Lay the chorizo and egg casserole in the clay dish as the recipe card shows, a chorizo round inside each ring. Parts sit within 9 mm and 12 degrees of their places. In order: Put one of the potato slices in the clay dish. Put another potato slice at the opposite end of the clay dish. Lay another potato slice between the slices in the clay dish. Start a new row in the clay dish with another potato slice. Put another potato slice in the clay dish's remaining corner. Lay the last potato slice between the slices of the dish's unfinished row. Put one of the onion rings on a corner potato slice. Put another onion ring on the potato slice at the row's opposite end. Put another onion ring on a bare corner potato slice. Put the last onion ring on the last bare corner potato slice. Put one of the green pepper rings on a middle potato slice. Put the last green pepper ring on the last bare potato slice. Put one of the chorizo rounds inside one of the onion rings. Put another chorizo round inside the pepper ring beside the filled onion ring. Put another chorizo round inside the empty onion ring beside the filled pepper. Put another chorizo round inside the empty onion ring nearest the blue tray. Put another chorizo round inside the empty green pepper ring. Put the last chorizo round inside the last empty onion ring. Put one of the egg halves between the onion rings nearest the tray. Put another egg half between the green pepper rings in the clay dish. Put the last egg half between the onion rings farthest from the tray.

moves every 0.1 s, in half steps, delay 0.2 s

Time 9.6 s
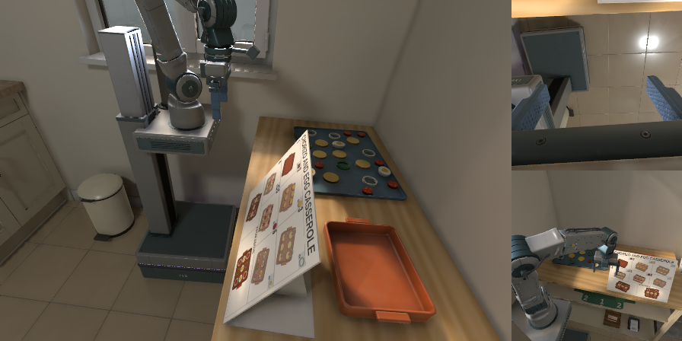C537 R479574416500600500495500400110e415495474

hold
E494500
E479501
E456501
E430502
E403502
E379503
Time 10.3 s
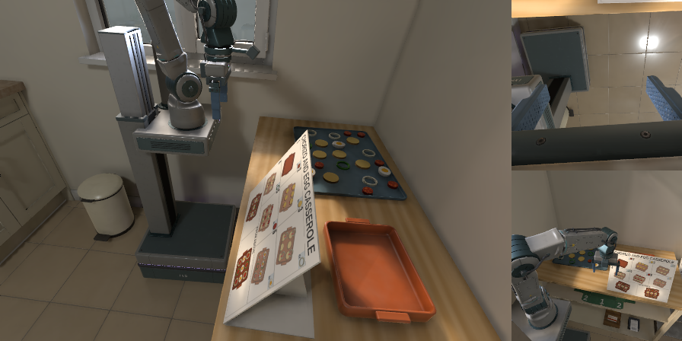C537 R479574416500600500495500400110e415495474

E358504
E341504
E328504
E321504
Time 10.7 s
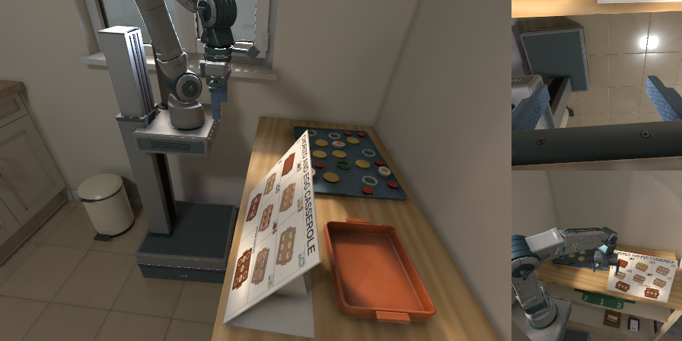C537 R479574416500600500495500400110e415495474

E318505
E320505
E327505
E340504
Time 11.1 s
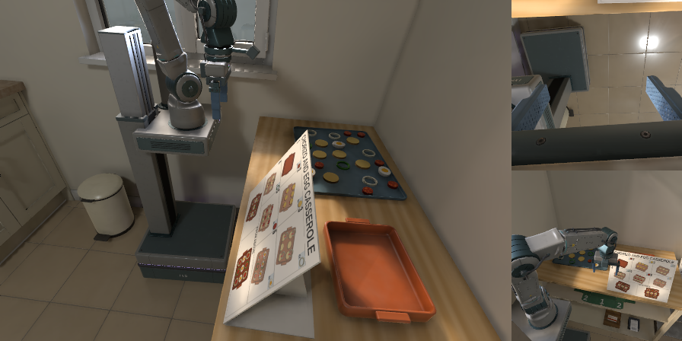C537 R479574416500600500495500400110e415495474

E357503
E378503
E402503
E429502
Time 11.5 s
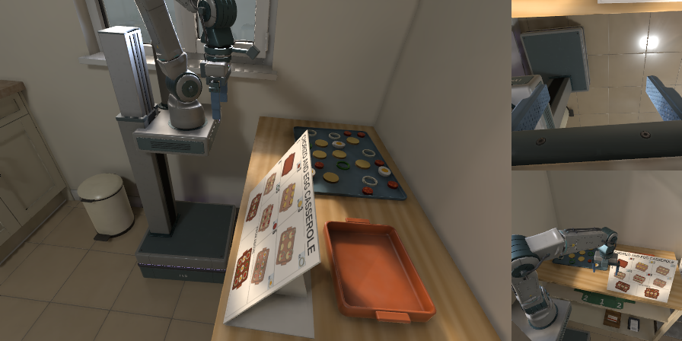C537 R479574416500600500495500400110e415495474

E457501
hold
hold
hold
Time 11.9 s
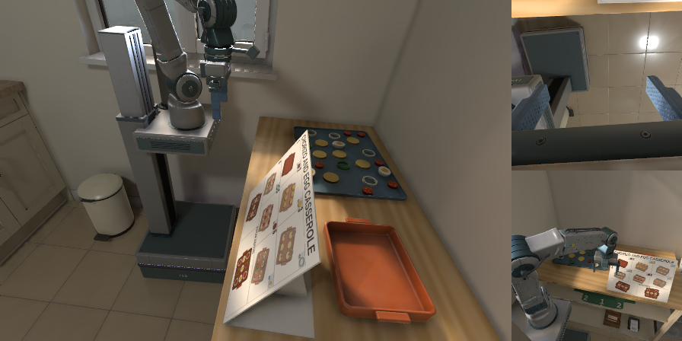C537 R479574416500600500495500400110e415495474

hold
hold
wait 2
B494500508
B483500524
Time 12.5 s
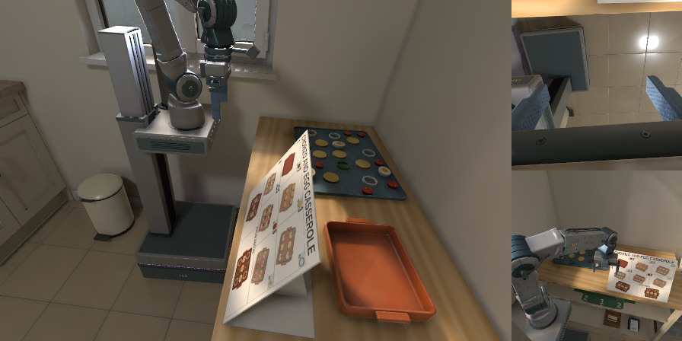C537 R479574416500600500495500400110e415495474

B470499543
R496498503 B459498559
B453497567
R500500500 B451497569
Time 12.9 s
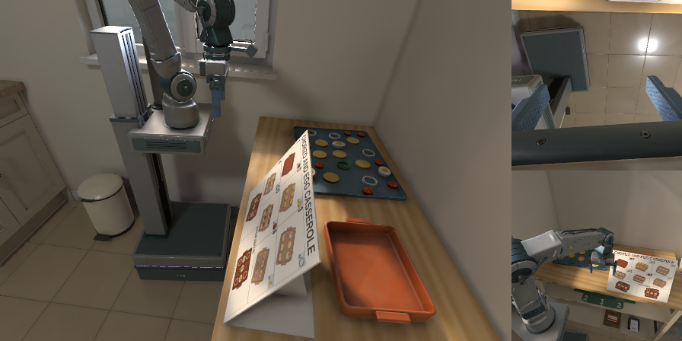C537 R477574422500600500503500400110e411495474

B453497564
B460498555
B470498542
B483499524
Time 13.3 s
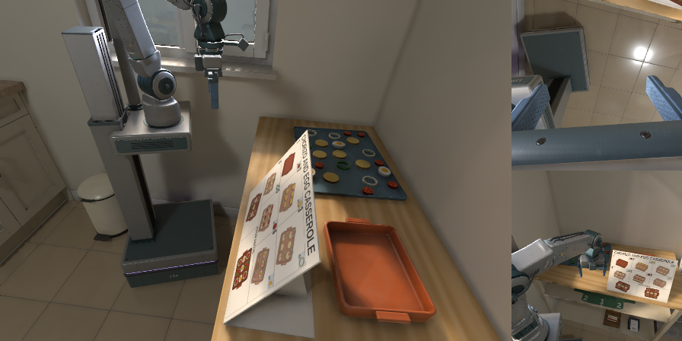C537 R471574434500600500523500403110e396495472

R503500500 B494499505
R501500499 B499500489
B498500478
B494500468
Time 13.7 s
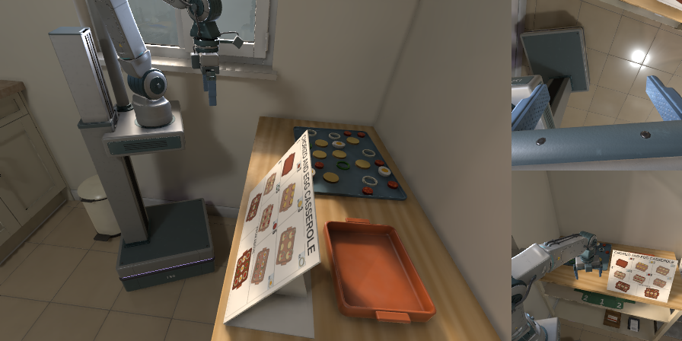C537 R468574437500600500528500404110e390495470

R497500497 B492500458
B490500449
B489500440
B488500432
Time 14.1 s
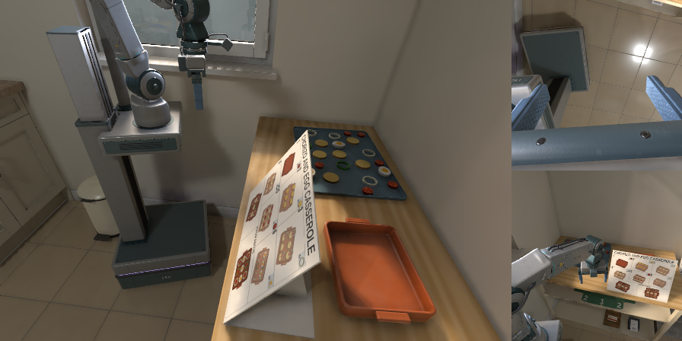C537 R460574428500600500519500402110e386495469

R497500500 B487500425
B486501420
B485501416
B484501414
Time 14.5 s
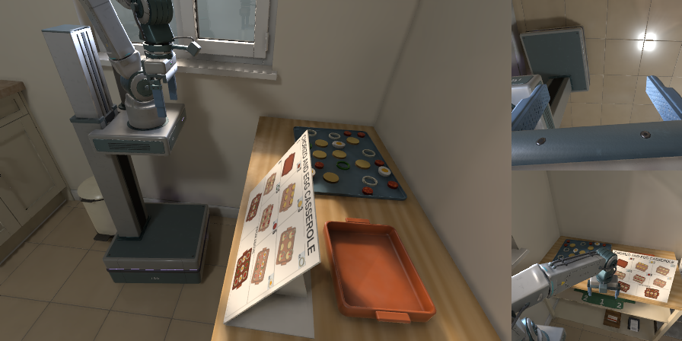C537 R440574414500600500500500400110e376495469

B484501415
B485501416
B486501418
B486501423
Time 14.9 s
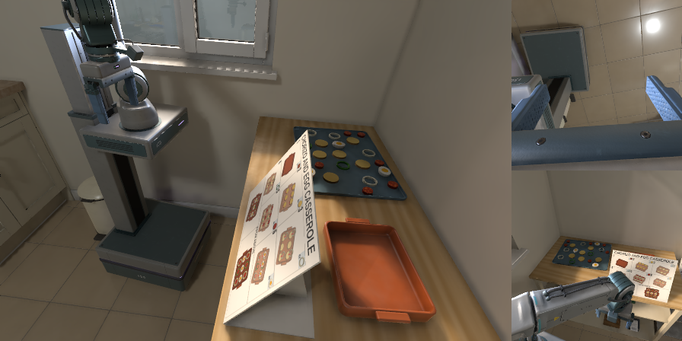C537 R413574402500600500476500403110e364495470

B487501429
B488501436
B490500444
B492500455
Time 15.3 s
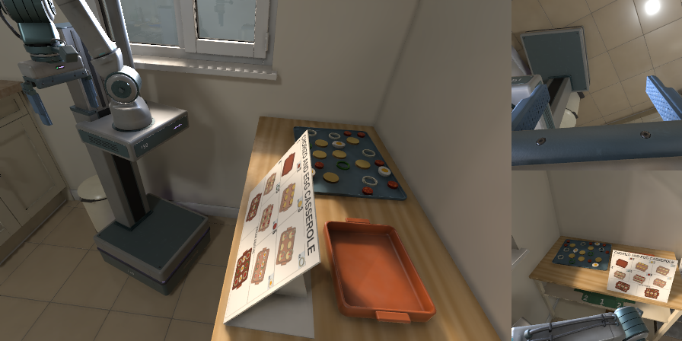C537 R387574397500600500455500410110e353495474

B494500465
R502500500 B495500476
R502500500 B497500487
R502500500
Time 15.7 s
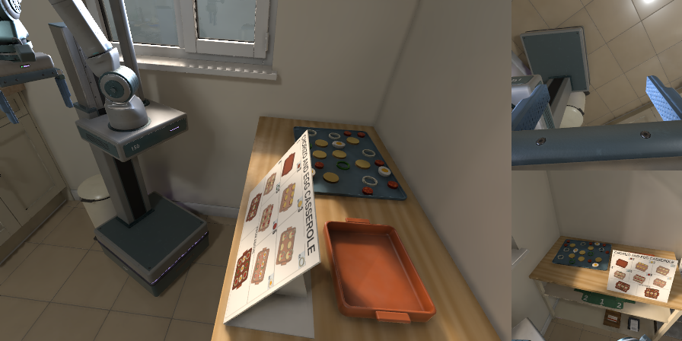C537 R371574396500600500445500417110e347495478

hold
R502500500
hold
hold
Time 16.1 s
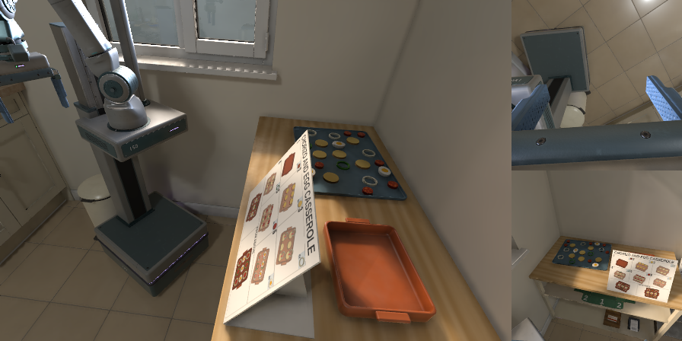C537 R370574396500600500443500418110e346495478

B500500500 E505500
E519499
E541497
E568496
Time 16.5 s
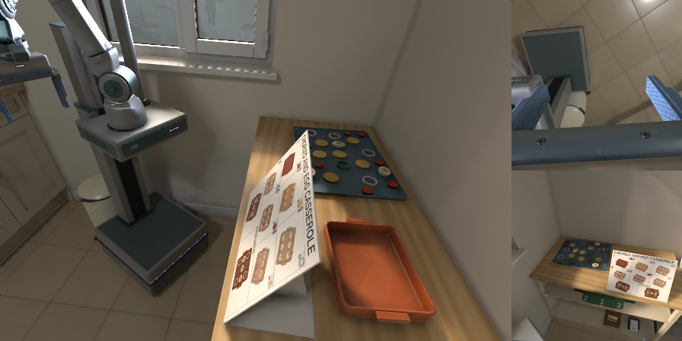C537 R370574396500600500443500418110e346495478

E594494
E619492
E640491
E658490
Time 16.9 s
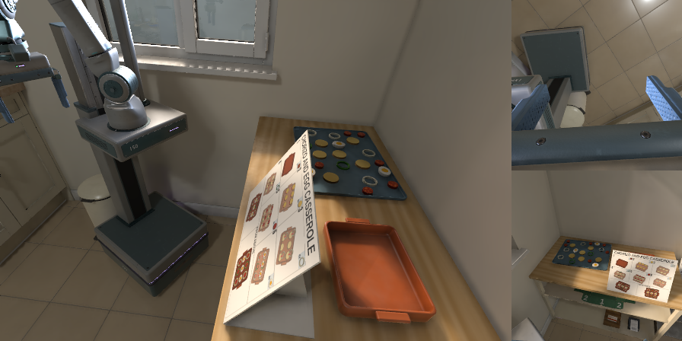C537 R370574396500600500443500418110e346495478

E671489
E680489
E683488
E681489
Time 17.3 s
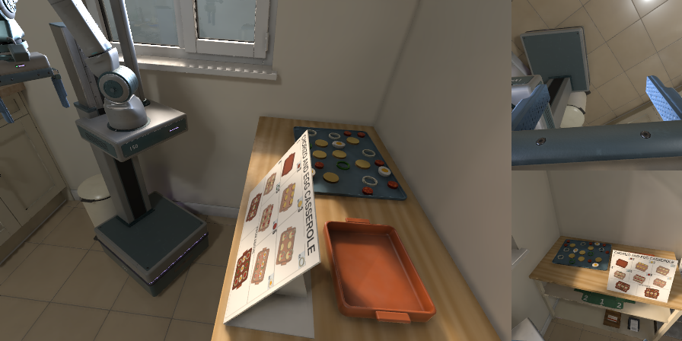C537 R370574396500600500443500418110e346495478

E674489
E662490
E646491
E625492
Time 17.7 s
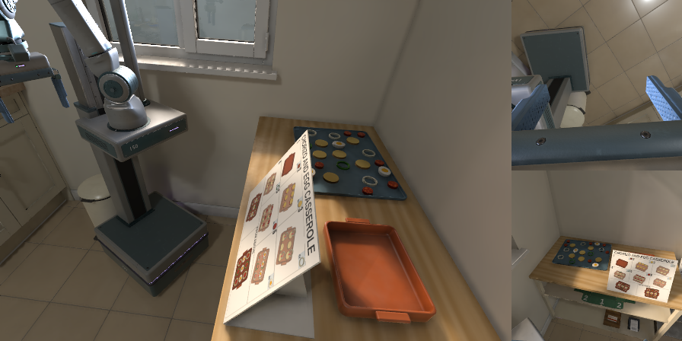C537 R370574396500600500443500418110e346495478

E601493
E574495
E545497
hold
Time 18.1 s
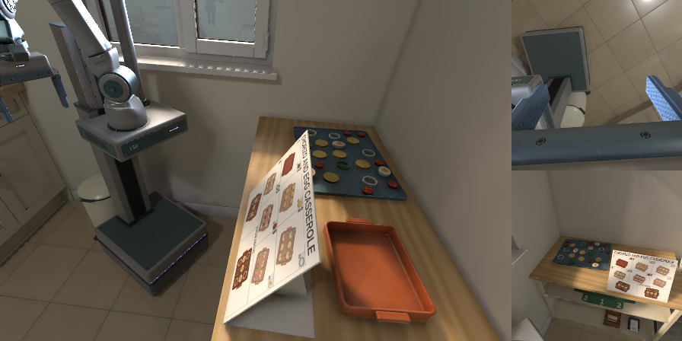C537 R370574396500600500443500418110e346495478

hold
hold
hold
hold
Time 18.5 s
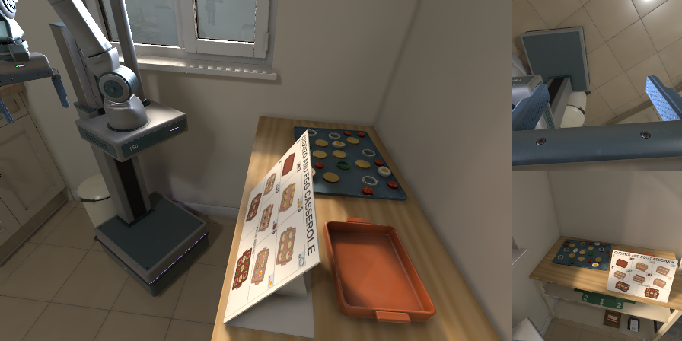C537 R370574396500600500443500418110e346495478

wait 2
B505500495
B515500484
B529499470
R502502497 B541498457
B552498448
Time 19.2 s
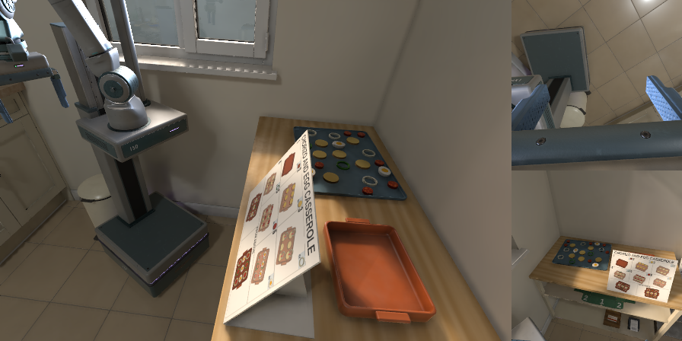C537 R370574395500600500442500418110e348495477

B559497441
R501500498 B564496436
B566496432
B565496435
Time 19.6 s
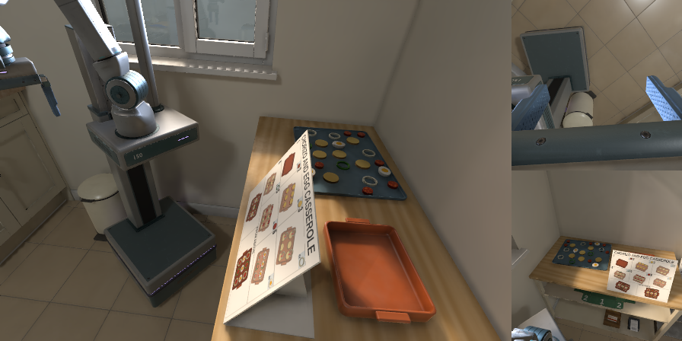C537 R371574382500600500431500428110e360495467

R498500499 B561496439
B555497444
B547498454
B536499465
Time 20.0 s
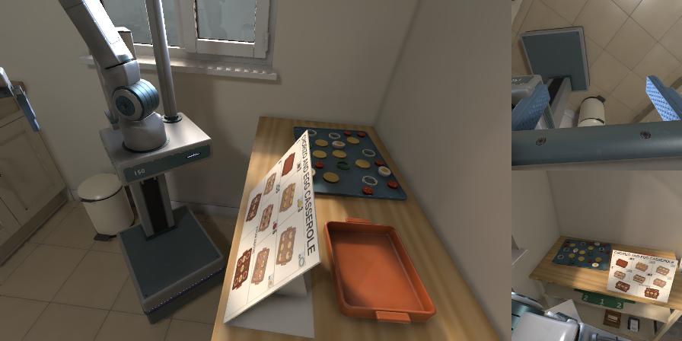C537 R369574365500600500418500442110e375495450

B523499476
R500498502 B510499490
R502498502 B502499502
B499499513
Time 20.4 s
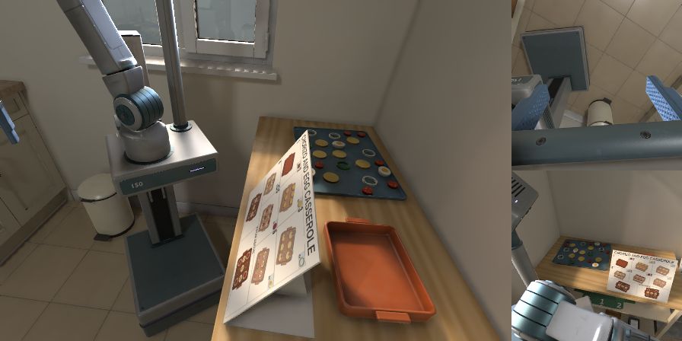C537 R366574355500600500412500452110e382495439

B500499523
B501500534
B502500544
B502500552
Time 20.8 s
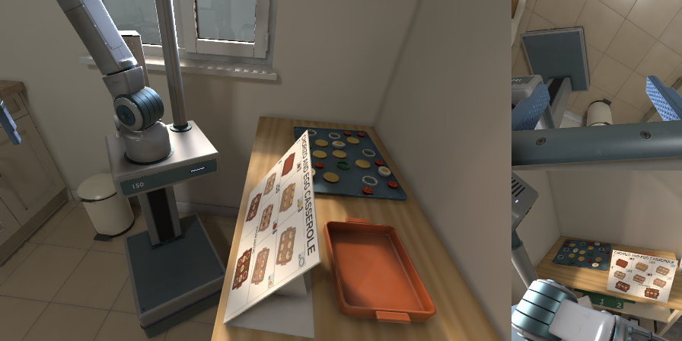C537 R369574354500600500414500449110e383495438

R502500501 B502500560
B501500567
B502500573
R500500500 B502500578
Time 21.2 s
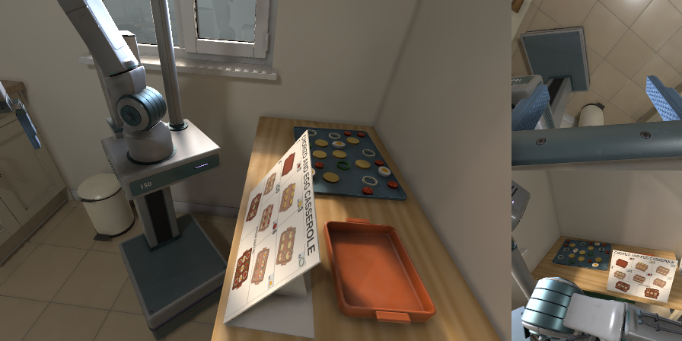C537 R384574349500600500422500438110e385495434

R501500498 B502500582
B502500585
B502500585
B502500585
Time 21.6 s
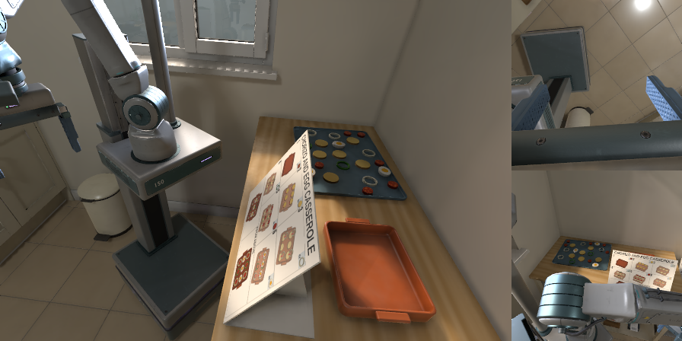C537 R407574346500600500437500422110e389495430

B502500584
B503500581
B503499577
B502499571
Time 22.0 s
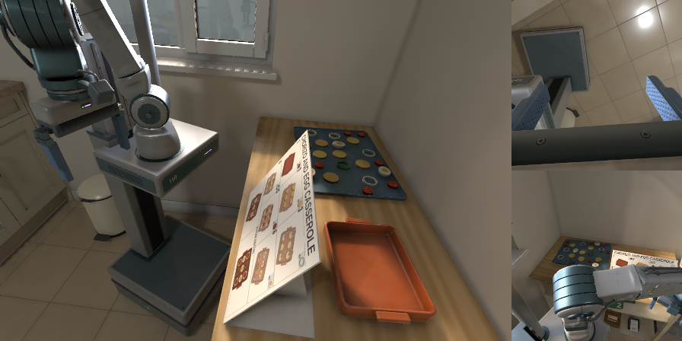C537 R433574349500600500458500409110e395495426

B501499565
B502499556
B502499548
B501499539
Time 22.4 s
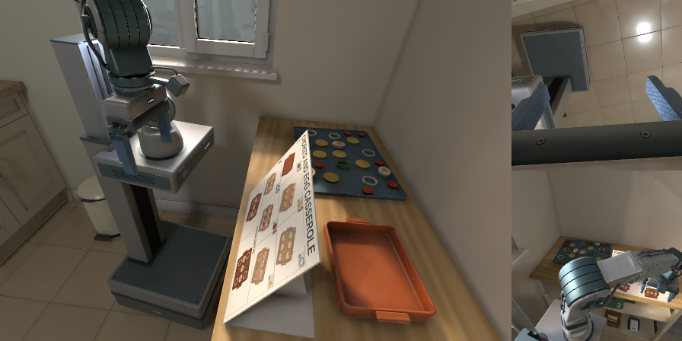C537 R454574356500600500478500402110e401495424

B501499530
R497500499 B501499519
hold
R499500498
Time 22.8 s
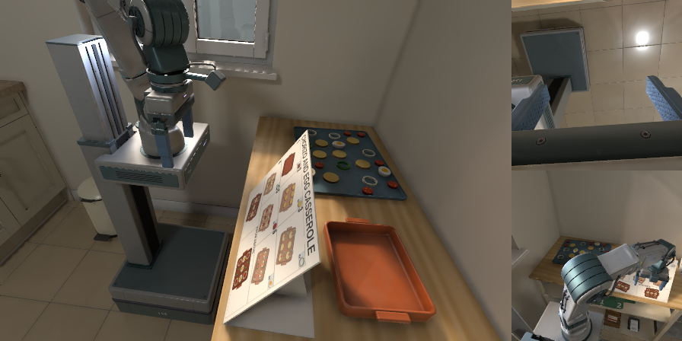C537 R465574362500600500490500400110e404495423

hold
hold
hold
hold
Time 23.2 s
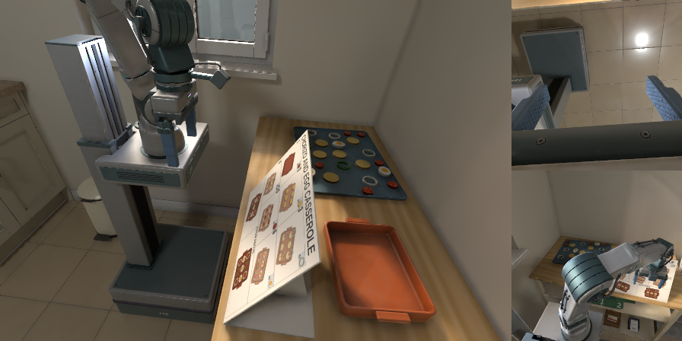C537 R466574363500600500492500400110e405495423

B503500500
B514500500
B530500500
B543500502
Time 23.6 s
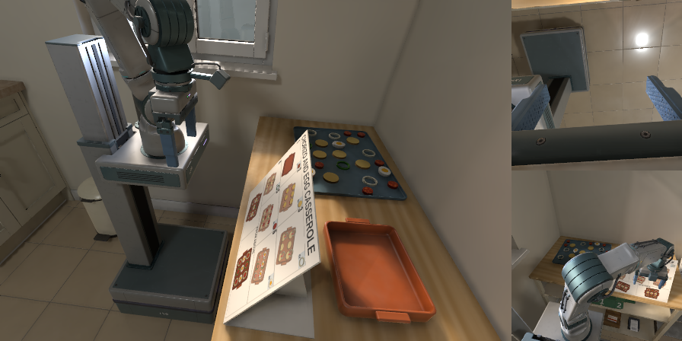C537 R466574363500600500491500400110e405495423

B549501506
B545501506
B533501505
B516501504
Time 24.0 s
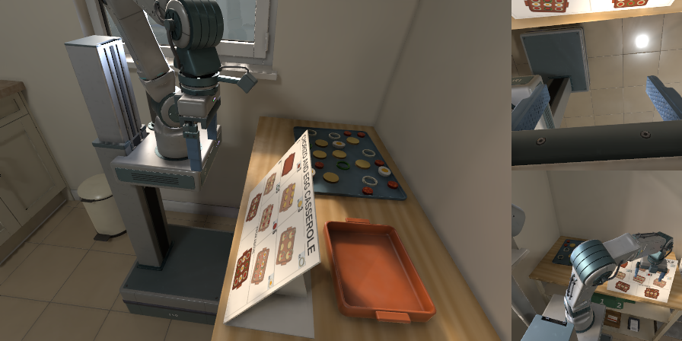C537 R480574360500600500490500401110e420495421

hold
hold
hold
hold
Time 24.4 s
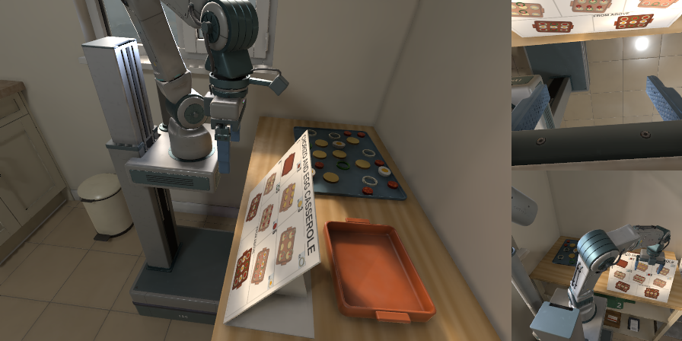C537 R490574360500600500491500400110e429495420

hold
hold
hold
hold
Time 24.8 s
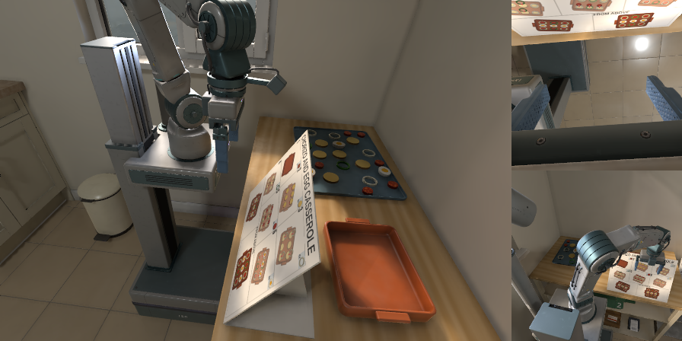C537 R490574360500600500491500400110e429495420

hold
R506504515500500500460 B500500500
R516508533500500500460
R528514558500498500470
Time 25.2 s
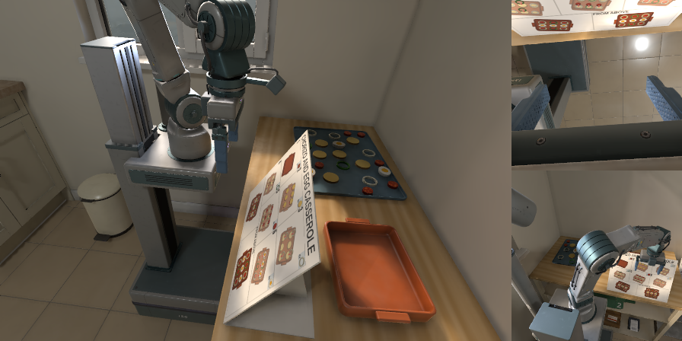C537 R490574360500600500491500400110e429495420

R536520578
R542524591499496498500e486500514
R544524597501494497500e483502507
R544524597500492496500e488502503
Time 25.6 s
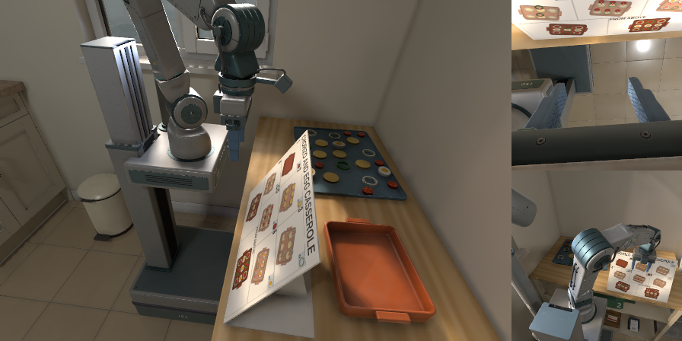C537 R495577371500600500492500400069e429494425

R547526598500492496500e499500503
R547526598500490496500e508498503
R548528597500490496500e519496503
R549528594502490495500
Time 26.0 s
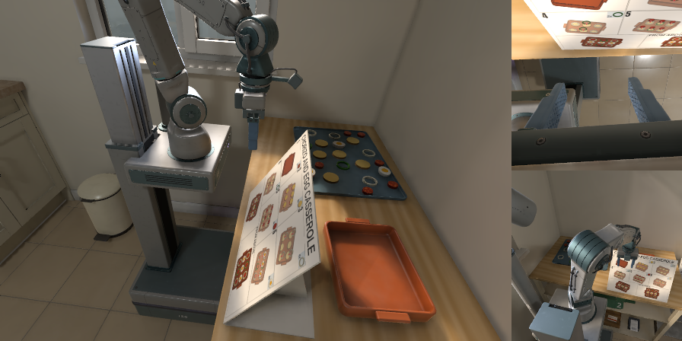C537 R504582391502600499496499400069e427494426

R551530594503490497500
R551530592500488496500
R553532593500488496500
R554532590502490495500
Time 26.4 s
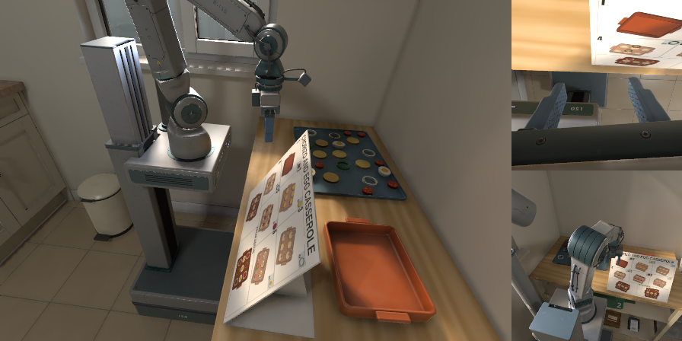C537 R514588411505600500504500400069e433492428

R556534589502490495500
R557536587500488496500
R557536587500488496500
R561538585502490495500
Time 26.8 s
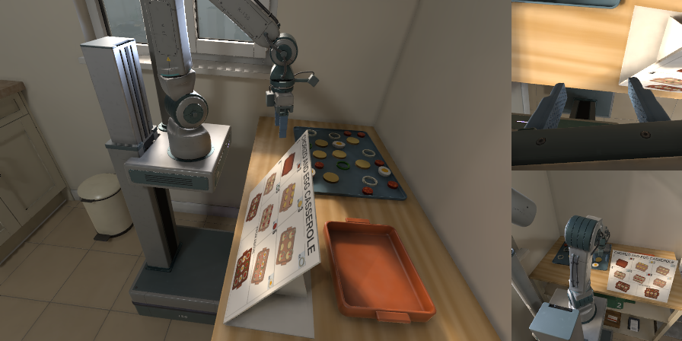C537 R525595430508600501512500401069e446490435

R562538583502490495500
R562538583502488495500
R563540580500488496500
R564542577500490496500
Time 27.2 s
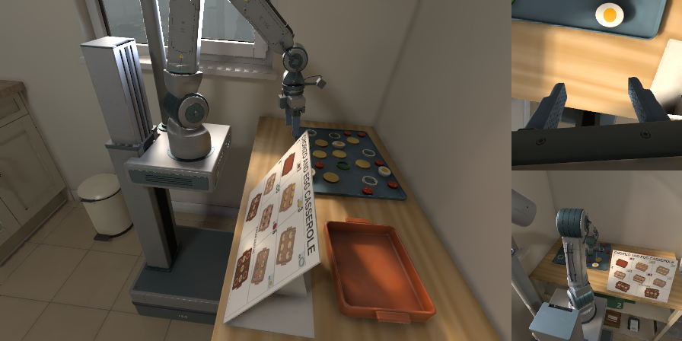C537 R537603448510599502519500402069e461491448

R566542577502490495500e567532568
R566544577502490495500
R566544577502488495500
R567546574502490495500
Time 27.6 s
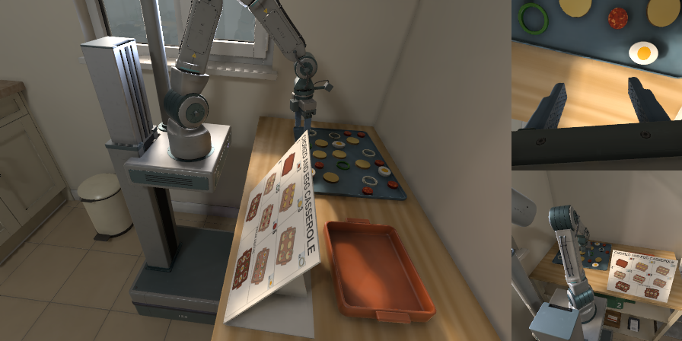C537 R550612465512599503527500404069e476496462

R569546573502490495500
R567546574500492496500
R566544572501494497500
R563542569501494497500
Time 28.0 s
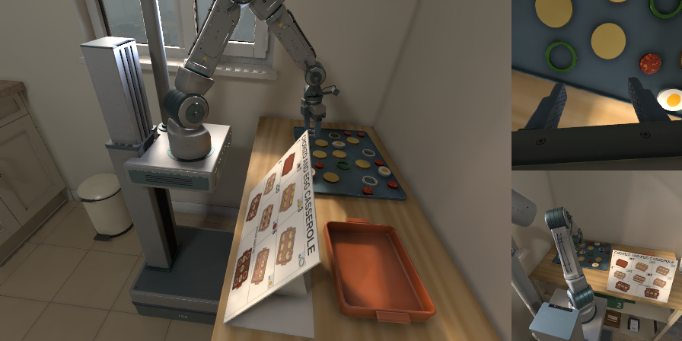C537 R564622481515599505534500406069e490505474

R558540563
R544530549
R531520533
R515508515
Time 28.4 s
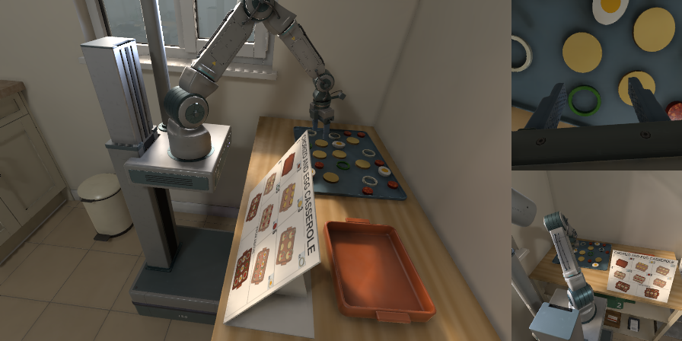C537 R577631496516599506537500407069e501517483

R506502504
hold
hold
hold
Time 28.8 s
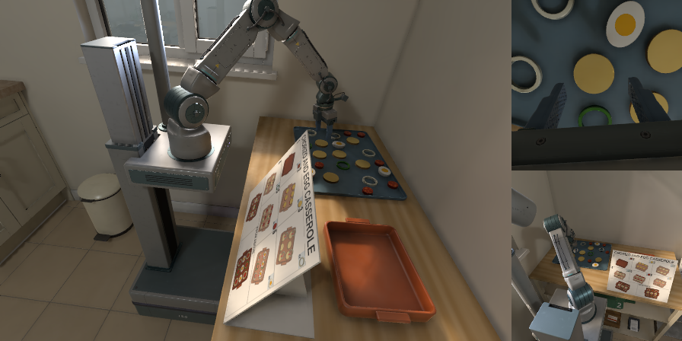C537 R581634500516599506537500407069e504521486

R498510501
R499522503
R502536506
R503542507
R504540505
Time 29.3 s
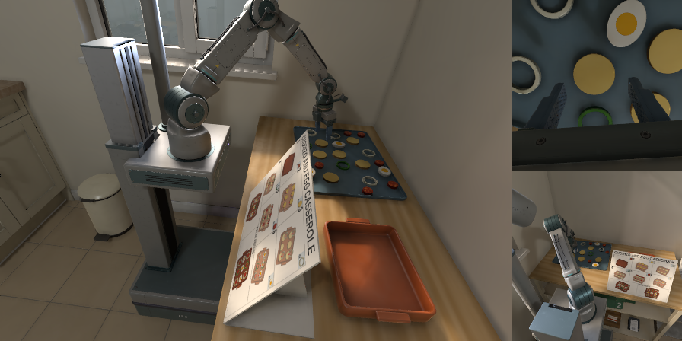C537 R581636500516599506537500407069e505522486

R505534502
R503522501
R501514502
R500506500e502506506
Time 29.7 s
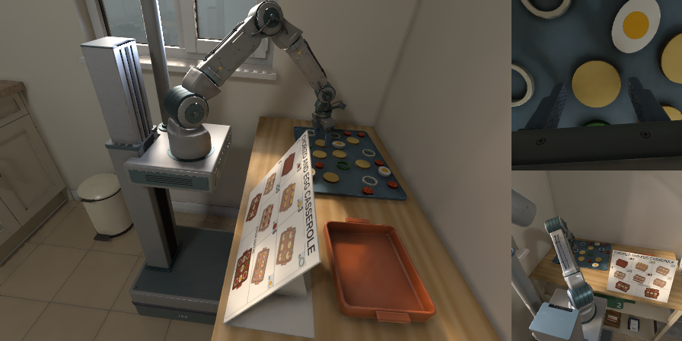C537 R582644501516599506537500407069e509526487

Re500504504
R500500500
R500498500500500500483
hold
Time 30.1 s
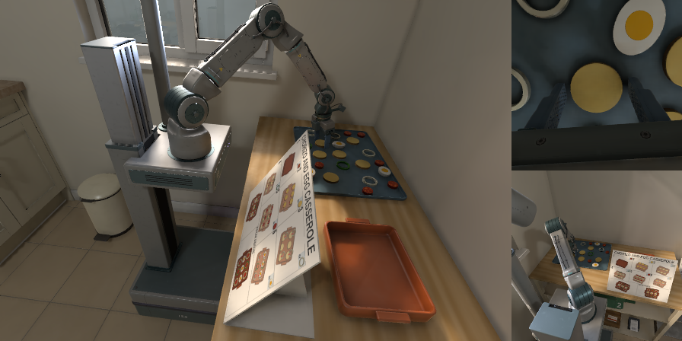C537 R582647501516599506537500407069e509528488

hold
hold
hold
R500500500500500500497
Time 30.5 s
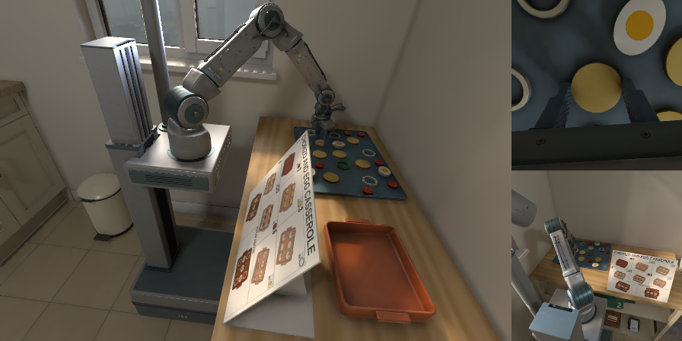C537 R582646502516599506537500407054e509528488

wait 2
R499478498
R500456496
R497436477500504500500
R494434455501510502500
R492446432501522502500
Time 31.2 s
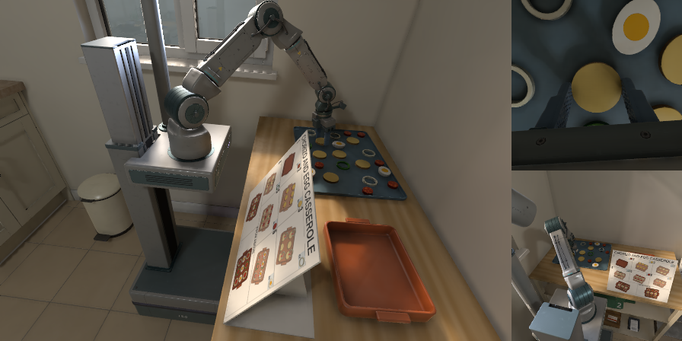C537 R582642501516598507537500407054e507525487

R491466415500530500500
R491482419500536500500
R492490428500538500500e491488495
R493496440500538500500
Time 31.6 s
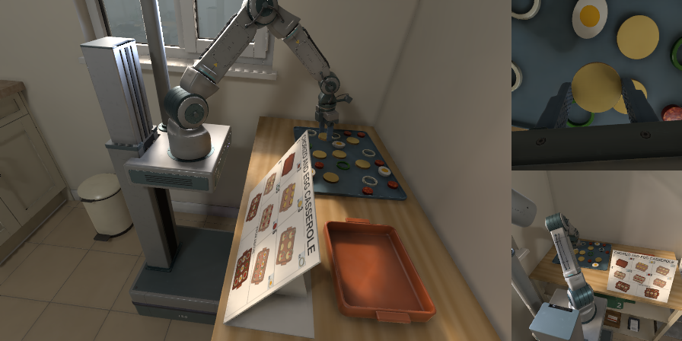C537 R580631489516599504524500403054e503518481

R492498445500536500500
R495498446500536500500
R495500446500536500500
R494500448500536500500
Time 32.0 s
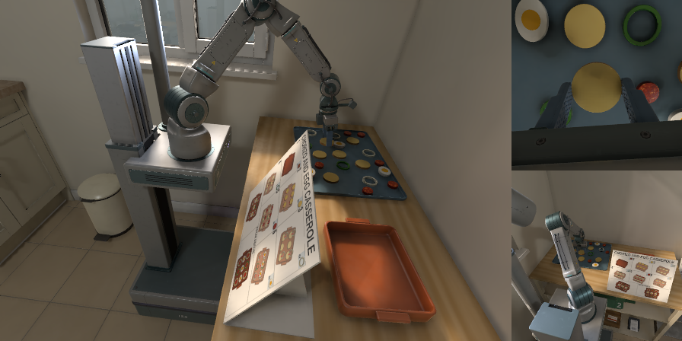C537 R579630475517599500497501400054e501516480

R493500447498536501500
R493500447498536501500
R493500447500536500500
R493500447500536500500
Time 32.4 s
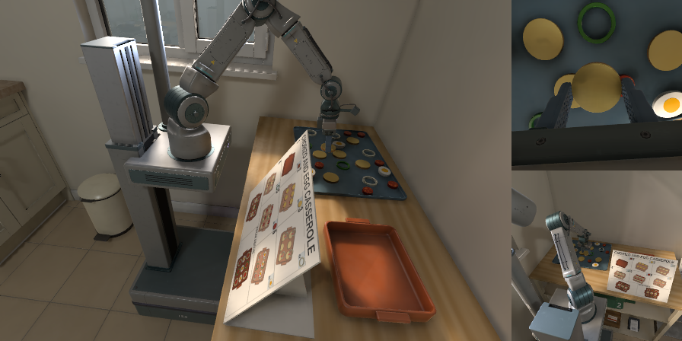C537 R578630464516599496471500404054e502516480

R493498447500536500500
R493500447499536498500
R495500446499538498500e509512505
R495500446500538500500e511514506
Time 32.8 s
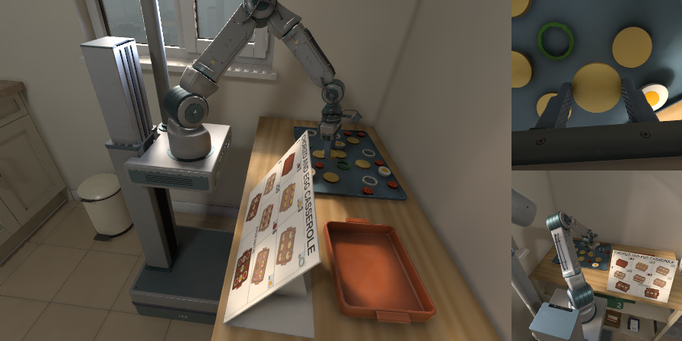C537 R576630453514599491447500415054e503516479

R494498448500536500500
R494498448500536500500
R493500447500538500500
R494500448500536500500
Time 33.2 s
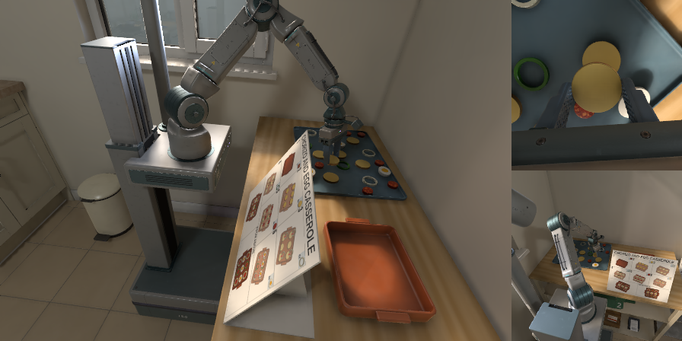C537 R575630442512599488426500432054e505519480

R493500447500534500500
R495500446500534500500
R495500446500536500500
R495500446498536501500
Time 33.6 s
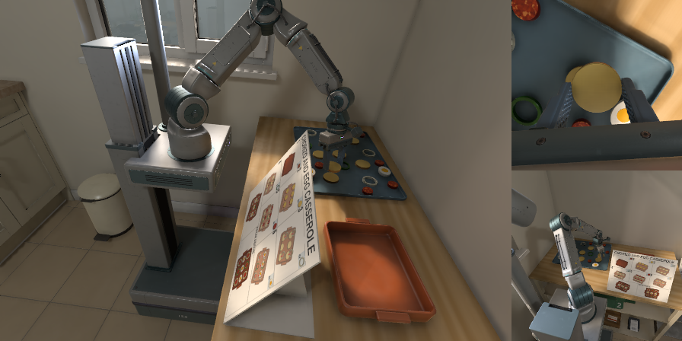C537 R574630431508599485411500454054e509521478

R493500447500536500500
R493502447500538500500
R493500447500538500500e525524492
R494500448500536500500
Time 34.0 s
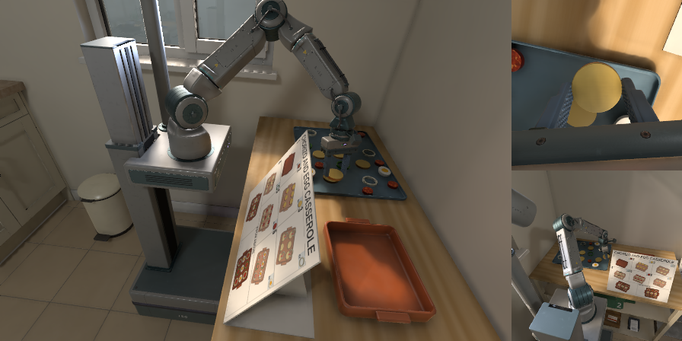C537 R573630419503599483402500479054e513525476

R494500448499536498500
R493502447499538498500
R493502447500538500500
R494502448500536500500
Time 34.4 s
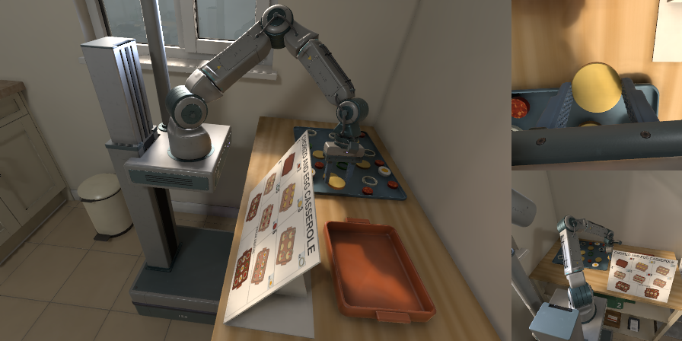C537 R572630408499599483400500506054e519529473

R496502448500534500500
R493502447500534500500
R495502446500536500500
R494504444500536500500
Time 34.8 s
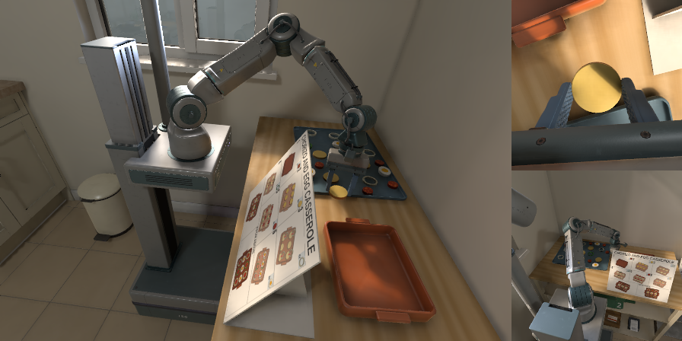C537 R570631397494599484405500532054e524534468

R493504440500536500500e528532463
R491504430500536500500
R491506419500536500500
R490508411499530498500
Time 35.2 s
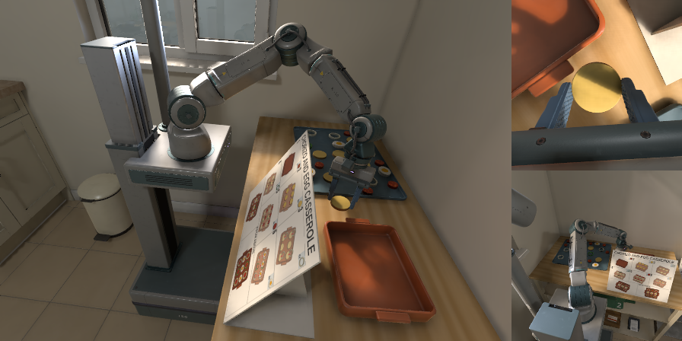C537 R569632385490599486417499556054e529540461

R490510413499522498500
R492506432500512500500
R494506455
R497502477
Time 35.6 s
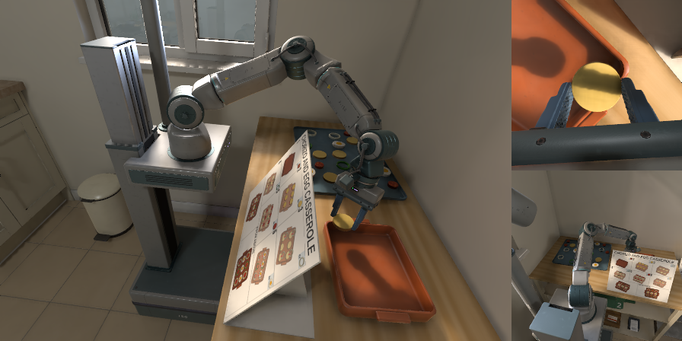C537 R567633368488599489431500573054e534546447

hold
hold
hold
hold
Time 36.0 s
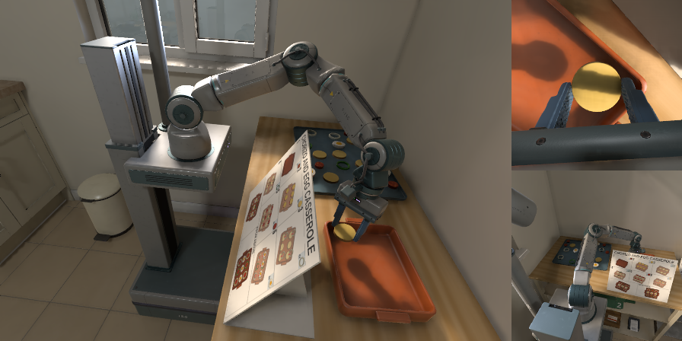C537 R566634361487599489433499574054e535547441

R505508507
R507516512
R506530510e508522510
R502540506
R501542502
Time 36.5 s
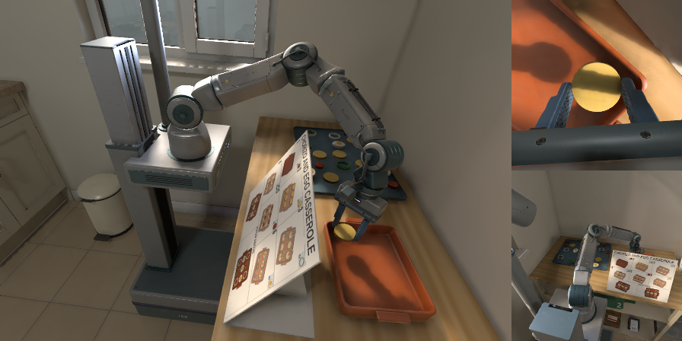C537 R567636363487599489432499574054e535548442

R500534500
R499522498
R500514500500500500507
hold
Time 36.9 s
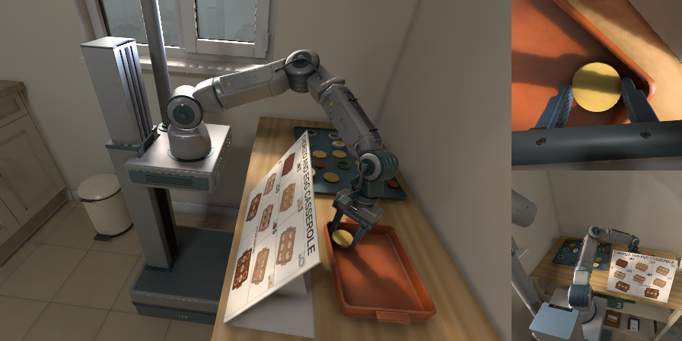C537 R568644363487599489433499574054e537553442

hold
hold
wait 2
R500490500
R500478500
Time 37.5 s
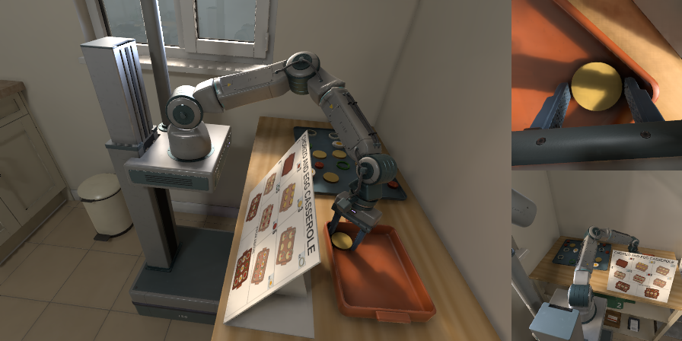C537 R568645363487599489433499574061e537554442

R498460501
R500448504500500500507
R503446523500492500500
R504454542500482500500
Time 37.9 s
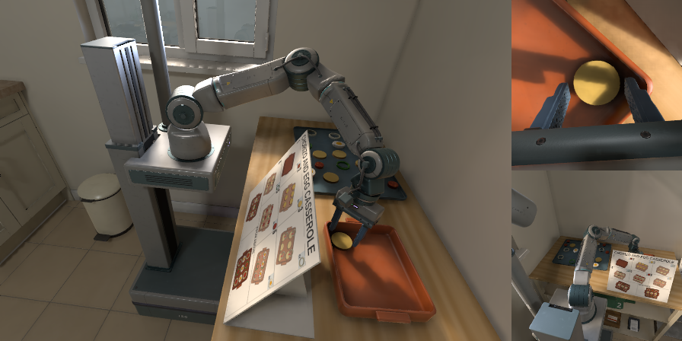C537 R568640363487599489433499574061e536551443

R504470552500474500500
R505484550500468500500e484474545
R505494543500464500500
R504496537500464500500
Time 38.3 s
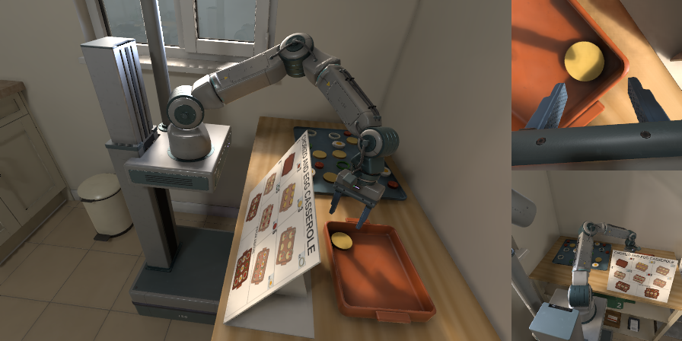C537 R568631372489599487423500564068e533543449

R504496535500464500500
R503498533500464500500
R505498533500462500500
R503500533500462500500
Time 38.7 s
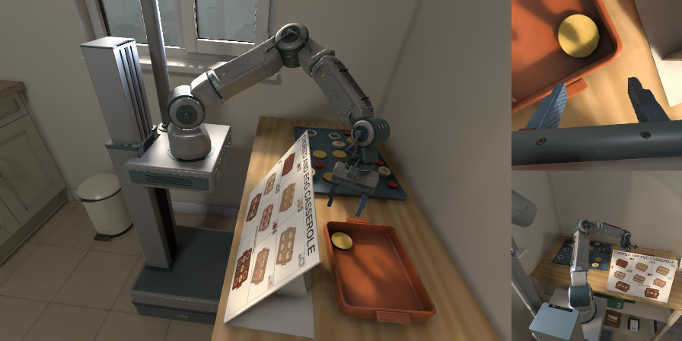C537 R569630380493599485409500541068e529538456

R503500533500462500500
R503500533500462500500
R505498533500464500500
R505498533500464500500
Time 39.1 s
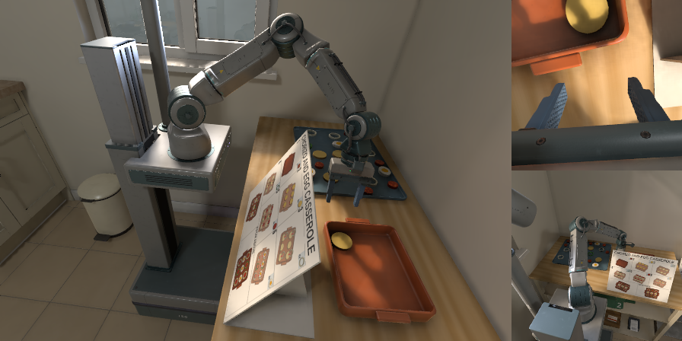C537 R570630387498599483401501514068e525533460

R503500533500464500500e486482512
R503502533500466500500e485482511
R503502533500464500500e483482507
R503500533500464500500e481480501
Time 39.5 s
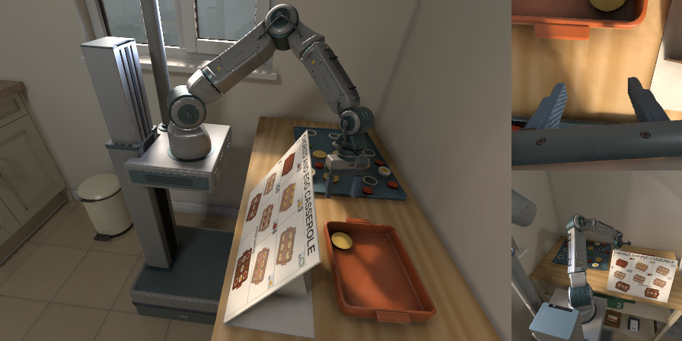C537 R571630394503599483401501488068e521528462

R502500532500464500500
R505500533500462500500
R505502533500462500500
R503502533501464502500
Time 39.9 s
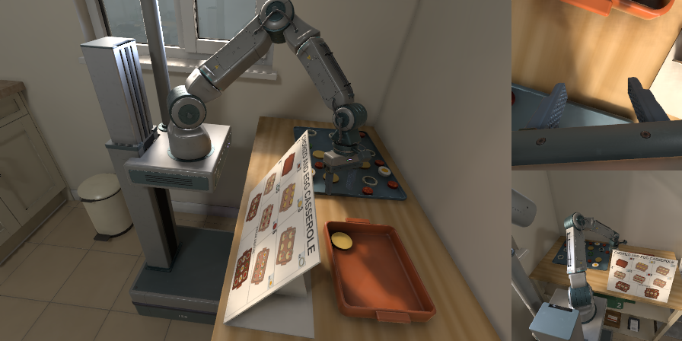C537 R571630401507599485407501462068e517523463

R503502533501464502500
R505500533500466500500
R504502531500466500500
R503502533500464500500
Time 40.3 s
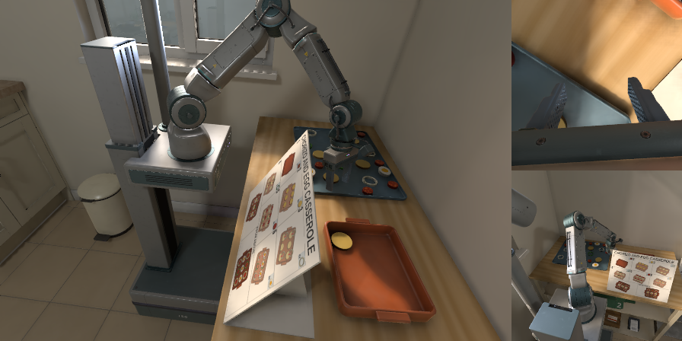C537 R572631408511599487421501439068e514519462

R503502533500462500500
R503502533502462499500
R505504533500462500500
R505504533500464500500
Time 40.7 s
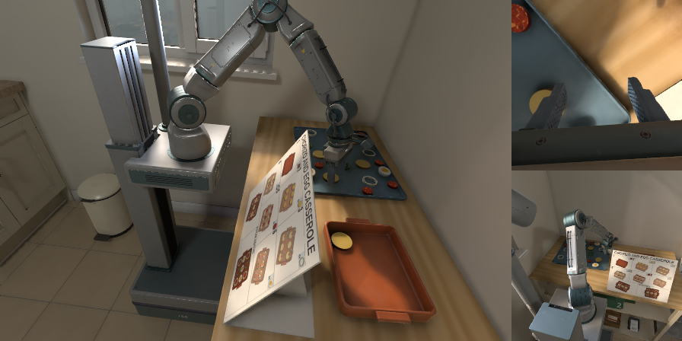C537 R573631415514599490440501420068e511516460

R503502533500464500500
R502502532500466500500e494494496
R504504535500464500500e497496497
R507506543500462500500e497496497
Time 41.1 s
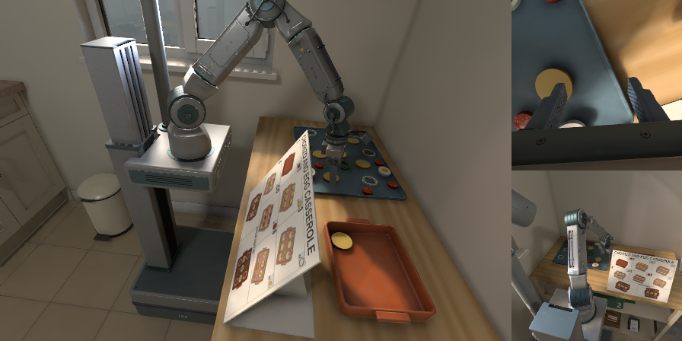C537 R574632422516599495463501407068e509514458

R505506550500464500500
R505506554500470500500
R505506550501482502500
R505506539501490502500
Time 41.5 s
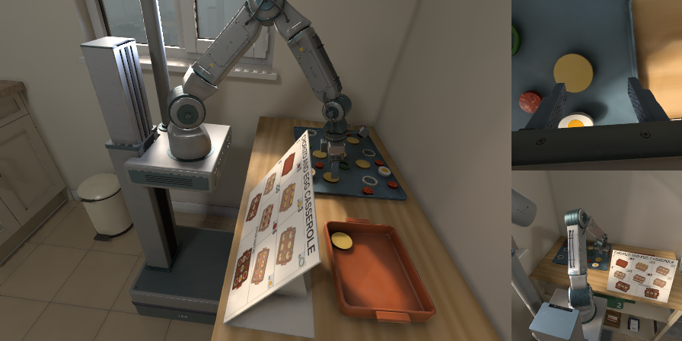C537 R575633431517598499489501401068e508513457

R502504521
R500502506
hold
R500500500
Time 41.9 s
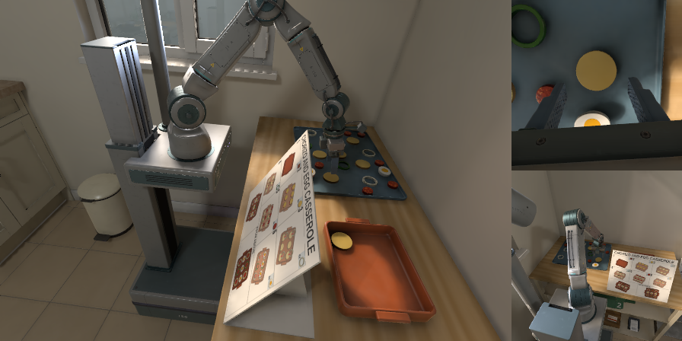C537 R575634438517599500495501400068e508513460

R500500500
R502510499
R504522498
R508536499
R509544501
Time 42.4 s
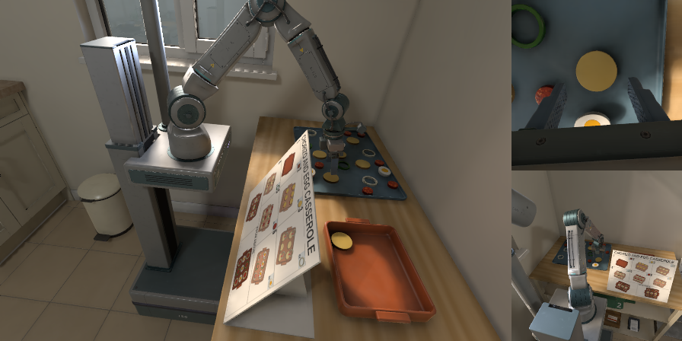C537 R576635438517599500495501400068e508514460

R509544501
R506536500
R504522500
R502514499
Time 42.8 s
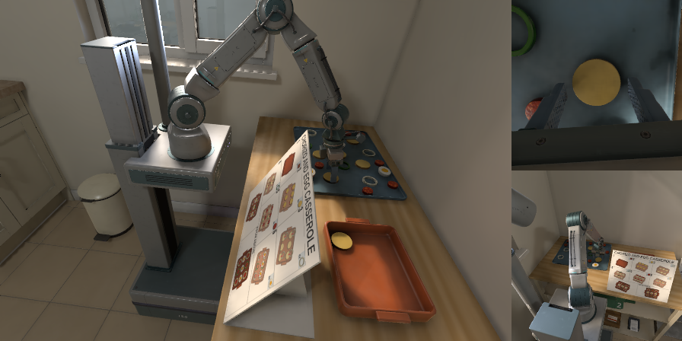C537 R578644438517599500495501400068e514518458

hold
hold
R500500500
R500500500500500500483
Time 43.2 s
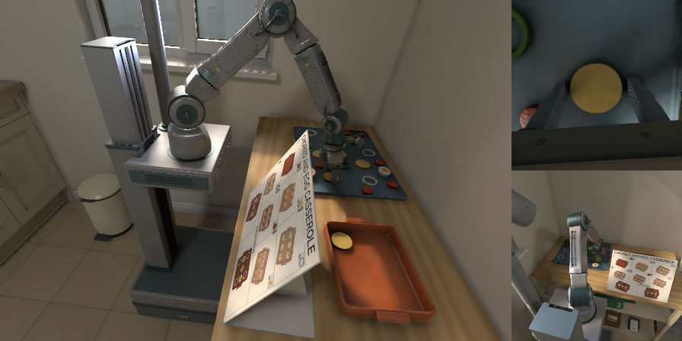C537 R578646438517599500495501400068e516520458

hold
hold
hold
hold
hold
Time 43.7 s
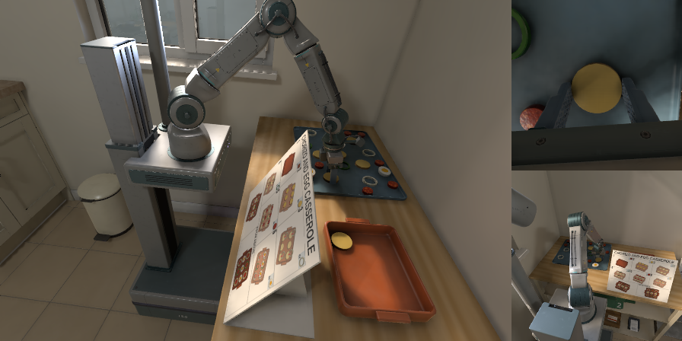C537 R578646438517599500495501400054e516520458

R500478500
R498456496
R496438480502506499500
R494436459500512500500e470472500
R494448442500524500500e480480498
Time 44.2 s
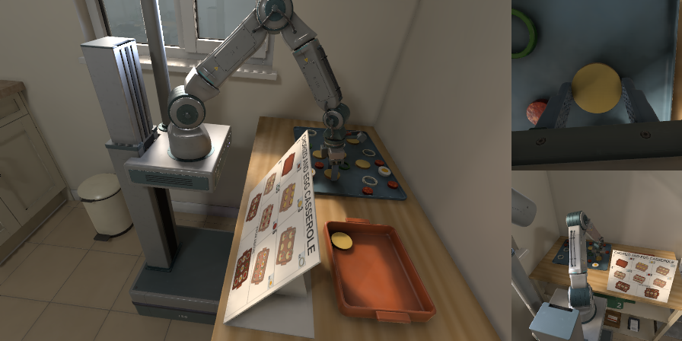C537 R578641437517599500495501400054e514518458

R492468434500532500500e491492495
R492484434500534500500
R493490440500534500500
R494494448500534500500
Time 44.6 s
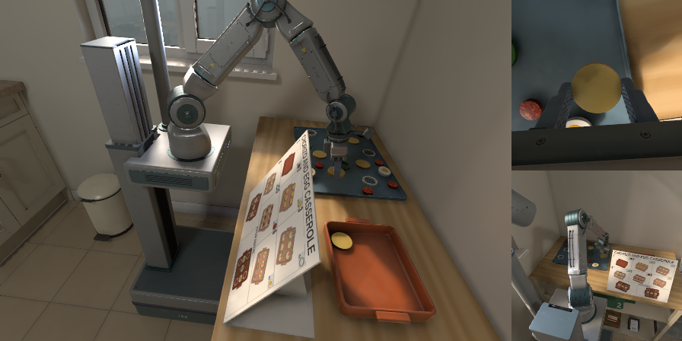C537 R576631425517599498477502403054e509514457

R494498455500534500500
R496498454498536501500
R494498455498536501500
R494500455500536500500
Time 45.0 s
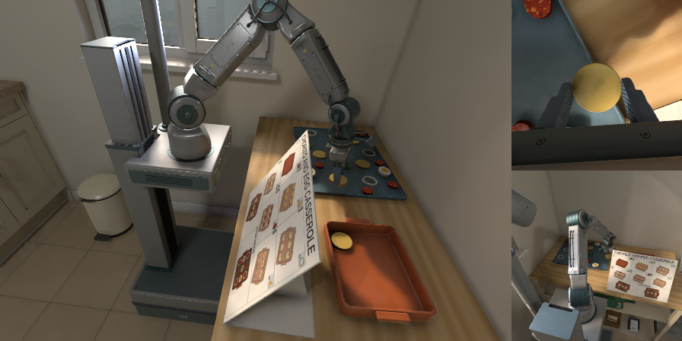C537 R575630414515599494453502412051e510515456

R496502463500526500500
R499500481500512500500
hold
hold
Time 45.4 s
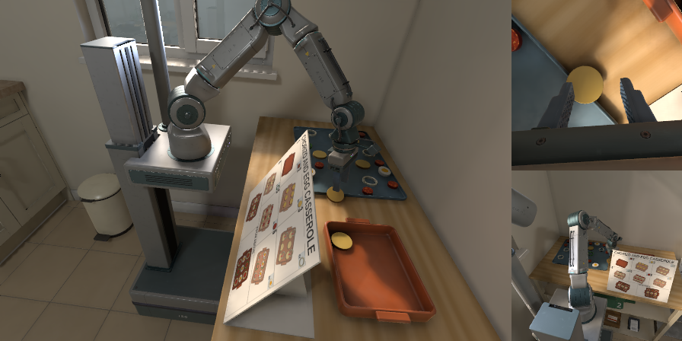C537 R575630406513599490435501424051e513517456

hold
R501500502501504502517
R499502503503510503500
R500502504507520506500
R502502504507526508500
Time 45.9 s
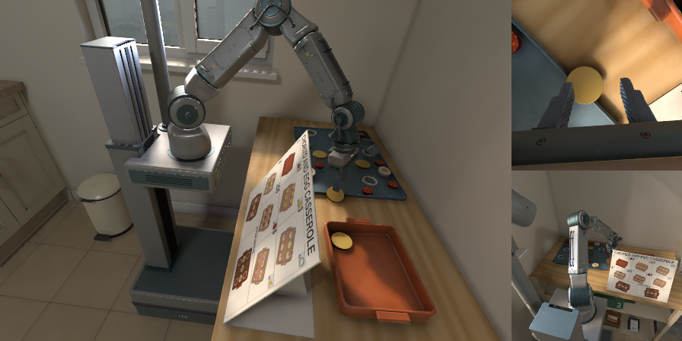C537 R575630406513599490434501425051e514518456

R502502504510532509500
R502502504512534508500
R501502502512534508500
R500502504512534508500
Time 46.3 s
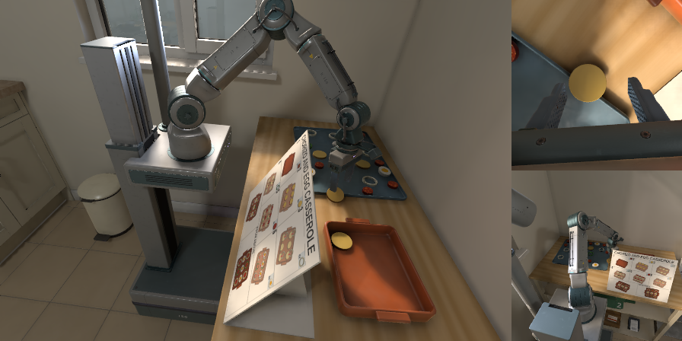C537 R575631407506600494422501437068e516521457

R500502504514534507500
R501502502516534507500
R501502502515536505500
R500502504515536505500
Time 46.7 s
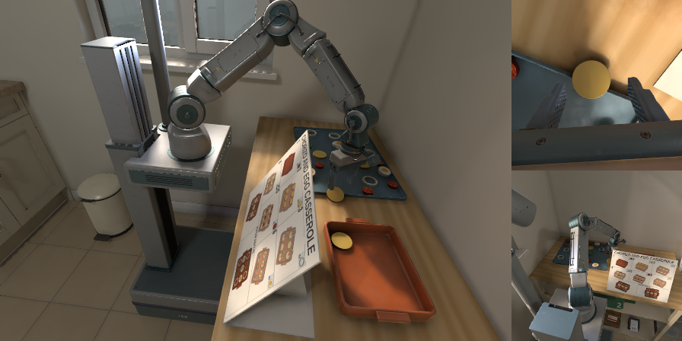C537 R575631408500600503409501459068e520524456

R500500504514534503500
R502502504516534502500e508510488
R502502504515532500500
R499502503513528501500
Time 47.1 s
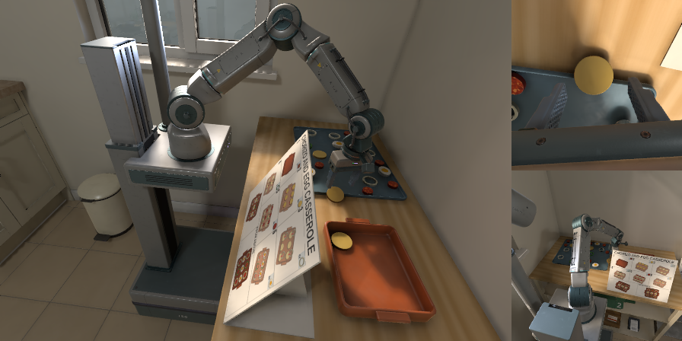C537 R575631409498599514401501483068e522527452

R499500503509520501500
R500502504504514500500
hold
R500500500502502499500
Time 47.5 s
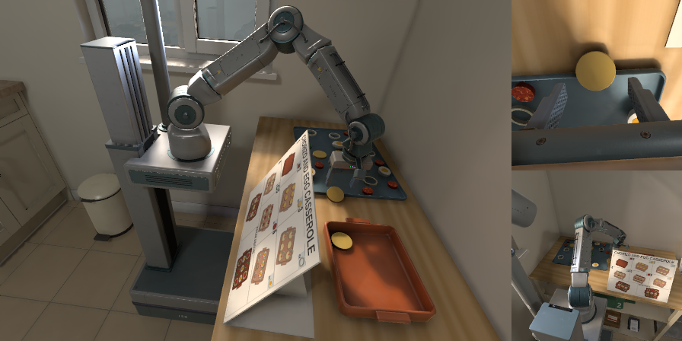C537 R575632409501597523400500504068e523528450

hold
R500500500
R501502502
R501510502
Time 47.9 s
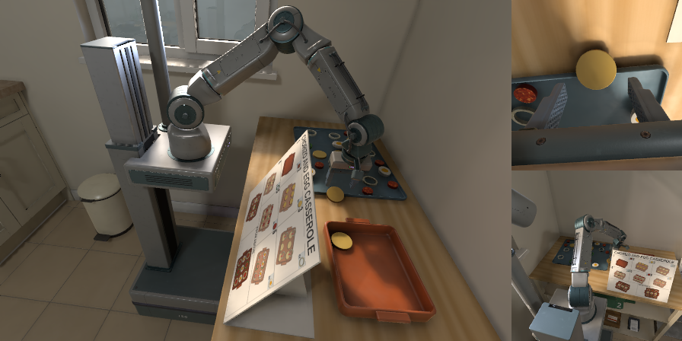C537 R575632410502597524400500507068e523528450

R502522504500498500500
R501536508
R500542511500498500500
R501540508
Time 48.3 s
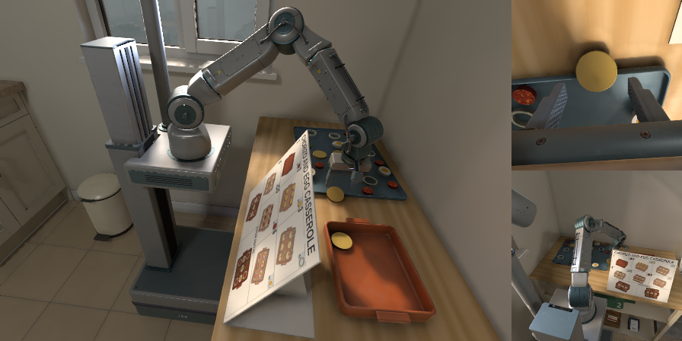C537 R575634410502597524400500506068e524529450

R500532506
R500522506
R500514504
R501506502
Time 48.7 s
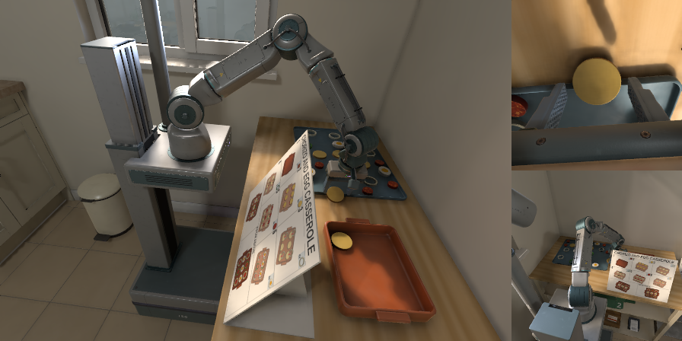C537 R575642412502597524400500506068e526532449

R500502500
hold
R500500500500498500483
hold
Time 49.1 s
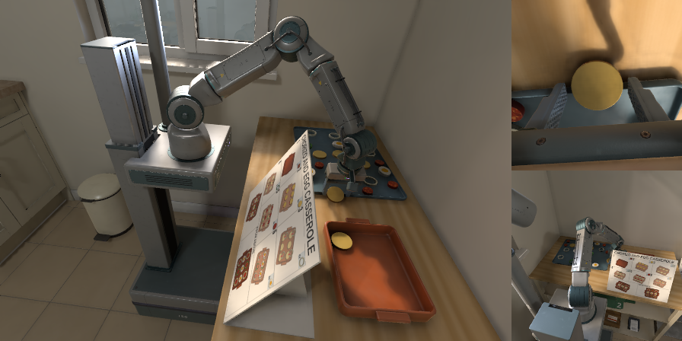C537 R575644412502597524400500506068e527533449

R500500500500500500500
hold
hold
hold
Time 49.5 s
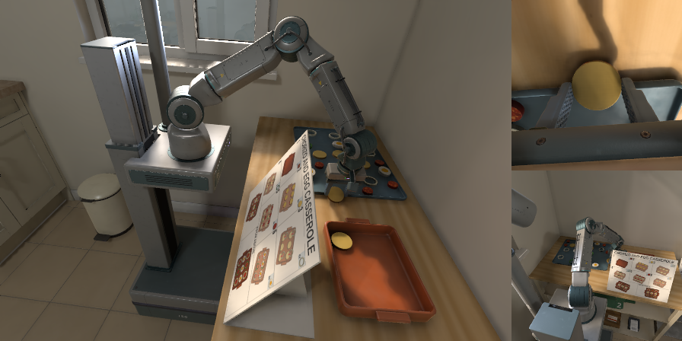C537 R575644412502597524400500505054e527533449

R500488500
R498474496
R496452480498504501500
R493438455496508500500e485478495
R491444426492518501500
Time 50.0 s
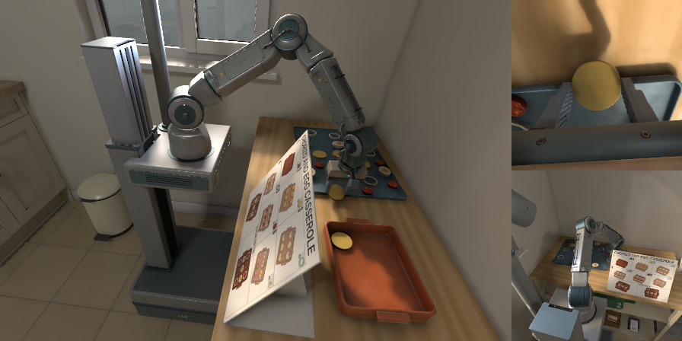C537 R575641412502597524400500505054e526532450

R489464405488528503500
R489482394484534504500
R487492395484534504500
R488496397484534504500
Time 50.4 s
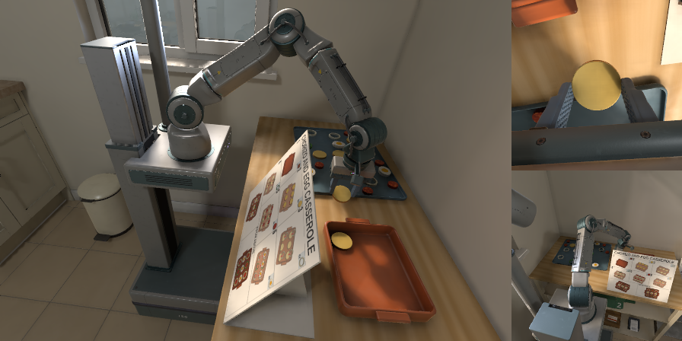C537 R573631396503599517402500521054e524529447

R488500397485536506500e523534471
R488502397483536507500e526542468
R489504399484534509500e525546462
R487504395486536508500e524550453
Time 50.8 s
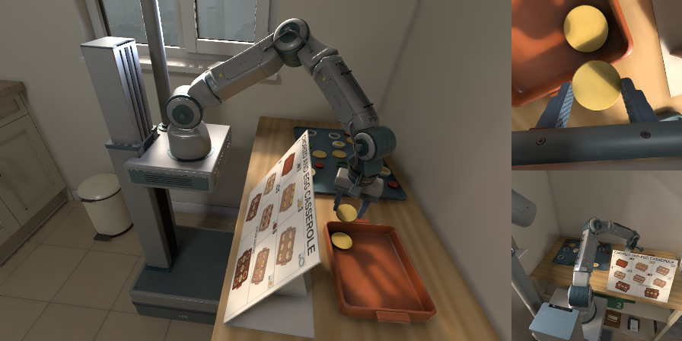C537 R571630374502600505411499545054e527534440

R487506395487536510500
R488508397487536510500
R488510397487534512500
R488510397490528508500
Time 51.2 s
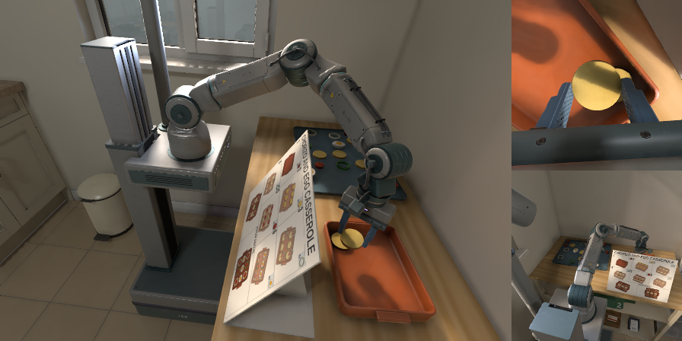C537 R569631352495600496425499566054e532544431

R489512401494520507500
R490508424495512504500
R492506449
R497502477
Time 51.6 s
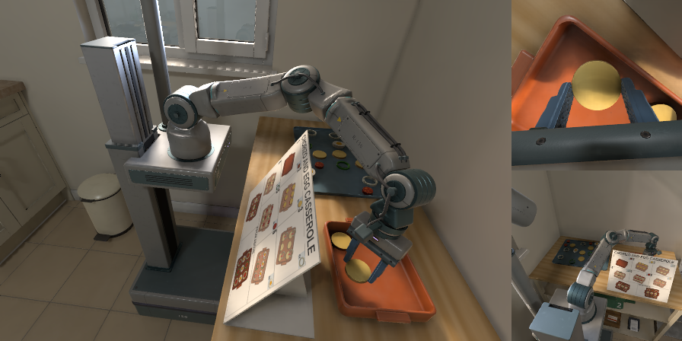C537 R566634331487599492439499579054e533556414

hold
hold
hold
R503508501
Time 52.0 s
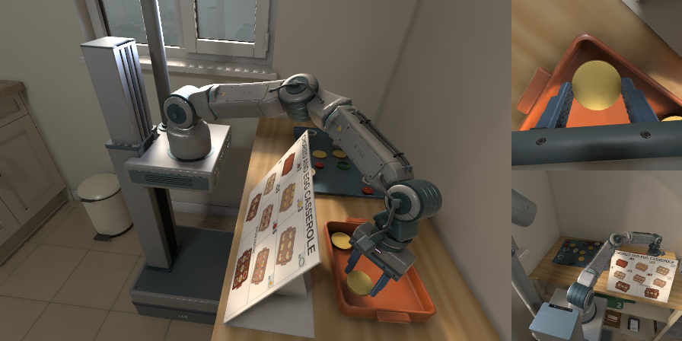C537 R565634326487599491440499580054e532560408

R507518501
R505532502
R503538501e506524500
R500538500e506526500
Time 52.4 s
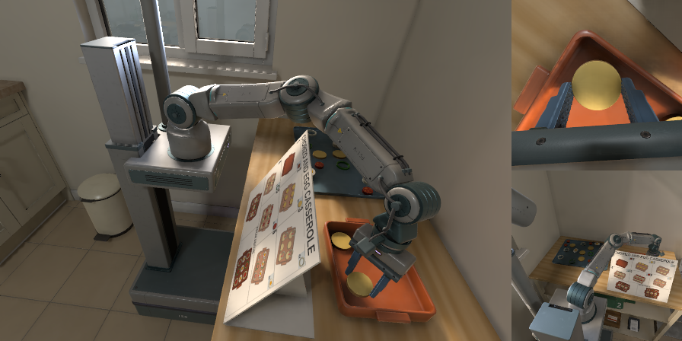C537 R566637327487599491440499580054e532561408

R500532500
R500520500
R500512500500500500508
R500506500
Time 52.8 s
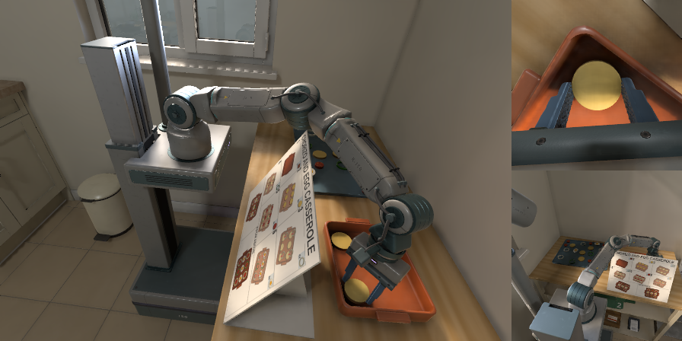C537 R566644327487599491440499580054e533565408

hold
hold
hold
hold
R500488500
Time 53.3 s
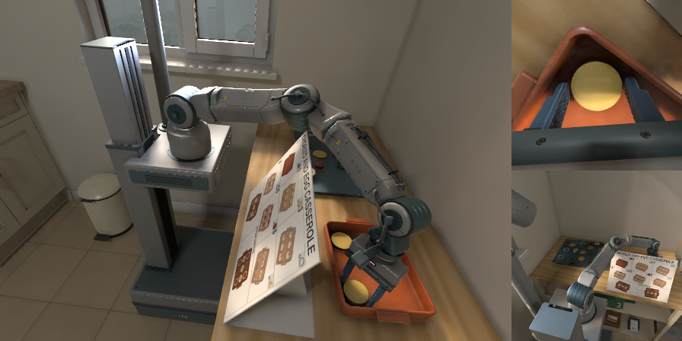C537 R566645327487599491440499580062e533566408

R500476500
R500458500
R500448504500500500507
R501446528500498500500
R501454556500492500500
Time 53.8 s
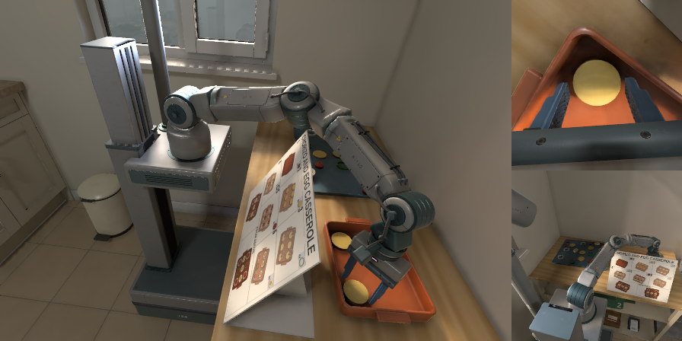C537 R566641327487599491440499580062e533564408

R506466582500482500500
R506480593500474500500e509450596
R504492589500468500500e505458591
R502496579500466500500
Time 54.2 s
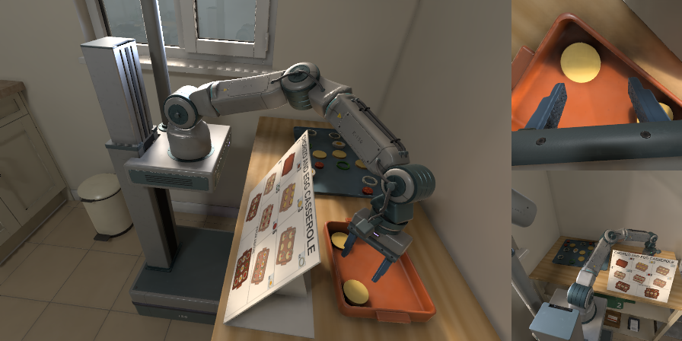C537 R567631337488599490435500576069e534554419

R501498566501464502500
R501500560501464502500
R502500558500464500500
R502500558500464500500
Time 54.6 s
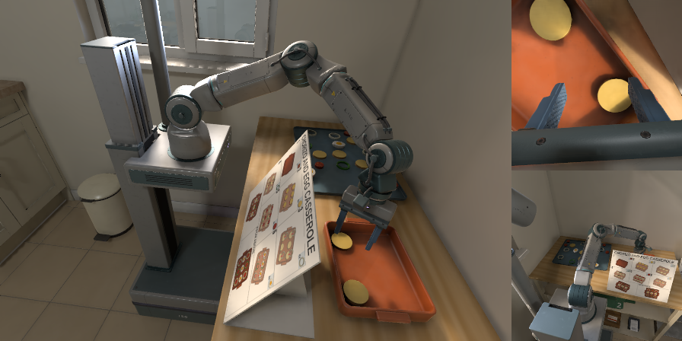C537 R568630354491599487418500558069e533545435

R504500557500464500500
R504500557500464500500
R503498555500464500500
R502498558500466500500e482476535
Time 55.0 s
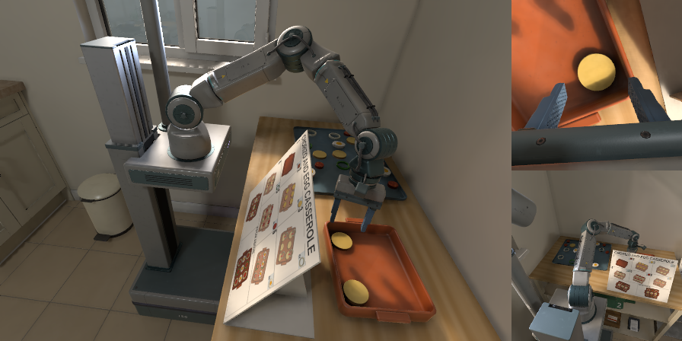C537 R568630366495599485406500534069e530538445

R504500557501466502500
R504500557500466500500
R501500556500464500500
R501500556500464500500
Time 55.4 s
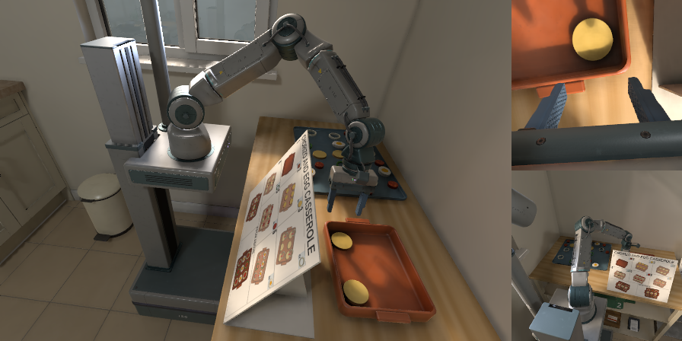C537 R569630378499599484400500509069e526532452

R503500555500462500500
R502500558500464500500
R502500558500464500500
R504500557500464500500
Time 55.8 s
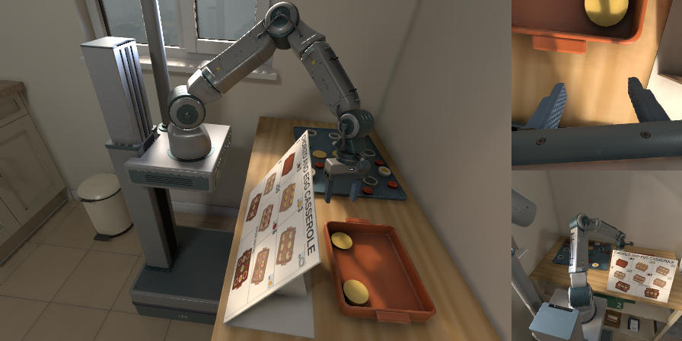C537 R569630390504599484402501482069e520525457

R503500555501464502500
R501500556501466502500e479482517
R501500556500466500500e478482515
R502500558502464499500e477482512
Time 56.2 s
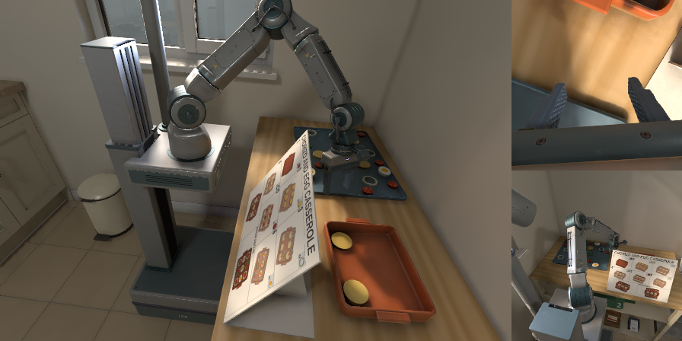C537 R570630402507599486410500457069e515520460

R503500555502464499500e477482507
R501500556500464500500
R504500557500464500500
R502502558500464500500
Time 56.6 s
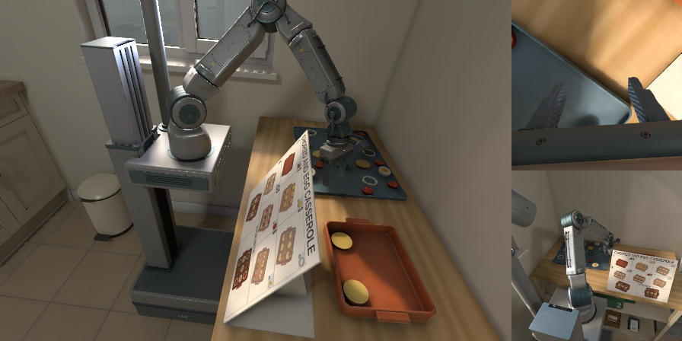C537 R570630413511599488424501435069e510516463

R503502555500466500500
R501502556500466500500
R504500557500464500500
R503500555500464500500
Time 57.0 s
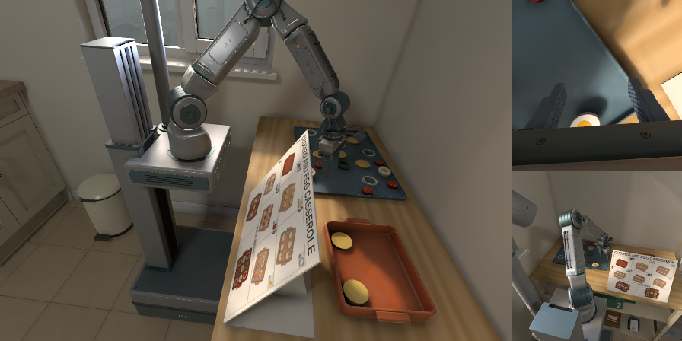C537 R570630425514599491443501418069e506513464

R501502556500464500500
R501504556500464500500
R504502557500464500500
R504502557500464500500
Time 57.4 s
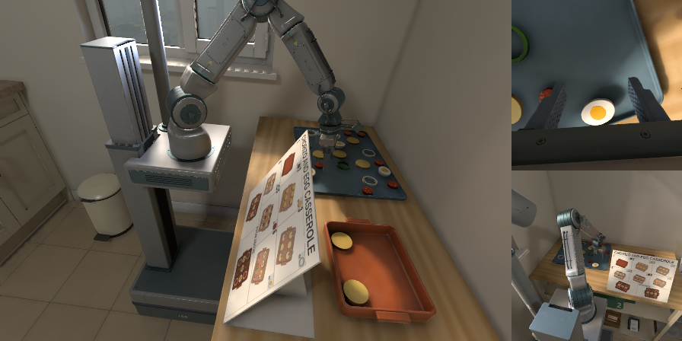C537 R571630437516599495467501406069e503511465

R503502559502464499500
R502504564502464499500
R503506575500464500500
R505508586500466500500e500508530
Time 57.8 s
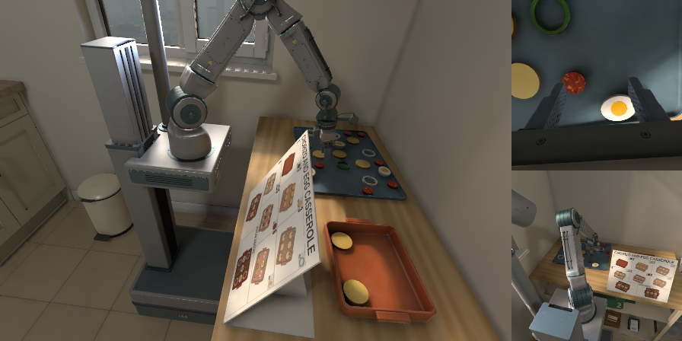C537 R571631449517599500492501400069e502510465

R504508594500474500500
R503508587500482500500
R504508568500488500500
R503506544
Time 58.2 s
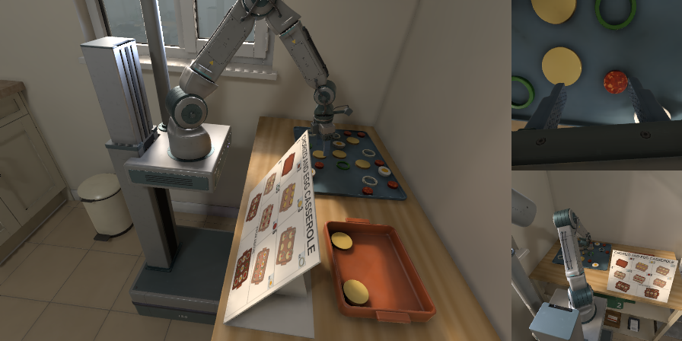C537 R572632467517599504516501401069e501511471

R500504522
R499500507
hold
hold
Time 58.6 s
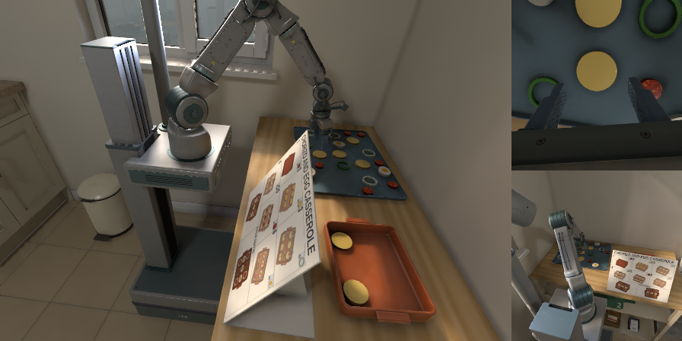C537 R573634477516599504521501402069e501513475

R502510499
R504524500
R508538499
R508544499
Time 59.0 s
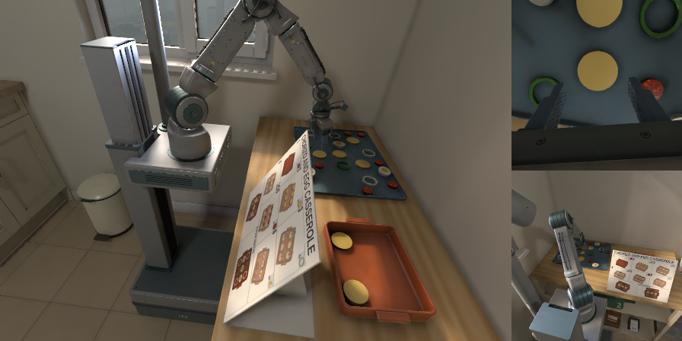C537 R573634477516599505521501402069e501513475

R508542499
R507534501
R504524500
R503516501
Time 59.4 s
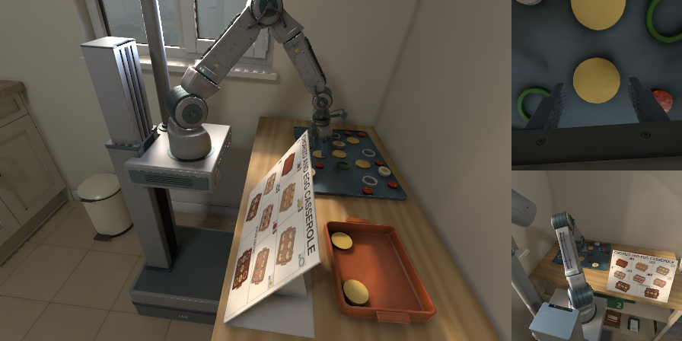C537 R574643477516599505521501402069e507518476

hold
hold
R499498498500500500483
hold
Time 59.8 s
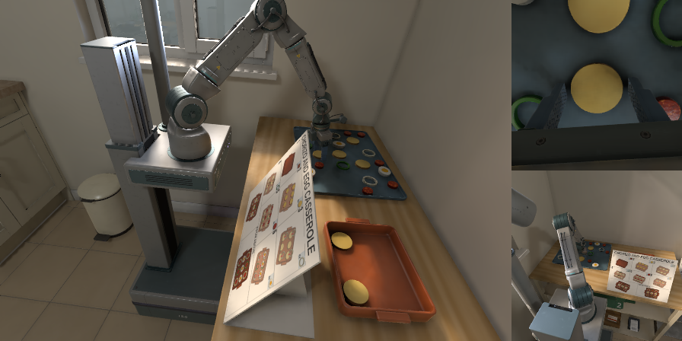C537 R575646477516599505521501402069e509520476

hold
R500500500
hold
hold
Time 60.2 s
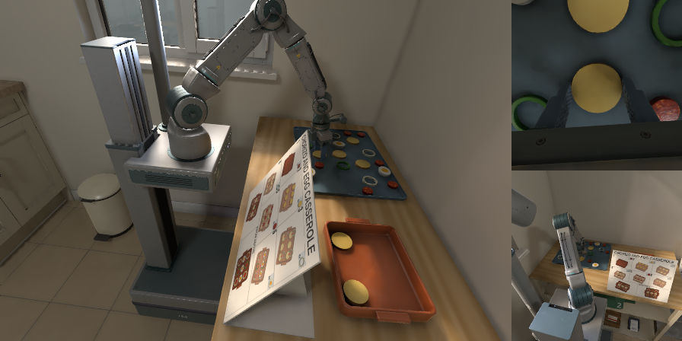C537 R575646477516599505521501402055e509520476

R500478500
R500456496
R501436476500506500500
R504432453500514500500
R509446427500524500500
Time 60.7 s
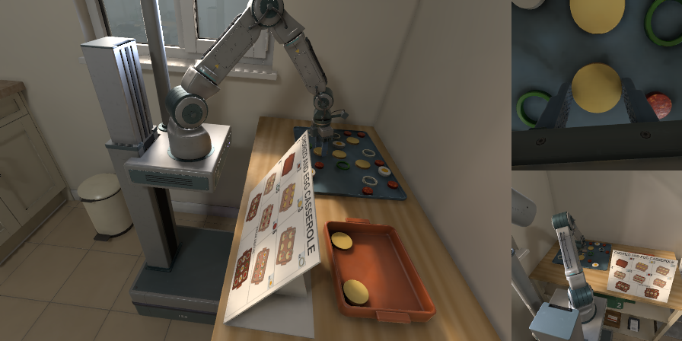C537 R575640477516599505521501402054e507518475

R511466416500532500500
R510484418501538502500e504500490
R509492432500540500500
R508498441500538500500
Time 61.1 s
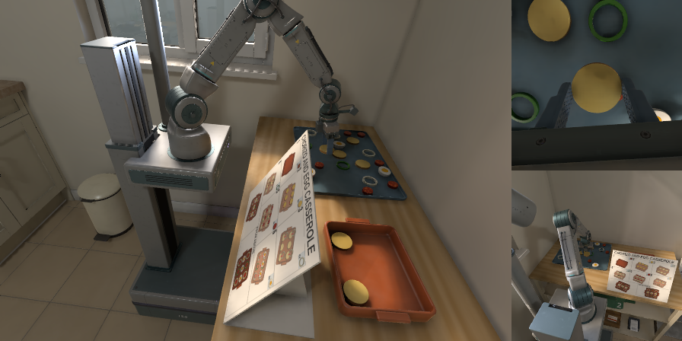C537 R577630462517599502502501400054e503513471

R507498443500536500500
R507500443500538500500
R505500444500540500500
R505500444498540501500
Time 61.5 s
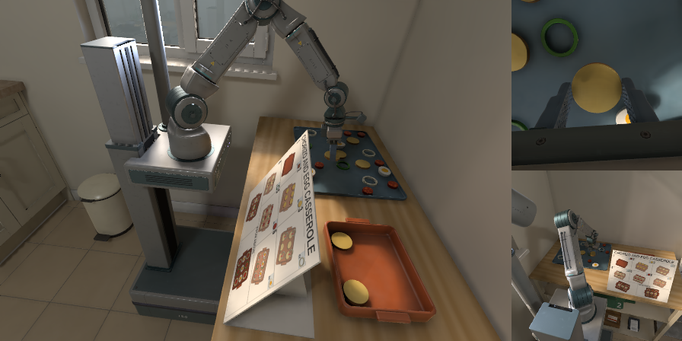C537 R579630449516599497474502403054e505514470

R505500444498540501500
R504500446500538500500
R503500445500536500500
R502500443500538500500
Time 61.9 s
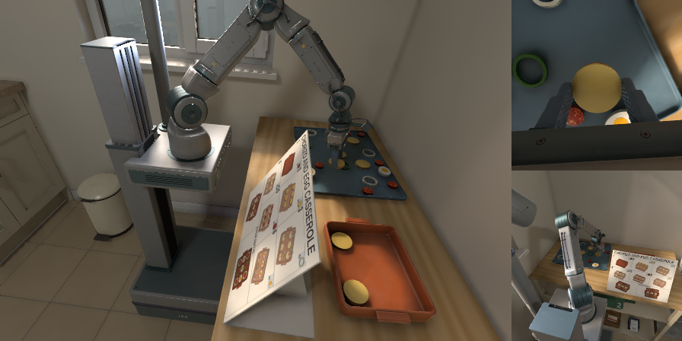C537 R580630437514599492447501415054e508517470

R501502444500540500500
R499500444499540498500e520520502
R497500445500538500500
R500500446500538500500
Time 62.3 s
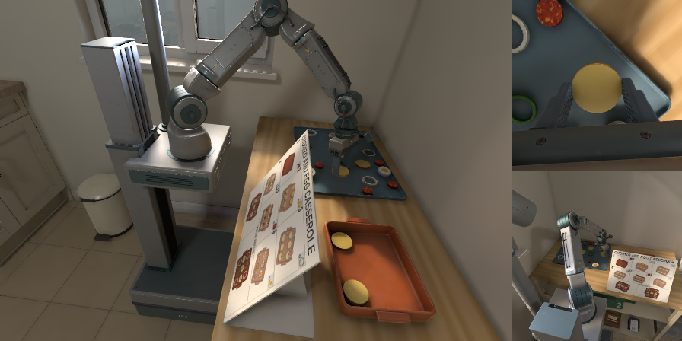C537 R580630425511599489426501433054e512520469

R499502444500538500500
R496502443500538500500
R494502444500538500500
R494502444500540500500
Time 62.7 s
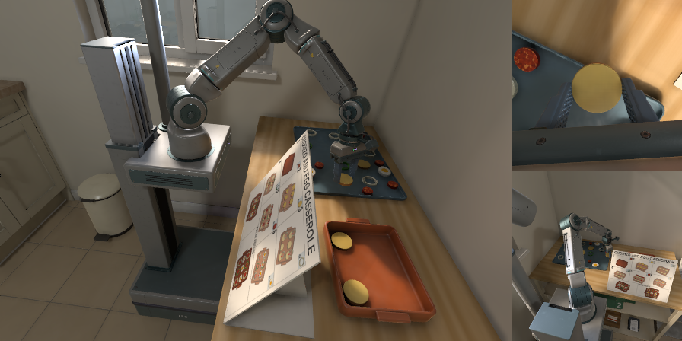C537 R580631414508599486410501456054e516524468

R494502444500540500500
R492502445500538500500
R492502445498536501500
R492502445500538500500
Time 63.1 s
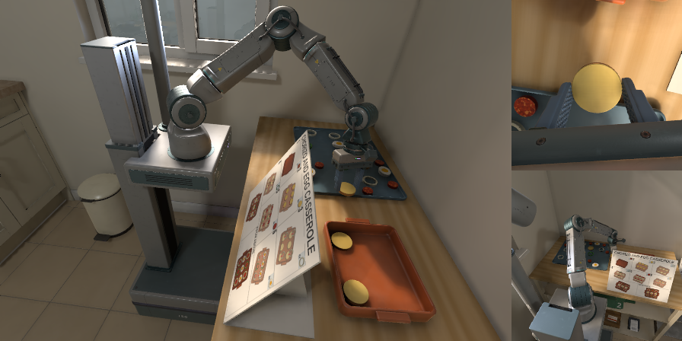C537 R579631402503599485401500484054e521529465

R492502445500538500500
R490502444500540500500e524530479
R489502446500540500500
R489502446500538500500
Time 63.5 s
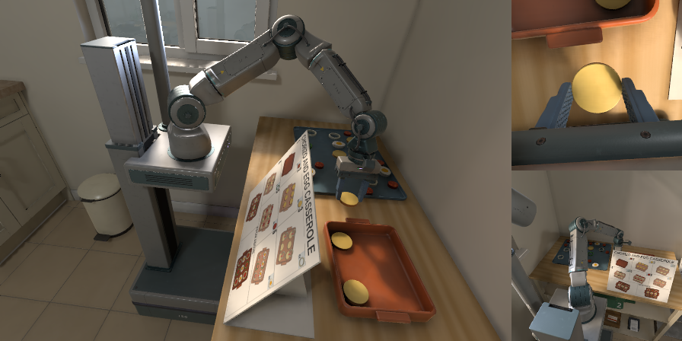C537 R577632390498599485401500511054e526534460

R491502445500536500500
R490502444500538500500
R489504446500540500500
R488504444500538500500
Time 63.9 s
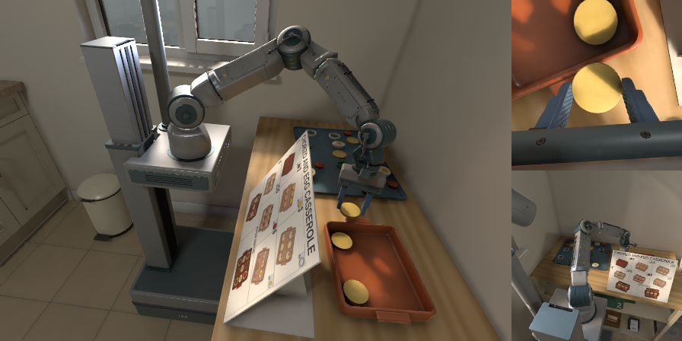C537 R575632379494599486408499538054e530540454

R486502441500538500500
R483502433500538500500
R482504425500538500500
R478506416500532500500e509536433
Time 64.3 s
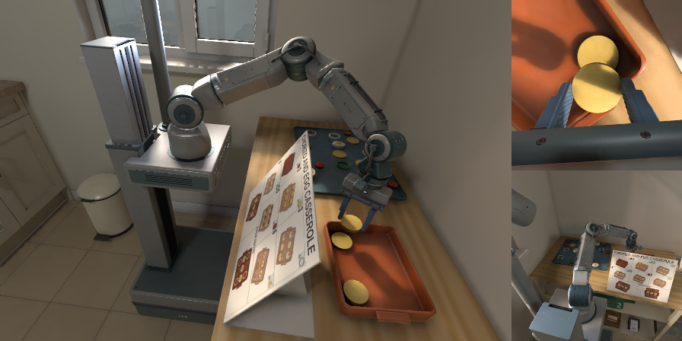C537 R572633367489599489422499563054e534545445

R476506410499526498500
R480504426499516498500
R488502449
R495500476
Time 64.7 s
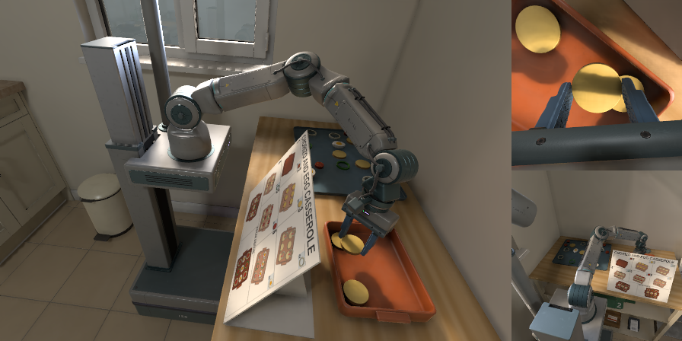C537 R568634349487599491438499579054e536552432

R497500493498500501500
hold
R501500502
hold
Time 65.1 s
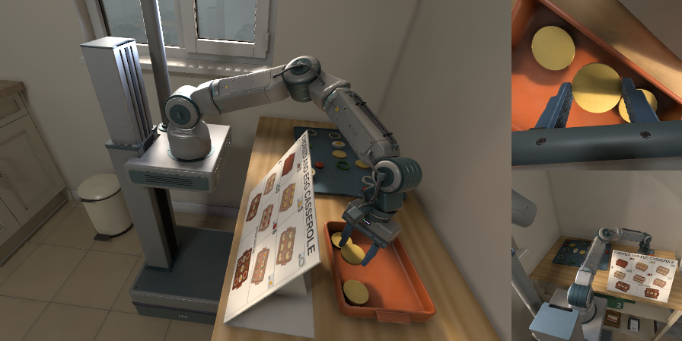C537 R567634344487599491439500579054e535553426

R500510500
R498522501
R498534501
R500540500
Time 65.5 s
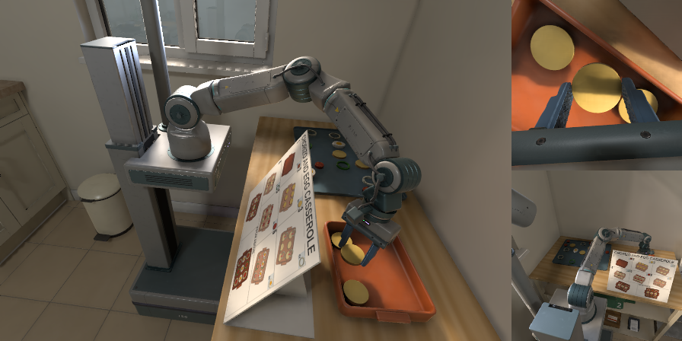C537 R567636345487599491439500579054e535554426

R500538500
R500530500500502500500
R498520501
R500512500500500500507
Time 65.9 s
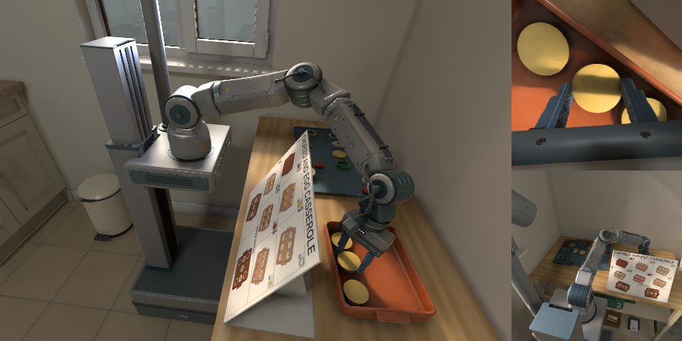C537 R567644345487599491439500580054e537557425

R500506500
hold
hold
hold
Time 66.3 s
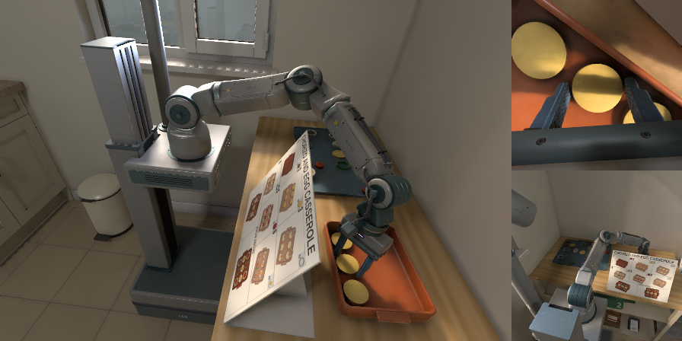C537 R566646345487599491440499580061e537559425

hold
R500488500
R500476500
R500458500e496482506
R500446504500500500507e496476510
R507444527500496500500e495468530
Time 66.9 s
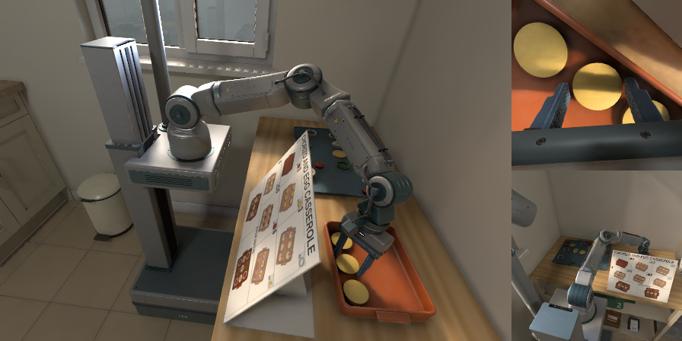C537 R566644345487599491440500580061e537558425

R512452556500490500500e493462552
R517466579500480500500e492460570
R519480589500470500500e492462575
R516492582501464502500e489466569
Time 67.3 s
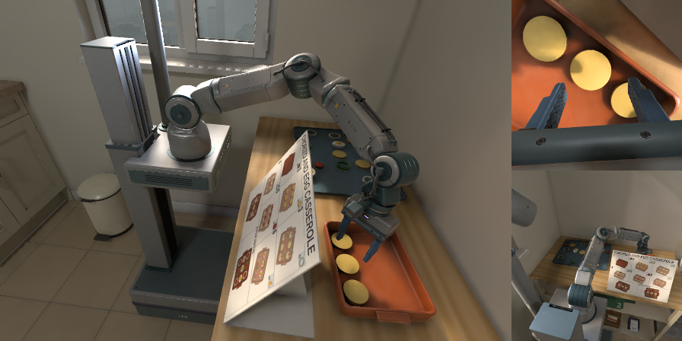C537 R568633350488599490437500578068e535551431

R514498570501462502500e487472557
R512500560500462500500e487474547
R511498554500462500500e484474541
R510498552500464500500e485476537
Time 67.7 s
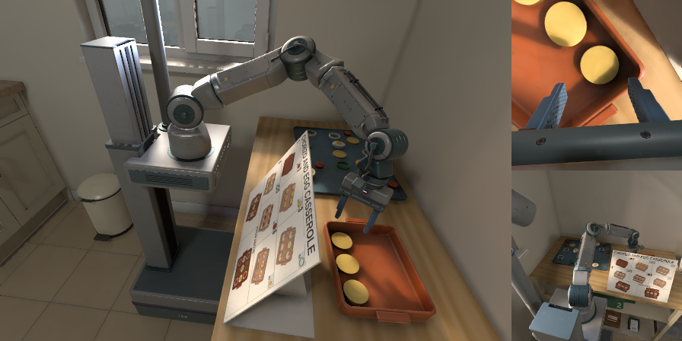C537 R571630367490599488420500560068e533544446

R510500552500464500500
R511500554500464500500
R513500553500462500500
R512500551500462500500
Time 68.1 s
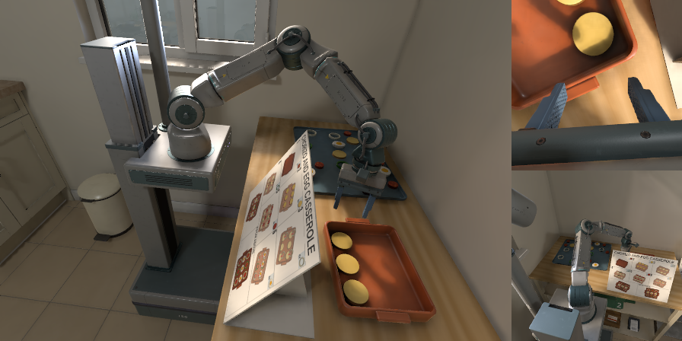C537 R573630378494599485407500537068e530539454

R510500552500464500500
R510500552500464500500
R510500552500464500500
R510500552501462502500
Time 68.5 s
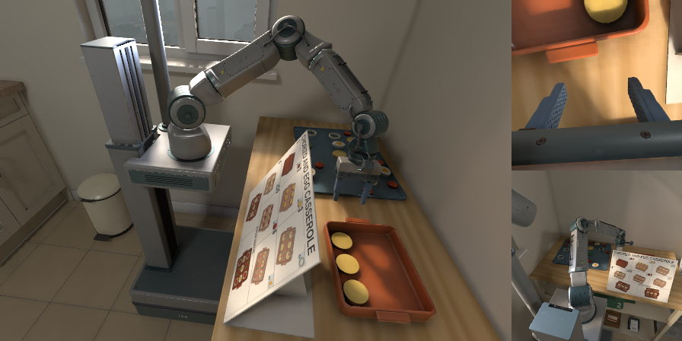C537 R576630390499599484401500510068e526533460

R510498552500462500500
R510500552500464500500e482484520
R510500552500464500500e484486519
R513500553500464500500e485486515
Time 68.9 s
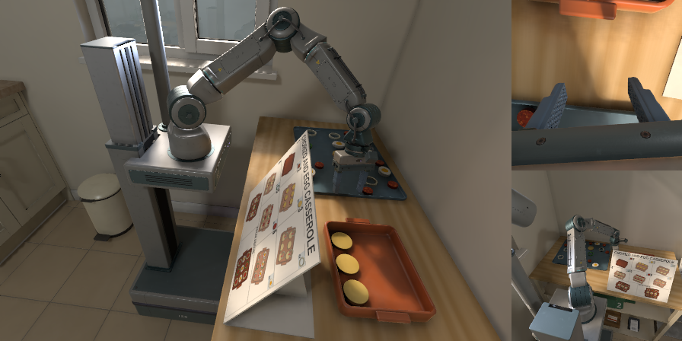C537 R578630401503599484402500483068e521529464

R510500552500464500500e483484511
R510500552500462500500e482484509
R510500552500462500500e484486509
R512500551500464500500
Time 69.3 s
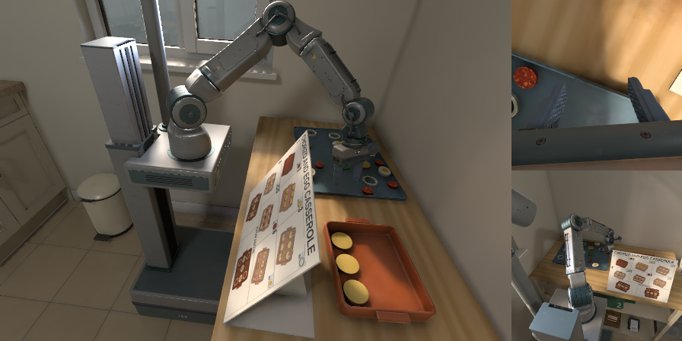C537 R580630412507599485409500458068e518526467

R511502554502464499500
R510502552502464499500
R510500552500464500500
R510500552500462500500
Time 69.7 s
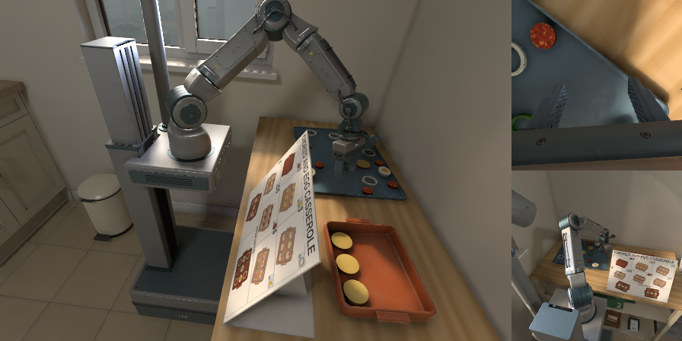C537 R583630423511599488424501435068e515523469

R513500553500462500500
R510502552500464500500
R511502554500464500500
R510502552500462500500
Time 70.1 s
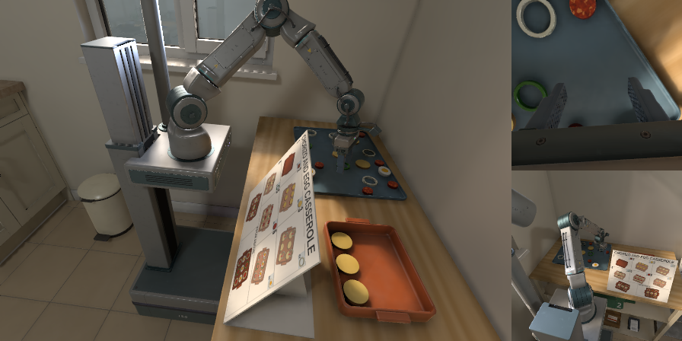C537 R585630434514599492445501417068e512520469

R512502549500462500500
R510502552500464500500
R511502554500464500500e500502506
R512502556500462500500e500504506
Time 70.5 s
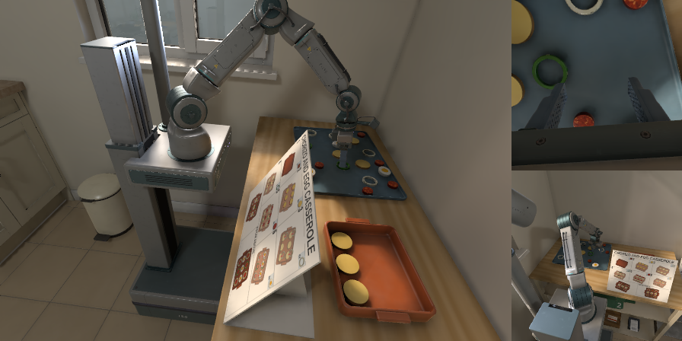C537 R587631444516599496469501405068e511519469

R512504556500462500500e502504506
R514506566502464499500e504506509
R516506576502466499500
R518508586501470502500
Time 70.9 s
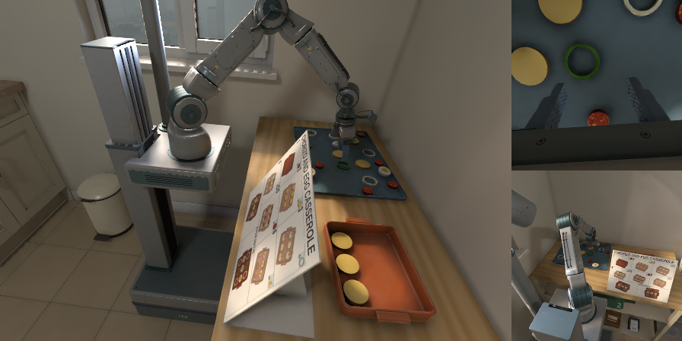C537 R590631456517599500496501400068e511520471

R518510586500476500500
R515508569500486500500
R509506548500494500500
R505502522
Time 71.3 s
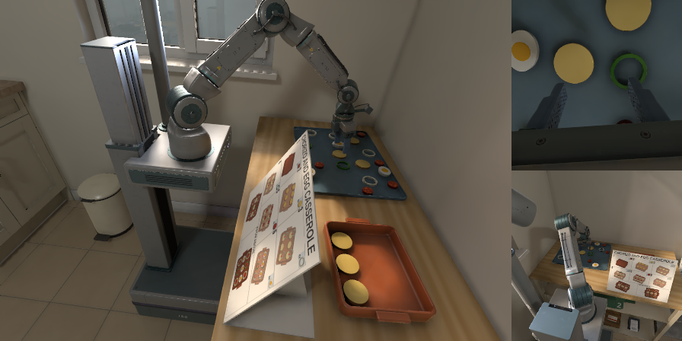C537 R593633473516599504518501402068e513523475

hold
hold
hold
hold
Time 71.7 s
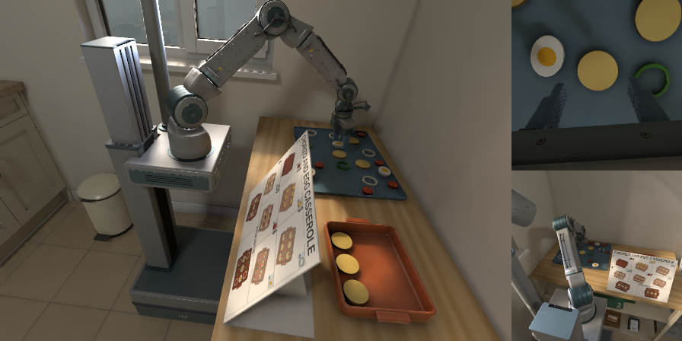C537 R595634479516599505521501402068e513525478

hold
R502512499
R504524500
R507538501
R509544501
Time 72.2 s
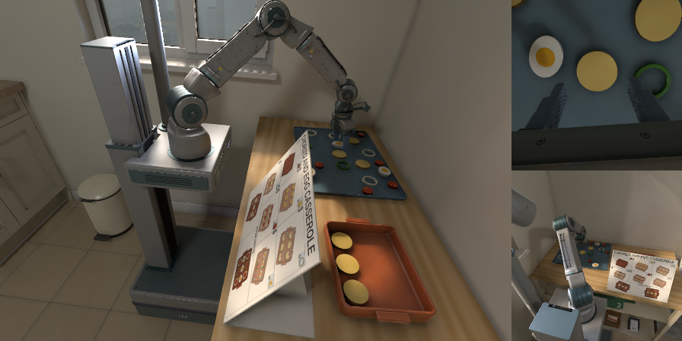C537 R595635479516599505520501402068e513525478

R507542501
R506536500
R504524500
R503514501
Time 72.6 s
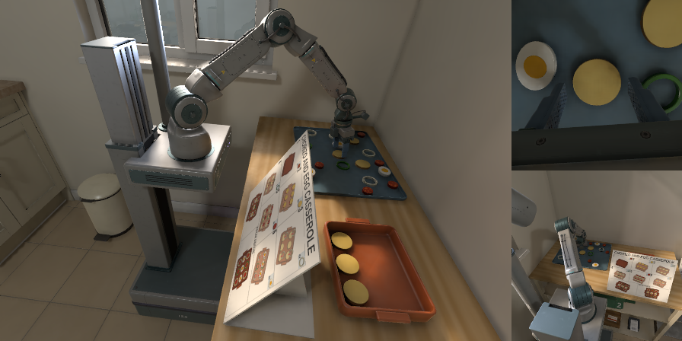C537 R596644480516599505520501402068e517530478

R501506502
hold
hold
R499500498500500500483
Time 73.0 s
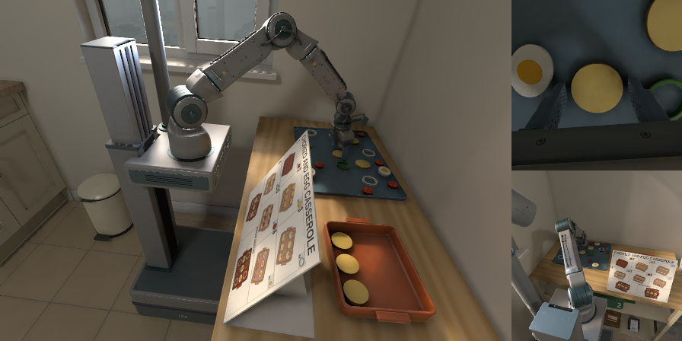C537 R597647480516599505520501402068e519533478

hold
hold
hold
hold
hold
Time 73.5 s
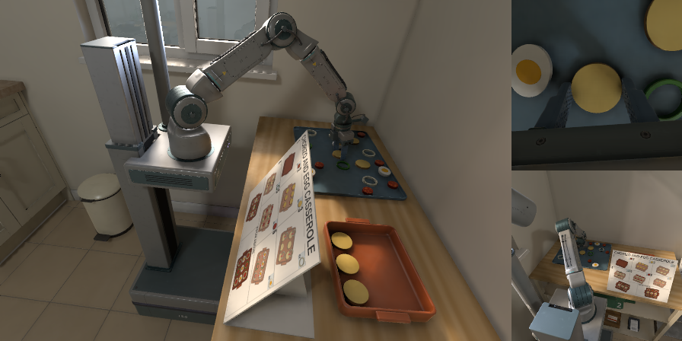C537 R597647480516599505520501402054e519533478

R500478500
R498456496
R499436477
R499432451500498500500
R501444418500496500500e489466457
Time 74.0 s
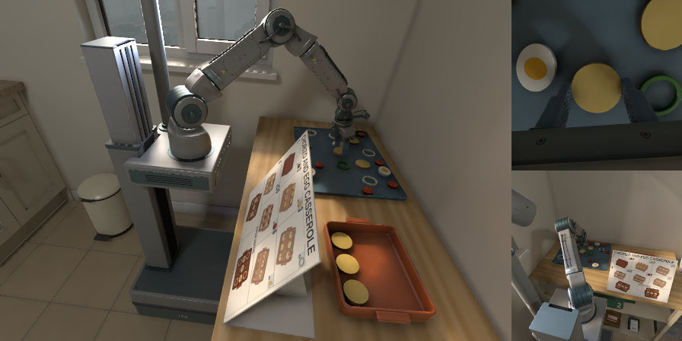C537 R597641479516599505520501402054e518530478

R499464397500494500500e498474447
R498482389500492500500e505482439
R499492386500492500500e509488433
R498498384500492500500e513496432
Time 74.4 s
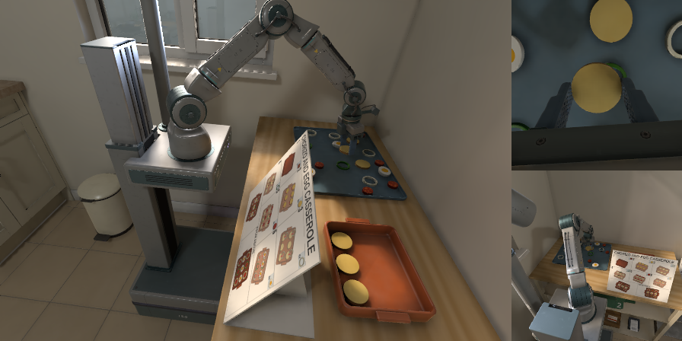C537 R597631462516598505524501403054e515523469

R498500384500490500500e514500434
R498500384500490500500
R499500386500490500500
R498500384500492500500
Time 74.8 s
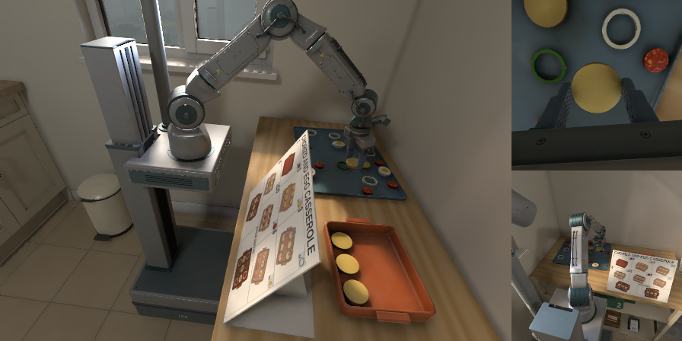C537 R596630437516598507530502405054e517522455

R499500386500492500500
R499502386500492500500
R499504386500490500500
R498506384500490500500e513528436
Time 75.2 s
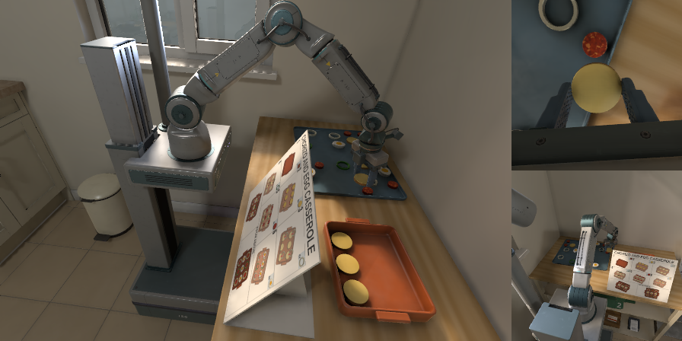C537 R596630413516598508536502407054e520523441

R498506384499492498500
R499506386499492498500
R499508386500492500500
R498510390500494500500
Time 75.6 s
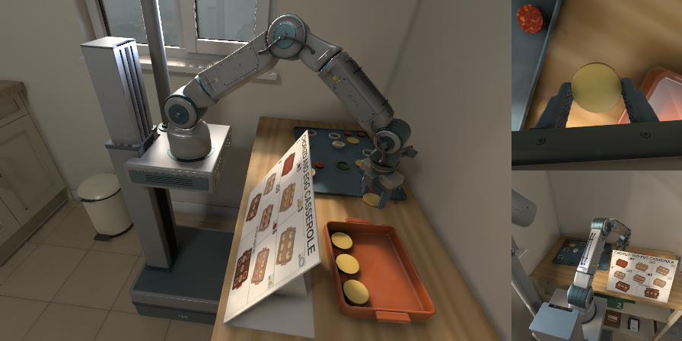C537 R596631389516598509542502409054e522529427

R498512401
R499508423499498498500
R498506449
R501502476
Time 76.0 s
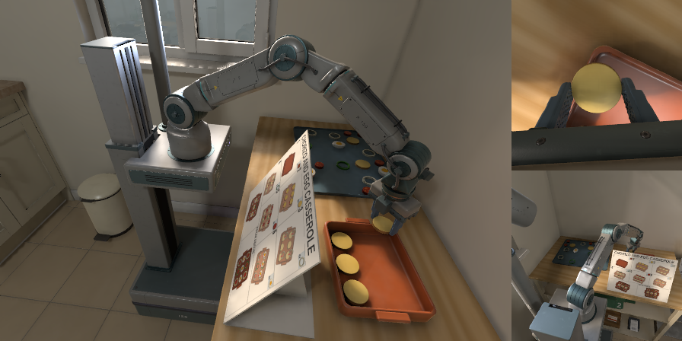C537 R596633367516598510546502411054e524538412

hold
R500500500
hold
hold
R502510499
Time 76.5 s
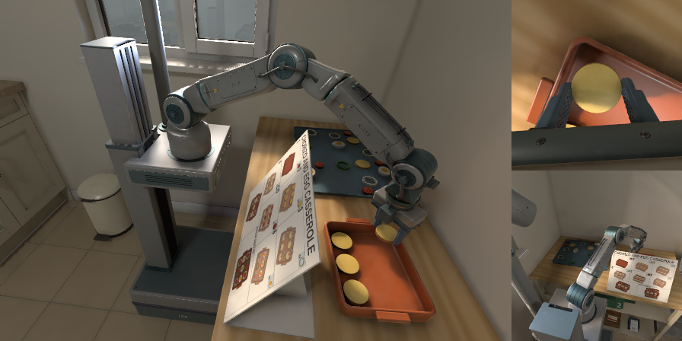C537 R596634362516598510546501411054e524541407

R501520497
R501534497
R501540497498498501500
R500540500
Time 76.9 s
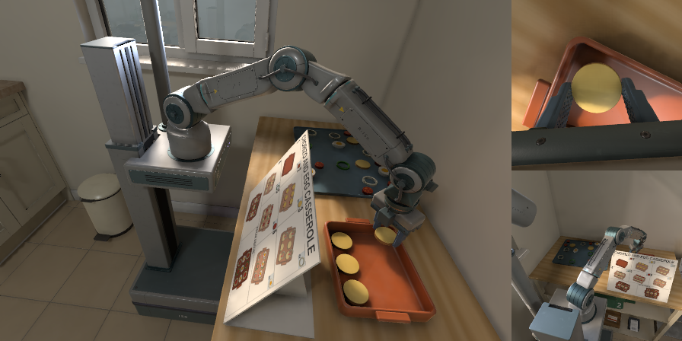C537 R596637362516598510546501411054e524542407

R500532500500500500500
R500520500
R500512500500500500507
R500506500
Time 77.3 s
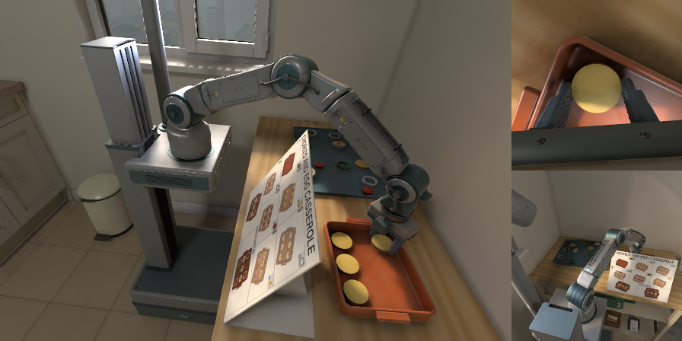C537 R596644362516598510546501411054e526546406

hold
hold
hold
hold
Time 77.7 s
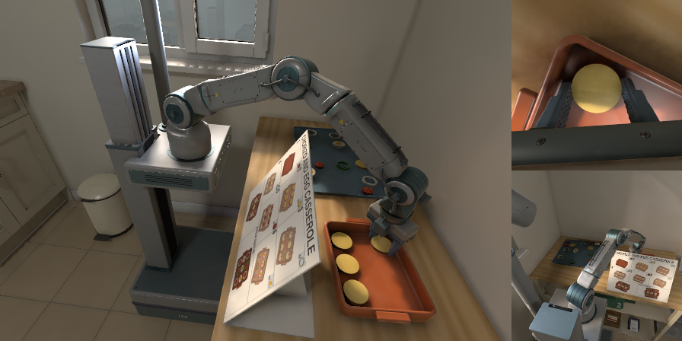C537 R596645362516598510547501412056e526547406

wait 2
R501488502
R501474502e500488511
R500456500
R500444504500500500507
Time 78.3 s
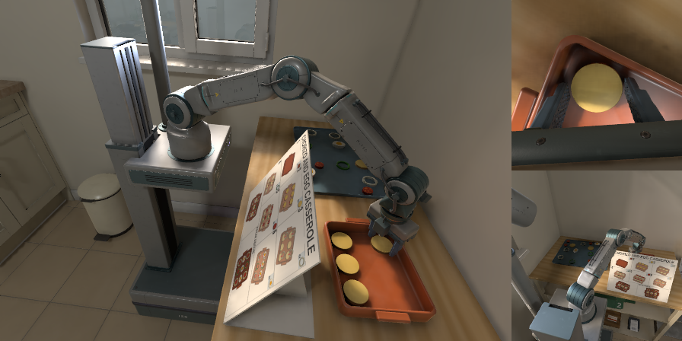C537 R596644362516598510547501412061e526547406

R503442529
R510450561
R515468589
R516482602500502500500
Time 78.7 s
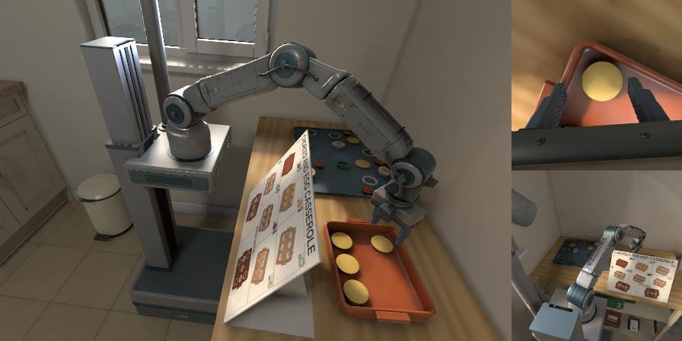C537 R597633366516598510547501412068e524541409

R516492608502502499500
R517496610502502499500
R517500610502502499500e501480565
R517500610501502497500
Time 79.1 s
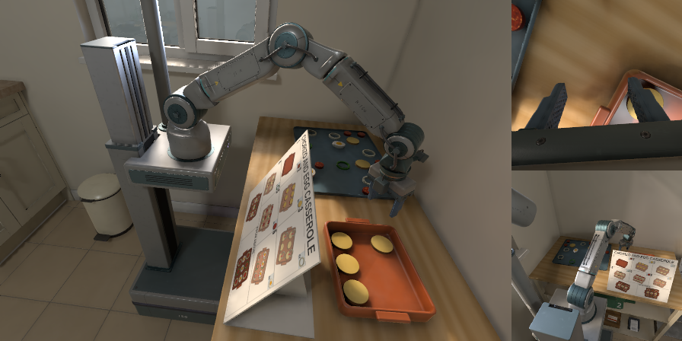C537 R600630387516598510546501411068e524533421

R517500610501502497500
R517498610501504497500
R517500610
R518500612502502499500
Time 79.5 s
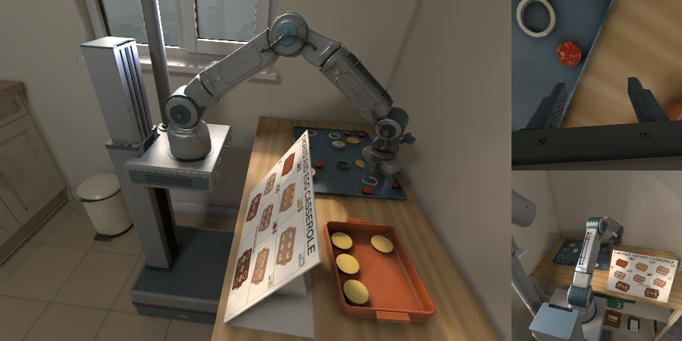C537 R603630410518598510544501410068e523529434

R519500609502502499500
R518500607501502497500e499502561
R517500610501502497500e498504564
R517500610501502497500
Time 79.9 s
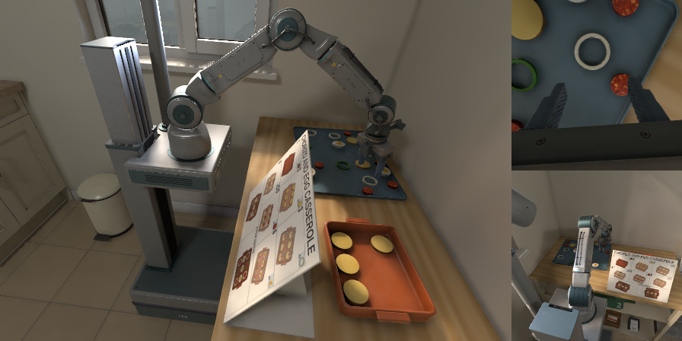C537 R607630433519598510542502409068e523527446

R517500610501502497500
R516504608501502497500
R517504610501502497500
R519504609501504497500
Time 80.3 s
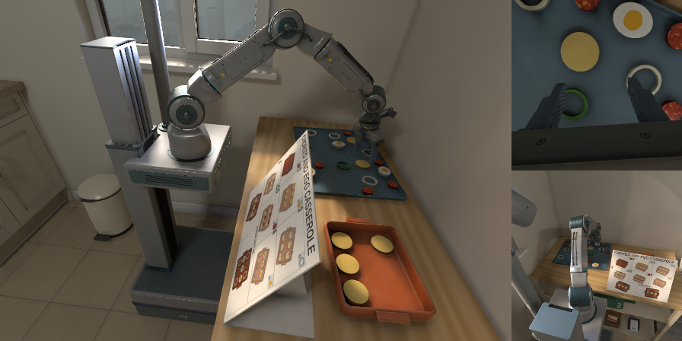C537 R610630456520597511541501409068e523529458

R519504609
R516506608501502497500
R516506608e500534558
R516508608502502499500e502542558
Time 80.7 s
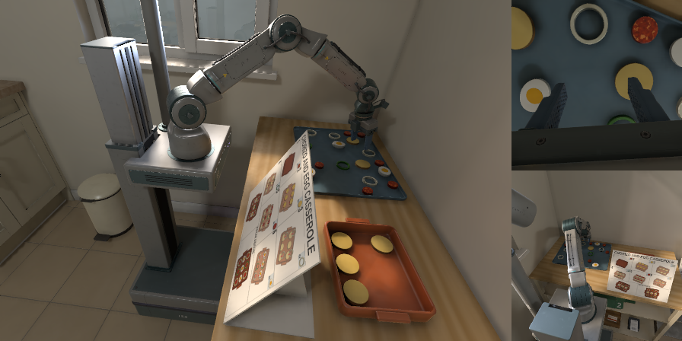C537 R614631479522597510539501408068e523533470

R517510605
R515510595
R510508572
R506506547
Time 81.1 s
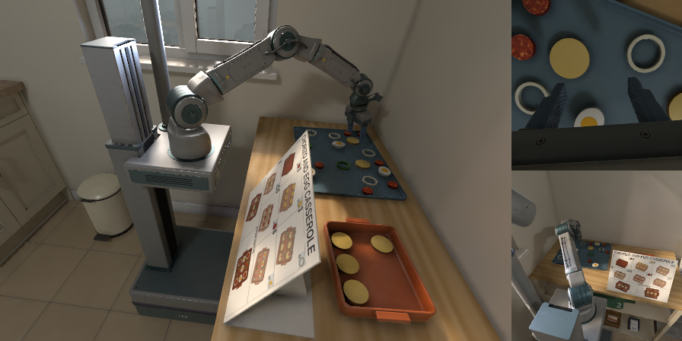C537 R617633501522597511538502407068e523542481

R505502522
R503500507501500497500
hold
hold
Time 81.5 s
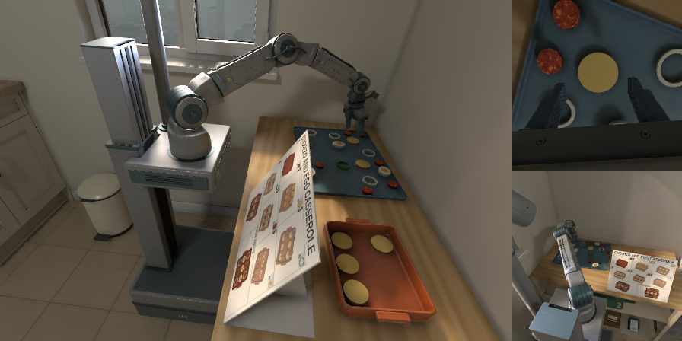C537 R619634510522597511538502407068e524548486

R502510499
R504522500
R507536501
R510544503
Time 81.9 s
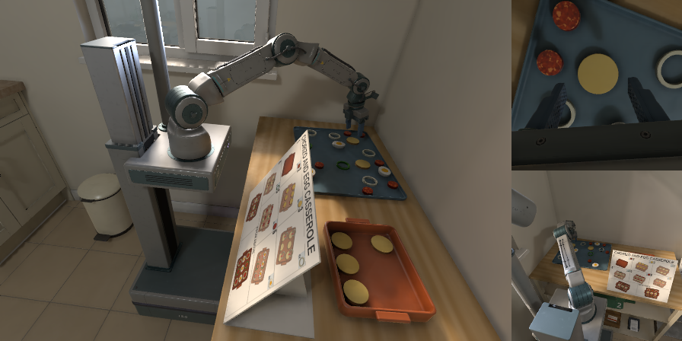C537 R619635510523597511538502407068e524548486

R510542503
R508534503
R505522502
R503516501
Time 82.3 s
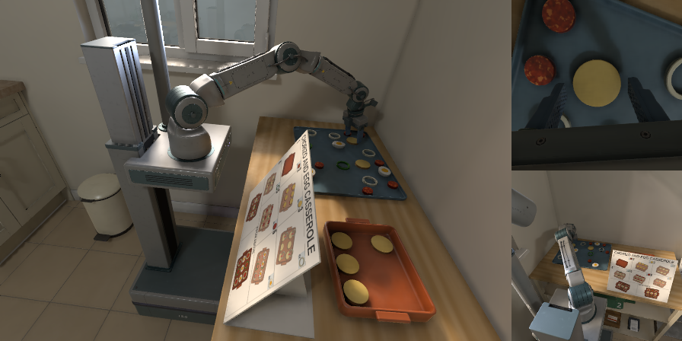C537 R621644511523597511538502407068e527554486

hold
hold
R500500500500500500483
hold
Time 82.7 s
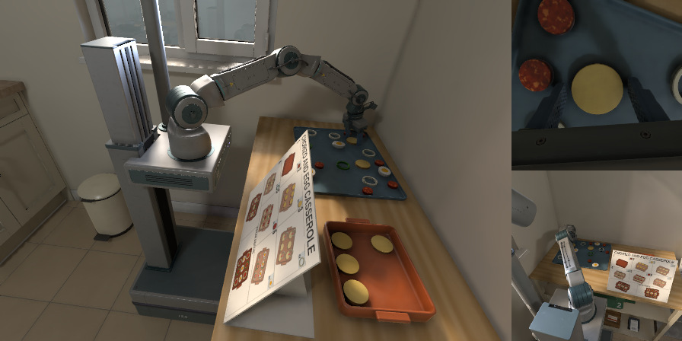C537 R622646511523597511538502407068e528557486

hold
hold
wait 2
R500478500
R500456496
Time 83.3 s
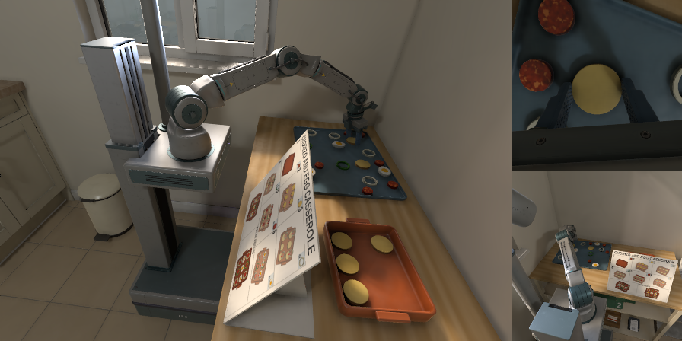C537 R622646511523597511538502407054e528557486

R496434476500502500500
R492430449
R489444420500506500500e483436475
R485464400500508500500
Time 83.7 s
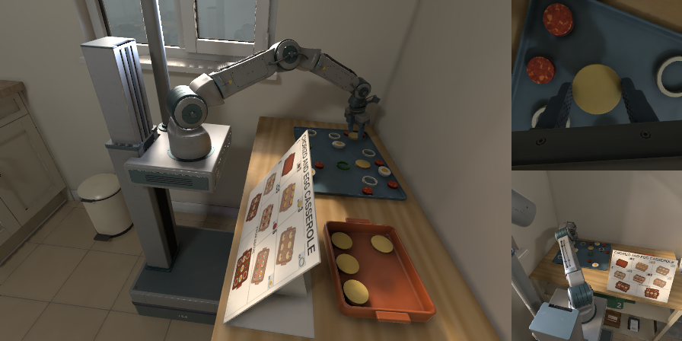C537 R621637508523597511537502407054e527552485

R483484390500512500500
R483492386500516500500
R483498386500520500500
R484498388498520501500
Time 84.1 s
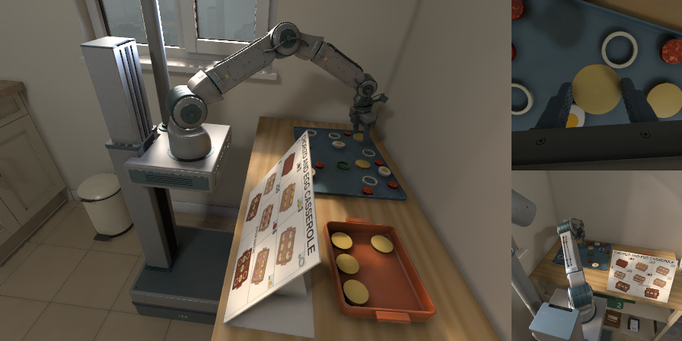C537 R618630487524597509531502405054e523539478

R482498388499522503500
R483500386500522500500e498482464
R483500386500522500500
R482500388500522500500
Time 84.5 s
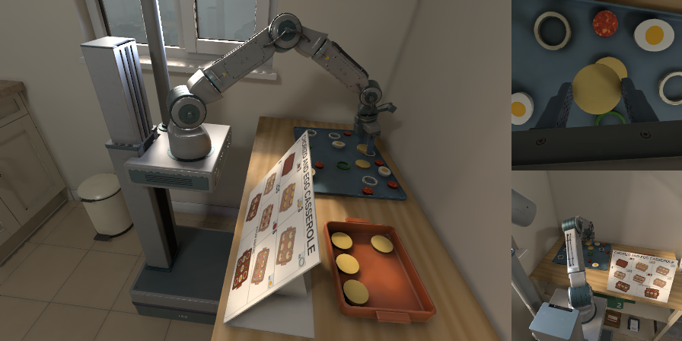C537 R615630464525597505516502401054e523532469

R482498388500522500500
R483500386498522501500
R483500386498522501500
R483500386500522500500
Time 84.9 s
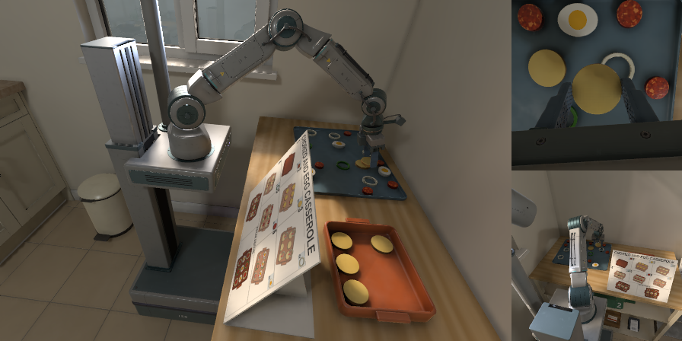C537 R611630440526597502500502400054e522529461

R483500386500522500500
R484498388500524500500e509506459
R482500388500524500500e510510461
R482500388500522500500
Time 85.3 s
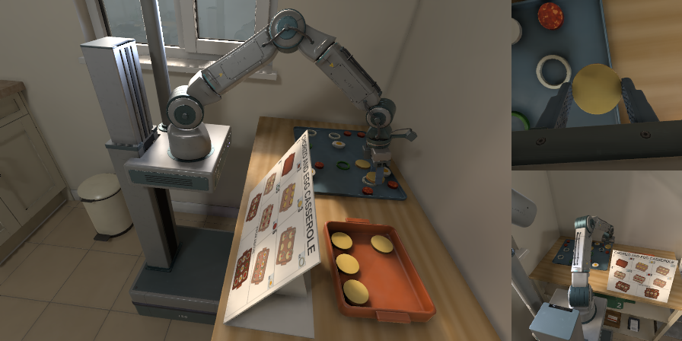C537 R608630416525597497484501401054e524529451

R482500387500522500500
R483500386500522500500
R484502388500522500500
R484502388500522500500
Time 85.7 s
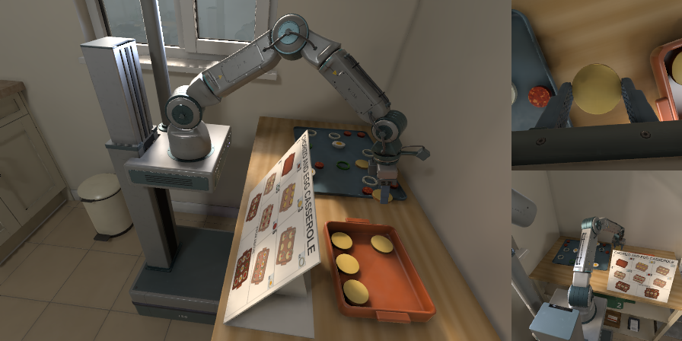C537 R605630393524597493468502405054e525531441

R482502388498522501500
R482502388498520501500
R484506388499520498500e511538442
R483506386499520498500
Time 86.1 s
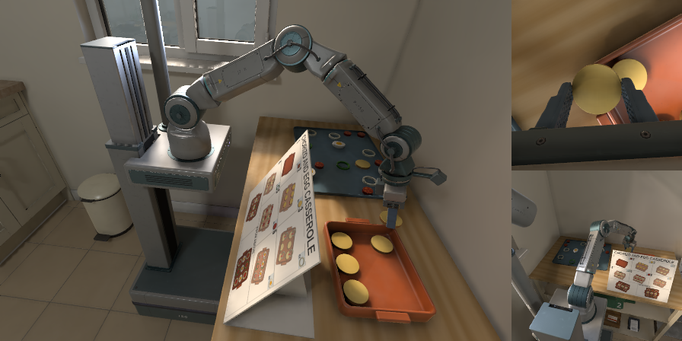C537 R601630369522597489453501412054e527536429

R482506388500516500500
R483506390500512500500
R485510394500510500500
R486512402
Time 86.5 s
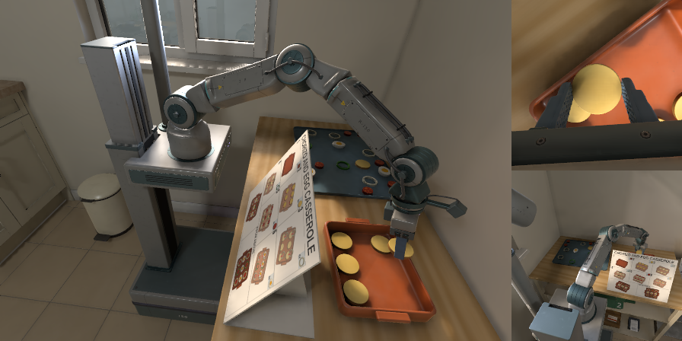C537 R598632345521597487442501418054e529544416

R489508425
R492506449499502498500
R497502477
R500500494
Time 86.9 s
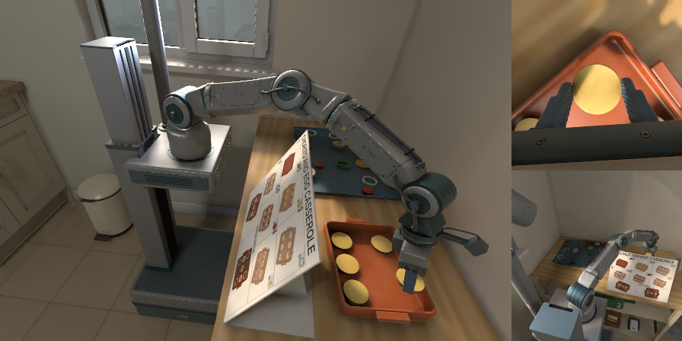C537 R595634327521597486439502421054e527555401

hold
hold
R500510500
R500522500
R498536501
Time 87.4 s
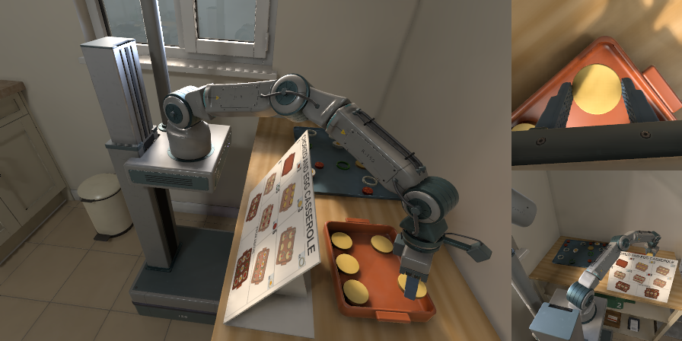C537 R595634325521597486439502421054e526557398

R500540500
R500538500
R500532500
R500520500
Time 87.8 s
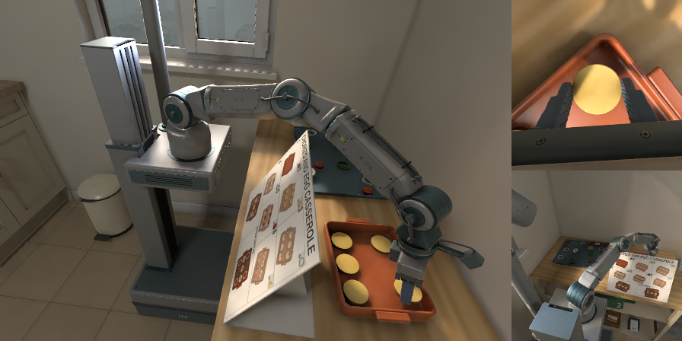C537 R595640325521597486439502421054e527560398

R500512500500500500508
R500506500
hold
hold
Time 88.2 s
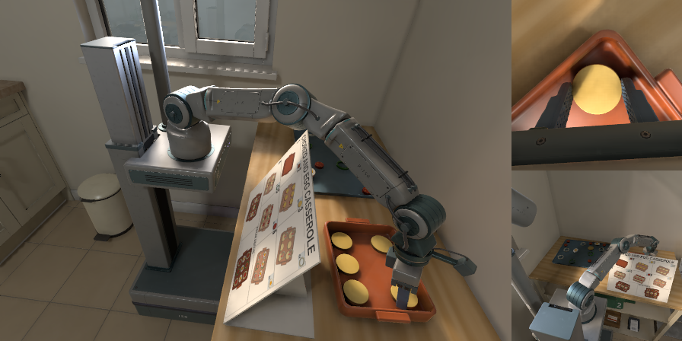C537 R595645325521597486439502421061e527562397

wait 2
R500488500
R500474500
R500456500
R500444506500498500506e501474513
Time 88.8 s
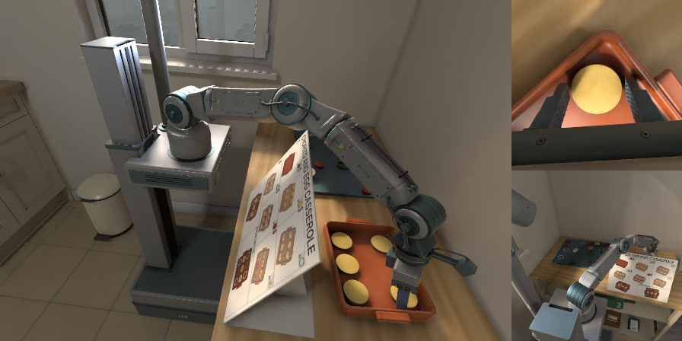C537 R595644325521597486439502421062e527562397

R504442531
R510454561500496500500
R514468587501494502500
R514482602501490502500
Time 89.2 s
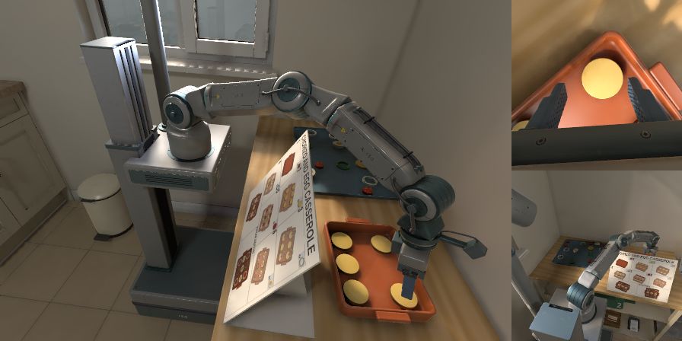C537 R595633329521597486440502420068e527556401

R516492608501486502500
R515496611501480502500
R515500611502478504500
R518500612502478504500
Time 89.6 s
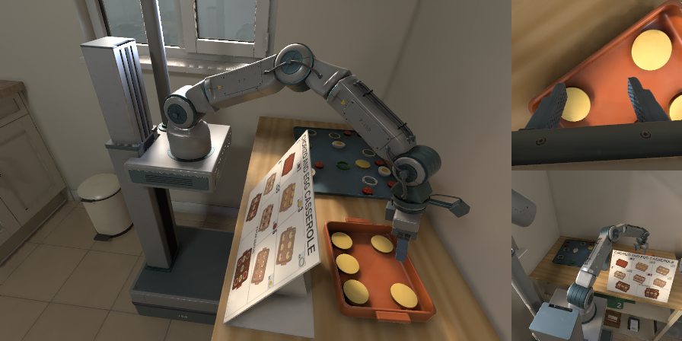C537 R599630350522597488447501415068e528544415

R518500612502478504500e499474561
R517498610501478502500e498478559
R515500611502478504500e495480556
R515500611502478504500e495482552
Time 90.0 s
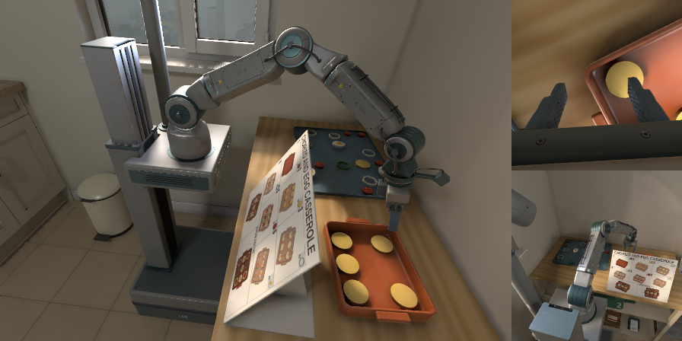C537 R602630374521597492461501408068e528536428

R517500610501478502500e495484552
R517500610501478502500e495488552
R515502611502478504500e496494549
R517502610502478504500e497496546
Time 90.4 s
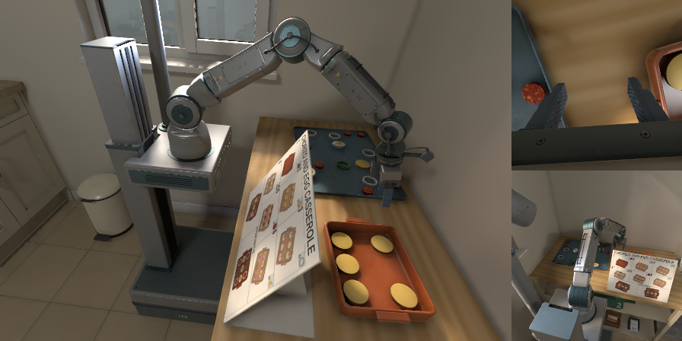C537 R605630397521598496476501403068e527532439

R517504610501478502500e497498546
R517504610501478502500e497500546
R515504611501478502500e499506546
R517506610501478502500
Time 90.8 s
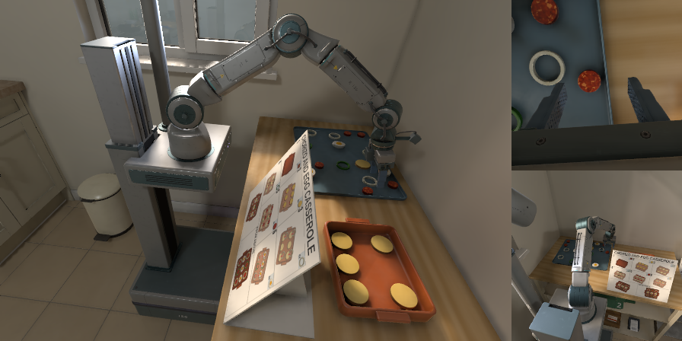C537 R609630420519598499492501400068e526531450

R517508610501480502500
R516508608501484502500
R514510602501488502500
R515510593501492502500
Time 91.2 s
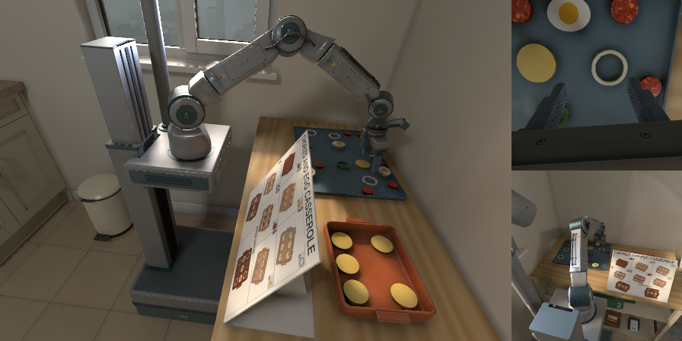C537 R612632443518598503507501400068e525533459

R511508573
R507506549500498500500
R503502523
R500500506
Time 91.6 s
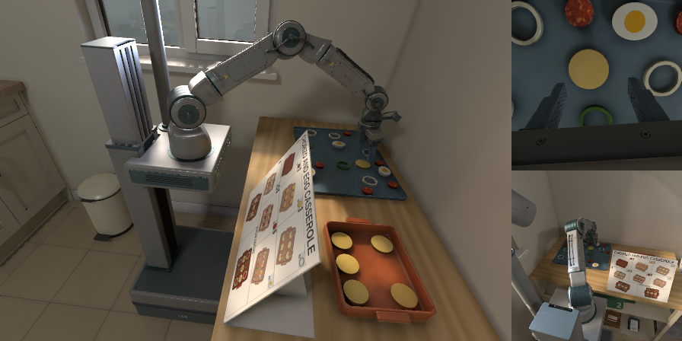C537 R614634461516599503512501401068e526537467

hold
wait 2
R502510499
R504522498
R506538500
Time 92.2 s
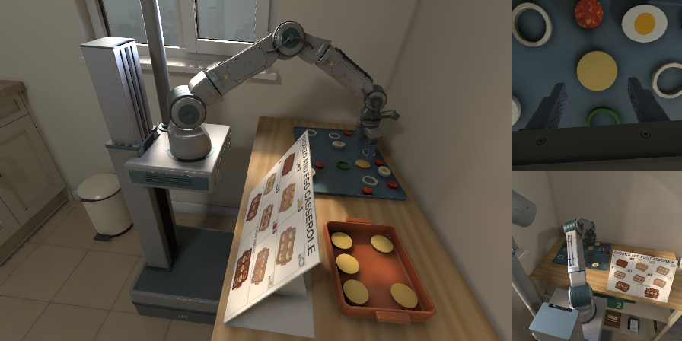C537 R615634462516599504513501401068e526537469

R509546501
R507544501
R505534502
R503522501
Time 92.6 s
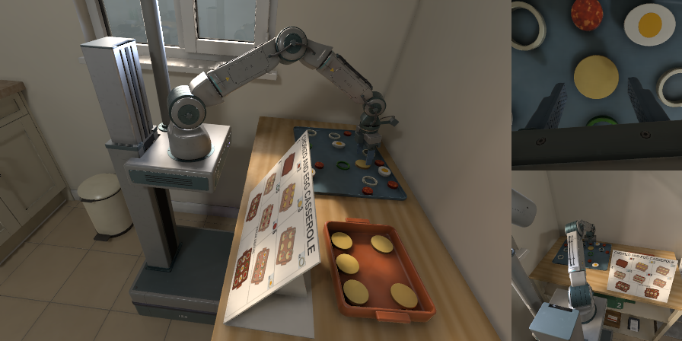C537 R616641462516599504512501401068e529542468

R502516499
Re501508508
hold
hold
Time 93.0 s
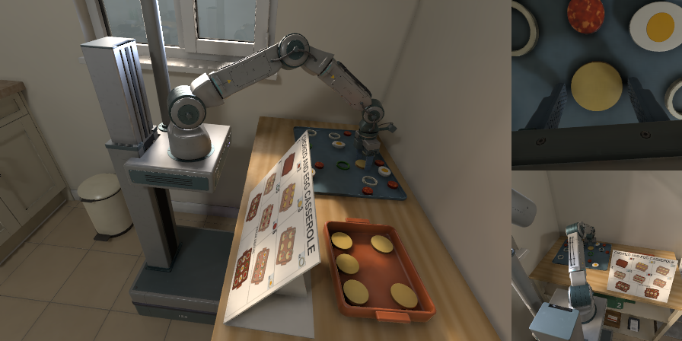C537 R617646463516599504512502401068e530545468

R500500500500500500484
hold
hold
hold
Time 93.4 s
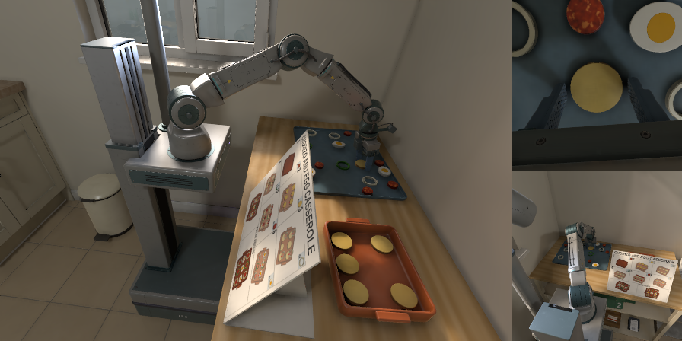C537 R617647463516599504512502401058e530546469

hold
R500500500500500500497
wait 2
R500478500
R498456496
R495436478500502500500
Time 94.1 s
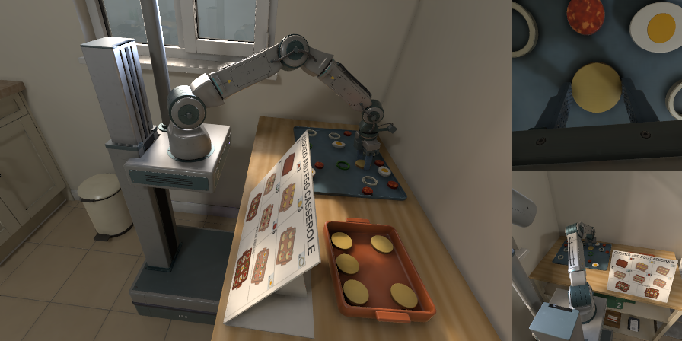C537 R617647463516599504512502401054e530546469

R491434456500504500500
R487446427500508500500
R483464405500512500500
R480482394500516500500
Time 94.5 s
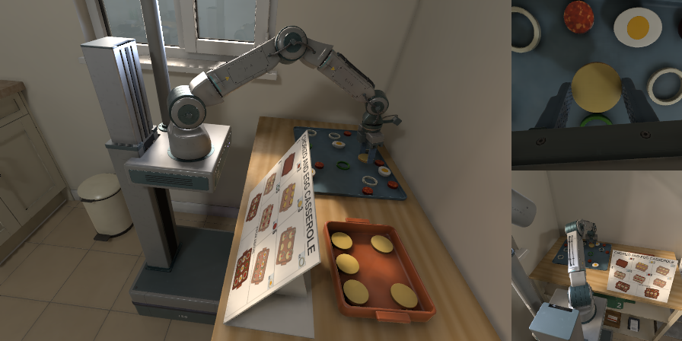C537 R616635458517599503511502401054e527539467

R480490394500518500500
R480496394500520500500
R480498394500522500500
R479500392500522500500e505500464
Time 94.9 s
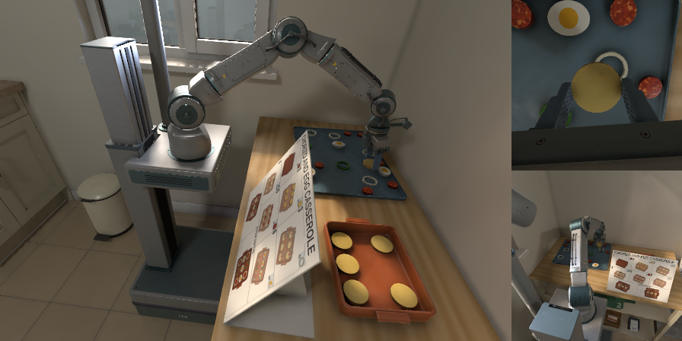C537 R612630438517599502501502400054e526533458

R480500394498522501500
R480502394498522501500
R480502394500522500500
R479500392500522500500
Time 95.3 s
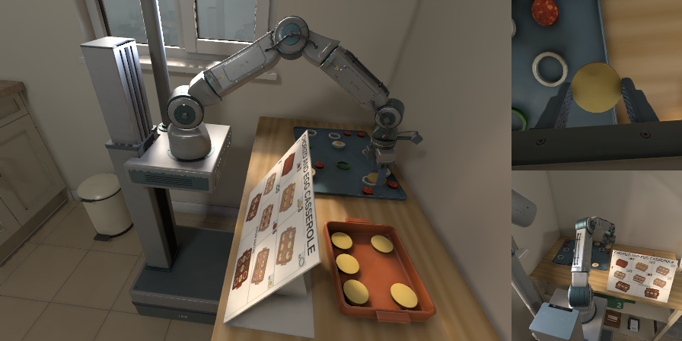C537 R608630415517599499485501401054e527533449

R480500394500522500500
R480502394500520500500
R480504394500520500500
R480506394500522500500
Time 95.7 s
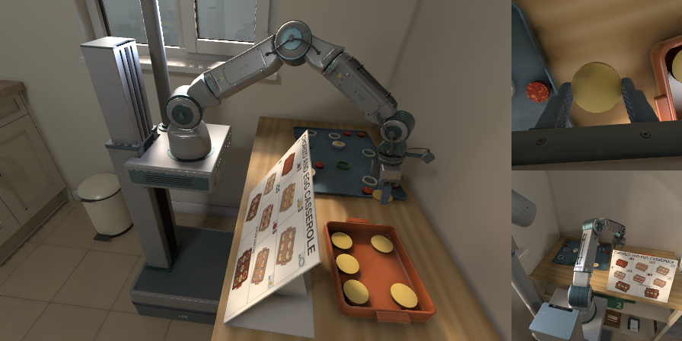C537 R604630393516599496469501405054e528535439

R480506394500522500500e508530447
R480508394500520500500
R481508395499516498500
R481508400499512498500
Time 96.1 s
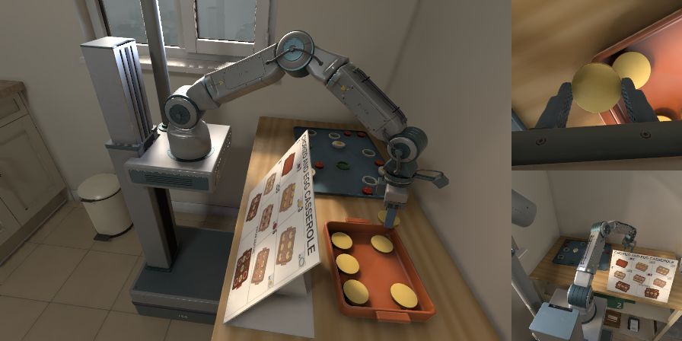C537 R600632370515599494455502411054e529540427

R483508410498508501500
R487508432498504501500
R493506455
R496502480
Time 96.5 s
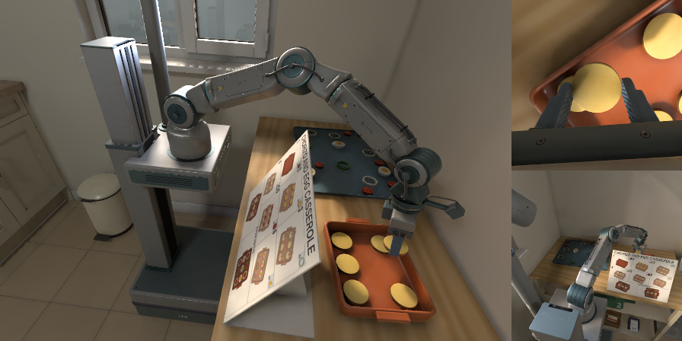C537 R596633349515599492447501415054e529547414

R500500494
hold
hold
R500510500
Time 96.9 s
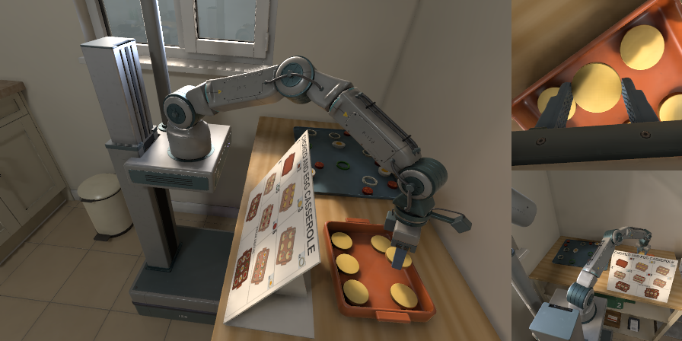C537 R595634343515599492446501416054e529550409

R500522500
R498534501
R498540501
R500538500
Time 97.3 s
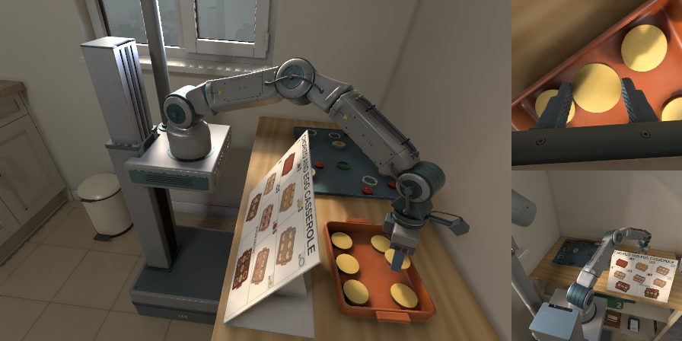C537 R595637343515599492446501416054e529551409

R500532500
R500520500
R500514500500500500507
hold
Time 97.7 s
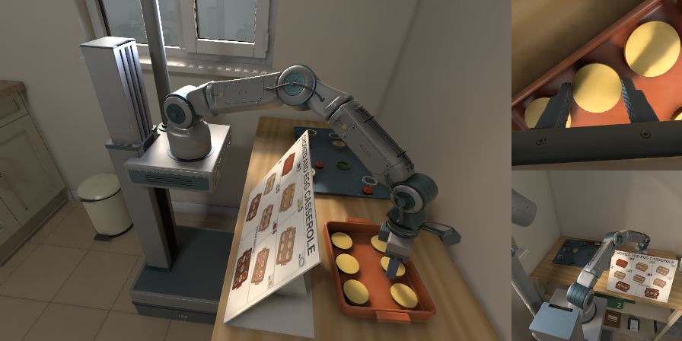C537 R595645343515599492446501416054e530554408

hold
hold
hold
hold
R500488500
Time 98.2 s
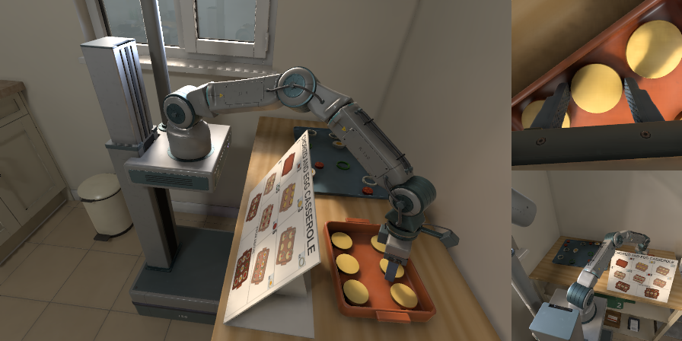C537 R595646343515599492446501416061e530555408

R500474500
R500456500e497482510
R499446507500500500460
R496444532500500500460
R493452561500498500460
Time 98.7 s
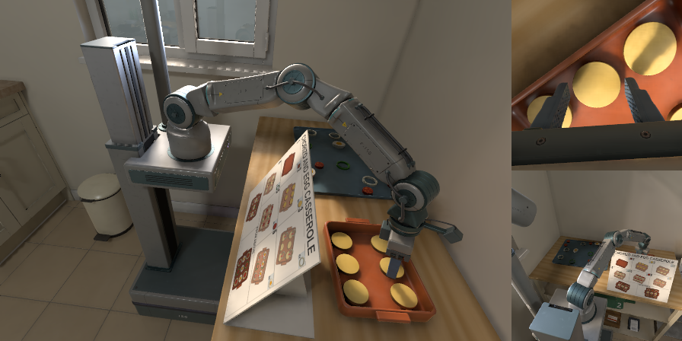C537 R595641343515599492446501416061e530553409

R491468588501494502479
R488482602501492502500
R488492609503488501500
R487496611503484503500
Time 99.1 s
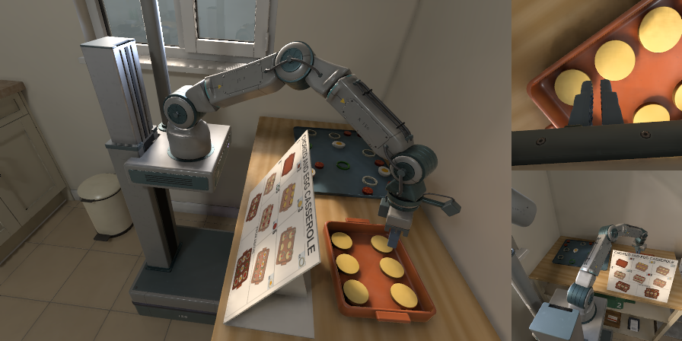C537 R594631355515599492448501415007e528541418

R487500611502480504500e486462566
R487500611502478504500
R487500611502476504500
R488500609502474506500
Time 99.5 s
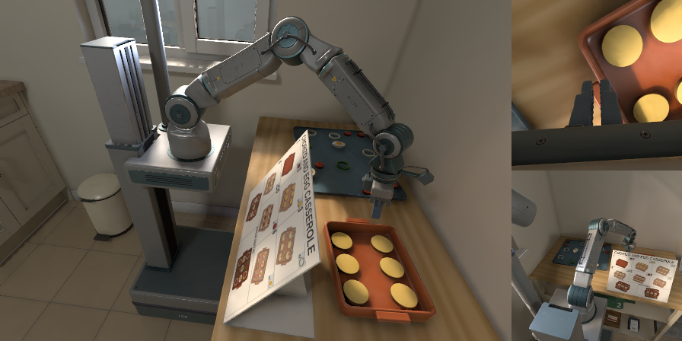C537 R591630378514599495458501409007e525531432

R488500609502474506500
R489500610502476504500
R487500611502476504500
R486500609500476504500e479482554
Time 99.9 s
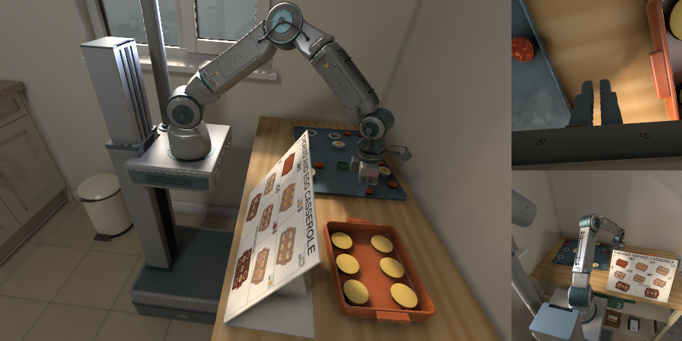C537 R589630401512599498475501403007e520524444

R488500609500476504500e479486554
R486500609502476504500e480488551
R486500609502476504500e480488547
R486500609500478504500
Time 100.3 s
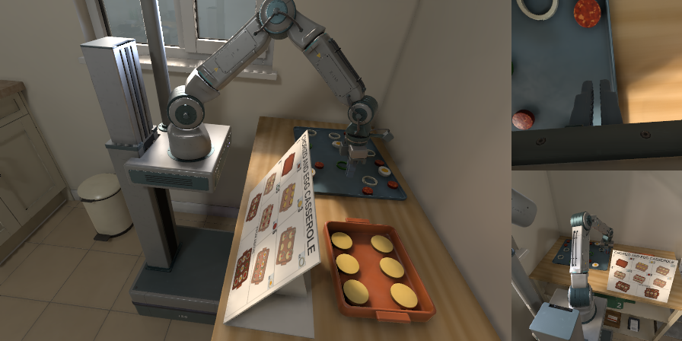C537 R586630424510600500492501400007e516520454

R489500610500478504500
R488500609500476504500
R488500609500476504500
R487500611500476504500
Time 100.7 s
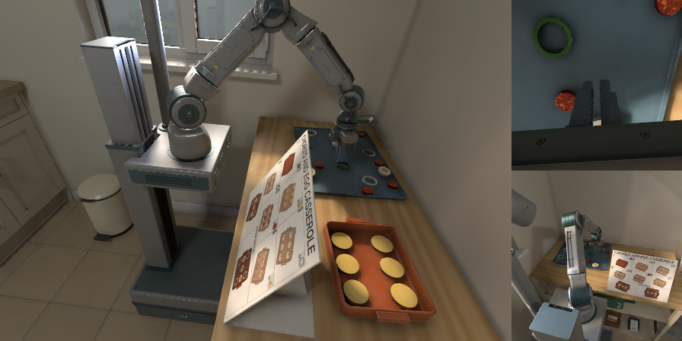C537 R583630447507600501509501400007e512518464

R487502611500476504500
R488502609500474504500
R488502609499476503500e489512546
R488504609499476503500e487514548
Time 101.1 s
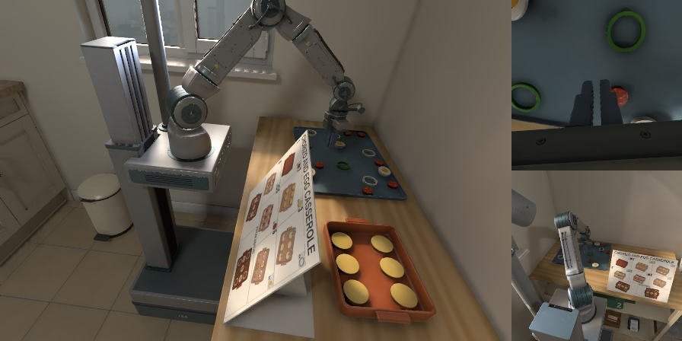C537 R580630470503600502526501404007e508518473

R486506609499478503500e491518547
R488506609501480502500e492520544
R488506607501482502500
R488508607499486503500
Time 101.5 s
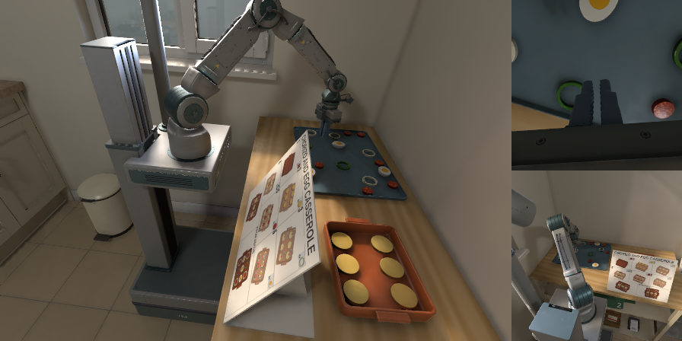C537 R578631493501600501543501410007e506521483

R488510602499490503500
R489510595501494502500
R491508573
R494506548
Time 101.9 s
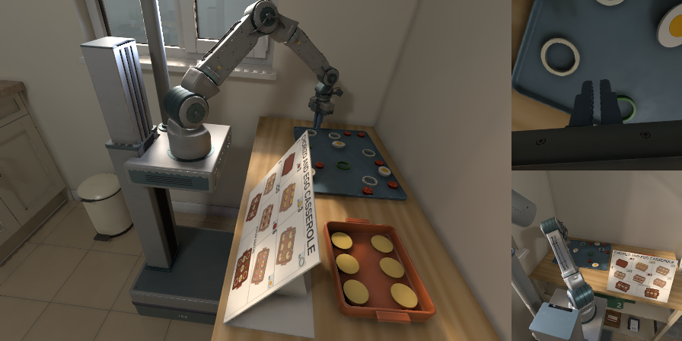C537 R575633515499600500552501415007e505527492

R496504523
hold
hold
hold
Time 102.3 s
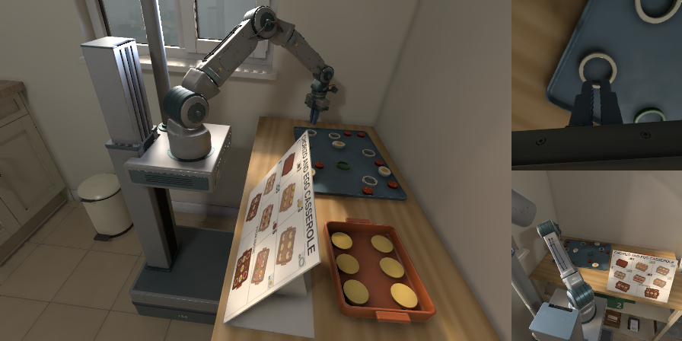C537 R573634527498600501553501415007e504530497

hold
R502510499
R501522497
R501536497
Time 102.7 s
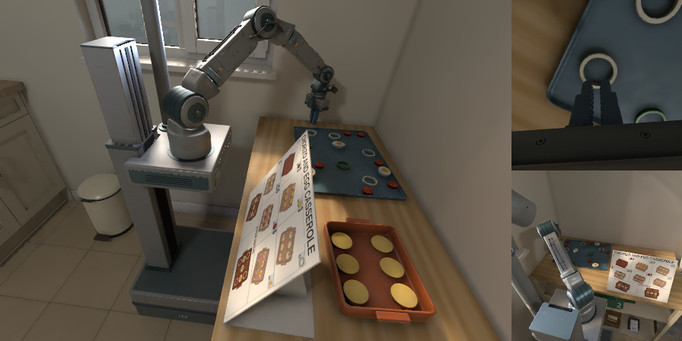C537 R573634526499600501553502415007e504530497

R501544497
R499542498
R500536500
R500524500e501514513
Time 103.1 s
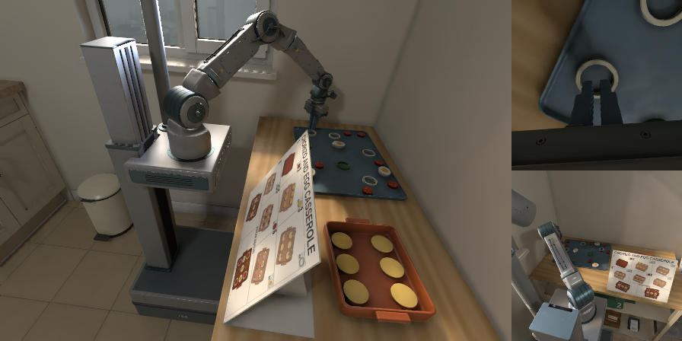C537 R574642526498600501553502415007e506533498

R500516500499498498513e500510511
hold
R499500498500500500500
hold
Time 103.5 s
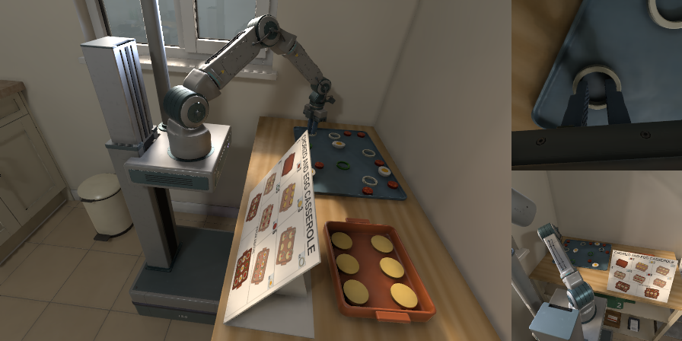C537 R574647526499600501553501415018e507537500

hold
R500500500
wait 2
R500480500
R500456496
R499436477500502500500
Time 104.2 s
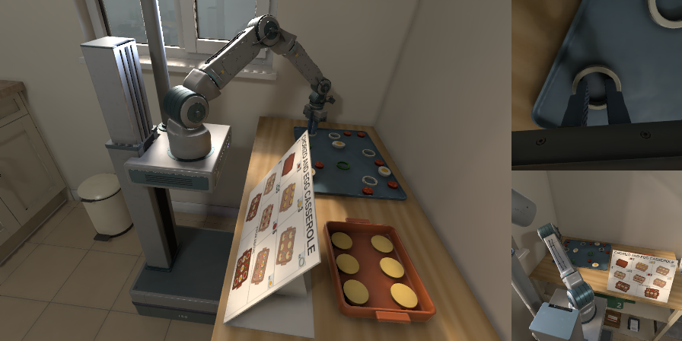C537 R574647526499600501553501415018e508537500

R498434453500506500500
R498446425500510500500
R495464405500516500500
R495482394500524500500
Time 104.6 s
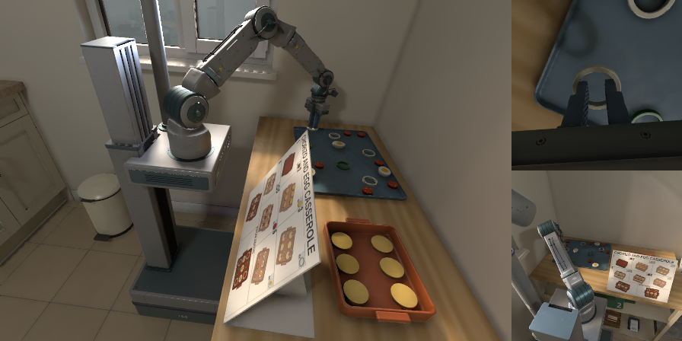C537 R574636522499600501552501414018e505529496

R496490391500530500500e494472464
R495496394500532500500
R494498396498534501500
R495500394498536501500
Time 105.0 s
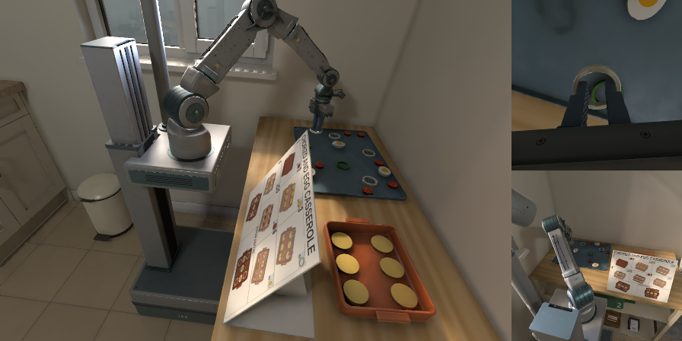C537 R573631500499600501537501407018e503520486

R495502394500538500500
R495500394500538500500
R494500395501536502500
R496500396500536500500e511494469
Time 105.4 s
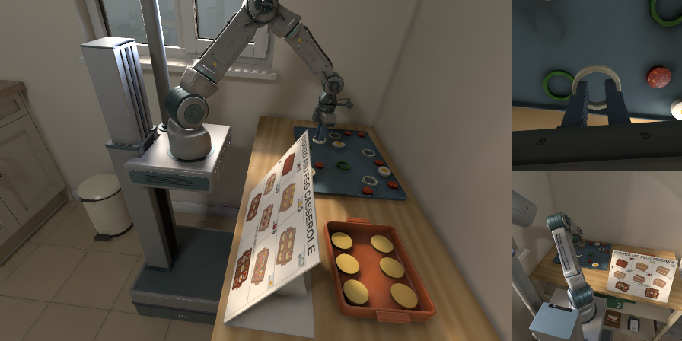C537 R572630479500600501512501401018e503517479

R496498396500536500500e512498471
R494500396500536500500
R496500396500536500500
R496500396498538501500
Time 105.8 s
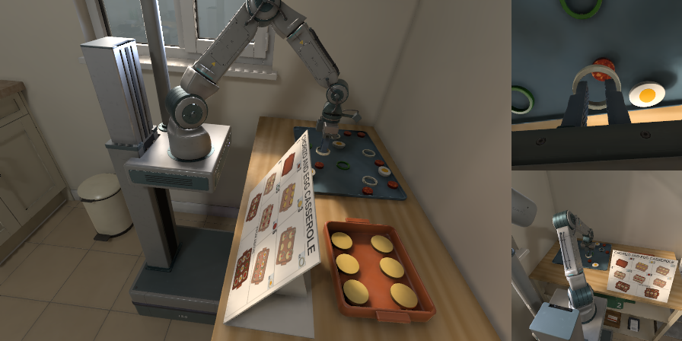C537 R571630457500600501486501401018e505515472

R494500396498538501500
R496500396500538500500
R495500394500538500500
R495502394500538500500e526516463
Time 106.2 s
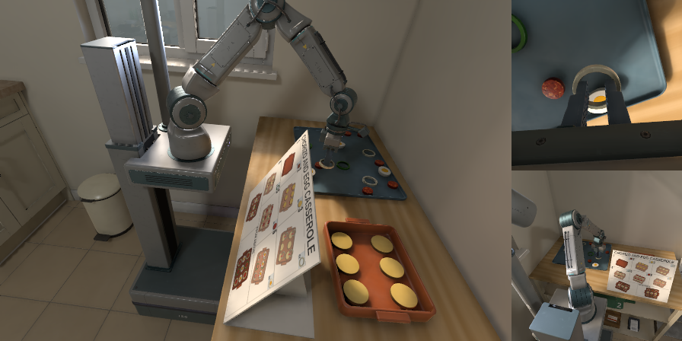C537 R570631435499600501460501409018e509516464

R494502396500536500500
R496502396500536500500
R495504394500536500500
R495504394500536500500
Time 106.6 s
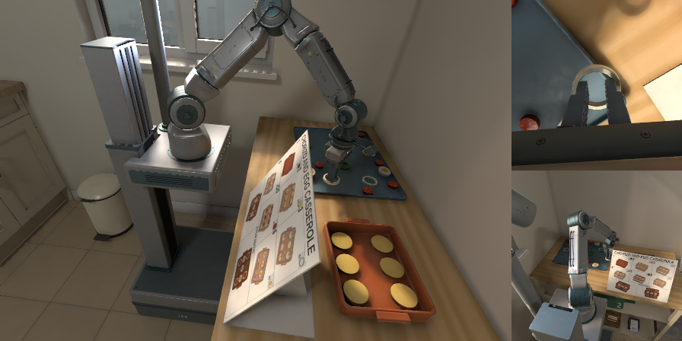C537 R569631413500600502436501423018e514518455

R496506396498532501500
R495506394498528501500e528532447
R495508392500524500500e527536444
R494510396499518498500
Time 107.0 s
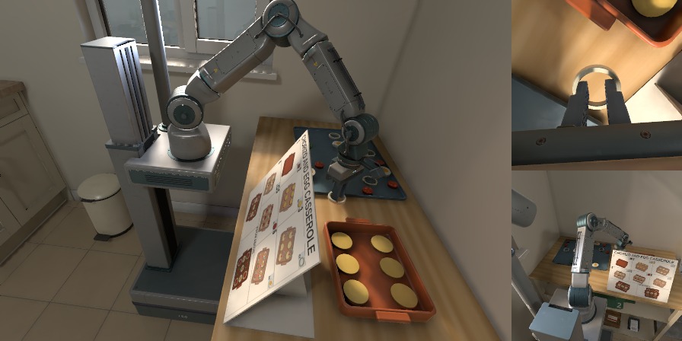C537 R569632391500600502419501442018e520524444

R496510406499510498500
R497508430500506500500
R498506453
R500504478
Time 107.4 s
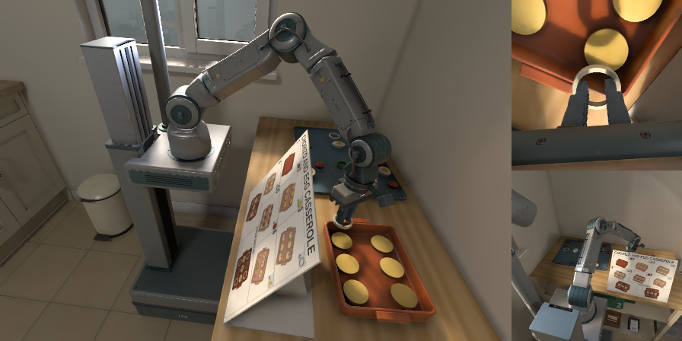C537 R568634369500600502412501453018e524531431

hold
hold
hold
hold
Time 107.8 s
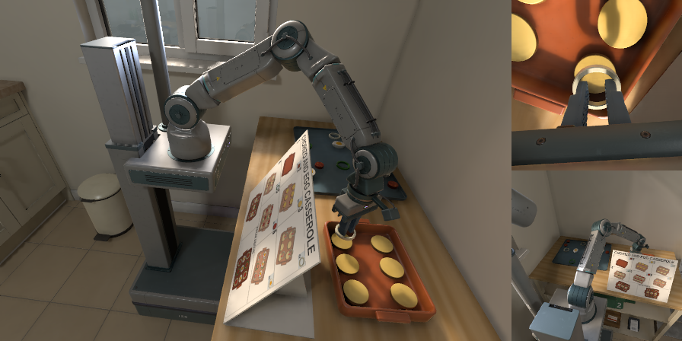C537 R568635363500600502411501454018e525533427

R499512503
R500526504
R500538504
R501538502
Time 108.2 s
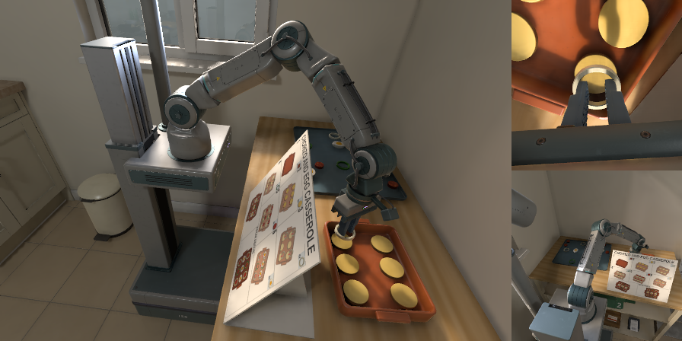C537 R568636363500600502411501454018e526534427

R500530500
R500518500499500498500
R500508500
hold
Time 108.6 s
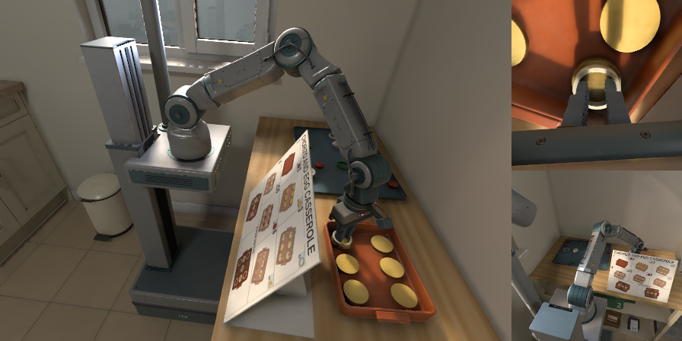C537 R568643364500600502411501454018e527537426

hold
R499502498500500500497
hold
hold
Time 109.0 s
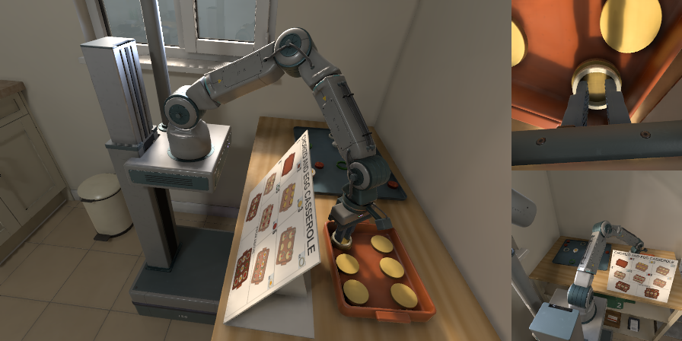C537 R568644364501600502411501454017e528537426

hold
R500500500500500500494
hold
hold
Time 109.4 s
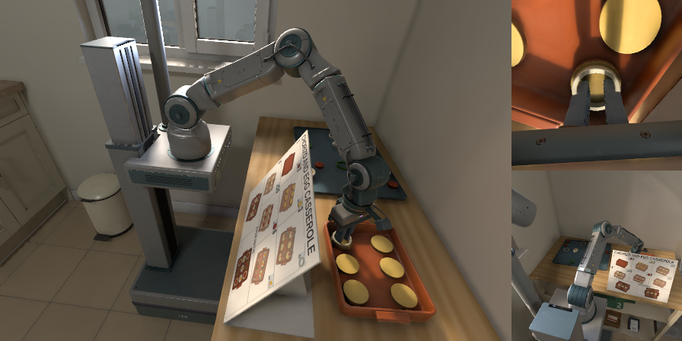C537 R568644364501600502411501454007e528537425

hold
R500490500
R500480500
R500466500
R502458506
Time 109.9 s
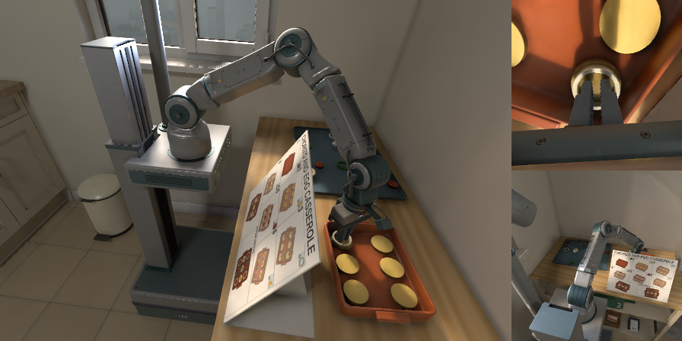C537 R568643364500600502411501454008e527537425

R516452524500496500500e492480529
R530456546500490500500
R544468566500480500500
R551480576500472500500
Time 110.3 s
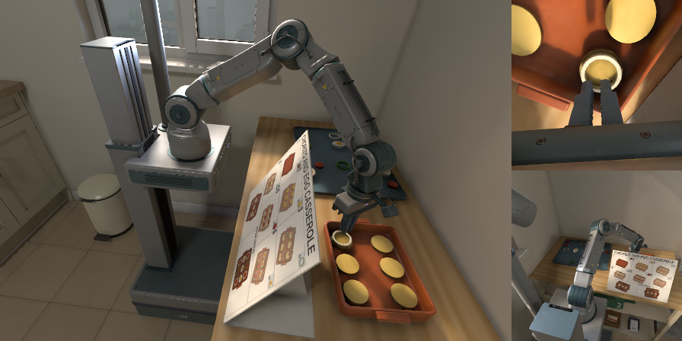C537 R570634367501600502412501453008e526533428

R552492578500466500500
R549496577500464500500
R547498573500462500500
R547500572500462500500
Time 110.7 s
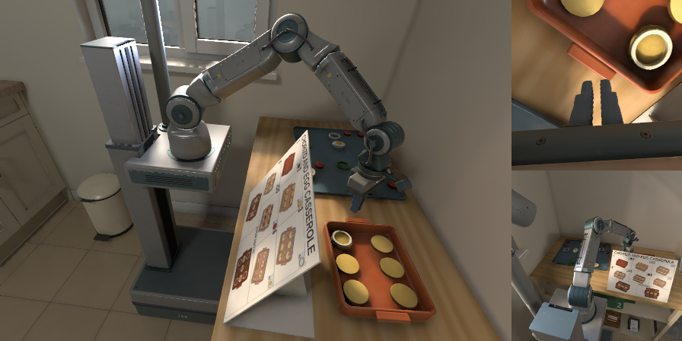C537 R580630382500600501424501435008e525531437

R547502572500462500500
R547502574500464500500e510514530
R547504574500464500500e511518532
R547504572500464500500
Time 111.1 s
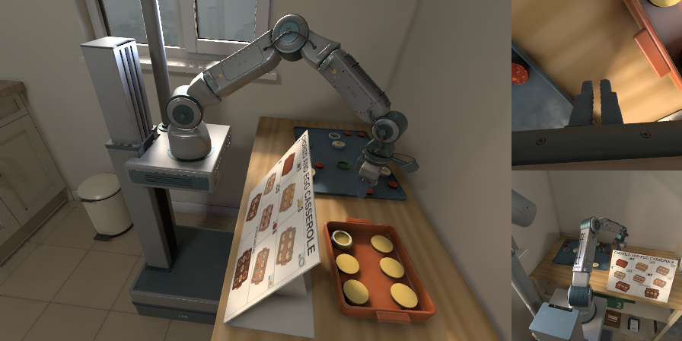C537 R590630398500600501444501417008e526531443

R547504572500464500500
R549506571500464500500
R550508575500462500500
R550508575502464499500
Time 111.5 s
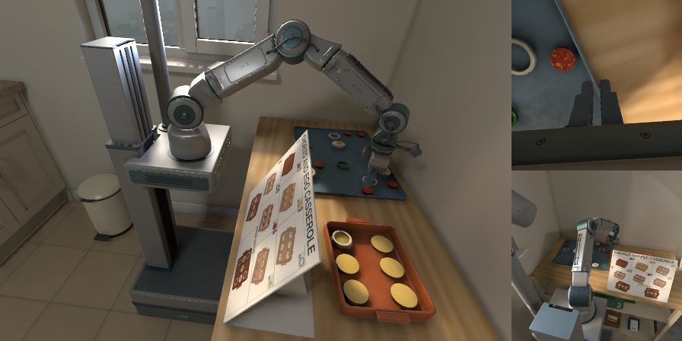C537 R599631413500600501468501405008e528535449

R548510575502470499500
R547510574500478500500
R538510560500488500500
R525506540
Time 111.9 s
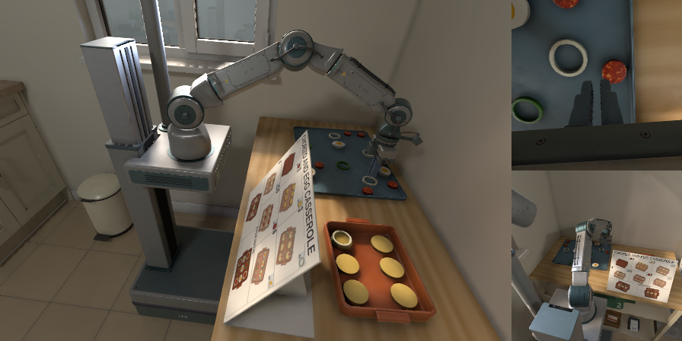C537 R610633428499600502491502400008e531541452

R513502516
hold
hold
R497500499500498500500
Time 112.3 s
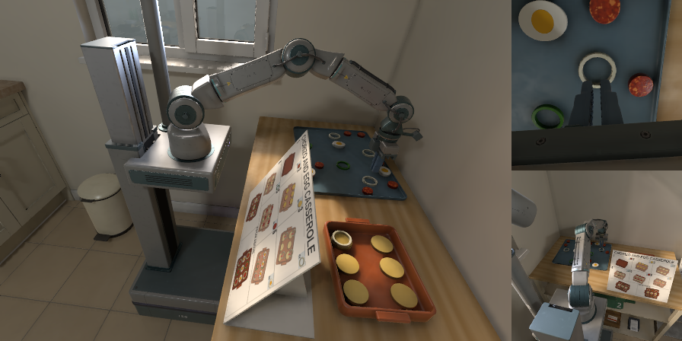C537 R614634436499600502495502400008e534547455

hold
R500500500
hold
R500510500
R499522498
R499538498
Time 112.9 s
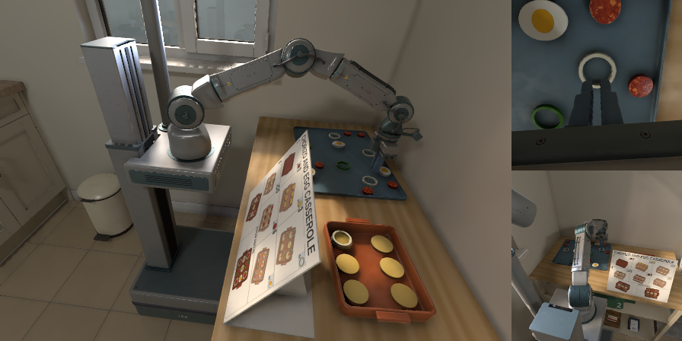C537 R614634436499600502495502400008e534547455

R500544500
R500544500
R500536500e507520508
R500524500
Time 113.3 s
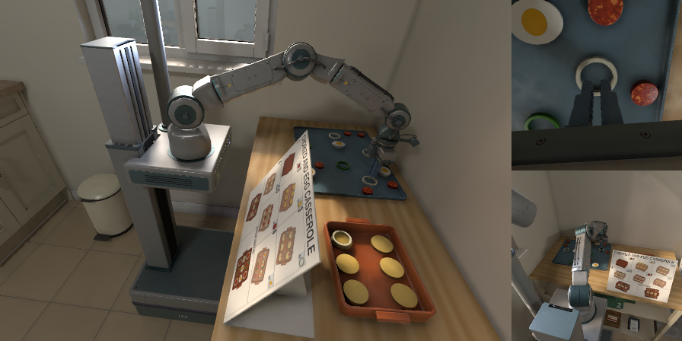C537 R614641435499600502495502400008e535550455

R500516500500500500512
R500506500
hold
hold
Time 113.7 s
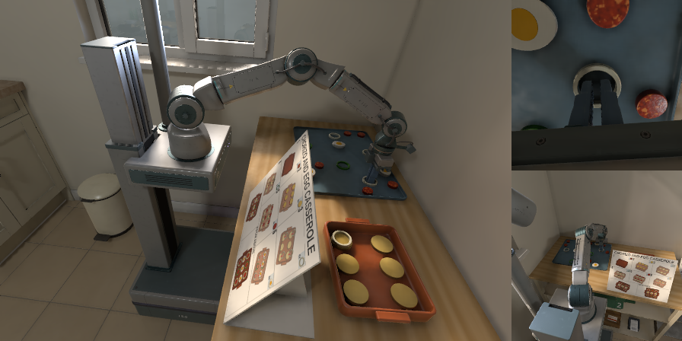C537 R614647435499600502495502400018e536553455

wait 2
R500480500
R498456496
R492436480499502498500
R481434460500506500500
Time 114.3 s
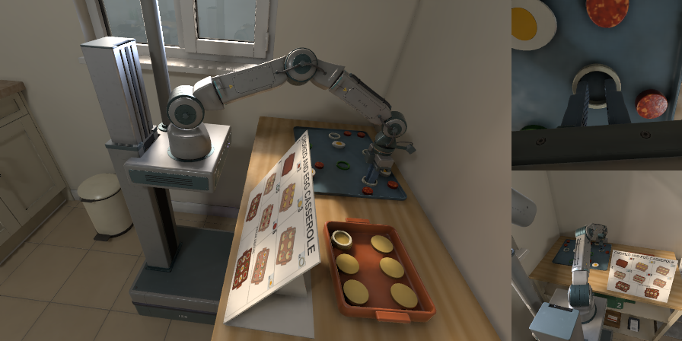C537 R614646435499600502495502400018e536553455

R471446434500510500500
R463464414500512500500
R456480403500518500500
R456490403500522500500
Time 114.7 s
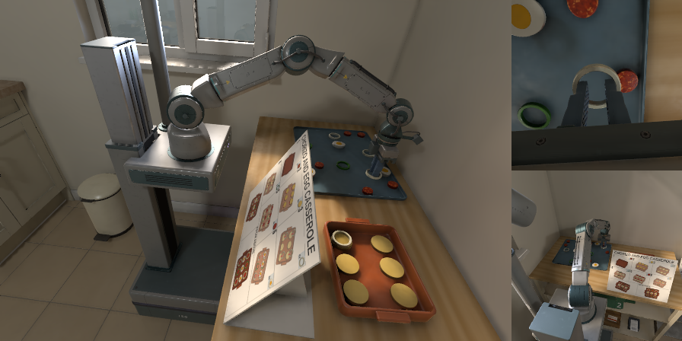C537 R611633428500600501492501400018e533543453

R456496403500524500500
R455498402500524500500e494490464
R455500402500524500500
R456500403500524500500
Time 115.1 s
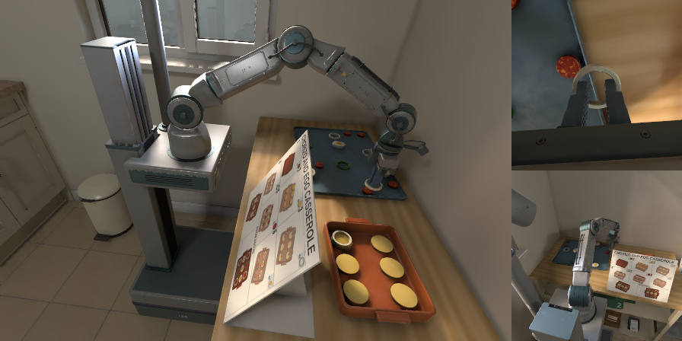C537 R602630408500600502477502403018e530537444

R457500401500524500500
R455500402500524500500
R456502403500524500500
R456502403498524501500
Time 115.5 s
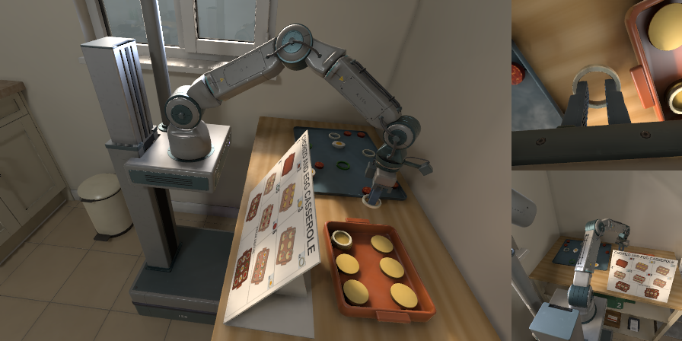C537 R593630387501600502460502408018e528536435

R455504402498524501500
R456504403500524500500e498518449
R456504403500524500500
R456506403500524500500
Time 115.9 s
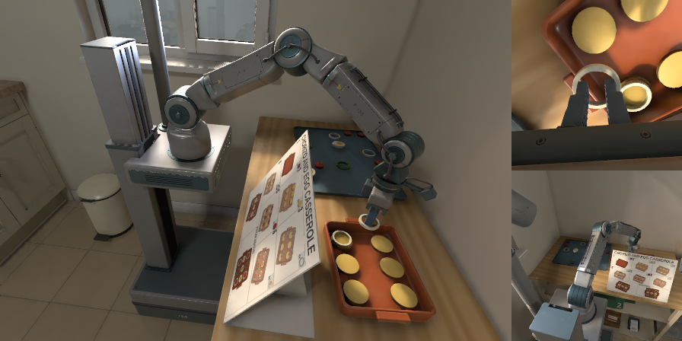C537 R584631367501600501445501416018e527537424

R455508402500522500500
R456508403500518500500
R460508408500514500500
R462510418500510500500
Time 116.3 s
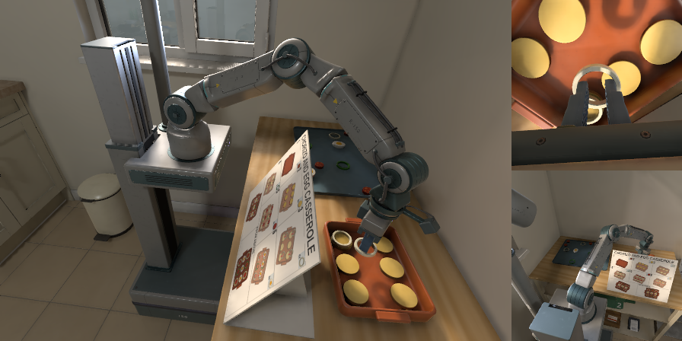C537 R574632346501600502432502427018e526542412

R472508438
R481506460
R492502481
hold
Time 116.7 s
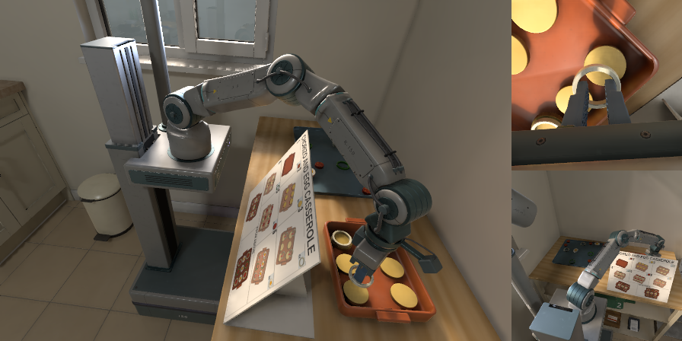C537 R567634329501600502426502433018e523548399

hold
hold
R500514500
R502528499
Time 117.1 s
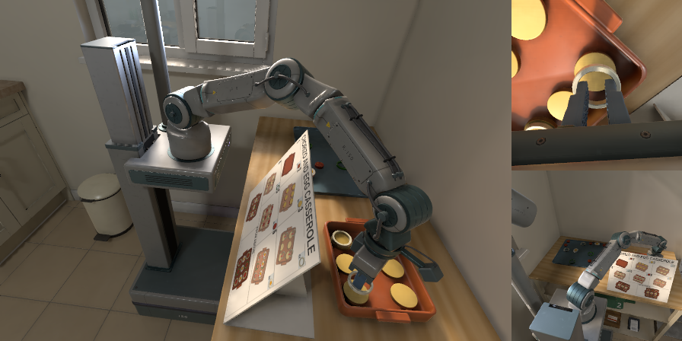C537 R566634327501600502426502432018e522549398

R502538499
R502536499e512522502
R498528501e510518503
R501518502e504510500
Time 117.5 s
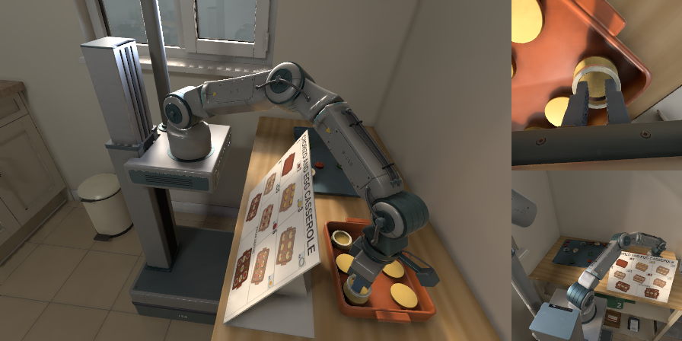C537 R566639327501600502426502432018e523551397

R500508500
hold
hold
R500502500500500500497
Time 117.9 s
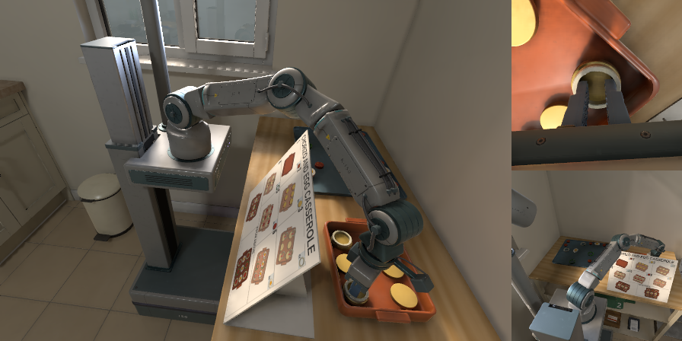C537 R566643327501600502426502432018e524554397

hold
hold
hold
R500500500500500500494
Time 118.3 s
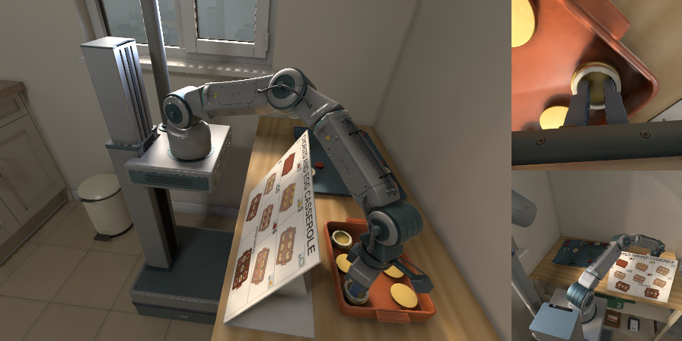C537 R566644327501600502426502432015e524554397

hold
hold
hold
R500490500
R500480500
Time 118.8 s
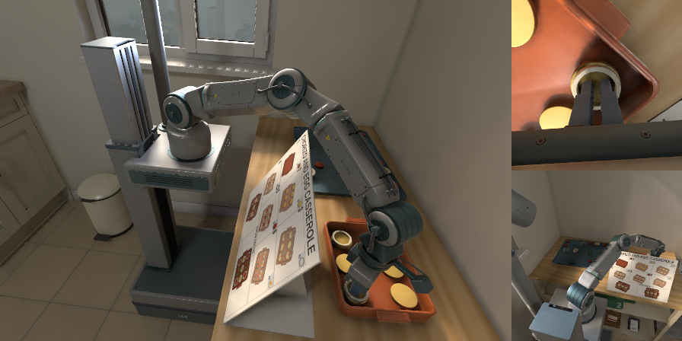C537 R566644327501600502426502433008e524554397

R500466500
R500458506
R506452530
R510454561500498500500
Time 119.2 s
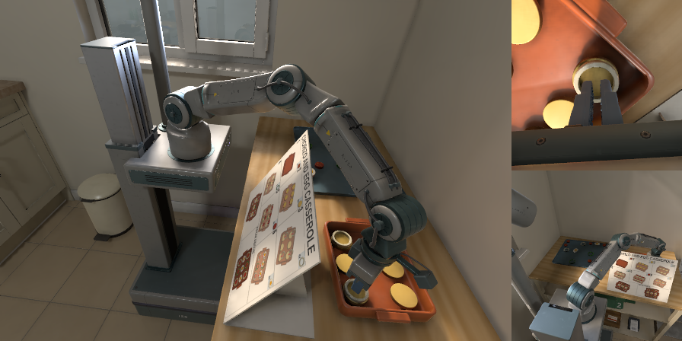C537 R566639327501600502426502433008e523552397

R517464588498494501500
R518480603498490501500
R521492608500486500500
R521496608500484500500e501460577
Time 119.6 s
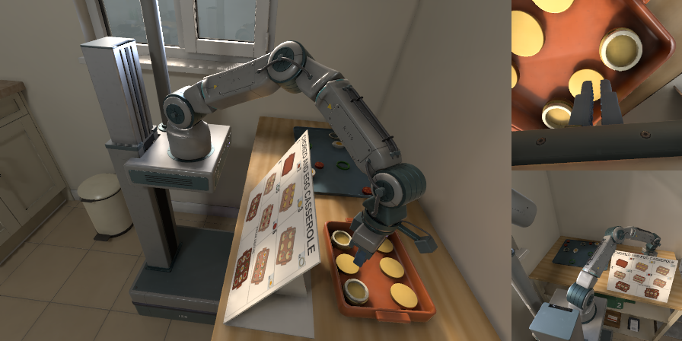C537 R569631340501600501428501430008e523542407

R521498608500480500500e501464575
R520500611499478498500e497466571
R519500609499476498500
R519500609500474500500
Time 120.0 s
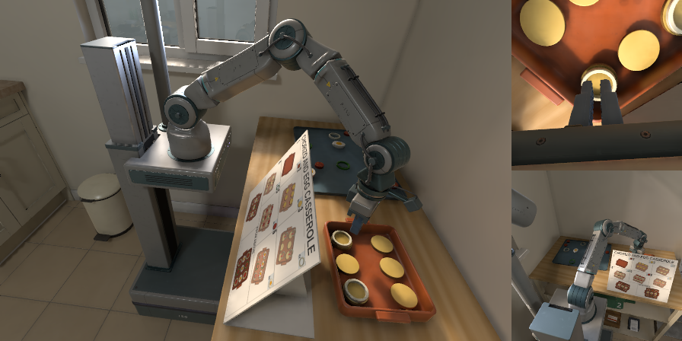C537 R573630363501600500438501422008e524532423

R521500608500474500500
R521500608499474498500
R521498608499474498500
R521500610500472500500
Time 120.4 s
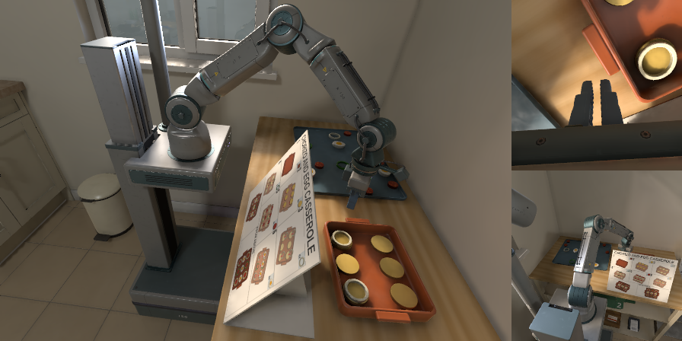C537 R577630386502600500453501412008e521526436

R521500610500474500500e489488557
R519500609501474497500e488490555
R521500608501474497500
R521500608499474498500
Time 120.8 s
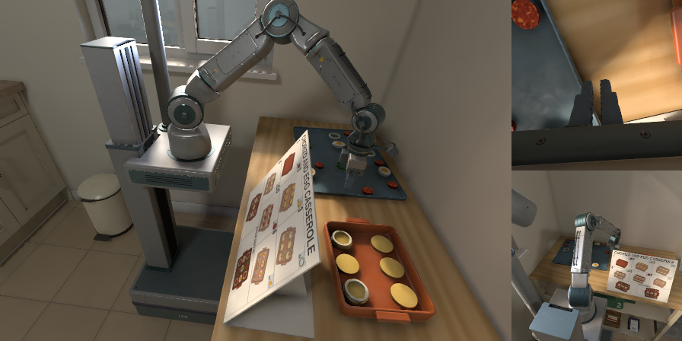C537 R581630409503600500471501404008e518522448

R521500608499474498500
R519500609499474498500
R521500608501474497500
R521500608502474499500
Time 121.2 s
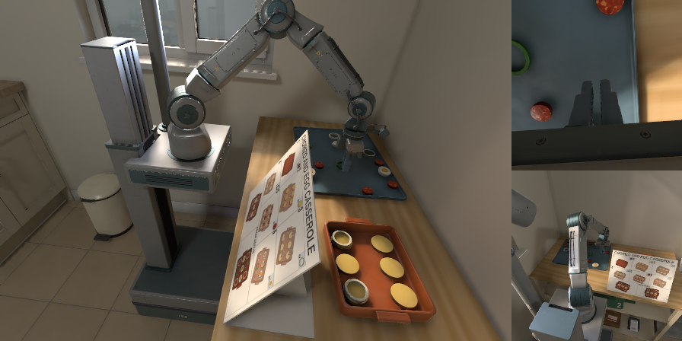C537 R585630432505600500490501400008e516521458

R521500610502474499500
R521500610499474498500e496514549
R519502609499474498500e496516549
R519502609501474497500e500518543
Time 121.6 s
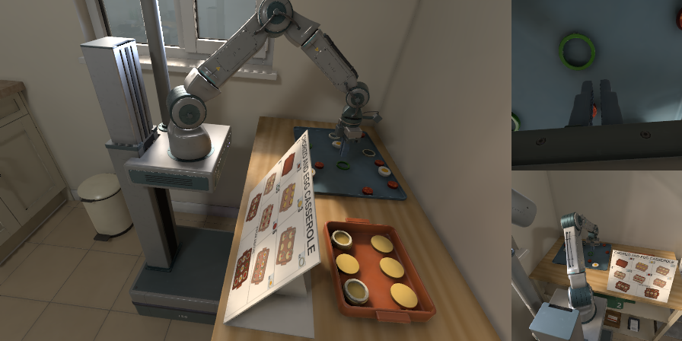C537 R589630455505600502509502400008e514521466

R521504608501474497500
R521504608501474497500
R520504611502476499500
R521504608502478499500
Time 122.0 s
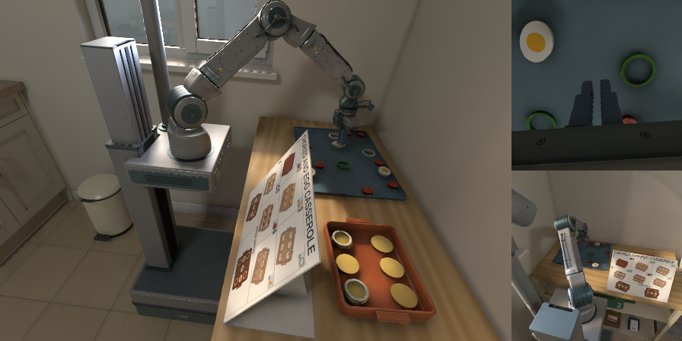C537 R593630478507600503528501404008e514525476

R521508608501482497500
R521508608501486497500
R519510605500490500500
R517510595500494500500
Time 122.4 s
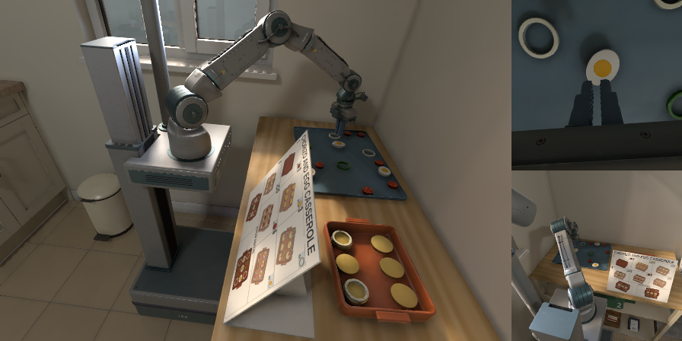C537 R597632501507600505542501409008e516532484

R514510572
R509506548502498499500
R505502524
hold
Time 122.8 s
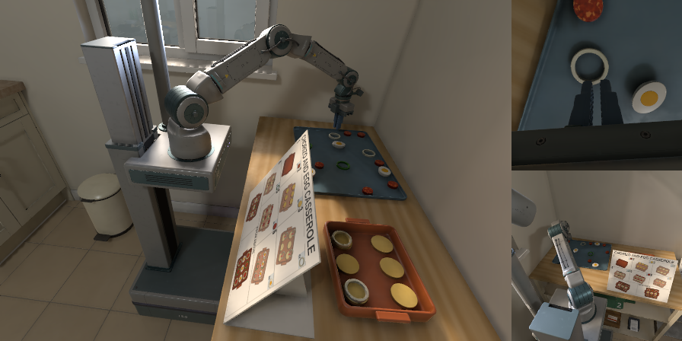C537 R601634519506600505545501411008e518542491

hold
hold
hold
R500510500
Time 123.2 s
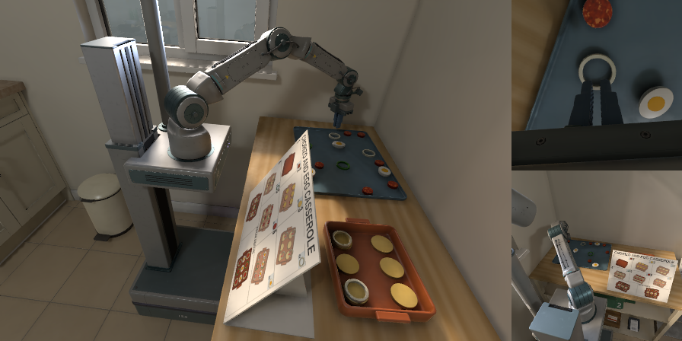C537 R601634521507600505546502411008e519544492

R500522500e500514511
R500538500e505522511
R503544501
R503544501
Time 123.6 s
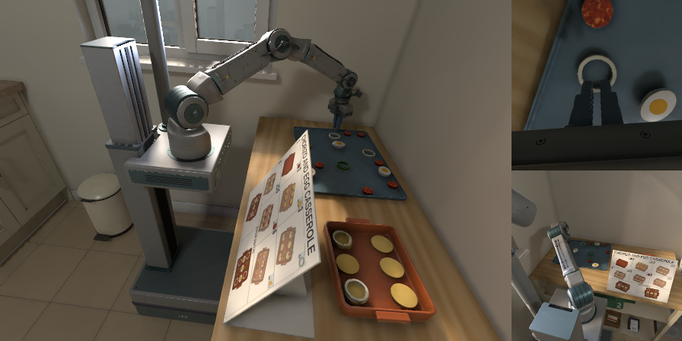C537 R601637521507600505546502411008e519546493

R503534501
R502524499
R502514499499500498512
hold
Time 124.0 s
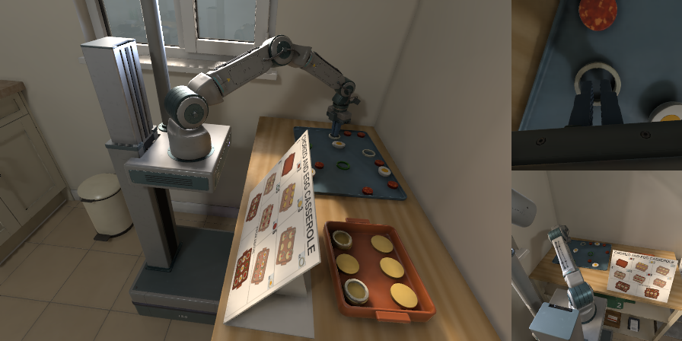C537 R602645521506600505546502411008e521550494

hold
R500502500
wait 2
R500480500
R500456496
R499434477500502500500
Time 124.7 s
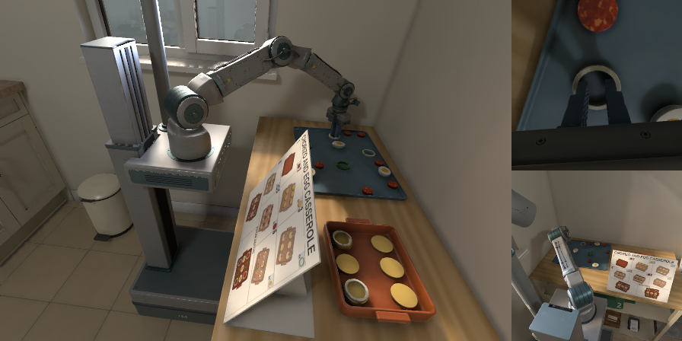C537 R602646521507600505546501411018e521551494

R497432451500504500500
R497444424501506502500
R497464402501510502500
R496482391500514500500
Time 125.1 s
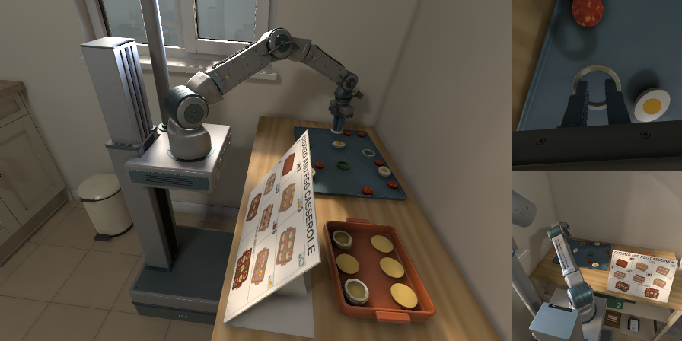C537 R602635516507600505545501410018e519543491

R496492389500518500500e496464463
R494496390500522500500
R496498389500524500500
R495500388498524501500
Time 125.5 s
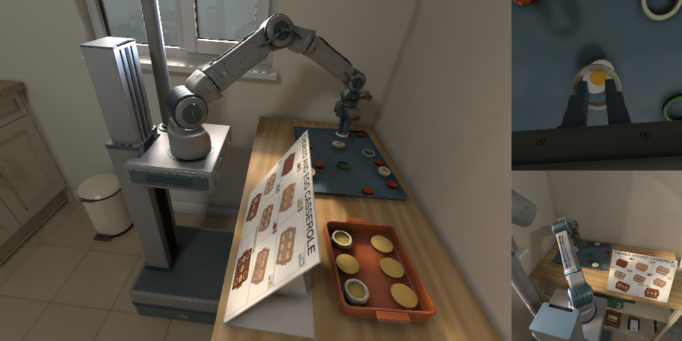C537 R601630495507600505536502407018e518534482

R495500388498522501500
R494500390500522500500
R496500389500522500500
R495500388500524500500e509496464
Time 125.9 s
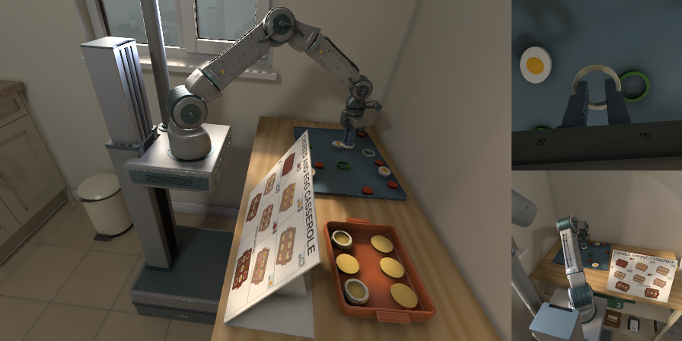C537 R600630472508600503520501402018e518529474

R496500389500524500500
R494498390500524500500
R495500388500522500500
R495500388500522500500
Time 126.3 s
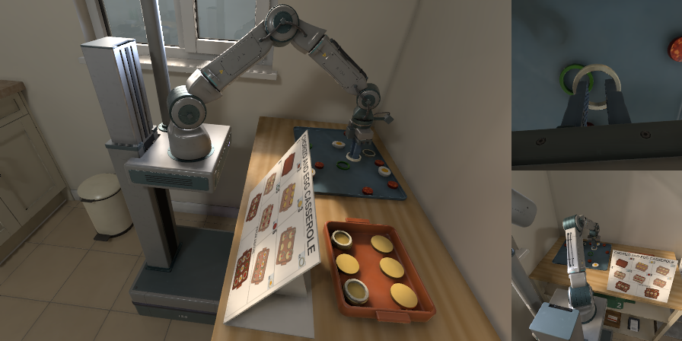C537 R599630449509600502503502400018e520527465

R496502389498522501500
R496502389498524501500
R496502389500524500500
R496502389500524500500e517518452
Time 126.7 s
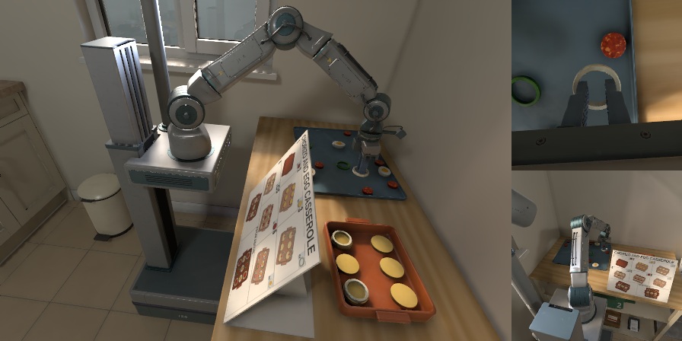C537 R598630425509600500486501401018e523528454

R494502390500522500500e517522452
R495506392500522500500e517526447
R495506388500522500500e515528442
R495508388500520500500
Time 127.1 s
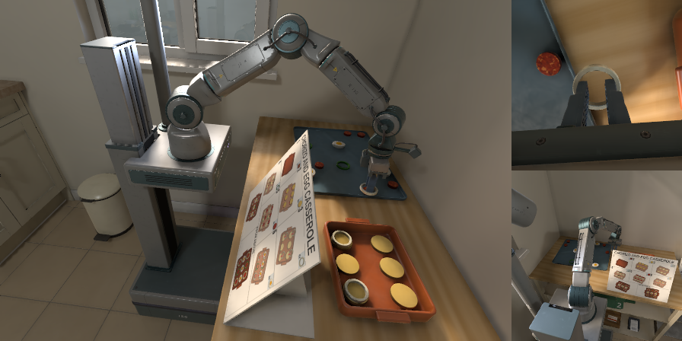C537 R597631402508600499470501405018e526532444

R496508391499516498500
R497508398499510498500
R495508405500506500500
R496508426
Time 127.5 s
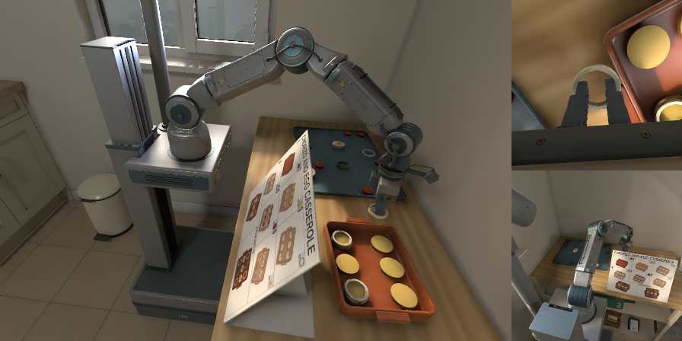C537 R596632379508600498456502410018e529538431

R497508451
R500504478
hold
hold
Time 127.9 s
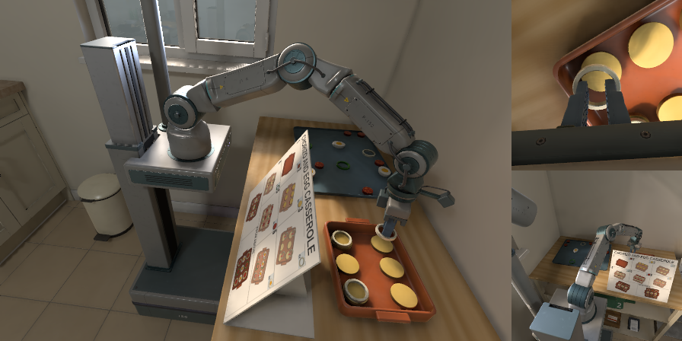C537 R596634363508600498454502411018e530545420

hold
hold
R500512500
R501526502
R501538502
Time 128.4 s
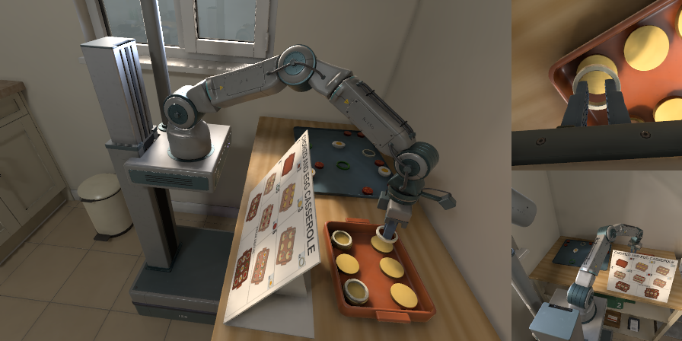C537 R596634362508600498454502411018e530545419

R501538502
R500528500
R500518500
R500508500
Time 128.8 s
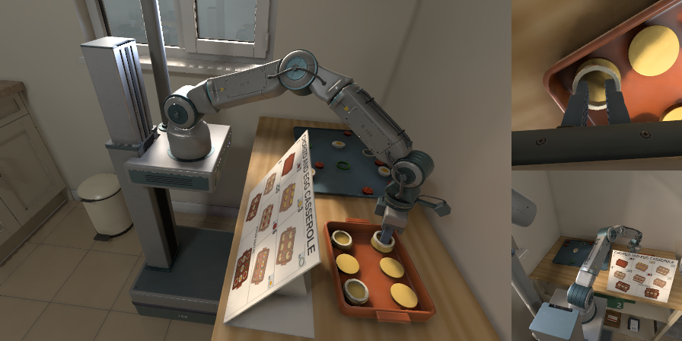C537 R596641362508600498454502411018e531548418

hold
R500502500500502500497
hold
hold
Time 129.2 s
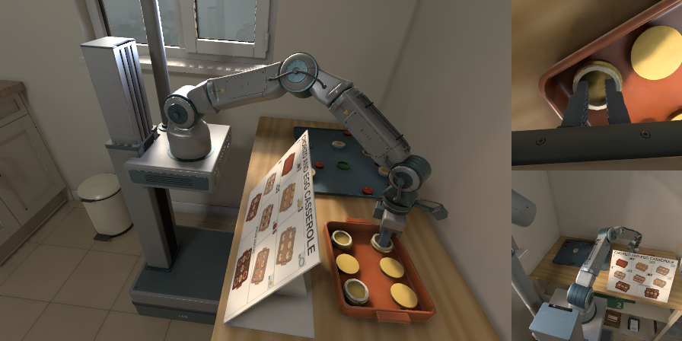C537 R596643362508600498454502411018e532549418

hold
R500498500500500500494
hold
hold
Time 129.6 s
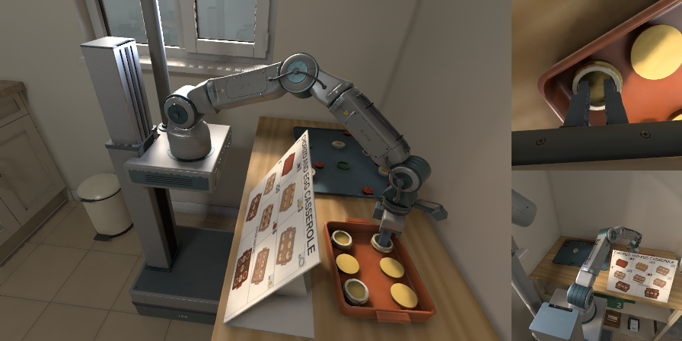C537 R596643362508600498453502412015e532549418

hold
R500492500
R500482500
R500468500e495486509
R500458506500498500500e495482515
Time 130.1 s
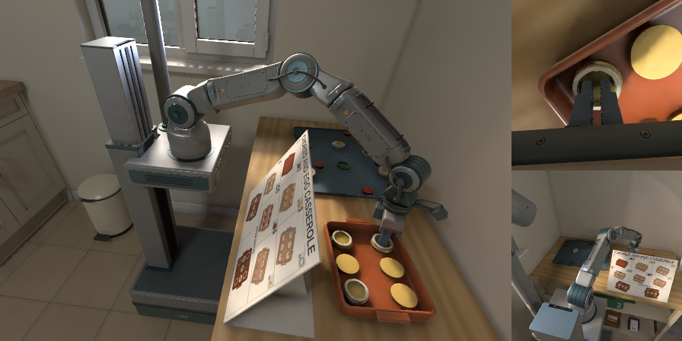C537 R596643362508600498453502412008e532549418

R508454529
R515456557499496498500
R521468582497492497500
R526480600498490496500
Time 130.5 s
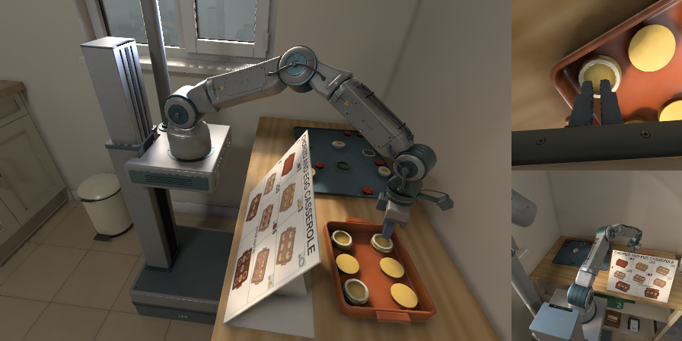C537 R597635364508600498454502411008e531545421

R529492607498486496500
R526498606498482494500
R526498606497478493500
R527498608497478493500
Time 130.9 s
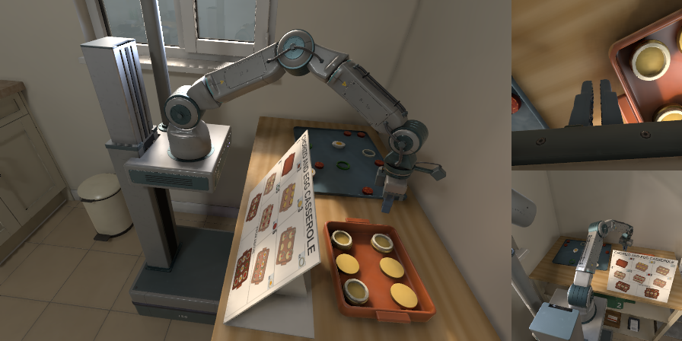C537 R602630384511599497460501408008e529538433

R529500607497478493500e493488557
R529502607499478492500e492490555
R529500607499478492500
R527500608499478492500
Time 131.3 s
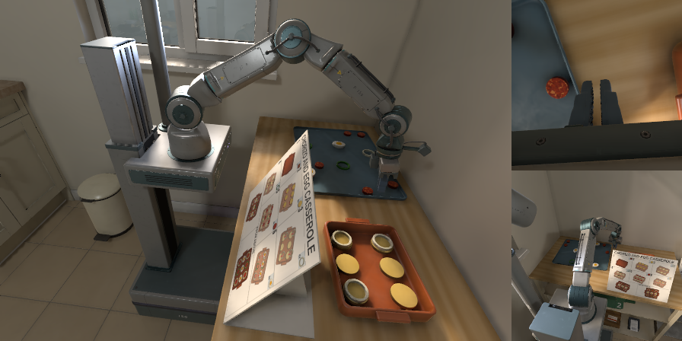C537 R607630406517599497475501403008e527534445

R527502608499478492500
R529502607501480491500
R528502605501480491500
R529504607501478491500
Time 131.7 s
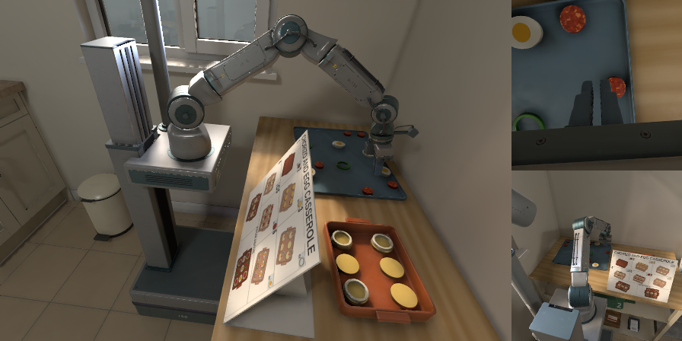C537 R613630429523597499491501400008e526532455

R527506608501478493500e500514541
R527506608501478493500
R529506607501480493500
R529508607501482493500
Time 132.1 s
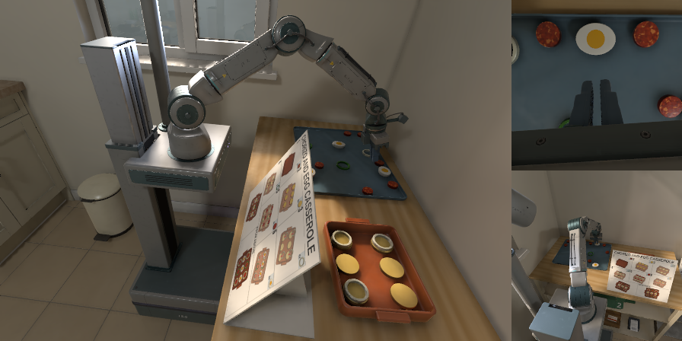C537 R619631451528596503507501400008e525534463

R527510602500488496500
R523510592500492496500
R517508569
R512506545
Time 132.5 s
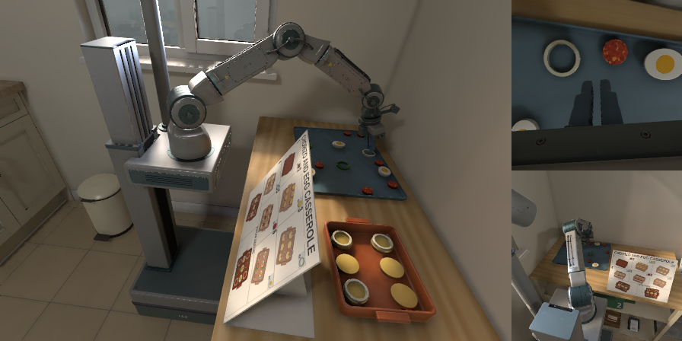C537 R625633473532595507519501402008e526539471

R506502521
hold
hold
hold
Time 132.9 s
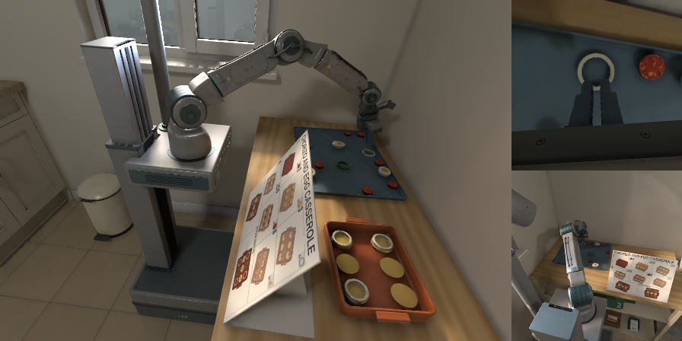C537 R627634484533594508521501402008e527544476

hold
R503510501
R507520501
R514536503
R517542504
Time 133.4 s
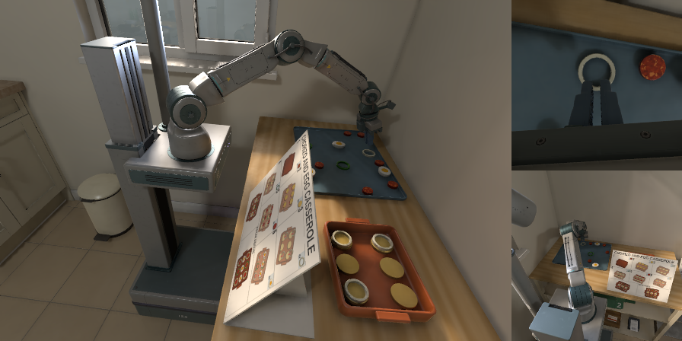C537 R627635484533594508521501402008e527544476

R514542503
R512534502
R509522501
R504514500500498500513
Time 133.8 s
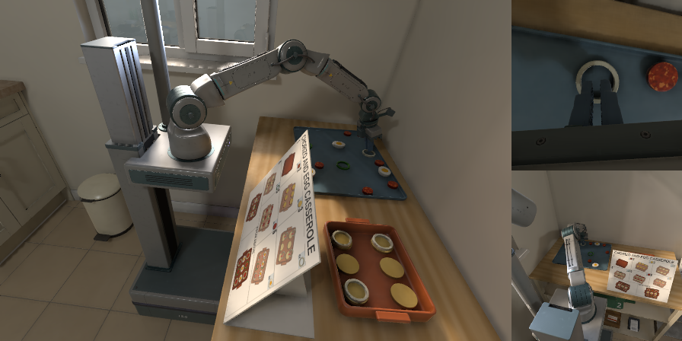C537 R630643485533594508521501402008e531551476

R503506501
hold
hold
hold
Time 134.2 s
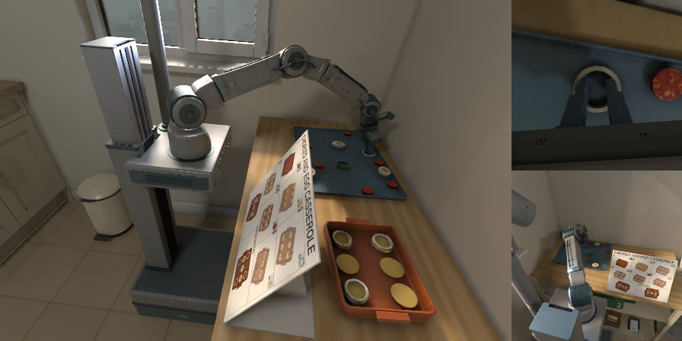C537 R632646485533594508521501402020e532555475

hold
R498480501
R498456496
R495434476500502500500e483458496
R488430451500504500500
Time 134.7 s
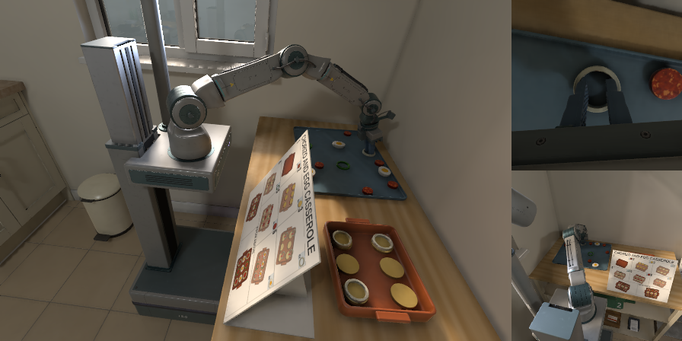C537 R632643485533594509521501402020e532554475

R482444423500508500500
R477464401500512500500
R474482390500516500500
R473492388500520500500
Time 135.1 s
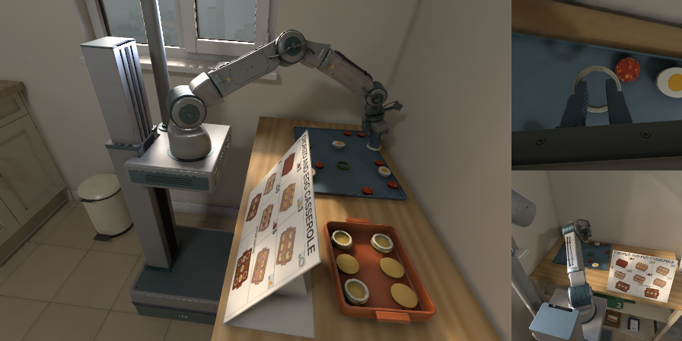C537 R629631474533594507517501402020e528544473

R473496388500522500500
R473500388500524500500
R473500388500526500500e498486473
R475500387500526500500e499490472
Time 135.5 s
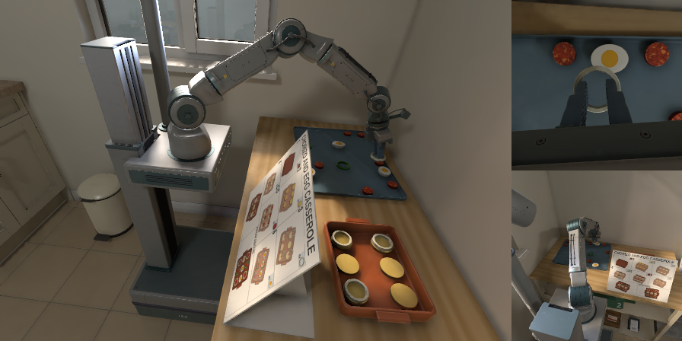C537 R623629450534594503503502400020e526535464

R474500390498526501500e501492465
R473500388498526501500e501492461
R473500388500526500500e503496460
R473498388500526500500e504498462
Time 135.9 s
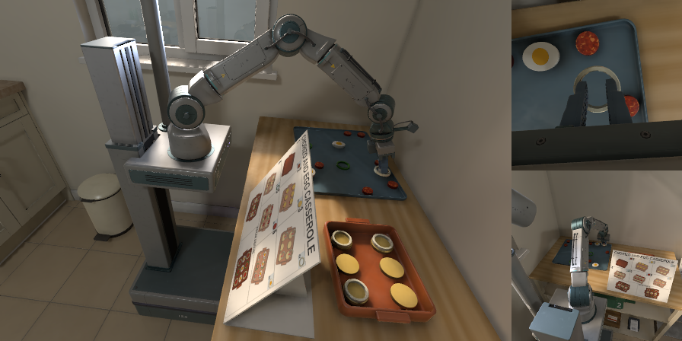C537 R618630427534594496484501401020e525532457

R473500388500524500500e505502459
R474500390500524500500
R473500388500526500500
R473500388500526500500
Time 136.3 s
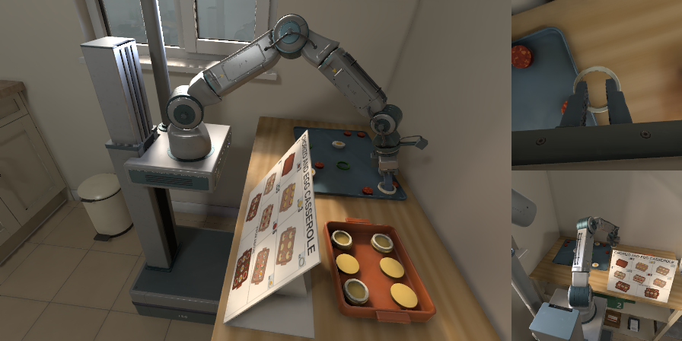C537 R613629403532594490467501406020e526532448

R473502388500526500500
R473502388500526500500
R474502390500524500500
R474504390500524500500
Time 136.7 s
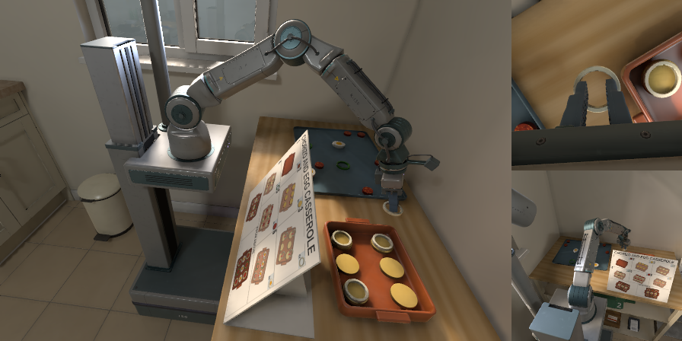C537 R607630380530594484449502414020e527534438

R473506388498524501500e513534452
R473506388498524501500e512538450
R475506391500520500500e506540441
R474506390500518500500
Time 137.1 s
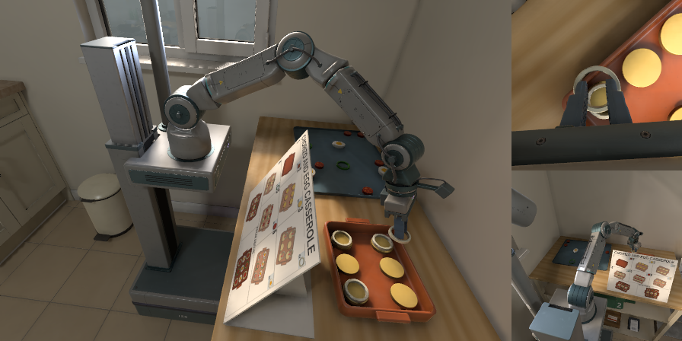C537 R602631356526594479435501424020e529539427

R474508394500512500500
R477510406500508500500
R483510427
R488506451
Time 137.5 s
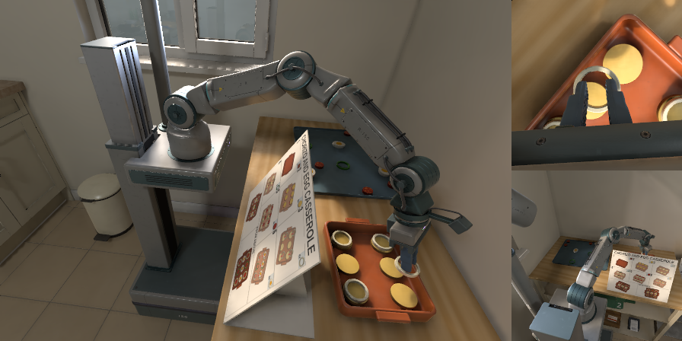C537 R597632334523594477427501432020e530548414

R495502476
hold
hold
hold
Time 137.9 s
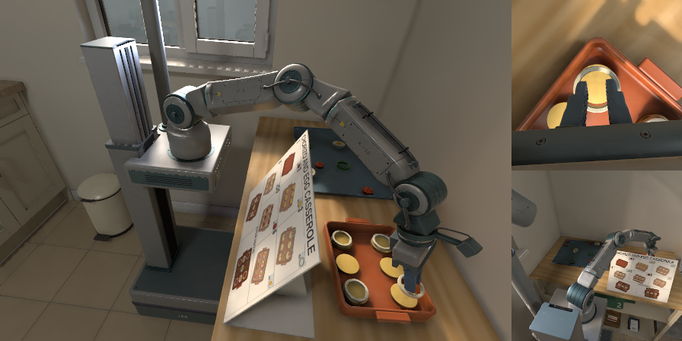C537 R594633325523594476426501433020e528553405

R500500500
R500502500
R502514499
R502528499
R501536497
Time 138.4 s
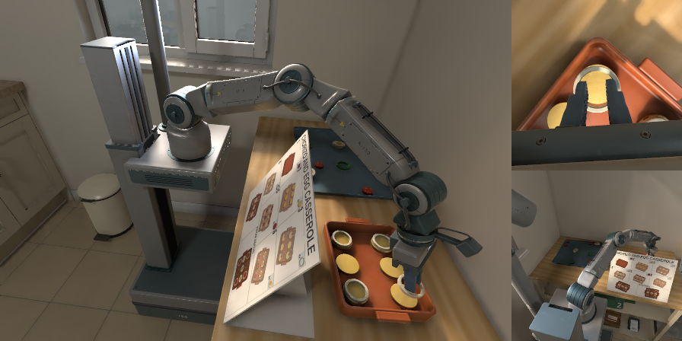C537 R594634325523594476426501433020e528553405

R500536500
R500528500
R500520500
hold
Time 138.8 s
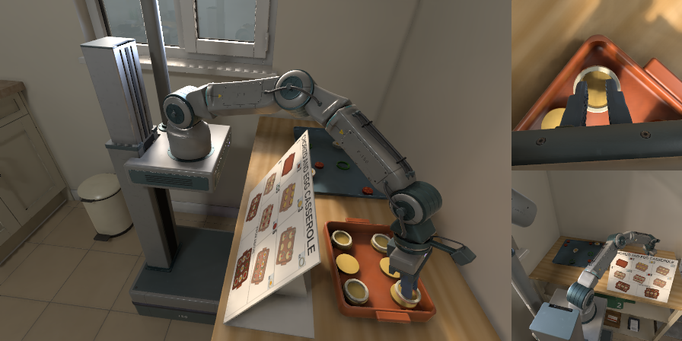C537 R595640324523594476426501433020e529557404

hold
R500502500500500500497
hold
hold
R500502500500500500508
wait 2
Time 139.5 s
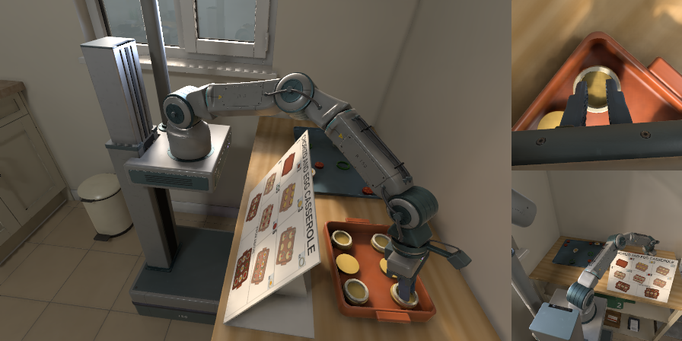C537 R595643324523594476426501433020e529558403

hold
hold
R500500500500500500491
hold
hold
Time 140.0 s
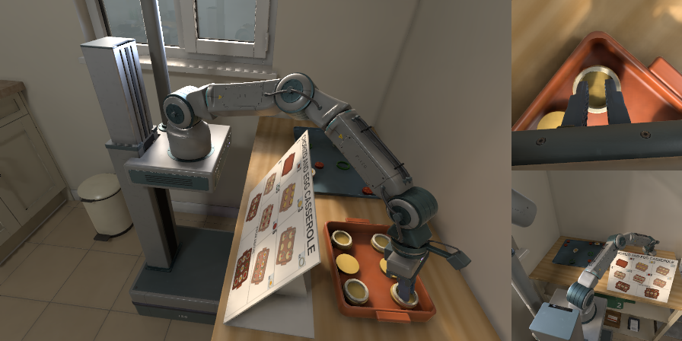C537 R595643324523594476426501433018e529558403

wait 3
R500490500
R500480500
R500466500
R498460505
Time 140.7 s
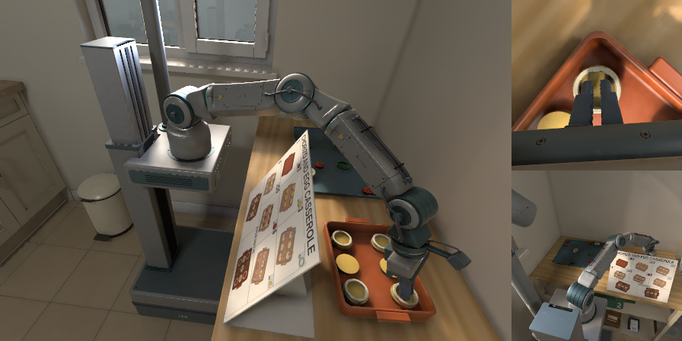C537 R595642324523594476426501433008e529558403

R498456531
R498458564500498500500
R499470591501492502500e503438575
R496484606503488503500
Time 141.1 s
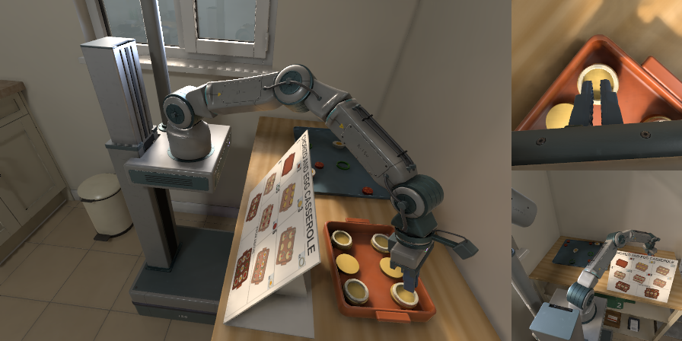C537 R594635326523594476426501433008e528552406

R495494610503484503500
R494496613504480505500
R495498614505476507500
R497500614505474507500
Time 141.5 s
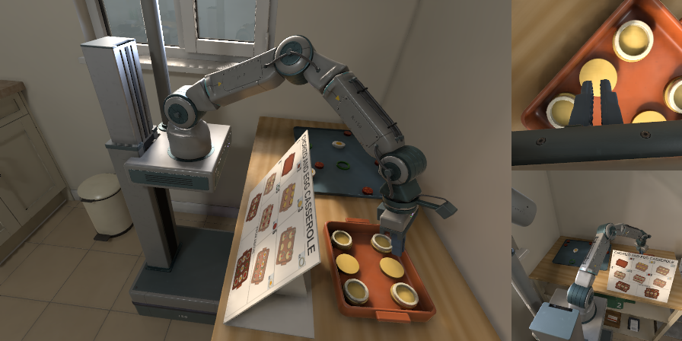C537 R594630347524595479432501427008e527539421

R496502612505474507500
R494500613505472507500
R492500611506472508500e484472550
R488500613504472509500e484476552
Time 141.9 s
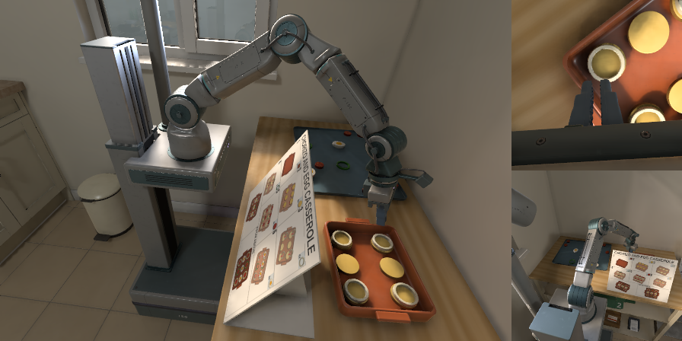C537 R593630371523596486446501416008e524529432

R487502611504472509500e481476549
R485502610503472507500e480476545
R482502609503472507500
R481504612503472507500
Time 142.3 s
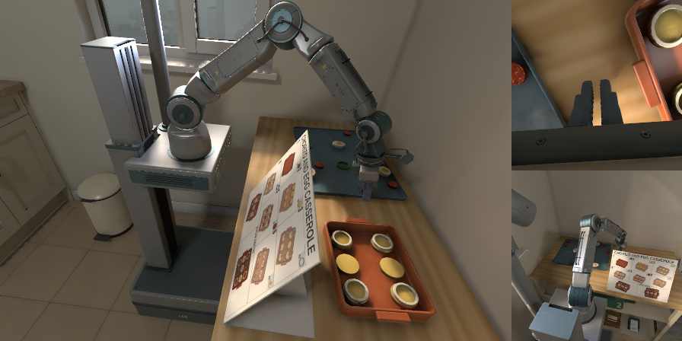C537 R591630395520598493464501407008e520524442

R478504610501472508500
R476504609502472510500
R475502608501472508500
R475502608501474508500
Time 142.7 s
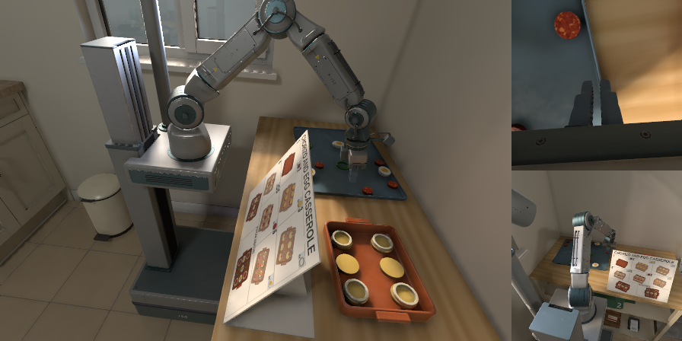C537 R586631418516599498484501401008e515519451

R470504607501474508500
R470504607499472509500e481494549
R468504606499472509500e479496550
R468504606499474509500e479496548
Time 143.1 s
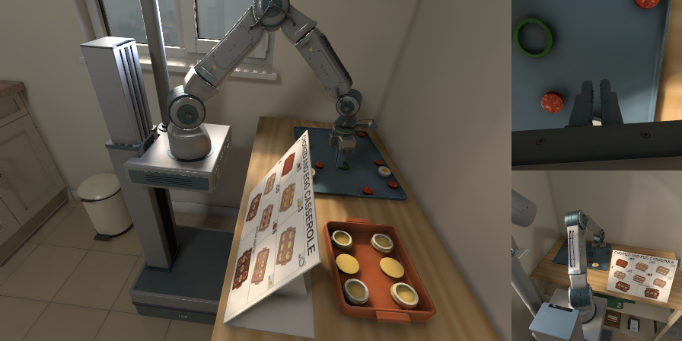C537 R581631441510600501504501400008e511516460

R467506604499474507500
R467506604499476507500
R465506605499478507500
R465504603500484504500
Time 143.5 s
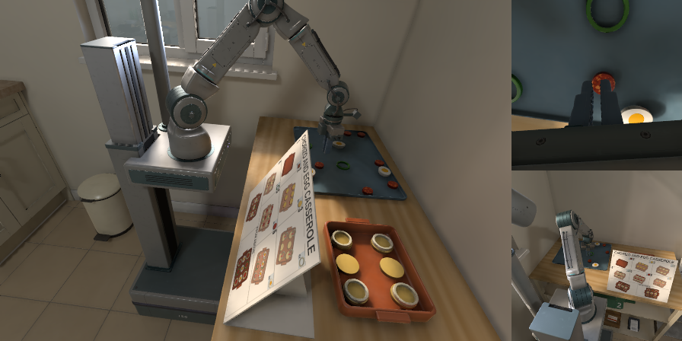C537 R574632463504600502524501403008e506515470

R467504598499488503500
R470504590501492502500
R477504570501496502500
R484502545
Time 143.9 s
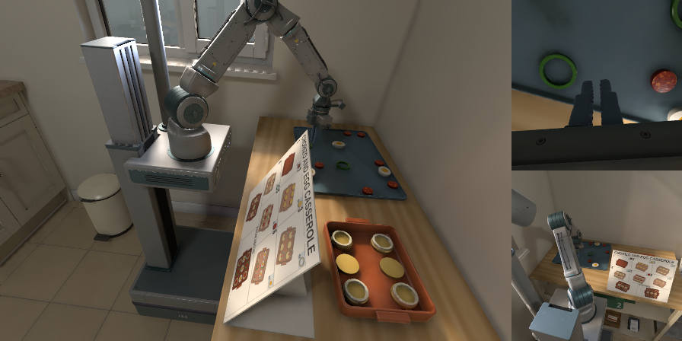C537 R566633484500600501536501407008e501515479

R492500523
hold
hold
hold
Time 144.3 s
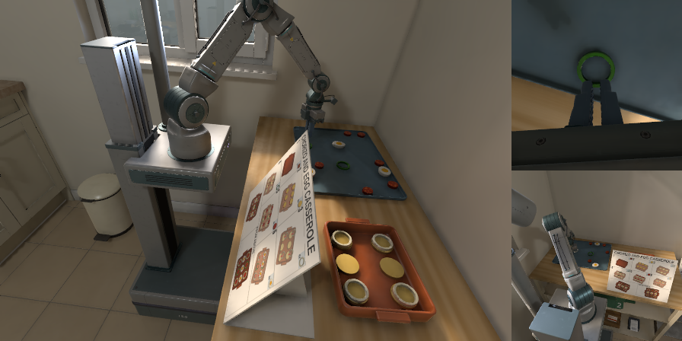C537 R563634495499600501537501407008e499516484

R500510500
R502522499
R502538499e515520515
R502546499
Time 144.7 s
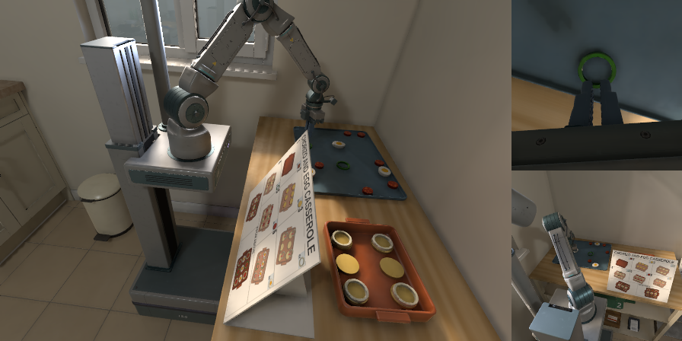C537 R563635495499600501537501407008e499516484

R500544500
R500536500
R500524500
R500514500500500500512
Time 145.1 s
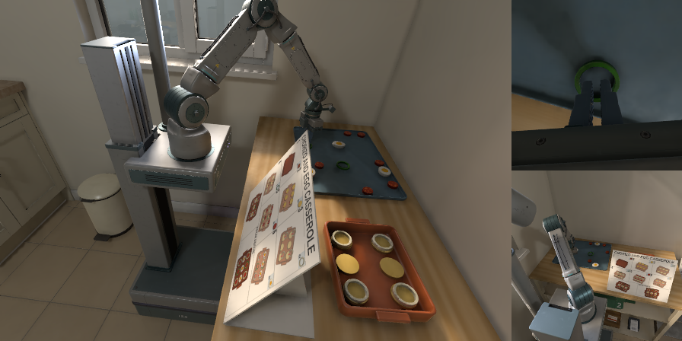C537 R563644496499600501537501407008e503521486

R500506500
hold
hold
hold
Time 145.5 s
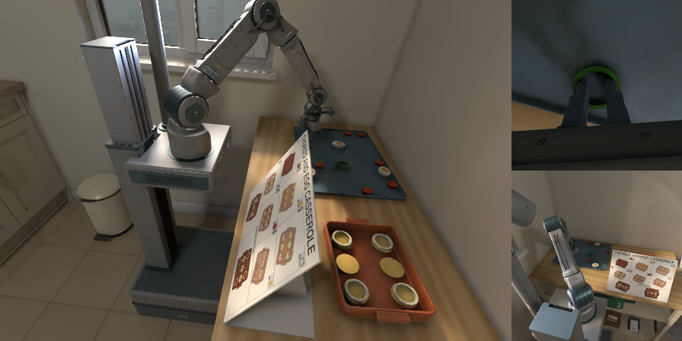C537 R563647495499600501537501407018e505523487

hold
R500480500
R500456496
R503434475500502500500
R505432448500504500500
R510446420500510500500
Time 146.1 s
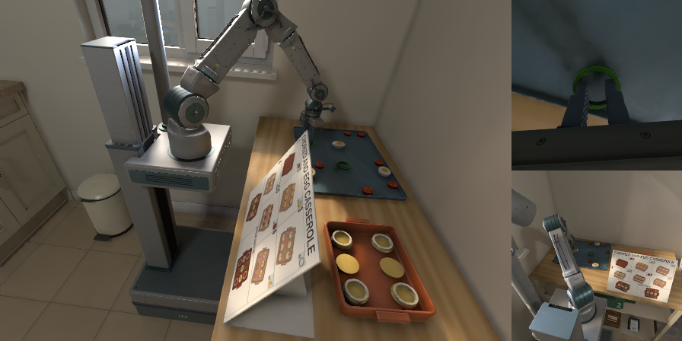C537 R563641495499600501537501407018e503520486

R513466400500518500500
R515482390500526500500
R515492388500530500500e513496464
R514496386500534500500
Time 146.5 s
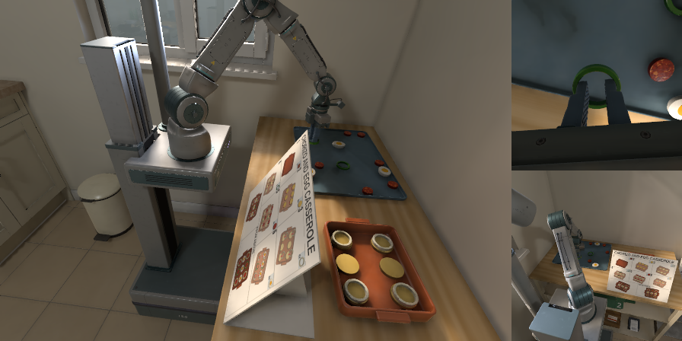C537 R565631477500600501528501404018e500513477

R514500386498536501500
R514500386498536501500
R515500388500536500500
R515500388500536500500
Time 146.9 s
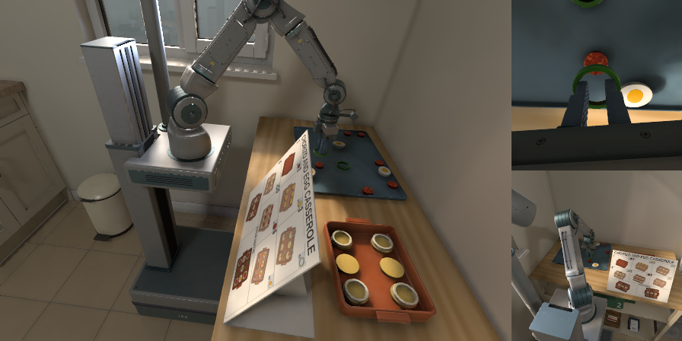C537 R569630454500600501504501400018e504513469

R514500386500536500500
R512500387500536500500e530518462
R510500388500536500500e530522462
R508502387500536500500e530522457
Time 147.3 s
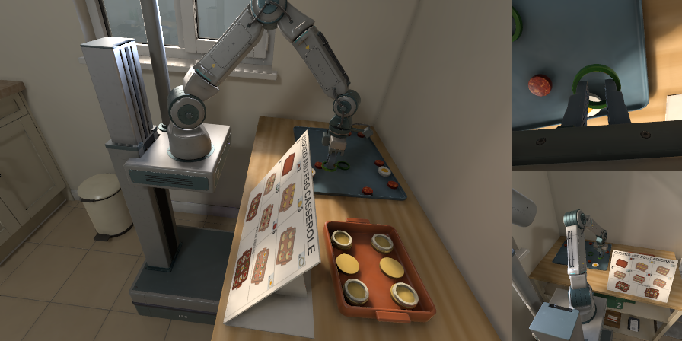C537 R572630430499600501478501403018e510515460

R507502385500536500500
R505502386500536500500
R501502387497536499500
R498504389497536499500
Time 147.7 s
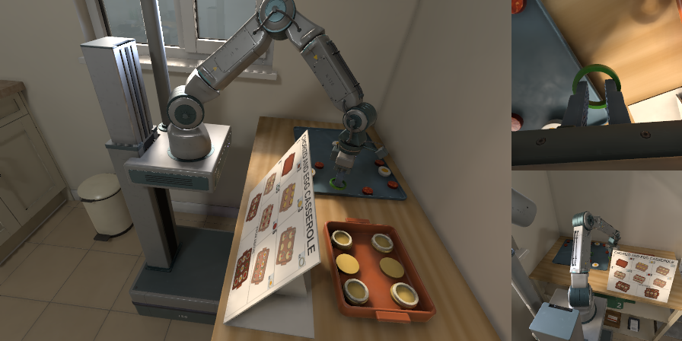C537 R574631406500600502453501412018e516520451

R495504388500536500500
R492506386500536500500
R490506385500534500500e521538442
R487506389500530500500e519540440
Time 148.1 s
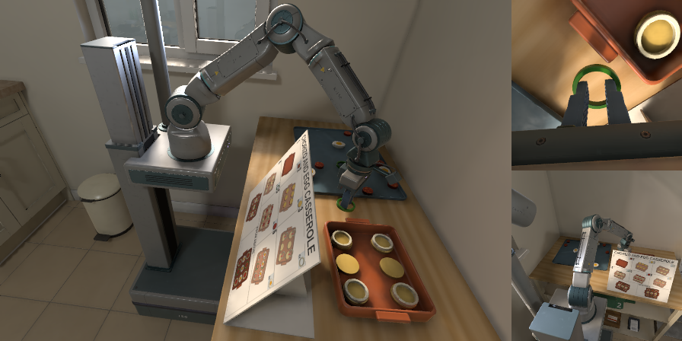C537 R573632383500600502431501427018e522526439

R483508390500526500500
R478510394499518498500
R478508403499512498500
R481506428
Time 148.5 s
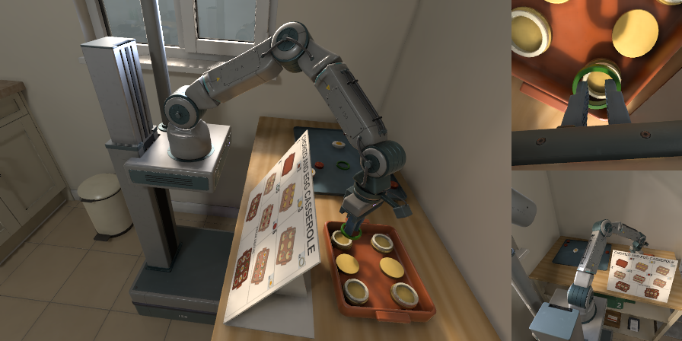C537 R570633359500600502418501443018e525534425

R487504451
R493502477
R499500492
hold
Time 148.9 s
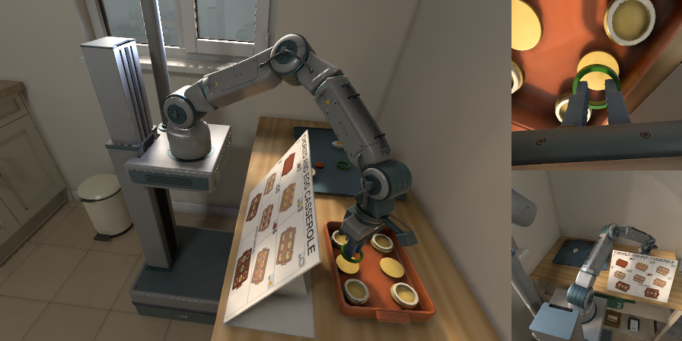C537 R567634345501600502416501446018e525539414

R500500500
R498500501500502500500
R498502501
R500512500
R498526501
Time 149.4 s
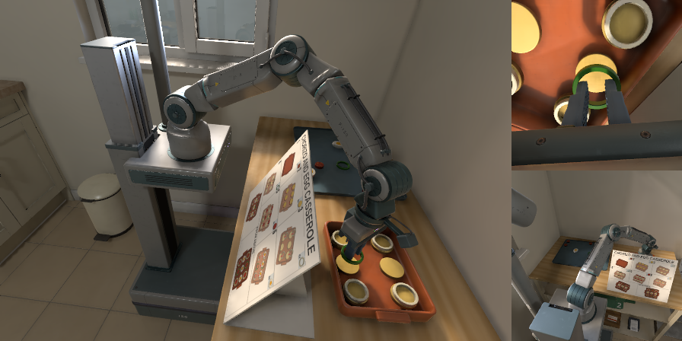C537 R567635345501600502416501447018e525539413

R498536501
R500538500
R500530500
R500520500
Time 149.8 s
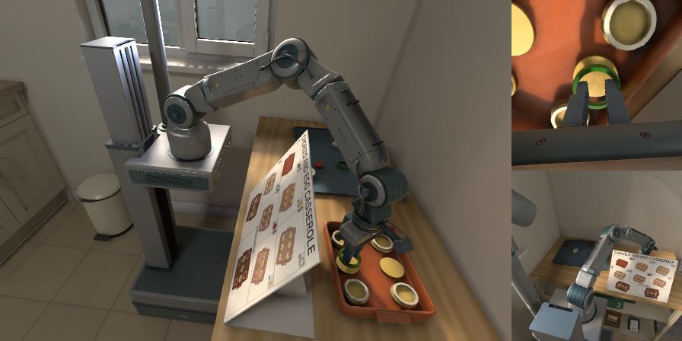C537 R566639345501600502415501447018e526541412

hold
hold
R500502500500500500497
hold
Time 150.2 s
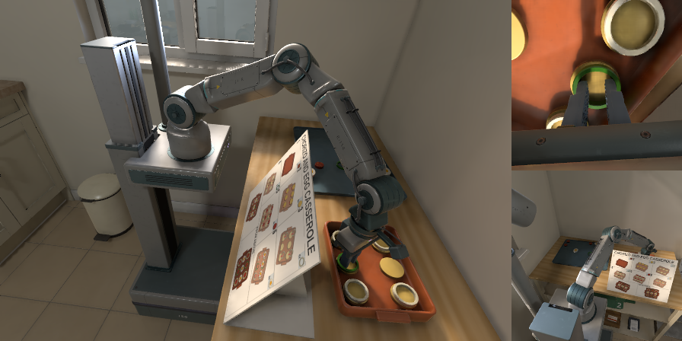C537 R566643345501600502415501447018e527543411

hold
hold
R500498500500500500494
hold
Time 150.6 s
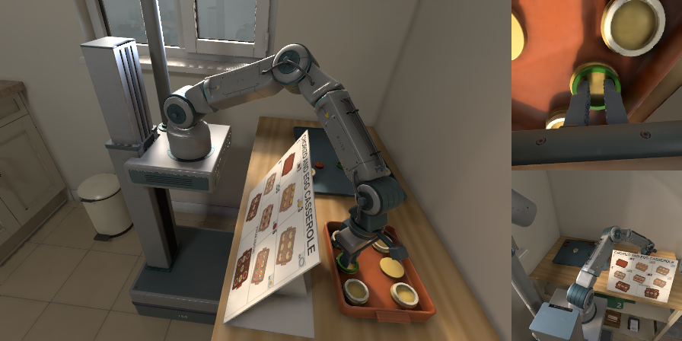C537 R566644345501600502415501447015e527544411

hold
hold
R501492502
R501482502e502496510
R500468500e498488512
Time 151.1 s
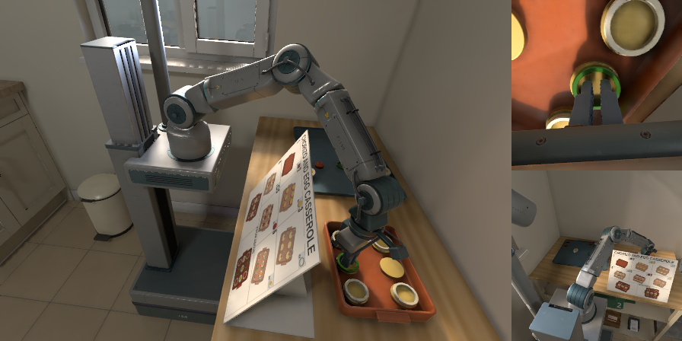C537 R566644345501600502415501447008e527544411

R502458504
R507450527498496501500
R514454559498492501500
R521466589497486499500
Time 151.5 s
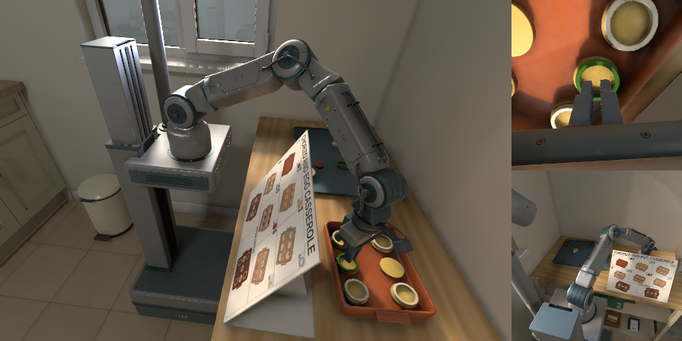C537 R566638345501600502415501447008e526541413

R524480600497478497500
R527490608497470497500
R527496612497464497500
R527500612497464497500e486472566
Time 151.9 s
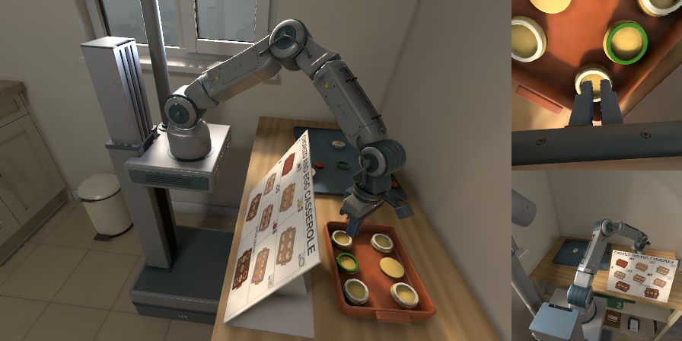C537 R570630361502600500421501439008e524531426

R525500609497462497500e485476563
R528500610498462496500e482476557
R528500610498462494500e482476551
R525500609498462494500e481480549
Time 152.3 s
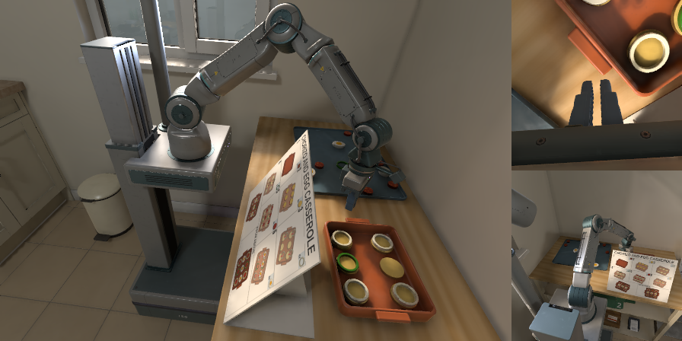C537 R576630385504600497440501420008e521525440

R526502610498462494500
R528502610498462494500
R528504610500462494500
R525504609500462494500
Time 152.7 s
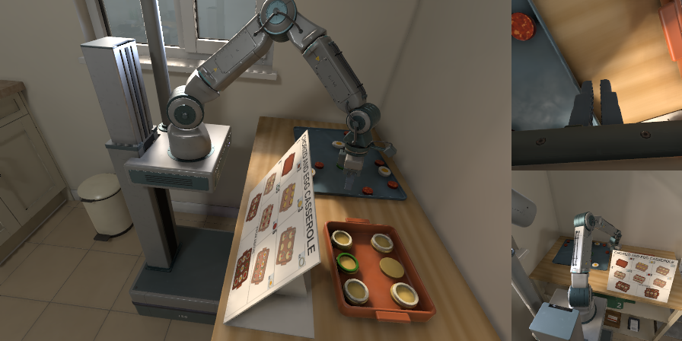C537 R581630408509600497464501407008e517520450

R525506609500462496500
R526508610500464496500
R528508610500466496500e499506539
R526510606500474496500e501512545
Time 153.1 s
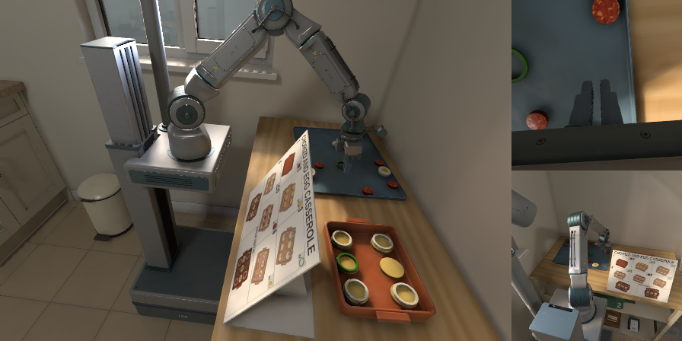C537 R586631431514599500492501400008e514519457

R524510596500482496500
R518510575
R512506549
R505502524500500500500
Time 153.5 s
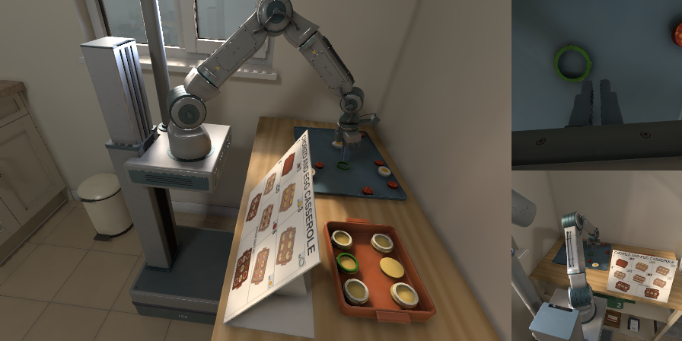C537 R592633453517599503511501401008e514521466

hold
hold
hold
hold
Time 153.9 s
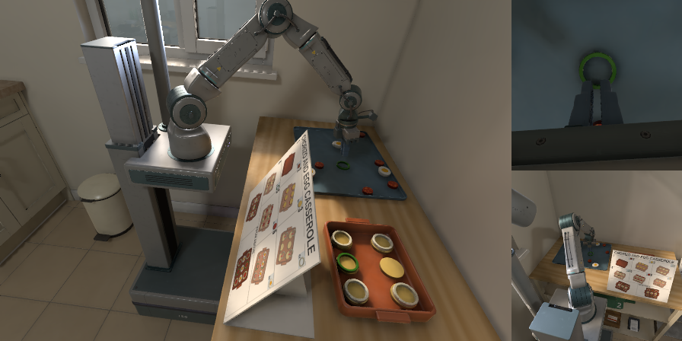C537 R593634460517599503512501401008e514522469

hold
R502510499
R504524500
R506538500
R509544501
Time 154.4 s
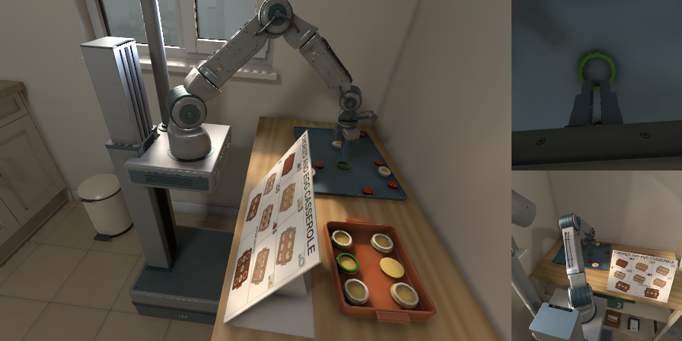C537 R593635459517599503512501401008e515523469

R507542501
R505536502
R504524498
R502516499500500500512
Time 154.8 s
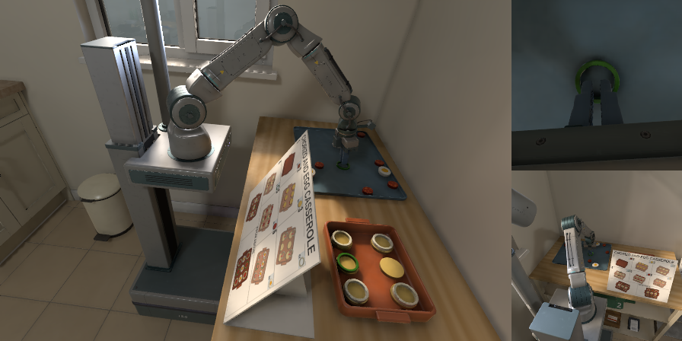C537 R595644460517599503512501401008e519528469

hold
hold
hold
hold
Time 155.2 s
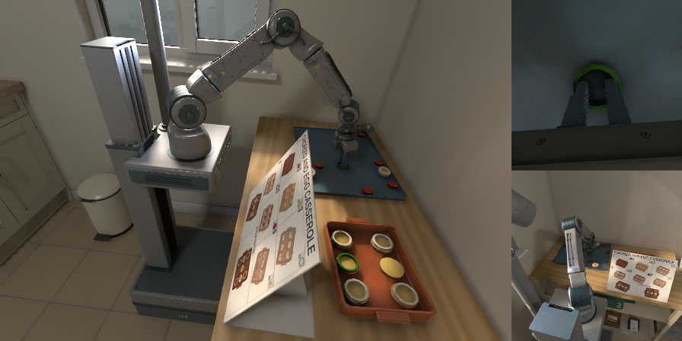C537 R595646460517599503512501401018e521530469

hold
R500480500
R500456496
R501436476
R499432451500504500500
R500444420500510500500
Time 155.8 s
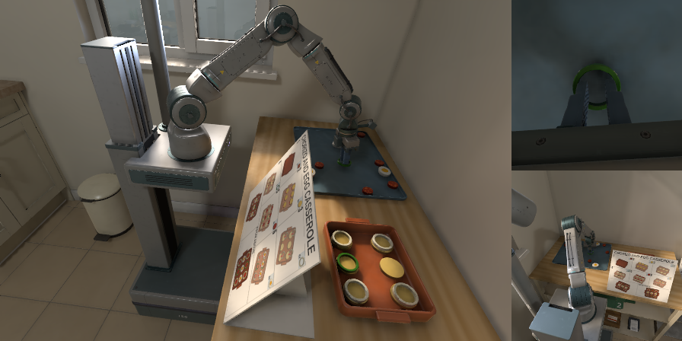C537 R595641459517599503512501401018e519527468

R498464401500514500500e497486462
R499484388500518500500e507496458
R499492386500522500500e512502456
R498496384500524500500e516508455
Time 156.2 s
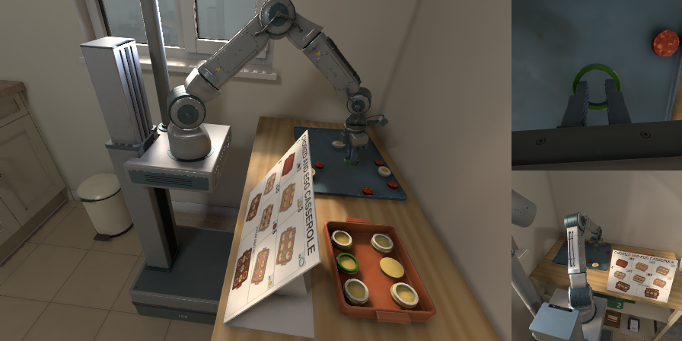C537 R595631442517598502505501400018e516522462

R499500386500524500500
R499500386500524500500
R498500384500524500500
R500500385500524500500
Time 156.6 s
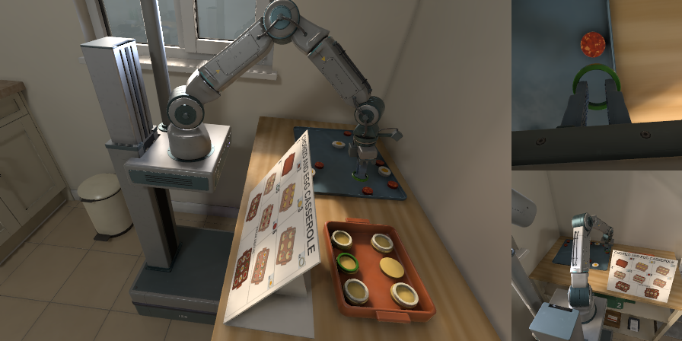C537 R595630418517599499488501401018e519523452

R499502386500524500500
R499504386500524500500
R499504386500522500500e520532449
R499506386500522500500e522538448
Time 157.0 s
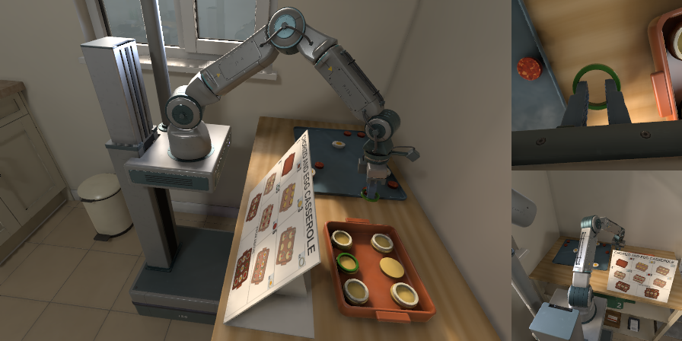C537 R595630394516599496470502404018e523527441

R499506388500524500500
R499506386500522500500
R498508389499520498500
R499510392497514499500
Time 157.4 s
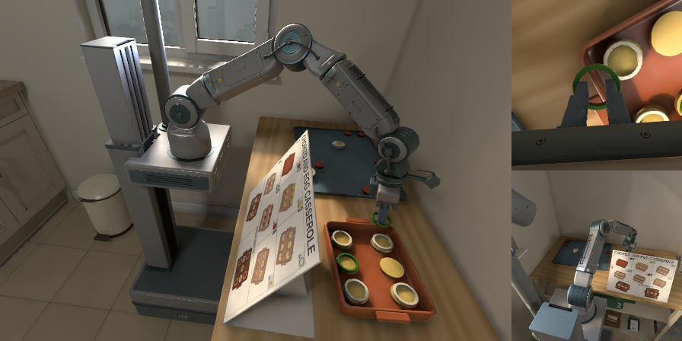C537 R595631370515599494455502411018e527535429

R499510403498510501500
R499510425500506500500
R499506451
R499502477
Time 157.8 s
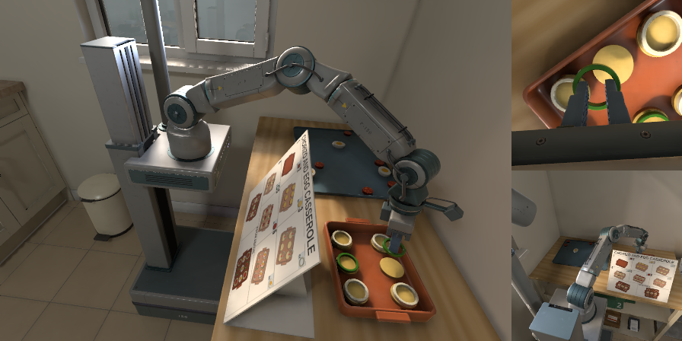C537 R595634348514599492446501416018e529545415

hold
hold
hold
R502512499
R502526499
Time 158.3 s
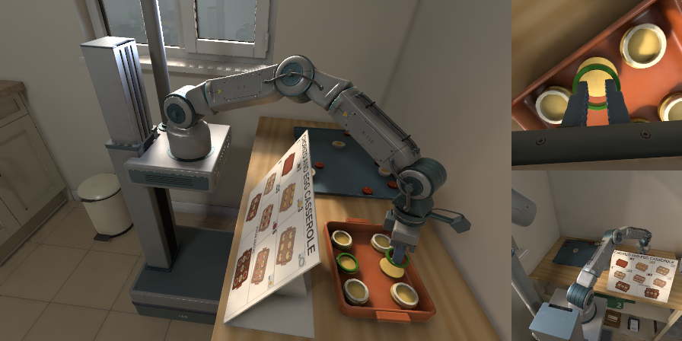C537 R595634344515599492446502416018e529549409

R502538499
R500538500
R500530500
R500518500
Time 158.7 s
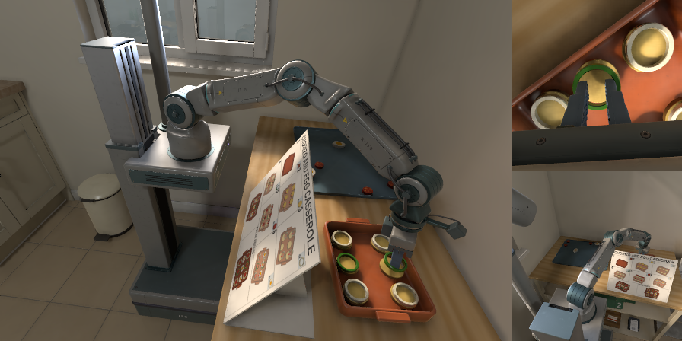C537 R595640344515599492446502416018e529552409

hold
R500502500
R500502500500500500497
hold
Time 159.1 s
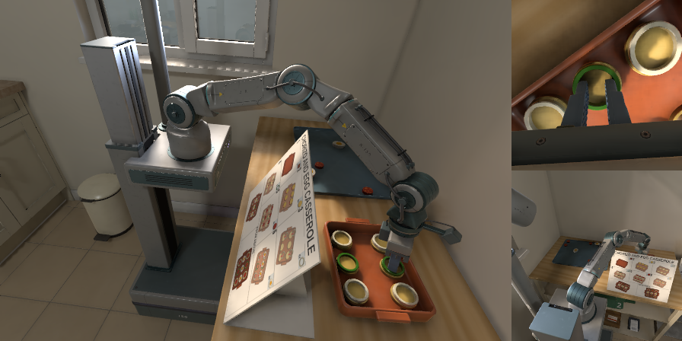C537 R595643343515599492446502416018e530554408

hold
hold
R500498500500500500493
hold
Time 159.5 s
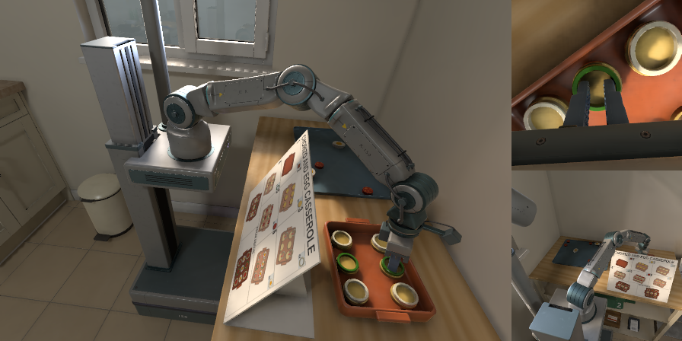C537 R595643343515599492446502416015e530554408

R500500500
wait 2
R500492500
R500482500
R500466500e497486510
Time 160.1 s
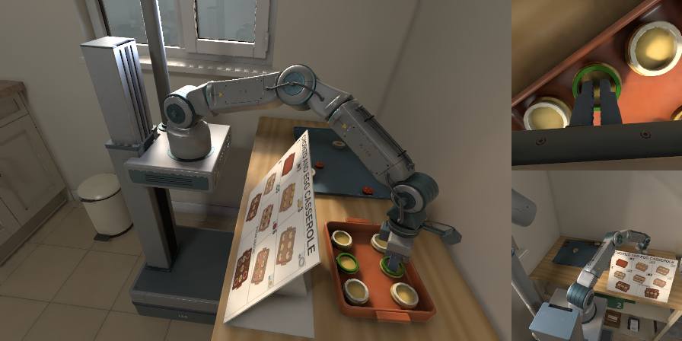C537 R595643343515599492446502416006e530554408

R498456505
R494448528500498500500
R488450555500496500540
R483462585501490502500
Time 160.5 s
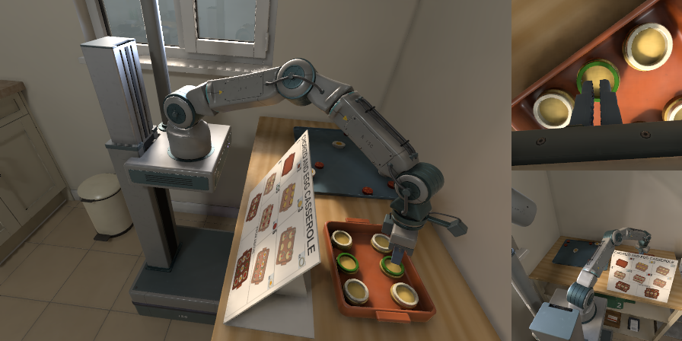C537 R595636344515599492446502416006e530551410

R477478602502486504500
R476490609502482506500
R476496611502478506500
R476498611503476507500e481458564
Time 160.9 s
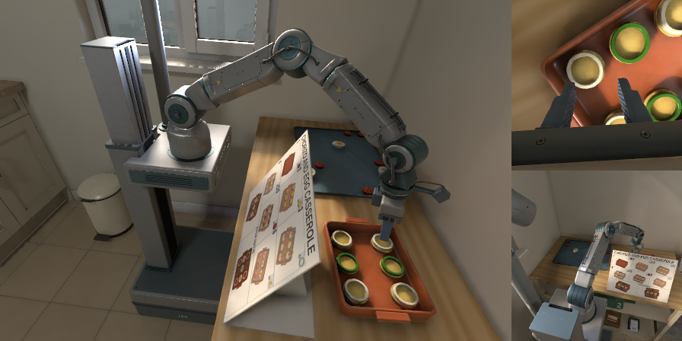C537 R591629363514599494453501412046e526537421

R476500611503476507500e480462562
R476500611502478506500e479464558
R478500609502478506500e477466555
R478500609503476507500
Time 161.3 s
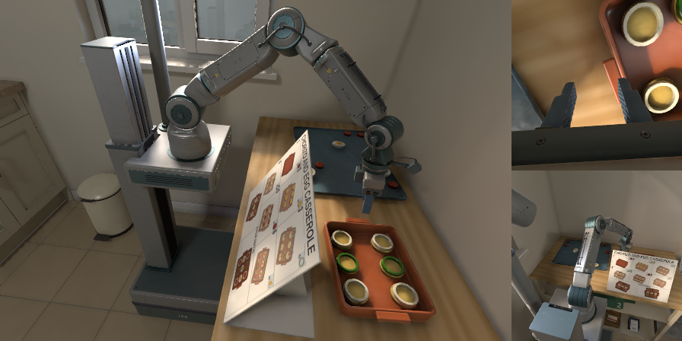C537 R586629386511599497469501405046e522527435

R478502609503476507500
R476504611500476506500
R476504611500476506500
R476504611500476506500
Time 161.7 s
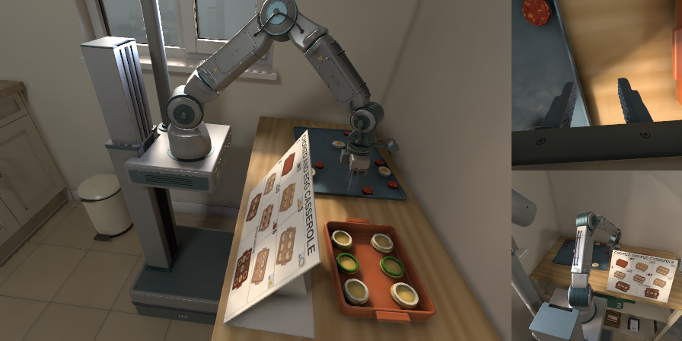C537 R581629409507600500485501401046e517520446

R477506607500476506500
R478506609500478506500e480492551
R477508607500482506500e481496553
R478510604500486504500
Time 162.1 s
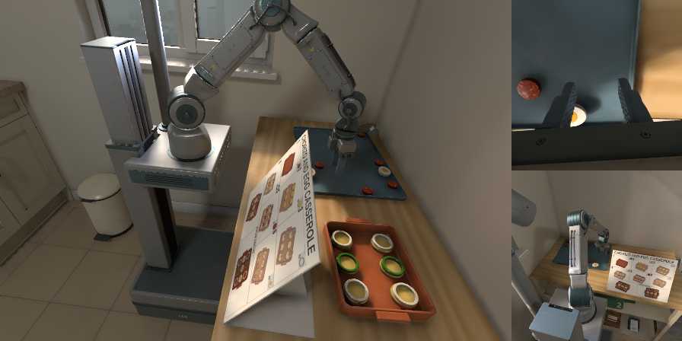C537 R576630432503600501503501400046e512516456

R480510593501490502500
R486508571
R491506547501498502500
R495504524
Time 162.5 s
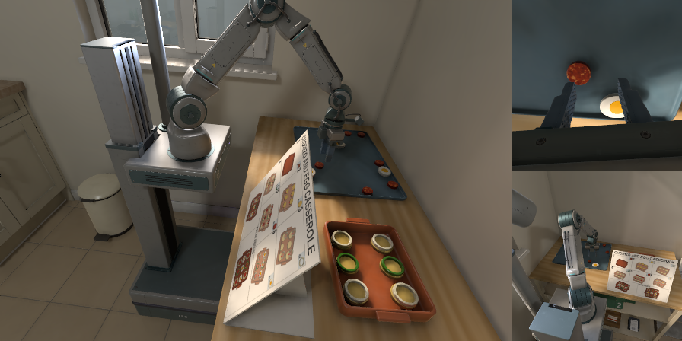C537 R571632453500600501512501401046e508515466

hold
hold
hold
hold
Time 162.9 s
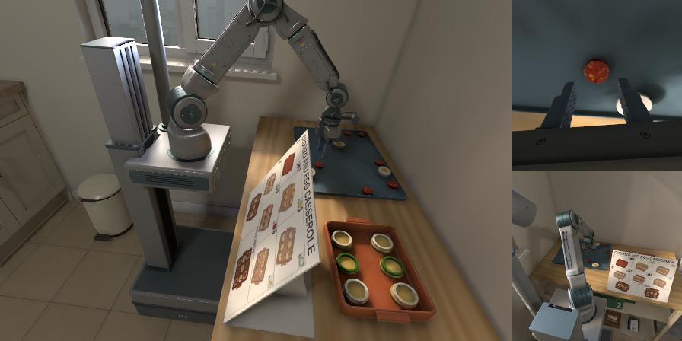C537 R571633457499600501512501401046e507515469

R500510500
R500522500
R498538501
R498546501
R498544501
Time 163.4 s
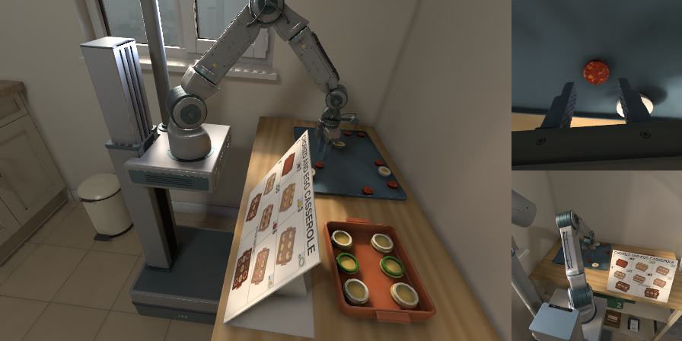C537 R570635457499600501513501401046e508516469

R502536499
R500524500
R500516500
hold
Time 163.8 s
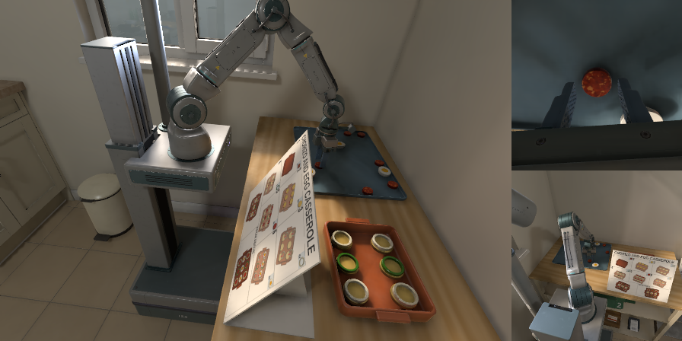C537 R570644457499600501512501401046e512520469

hold
hold
R500500500500500500484
R500500500
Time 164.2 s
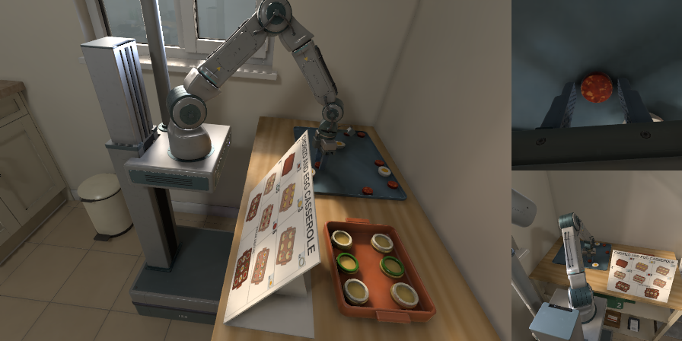C537 R570646457499600501512501401046e513521469

hold
hold
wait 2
R500478500
R500456496
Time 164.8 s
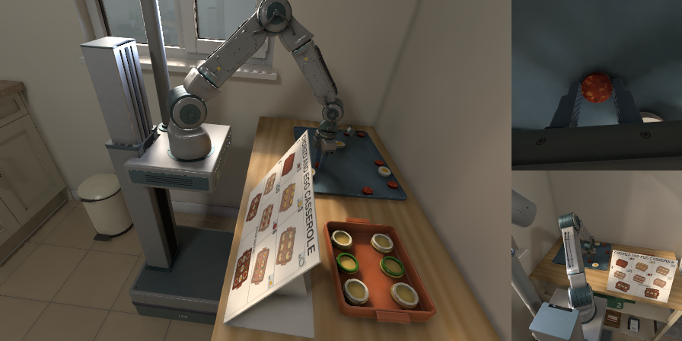C537 R570646457499600501512501401034e513521469

R504436479500504500500e472470494
R510430457500510500500e475472486
R517444430500520500500e490482476
R519466410500530500500
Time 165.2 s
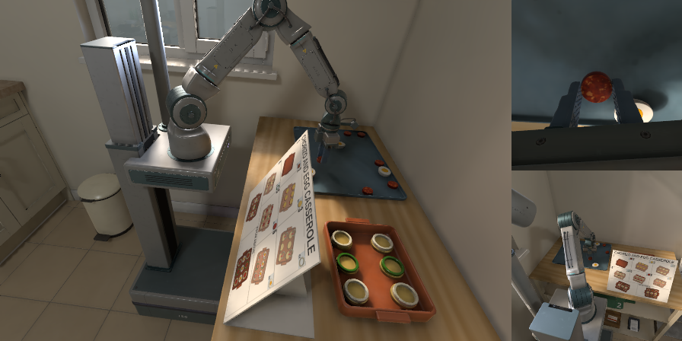C537 R571636454499600501510501401034e510518468

R521484405500536500500
R519494410500538500500
R514498414500538500500
R513500415499538498500
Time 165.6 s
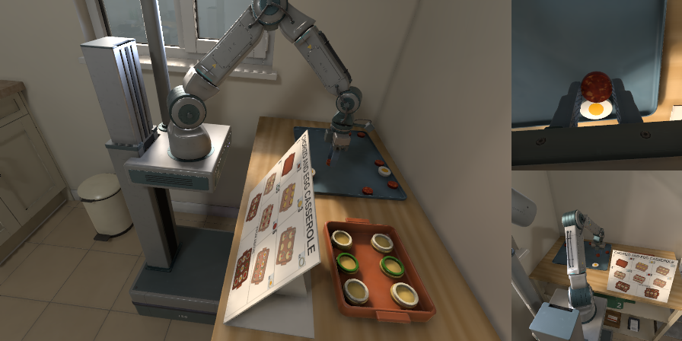C537 R575629437499600501489501401034e510516462

R507502411499538498500
R501504413500538500500
R496504411500538500500e523520471
R494504412500538500500
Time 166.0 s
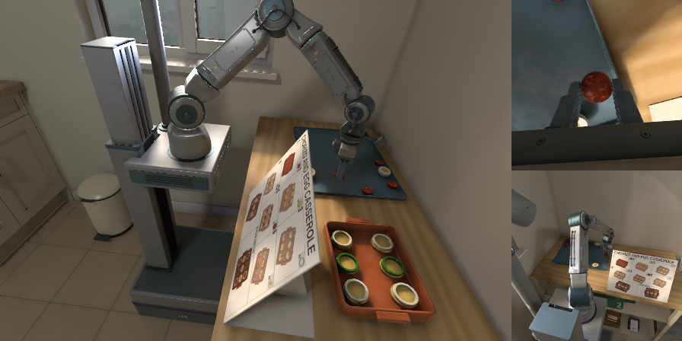C537 R577630418500600501462501408034e515519455

R490504413500538500500
R488504412500538500500
R484506414500538500500
R482506414498536501500
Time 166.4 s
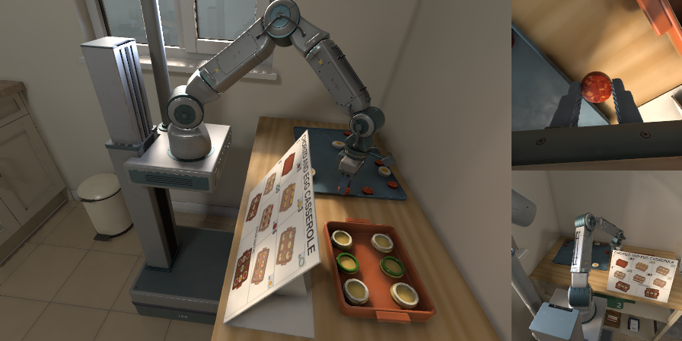C537 R576631400500600501438501422034e520523448

R481506411498538501500
R478506410499538498500
R475508407499530498500e513524452
R476506410500522500500e512526450
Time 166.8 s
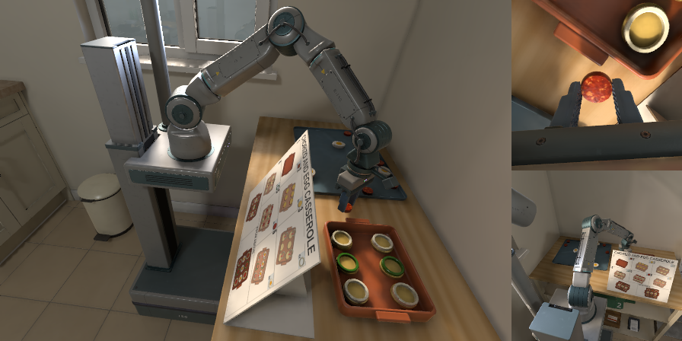C537 R572632381500600501418501442034e523527439

R480506430500512500500e509520458
R487504453
R493502477
hold
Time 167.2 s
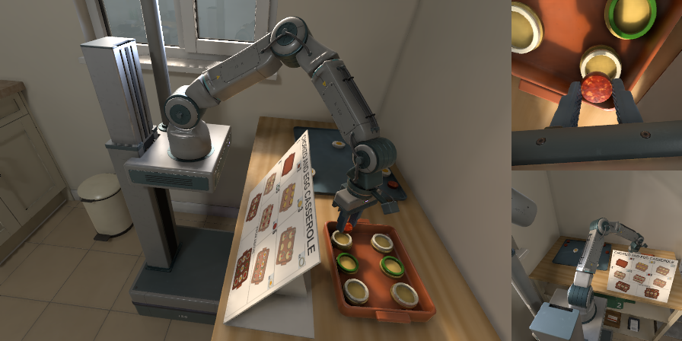C537 R568634365501600501411501454034e525532429

hold
hold
hold
R500510504
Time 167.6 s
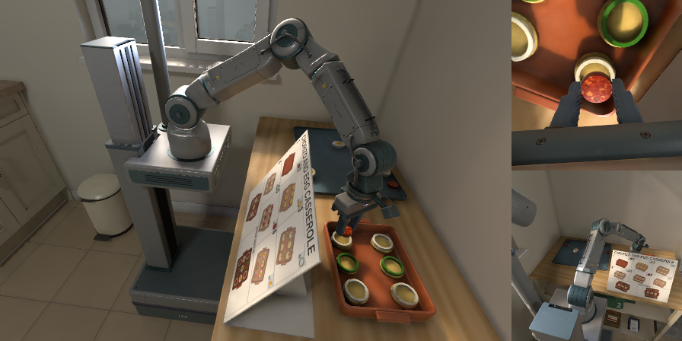C537 R567634363501600501411501454034e525532427

R501522508
R500534506
R501534502501502502500
R500528500
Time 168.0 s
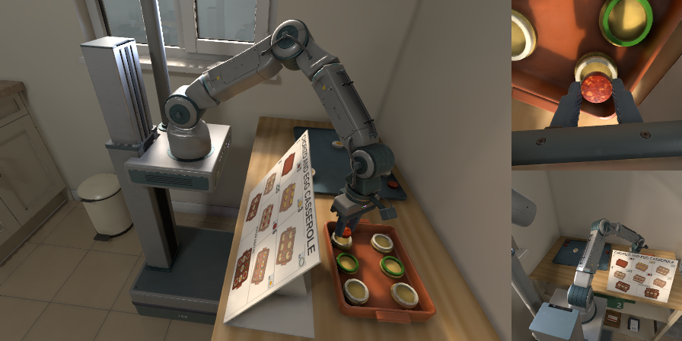C537 R568637364501600501411501454034e526533427

R500518500500500500510
R500508500499500498508
hold
R500500500500500500500
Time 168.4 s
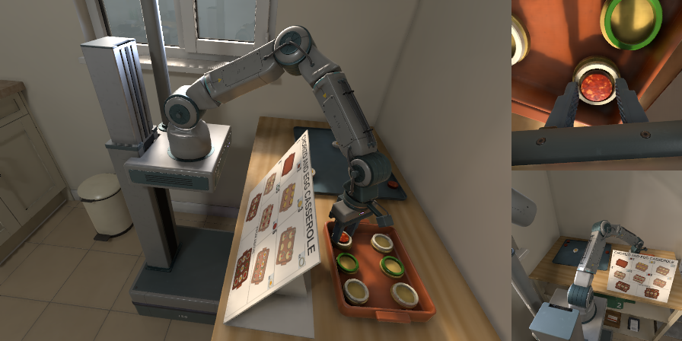C537 R567642364500600501411501454043e527536427

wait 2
R500478500
R502458504500500500505
R515444522500502500500
R531446544500504500500
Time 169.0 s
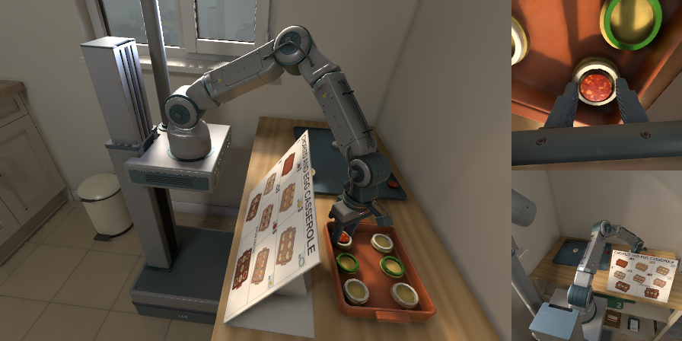C537 R568641364500600501411501454042e527535427

R550460568500508500500
R559478586500512500500
R564492593500514500500e514514561
R566498592500514500500
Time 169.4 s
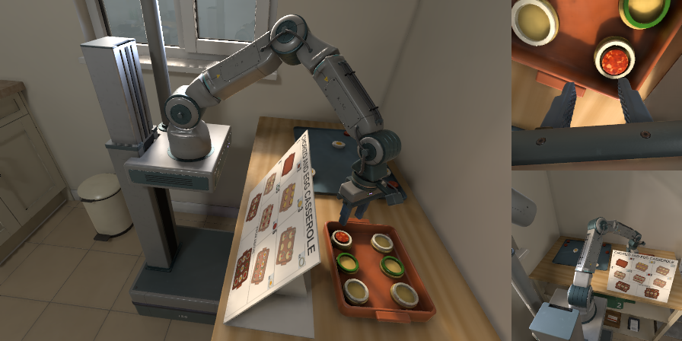C537 R573630372501600501410501457047e525531433

R567502594500514500500
R566504592500516500500
R564510593500516500500
R565512590500514500500
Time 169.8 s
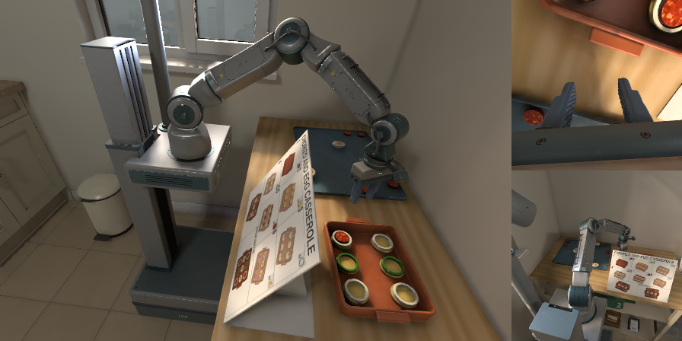C537 R587629392500600501406500466047e528534446

R562512587502512499500
R557512580502508499500
R542510561e512532525
R527508541500502500500
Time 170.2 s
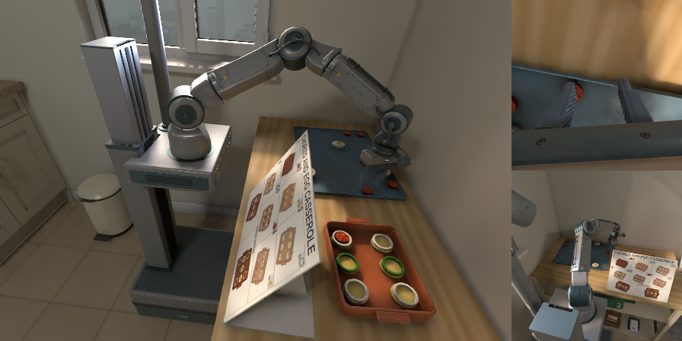C537 R600631411500600501403500477047e531541454

R514504518
hold
hold
hold
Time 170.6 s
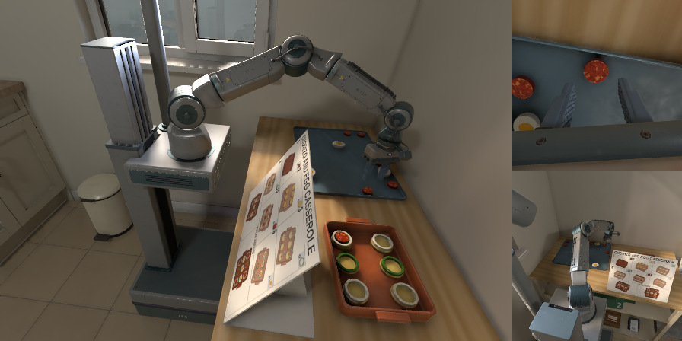C537 R607633420499600501402500479047e533546458

R500510500
R500522500
R498538501
R498546501
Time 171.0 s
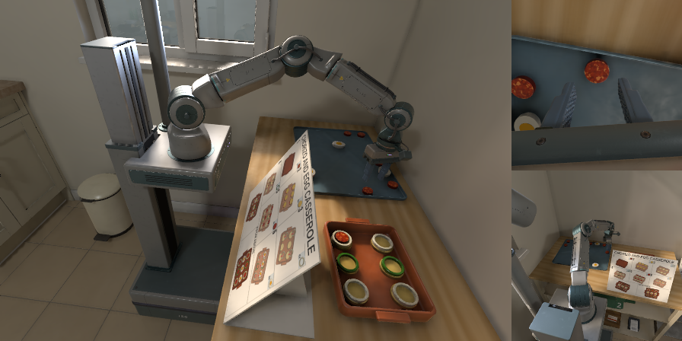C537 R607634420500600501402500479047e533546458

R500544500
R500536500
R499524498
R499516498
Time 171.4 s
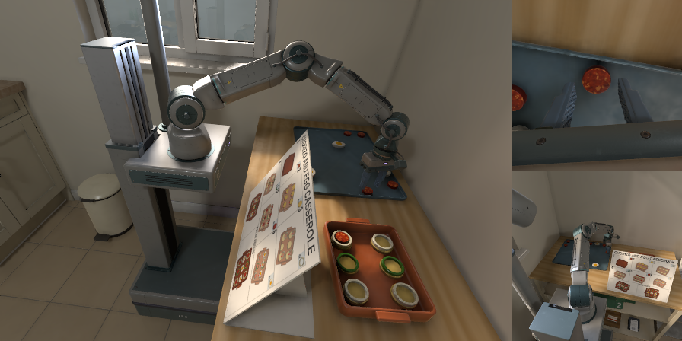C537 R607642420499600501402500479047e535550458

hold
hold
R500500500500500500484
hold
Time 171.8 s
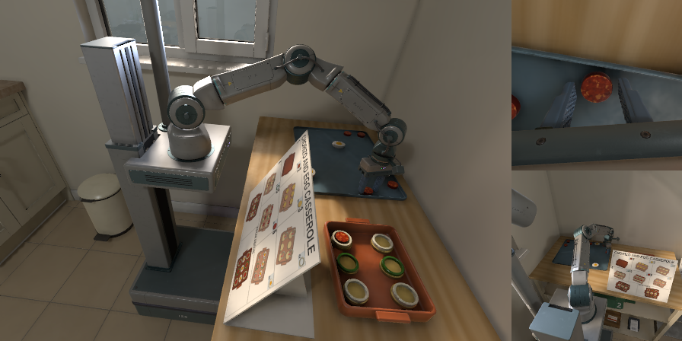C537 R607646420500600501402500479047e536552458

hold
hold
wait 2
R498478501
R497456497
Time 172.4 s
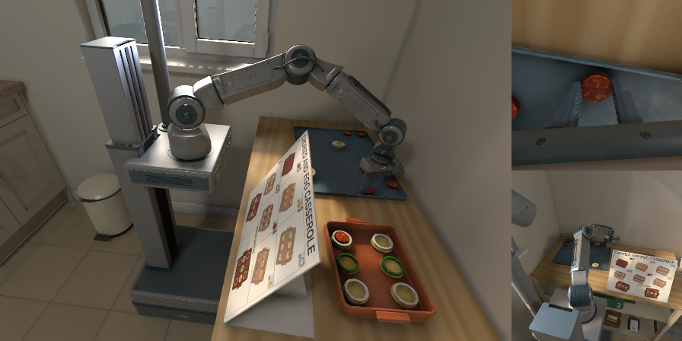C537 R607646420500600501402500479034e536552458

R491436482500498500500
R480434461500496500500
R467446436500494500500e484460476
R455464417500490500500e487466469
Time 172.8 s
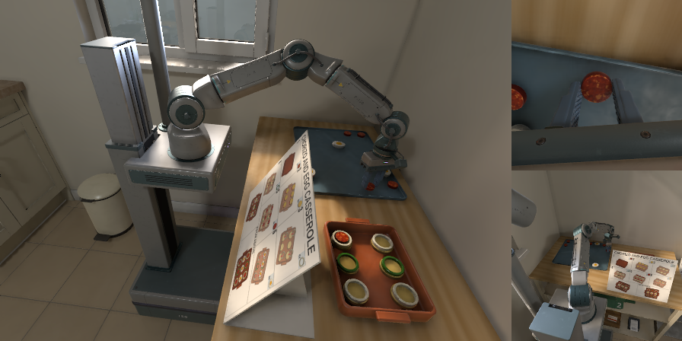C537 R606639419500600501402500478034e534547457

R451482408500486500500
R450490404500486500500
R449496406500486500500
R449500406500486500500
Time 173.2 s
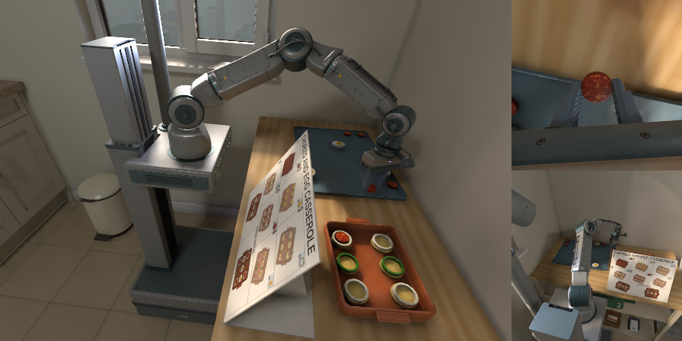C537 R598630403500600501404500471034e531540451

R449502406500484500500
R448504405500484500500e495498446
R450504404498486501500
R451506406498486501500
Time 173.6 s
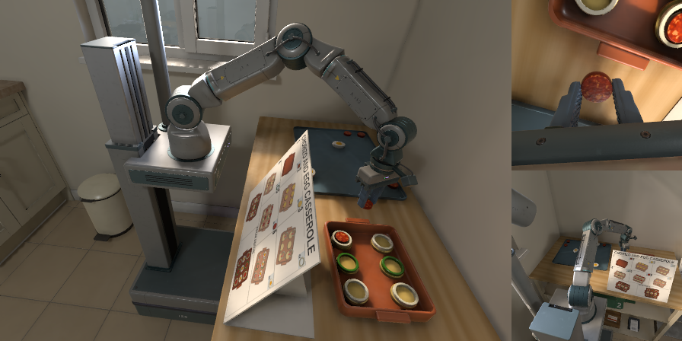C537 R587630383500600502408501461034e529536439

R449508406500486500500
R449510406500486500500
R453510411500490500500
R458510420500492500500
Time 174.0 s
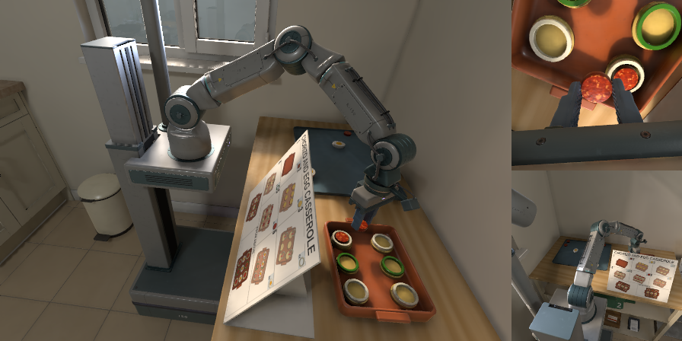C537 R577631364500600501412501452034e527536427

R467508440
R478506462
R491502482
hold
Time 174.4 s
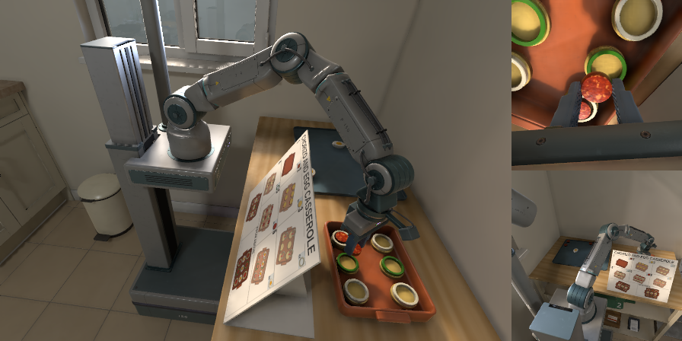C537 R568633347501600502416501447034e525538415

R500500500
hold
R500502500
R498512501
R498524501e510514503
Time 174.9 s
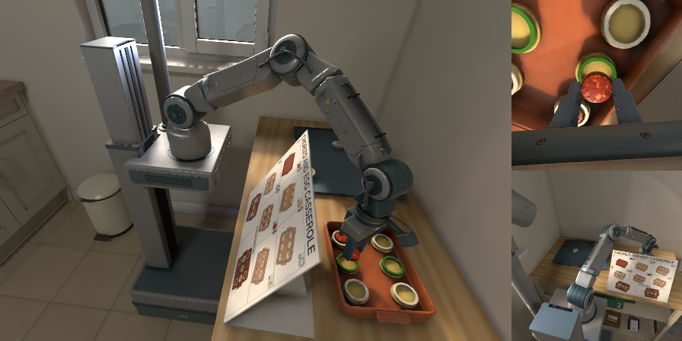C537 R567634345501600501416501446034e525539413

R498532501
R499534503
R498526501
R500518500500500500510
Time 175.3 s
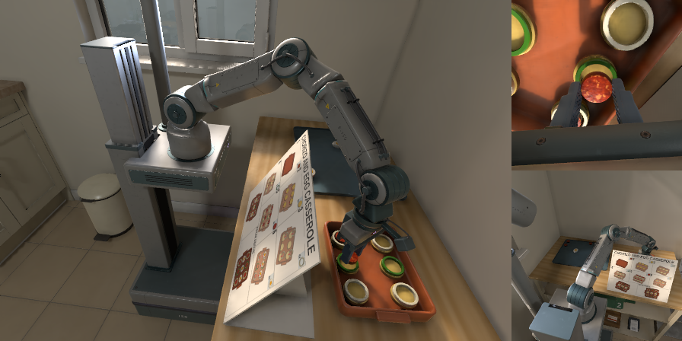C537 R566638345501600501415501447034e526541413

R500508500500500500508
hold
hold
hold
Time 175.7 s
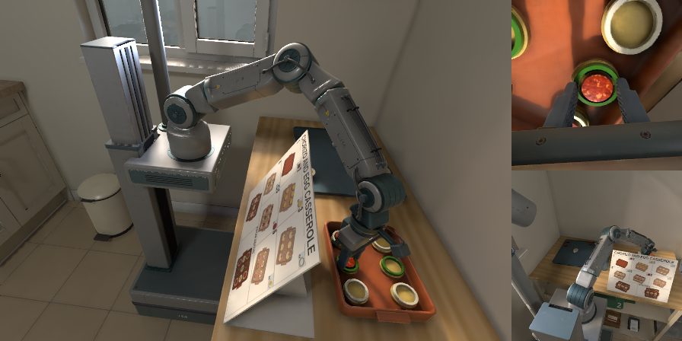C537 R566642345501600502415501447042e527543412

hold
R500478500
R503456503500500500505
R518444523500496500500
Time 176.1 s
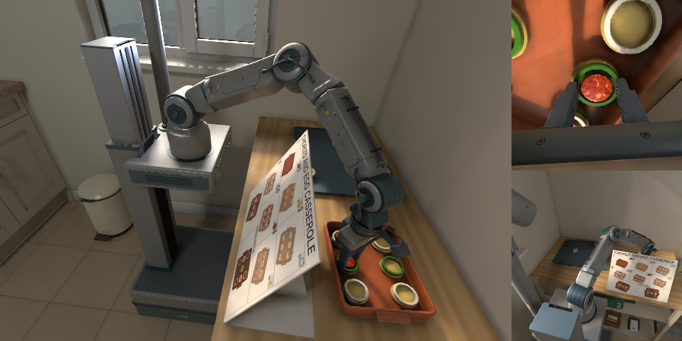C537 R566642345501600502415501447042e527543412

R537448548497492499500
R555462570497486497500
R565476584494478496500
R570490590494470496500
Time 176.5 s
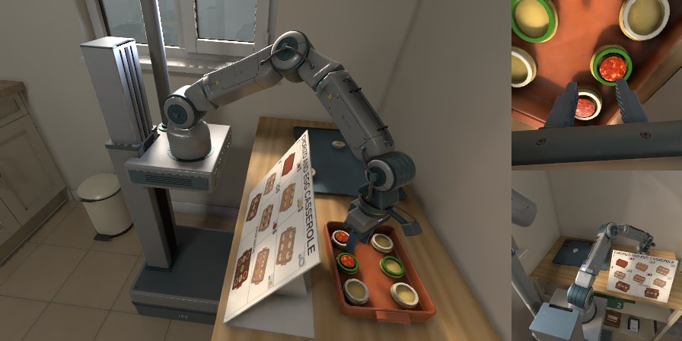C537 R571631351501600500418501443046e525538417

R573496593493466494500e510494561
R572500591493464494500
R572500591494464492500
R572500591494464492500
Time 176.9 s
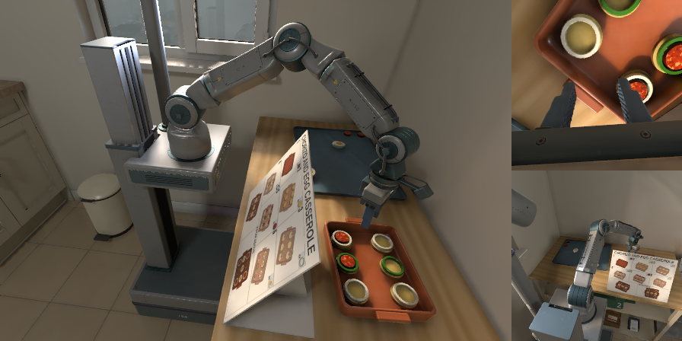C537 R586629370505600497432501427047e527535429

R572500592494464492500
R573504593494464492500
R573504593496464491500
R572504591498464490500
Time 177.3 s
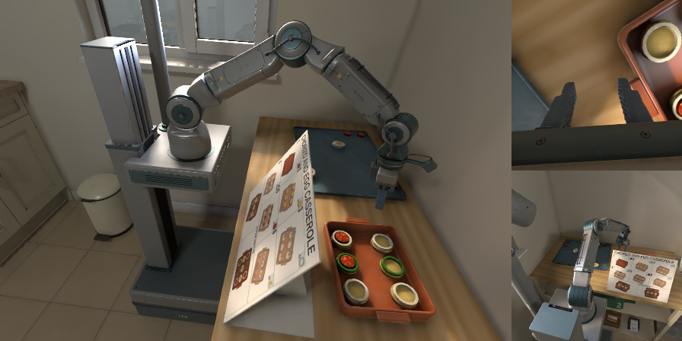C537 R601629390512599494453501411047e528535439

R572506591498464490500e513522531
R573508593498466490500
R571510594498468490500
R569510589499474492500
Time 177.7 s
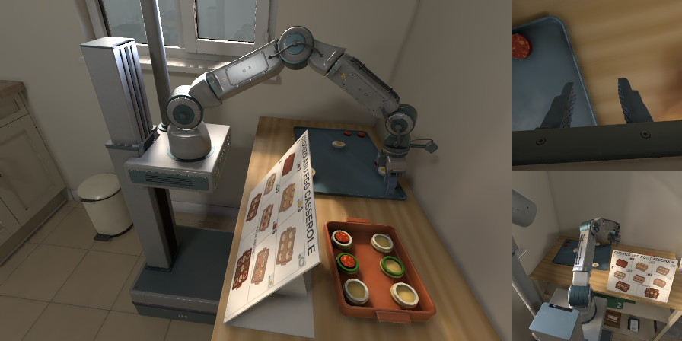C537 R616630409520598497478501402047e530538445

R562510578500482496500
R549510562501490497500
R532506541
R514502518
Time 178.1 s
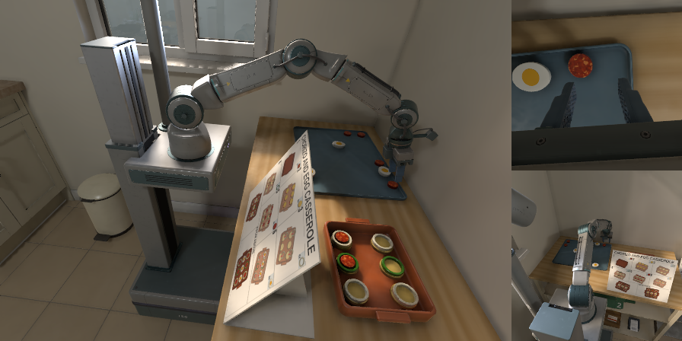C537 R630632427525597500494501400047e534546450

R504500505
hold
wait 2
R502510499
R504522500
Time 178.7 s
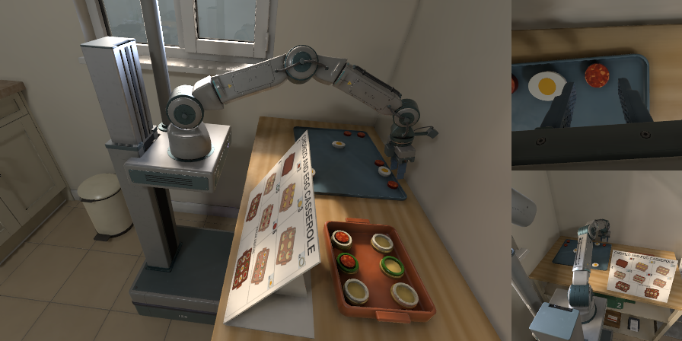C537 R633633430525597500495502400047e536550451

R509536501
R511544500
R511542500
R509534501
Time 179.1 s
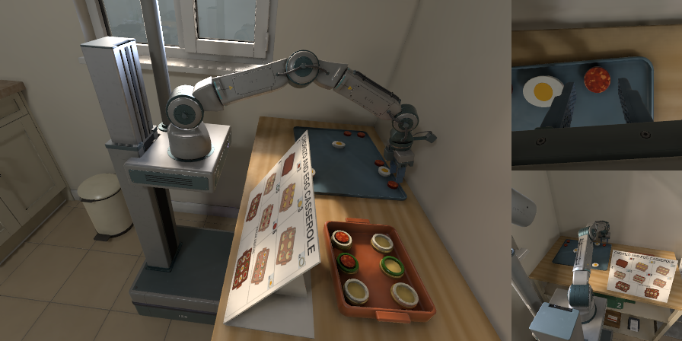C537 R634638430525597500495502400047e537554451

R507522501
R504514498
R502508499
hold
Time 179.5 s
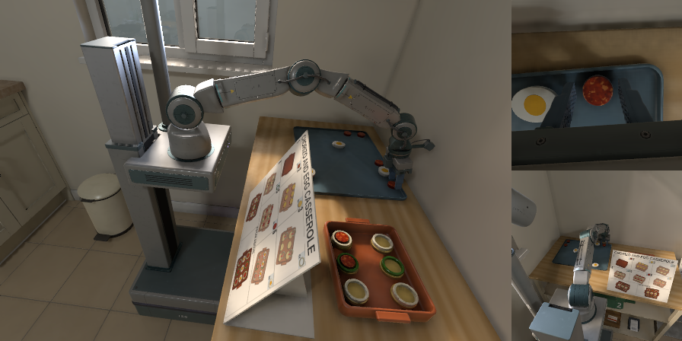C537 R636645430525597500495502400047e539560450

hold
R500498500500500500484
hold
hold
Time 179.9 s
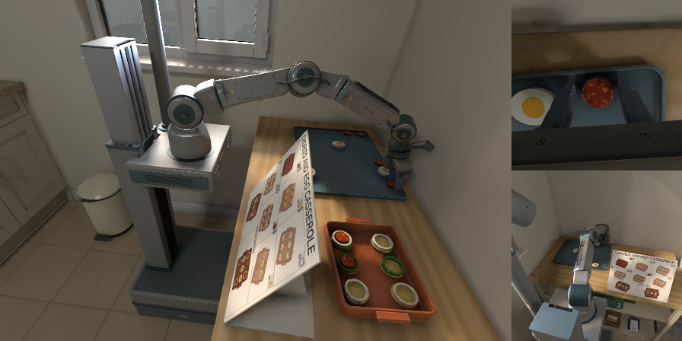C537 R636645430525597500495502400042e539561449

R499500498
hold
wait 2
R500478500
R497456497
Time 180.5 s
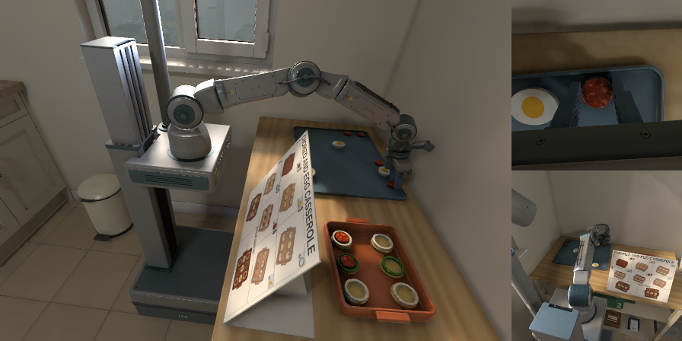C537 R636645430525597500495502400034e539561449

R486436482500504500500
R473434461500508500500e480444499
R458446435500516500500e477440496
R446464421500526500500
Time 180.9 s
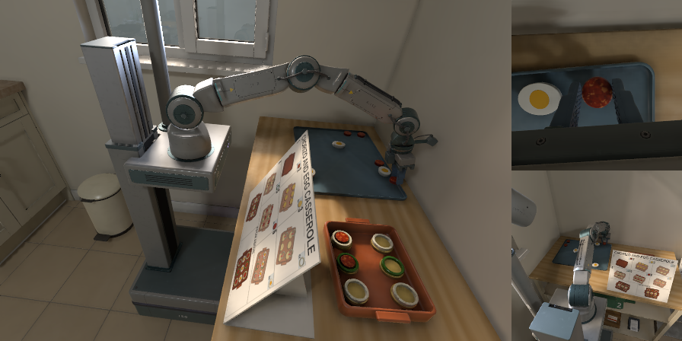C537 R635638429525597500494502400034e538555449

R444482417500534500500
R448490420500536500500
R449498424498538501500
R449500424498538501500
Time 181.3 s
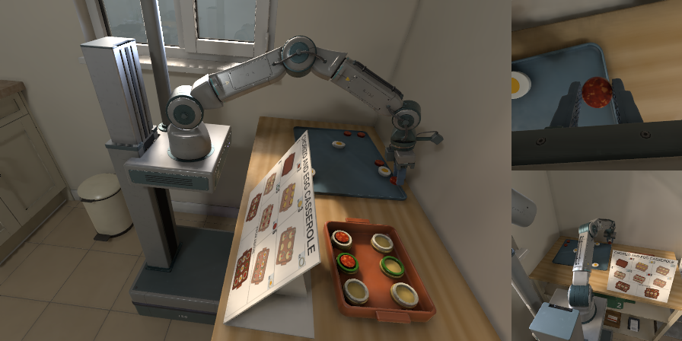C537 R625629414525597496477502403034e533543448

R450500425500538500500
R450500425501538502500
R451498427500536500500
R451500429500536500500
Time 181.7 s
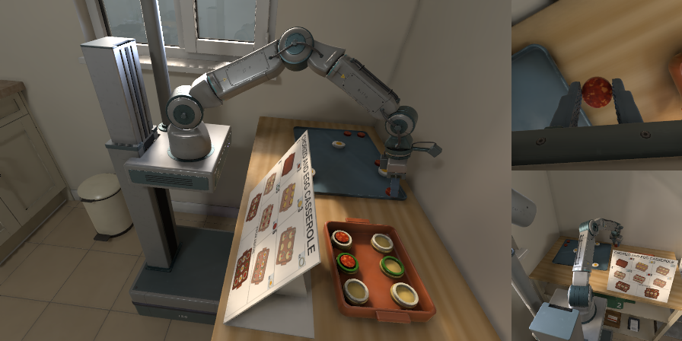C537 R614629398523597489452501412034e530539446

R450500425500538500500e501502491
R450502425501540502500e504508490
R453502427498538501500
R453500427498538501500
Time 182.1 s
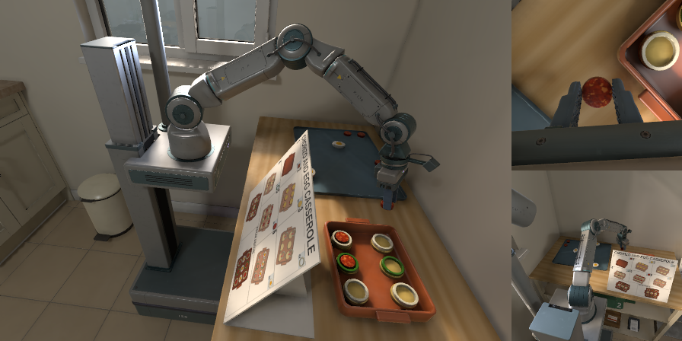C537 R604629383519597483430501429034e530537443

R450502425500538500500
R450502425500538500500
R451502427500536500500
R451502427500536500500
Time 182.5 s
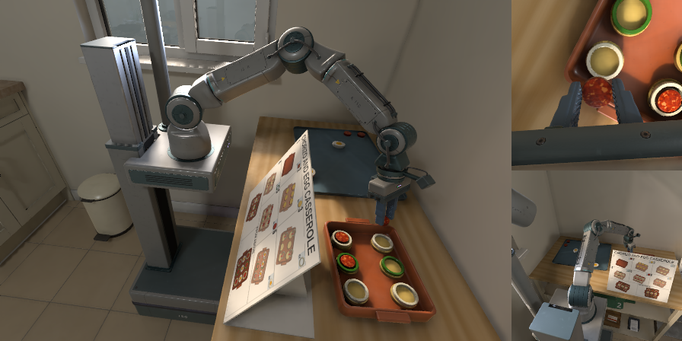C537 R594630367513597479413501451034e530539439

R451504427500538500500
R450506425500538500500
R448506420500536500500
R444508415498534501500e504528453
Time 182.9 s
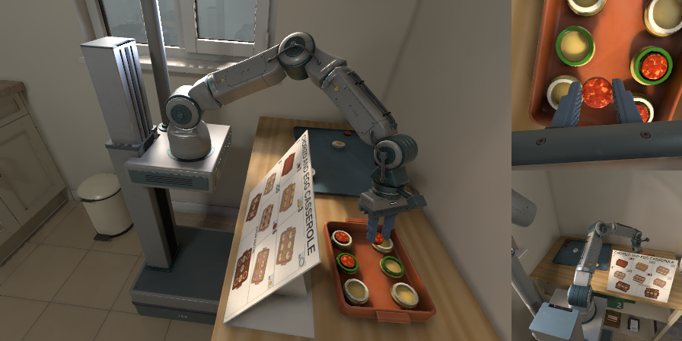C537 R583630352507597476403501476034e531541432

R441508414498526501500e500524448
R447510422500518500500e497522445
R460506439500510500500
R473508459
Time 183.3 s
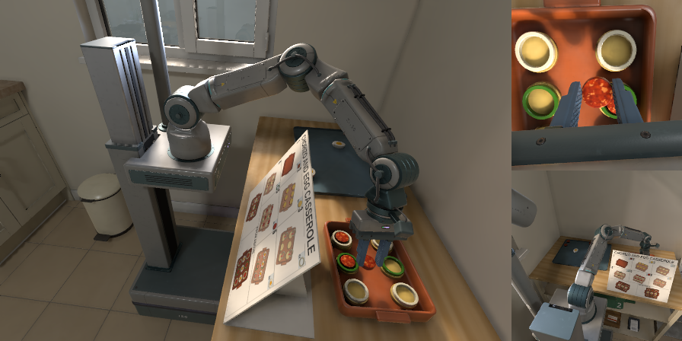C537 R572632334500597475400500500034e531546422

R488502481
hold
R500500500
hold
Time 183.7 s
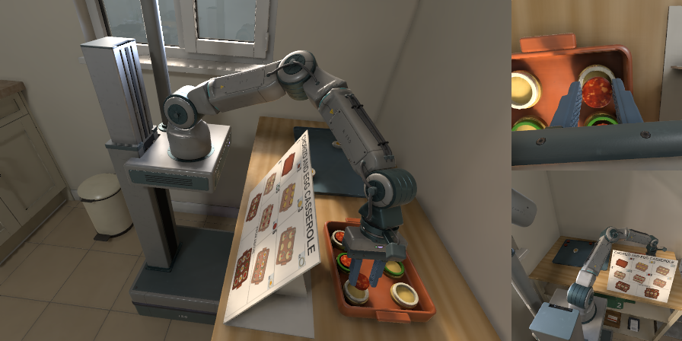C537 R566633325499597475400500504034e530548415

hold
hold
R501510502
R503524501
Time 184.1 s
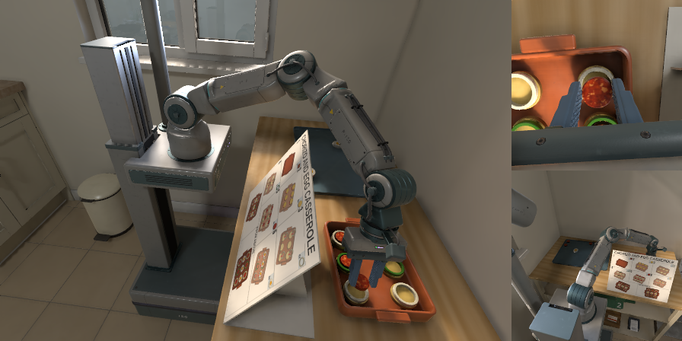C537 R566633325499597475400500504034e530548415

R503534501
R500534500
R500526500
R501516502502500499508
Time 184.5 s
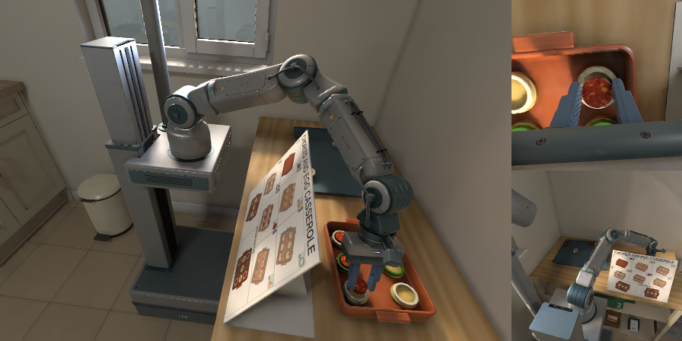C537 R566639325499597475400500504034e531550414

hold
R500502500
hold
hold
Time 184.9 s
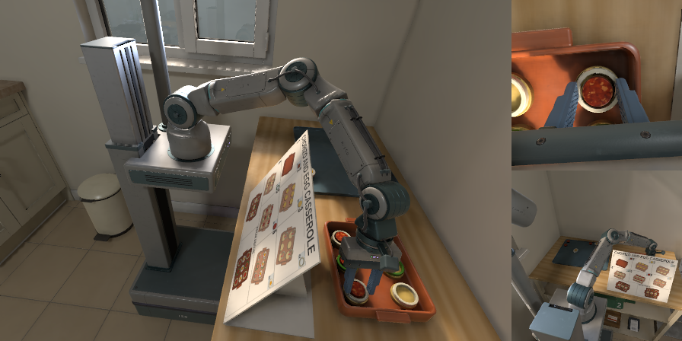C537 R566642325499597476400501504042e531552414

hold
R498478501
R500458504500500500505
R507448527
R515452557498496501500
R523466583498490501500
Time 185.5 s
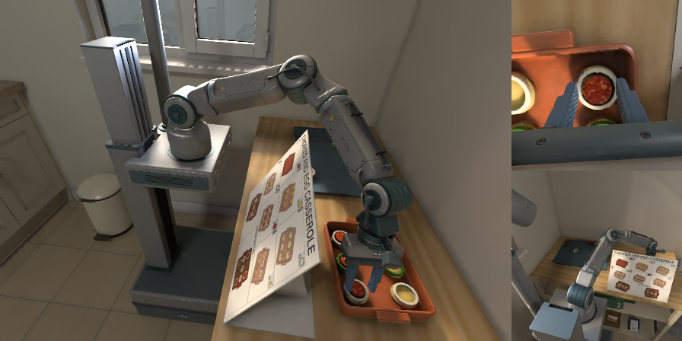C537 R566637325499597476400500504045e531550414

R524480596498484501500e500462580
R527492602500478500500e497466581
R527496602498474501500
R526498600498468501500
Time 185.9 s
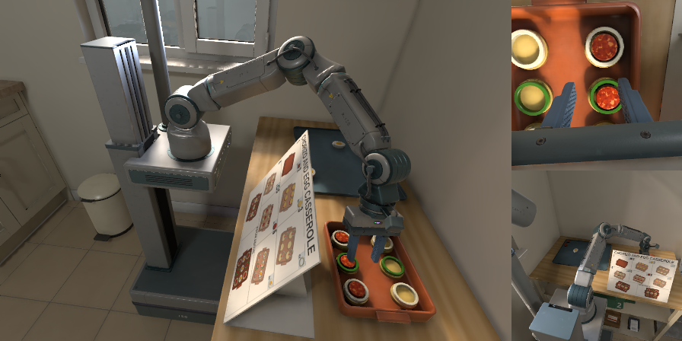C537 R570630341501597475400500498047e530541428

R523500594497466499500
R522500586497466499500
R521500582498466501500
R522500580500464500500
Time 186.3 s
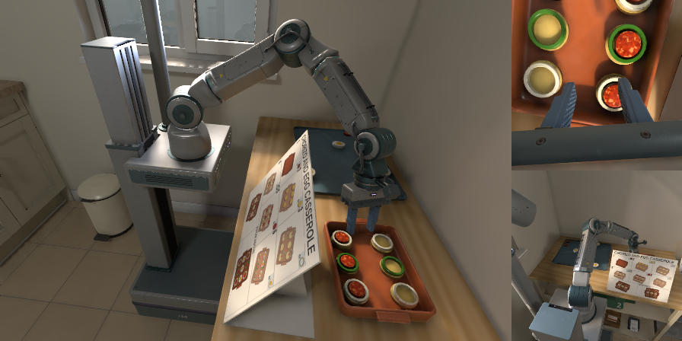C537 R575630361507596474403501476047e527533442

R522500580499464498500
R519500579497464499500
R520500580497462499500
R523500582499462498500e478478526
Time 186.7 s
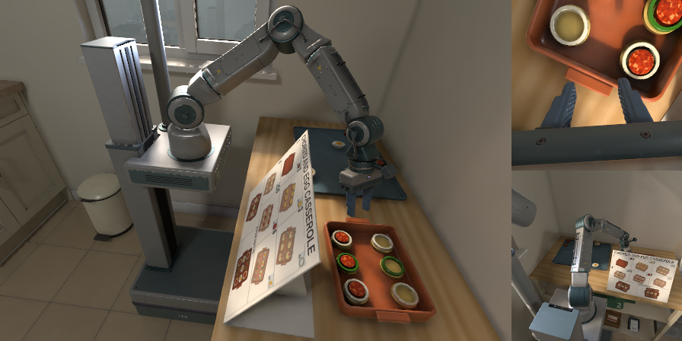C537 R580630378514596475412501452047e522527450

R522500580499464498500
R520500580499466498500
R520500580499466498500
R519498579499466498500
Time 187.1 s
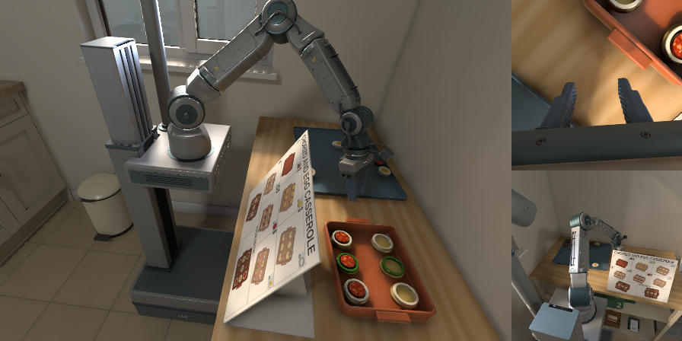C537 R584629395522595479428501430047e518522455

R522500580499464498500
R523500582499462498500
R520500580499462498500
R520500580499464498500
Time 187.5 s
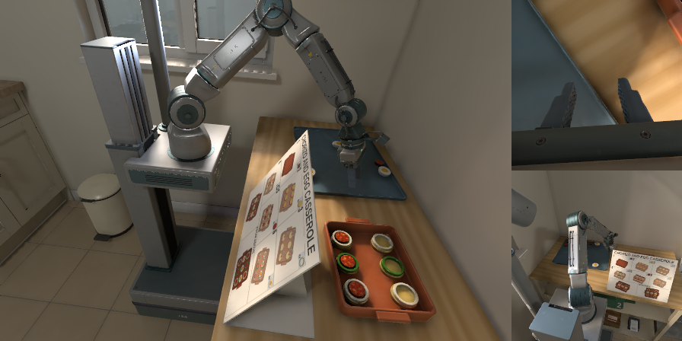C537 R588629412528595484448501414047e514518458

R520500580499466498500
R522500580499466498500
R522500580500464496500
R522500580500462496500
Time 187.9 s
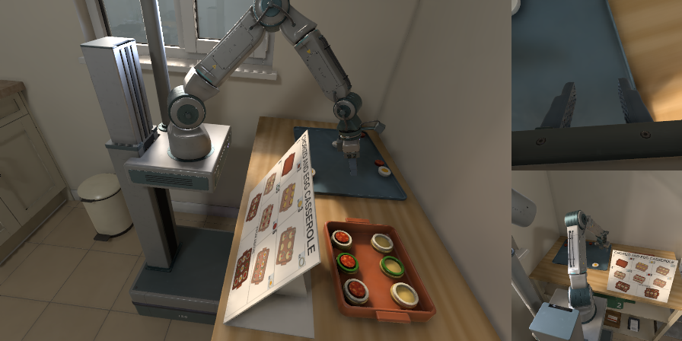C537 R593629429533594491473501404047e511516459

R520500580501462497500e500502504
R520498580501464497500
R520500580501464497500
R522500580501464497500
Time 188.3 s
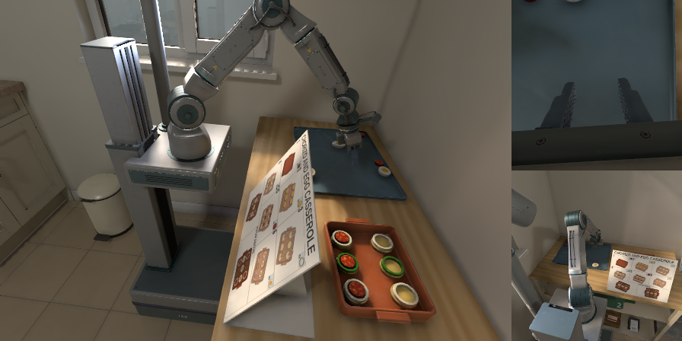C537 R597629446536593501499501400047e511516460

R522502580501466497500
R522502580501466497500
R520500580501464497500
R519500579501462497500
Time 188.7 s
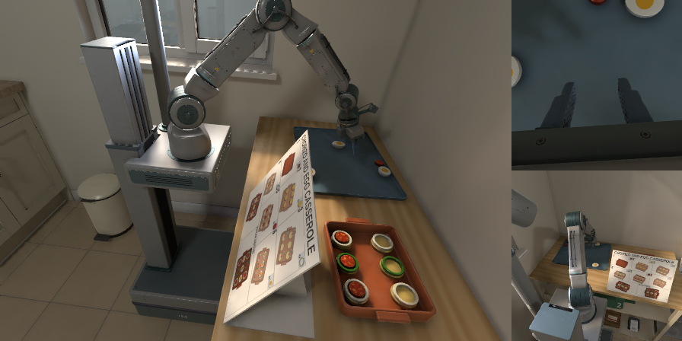C537 R601629463536593510525501403047e513518461

R520502580501462497500
R523502582501464497500
R522504584502466499500
R523504592504466498500
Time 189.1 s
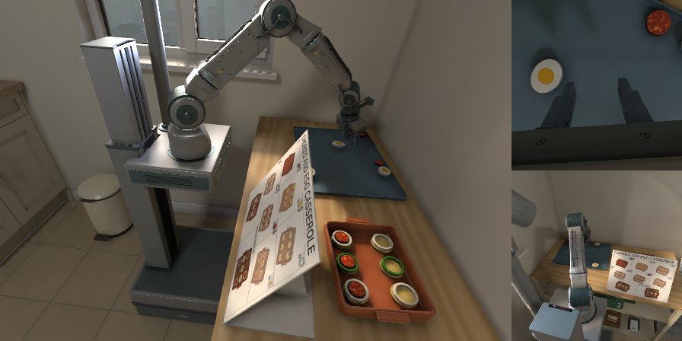C537 R606629480534592520550501413047e516522461

R525506598503468497500
R527508603501472497500e525548540
R527508603502476499500e524554548
R525508598502482499500
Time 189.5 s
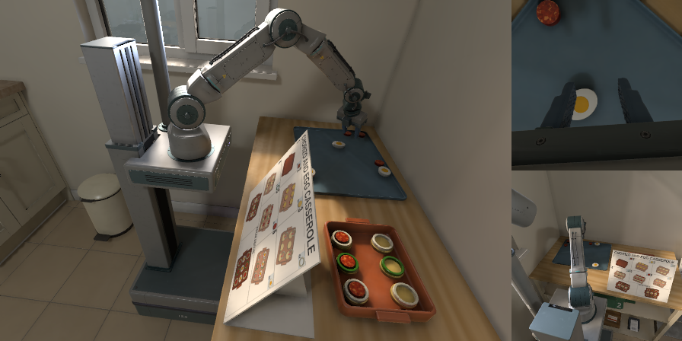C537 R611630499529591530569501428047e521529464

R523508588502490499500
R517508567500494500500
R512506545
R506502521
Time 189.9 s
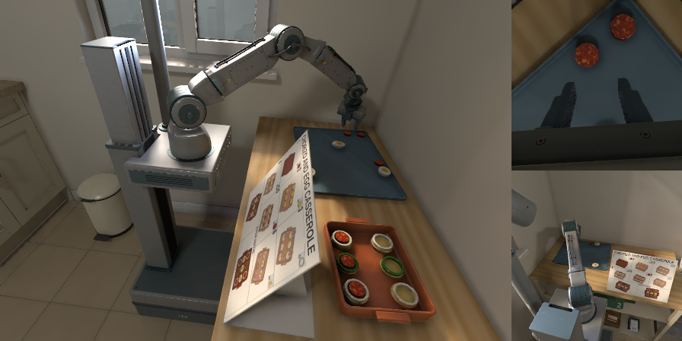C537 R616632519525591534578502438047e526540474

hold
hold
hold
hold
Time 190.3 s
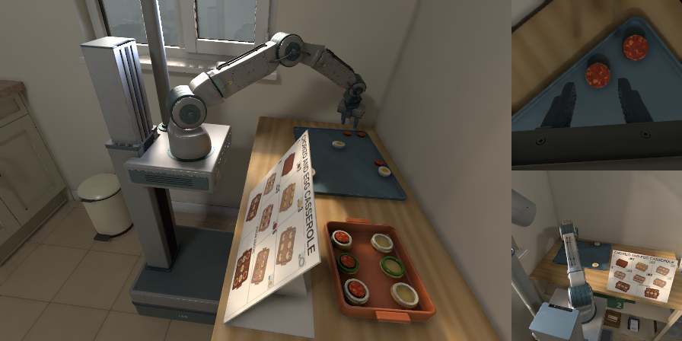C537 R617633525524591534579502439047e527545478

R503510503
R507520506
R509536511
R511542515
R511540515
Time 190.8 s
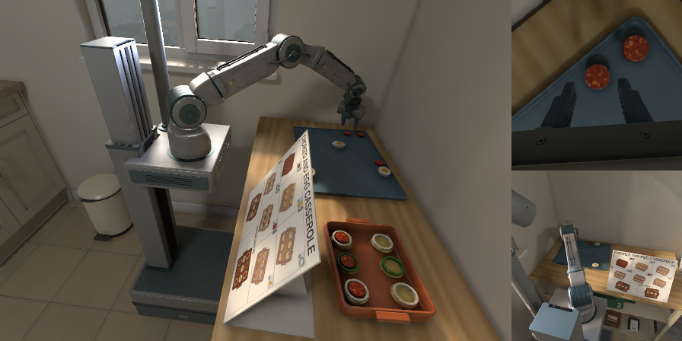C537 R618635526525591534579502439047e528547478

R512532513
R507522508
R504514505
hold
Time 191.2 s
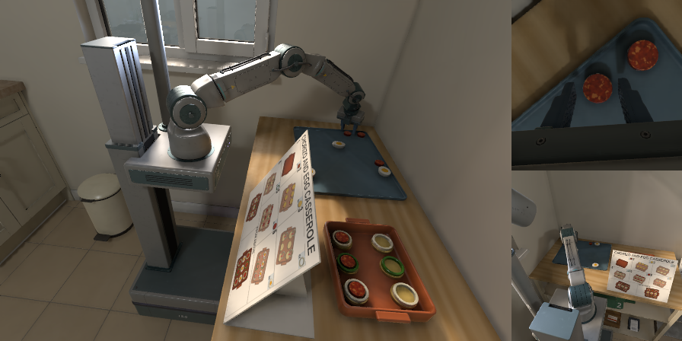C537 R620643529524591534579502439047e530555480

hold
R499500498502500499484
hold
hold
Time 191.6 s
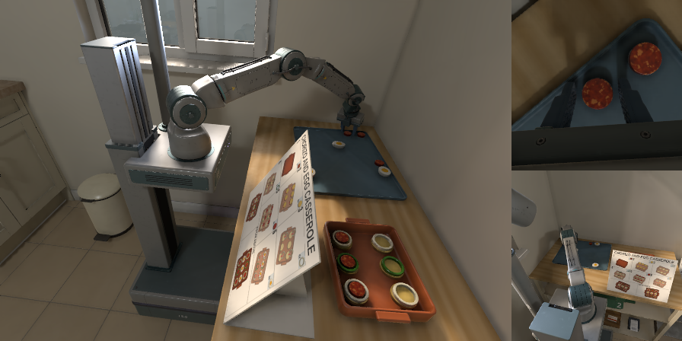C537 R621645530525591534579502439047e531557481

hold
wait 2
R500478500
R498456496
R496436476500502500500
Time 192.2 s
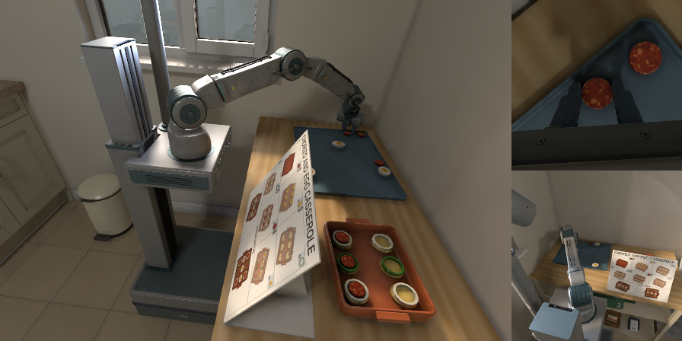C537 R621645529525590535579502439034e531556480

R492432449498506501500
R490444418500510500500
R484464398500514500500
R483484386500520500500
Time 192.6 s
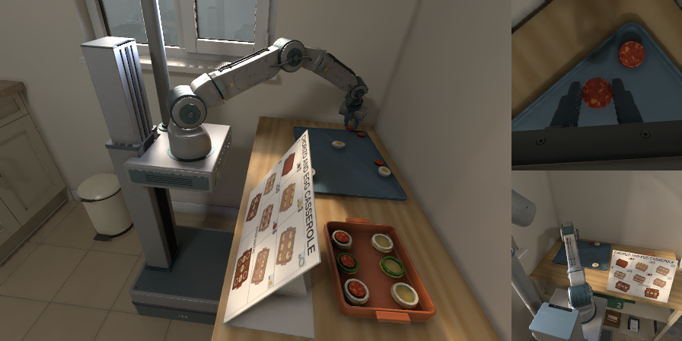C537 R620634525526590534578502437034e528547477

R483492384498526501500e477446460
R483498384498530501500e477454466
R483500384500532500500e479458465
R482500382500534500500
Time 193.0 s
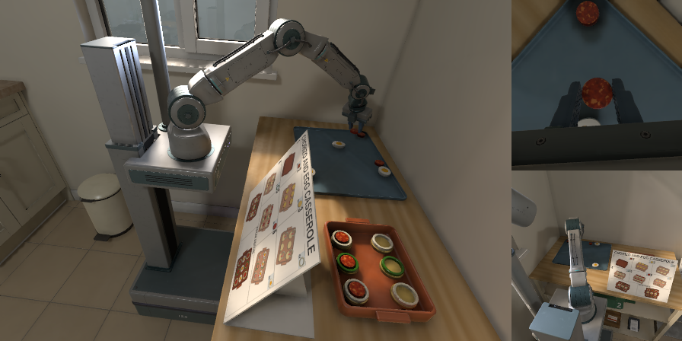C537 R617629502531590530568501427034e524533467

R482500382501534502500
R483500384501534502500
R484500383498534501500
R484498383498534501500
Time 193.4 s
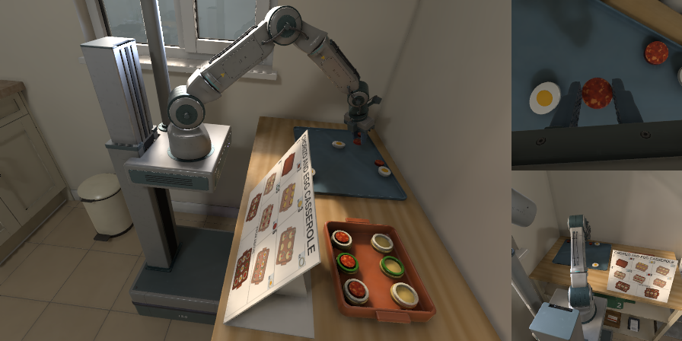C537 R613628478537590522549502413034e520525459

R483500384500534500500
R484500381500534500500
R482500382500532500500
R482500382500532500500e497494477
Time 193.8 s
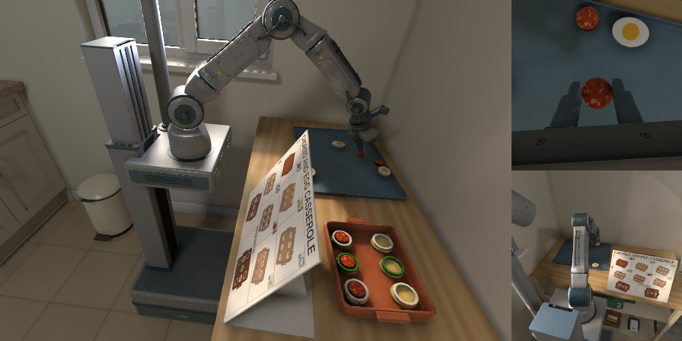C537 R610628453540591512526501403034e517521452

R482500382498534501500e499498481
R483502384498534501500e502502478
R484502383500534500500e504506472
R484502381500534500500
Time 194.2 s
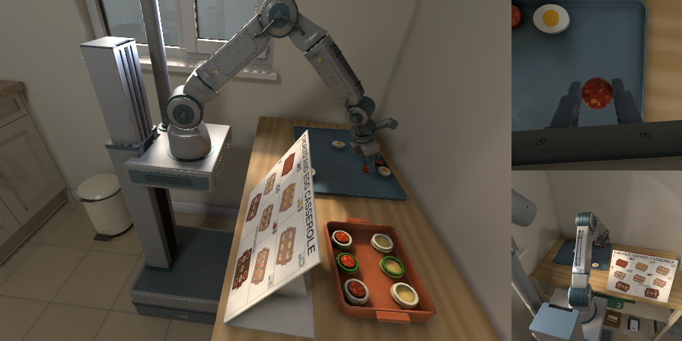C537 R606629428542591502502501400034e516520446

R484502381500534500500
R483504384500534500500
R482506382498532501500
R482508382498528501500
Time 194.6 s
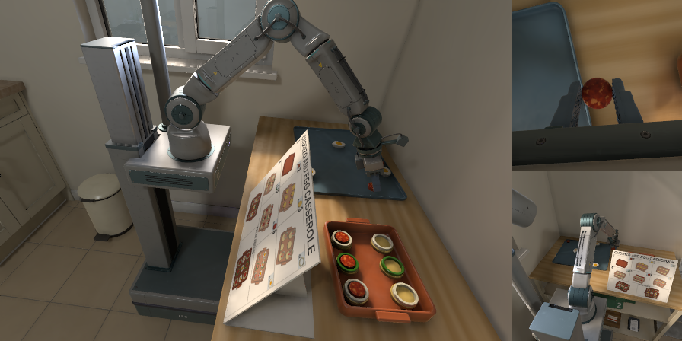C537 R603629404541591492478501403034e518521440

R483508386499522498500
R485510389499516498500
R486510398500510500500
R488508423e507522458
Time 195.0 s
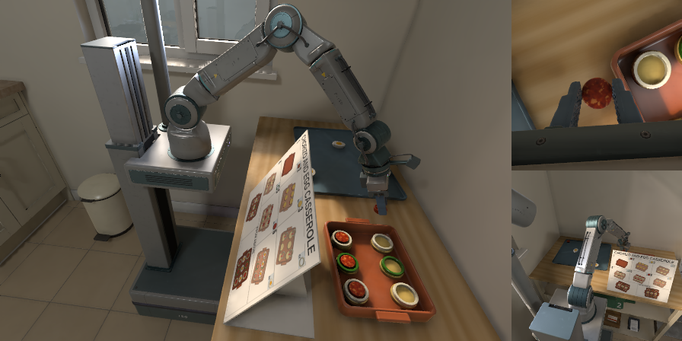C537 R600631379538591483458501409034e520525432

R491506447500502500500
R496502476
hold
R500500500
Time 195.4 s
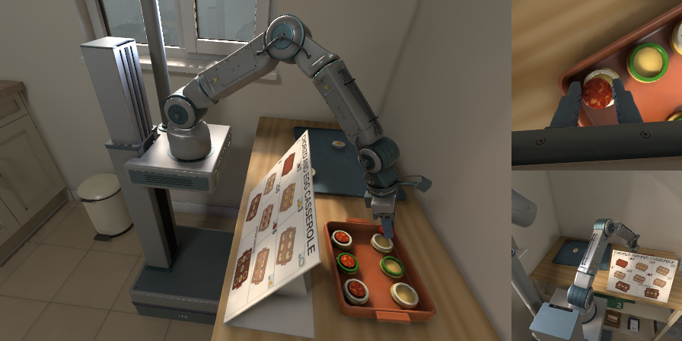C537 R597633362538591482454501411034e522530422

hold
R500502500
R501510502
R502522504
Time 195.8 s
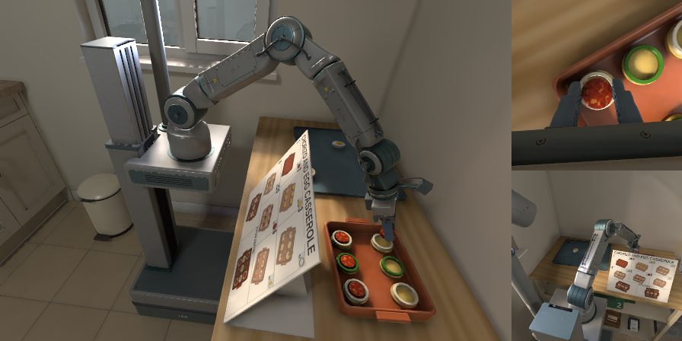C537 R597633361538591482454501411034e522530422

R500532504
R499534503
R500524500
R500516500500500500510
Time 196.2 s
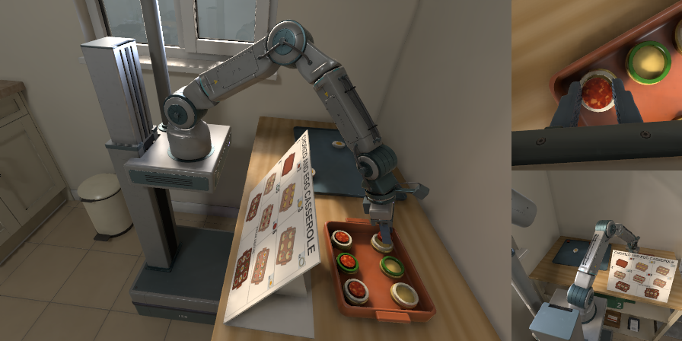C537 R597638362537591482454501411034e523532421

R500508500500500500508
hold
hold
hold
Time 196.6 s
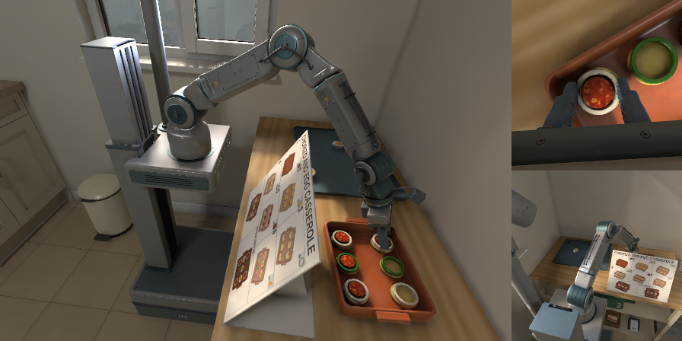C537 R597641362538591482454501411042e524534420

hold
R500478500
R500458506500500500505
R507450532
R513458564500498500500
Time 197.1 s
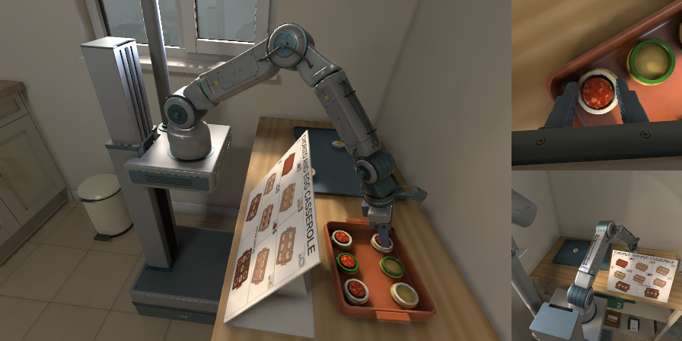C537 R597638362538591482454501411045e523533420

R519472589499494498500
R521484604499490498500
R523494609499488498500
R524498611499484498500
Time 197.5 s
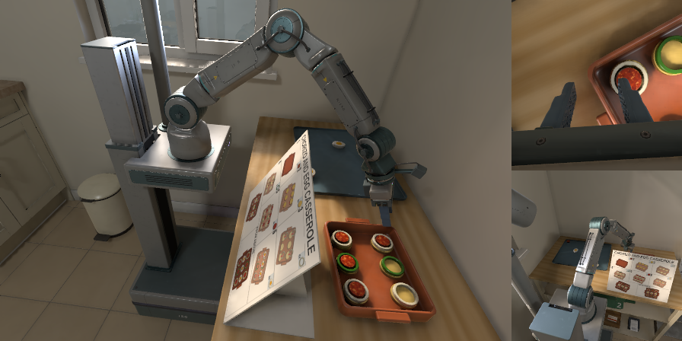C537 R600631376539590482456501410047e521527429

R524498611498480496500e494486550
R521500610498480496500
R524502611498480496500
R524500611498478496500
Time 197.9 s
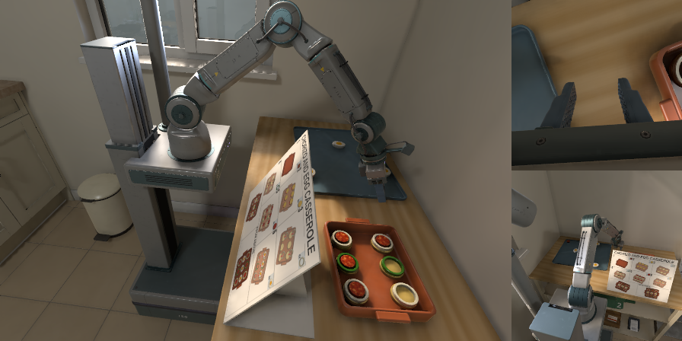C537 R605630399543589486468501405047e520523440

R524498611500478496500
R521498610500480496500
R524500611500478496500
R524500611500478496500
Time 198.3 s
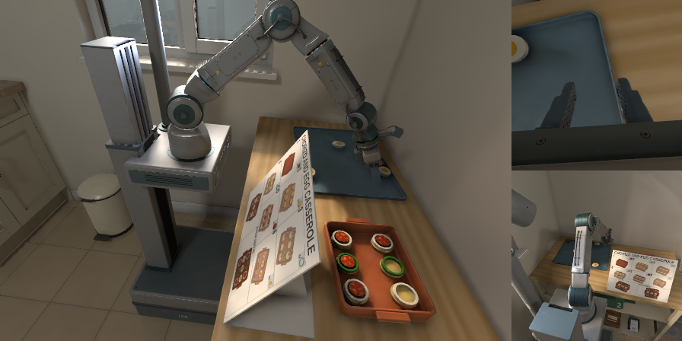C537 R610630423547588493482501402047e518522448

R524500611500478496500
R522500612500480496500
R523500614500480496500
R524502611500478496500
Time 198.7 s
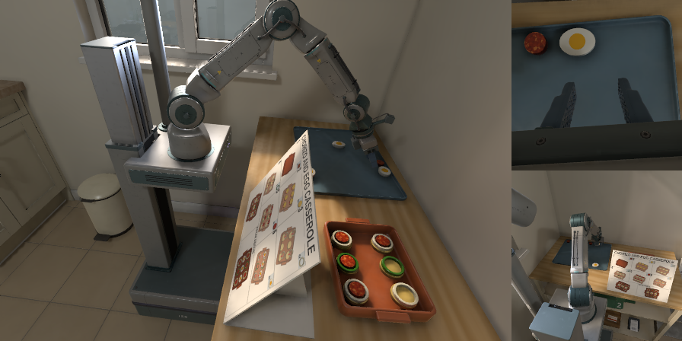C537 R615630446550587500498501400047e518522456

R524502611500478496500
R524502611500478496500e506522545
R522502612500478496500
R522504612500478496500
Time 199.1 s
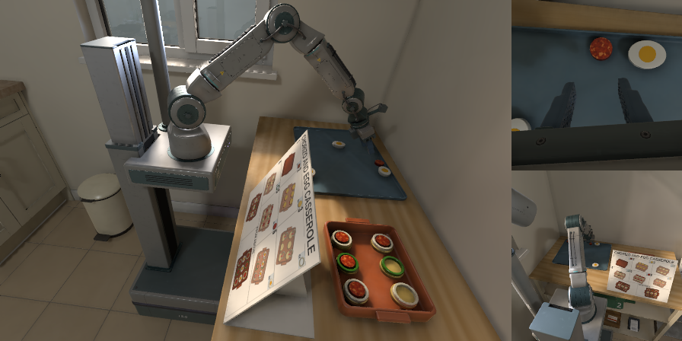C537 R619630469552585508513501401047e519526464

R524504611502480495500
R524504611502480495500
R524508611501482497500
R523508609501486497500
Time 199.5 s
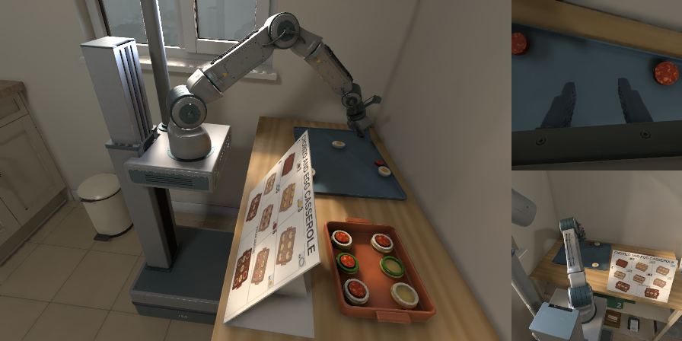C537 R624631493553583517528501404047e521531473

R521510604501490497500
R519510594501494497500
R514508572
R510506550
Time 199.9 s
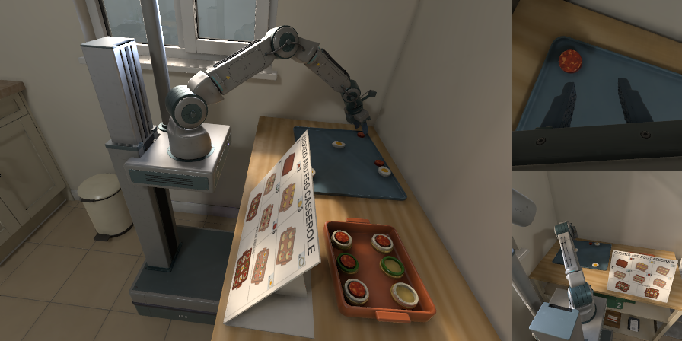C537 R629633515552582522537501407047e523541483

R505502524
hold
hold
hold
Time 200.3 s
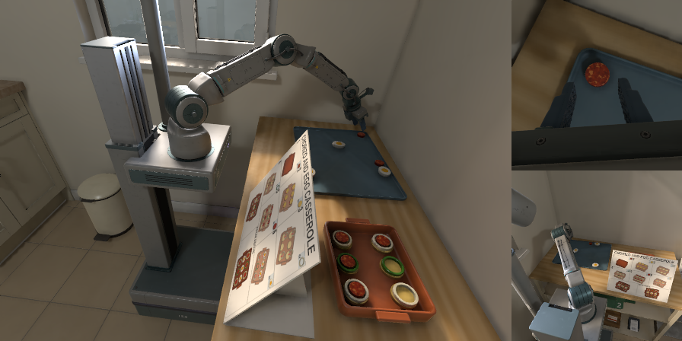C537 R631634524552582522537501407047e523549490

hold
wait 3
R501500497
hold
hold
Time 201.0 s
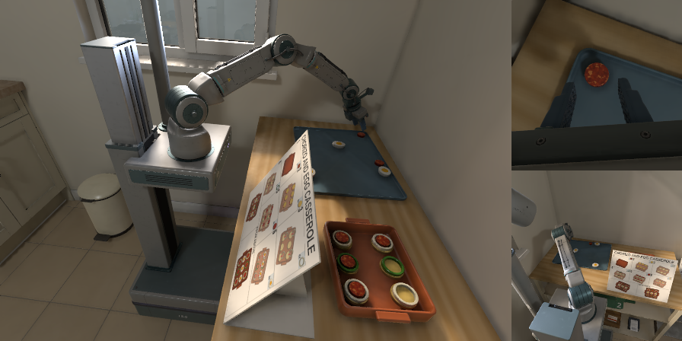C537 R631634524553582522537501407047e523549489

hold
R503508503
R511518506
R519530509
R526536511
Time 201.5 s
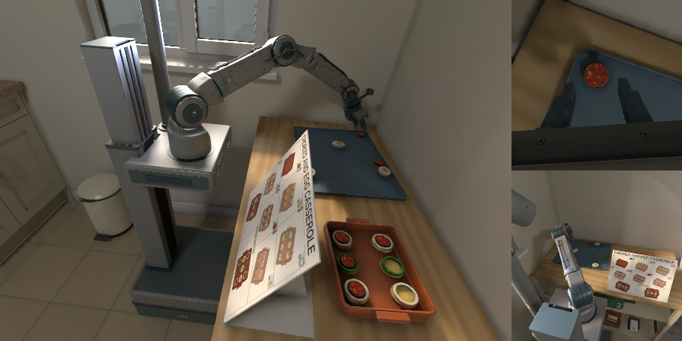C537 R631635524552582522537501407047e523549489

R523536510
R518530508
R513518505
R508512503
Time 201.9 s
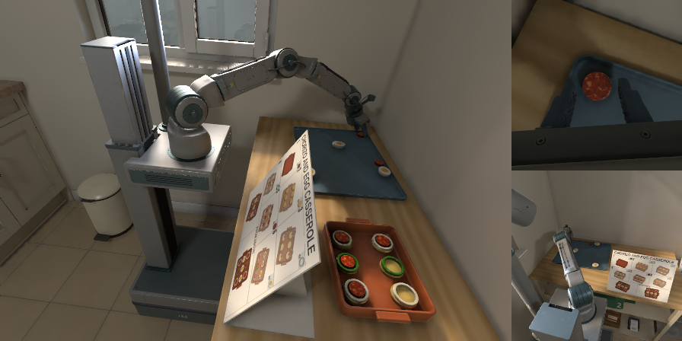C537 R636643526552582522537501407047e527559490

hold
hold
R500498500
R500498500500498500484
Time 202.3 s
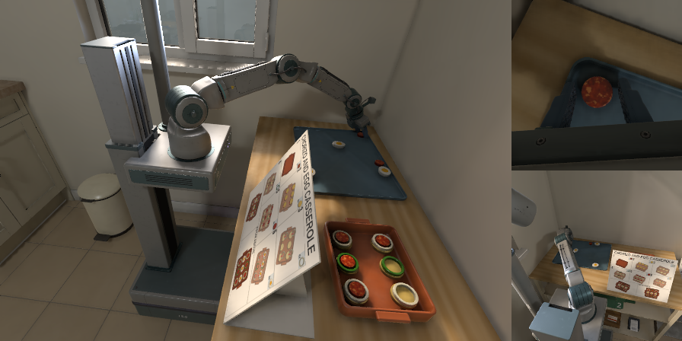C537 R638645527552582522537501407047e528564490

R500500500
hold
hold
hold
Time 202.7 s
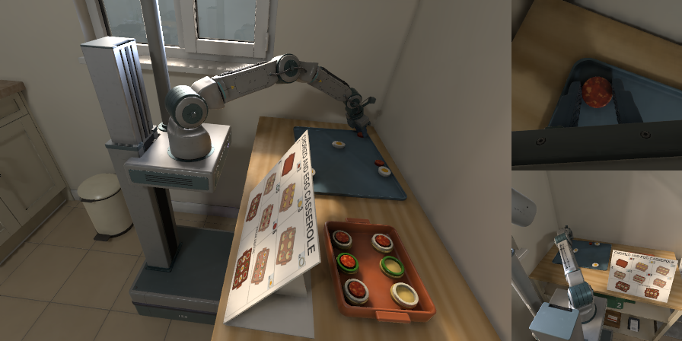C537 R638645527552582523538501408033e528564490

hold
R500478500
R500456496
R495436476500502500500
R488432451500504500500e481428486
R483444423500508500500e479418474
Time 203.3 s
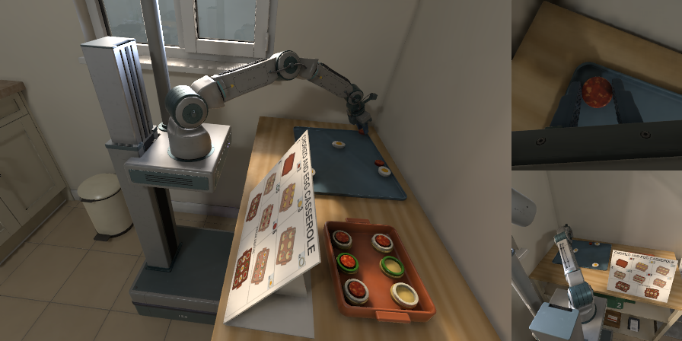C537 R638639526552582523538501407033e528561489

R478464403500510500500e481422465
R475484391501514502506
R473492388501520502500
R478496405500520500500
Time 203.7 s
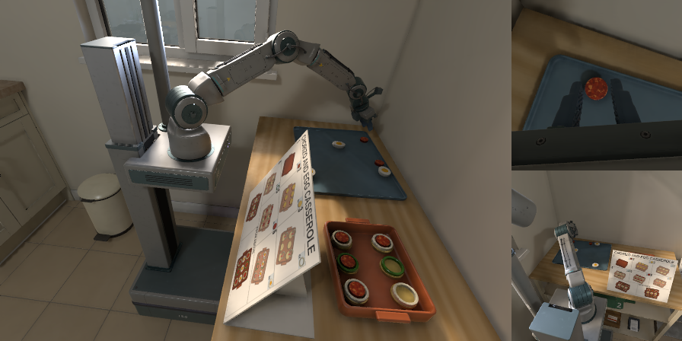C537 R634629509554582520533501405031e524545484

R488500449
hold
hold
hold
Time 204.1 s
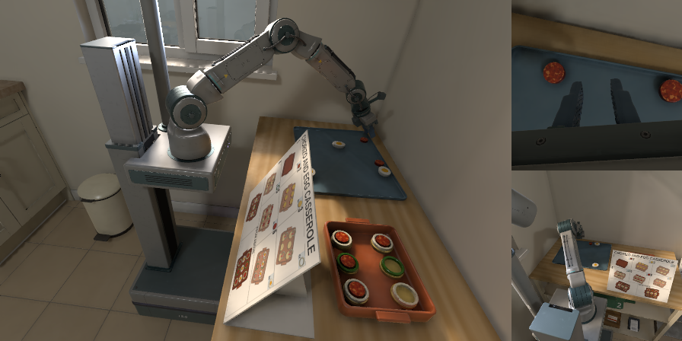C537 R630628494556582514523502403030e522536477

R500500500500500500516
R499502509
R500506522501496502500
R502512542498490505500
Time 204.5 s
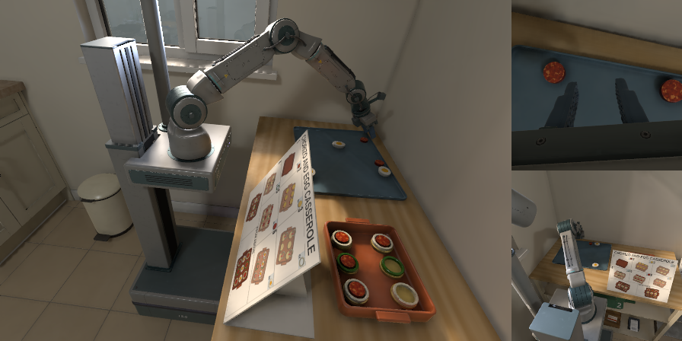C537 R630629494556582514523502403046e522536478

R506518556497484510500
R505520565496482510500
R503518559497482510500
R501512545498488505500
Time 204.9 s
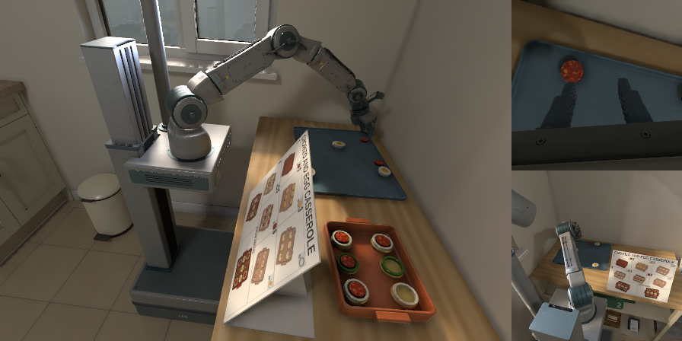C537 R631631504550585518531502405046e523541480

R501508528499494503500
R500504515
hold
hold
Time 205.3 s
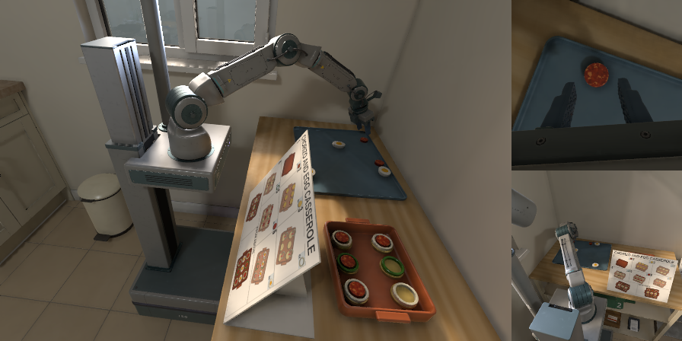C537 R631634512546587520538501407046e525547484

hold
R504508500
R512518502
R518532506
R520540507
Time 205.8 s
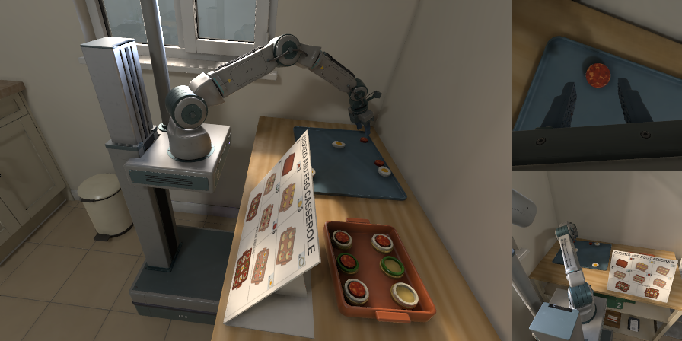C537 R631634512546587520537501407046e526548484

R518538508
R516530507
R510518504
R507512501
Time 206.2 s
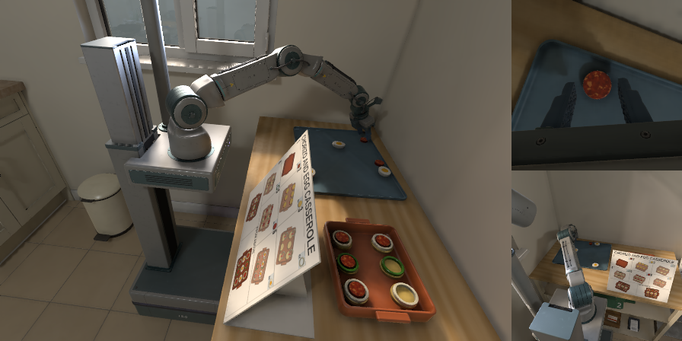C537 R635642514545587520537502407046e529557484

R504504500
hold
R500500500
R500500500500500500484
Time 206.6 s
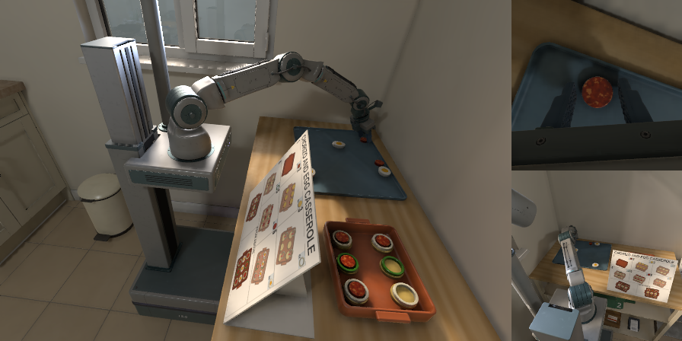C537 R637645514546587520537502407046e531561484

hold
hold
hold
hold
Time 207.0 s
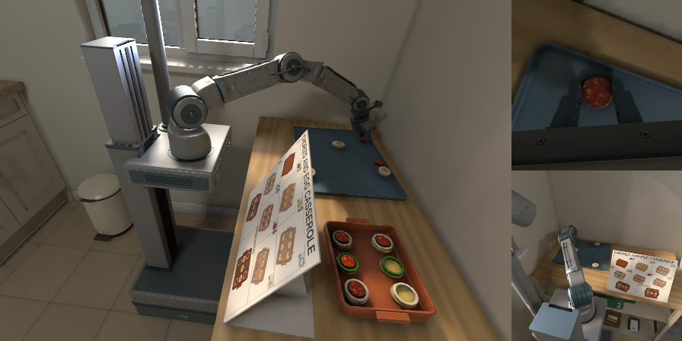C537 R637645514546587520537502407033e531561484

hold
R500478500
R498456496
R493436477
R488432451500502500500
R483444421500508500500
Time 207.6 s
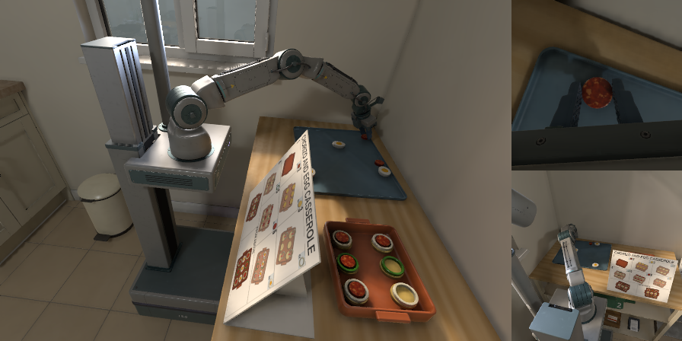C537 R637639514546587520537502407033e530559484

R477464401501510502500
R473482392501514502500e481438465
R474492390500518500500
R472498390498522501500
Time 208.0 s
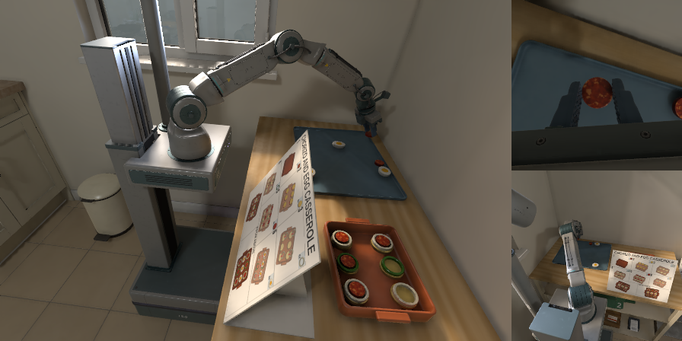C537 R633629497547587518532502405033e526543477

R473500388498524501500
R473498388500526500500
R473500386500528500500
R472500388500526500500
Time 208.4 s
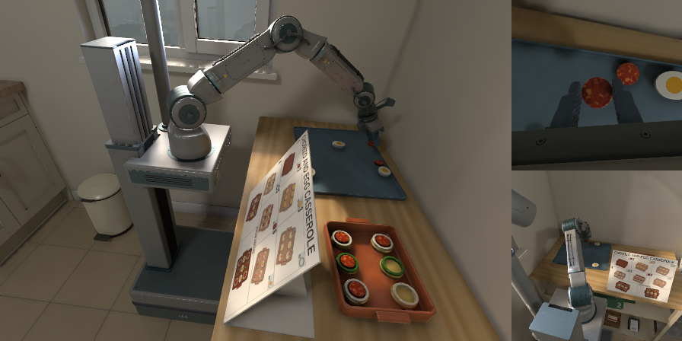C537 R627629474549587510517501401033e523534470

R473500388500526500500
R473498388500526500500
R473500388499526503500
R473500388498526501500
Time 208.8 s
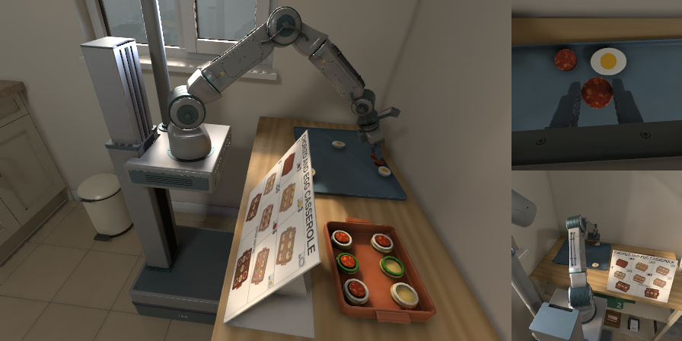C537 R622628450550587500498502400034e521528462

R473500388500526500500e499492472
R472500388500526500500
R472500388500524500500
R472500388500526500500
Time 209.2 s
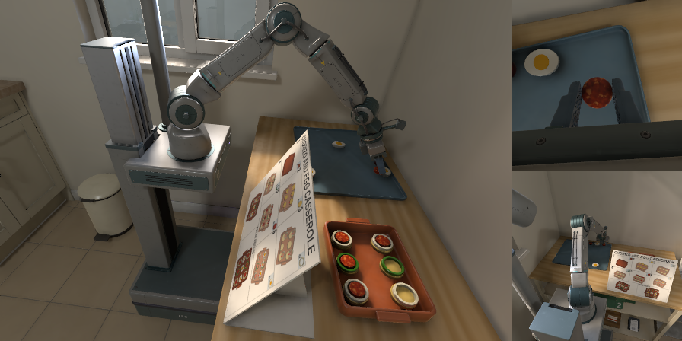C537 R616628427549587491479502402033e520525456

R473500388500526500500
R473502388498526501500
R473502388500526500500
R473502388500526500500
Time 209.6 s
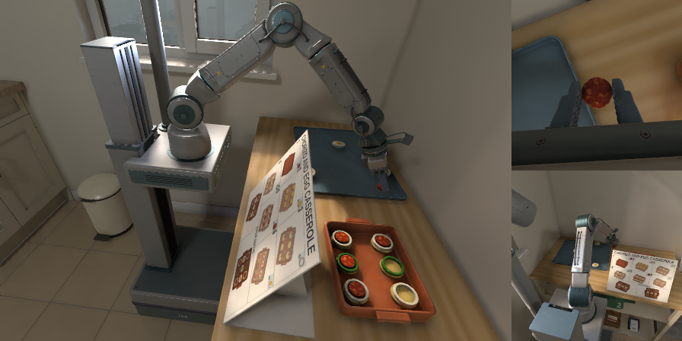C537 R610629403546587482461502408033e521525448

R472504388500526500500
R472506390498524501500e514522466
R474504390500522500500e515524462
R474506390500520500500
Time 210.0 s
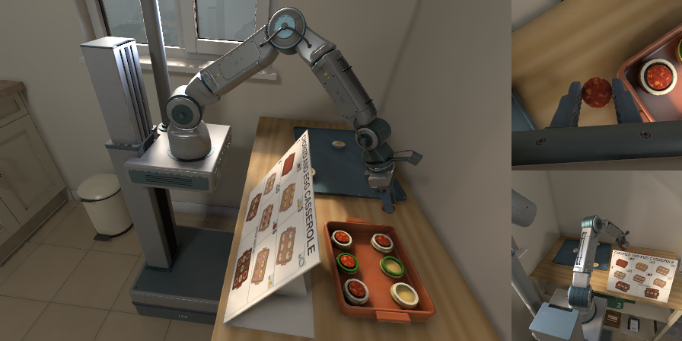C537 R605629380542587474445501417033e523527440

R474508390500516500500
R474510394500510500500
R476510404499506498500
R481508428499504498500
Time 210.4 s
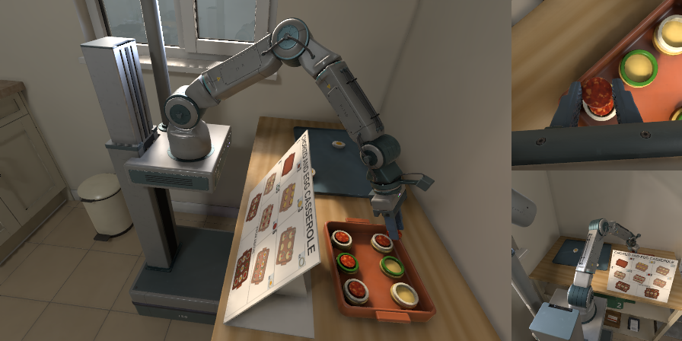C537 R600631357537587469434501425033e525532430

R487506453
R495502476
hold
hold
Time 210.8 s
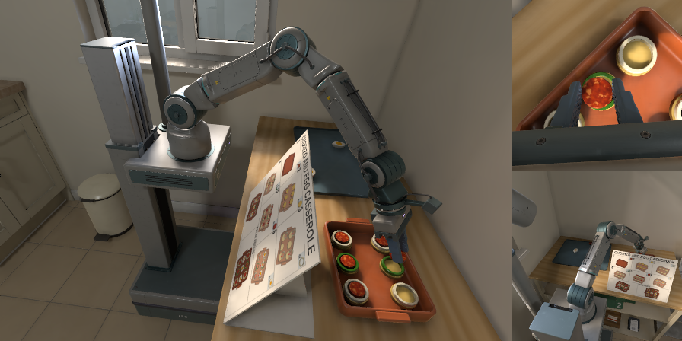C537 R596633343538587468432502426033e525535419

hold
hold
hold
hold
R501500502
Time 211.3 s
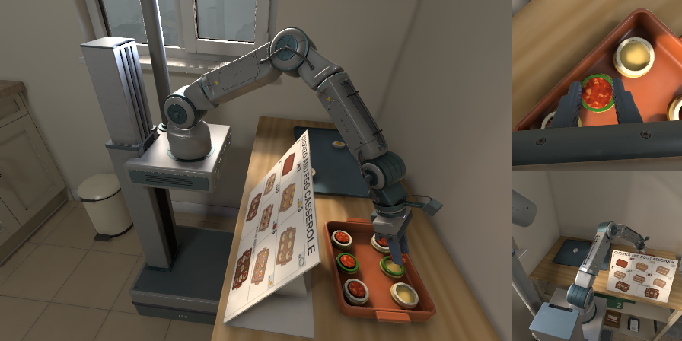C537 R596633343538587468433502426033e525536418

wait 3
R500512500
R501524502
R501532502
R500532500
R499526498
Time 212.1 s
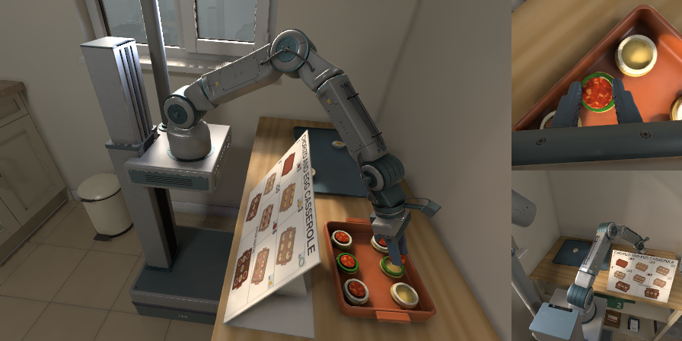C537 R596635343538587468433502426033e525537418

R499516498500500500510
R500506500500500500508
hold
hold
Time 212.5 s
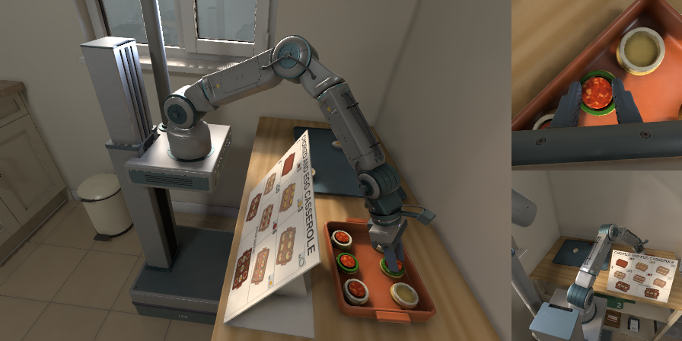C537 R596640343538587468433502426041e526539416

hold
hold
R500478500
R502458504500500500505
R508448529
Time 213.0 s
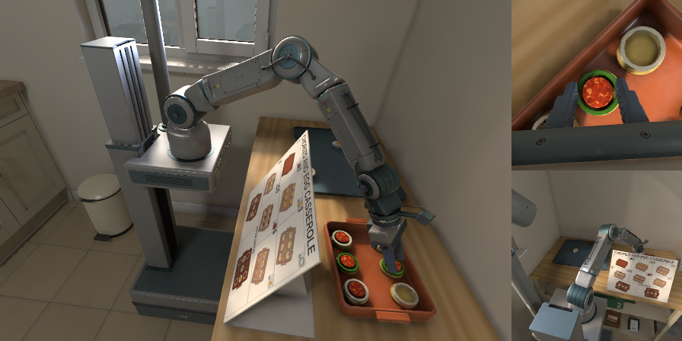C537 R596641343537587468433502426041e526540416

R515456559501496502500
R526468584501492502500e500476563
R529482598502486504500e502482562
R533492607502480504500e499484555
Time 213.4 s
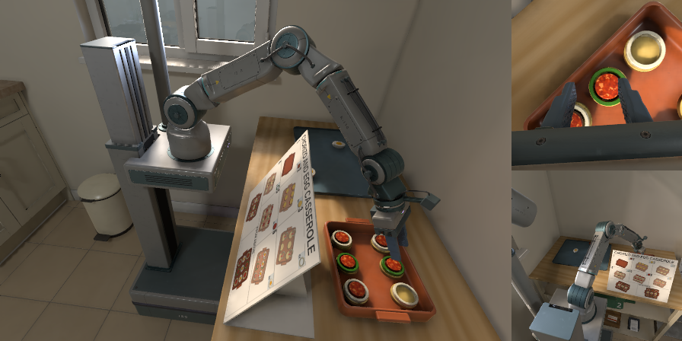C537 R598632349538587468433502426046e525534422

R534496609503476503500e497484545
R531498608504474505500e494486539
R532500610502472506500e495490536
R532502610502472506500e498494538
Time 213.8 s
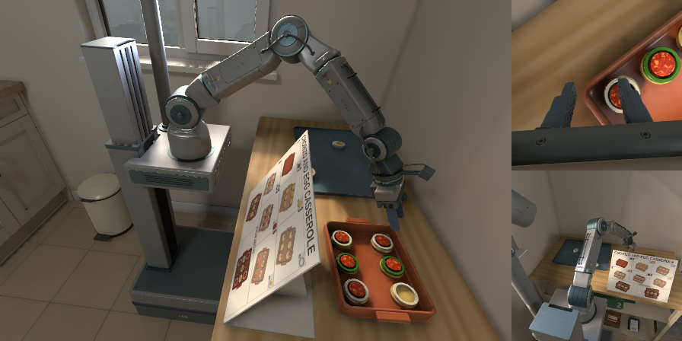C537 R604629370540588474444501417046e525530434

R534500609504474505500
R533500607504474505500
R533500607502472506500
R531502608502472506500
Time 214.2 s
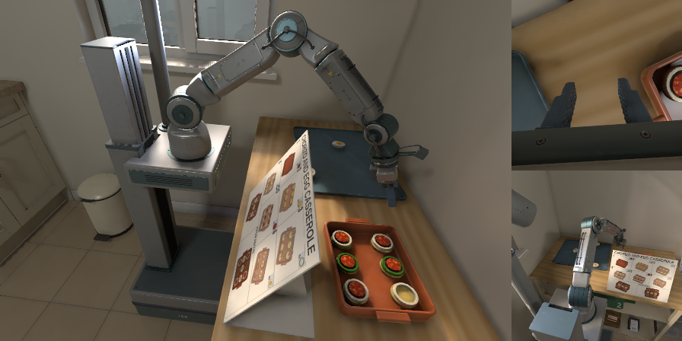C537 R611629393540590484461501408046e524529442

R531502608502472504500
R531502608500472504500
R533504607500474506500
R533506607500474506500e512526540
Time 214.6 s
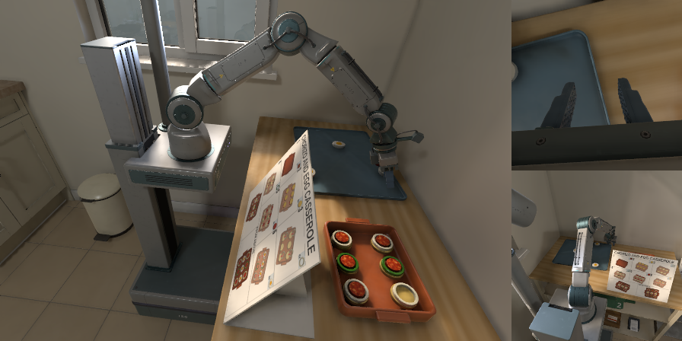C537 R618629416539592494480502402046e525530449

R533506607502474504500e513528538
R531506608502476504500
R531508606500478504500
R530510600500484504500
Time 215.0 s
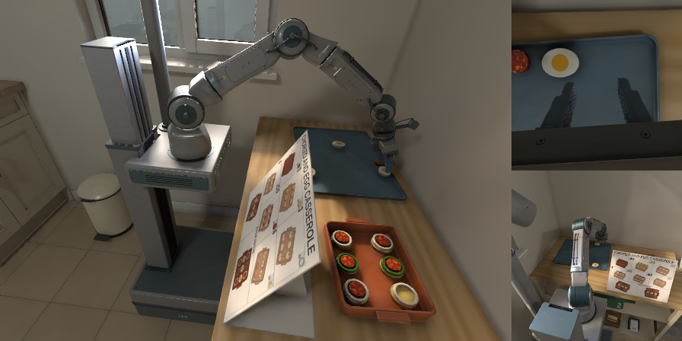C537 R625630439536593501499501400046e527535457

R527510593501490502500
R522508569
R515506546500498500500
R506502521
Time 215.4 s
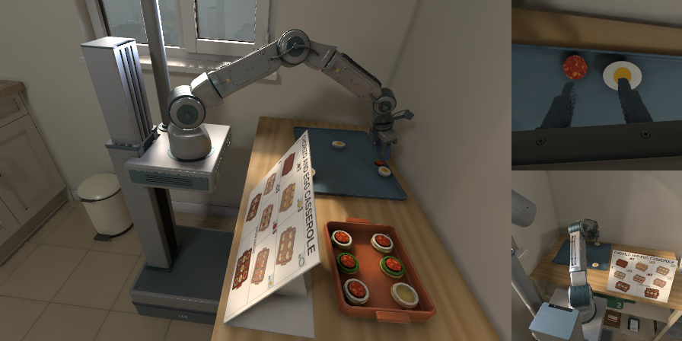C537 R631632460533594505511501401046e530543464

hold
hold
hold
hold
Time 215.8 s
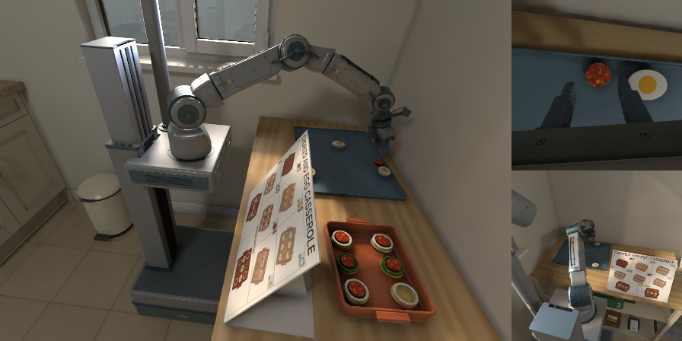C537 R632633466533594505512501401046e531546467

hold
R499500498
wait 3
R504510498
R508522499
R513536501
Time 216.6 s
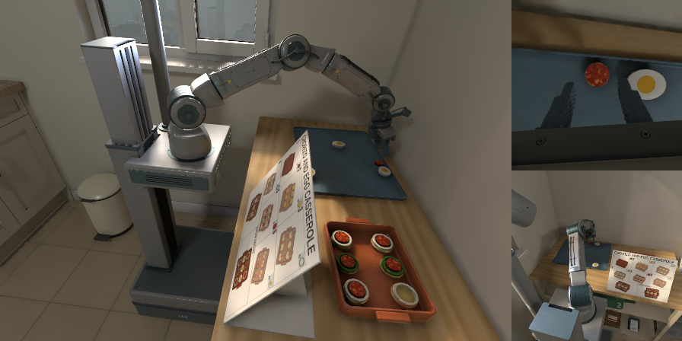C537 R632633466533594505512501401046e531546467

R516542502
R514542503
R512534502
R509522501
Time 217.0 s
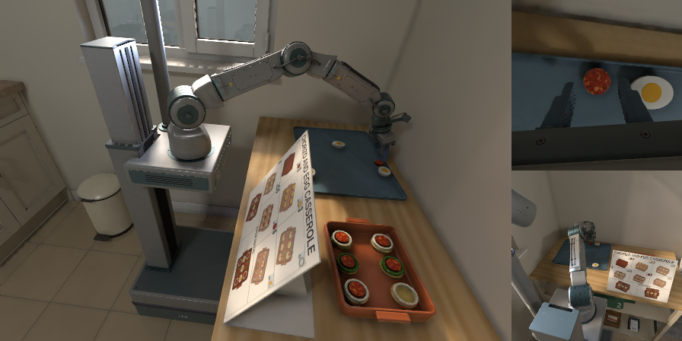C537 R635639466533594505512501401046e534552466

R506514500
R502506499
hold
hold
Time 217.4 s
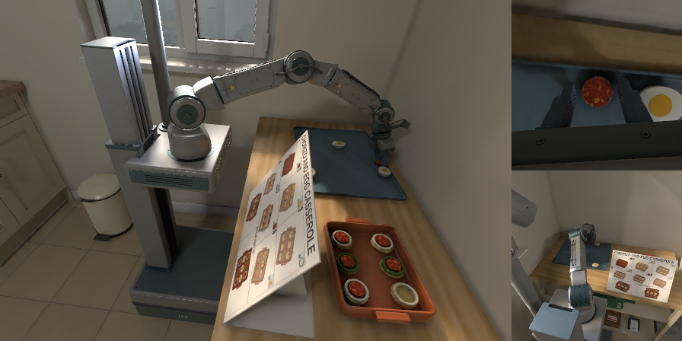C537 R637645466533594505512501401046e536557466

R500500500500500500484
hold
hold
hold
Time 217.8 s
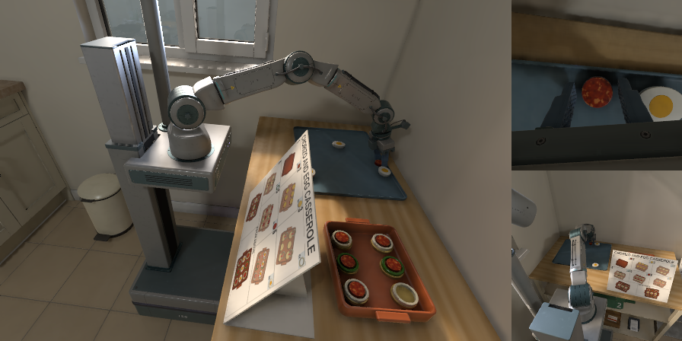C537 R637645466533594505512501401045e536557466

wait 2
R500478500
R498456496
R494436479
R485432454500502500500
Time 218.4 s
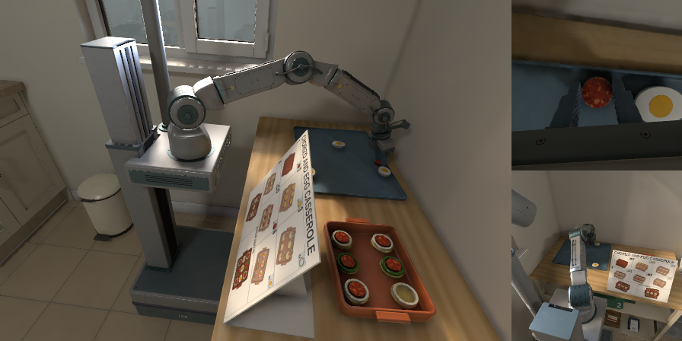C537 R637644466533594505512501401034e535556466

R479444427500506500500e482446477
R473464407500510500500e482452473
R470482396500516500500
R469490392500520500500
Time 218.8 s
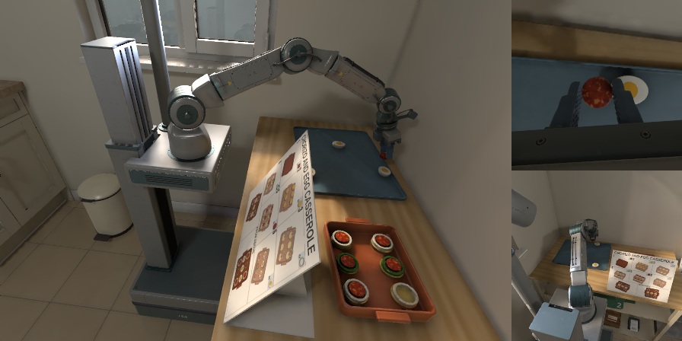C537 R634631457533594505510501401034e532546463

R467496393500522500500
R468500394500522500500
R469500392500522500500
R469500392500522500500
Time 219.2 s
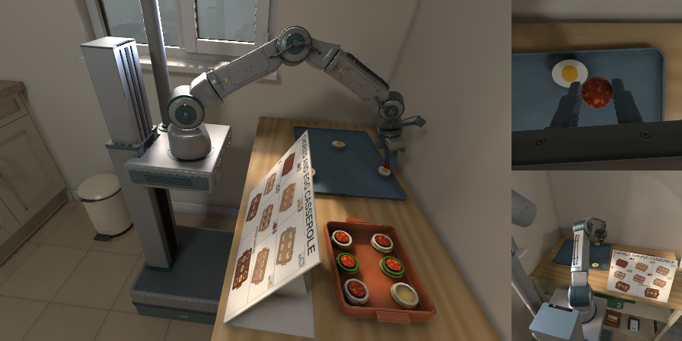C537 R628629435534594500497502400034e529538455

R469498394500524500500
R468500394500524500500e500498468
R467500394498524501500
R467502393498522501500
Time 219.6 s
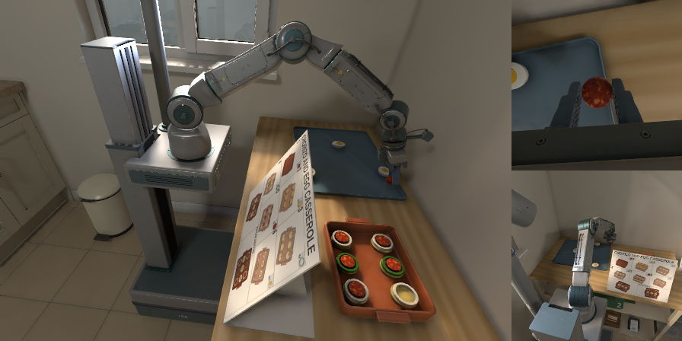C537 R621629413534594495481502402034e528535446

R469500392500522500500
R469502392500522500500
R469500394500522500500
R468502394500524500500
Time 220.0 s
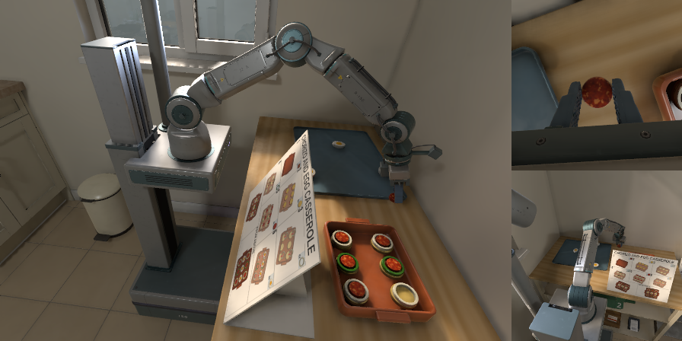C537 R615629391532594489465501406034e528535438

R467502393500524500500
R469504394500522500500
R469504394500522500500e504526453
R468506394500522500500e504530451
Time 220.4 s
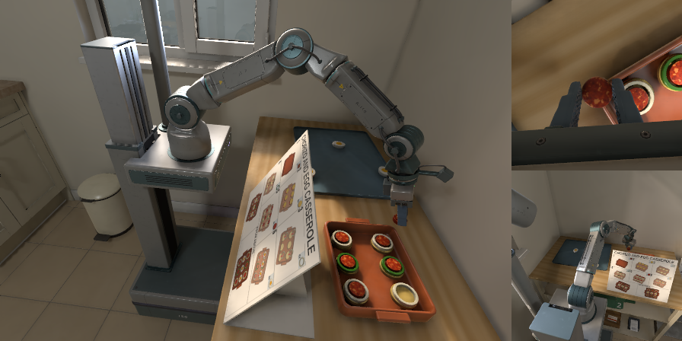C537 R608629368530594484450501414034e528538428

R468506394500518500500e501532444
R469508394499516498500
R470510400497512499500
R472510410498508501500
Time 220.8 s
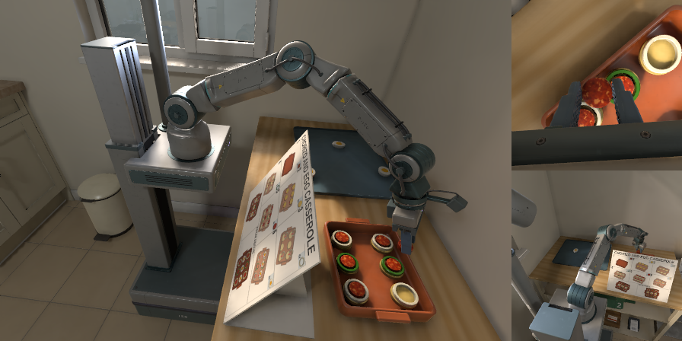C537 R602630346527594480437502422034e529544417

R479506433
R487506453
R493504479
R497502493
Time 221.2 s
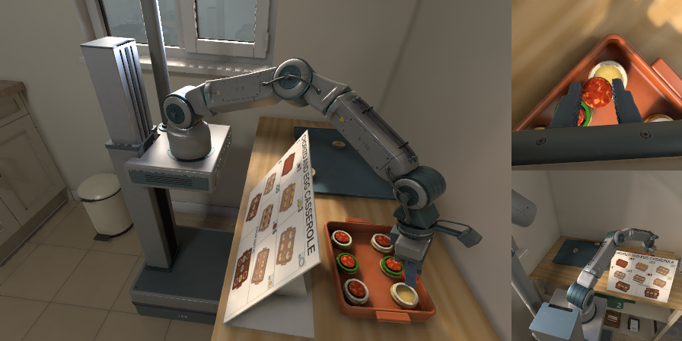C537 R596632327525594478432501427034e527551405

hold
hold
R502510499
R502524499
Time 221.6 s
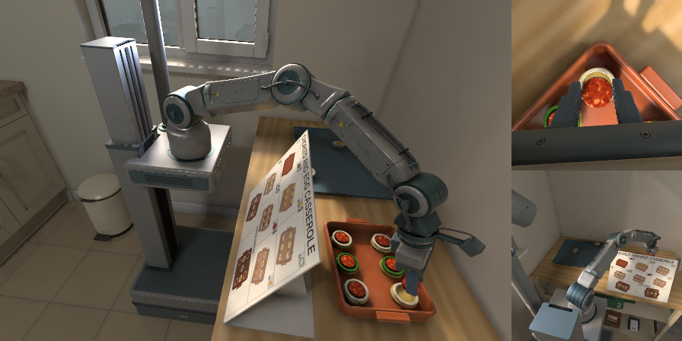C537 R595633324526594478432501426034e527552402

R502534499
R500534500
R500526500
R500516500502500499510
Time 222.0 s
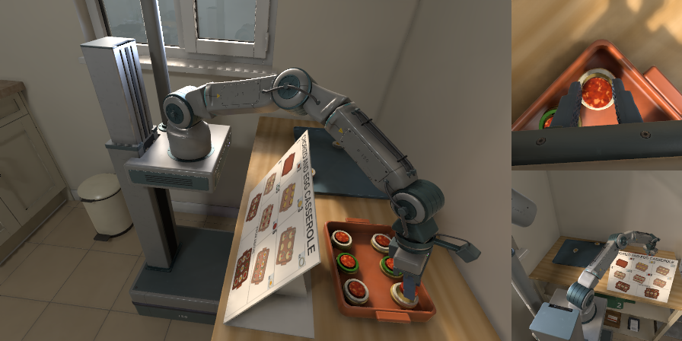C537 R595638324525594478432501426034e527555402

R500508500502500499508
hold
hold
hold
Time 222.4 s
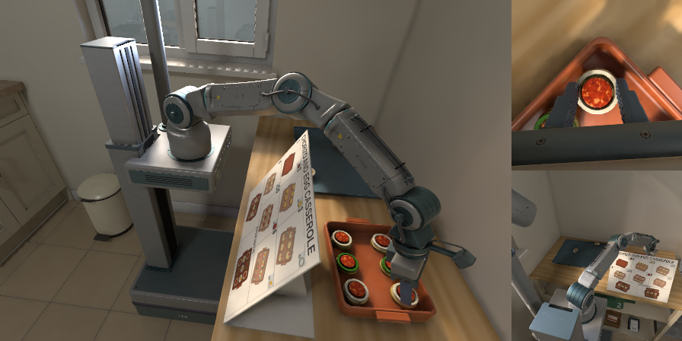C537 R596641324526594479432502426042e527557401

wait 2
R500478500
R500458504500500500525
R501444528500498500500
R504446557501496502500
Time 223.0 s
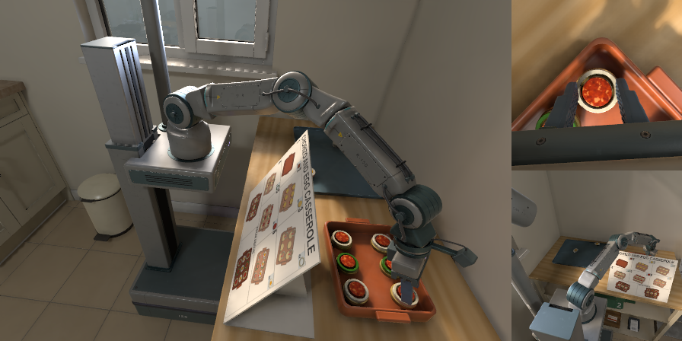C537 R596638324526594479432502426042e527556401

R508458588502492504500
R508476605504490505500e504450572
R509490611505484507500e503458570
R510496613506480508500e500464563
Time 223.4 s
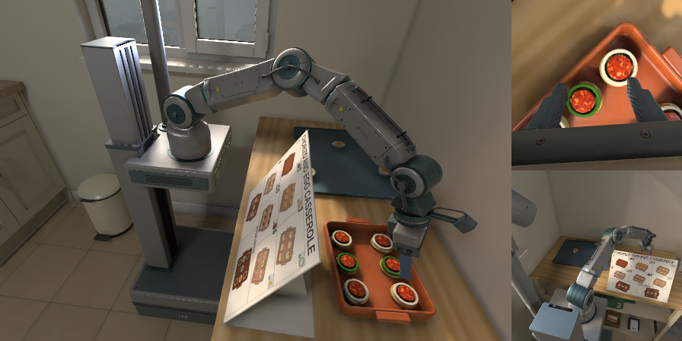C537 R596629337525595480435502424067e527545409

R506498614506478508500e498464557
R501500614506478510500e494468554
R492502613506476510500e490468554
R484502613506476510500
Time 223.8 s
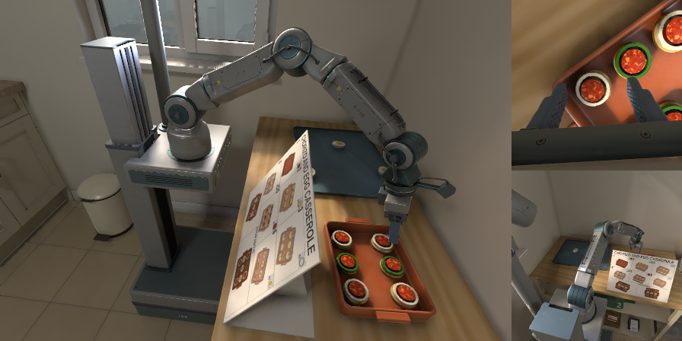C537 R598628361522597487447501415067e527537423

R474502610506476510500
R467502609505478511500
R460506607505478511500
R454506605505478511500
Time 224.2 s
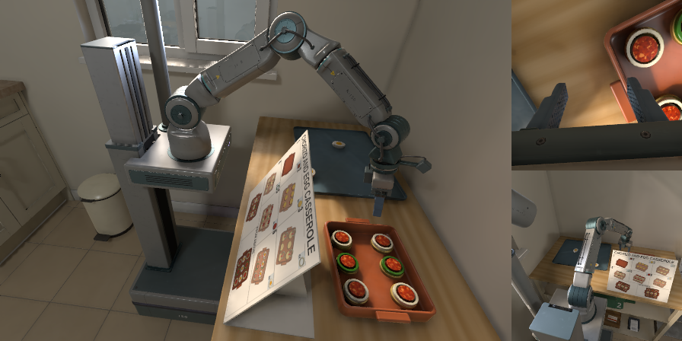C537 R594628385517598495462502407067e524529434

R449504601503478512500
R445504598503478512500
R441506598502476510500
R437506593502478510500e466470544
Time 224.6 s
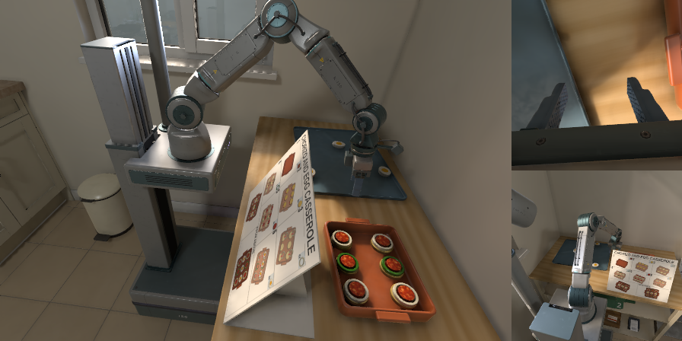C537 R584629407510600499478501403067e518521444

R434506592502480510500e464472545
R433506590502482510500e463472541
R433506584501486508500
R437504573500492506500
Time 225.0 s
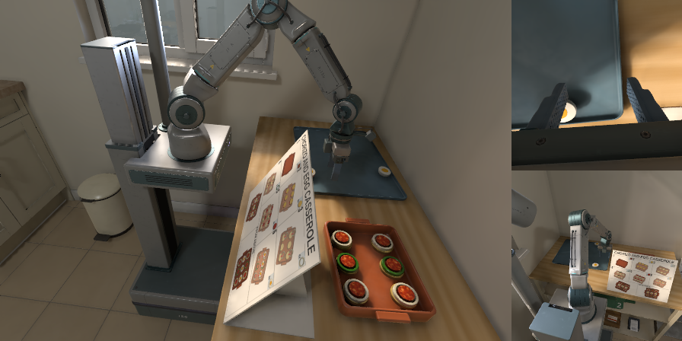C537 R570631426503600501493501400067e510514453

R454504556501496502500
R468504539501498502500
R483502518
R496500506
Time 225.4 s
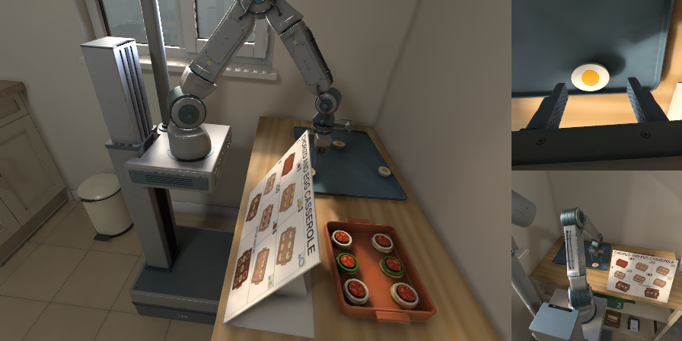C537 R559632440500600501499501400067e502509460

hold
hold
R500512500
R500524500
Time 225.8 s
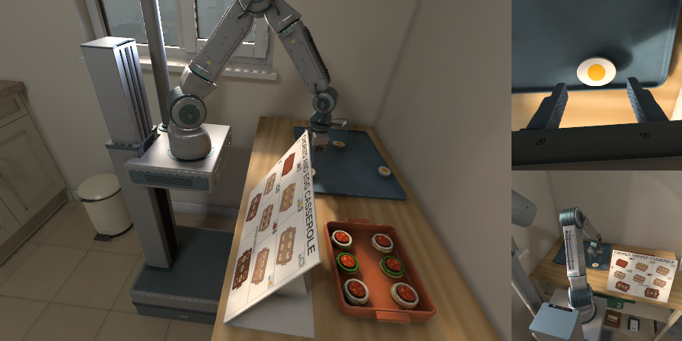C537 R558632442499600501499501400067e501508461

R500538500500502500500
R500544500
R500542500500502500500
R500536500
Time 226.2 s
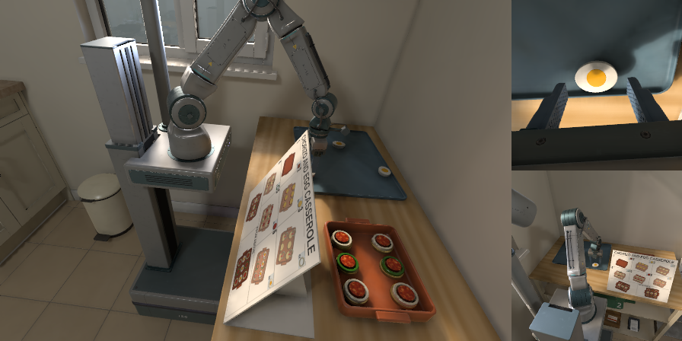C537 R558637442499600501498501400067e504511461

R500526500
R500516500
R500506500
hold
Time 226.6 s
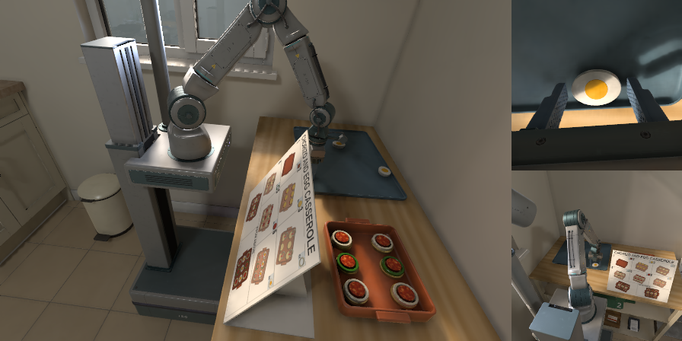C537 R558644442499600501498501400067e509514460

hold
R500500500500500500485
hold
hold
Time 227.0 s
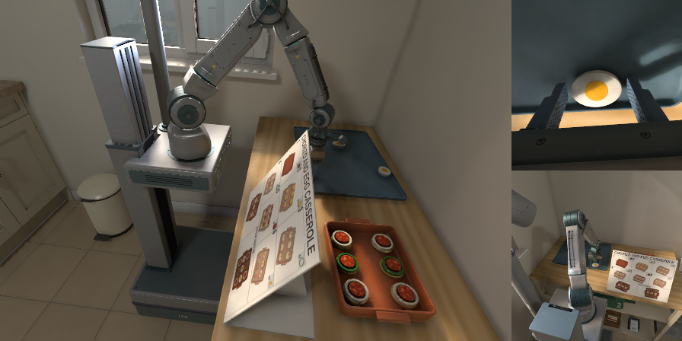C537 R558645442499600501498501400062e509515460

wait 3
R500478500
R503456497
R515436485
R533432469
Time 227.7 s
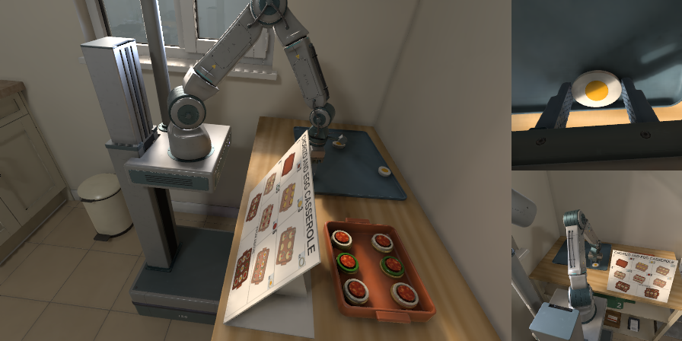C537 R558643442499600501497501400054e508514460

R557444449
R571464432500502500500e532522478
R579484424e550538473
R578494422e555544466
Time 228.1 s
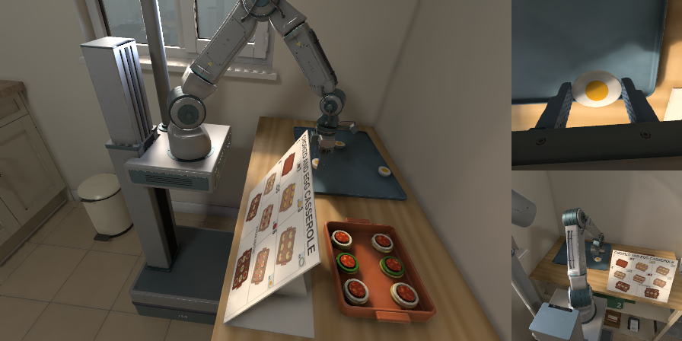C537 R564630436500600501498501400054e505511458

R568500412
R555504402
R537506396499502498500
R522506391
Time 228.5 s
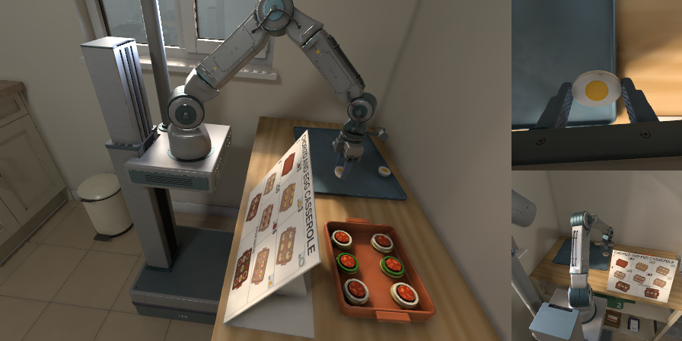C537 R580628419499600501497501400054e516519451

R511506390
R502506389500502500500
R493508388e514530440
R487508389
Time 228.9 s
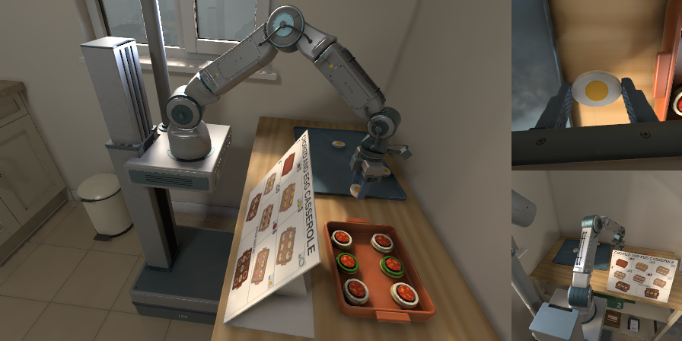C537 R586630397500600501496501400054e522527438

R483508395
R480508404
R484506429
R488504455
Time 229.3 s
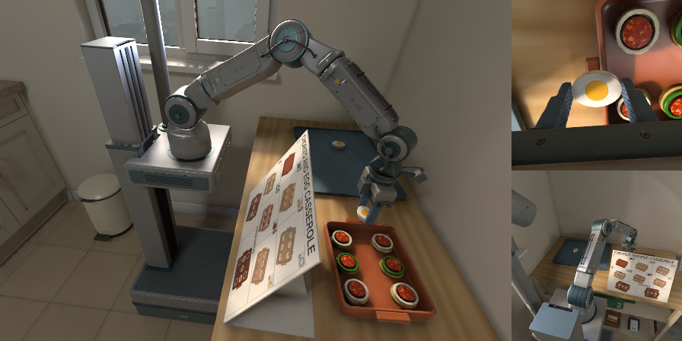C537 R584631374500600502495502400054e524533424

R493502479
R497500493
hold
hold
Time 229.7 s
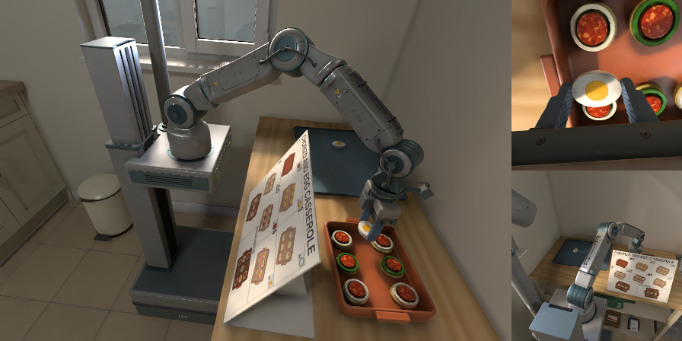C537 R581632363500600502495502400054e524536417

hold
R500510500
R500522500
R500534500
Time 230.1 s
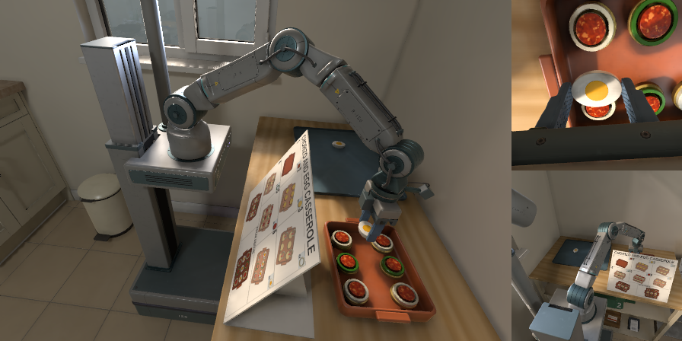C537 R581632363500600501495501400054e524536417

R500540500
R500538500
R500532500
R500522500
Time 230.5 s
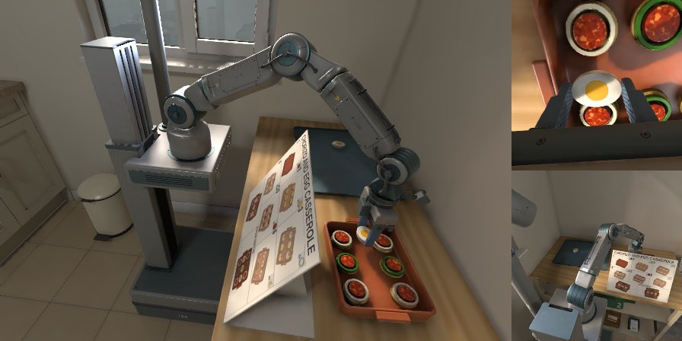C537 R581639363500600501495501400054e526539416

R500514500500500500505
R500506500
hold
hold
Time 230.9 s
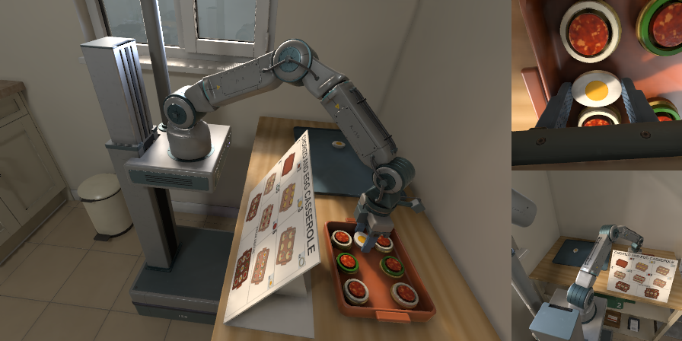C537 R581644363500600501495501400055e527541415

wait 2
R500492500
R500480500
R500466500
R500454506500500500507e491478515
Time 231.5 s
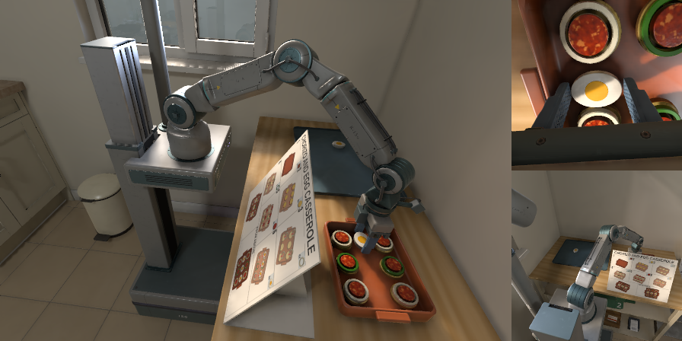C537 R581644363500600501495501400059e527541415

R502444527500498500500e489468531
R508444555500494500500
R511456580500488500500
R514474598500482500500
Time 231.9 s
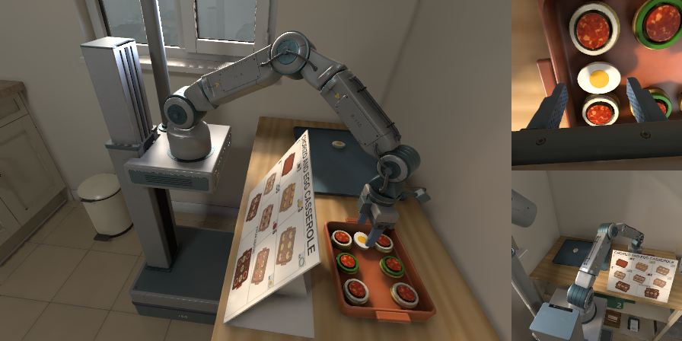C537 R582635365500600502495502400066e525536419

R516488608500476500500
R517494610500470500500
R516498608500466500500
R516500608501464502500
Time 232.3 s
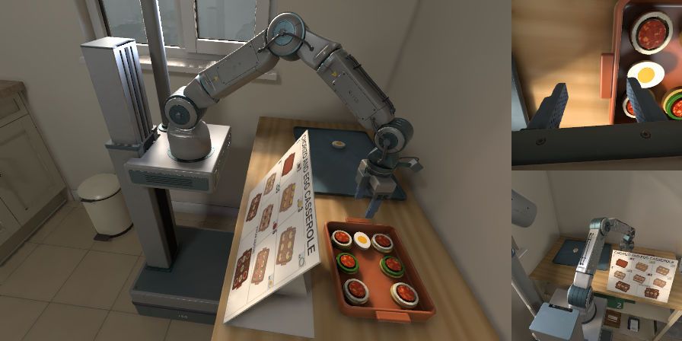C537 R584628384500600501508501400066e522528430

R514500609501464502500e495488552
R514500609500464500500e495488552
R516500608500464500500e494490548
R515500606500466500500e494496544
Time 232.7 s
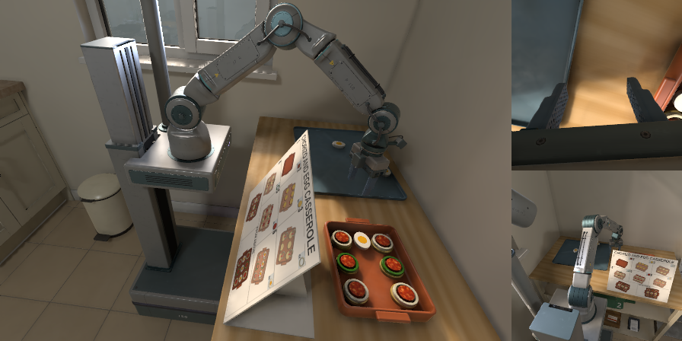C537 R588628407499600501533501405066e520524440

R516500608502466499500e495498541
R514500609502464499500
R517502610500464500500
R516504608500464500500
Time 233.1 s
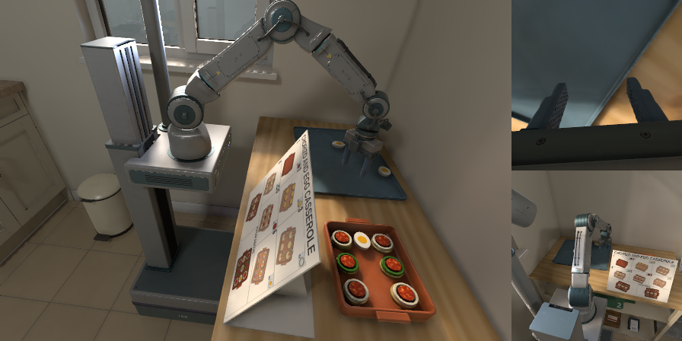C537 R591628429500600501556501417066e519523450

R514504609500464500500
R515502606500464500500
R516504608500466500500
R517506610500466500500
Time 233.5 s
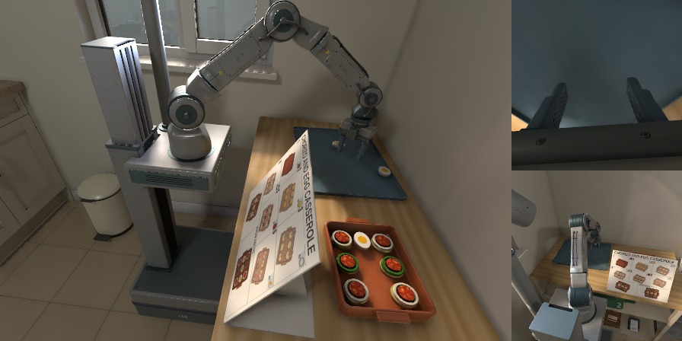C537 R594628452500600501575501434066e519524458

R514508609500470500500e508528546
R515508606502474499500e509532548
R516510602502480499500
R514508592500486500500
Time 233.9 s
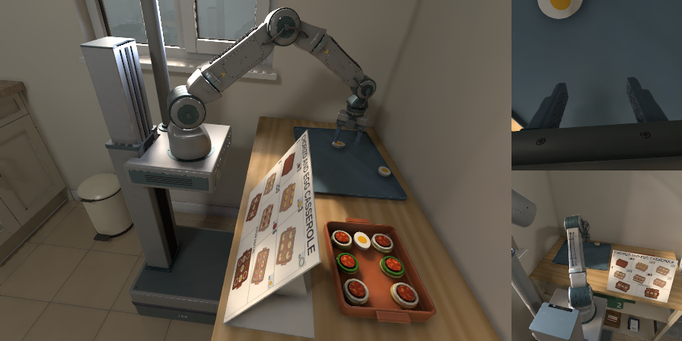C537 R597629475499600501589501454066e520529467

R509508570
R506506547
R503502523502500499500
hold
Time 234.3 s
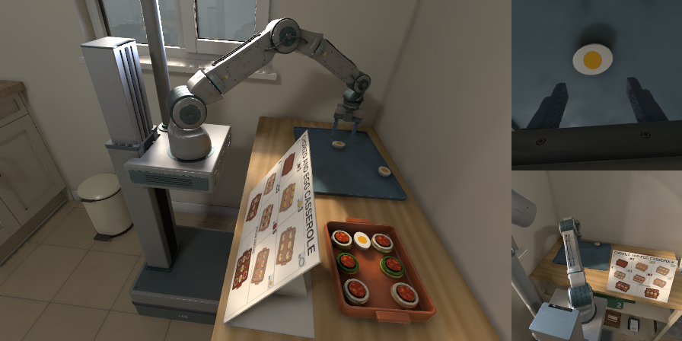C537 R600631494499600501593501464066e522536476

R500500500
hold
hold
hold
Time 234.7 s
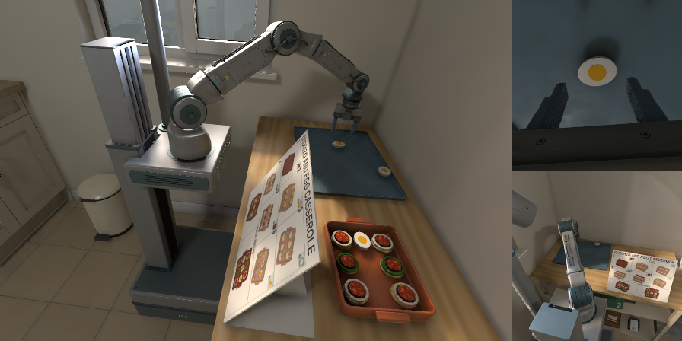C537 R600632497499600501593501464066e522537477

R500510500
R500522500500502500500
R500538500500506500500
R500544500500506500500
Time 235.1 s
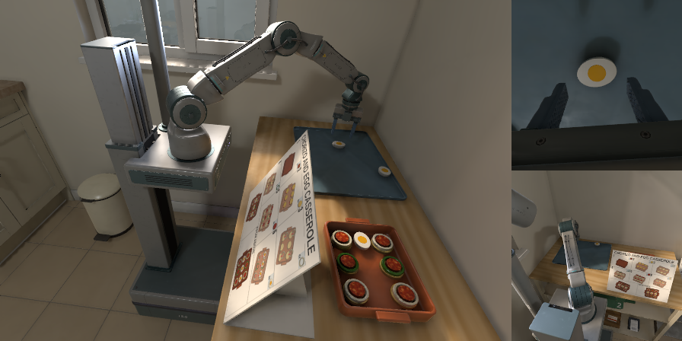C537 R600633497499600501593501464066e523537477

R500544500500504500500
R500536500
R499524498
R499516498
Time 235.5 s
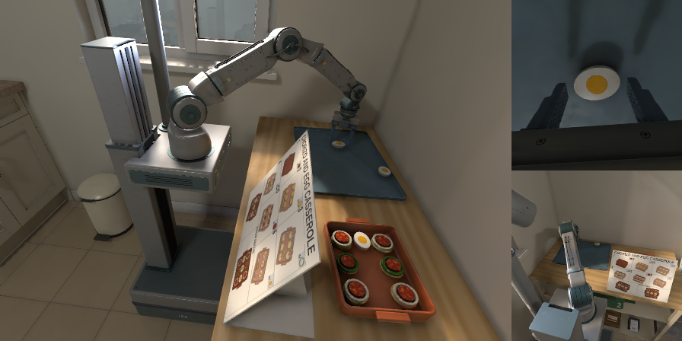C537 R600642497499600501592502461066e525541477

hold
R500502500
R500500500500500500485
hold
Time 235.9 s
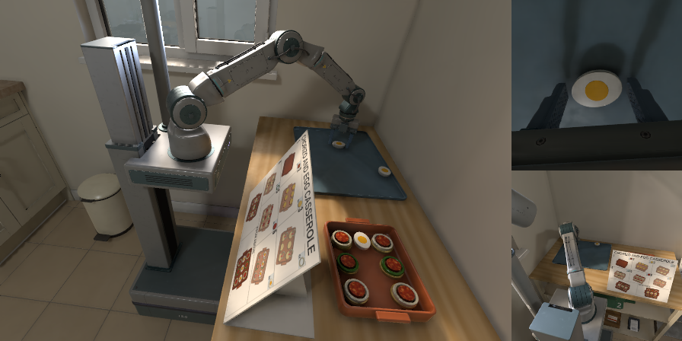C537 R600645497499600501592502461066e526543478

hold
hold
R500500500500500500497
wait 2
R500478500
R500456496
R496434476500502500500
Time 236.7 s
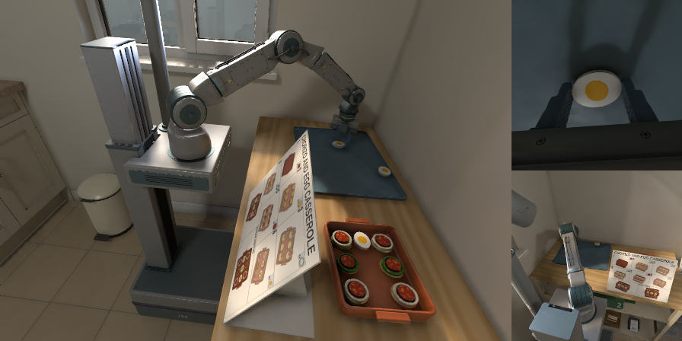C537 R600645497499600501592501461053e526543478

R492432449500506500500
R488444418500512500500
R486464398500518500500e484454461
R486484387500524500500
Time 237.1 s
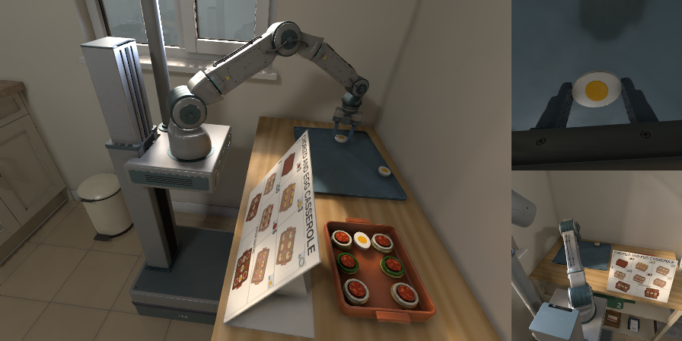C537 R599633492499600501591501459053e523536474

R486492387500530500500
R485498385500534500500
R483498386500534500500
R483500386498534501500
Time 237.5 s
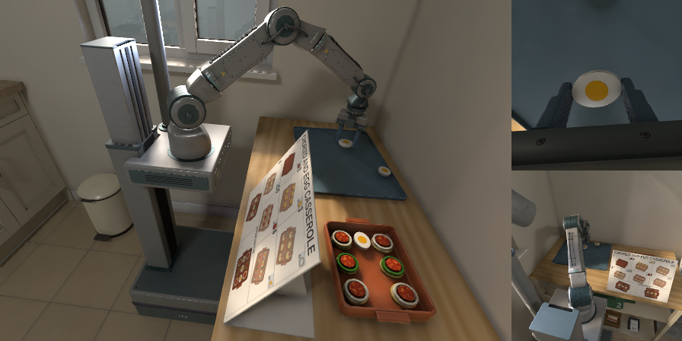C537 R597629470500600501583501445053e520527465

R484500388499536503500
R486500387500538500500e502496462
R485500385500536500500
R485498385500536500500
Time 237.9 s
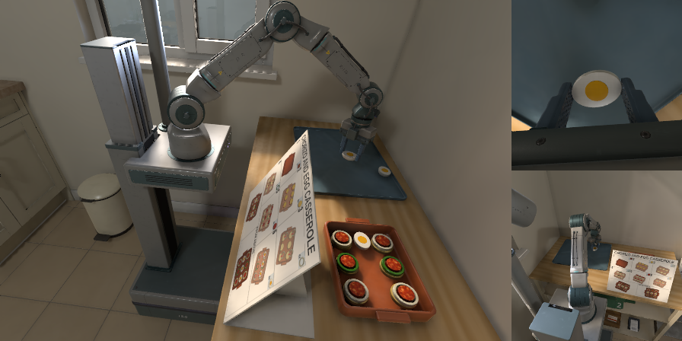C537 R593628446499600501567501425053e519524456

R485500385500536500500
R483502386500536500500
R483500386498536501500
R486500387498536501500
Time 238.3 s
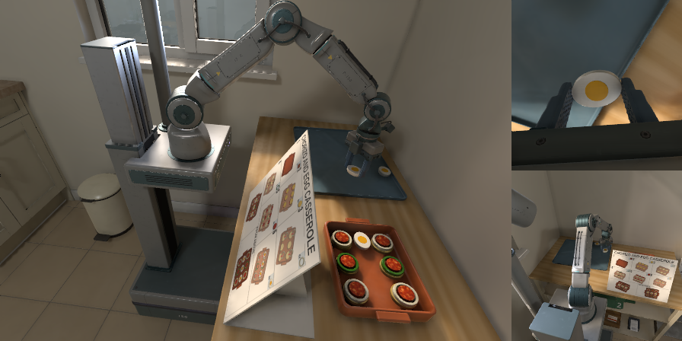C537 R591628422500600502544502410053e520524447

R486502387500534500500e511518454
R485502385500534500500e513522452
R486502387500536500500e511526448
R484504388500536500500e511528443
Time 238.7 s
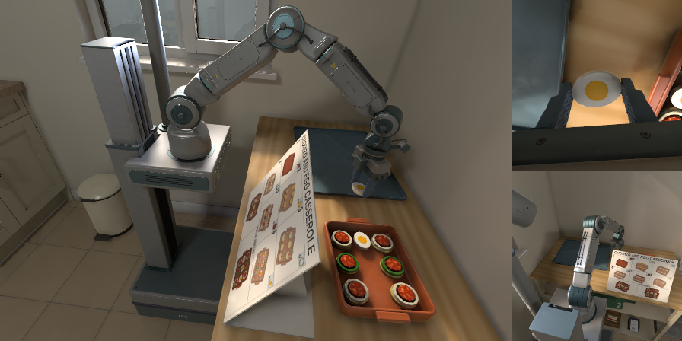C537 R587629398500600501520501402053e522526436

R483506386500534500500e511532442
R485508385499530498500
R486508387499526498500
R486508391500518500500
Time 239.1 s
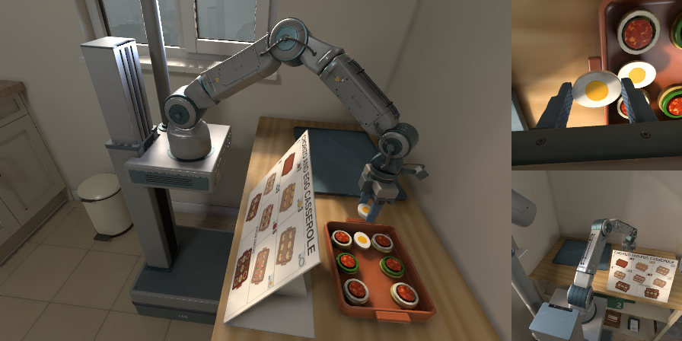C537 R584630374500600502494502400053e524532425

R486510402500512500500
R489510425
R492506449
R496502476
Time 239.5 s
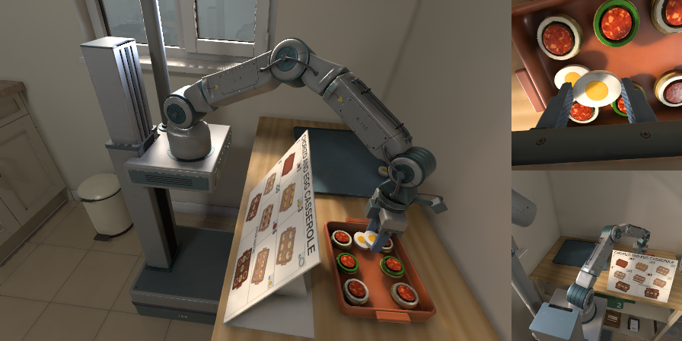C537 R581632351500600502480502402053e525541410

hold
R502500499498502501500
hold
R500500500500500500500
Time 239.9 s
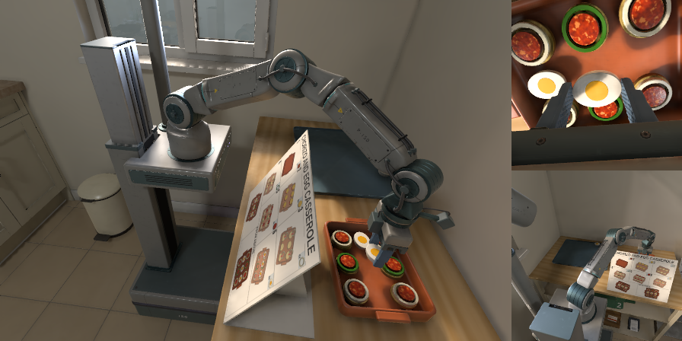C537 R580633344501600502479502402053e524545405

hold
hold
R502510499500502500500
R502520499500504500500
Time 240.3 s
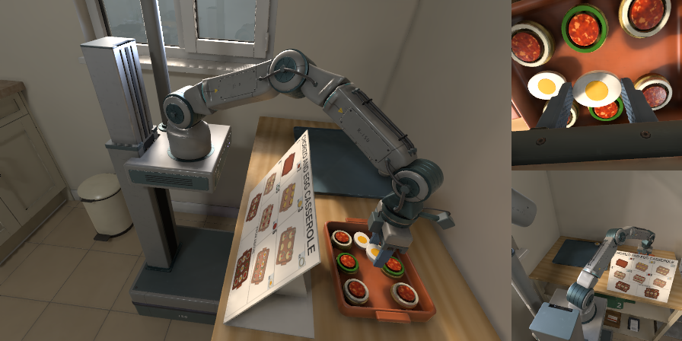C537 R580633344500600501479502402053e525545405

R500534500500508500500
R500540500500512500500
R501538502
R500530500
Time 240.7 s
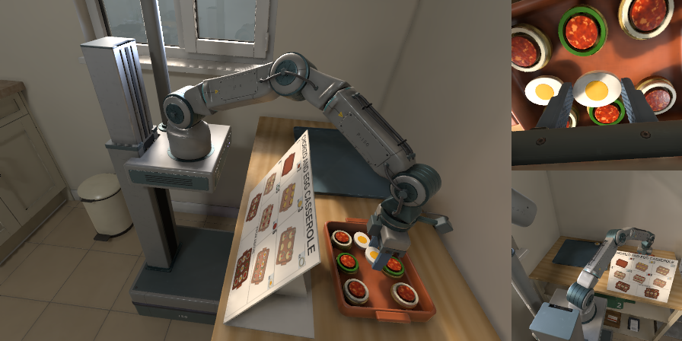C537 R581636344500600501476502403053e525547405

R500520500
R500512500500500500506
hold
hold
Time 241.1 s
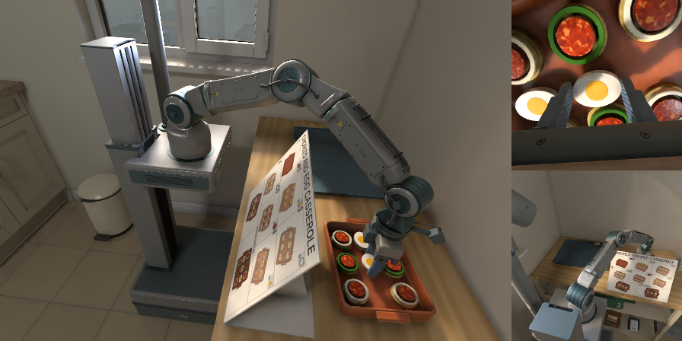C537 R581643344500600502472502404053e527550404

hold
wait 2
R500492500
R500482500
R500466500
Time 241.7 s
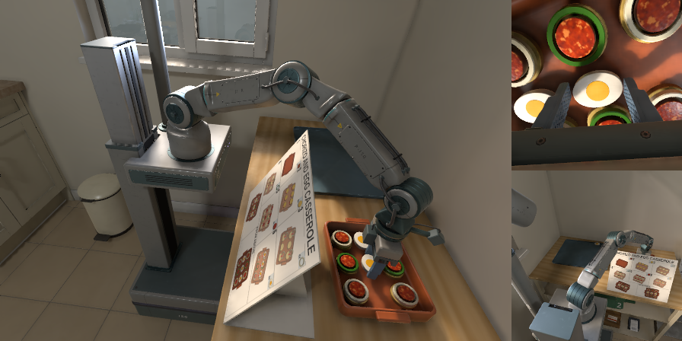C537 R581644344500600502472502404059e527551404

R502454506500500500507e497480514
R512444525
R523444551499498498500
R535454574
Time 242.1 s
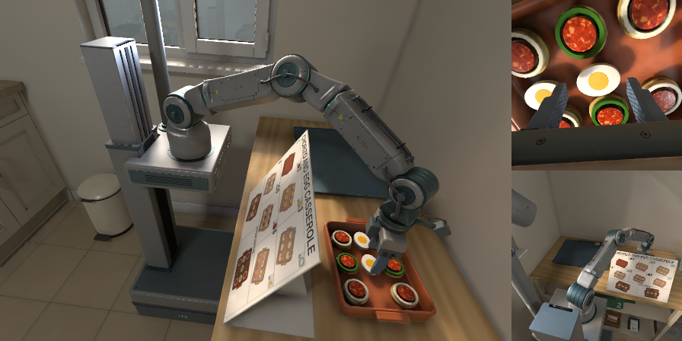C537 R581636345500600501472501404066e526548405

R544472590498496496500
R549488599500494496500
R549494603500492496500
R548498601498492494500
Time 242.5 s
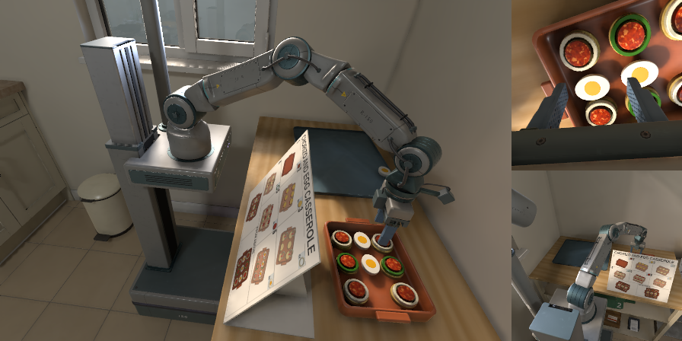C537 R589628361503600501474501403066e526540415

R551500602498492494500
R551500602500492494500e509498559
R548500601500492494500
R548502601500490494500
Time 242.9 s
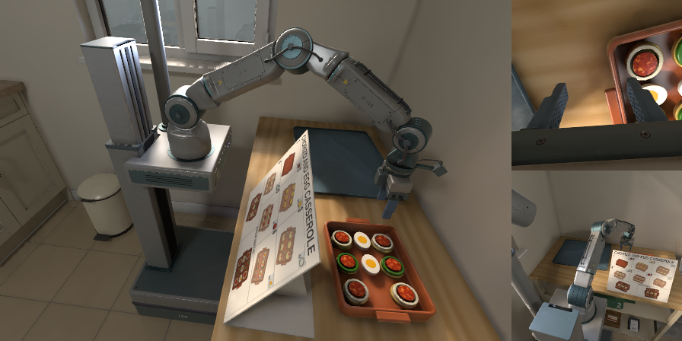C537 R599628383506600500480501402066e528537428

R549502603500490494500
R550502601500492494500
R550504601500492494500
R550506601500492496500
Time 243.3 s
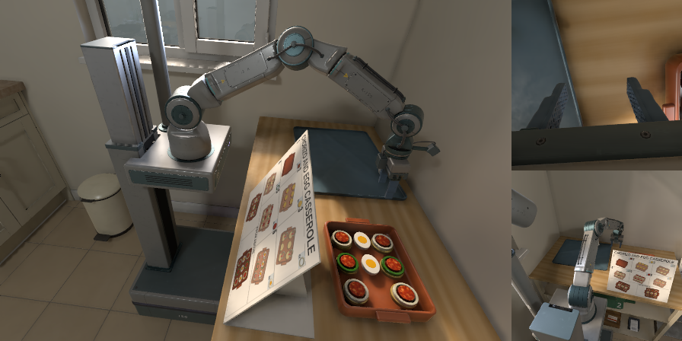C537 R609628404511599500487501401066e529537439

R548506601500492496500
R548506601500492494500
R548508601500492494500e513534549
R548510597500494496500
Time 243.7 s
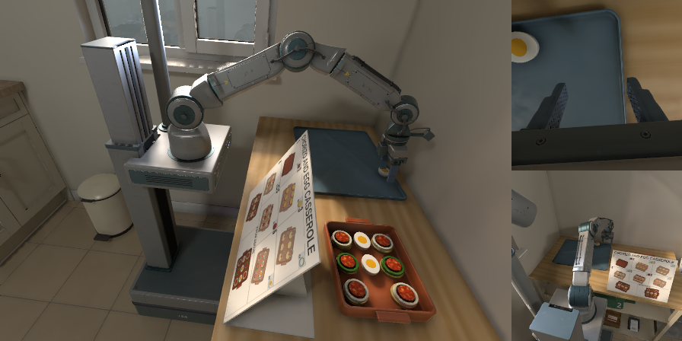C537 R620629425514599501492502400066e531541448

R543512588
R532510567499498498500
R520506544
R510502520
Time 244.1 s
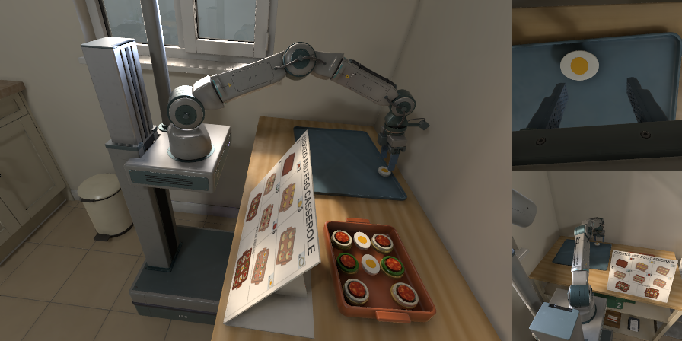C537 R629631445516599501496501400066e535549457

hold
hold
R500498500
R500500500
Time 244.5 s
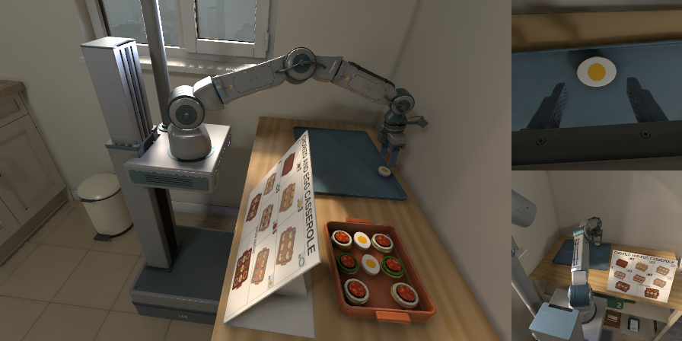C537 R631632448517599500496501400066e536553459

R502510499
R504522498500502500500
R506538500
R507546501500504500500
R506544500
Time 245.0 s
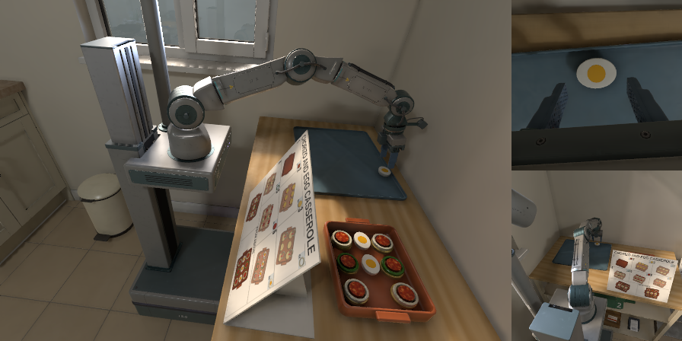C537 R631634448517599500496501400066e536555458

R506534500
R506522498
R504516498
hold
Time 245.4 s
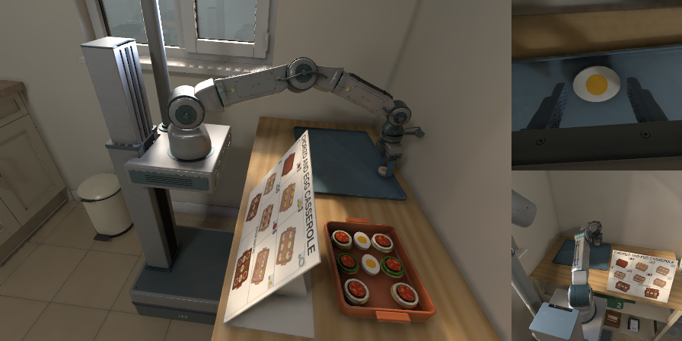C537 R633642448517599500494501400066e538561458

hold
R498500501500500500485
hold
R500500500
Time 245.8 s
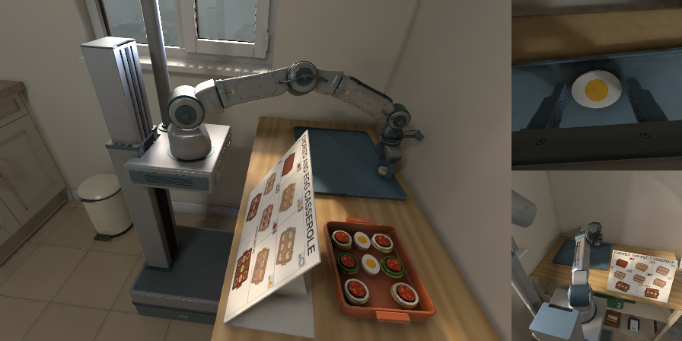C537 R633644448517599500494501400066e539562457

hold
hold
hold
hold
hold
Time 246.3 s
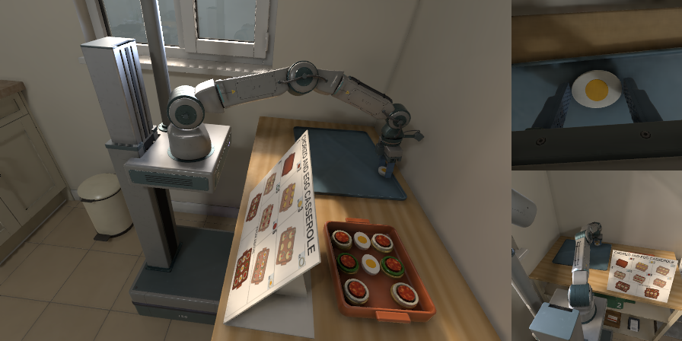C537 R633645448517599500494501400054e539562458

R500478500
R498456496
R492436480
R480434456
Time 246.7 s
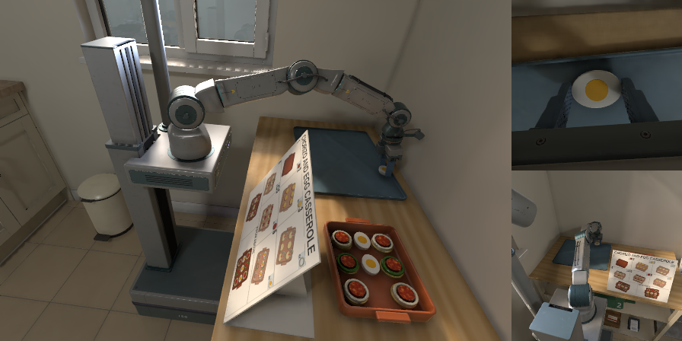C537 R633642448517599500494501400054e539562457

R469444430
R462462412
R458482403e482452466
R457492401e485460463
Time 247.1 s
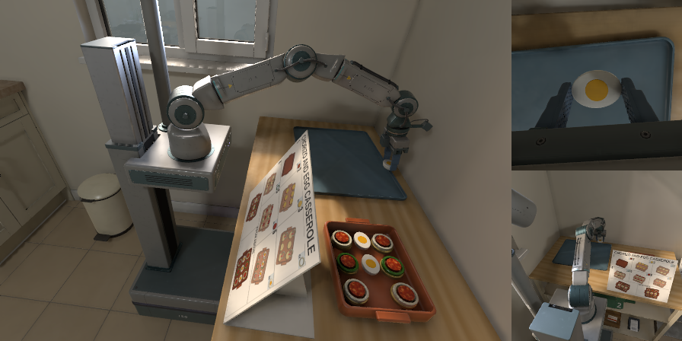C537 R628630438517599500494501400054e535551455

R456496399e485466459
R456498399e485470454
R456500399e487476451
R455500402e487480451
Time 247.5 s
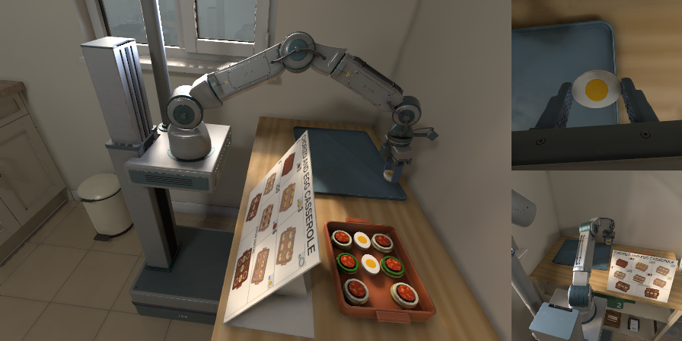C537 R620628417517599500494501400054e532541447

R456498399e488486449
R456500399e488490449
R456500399e489492446
R455500402e488494444
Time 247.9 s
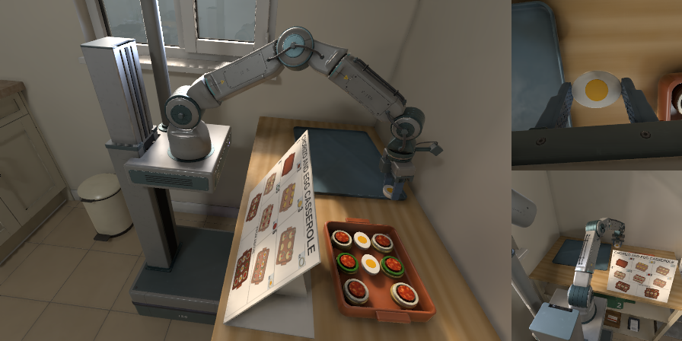C537 R611628396517598500494501400054e529537436

R455502400e490500444
R456502399e487504443
R456504399500500500500e489508442
R457504401e488512440
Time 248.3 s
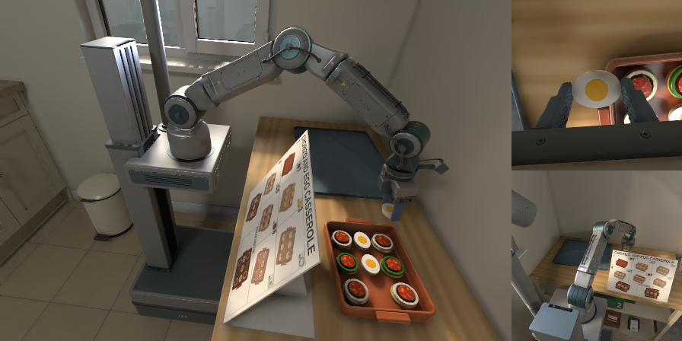C537 R601628375517598500494501400054e526536425

R457504401e486514441
R456504399e486518439
R456506399e485524437
R457510401500498500500e484530435
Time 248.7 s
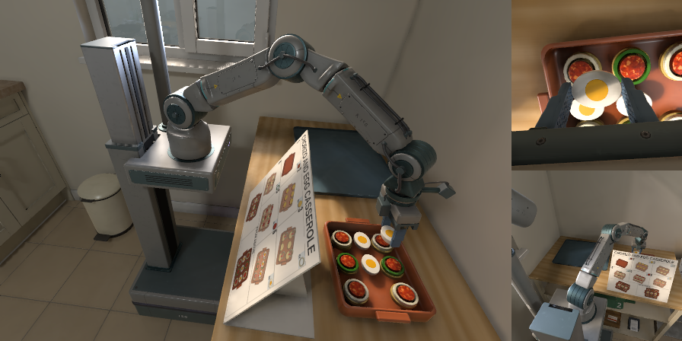C537 R593629354518598500494501400054e524538412

R458510407e484532440
R463508416
R472508436
R482506456
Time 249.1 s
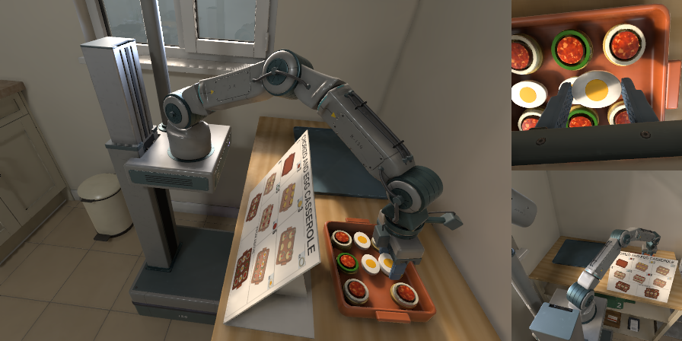C537 R584631334518598501495502400054e520544399

R490504480
R498500494
R500498500
hold
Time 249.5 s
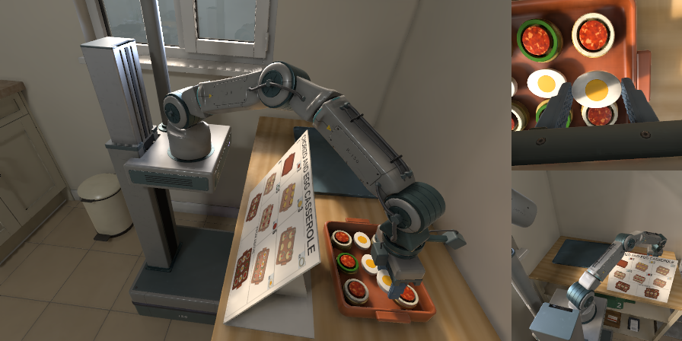C537 R580632326518598501495502400054e518548392

R500502500
R500510500
R500520500
R500534500
R500542500
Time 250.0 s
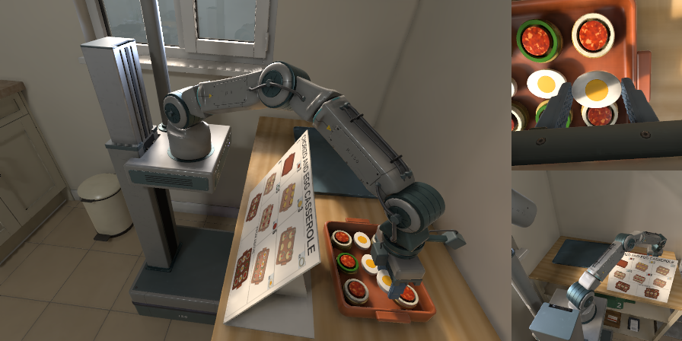C537 R580633326518598501495501400054e518549392

R500538500
R500530500
R498522501
R500514500500500500506
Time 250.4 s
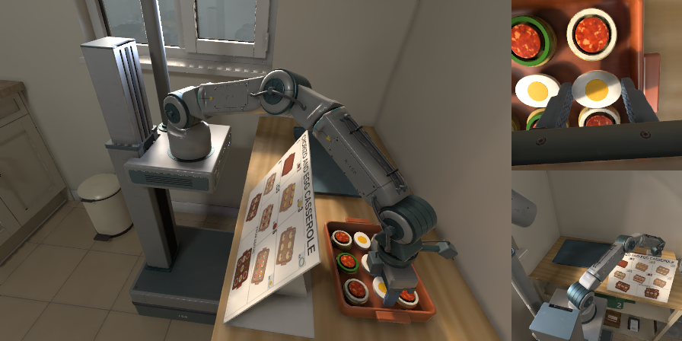C537 R580640326518598501495501400054e519552391

hold
hold
hold
hold
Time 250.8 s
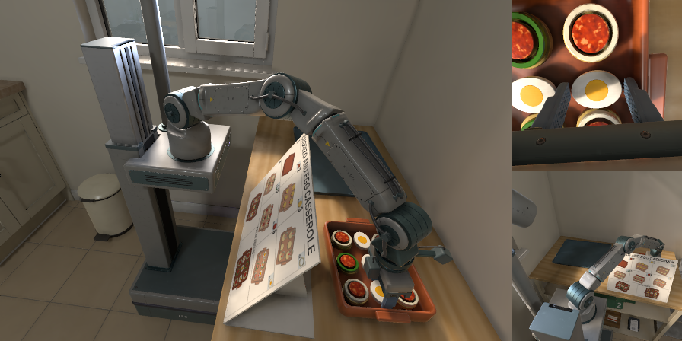C537 R580644326518598501495502400060e520554390

hold
R500492500
R500480500
R500464500
R501450502500500500530
R497424503500502500500
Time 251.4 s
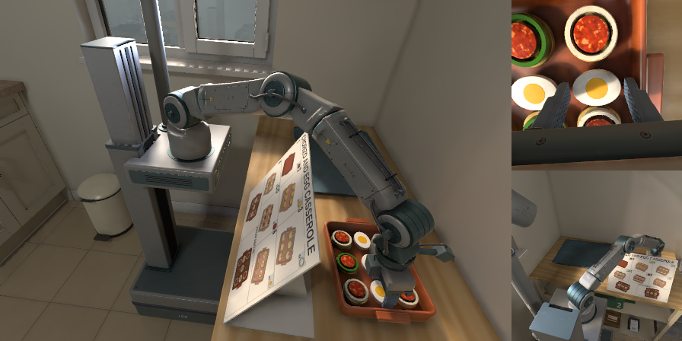C537 R580641326518598501495502400060e519553391

R494398502499506498500
R487388512500512500500
R482392520500516500500
R470400532500518500500e479424550
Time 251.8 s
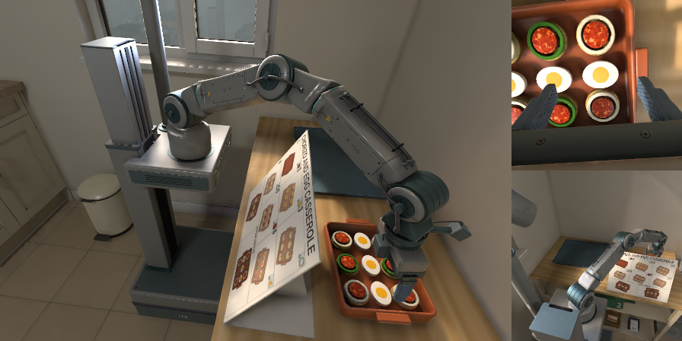C537 R580624326519598500492501400090e517545393

R458410545501516502500e473418561
R443432560501516502500e464412571
R434458570500516500500
R429482575500516500500
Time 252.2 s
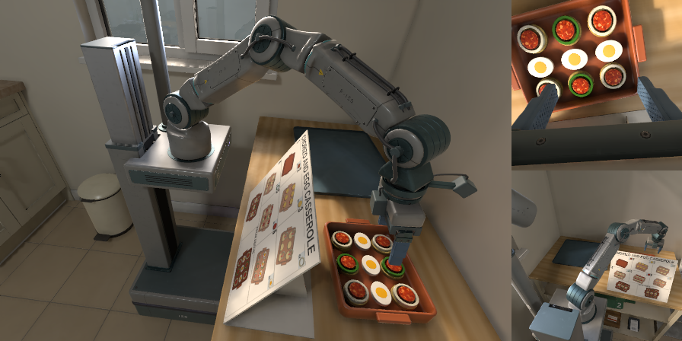C537 R573604334518598498480501402090e512529403

R436496570501512502500
R450506553
R469506534501502502500
R483504518
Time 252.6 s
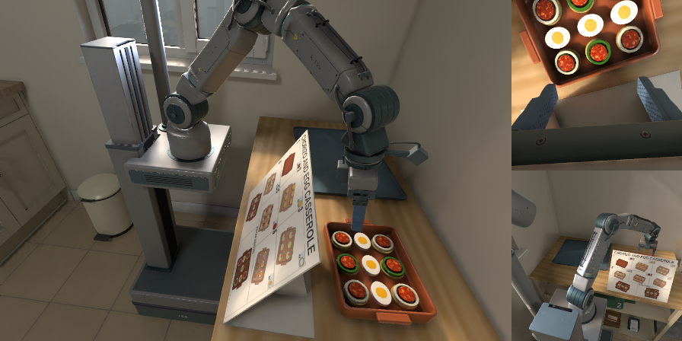C537 R559600349517598496471501404090e502512417

hold
hold
hold
hold
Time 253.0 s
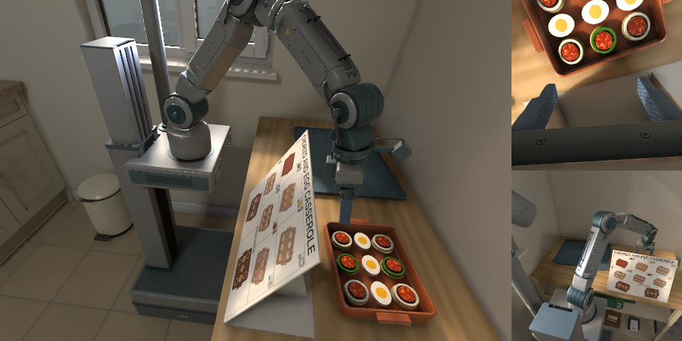C537 R556601352517598496470501405090e499509421

hold
hold
hold
hold
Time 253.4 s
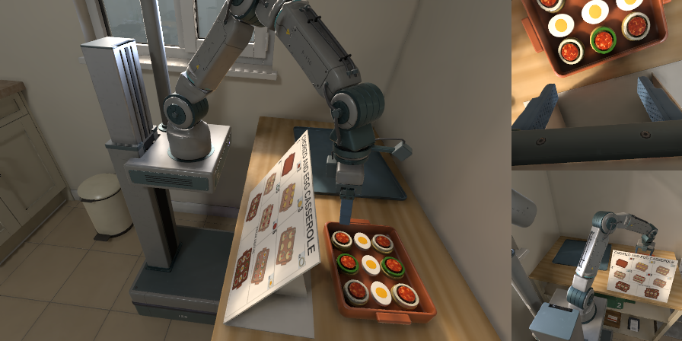C537 R556601352517599496470501405090e499509421

hold
hold
hold
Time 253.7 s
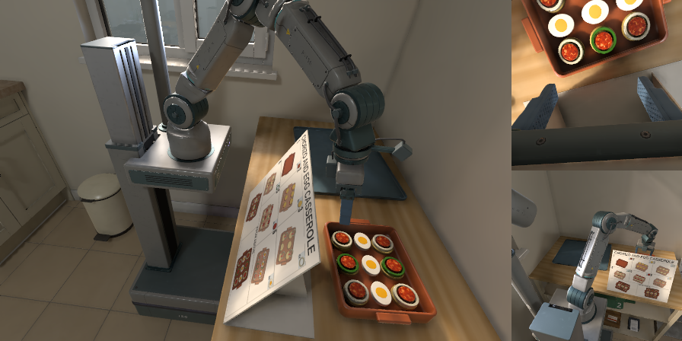C537 R556601352517599496470501405090e499509421

hold
hold
hold
hold
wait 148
done
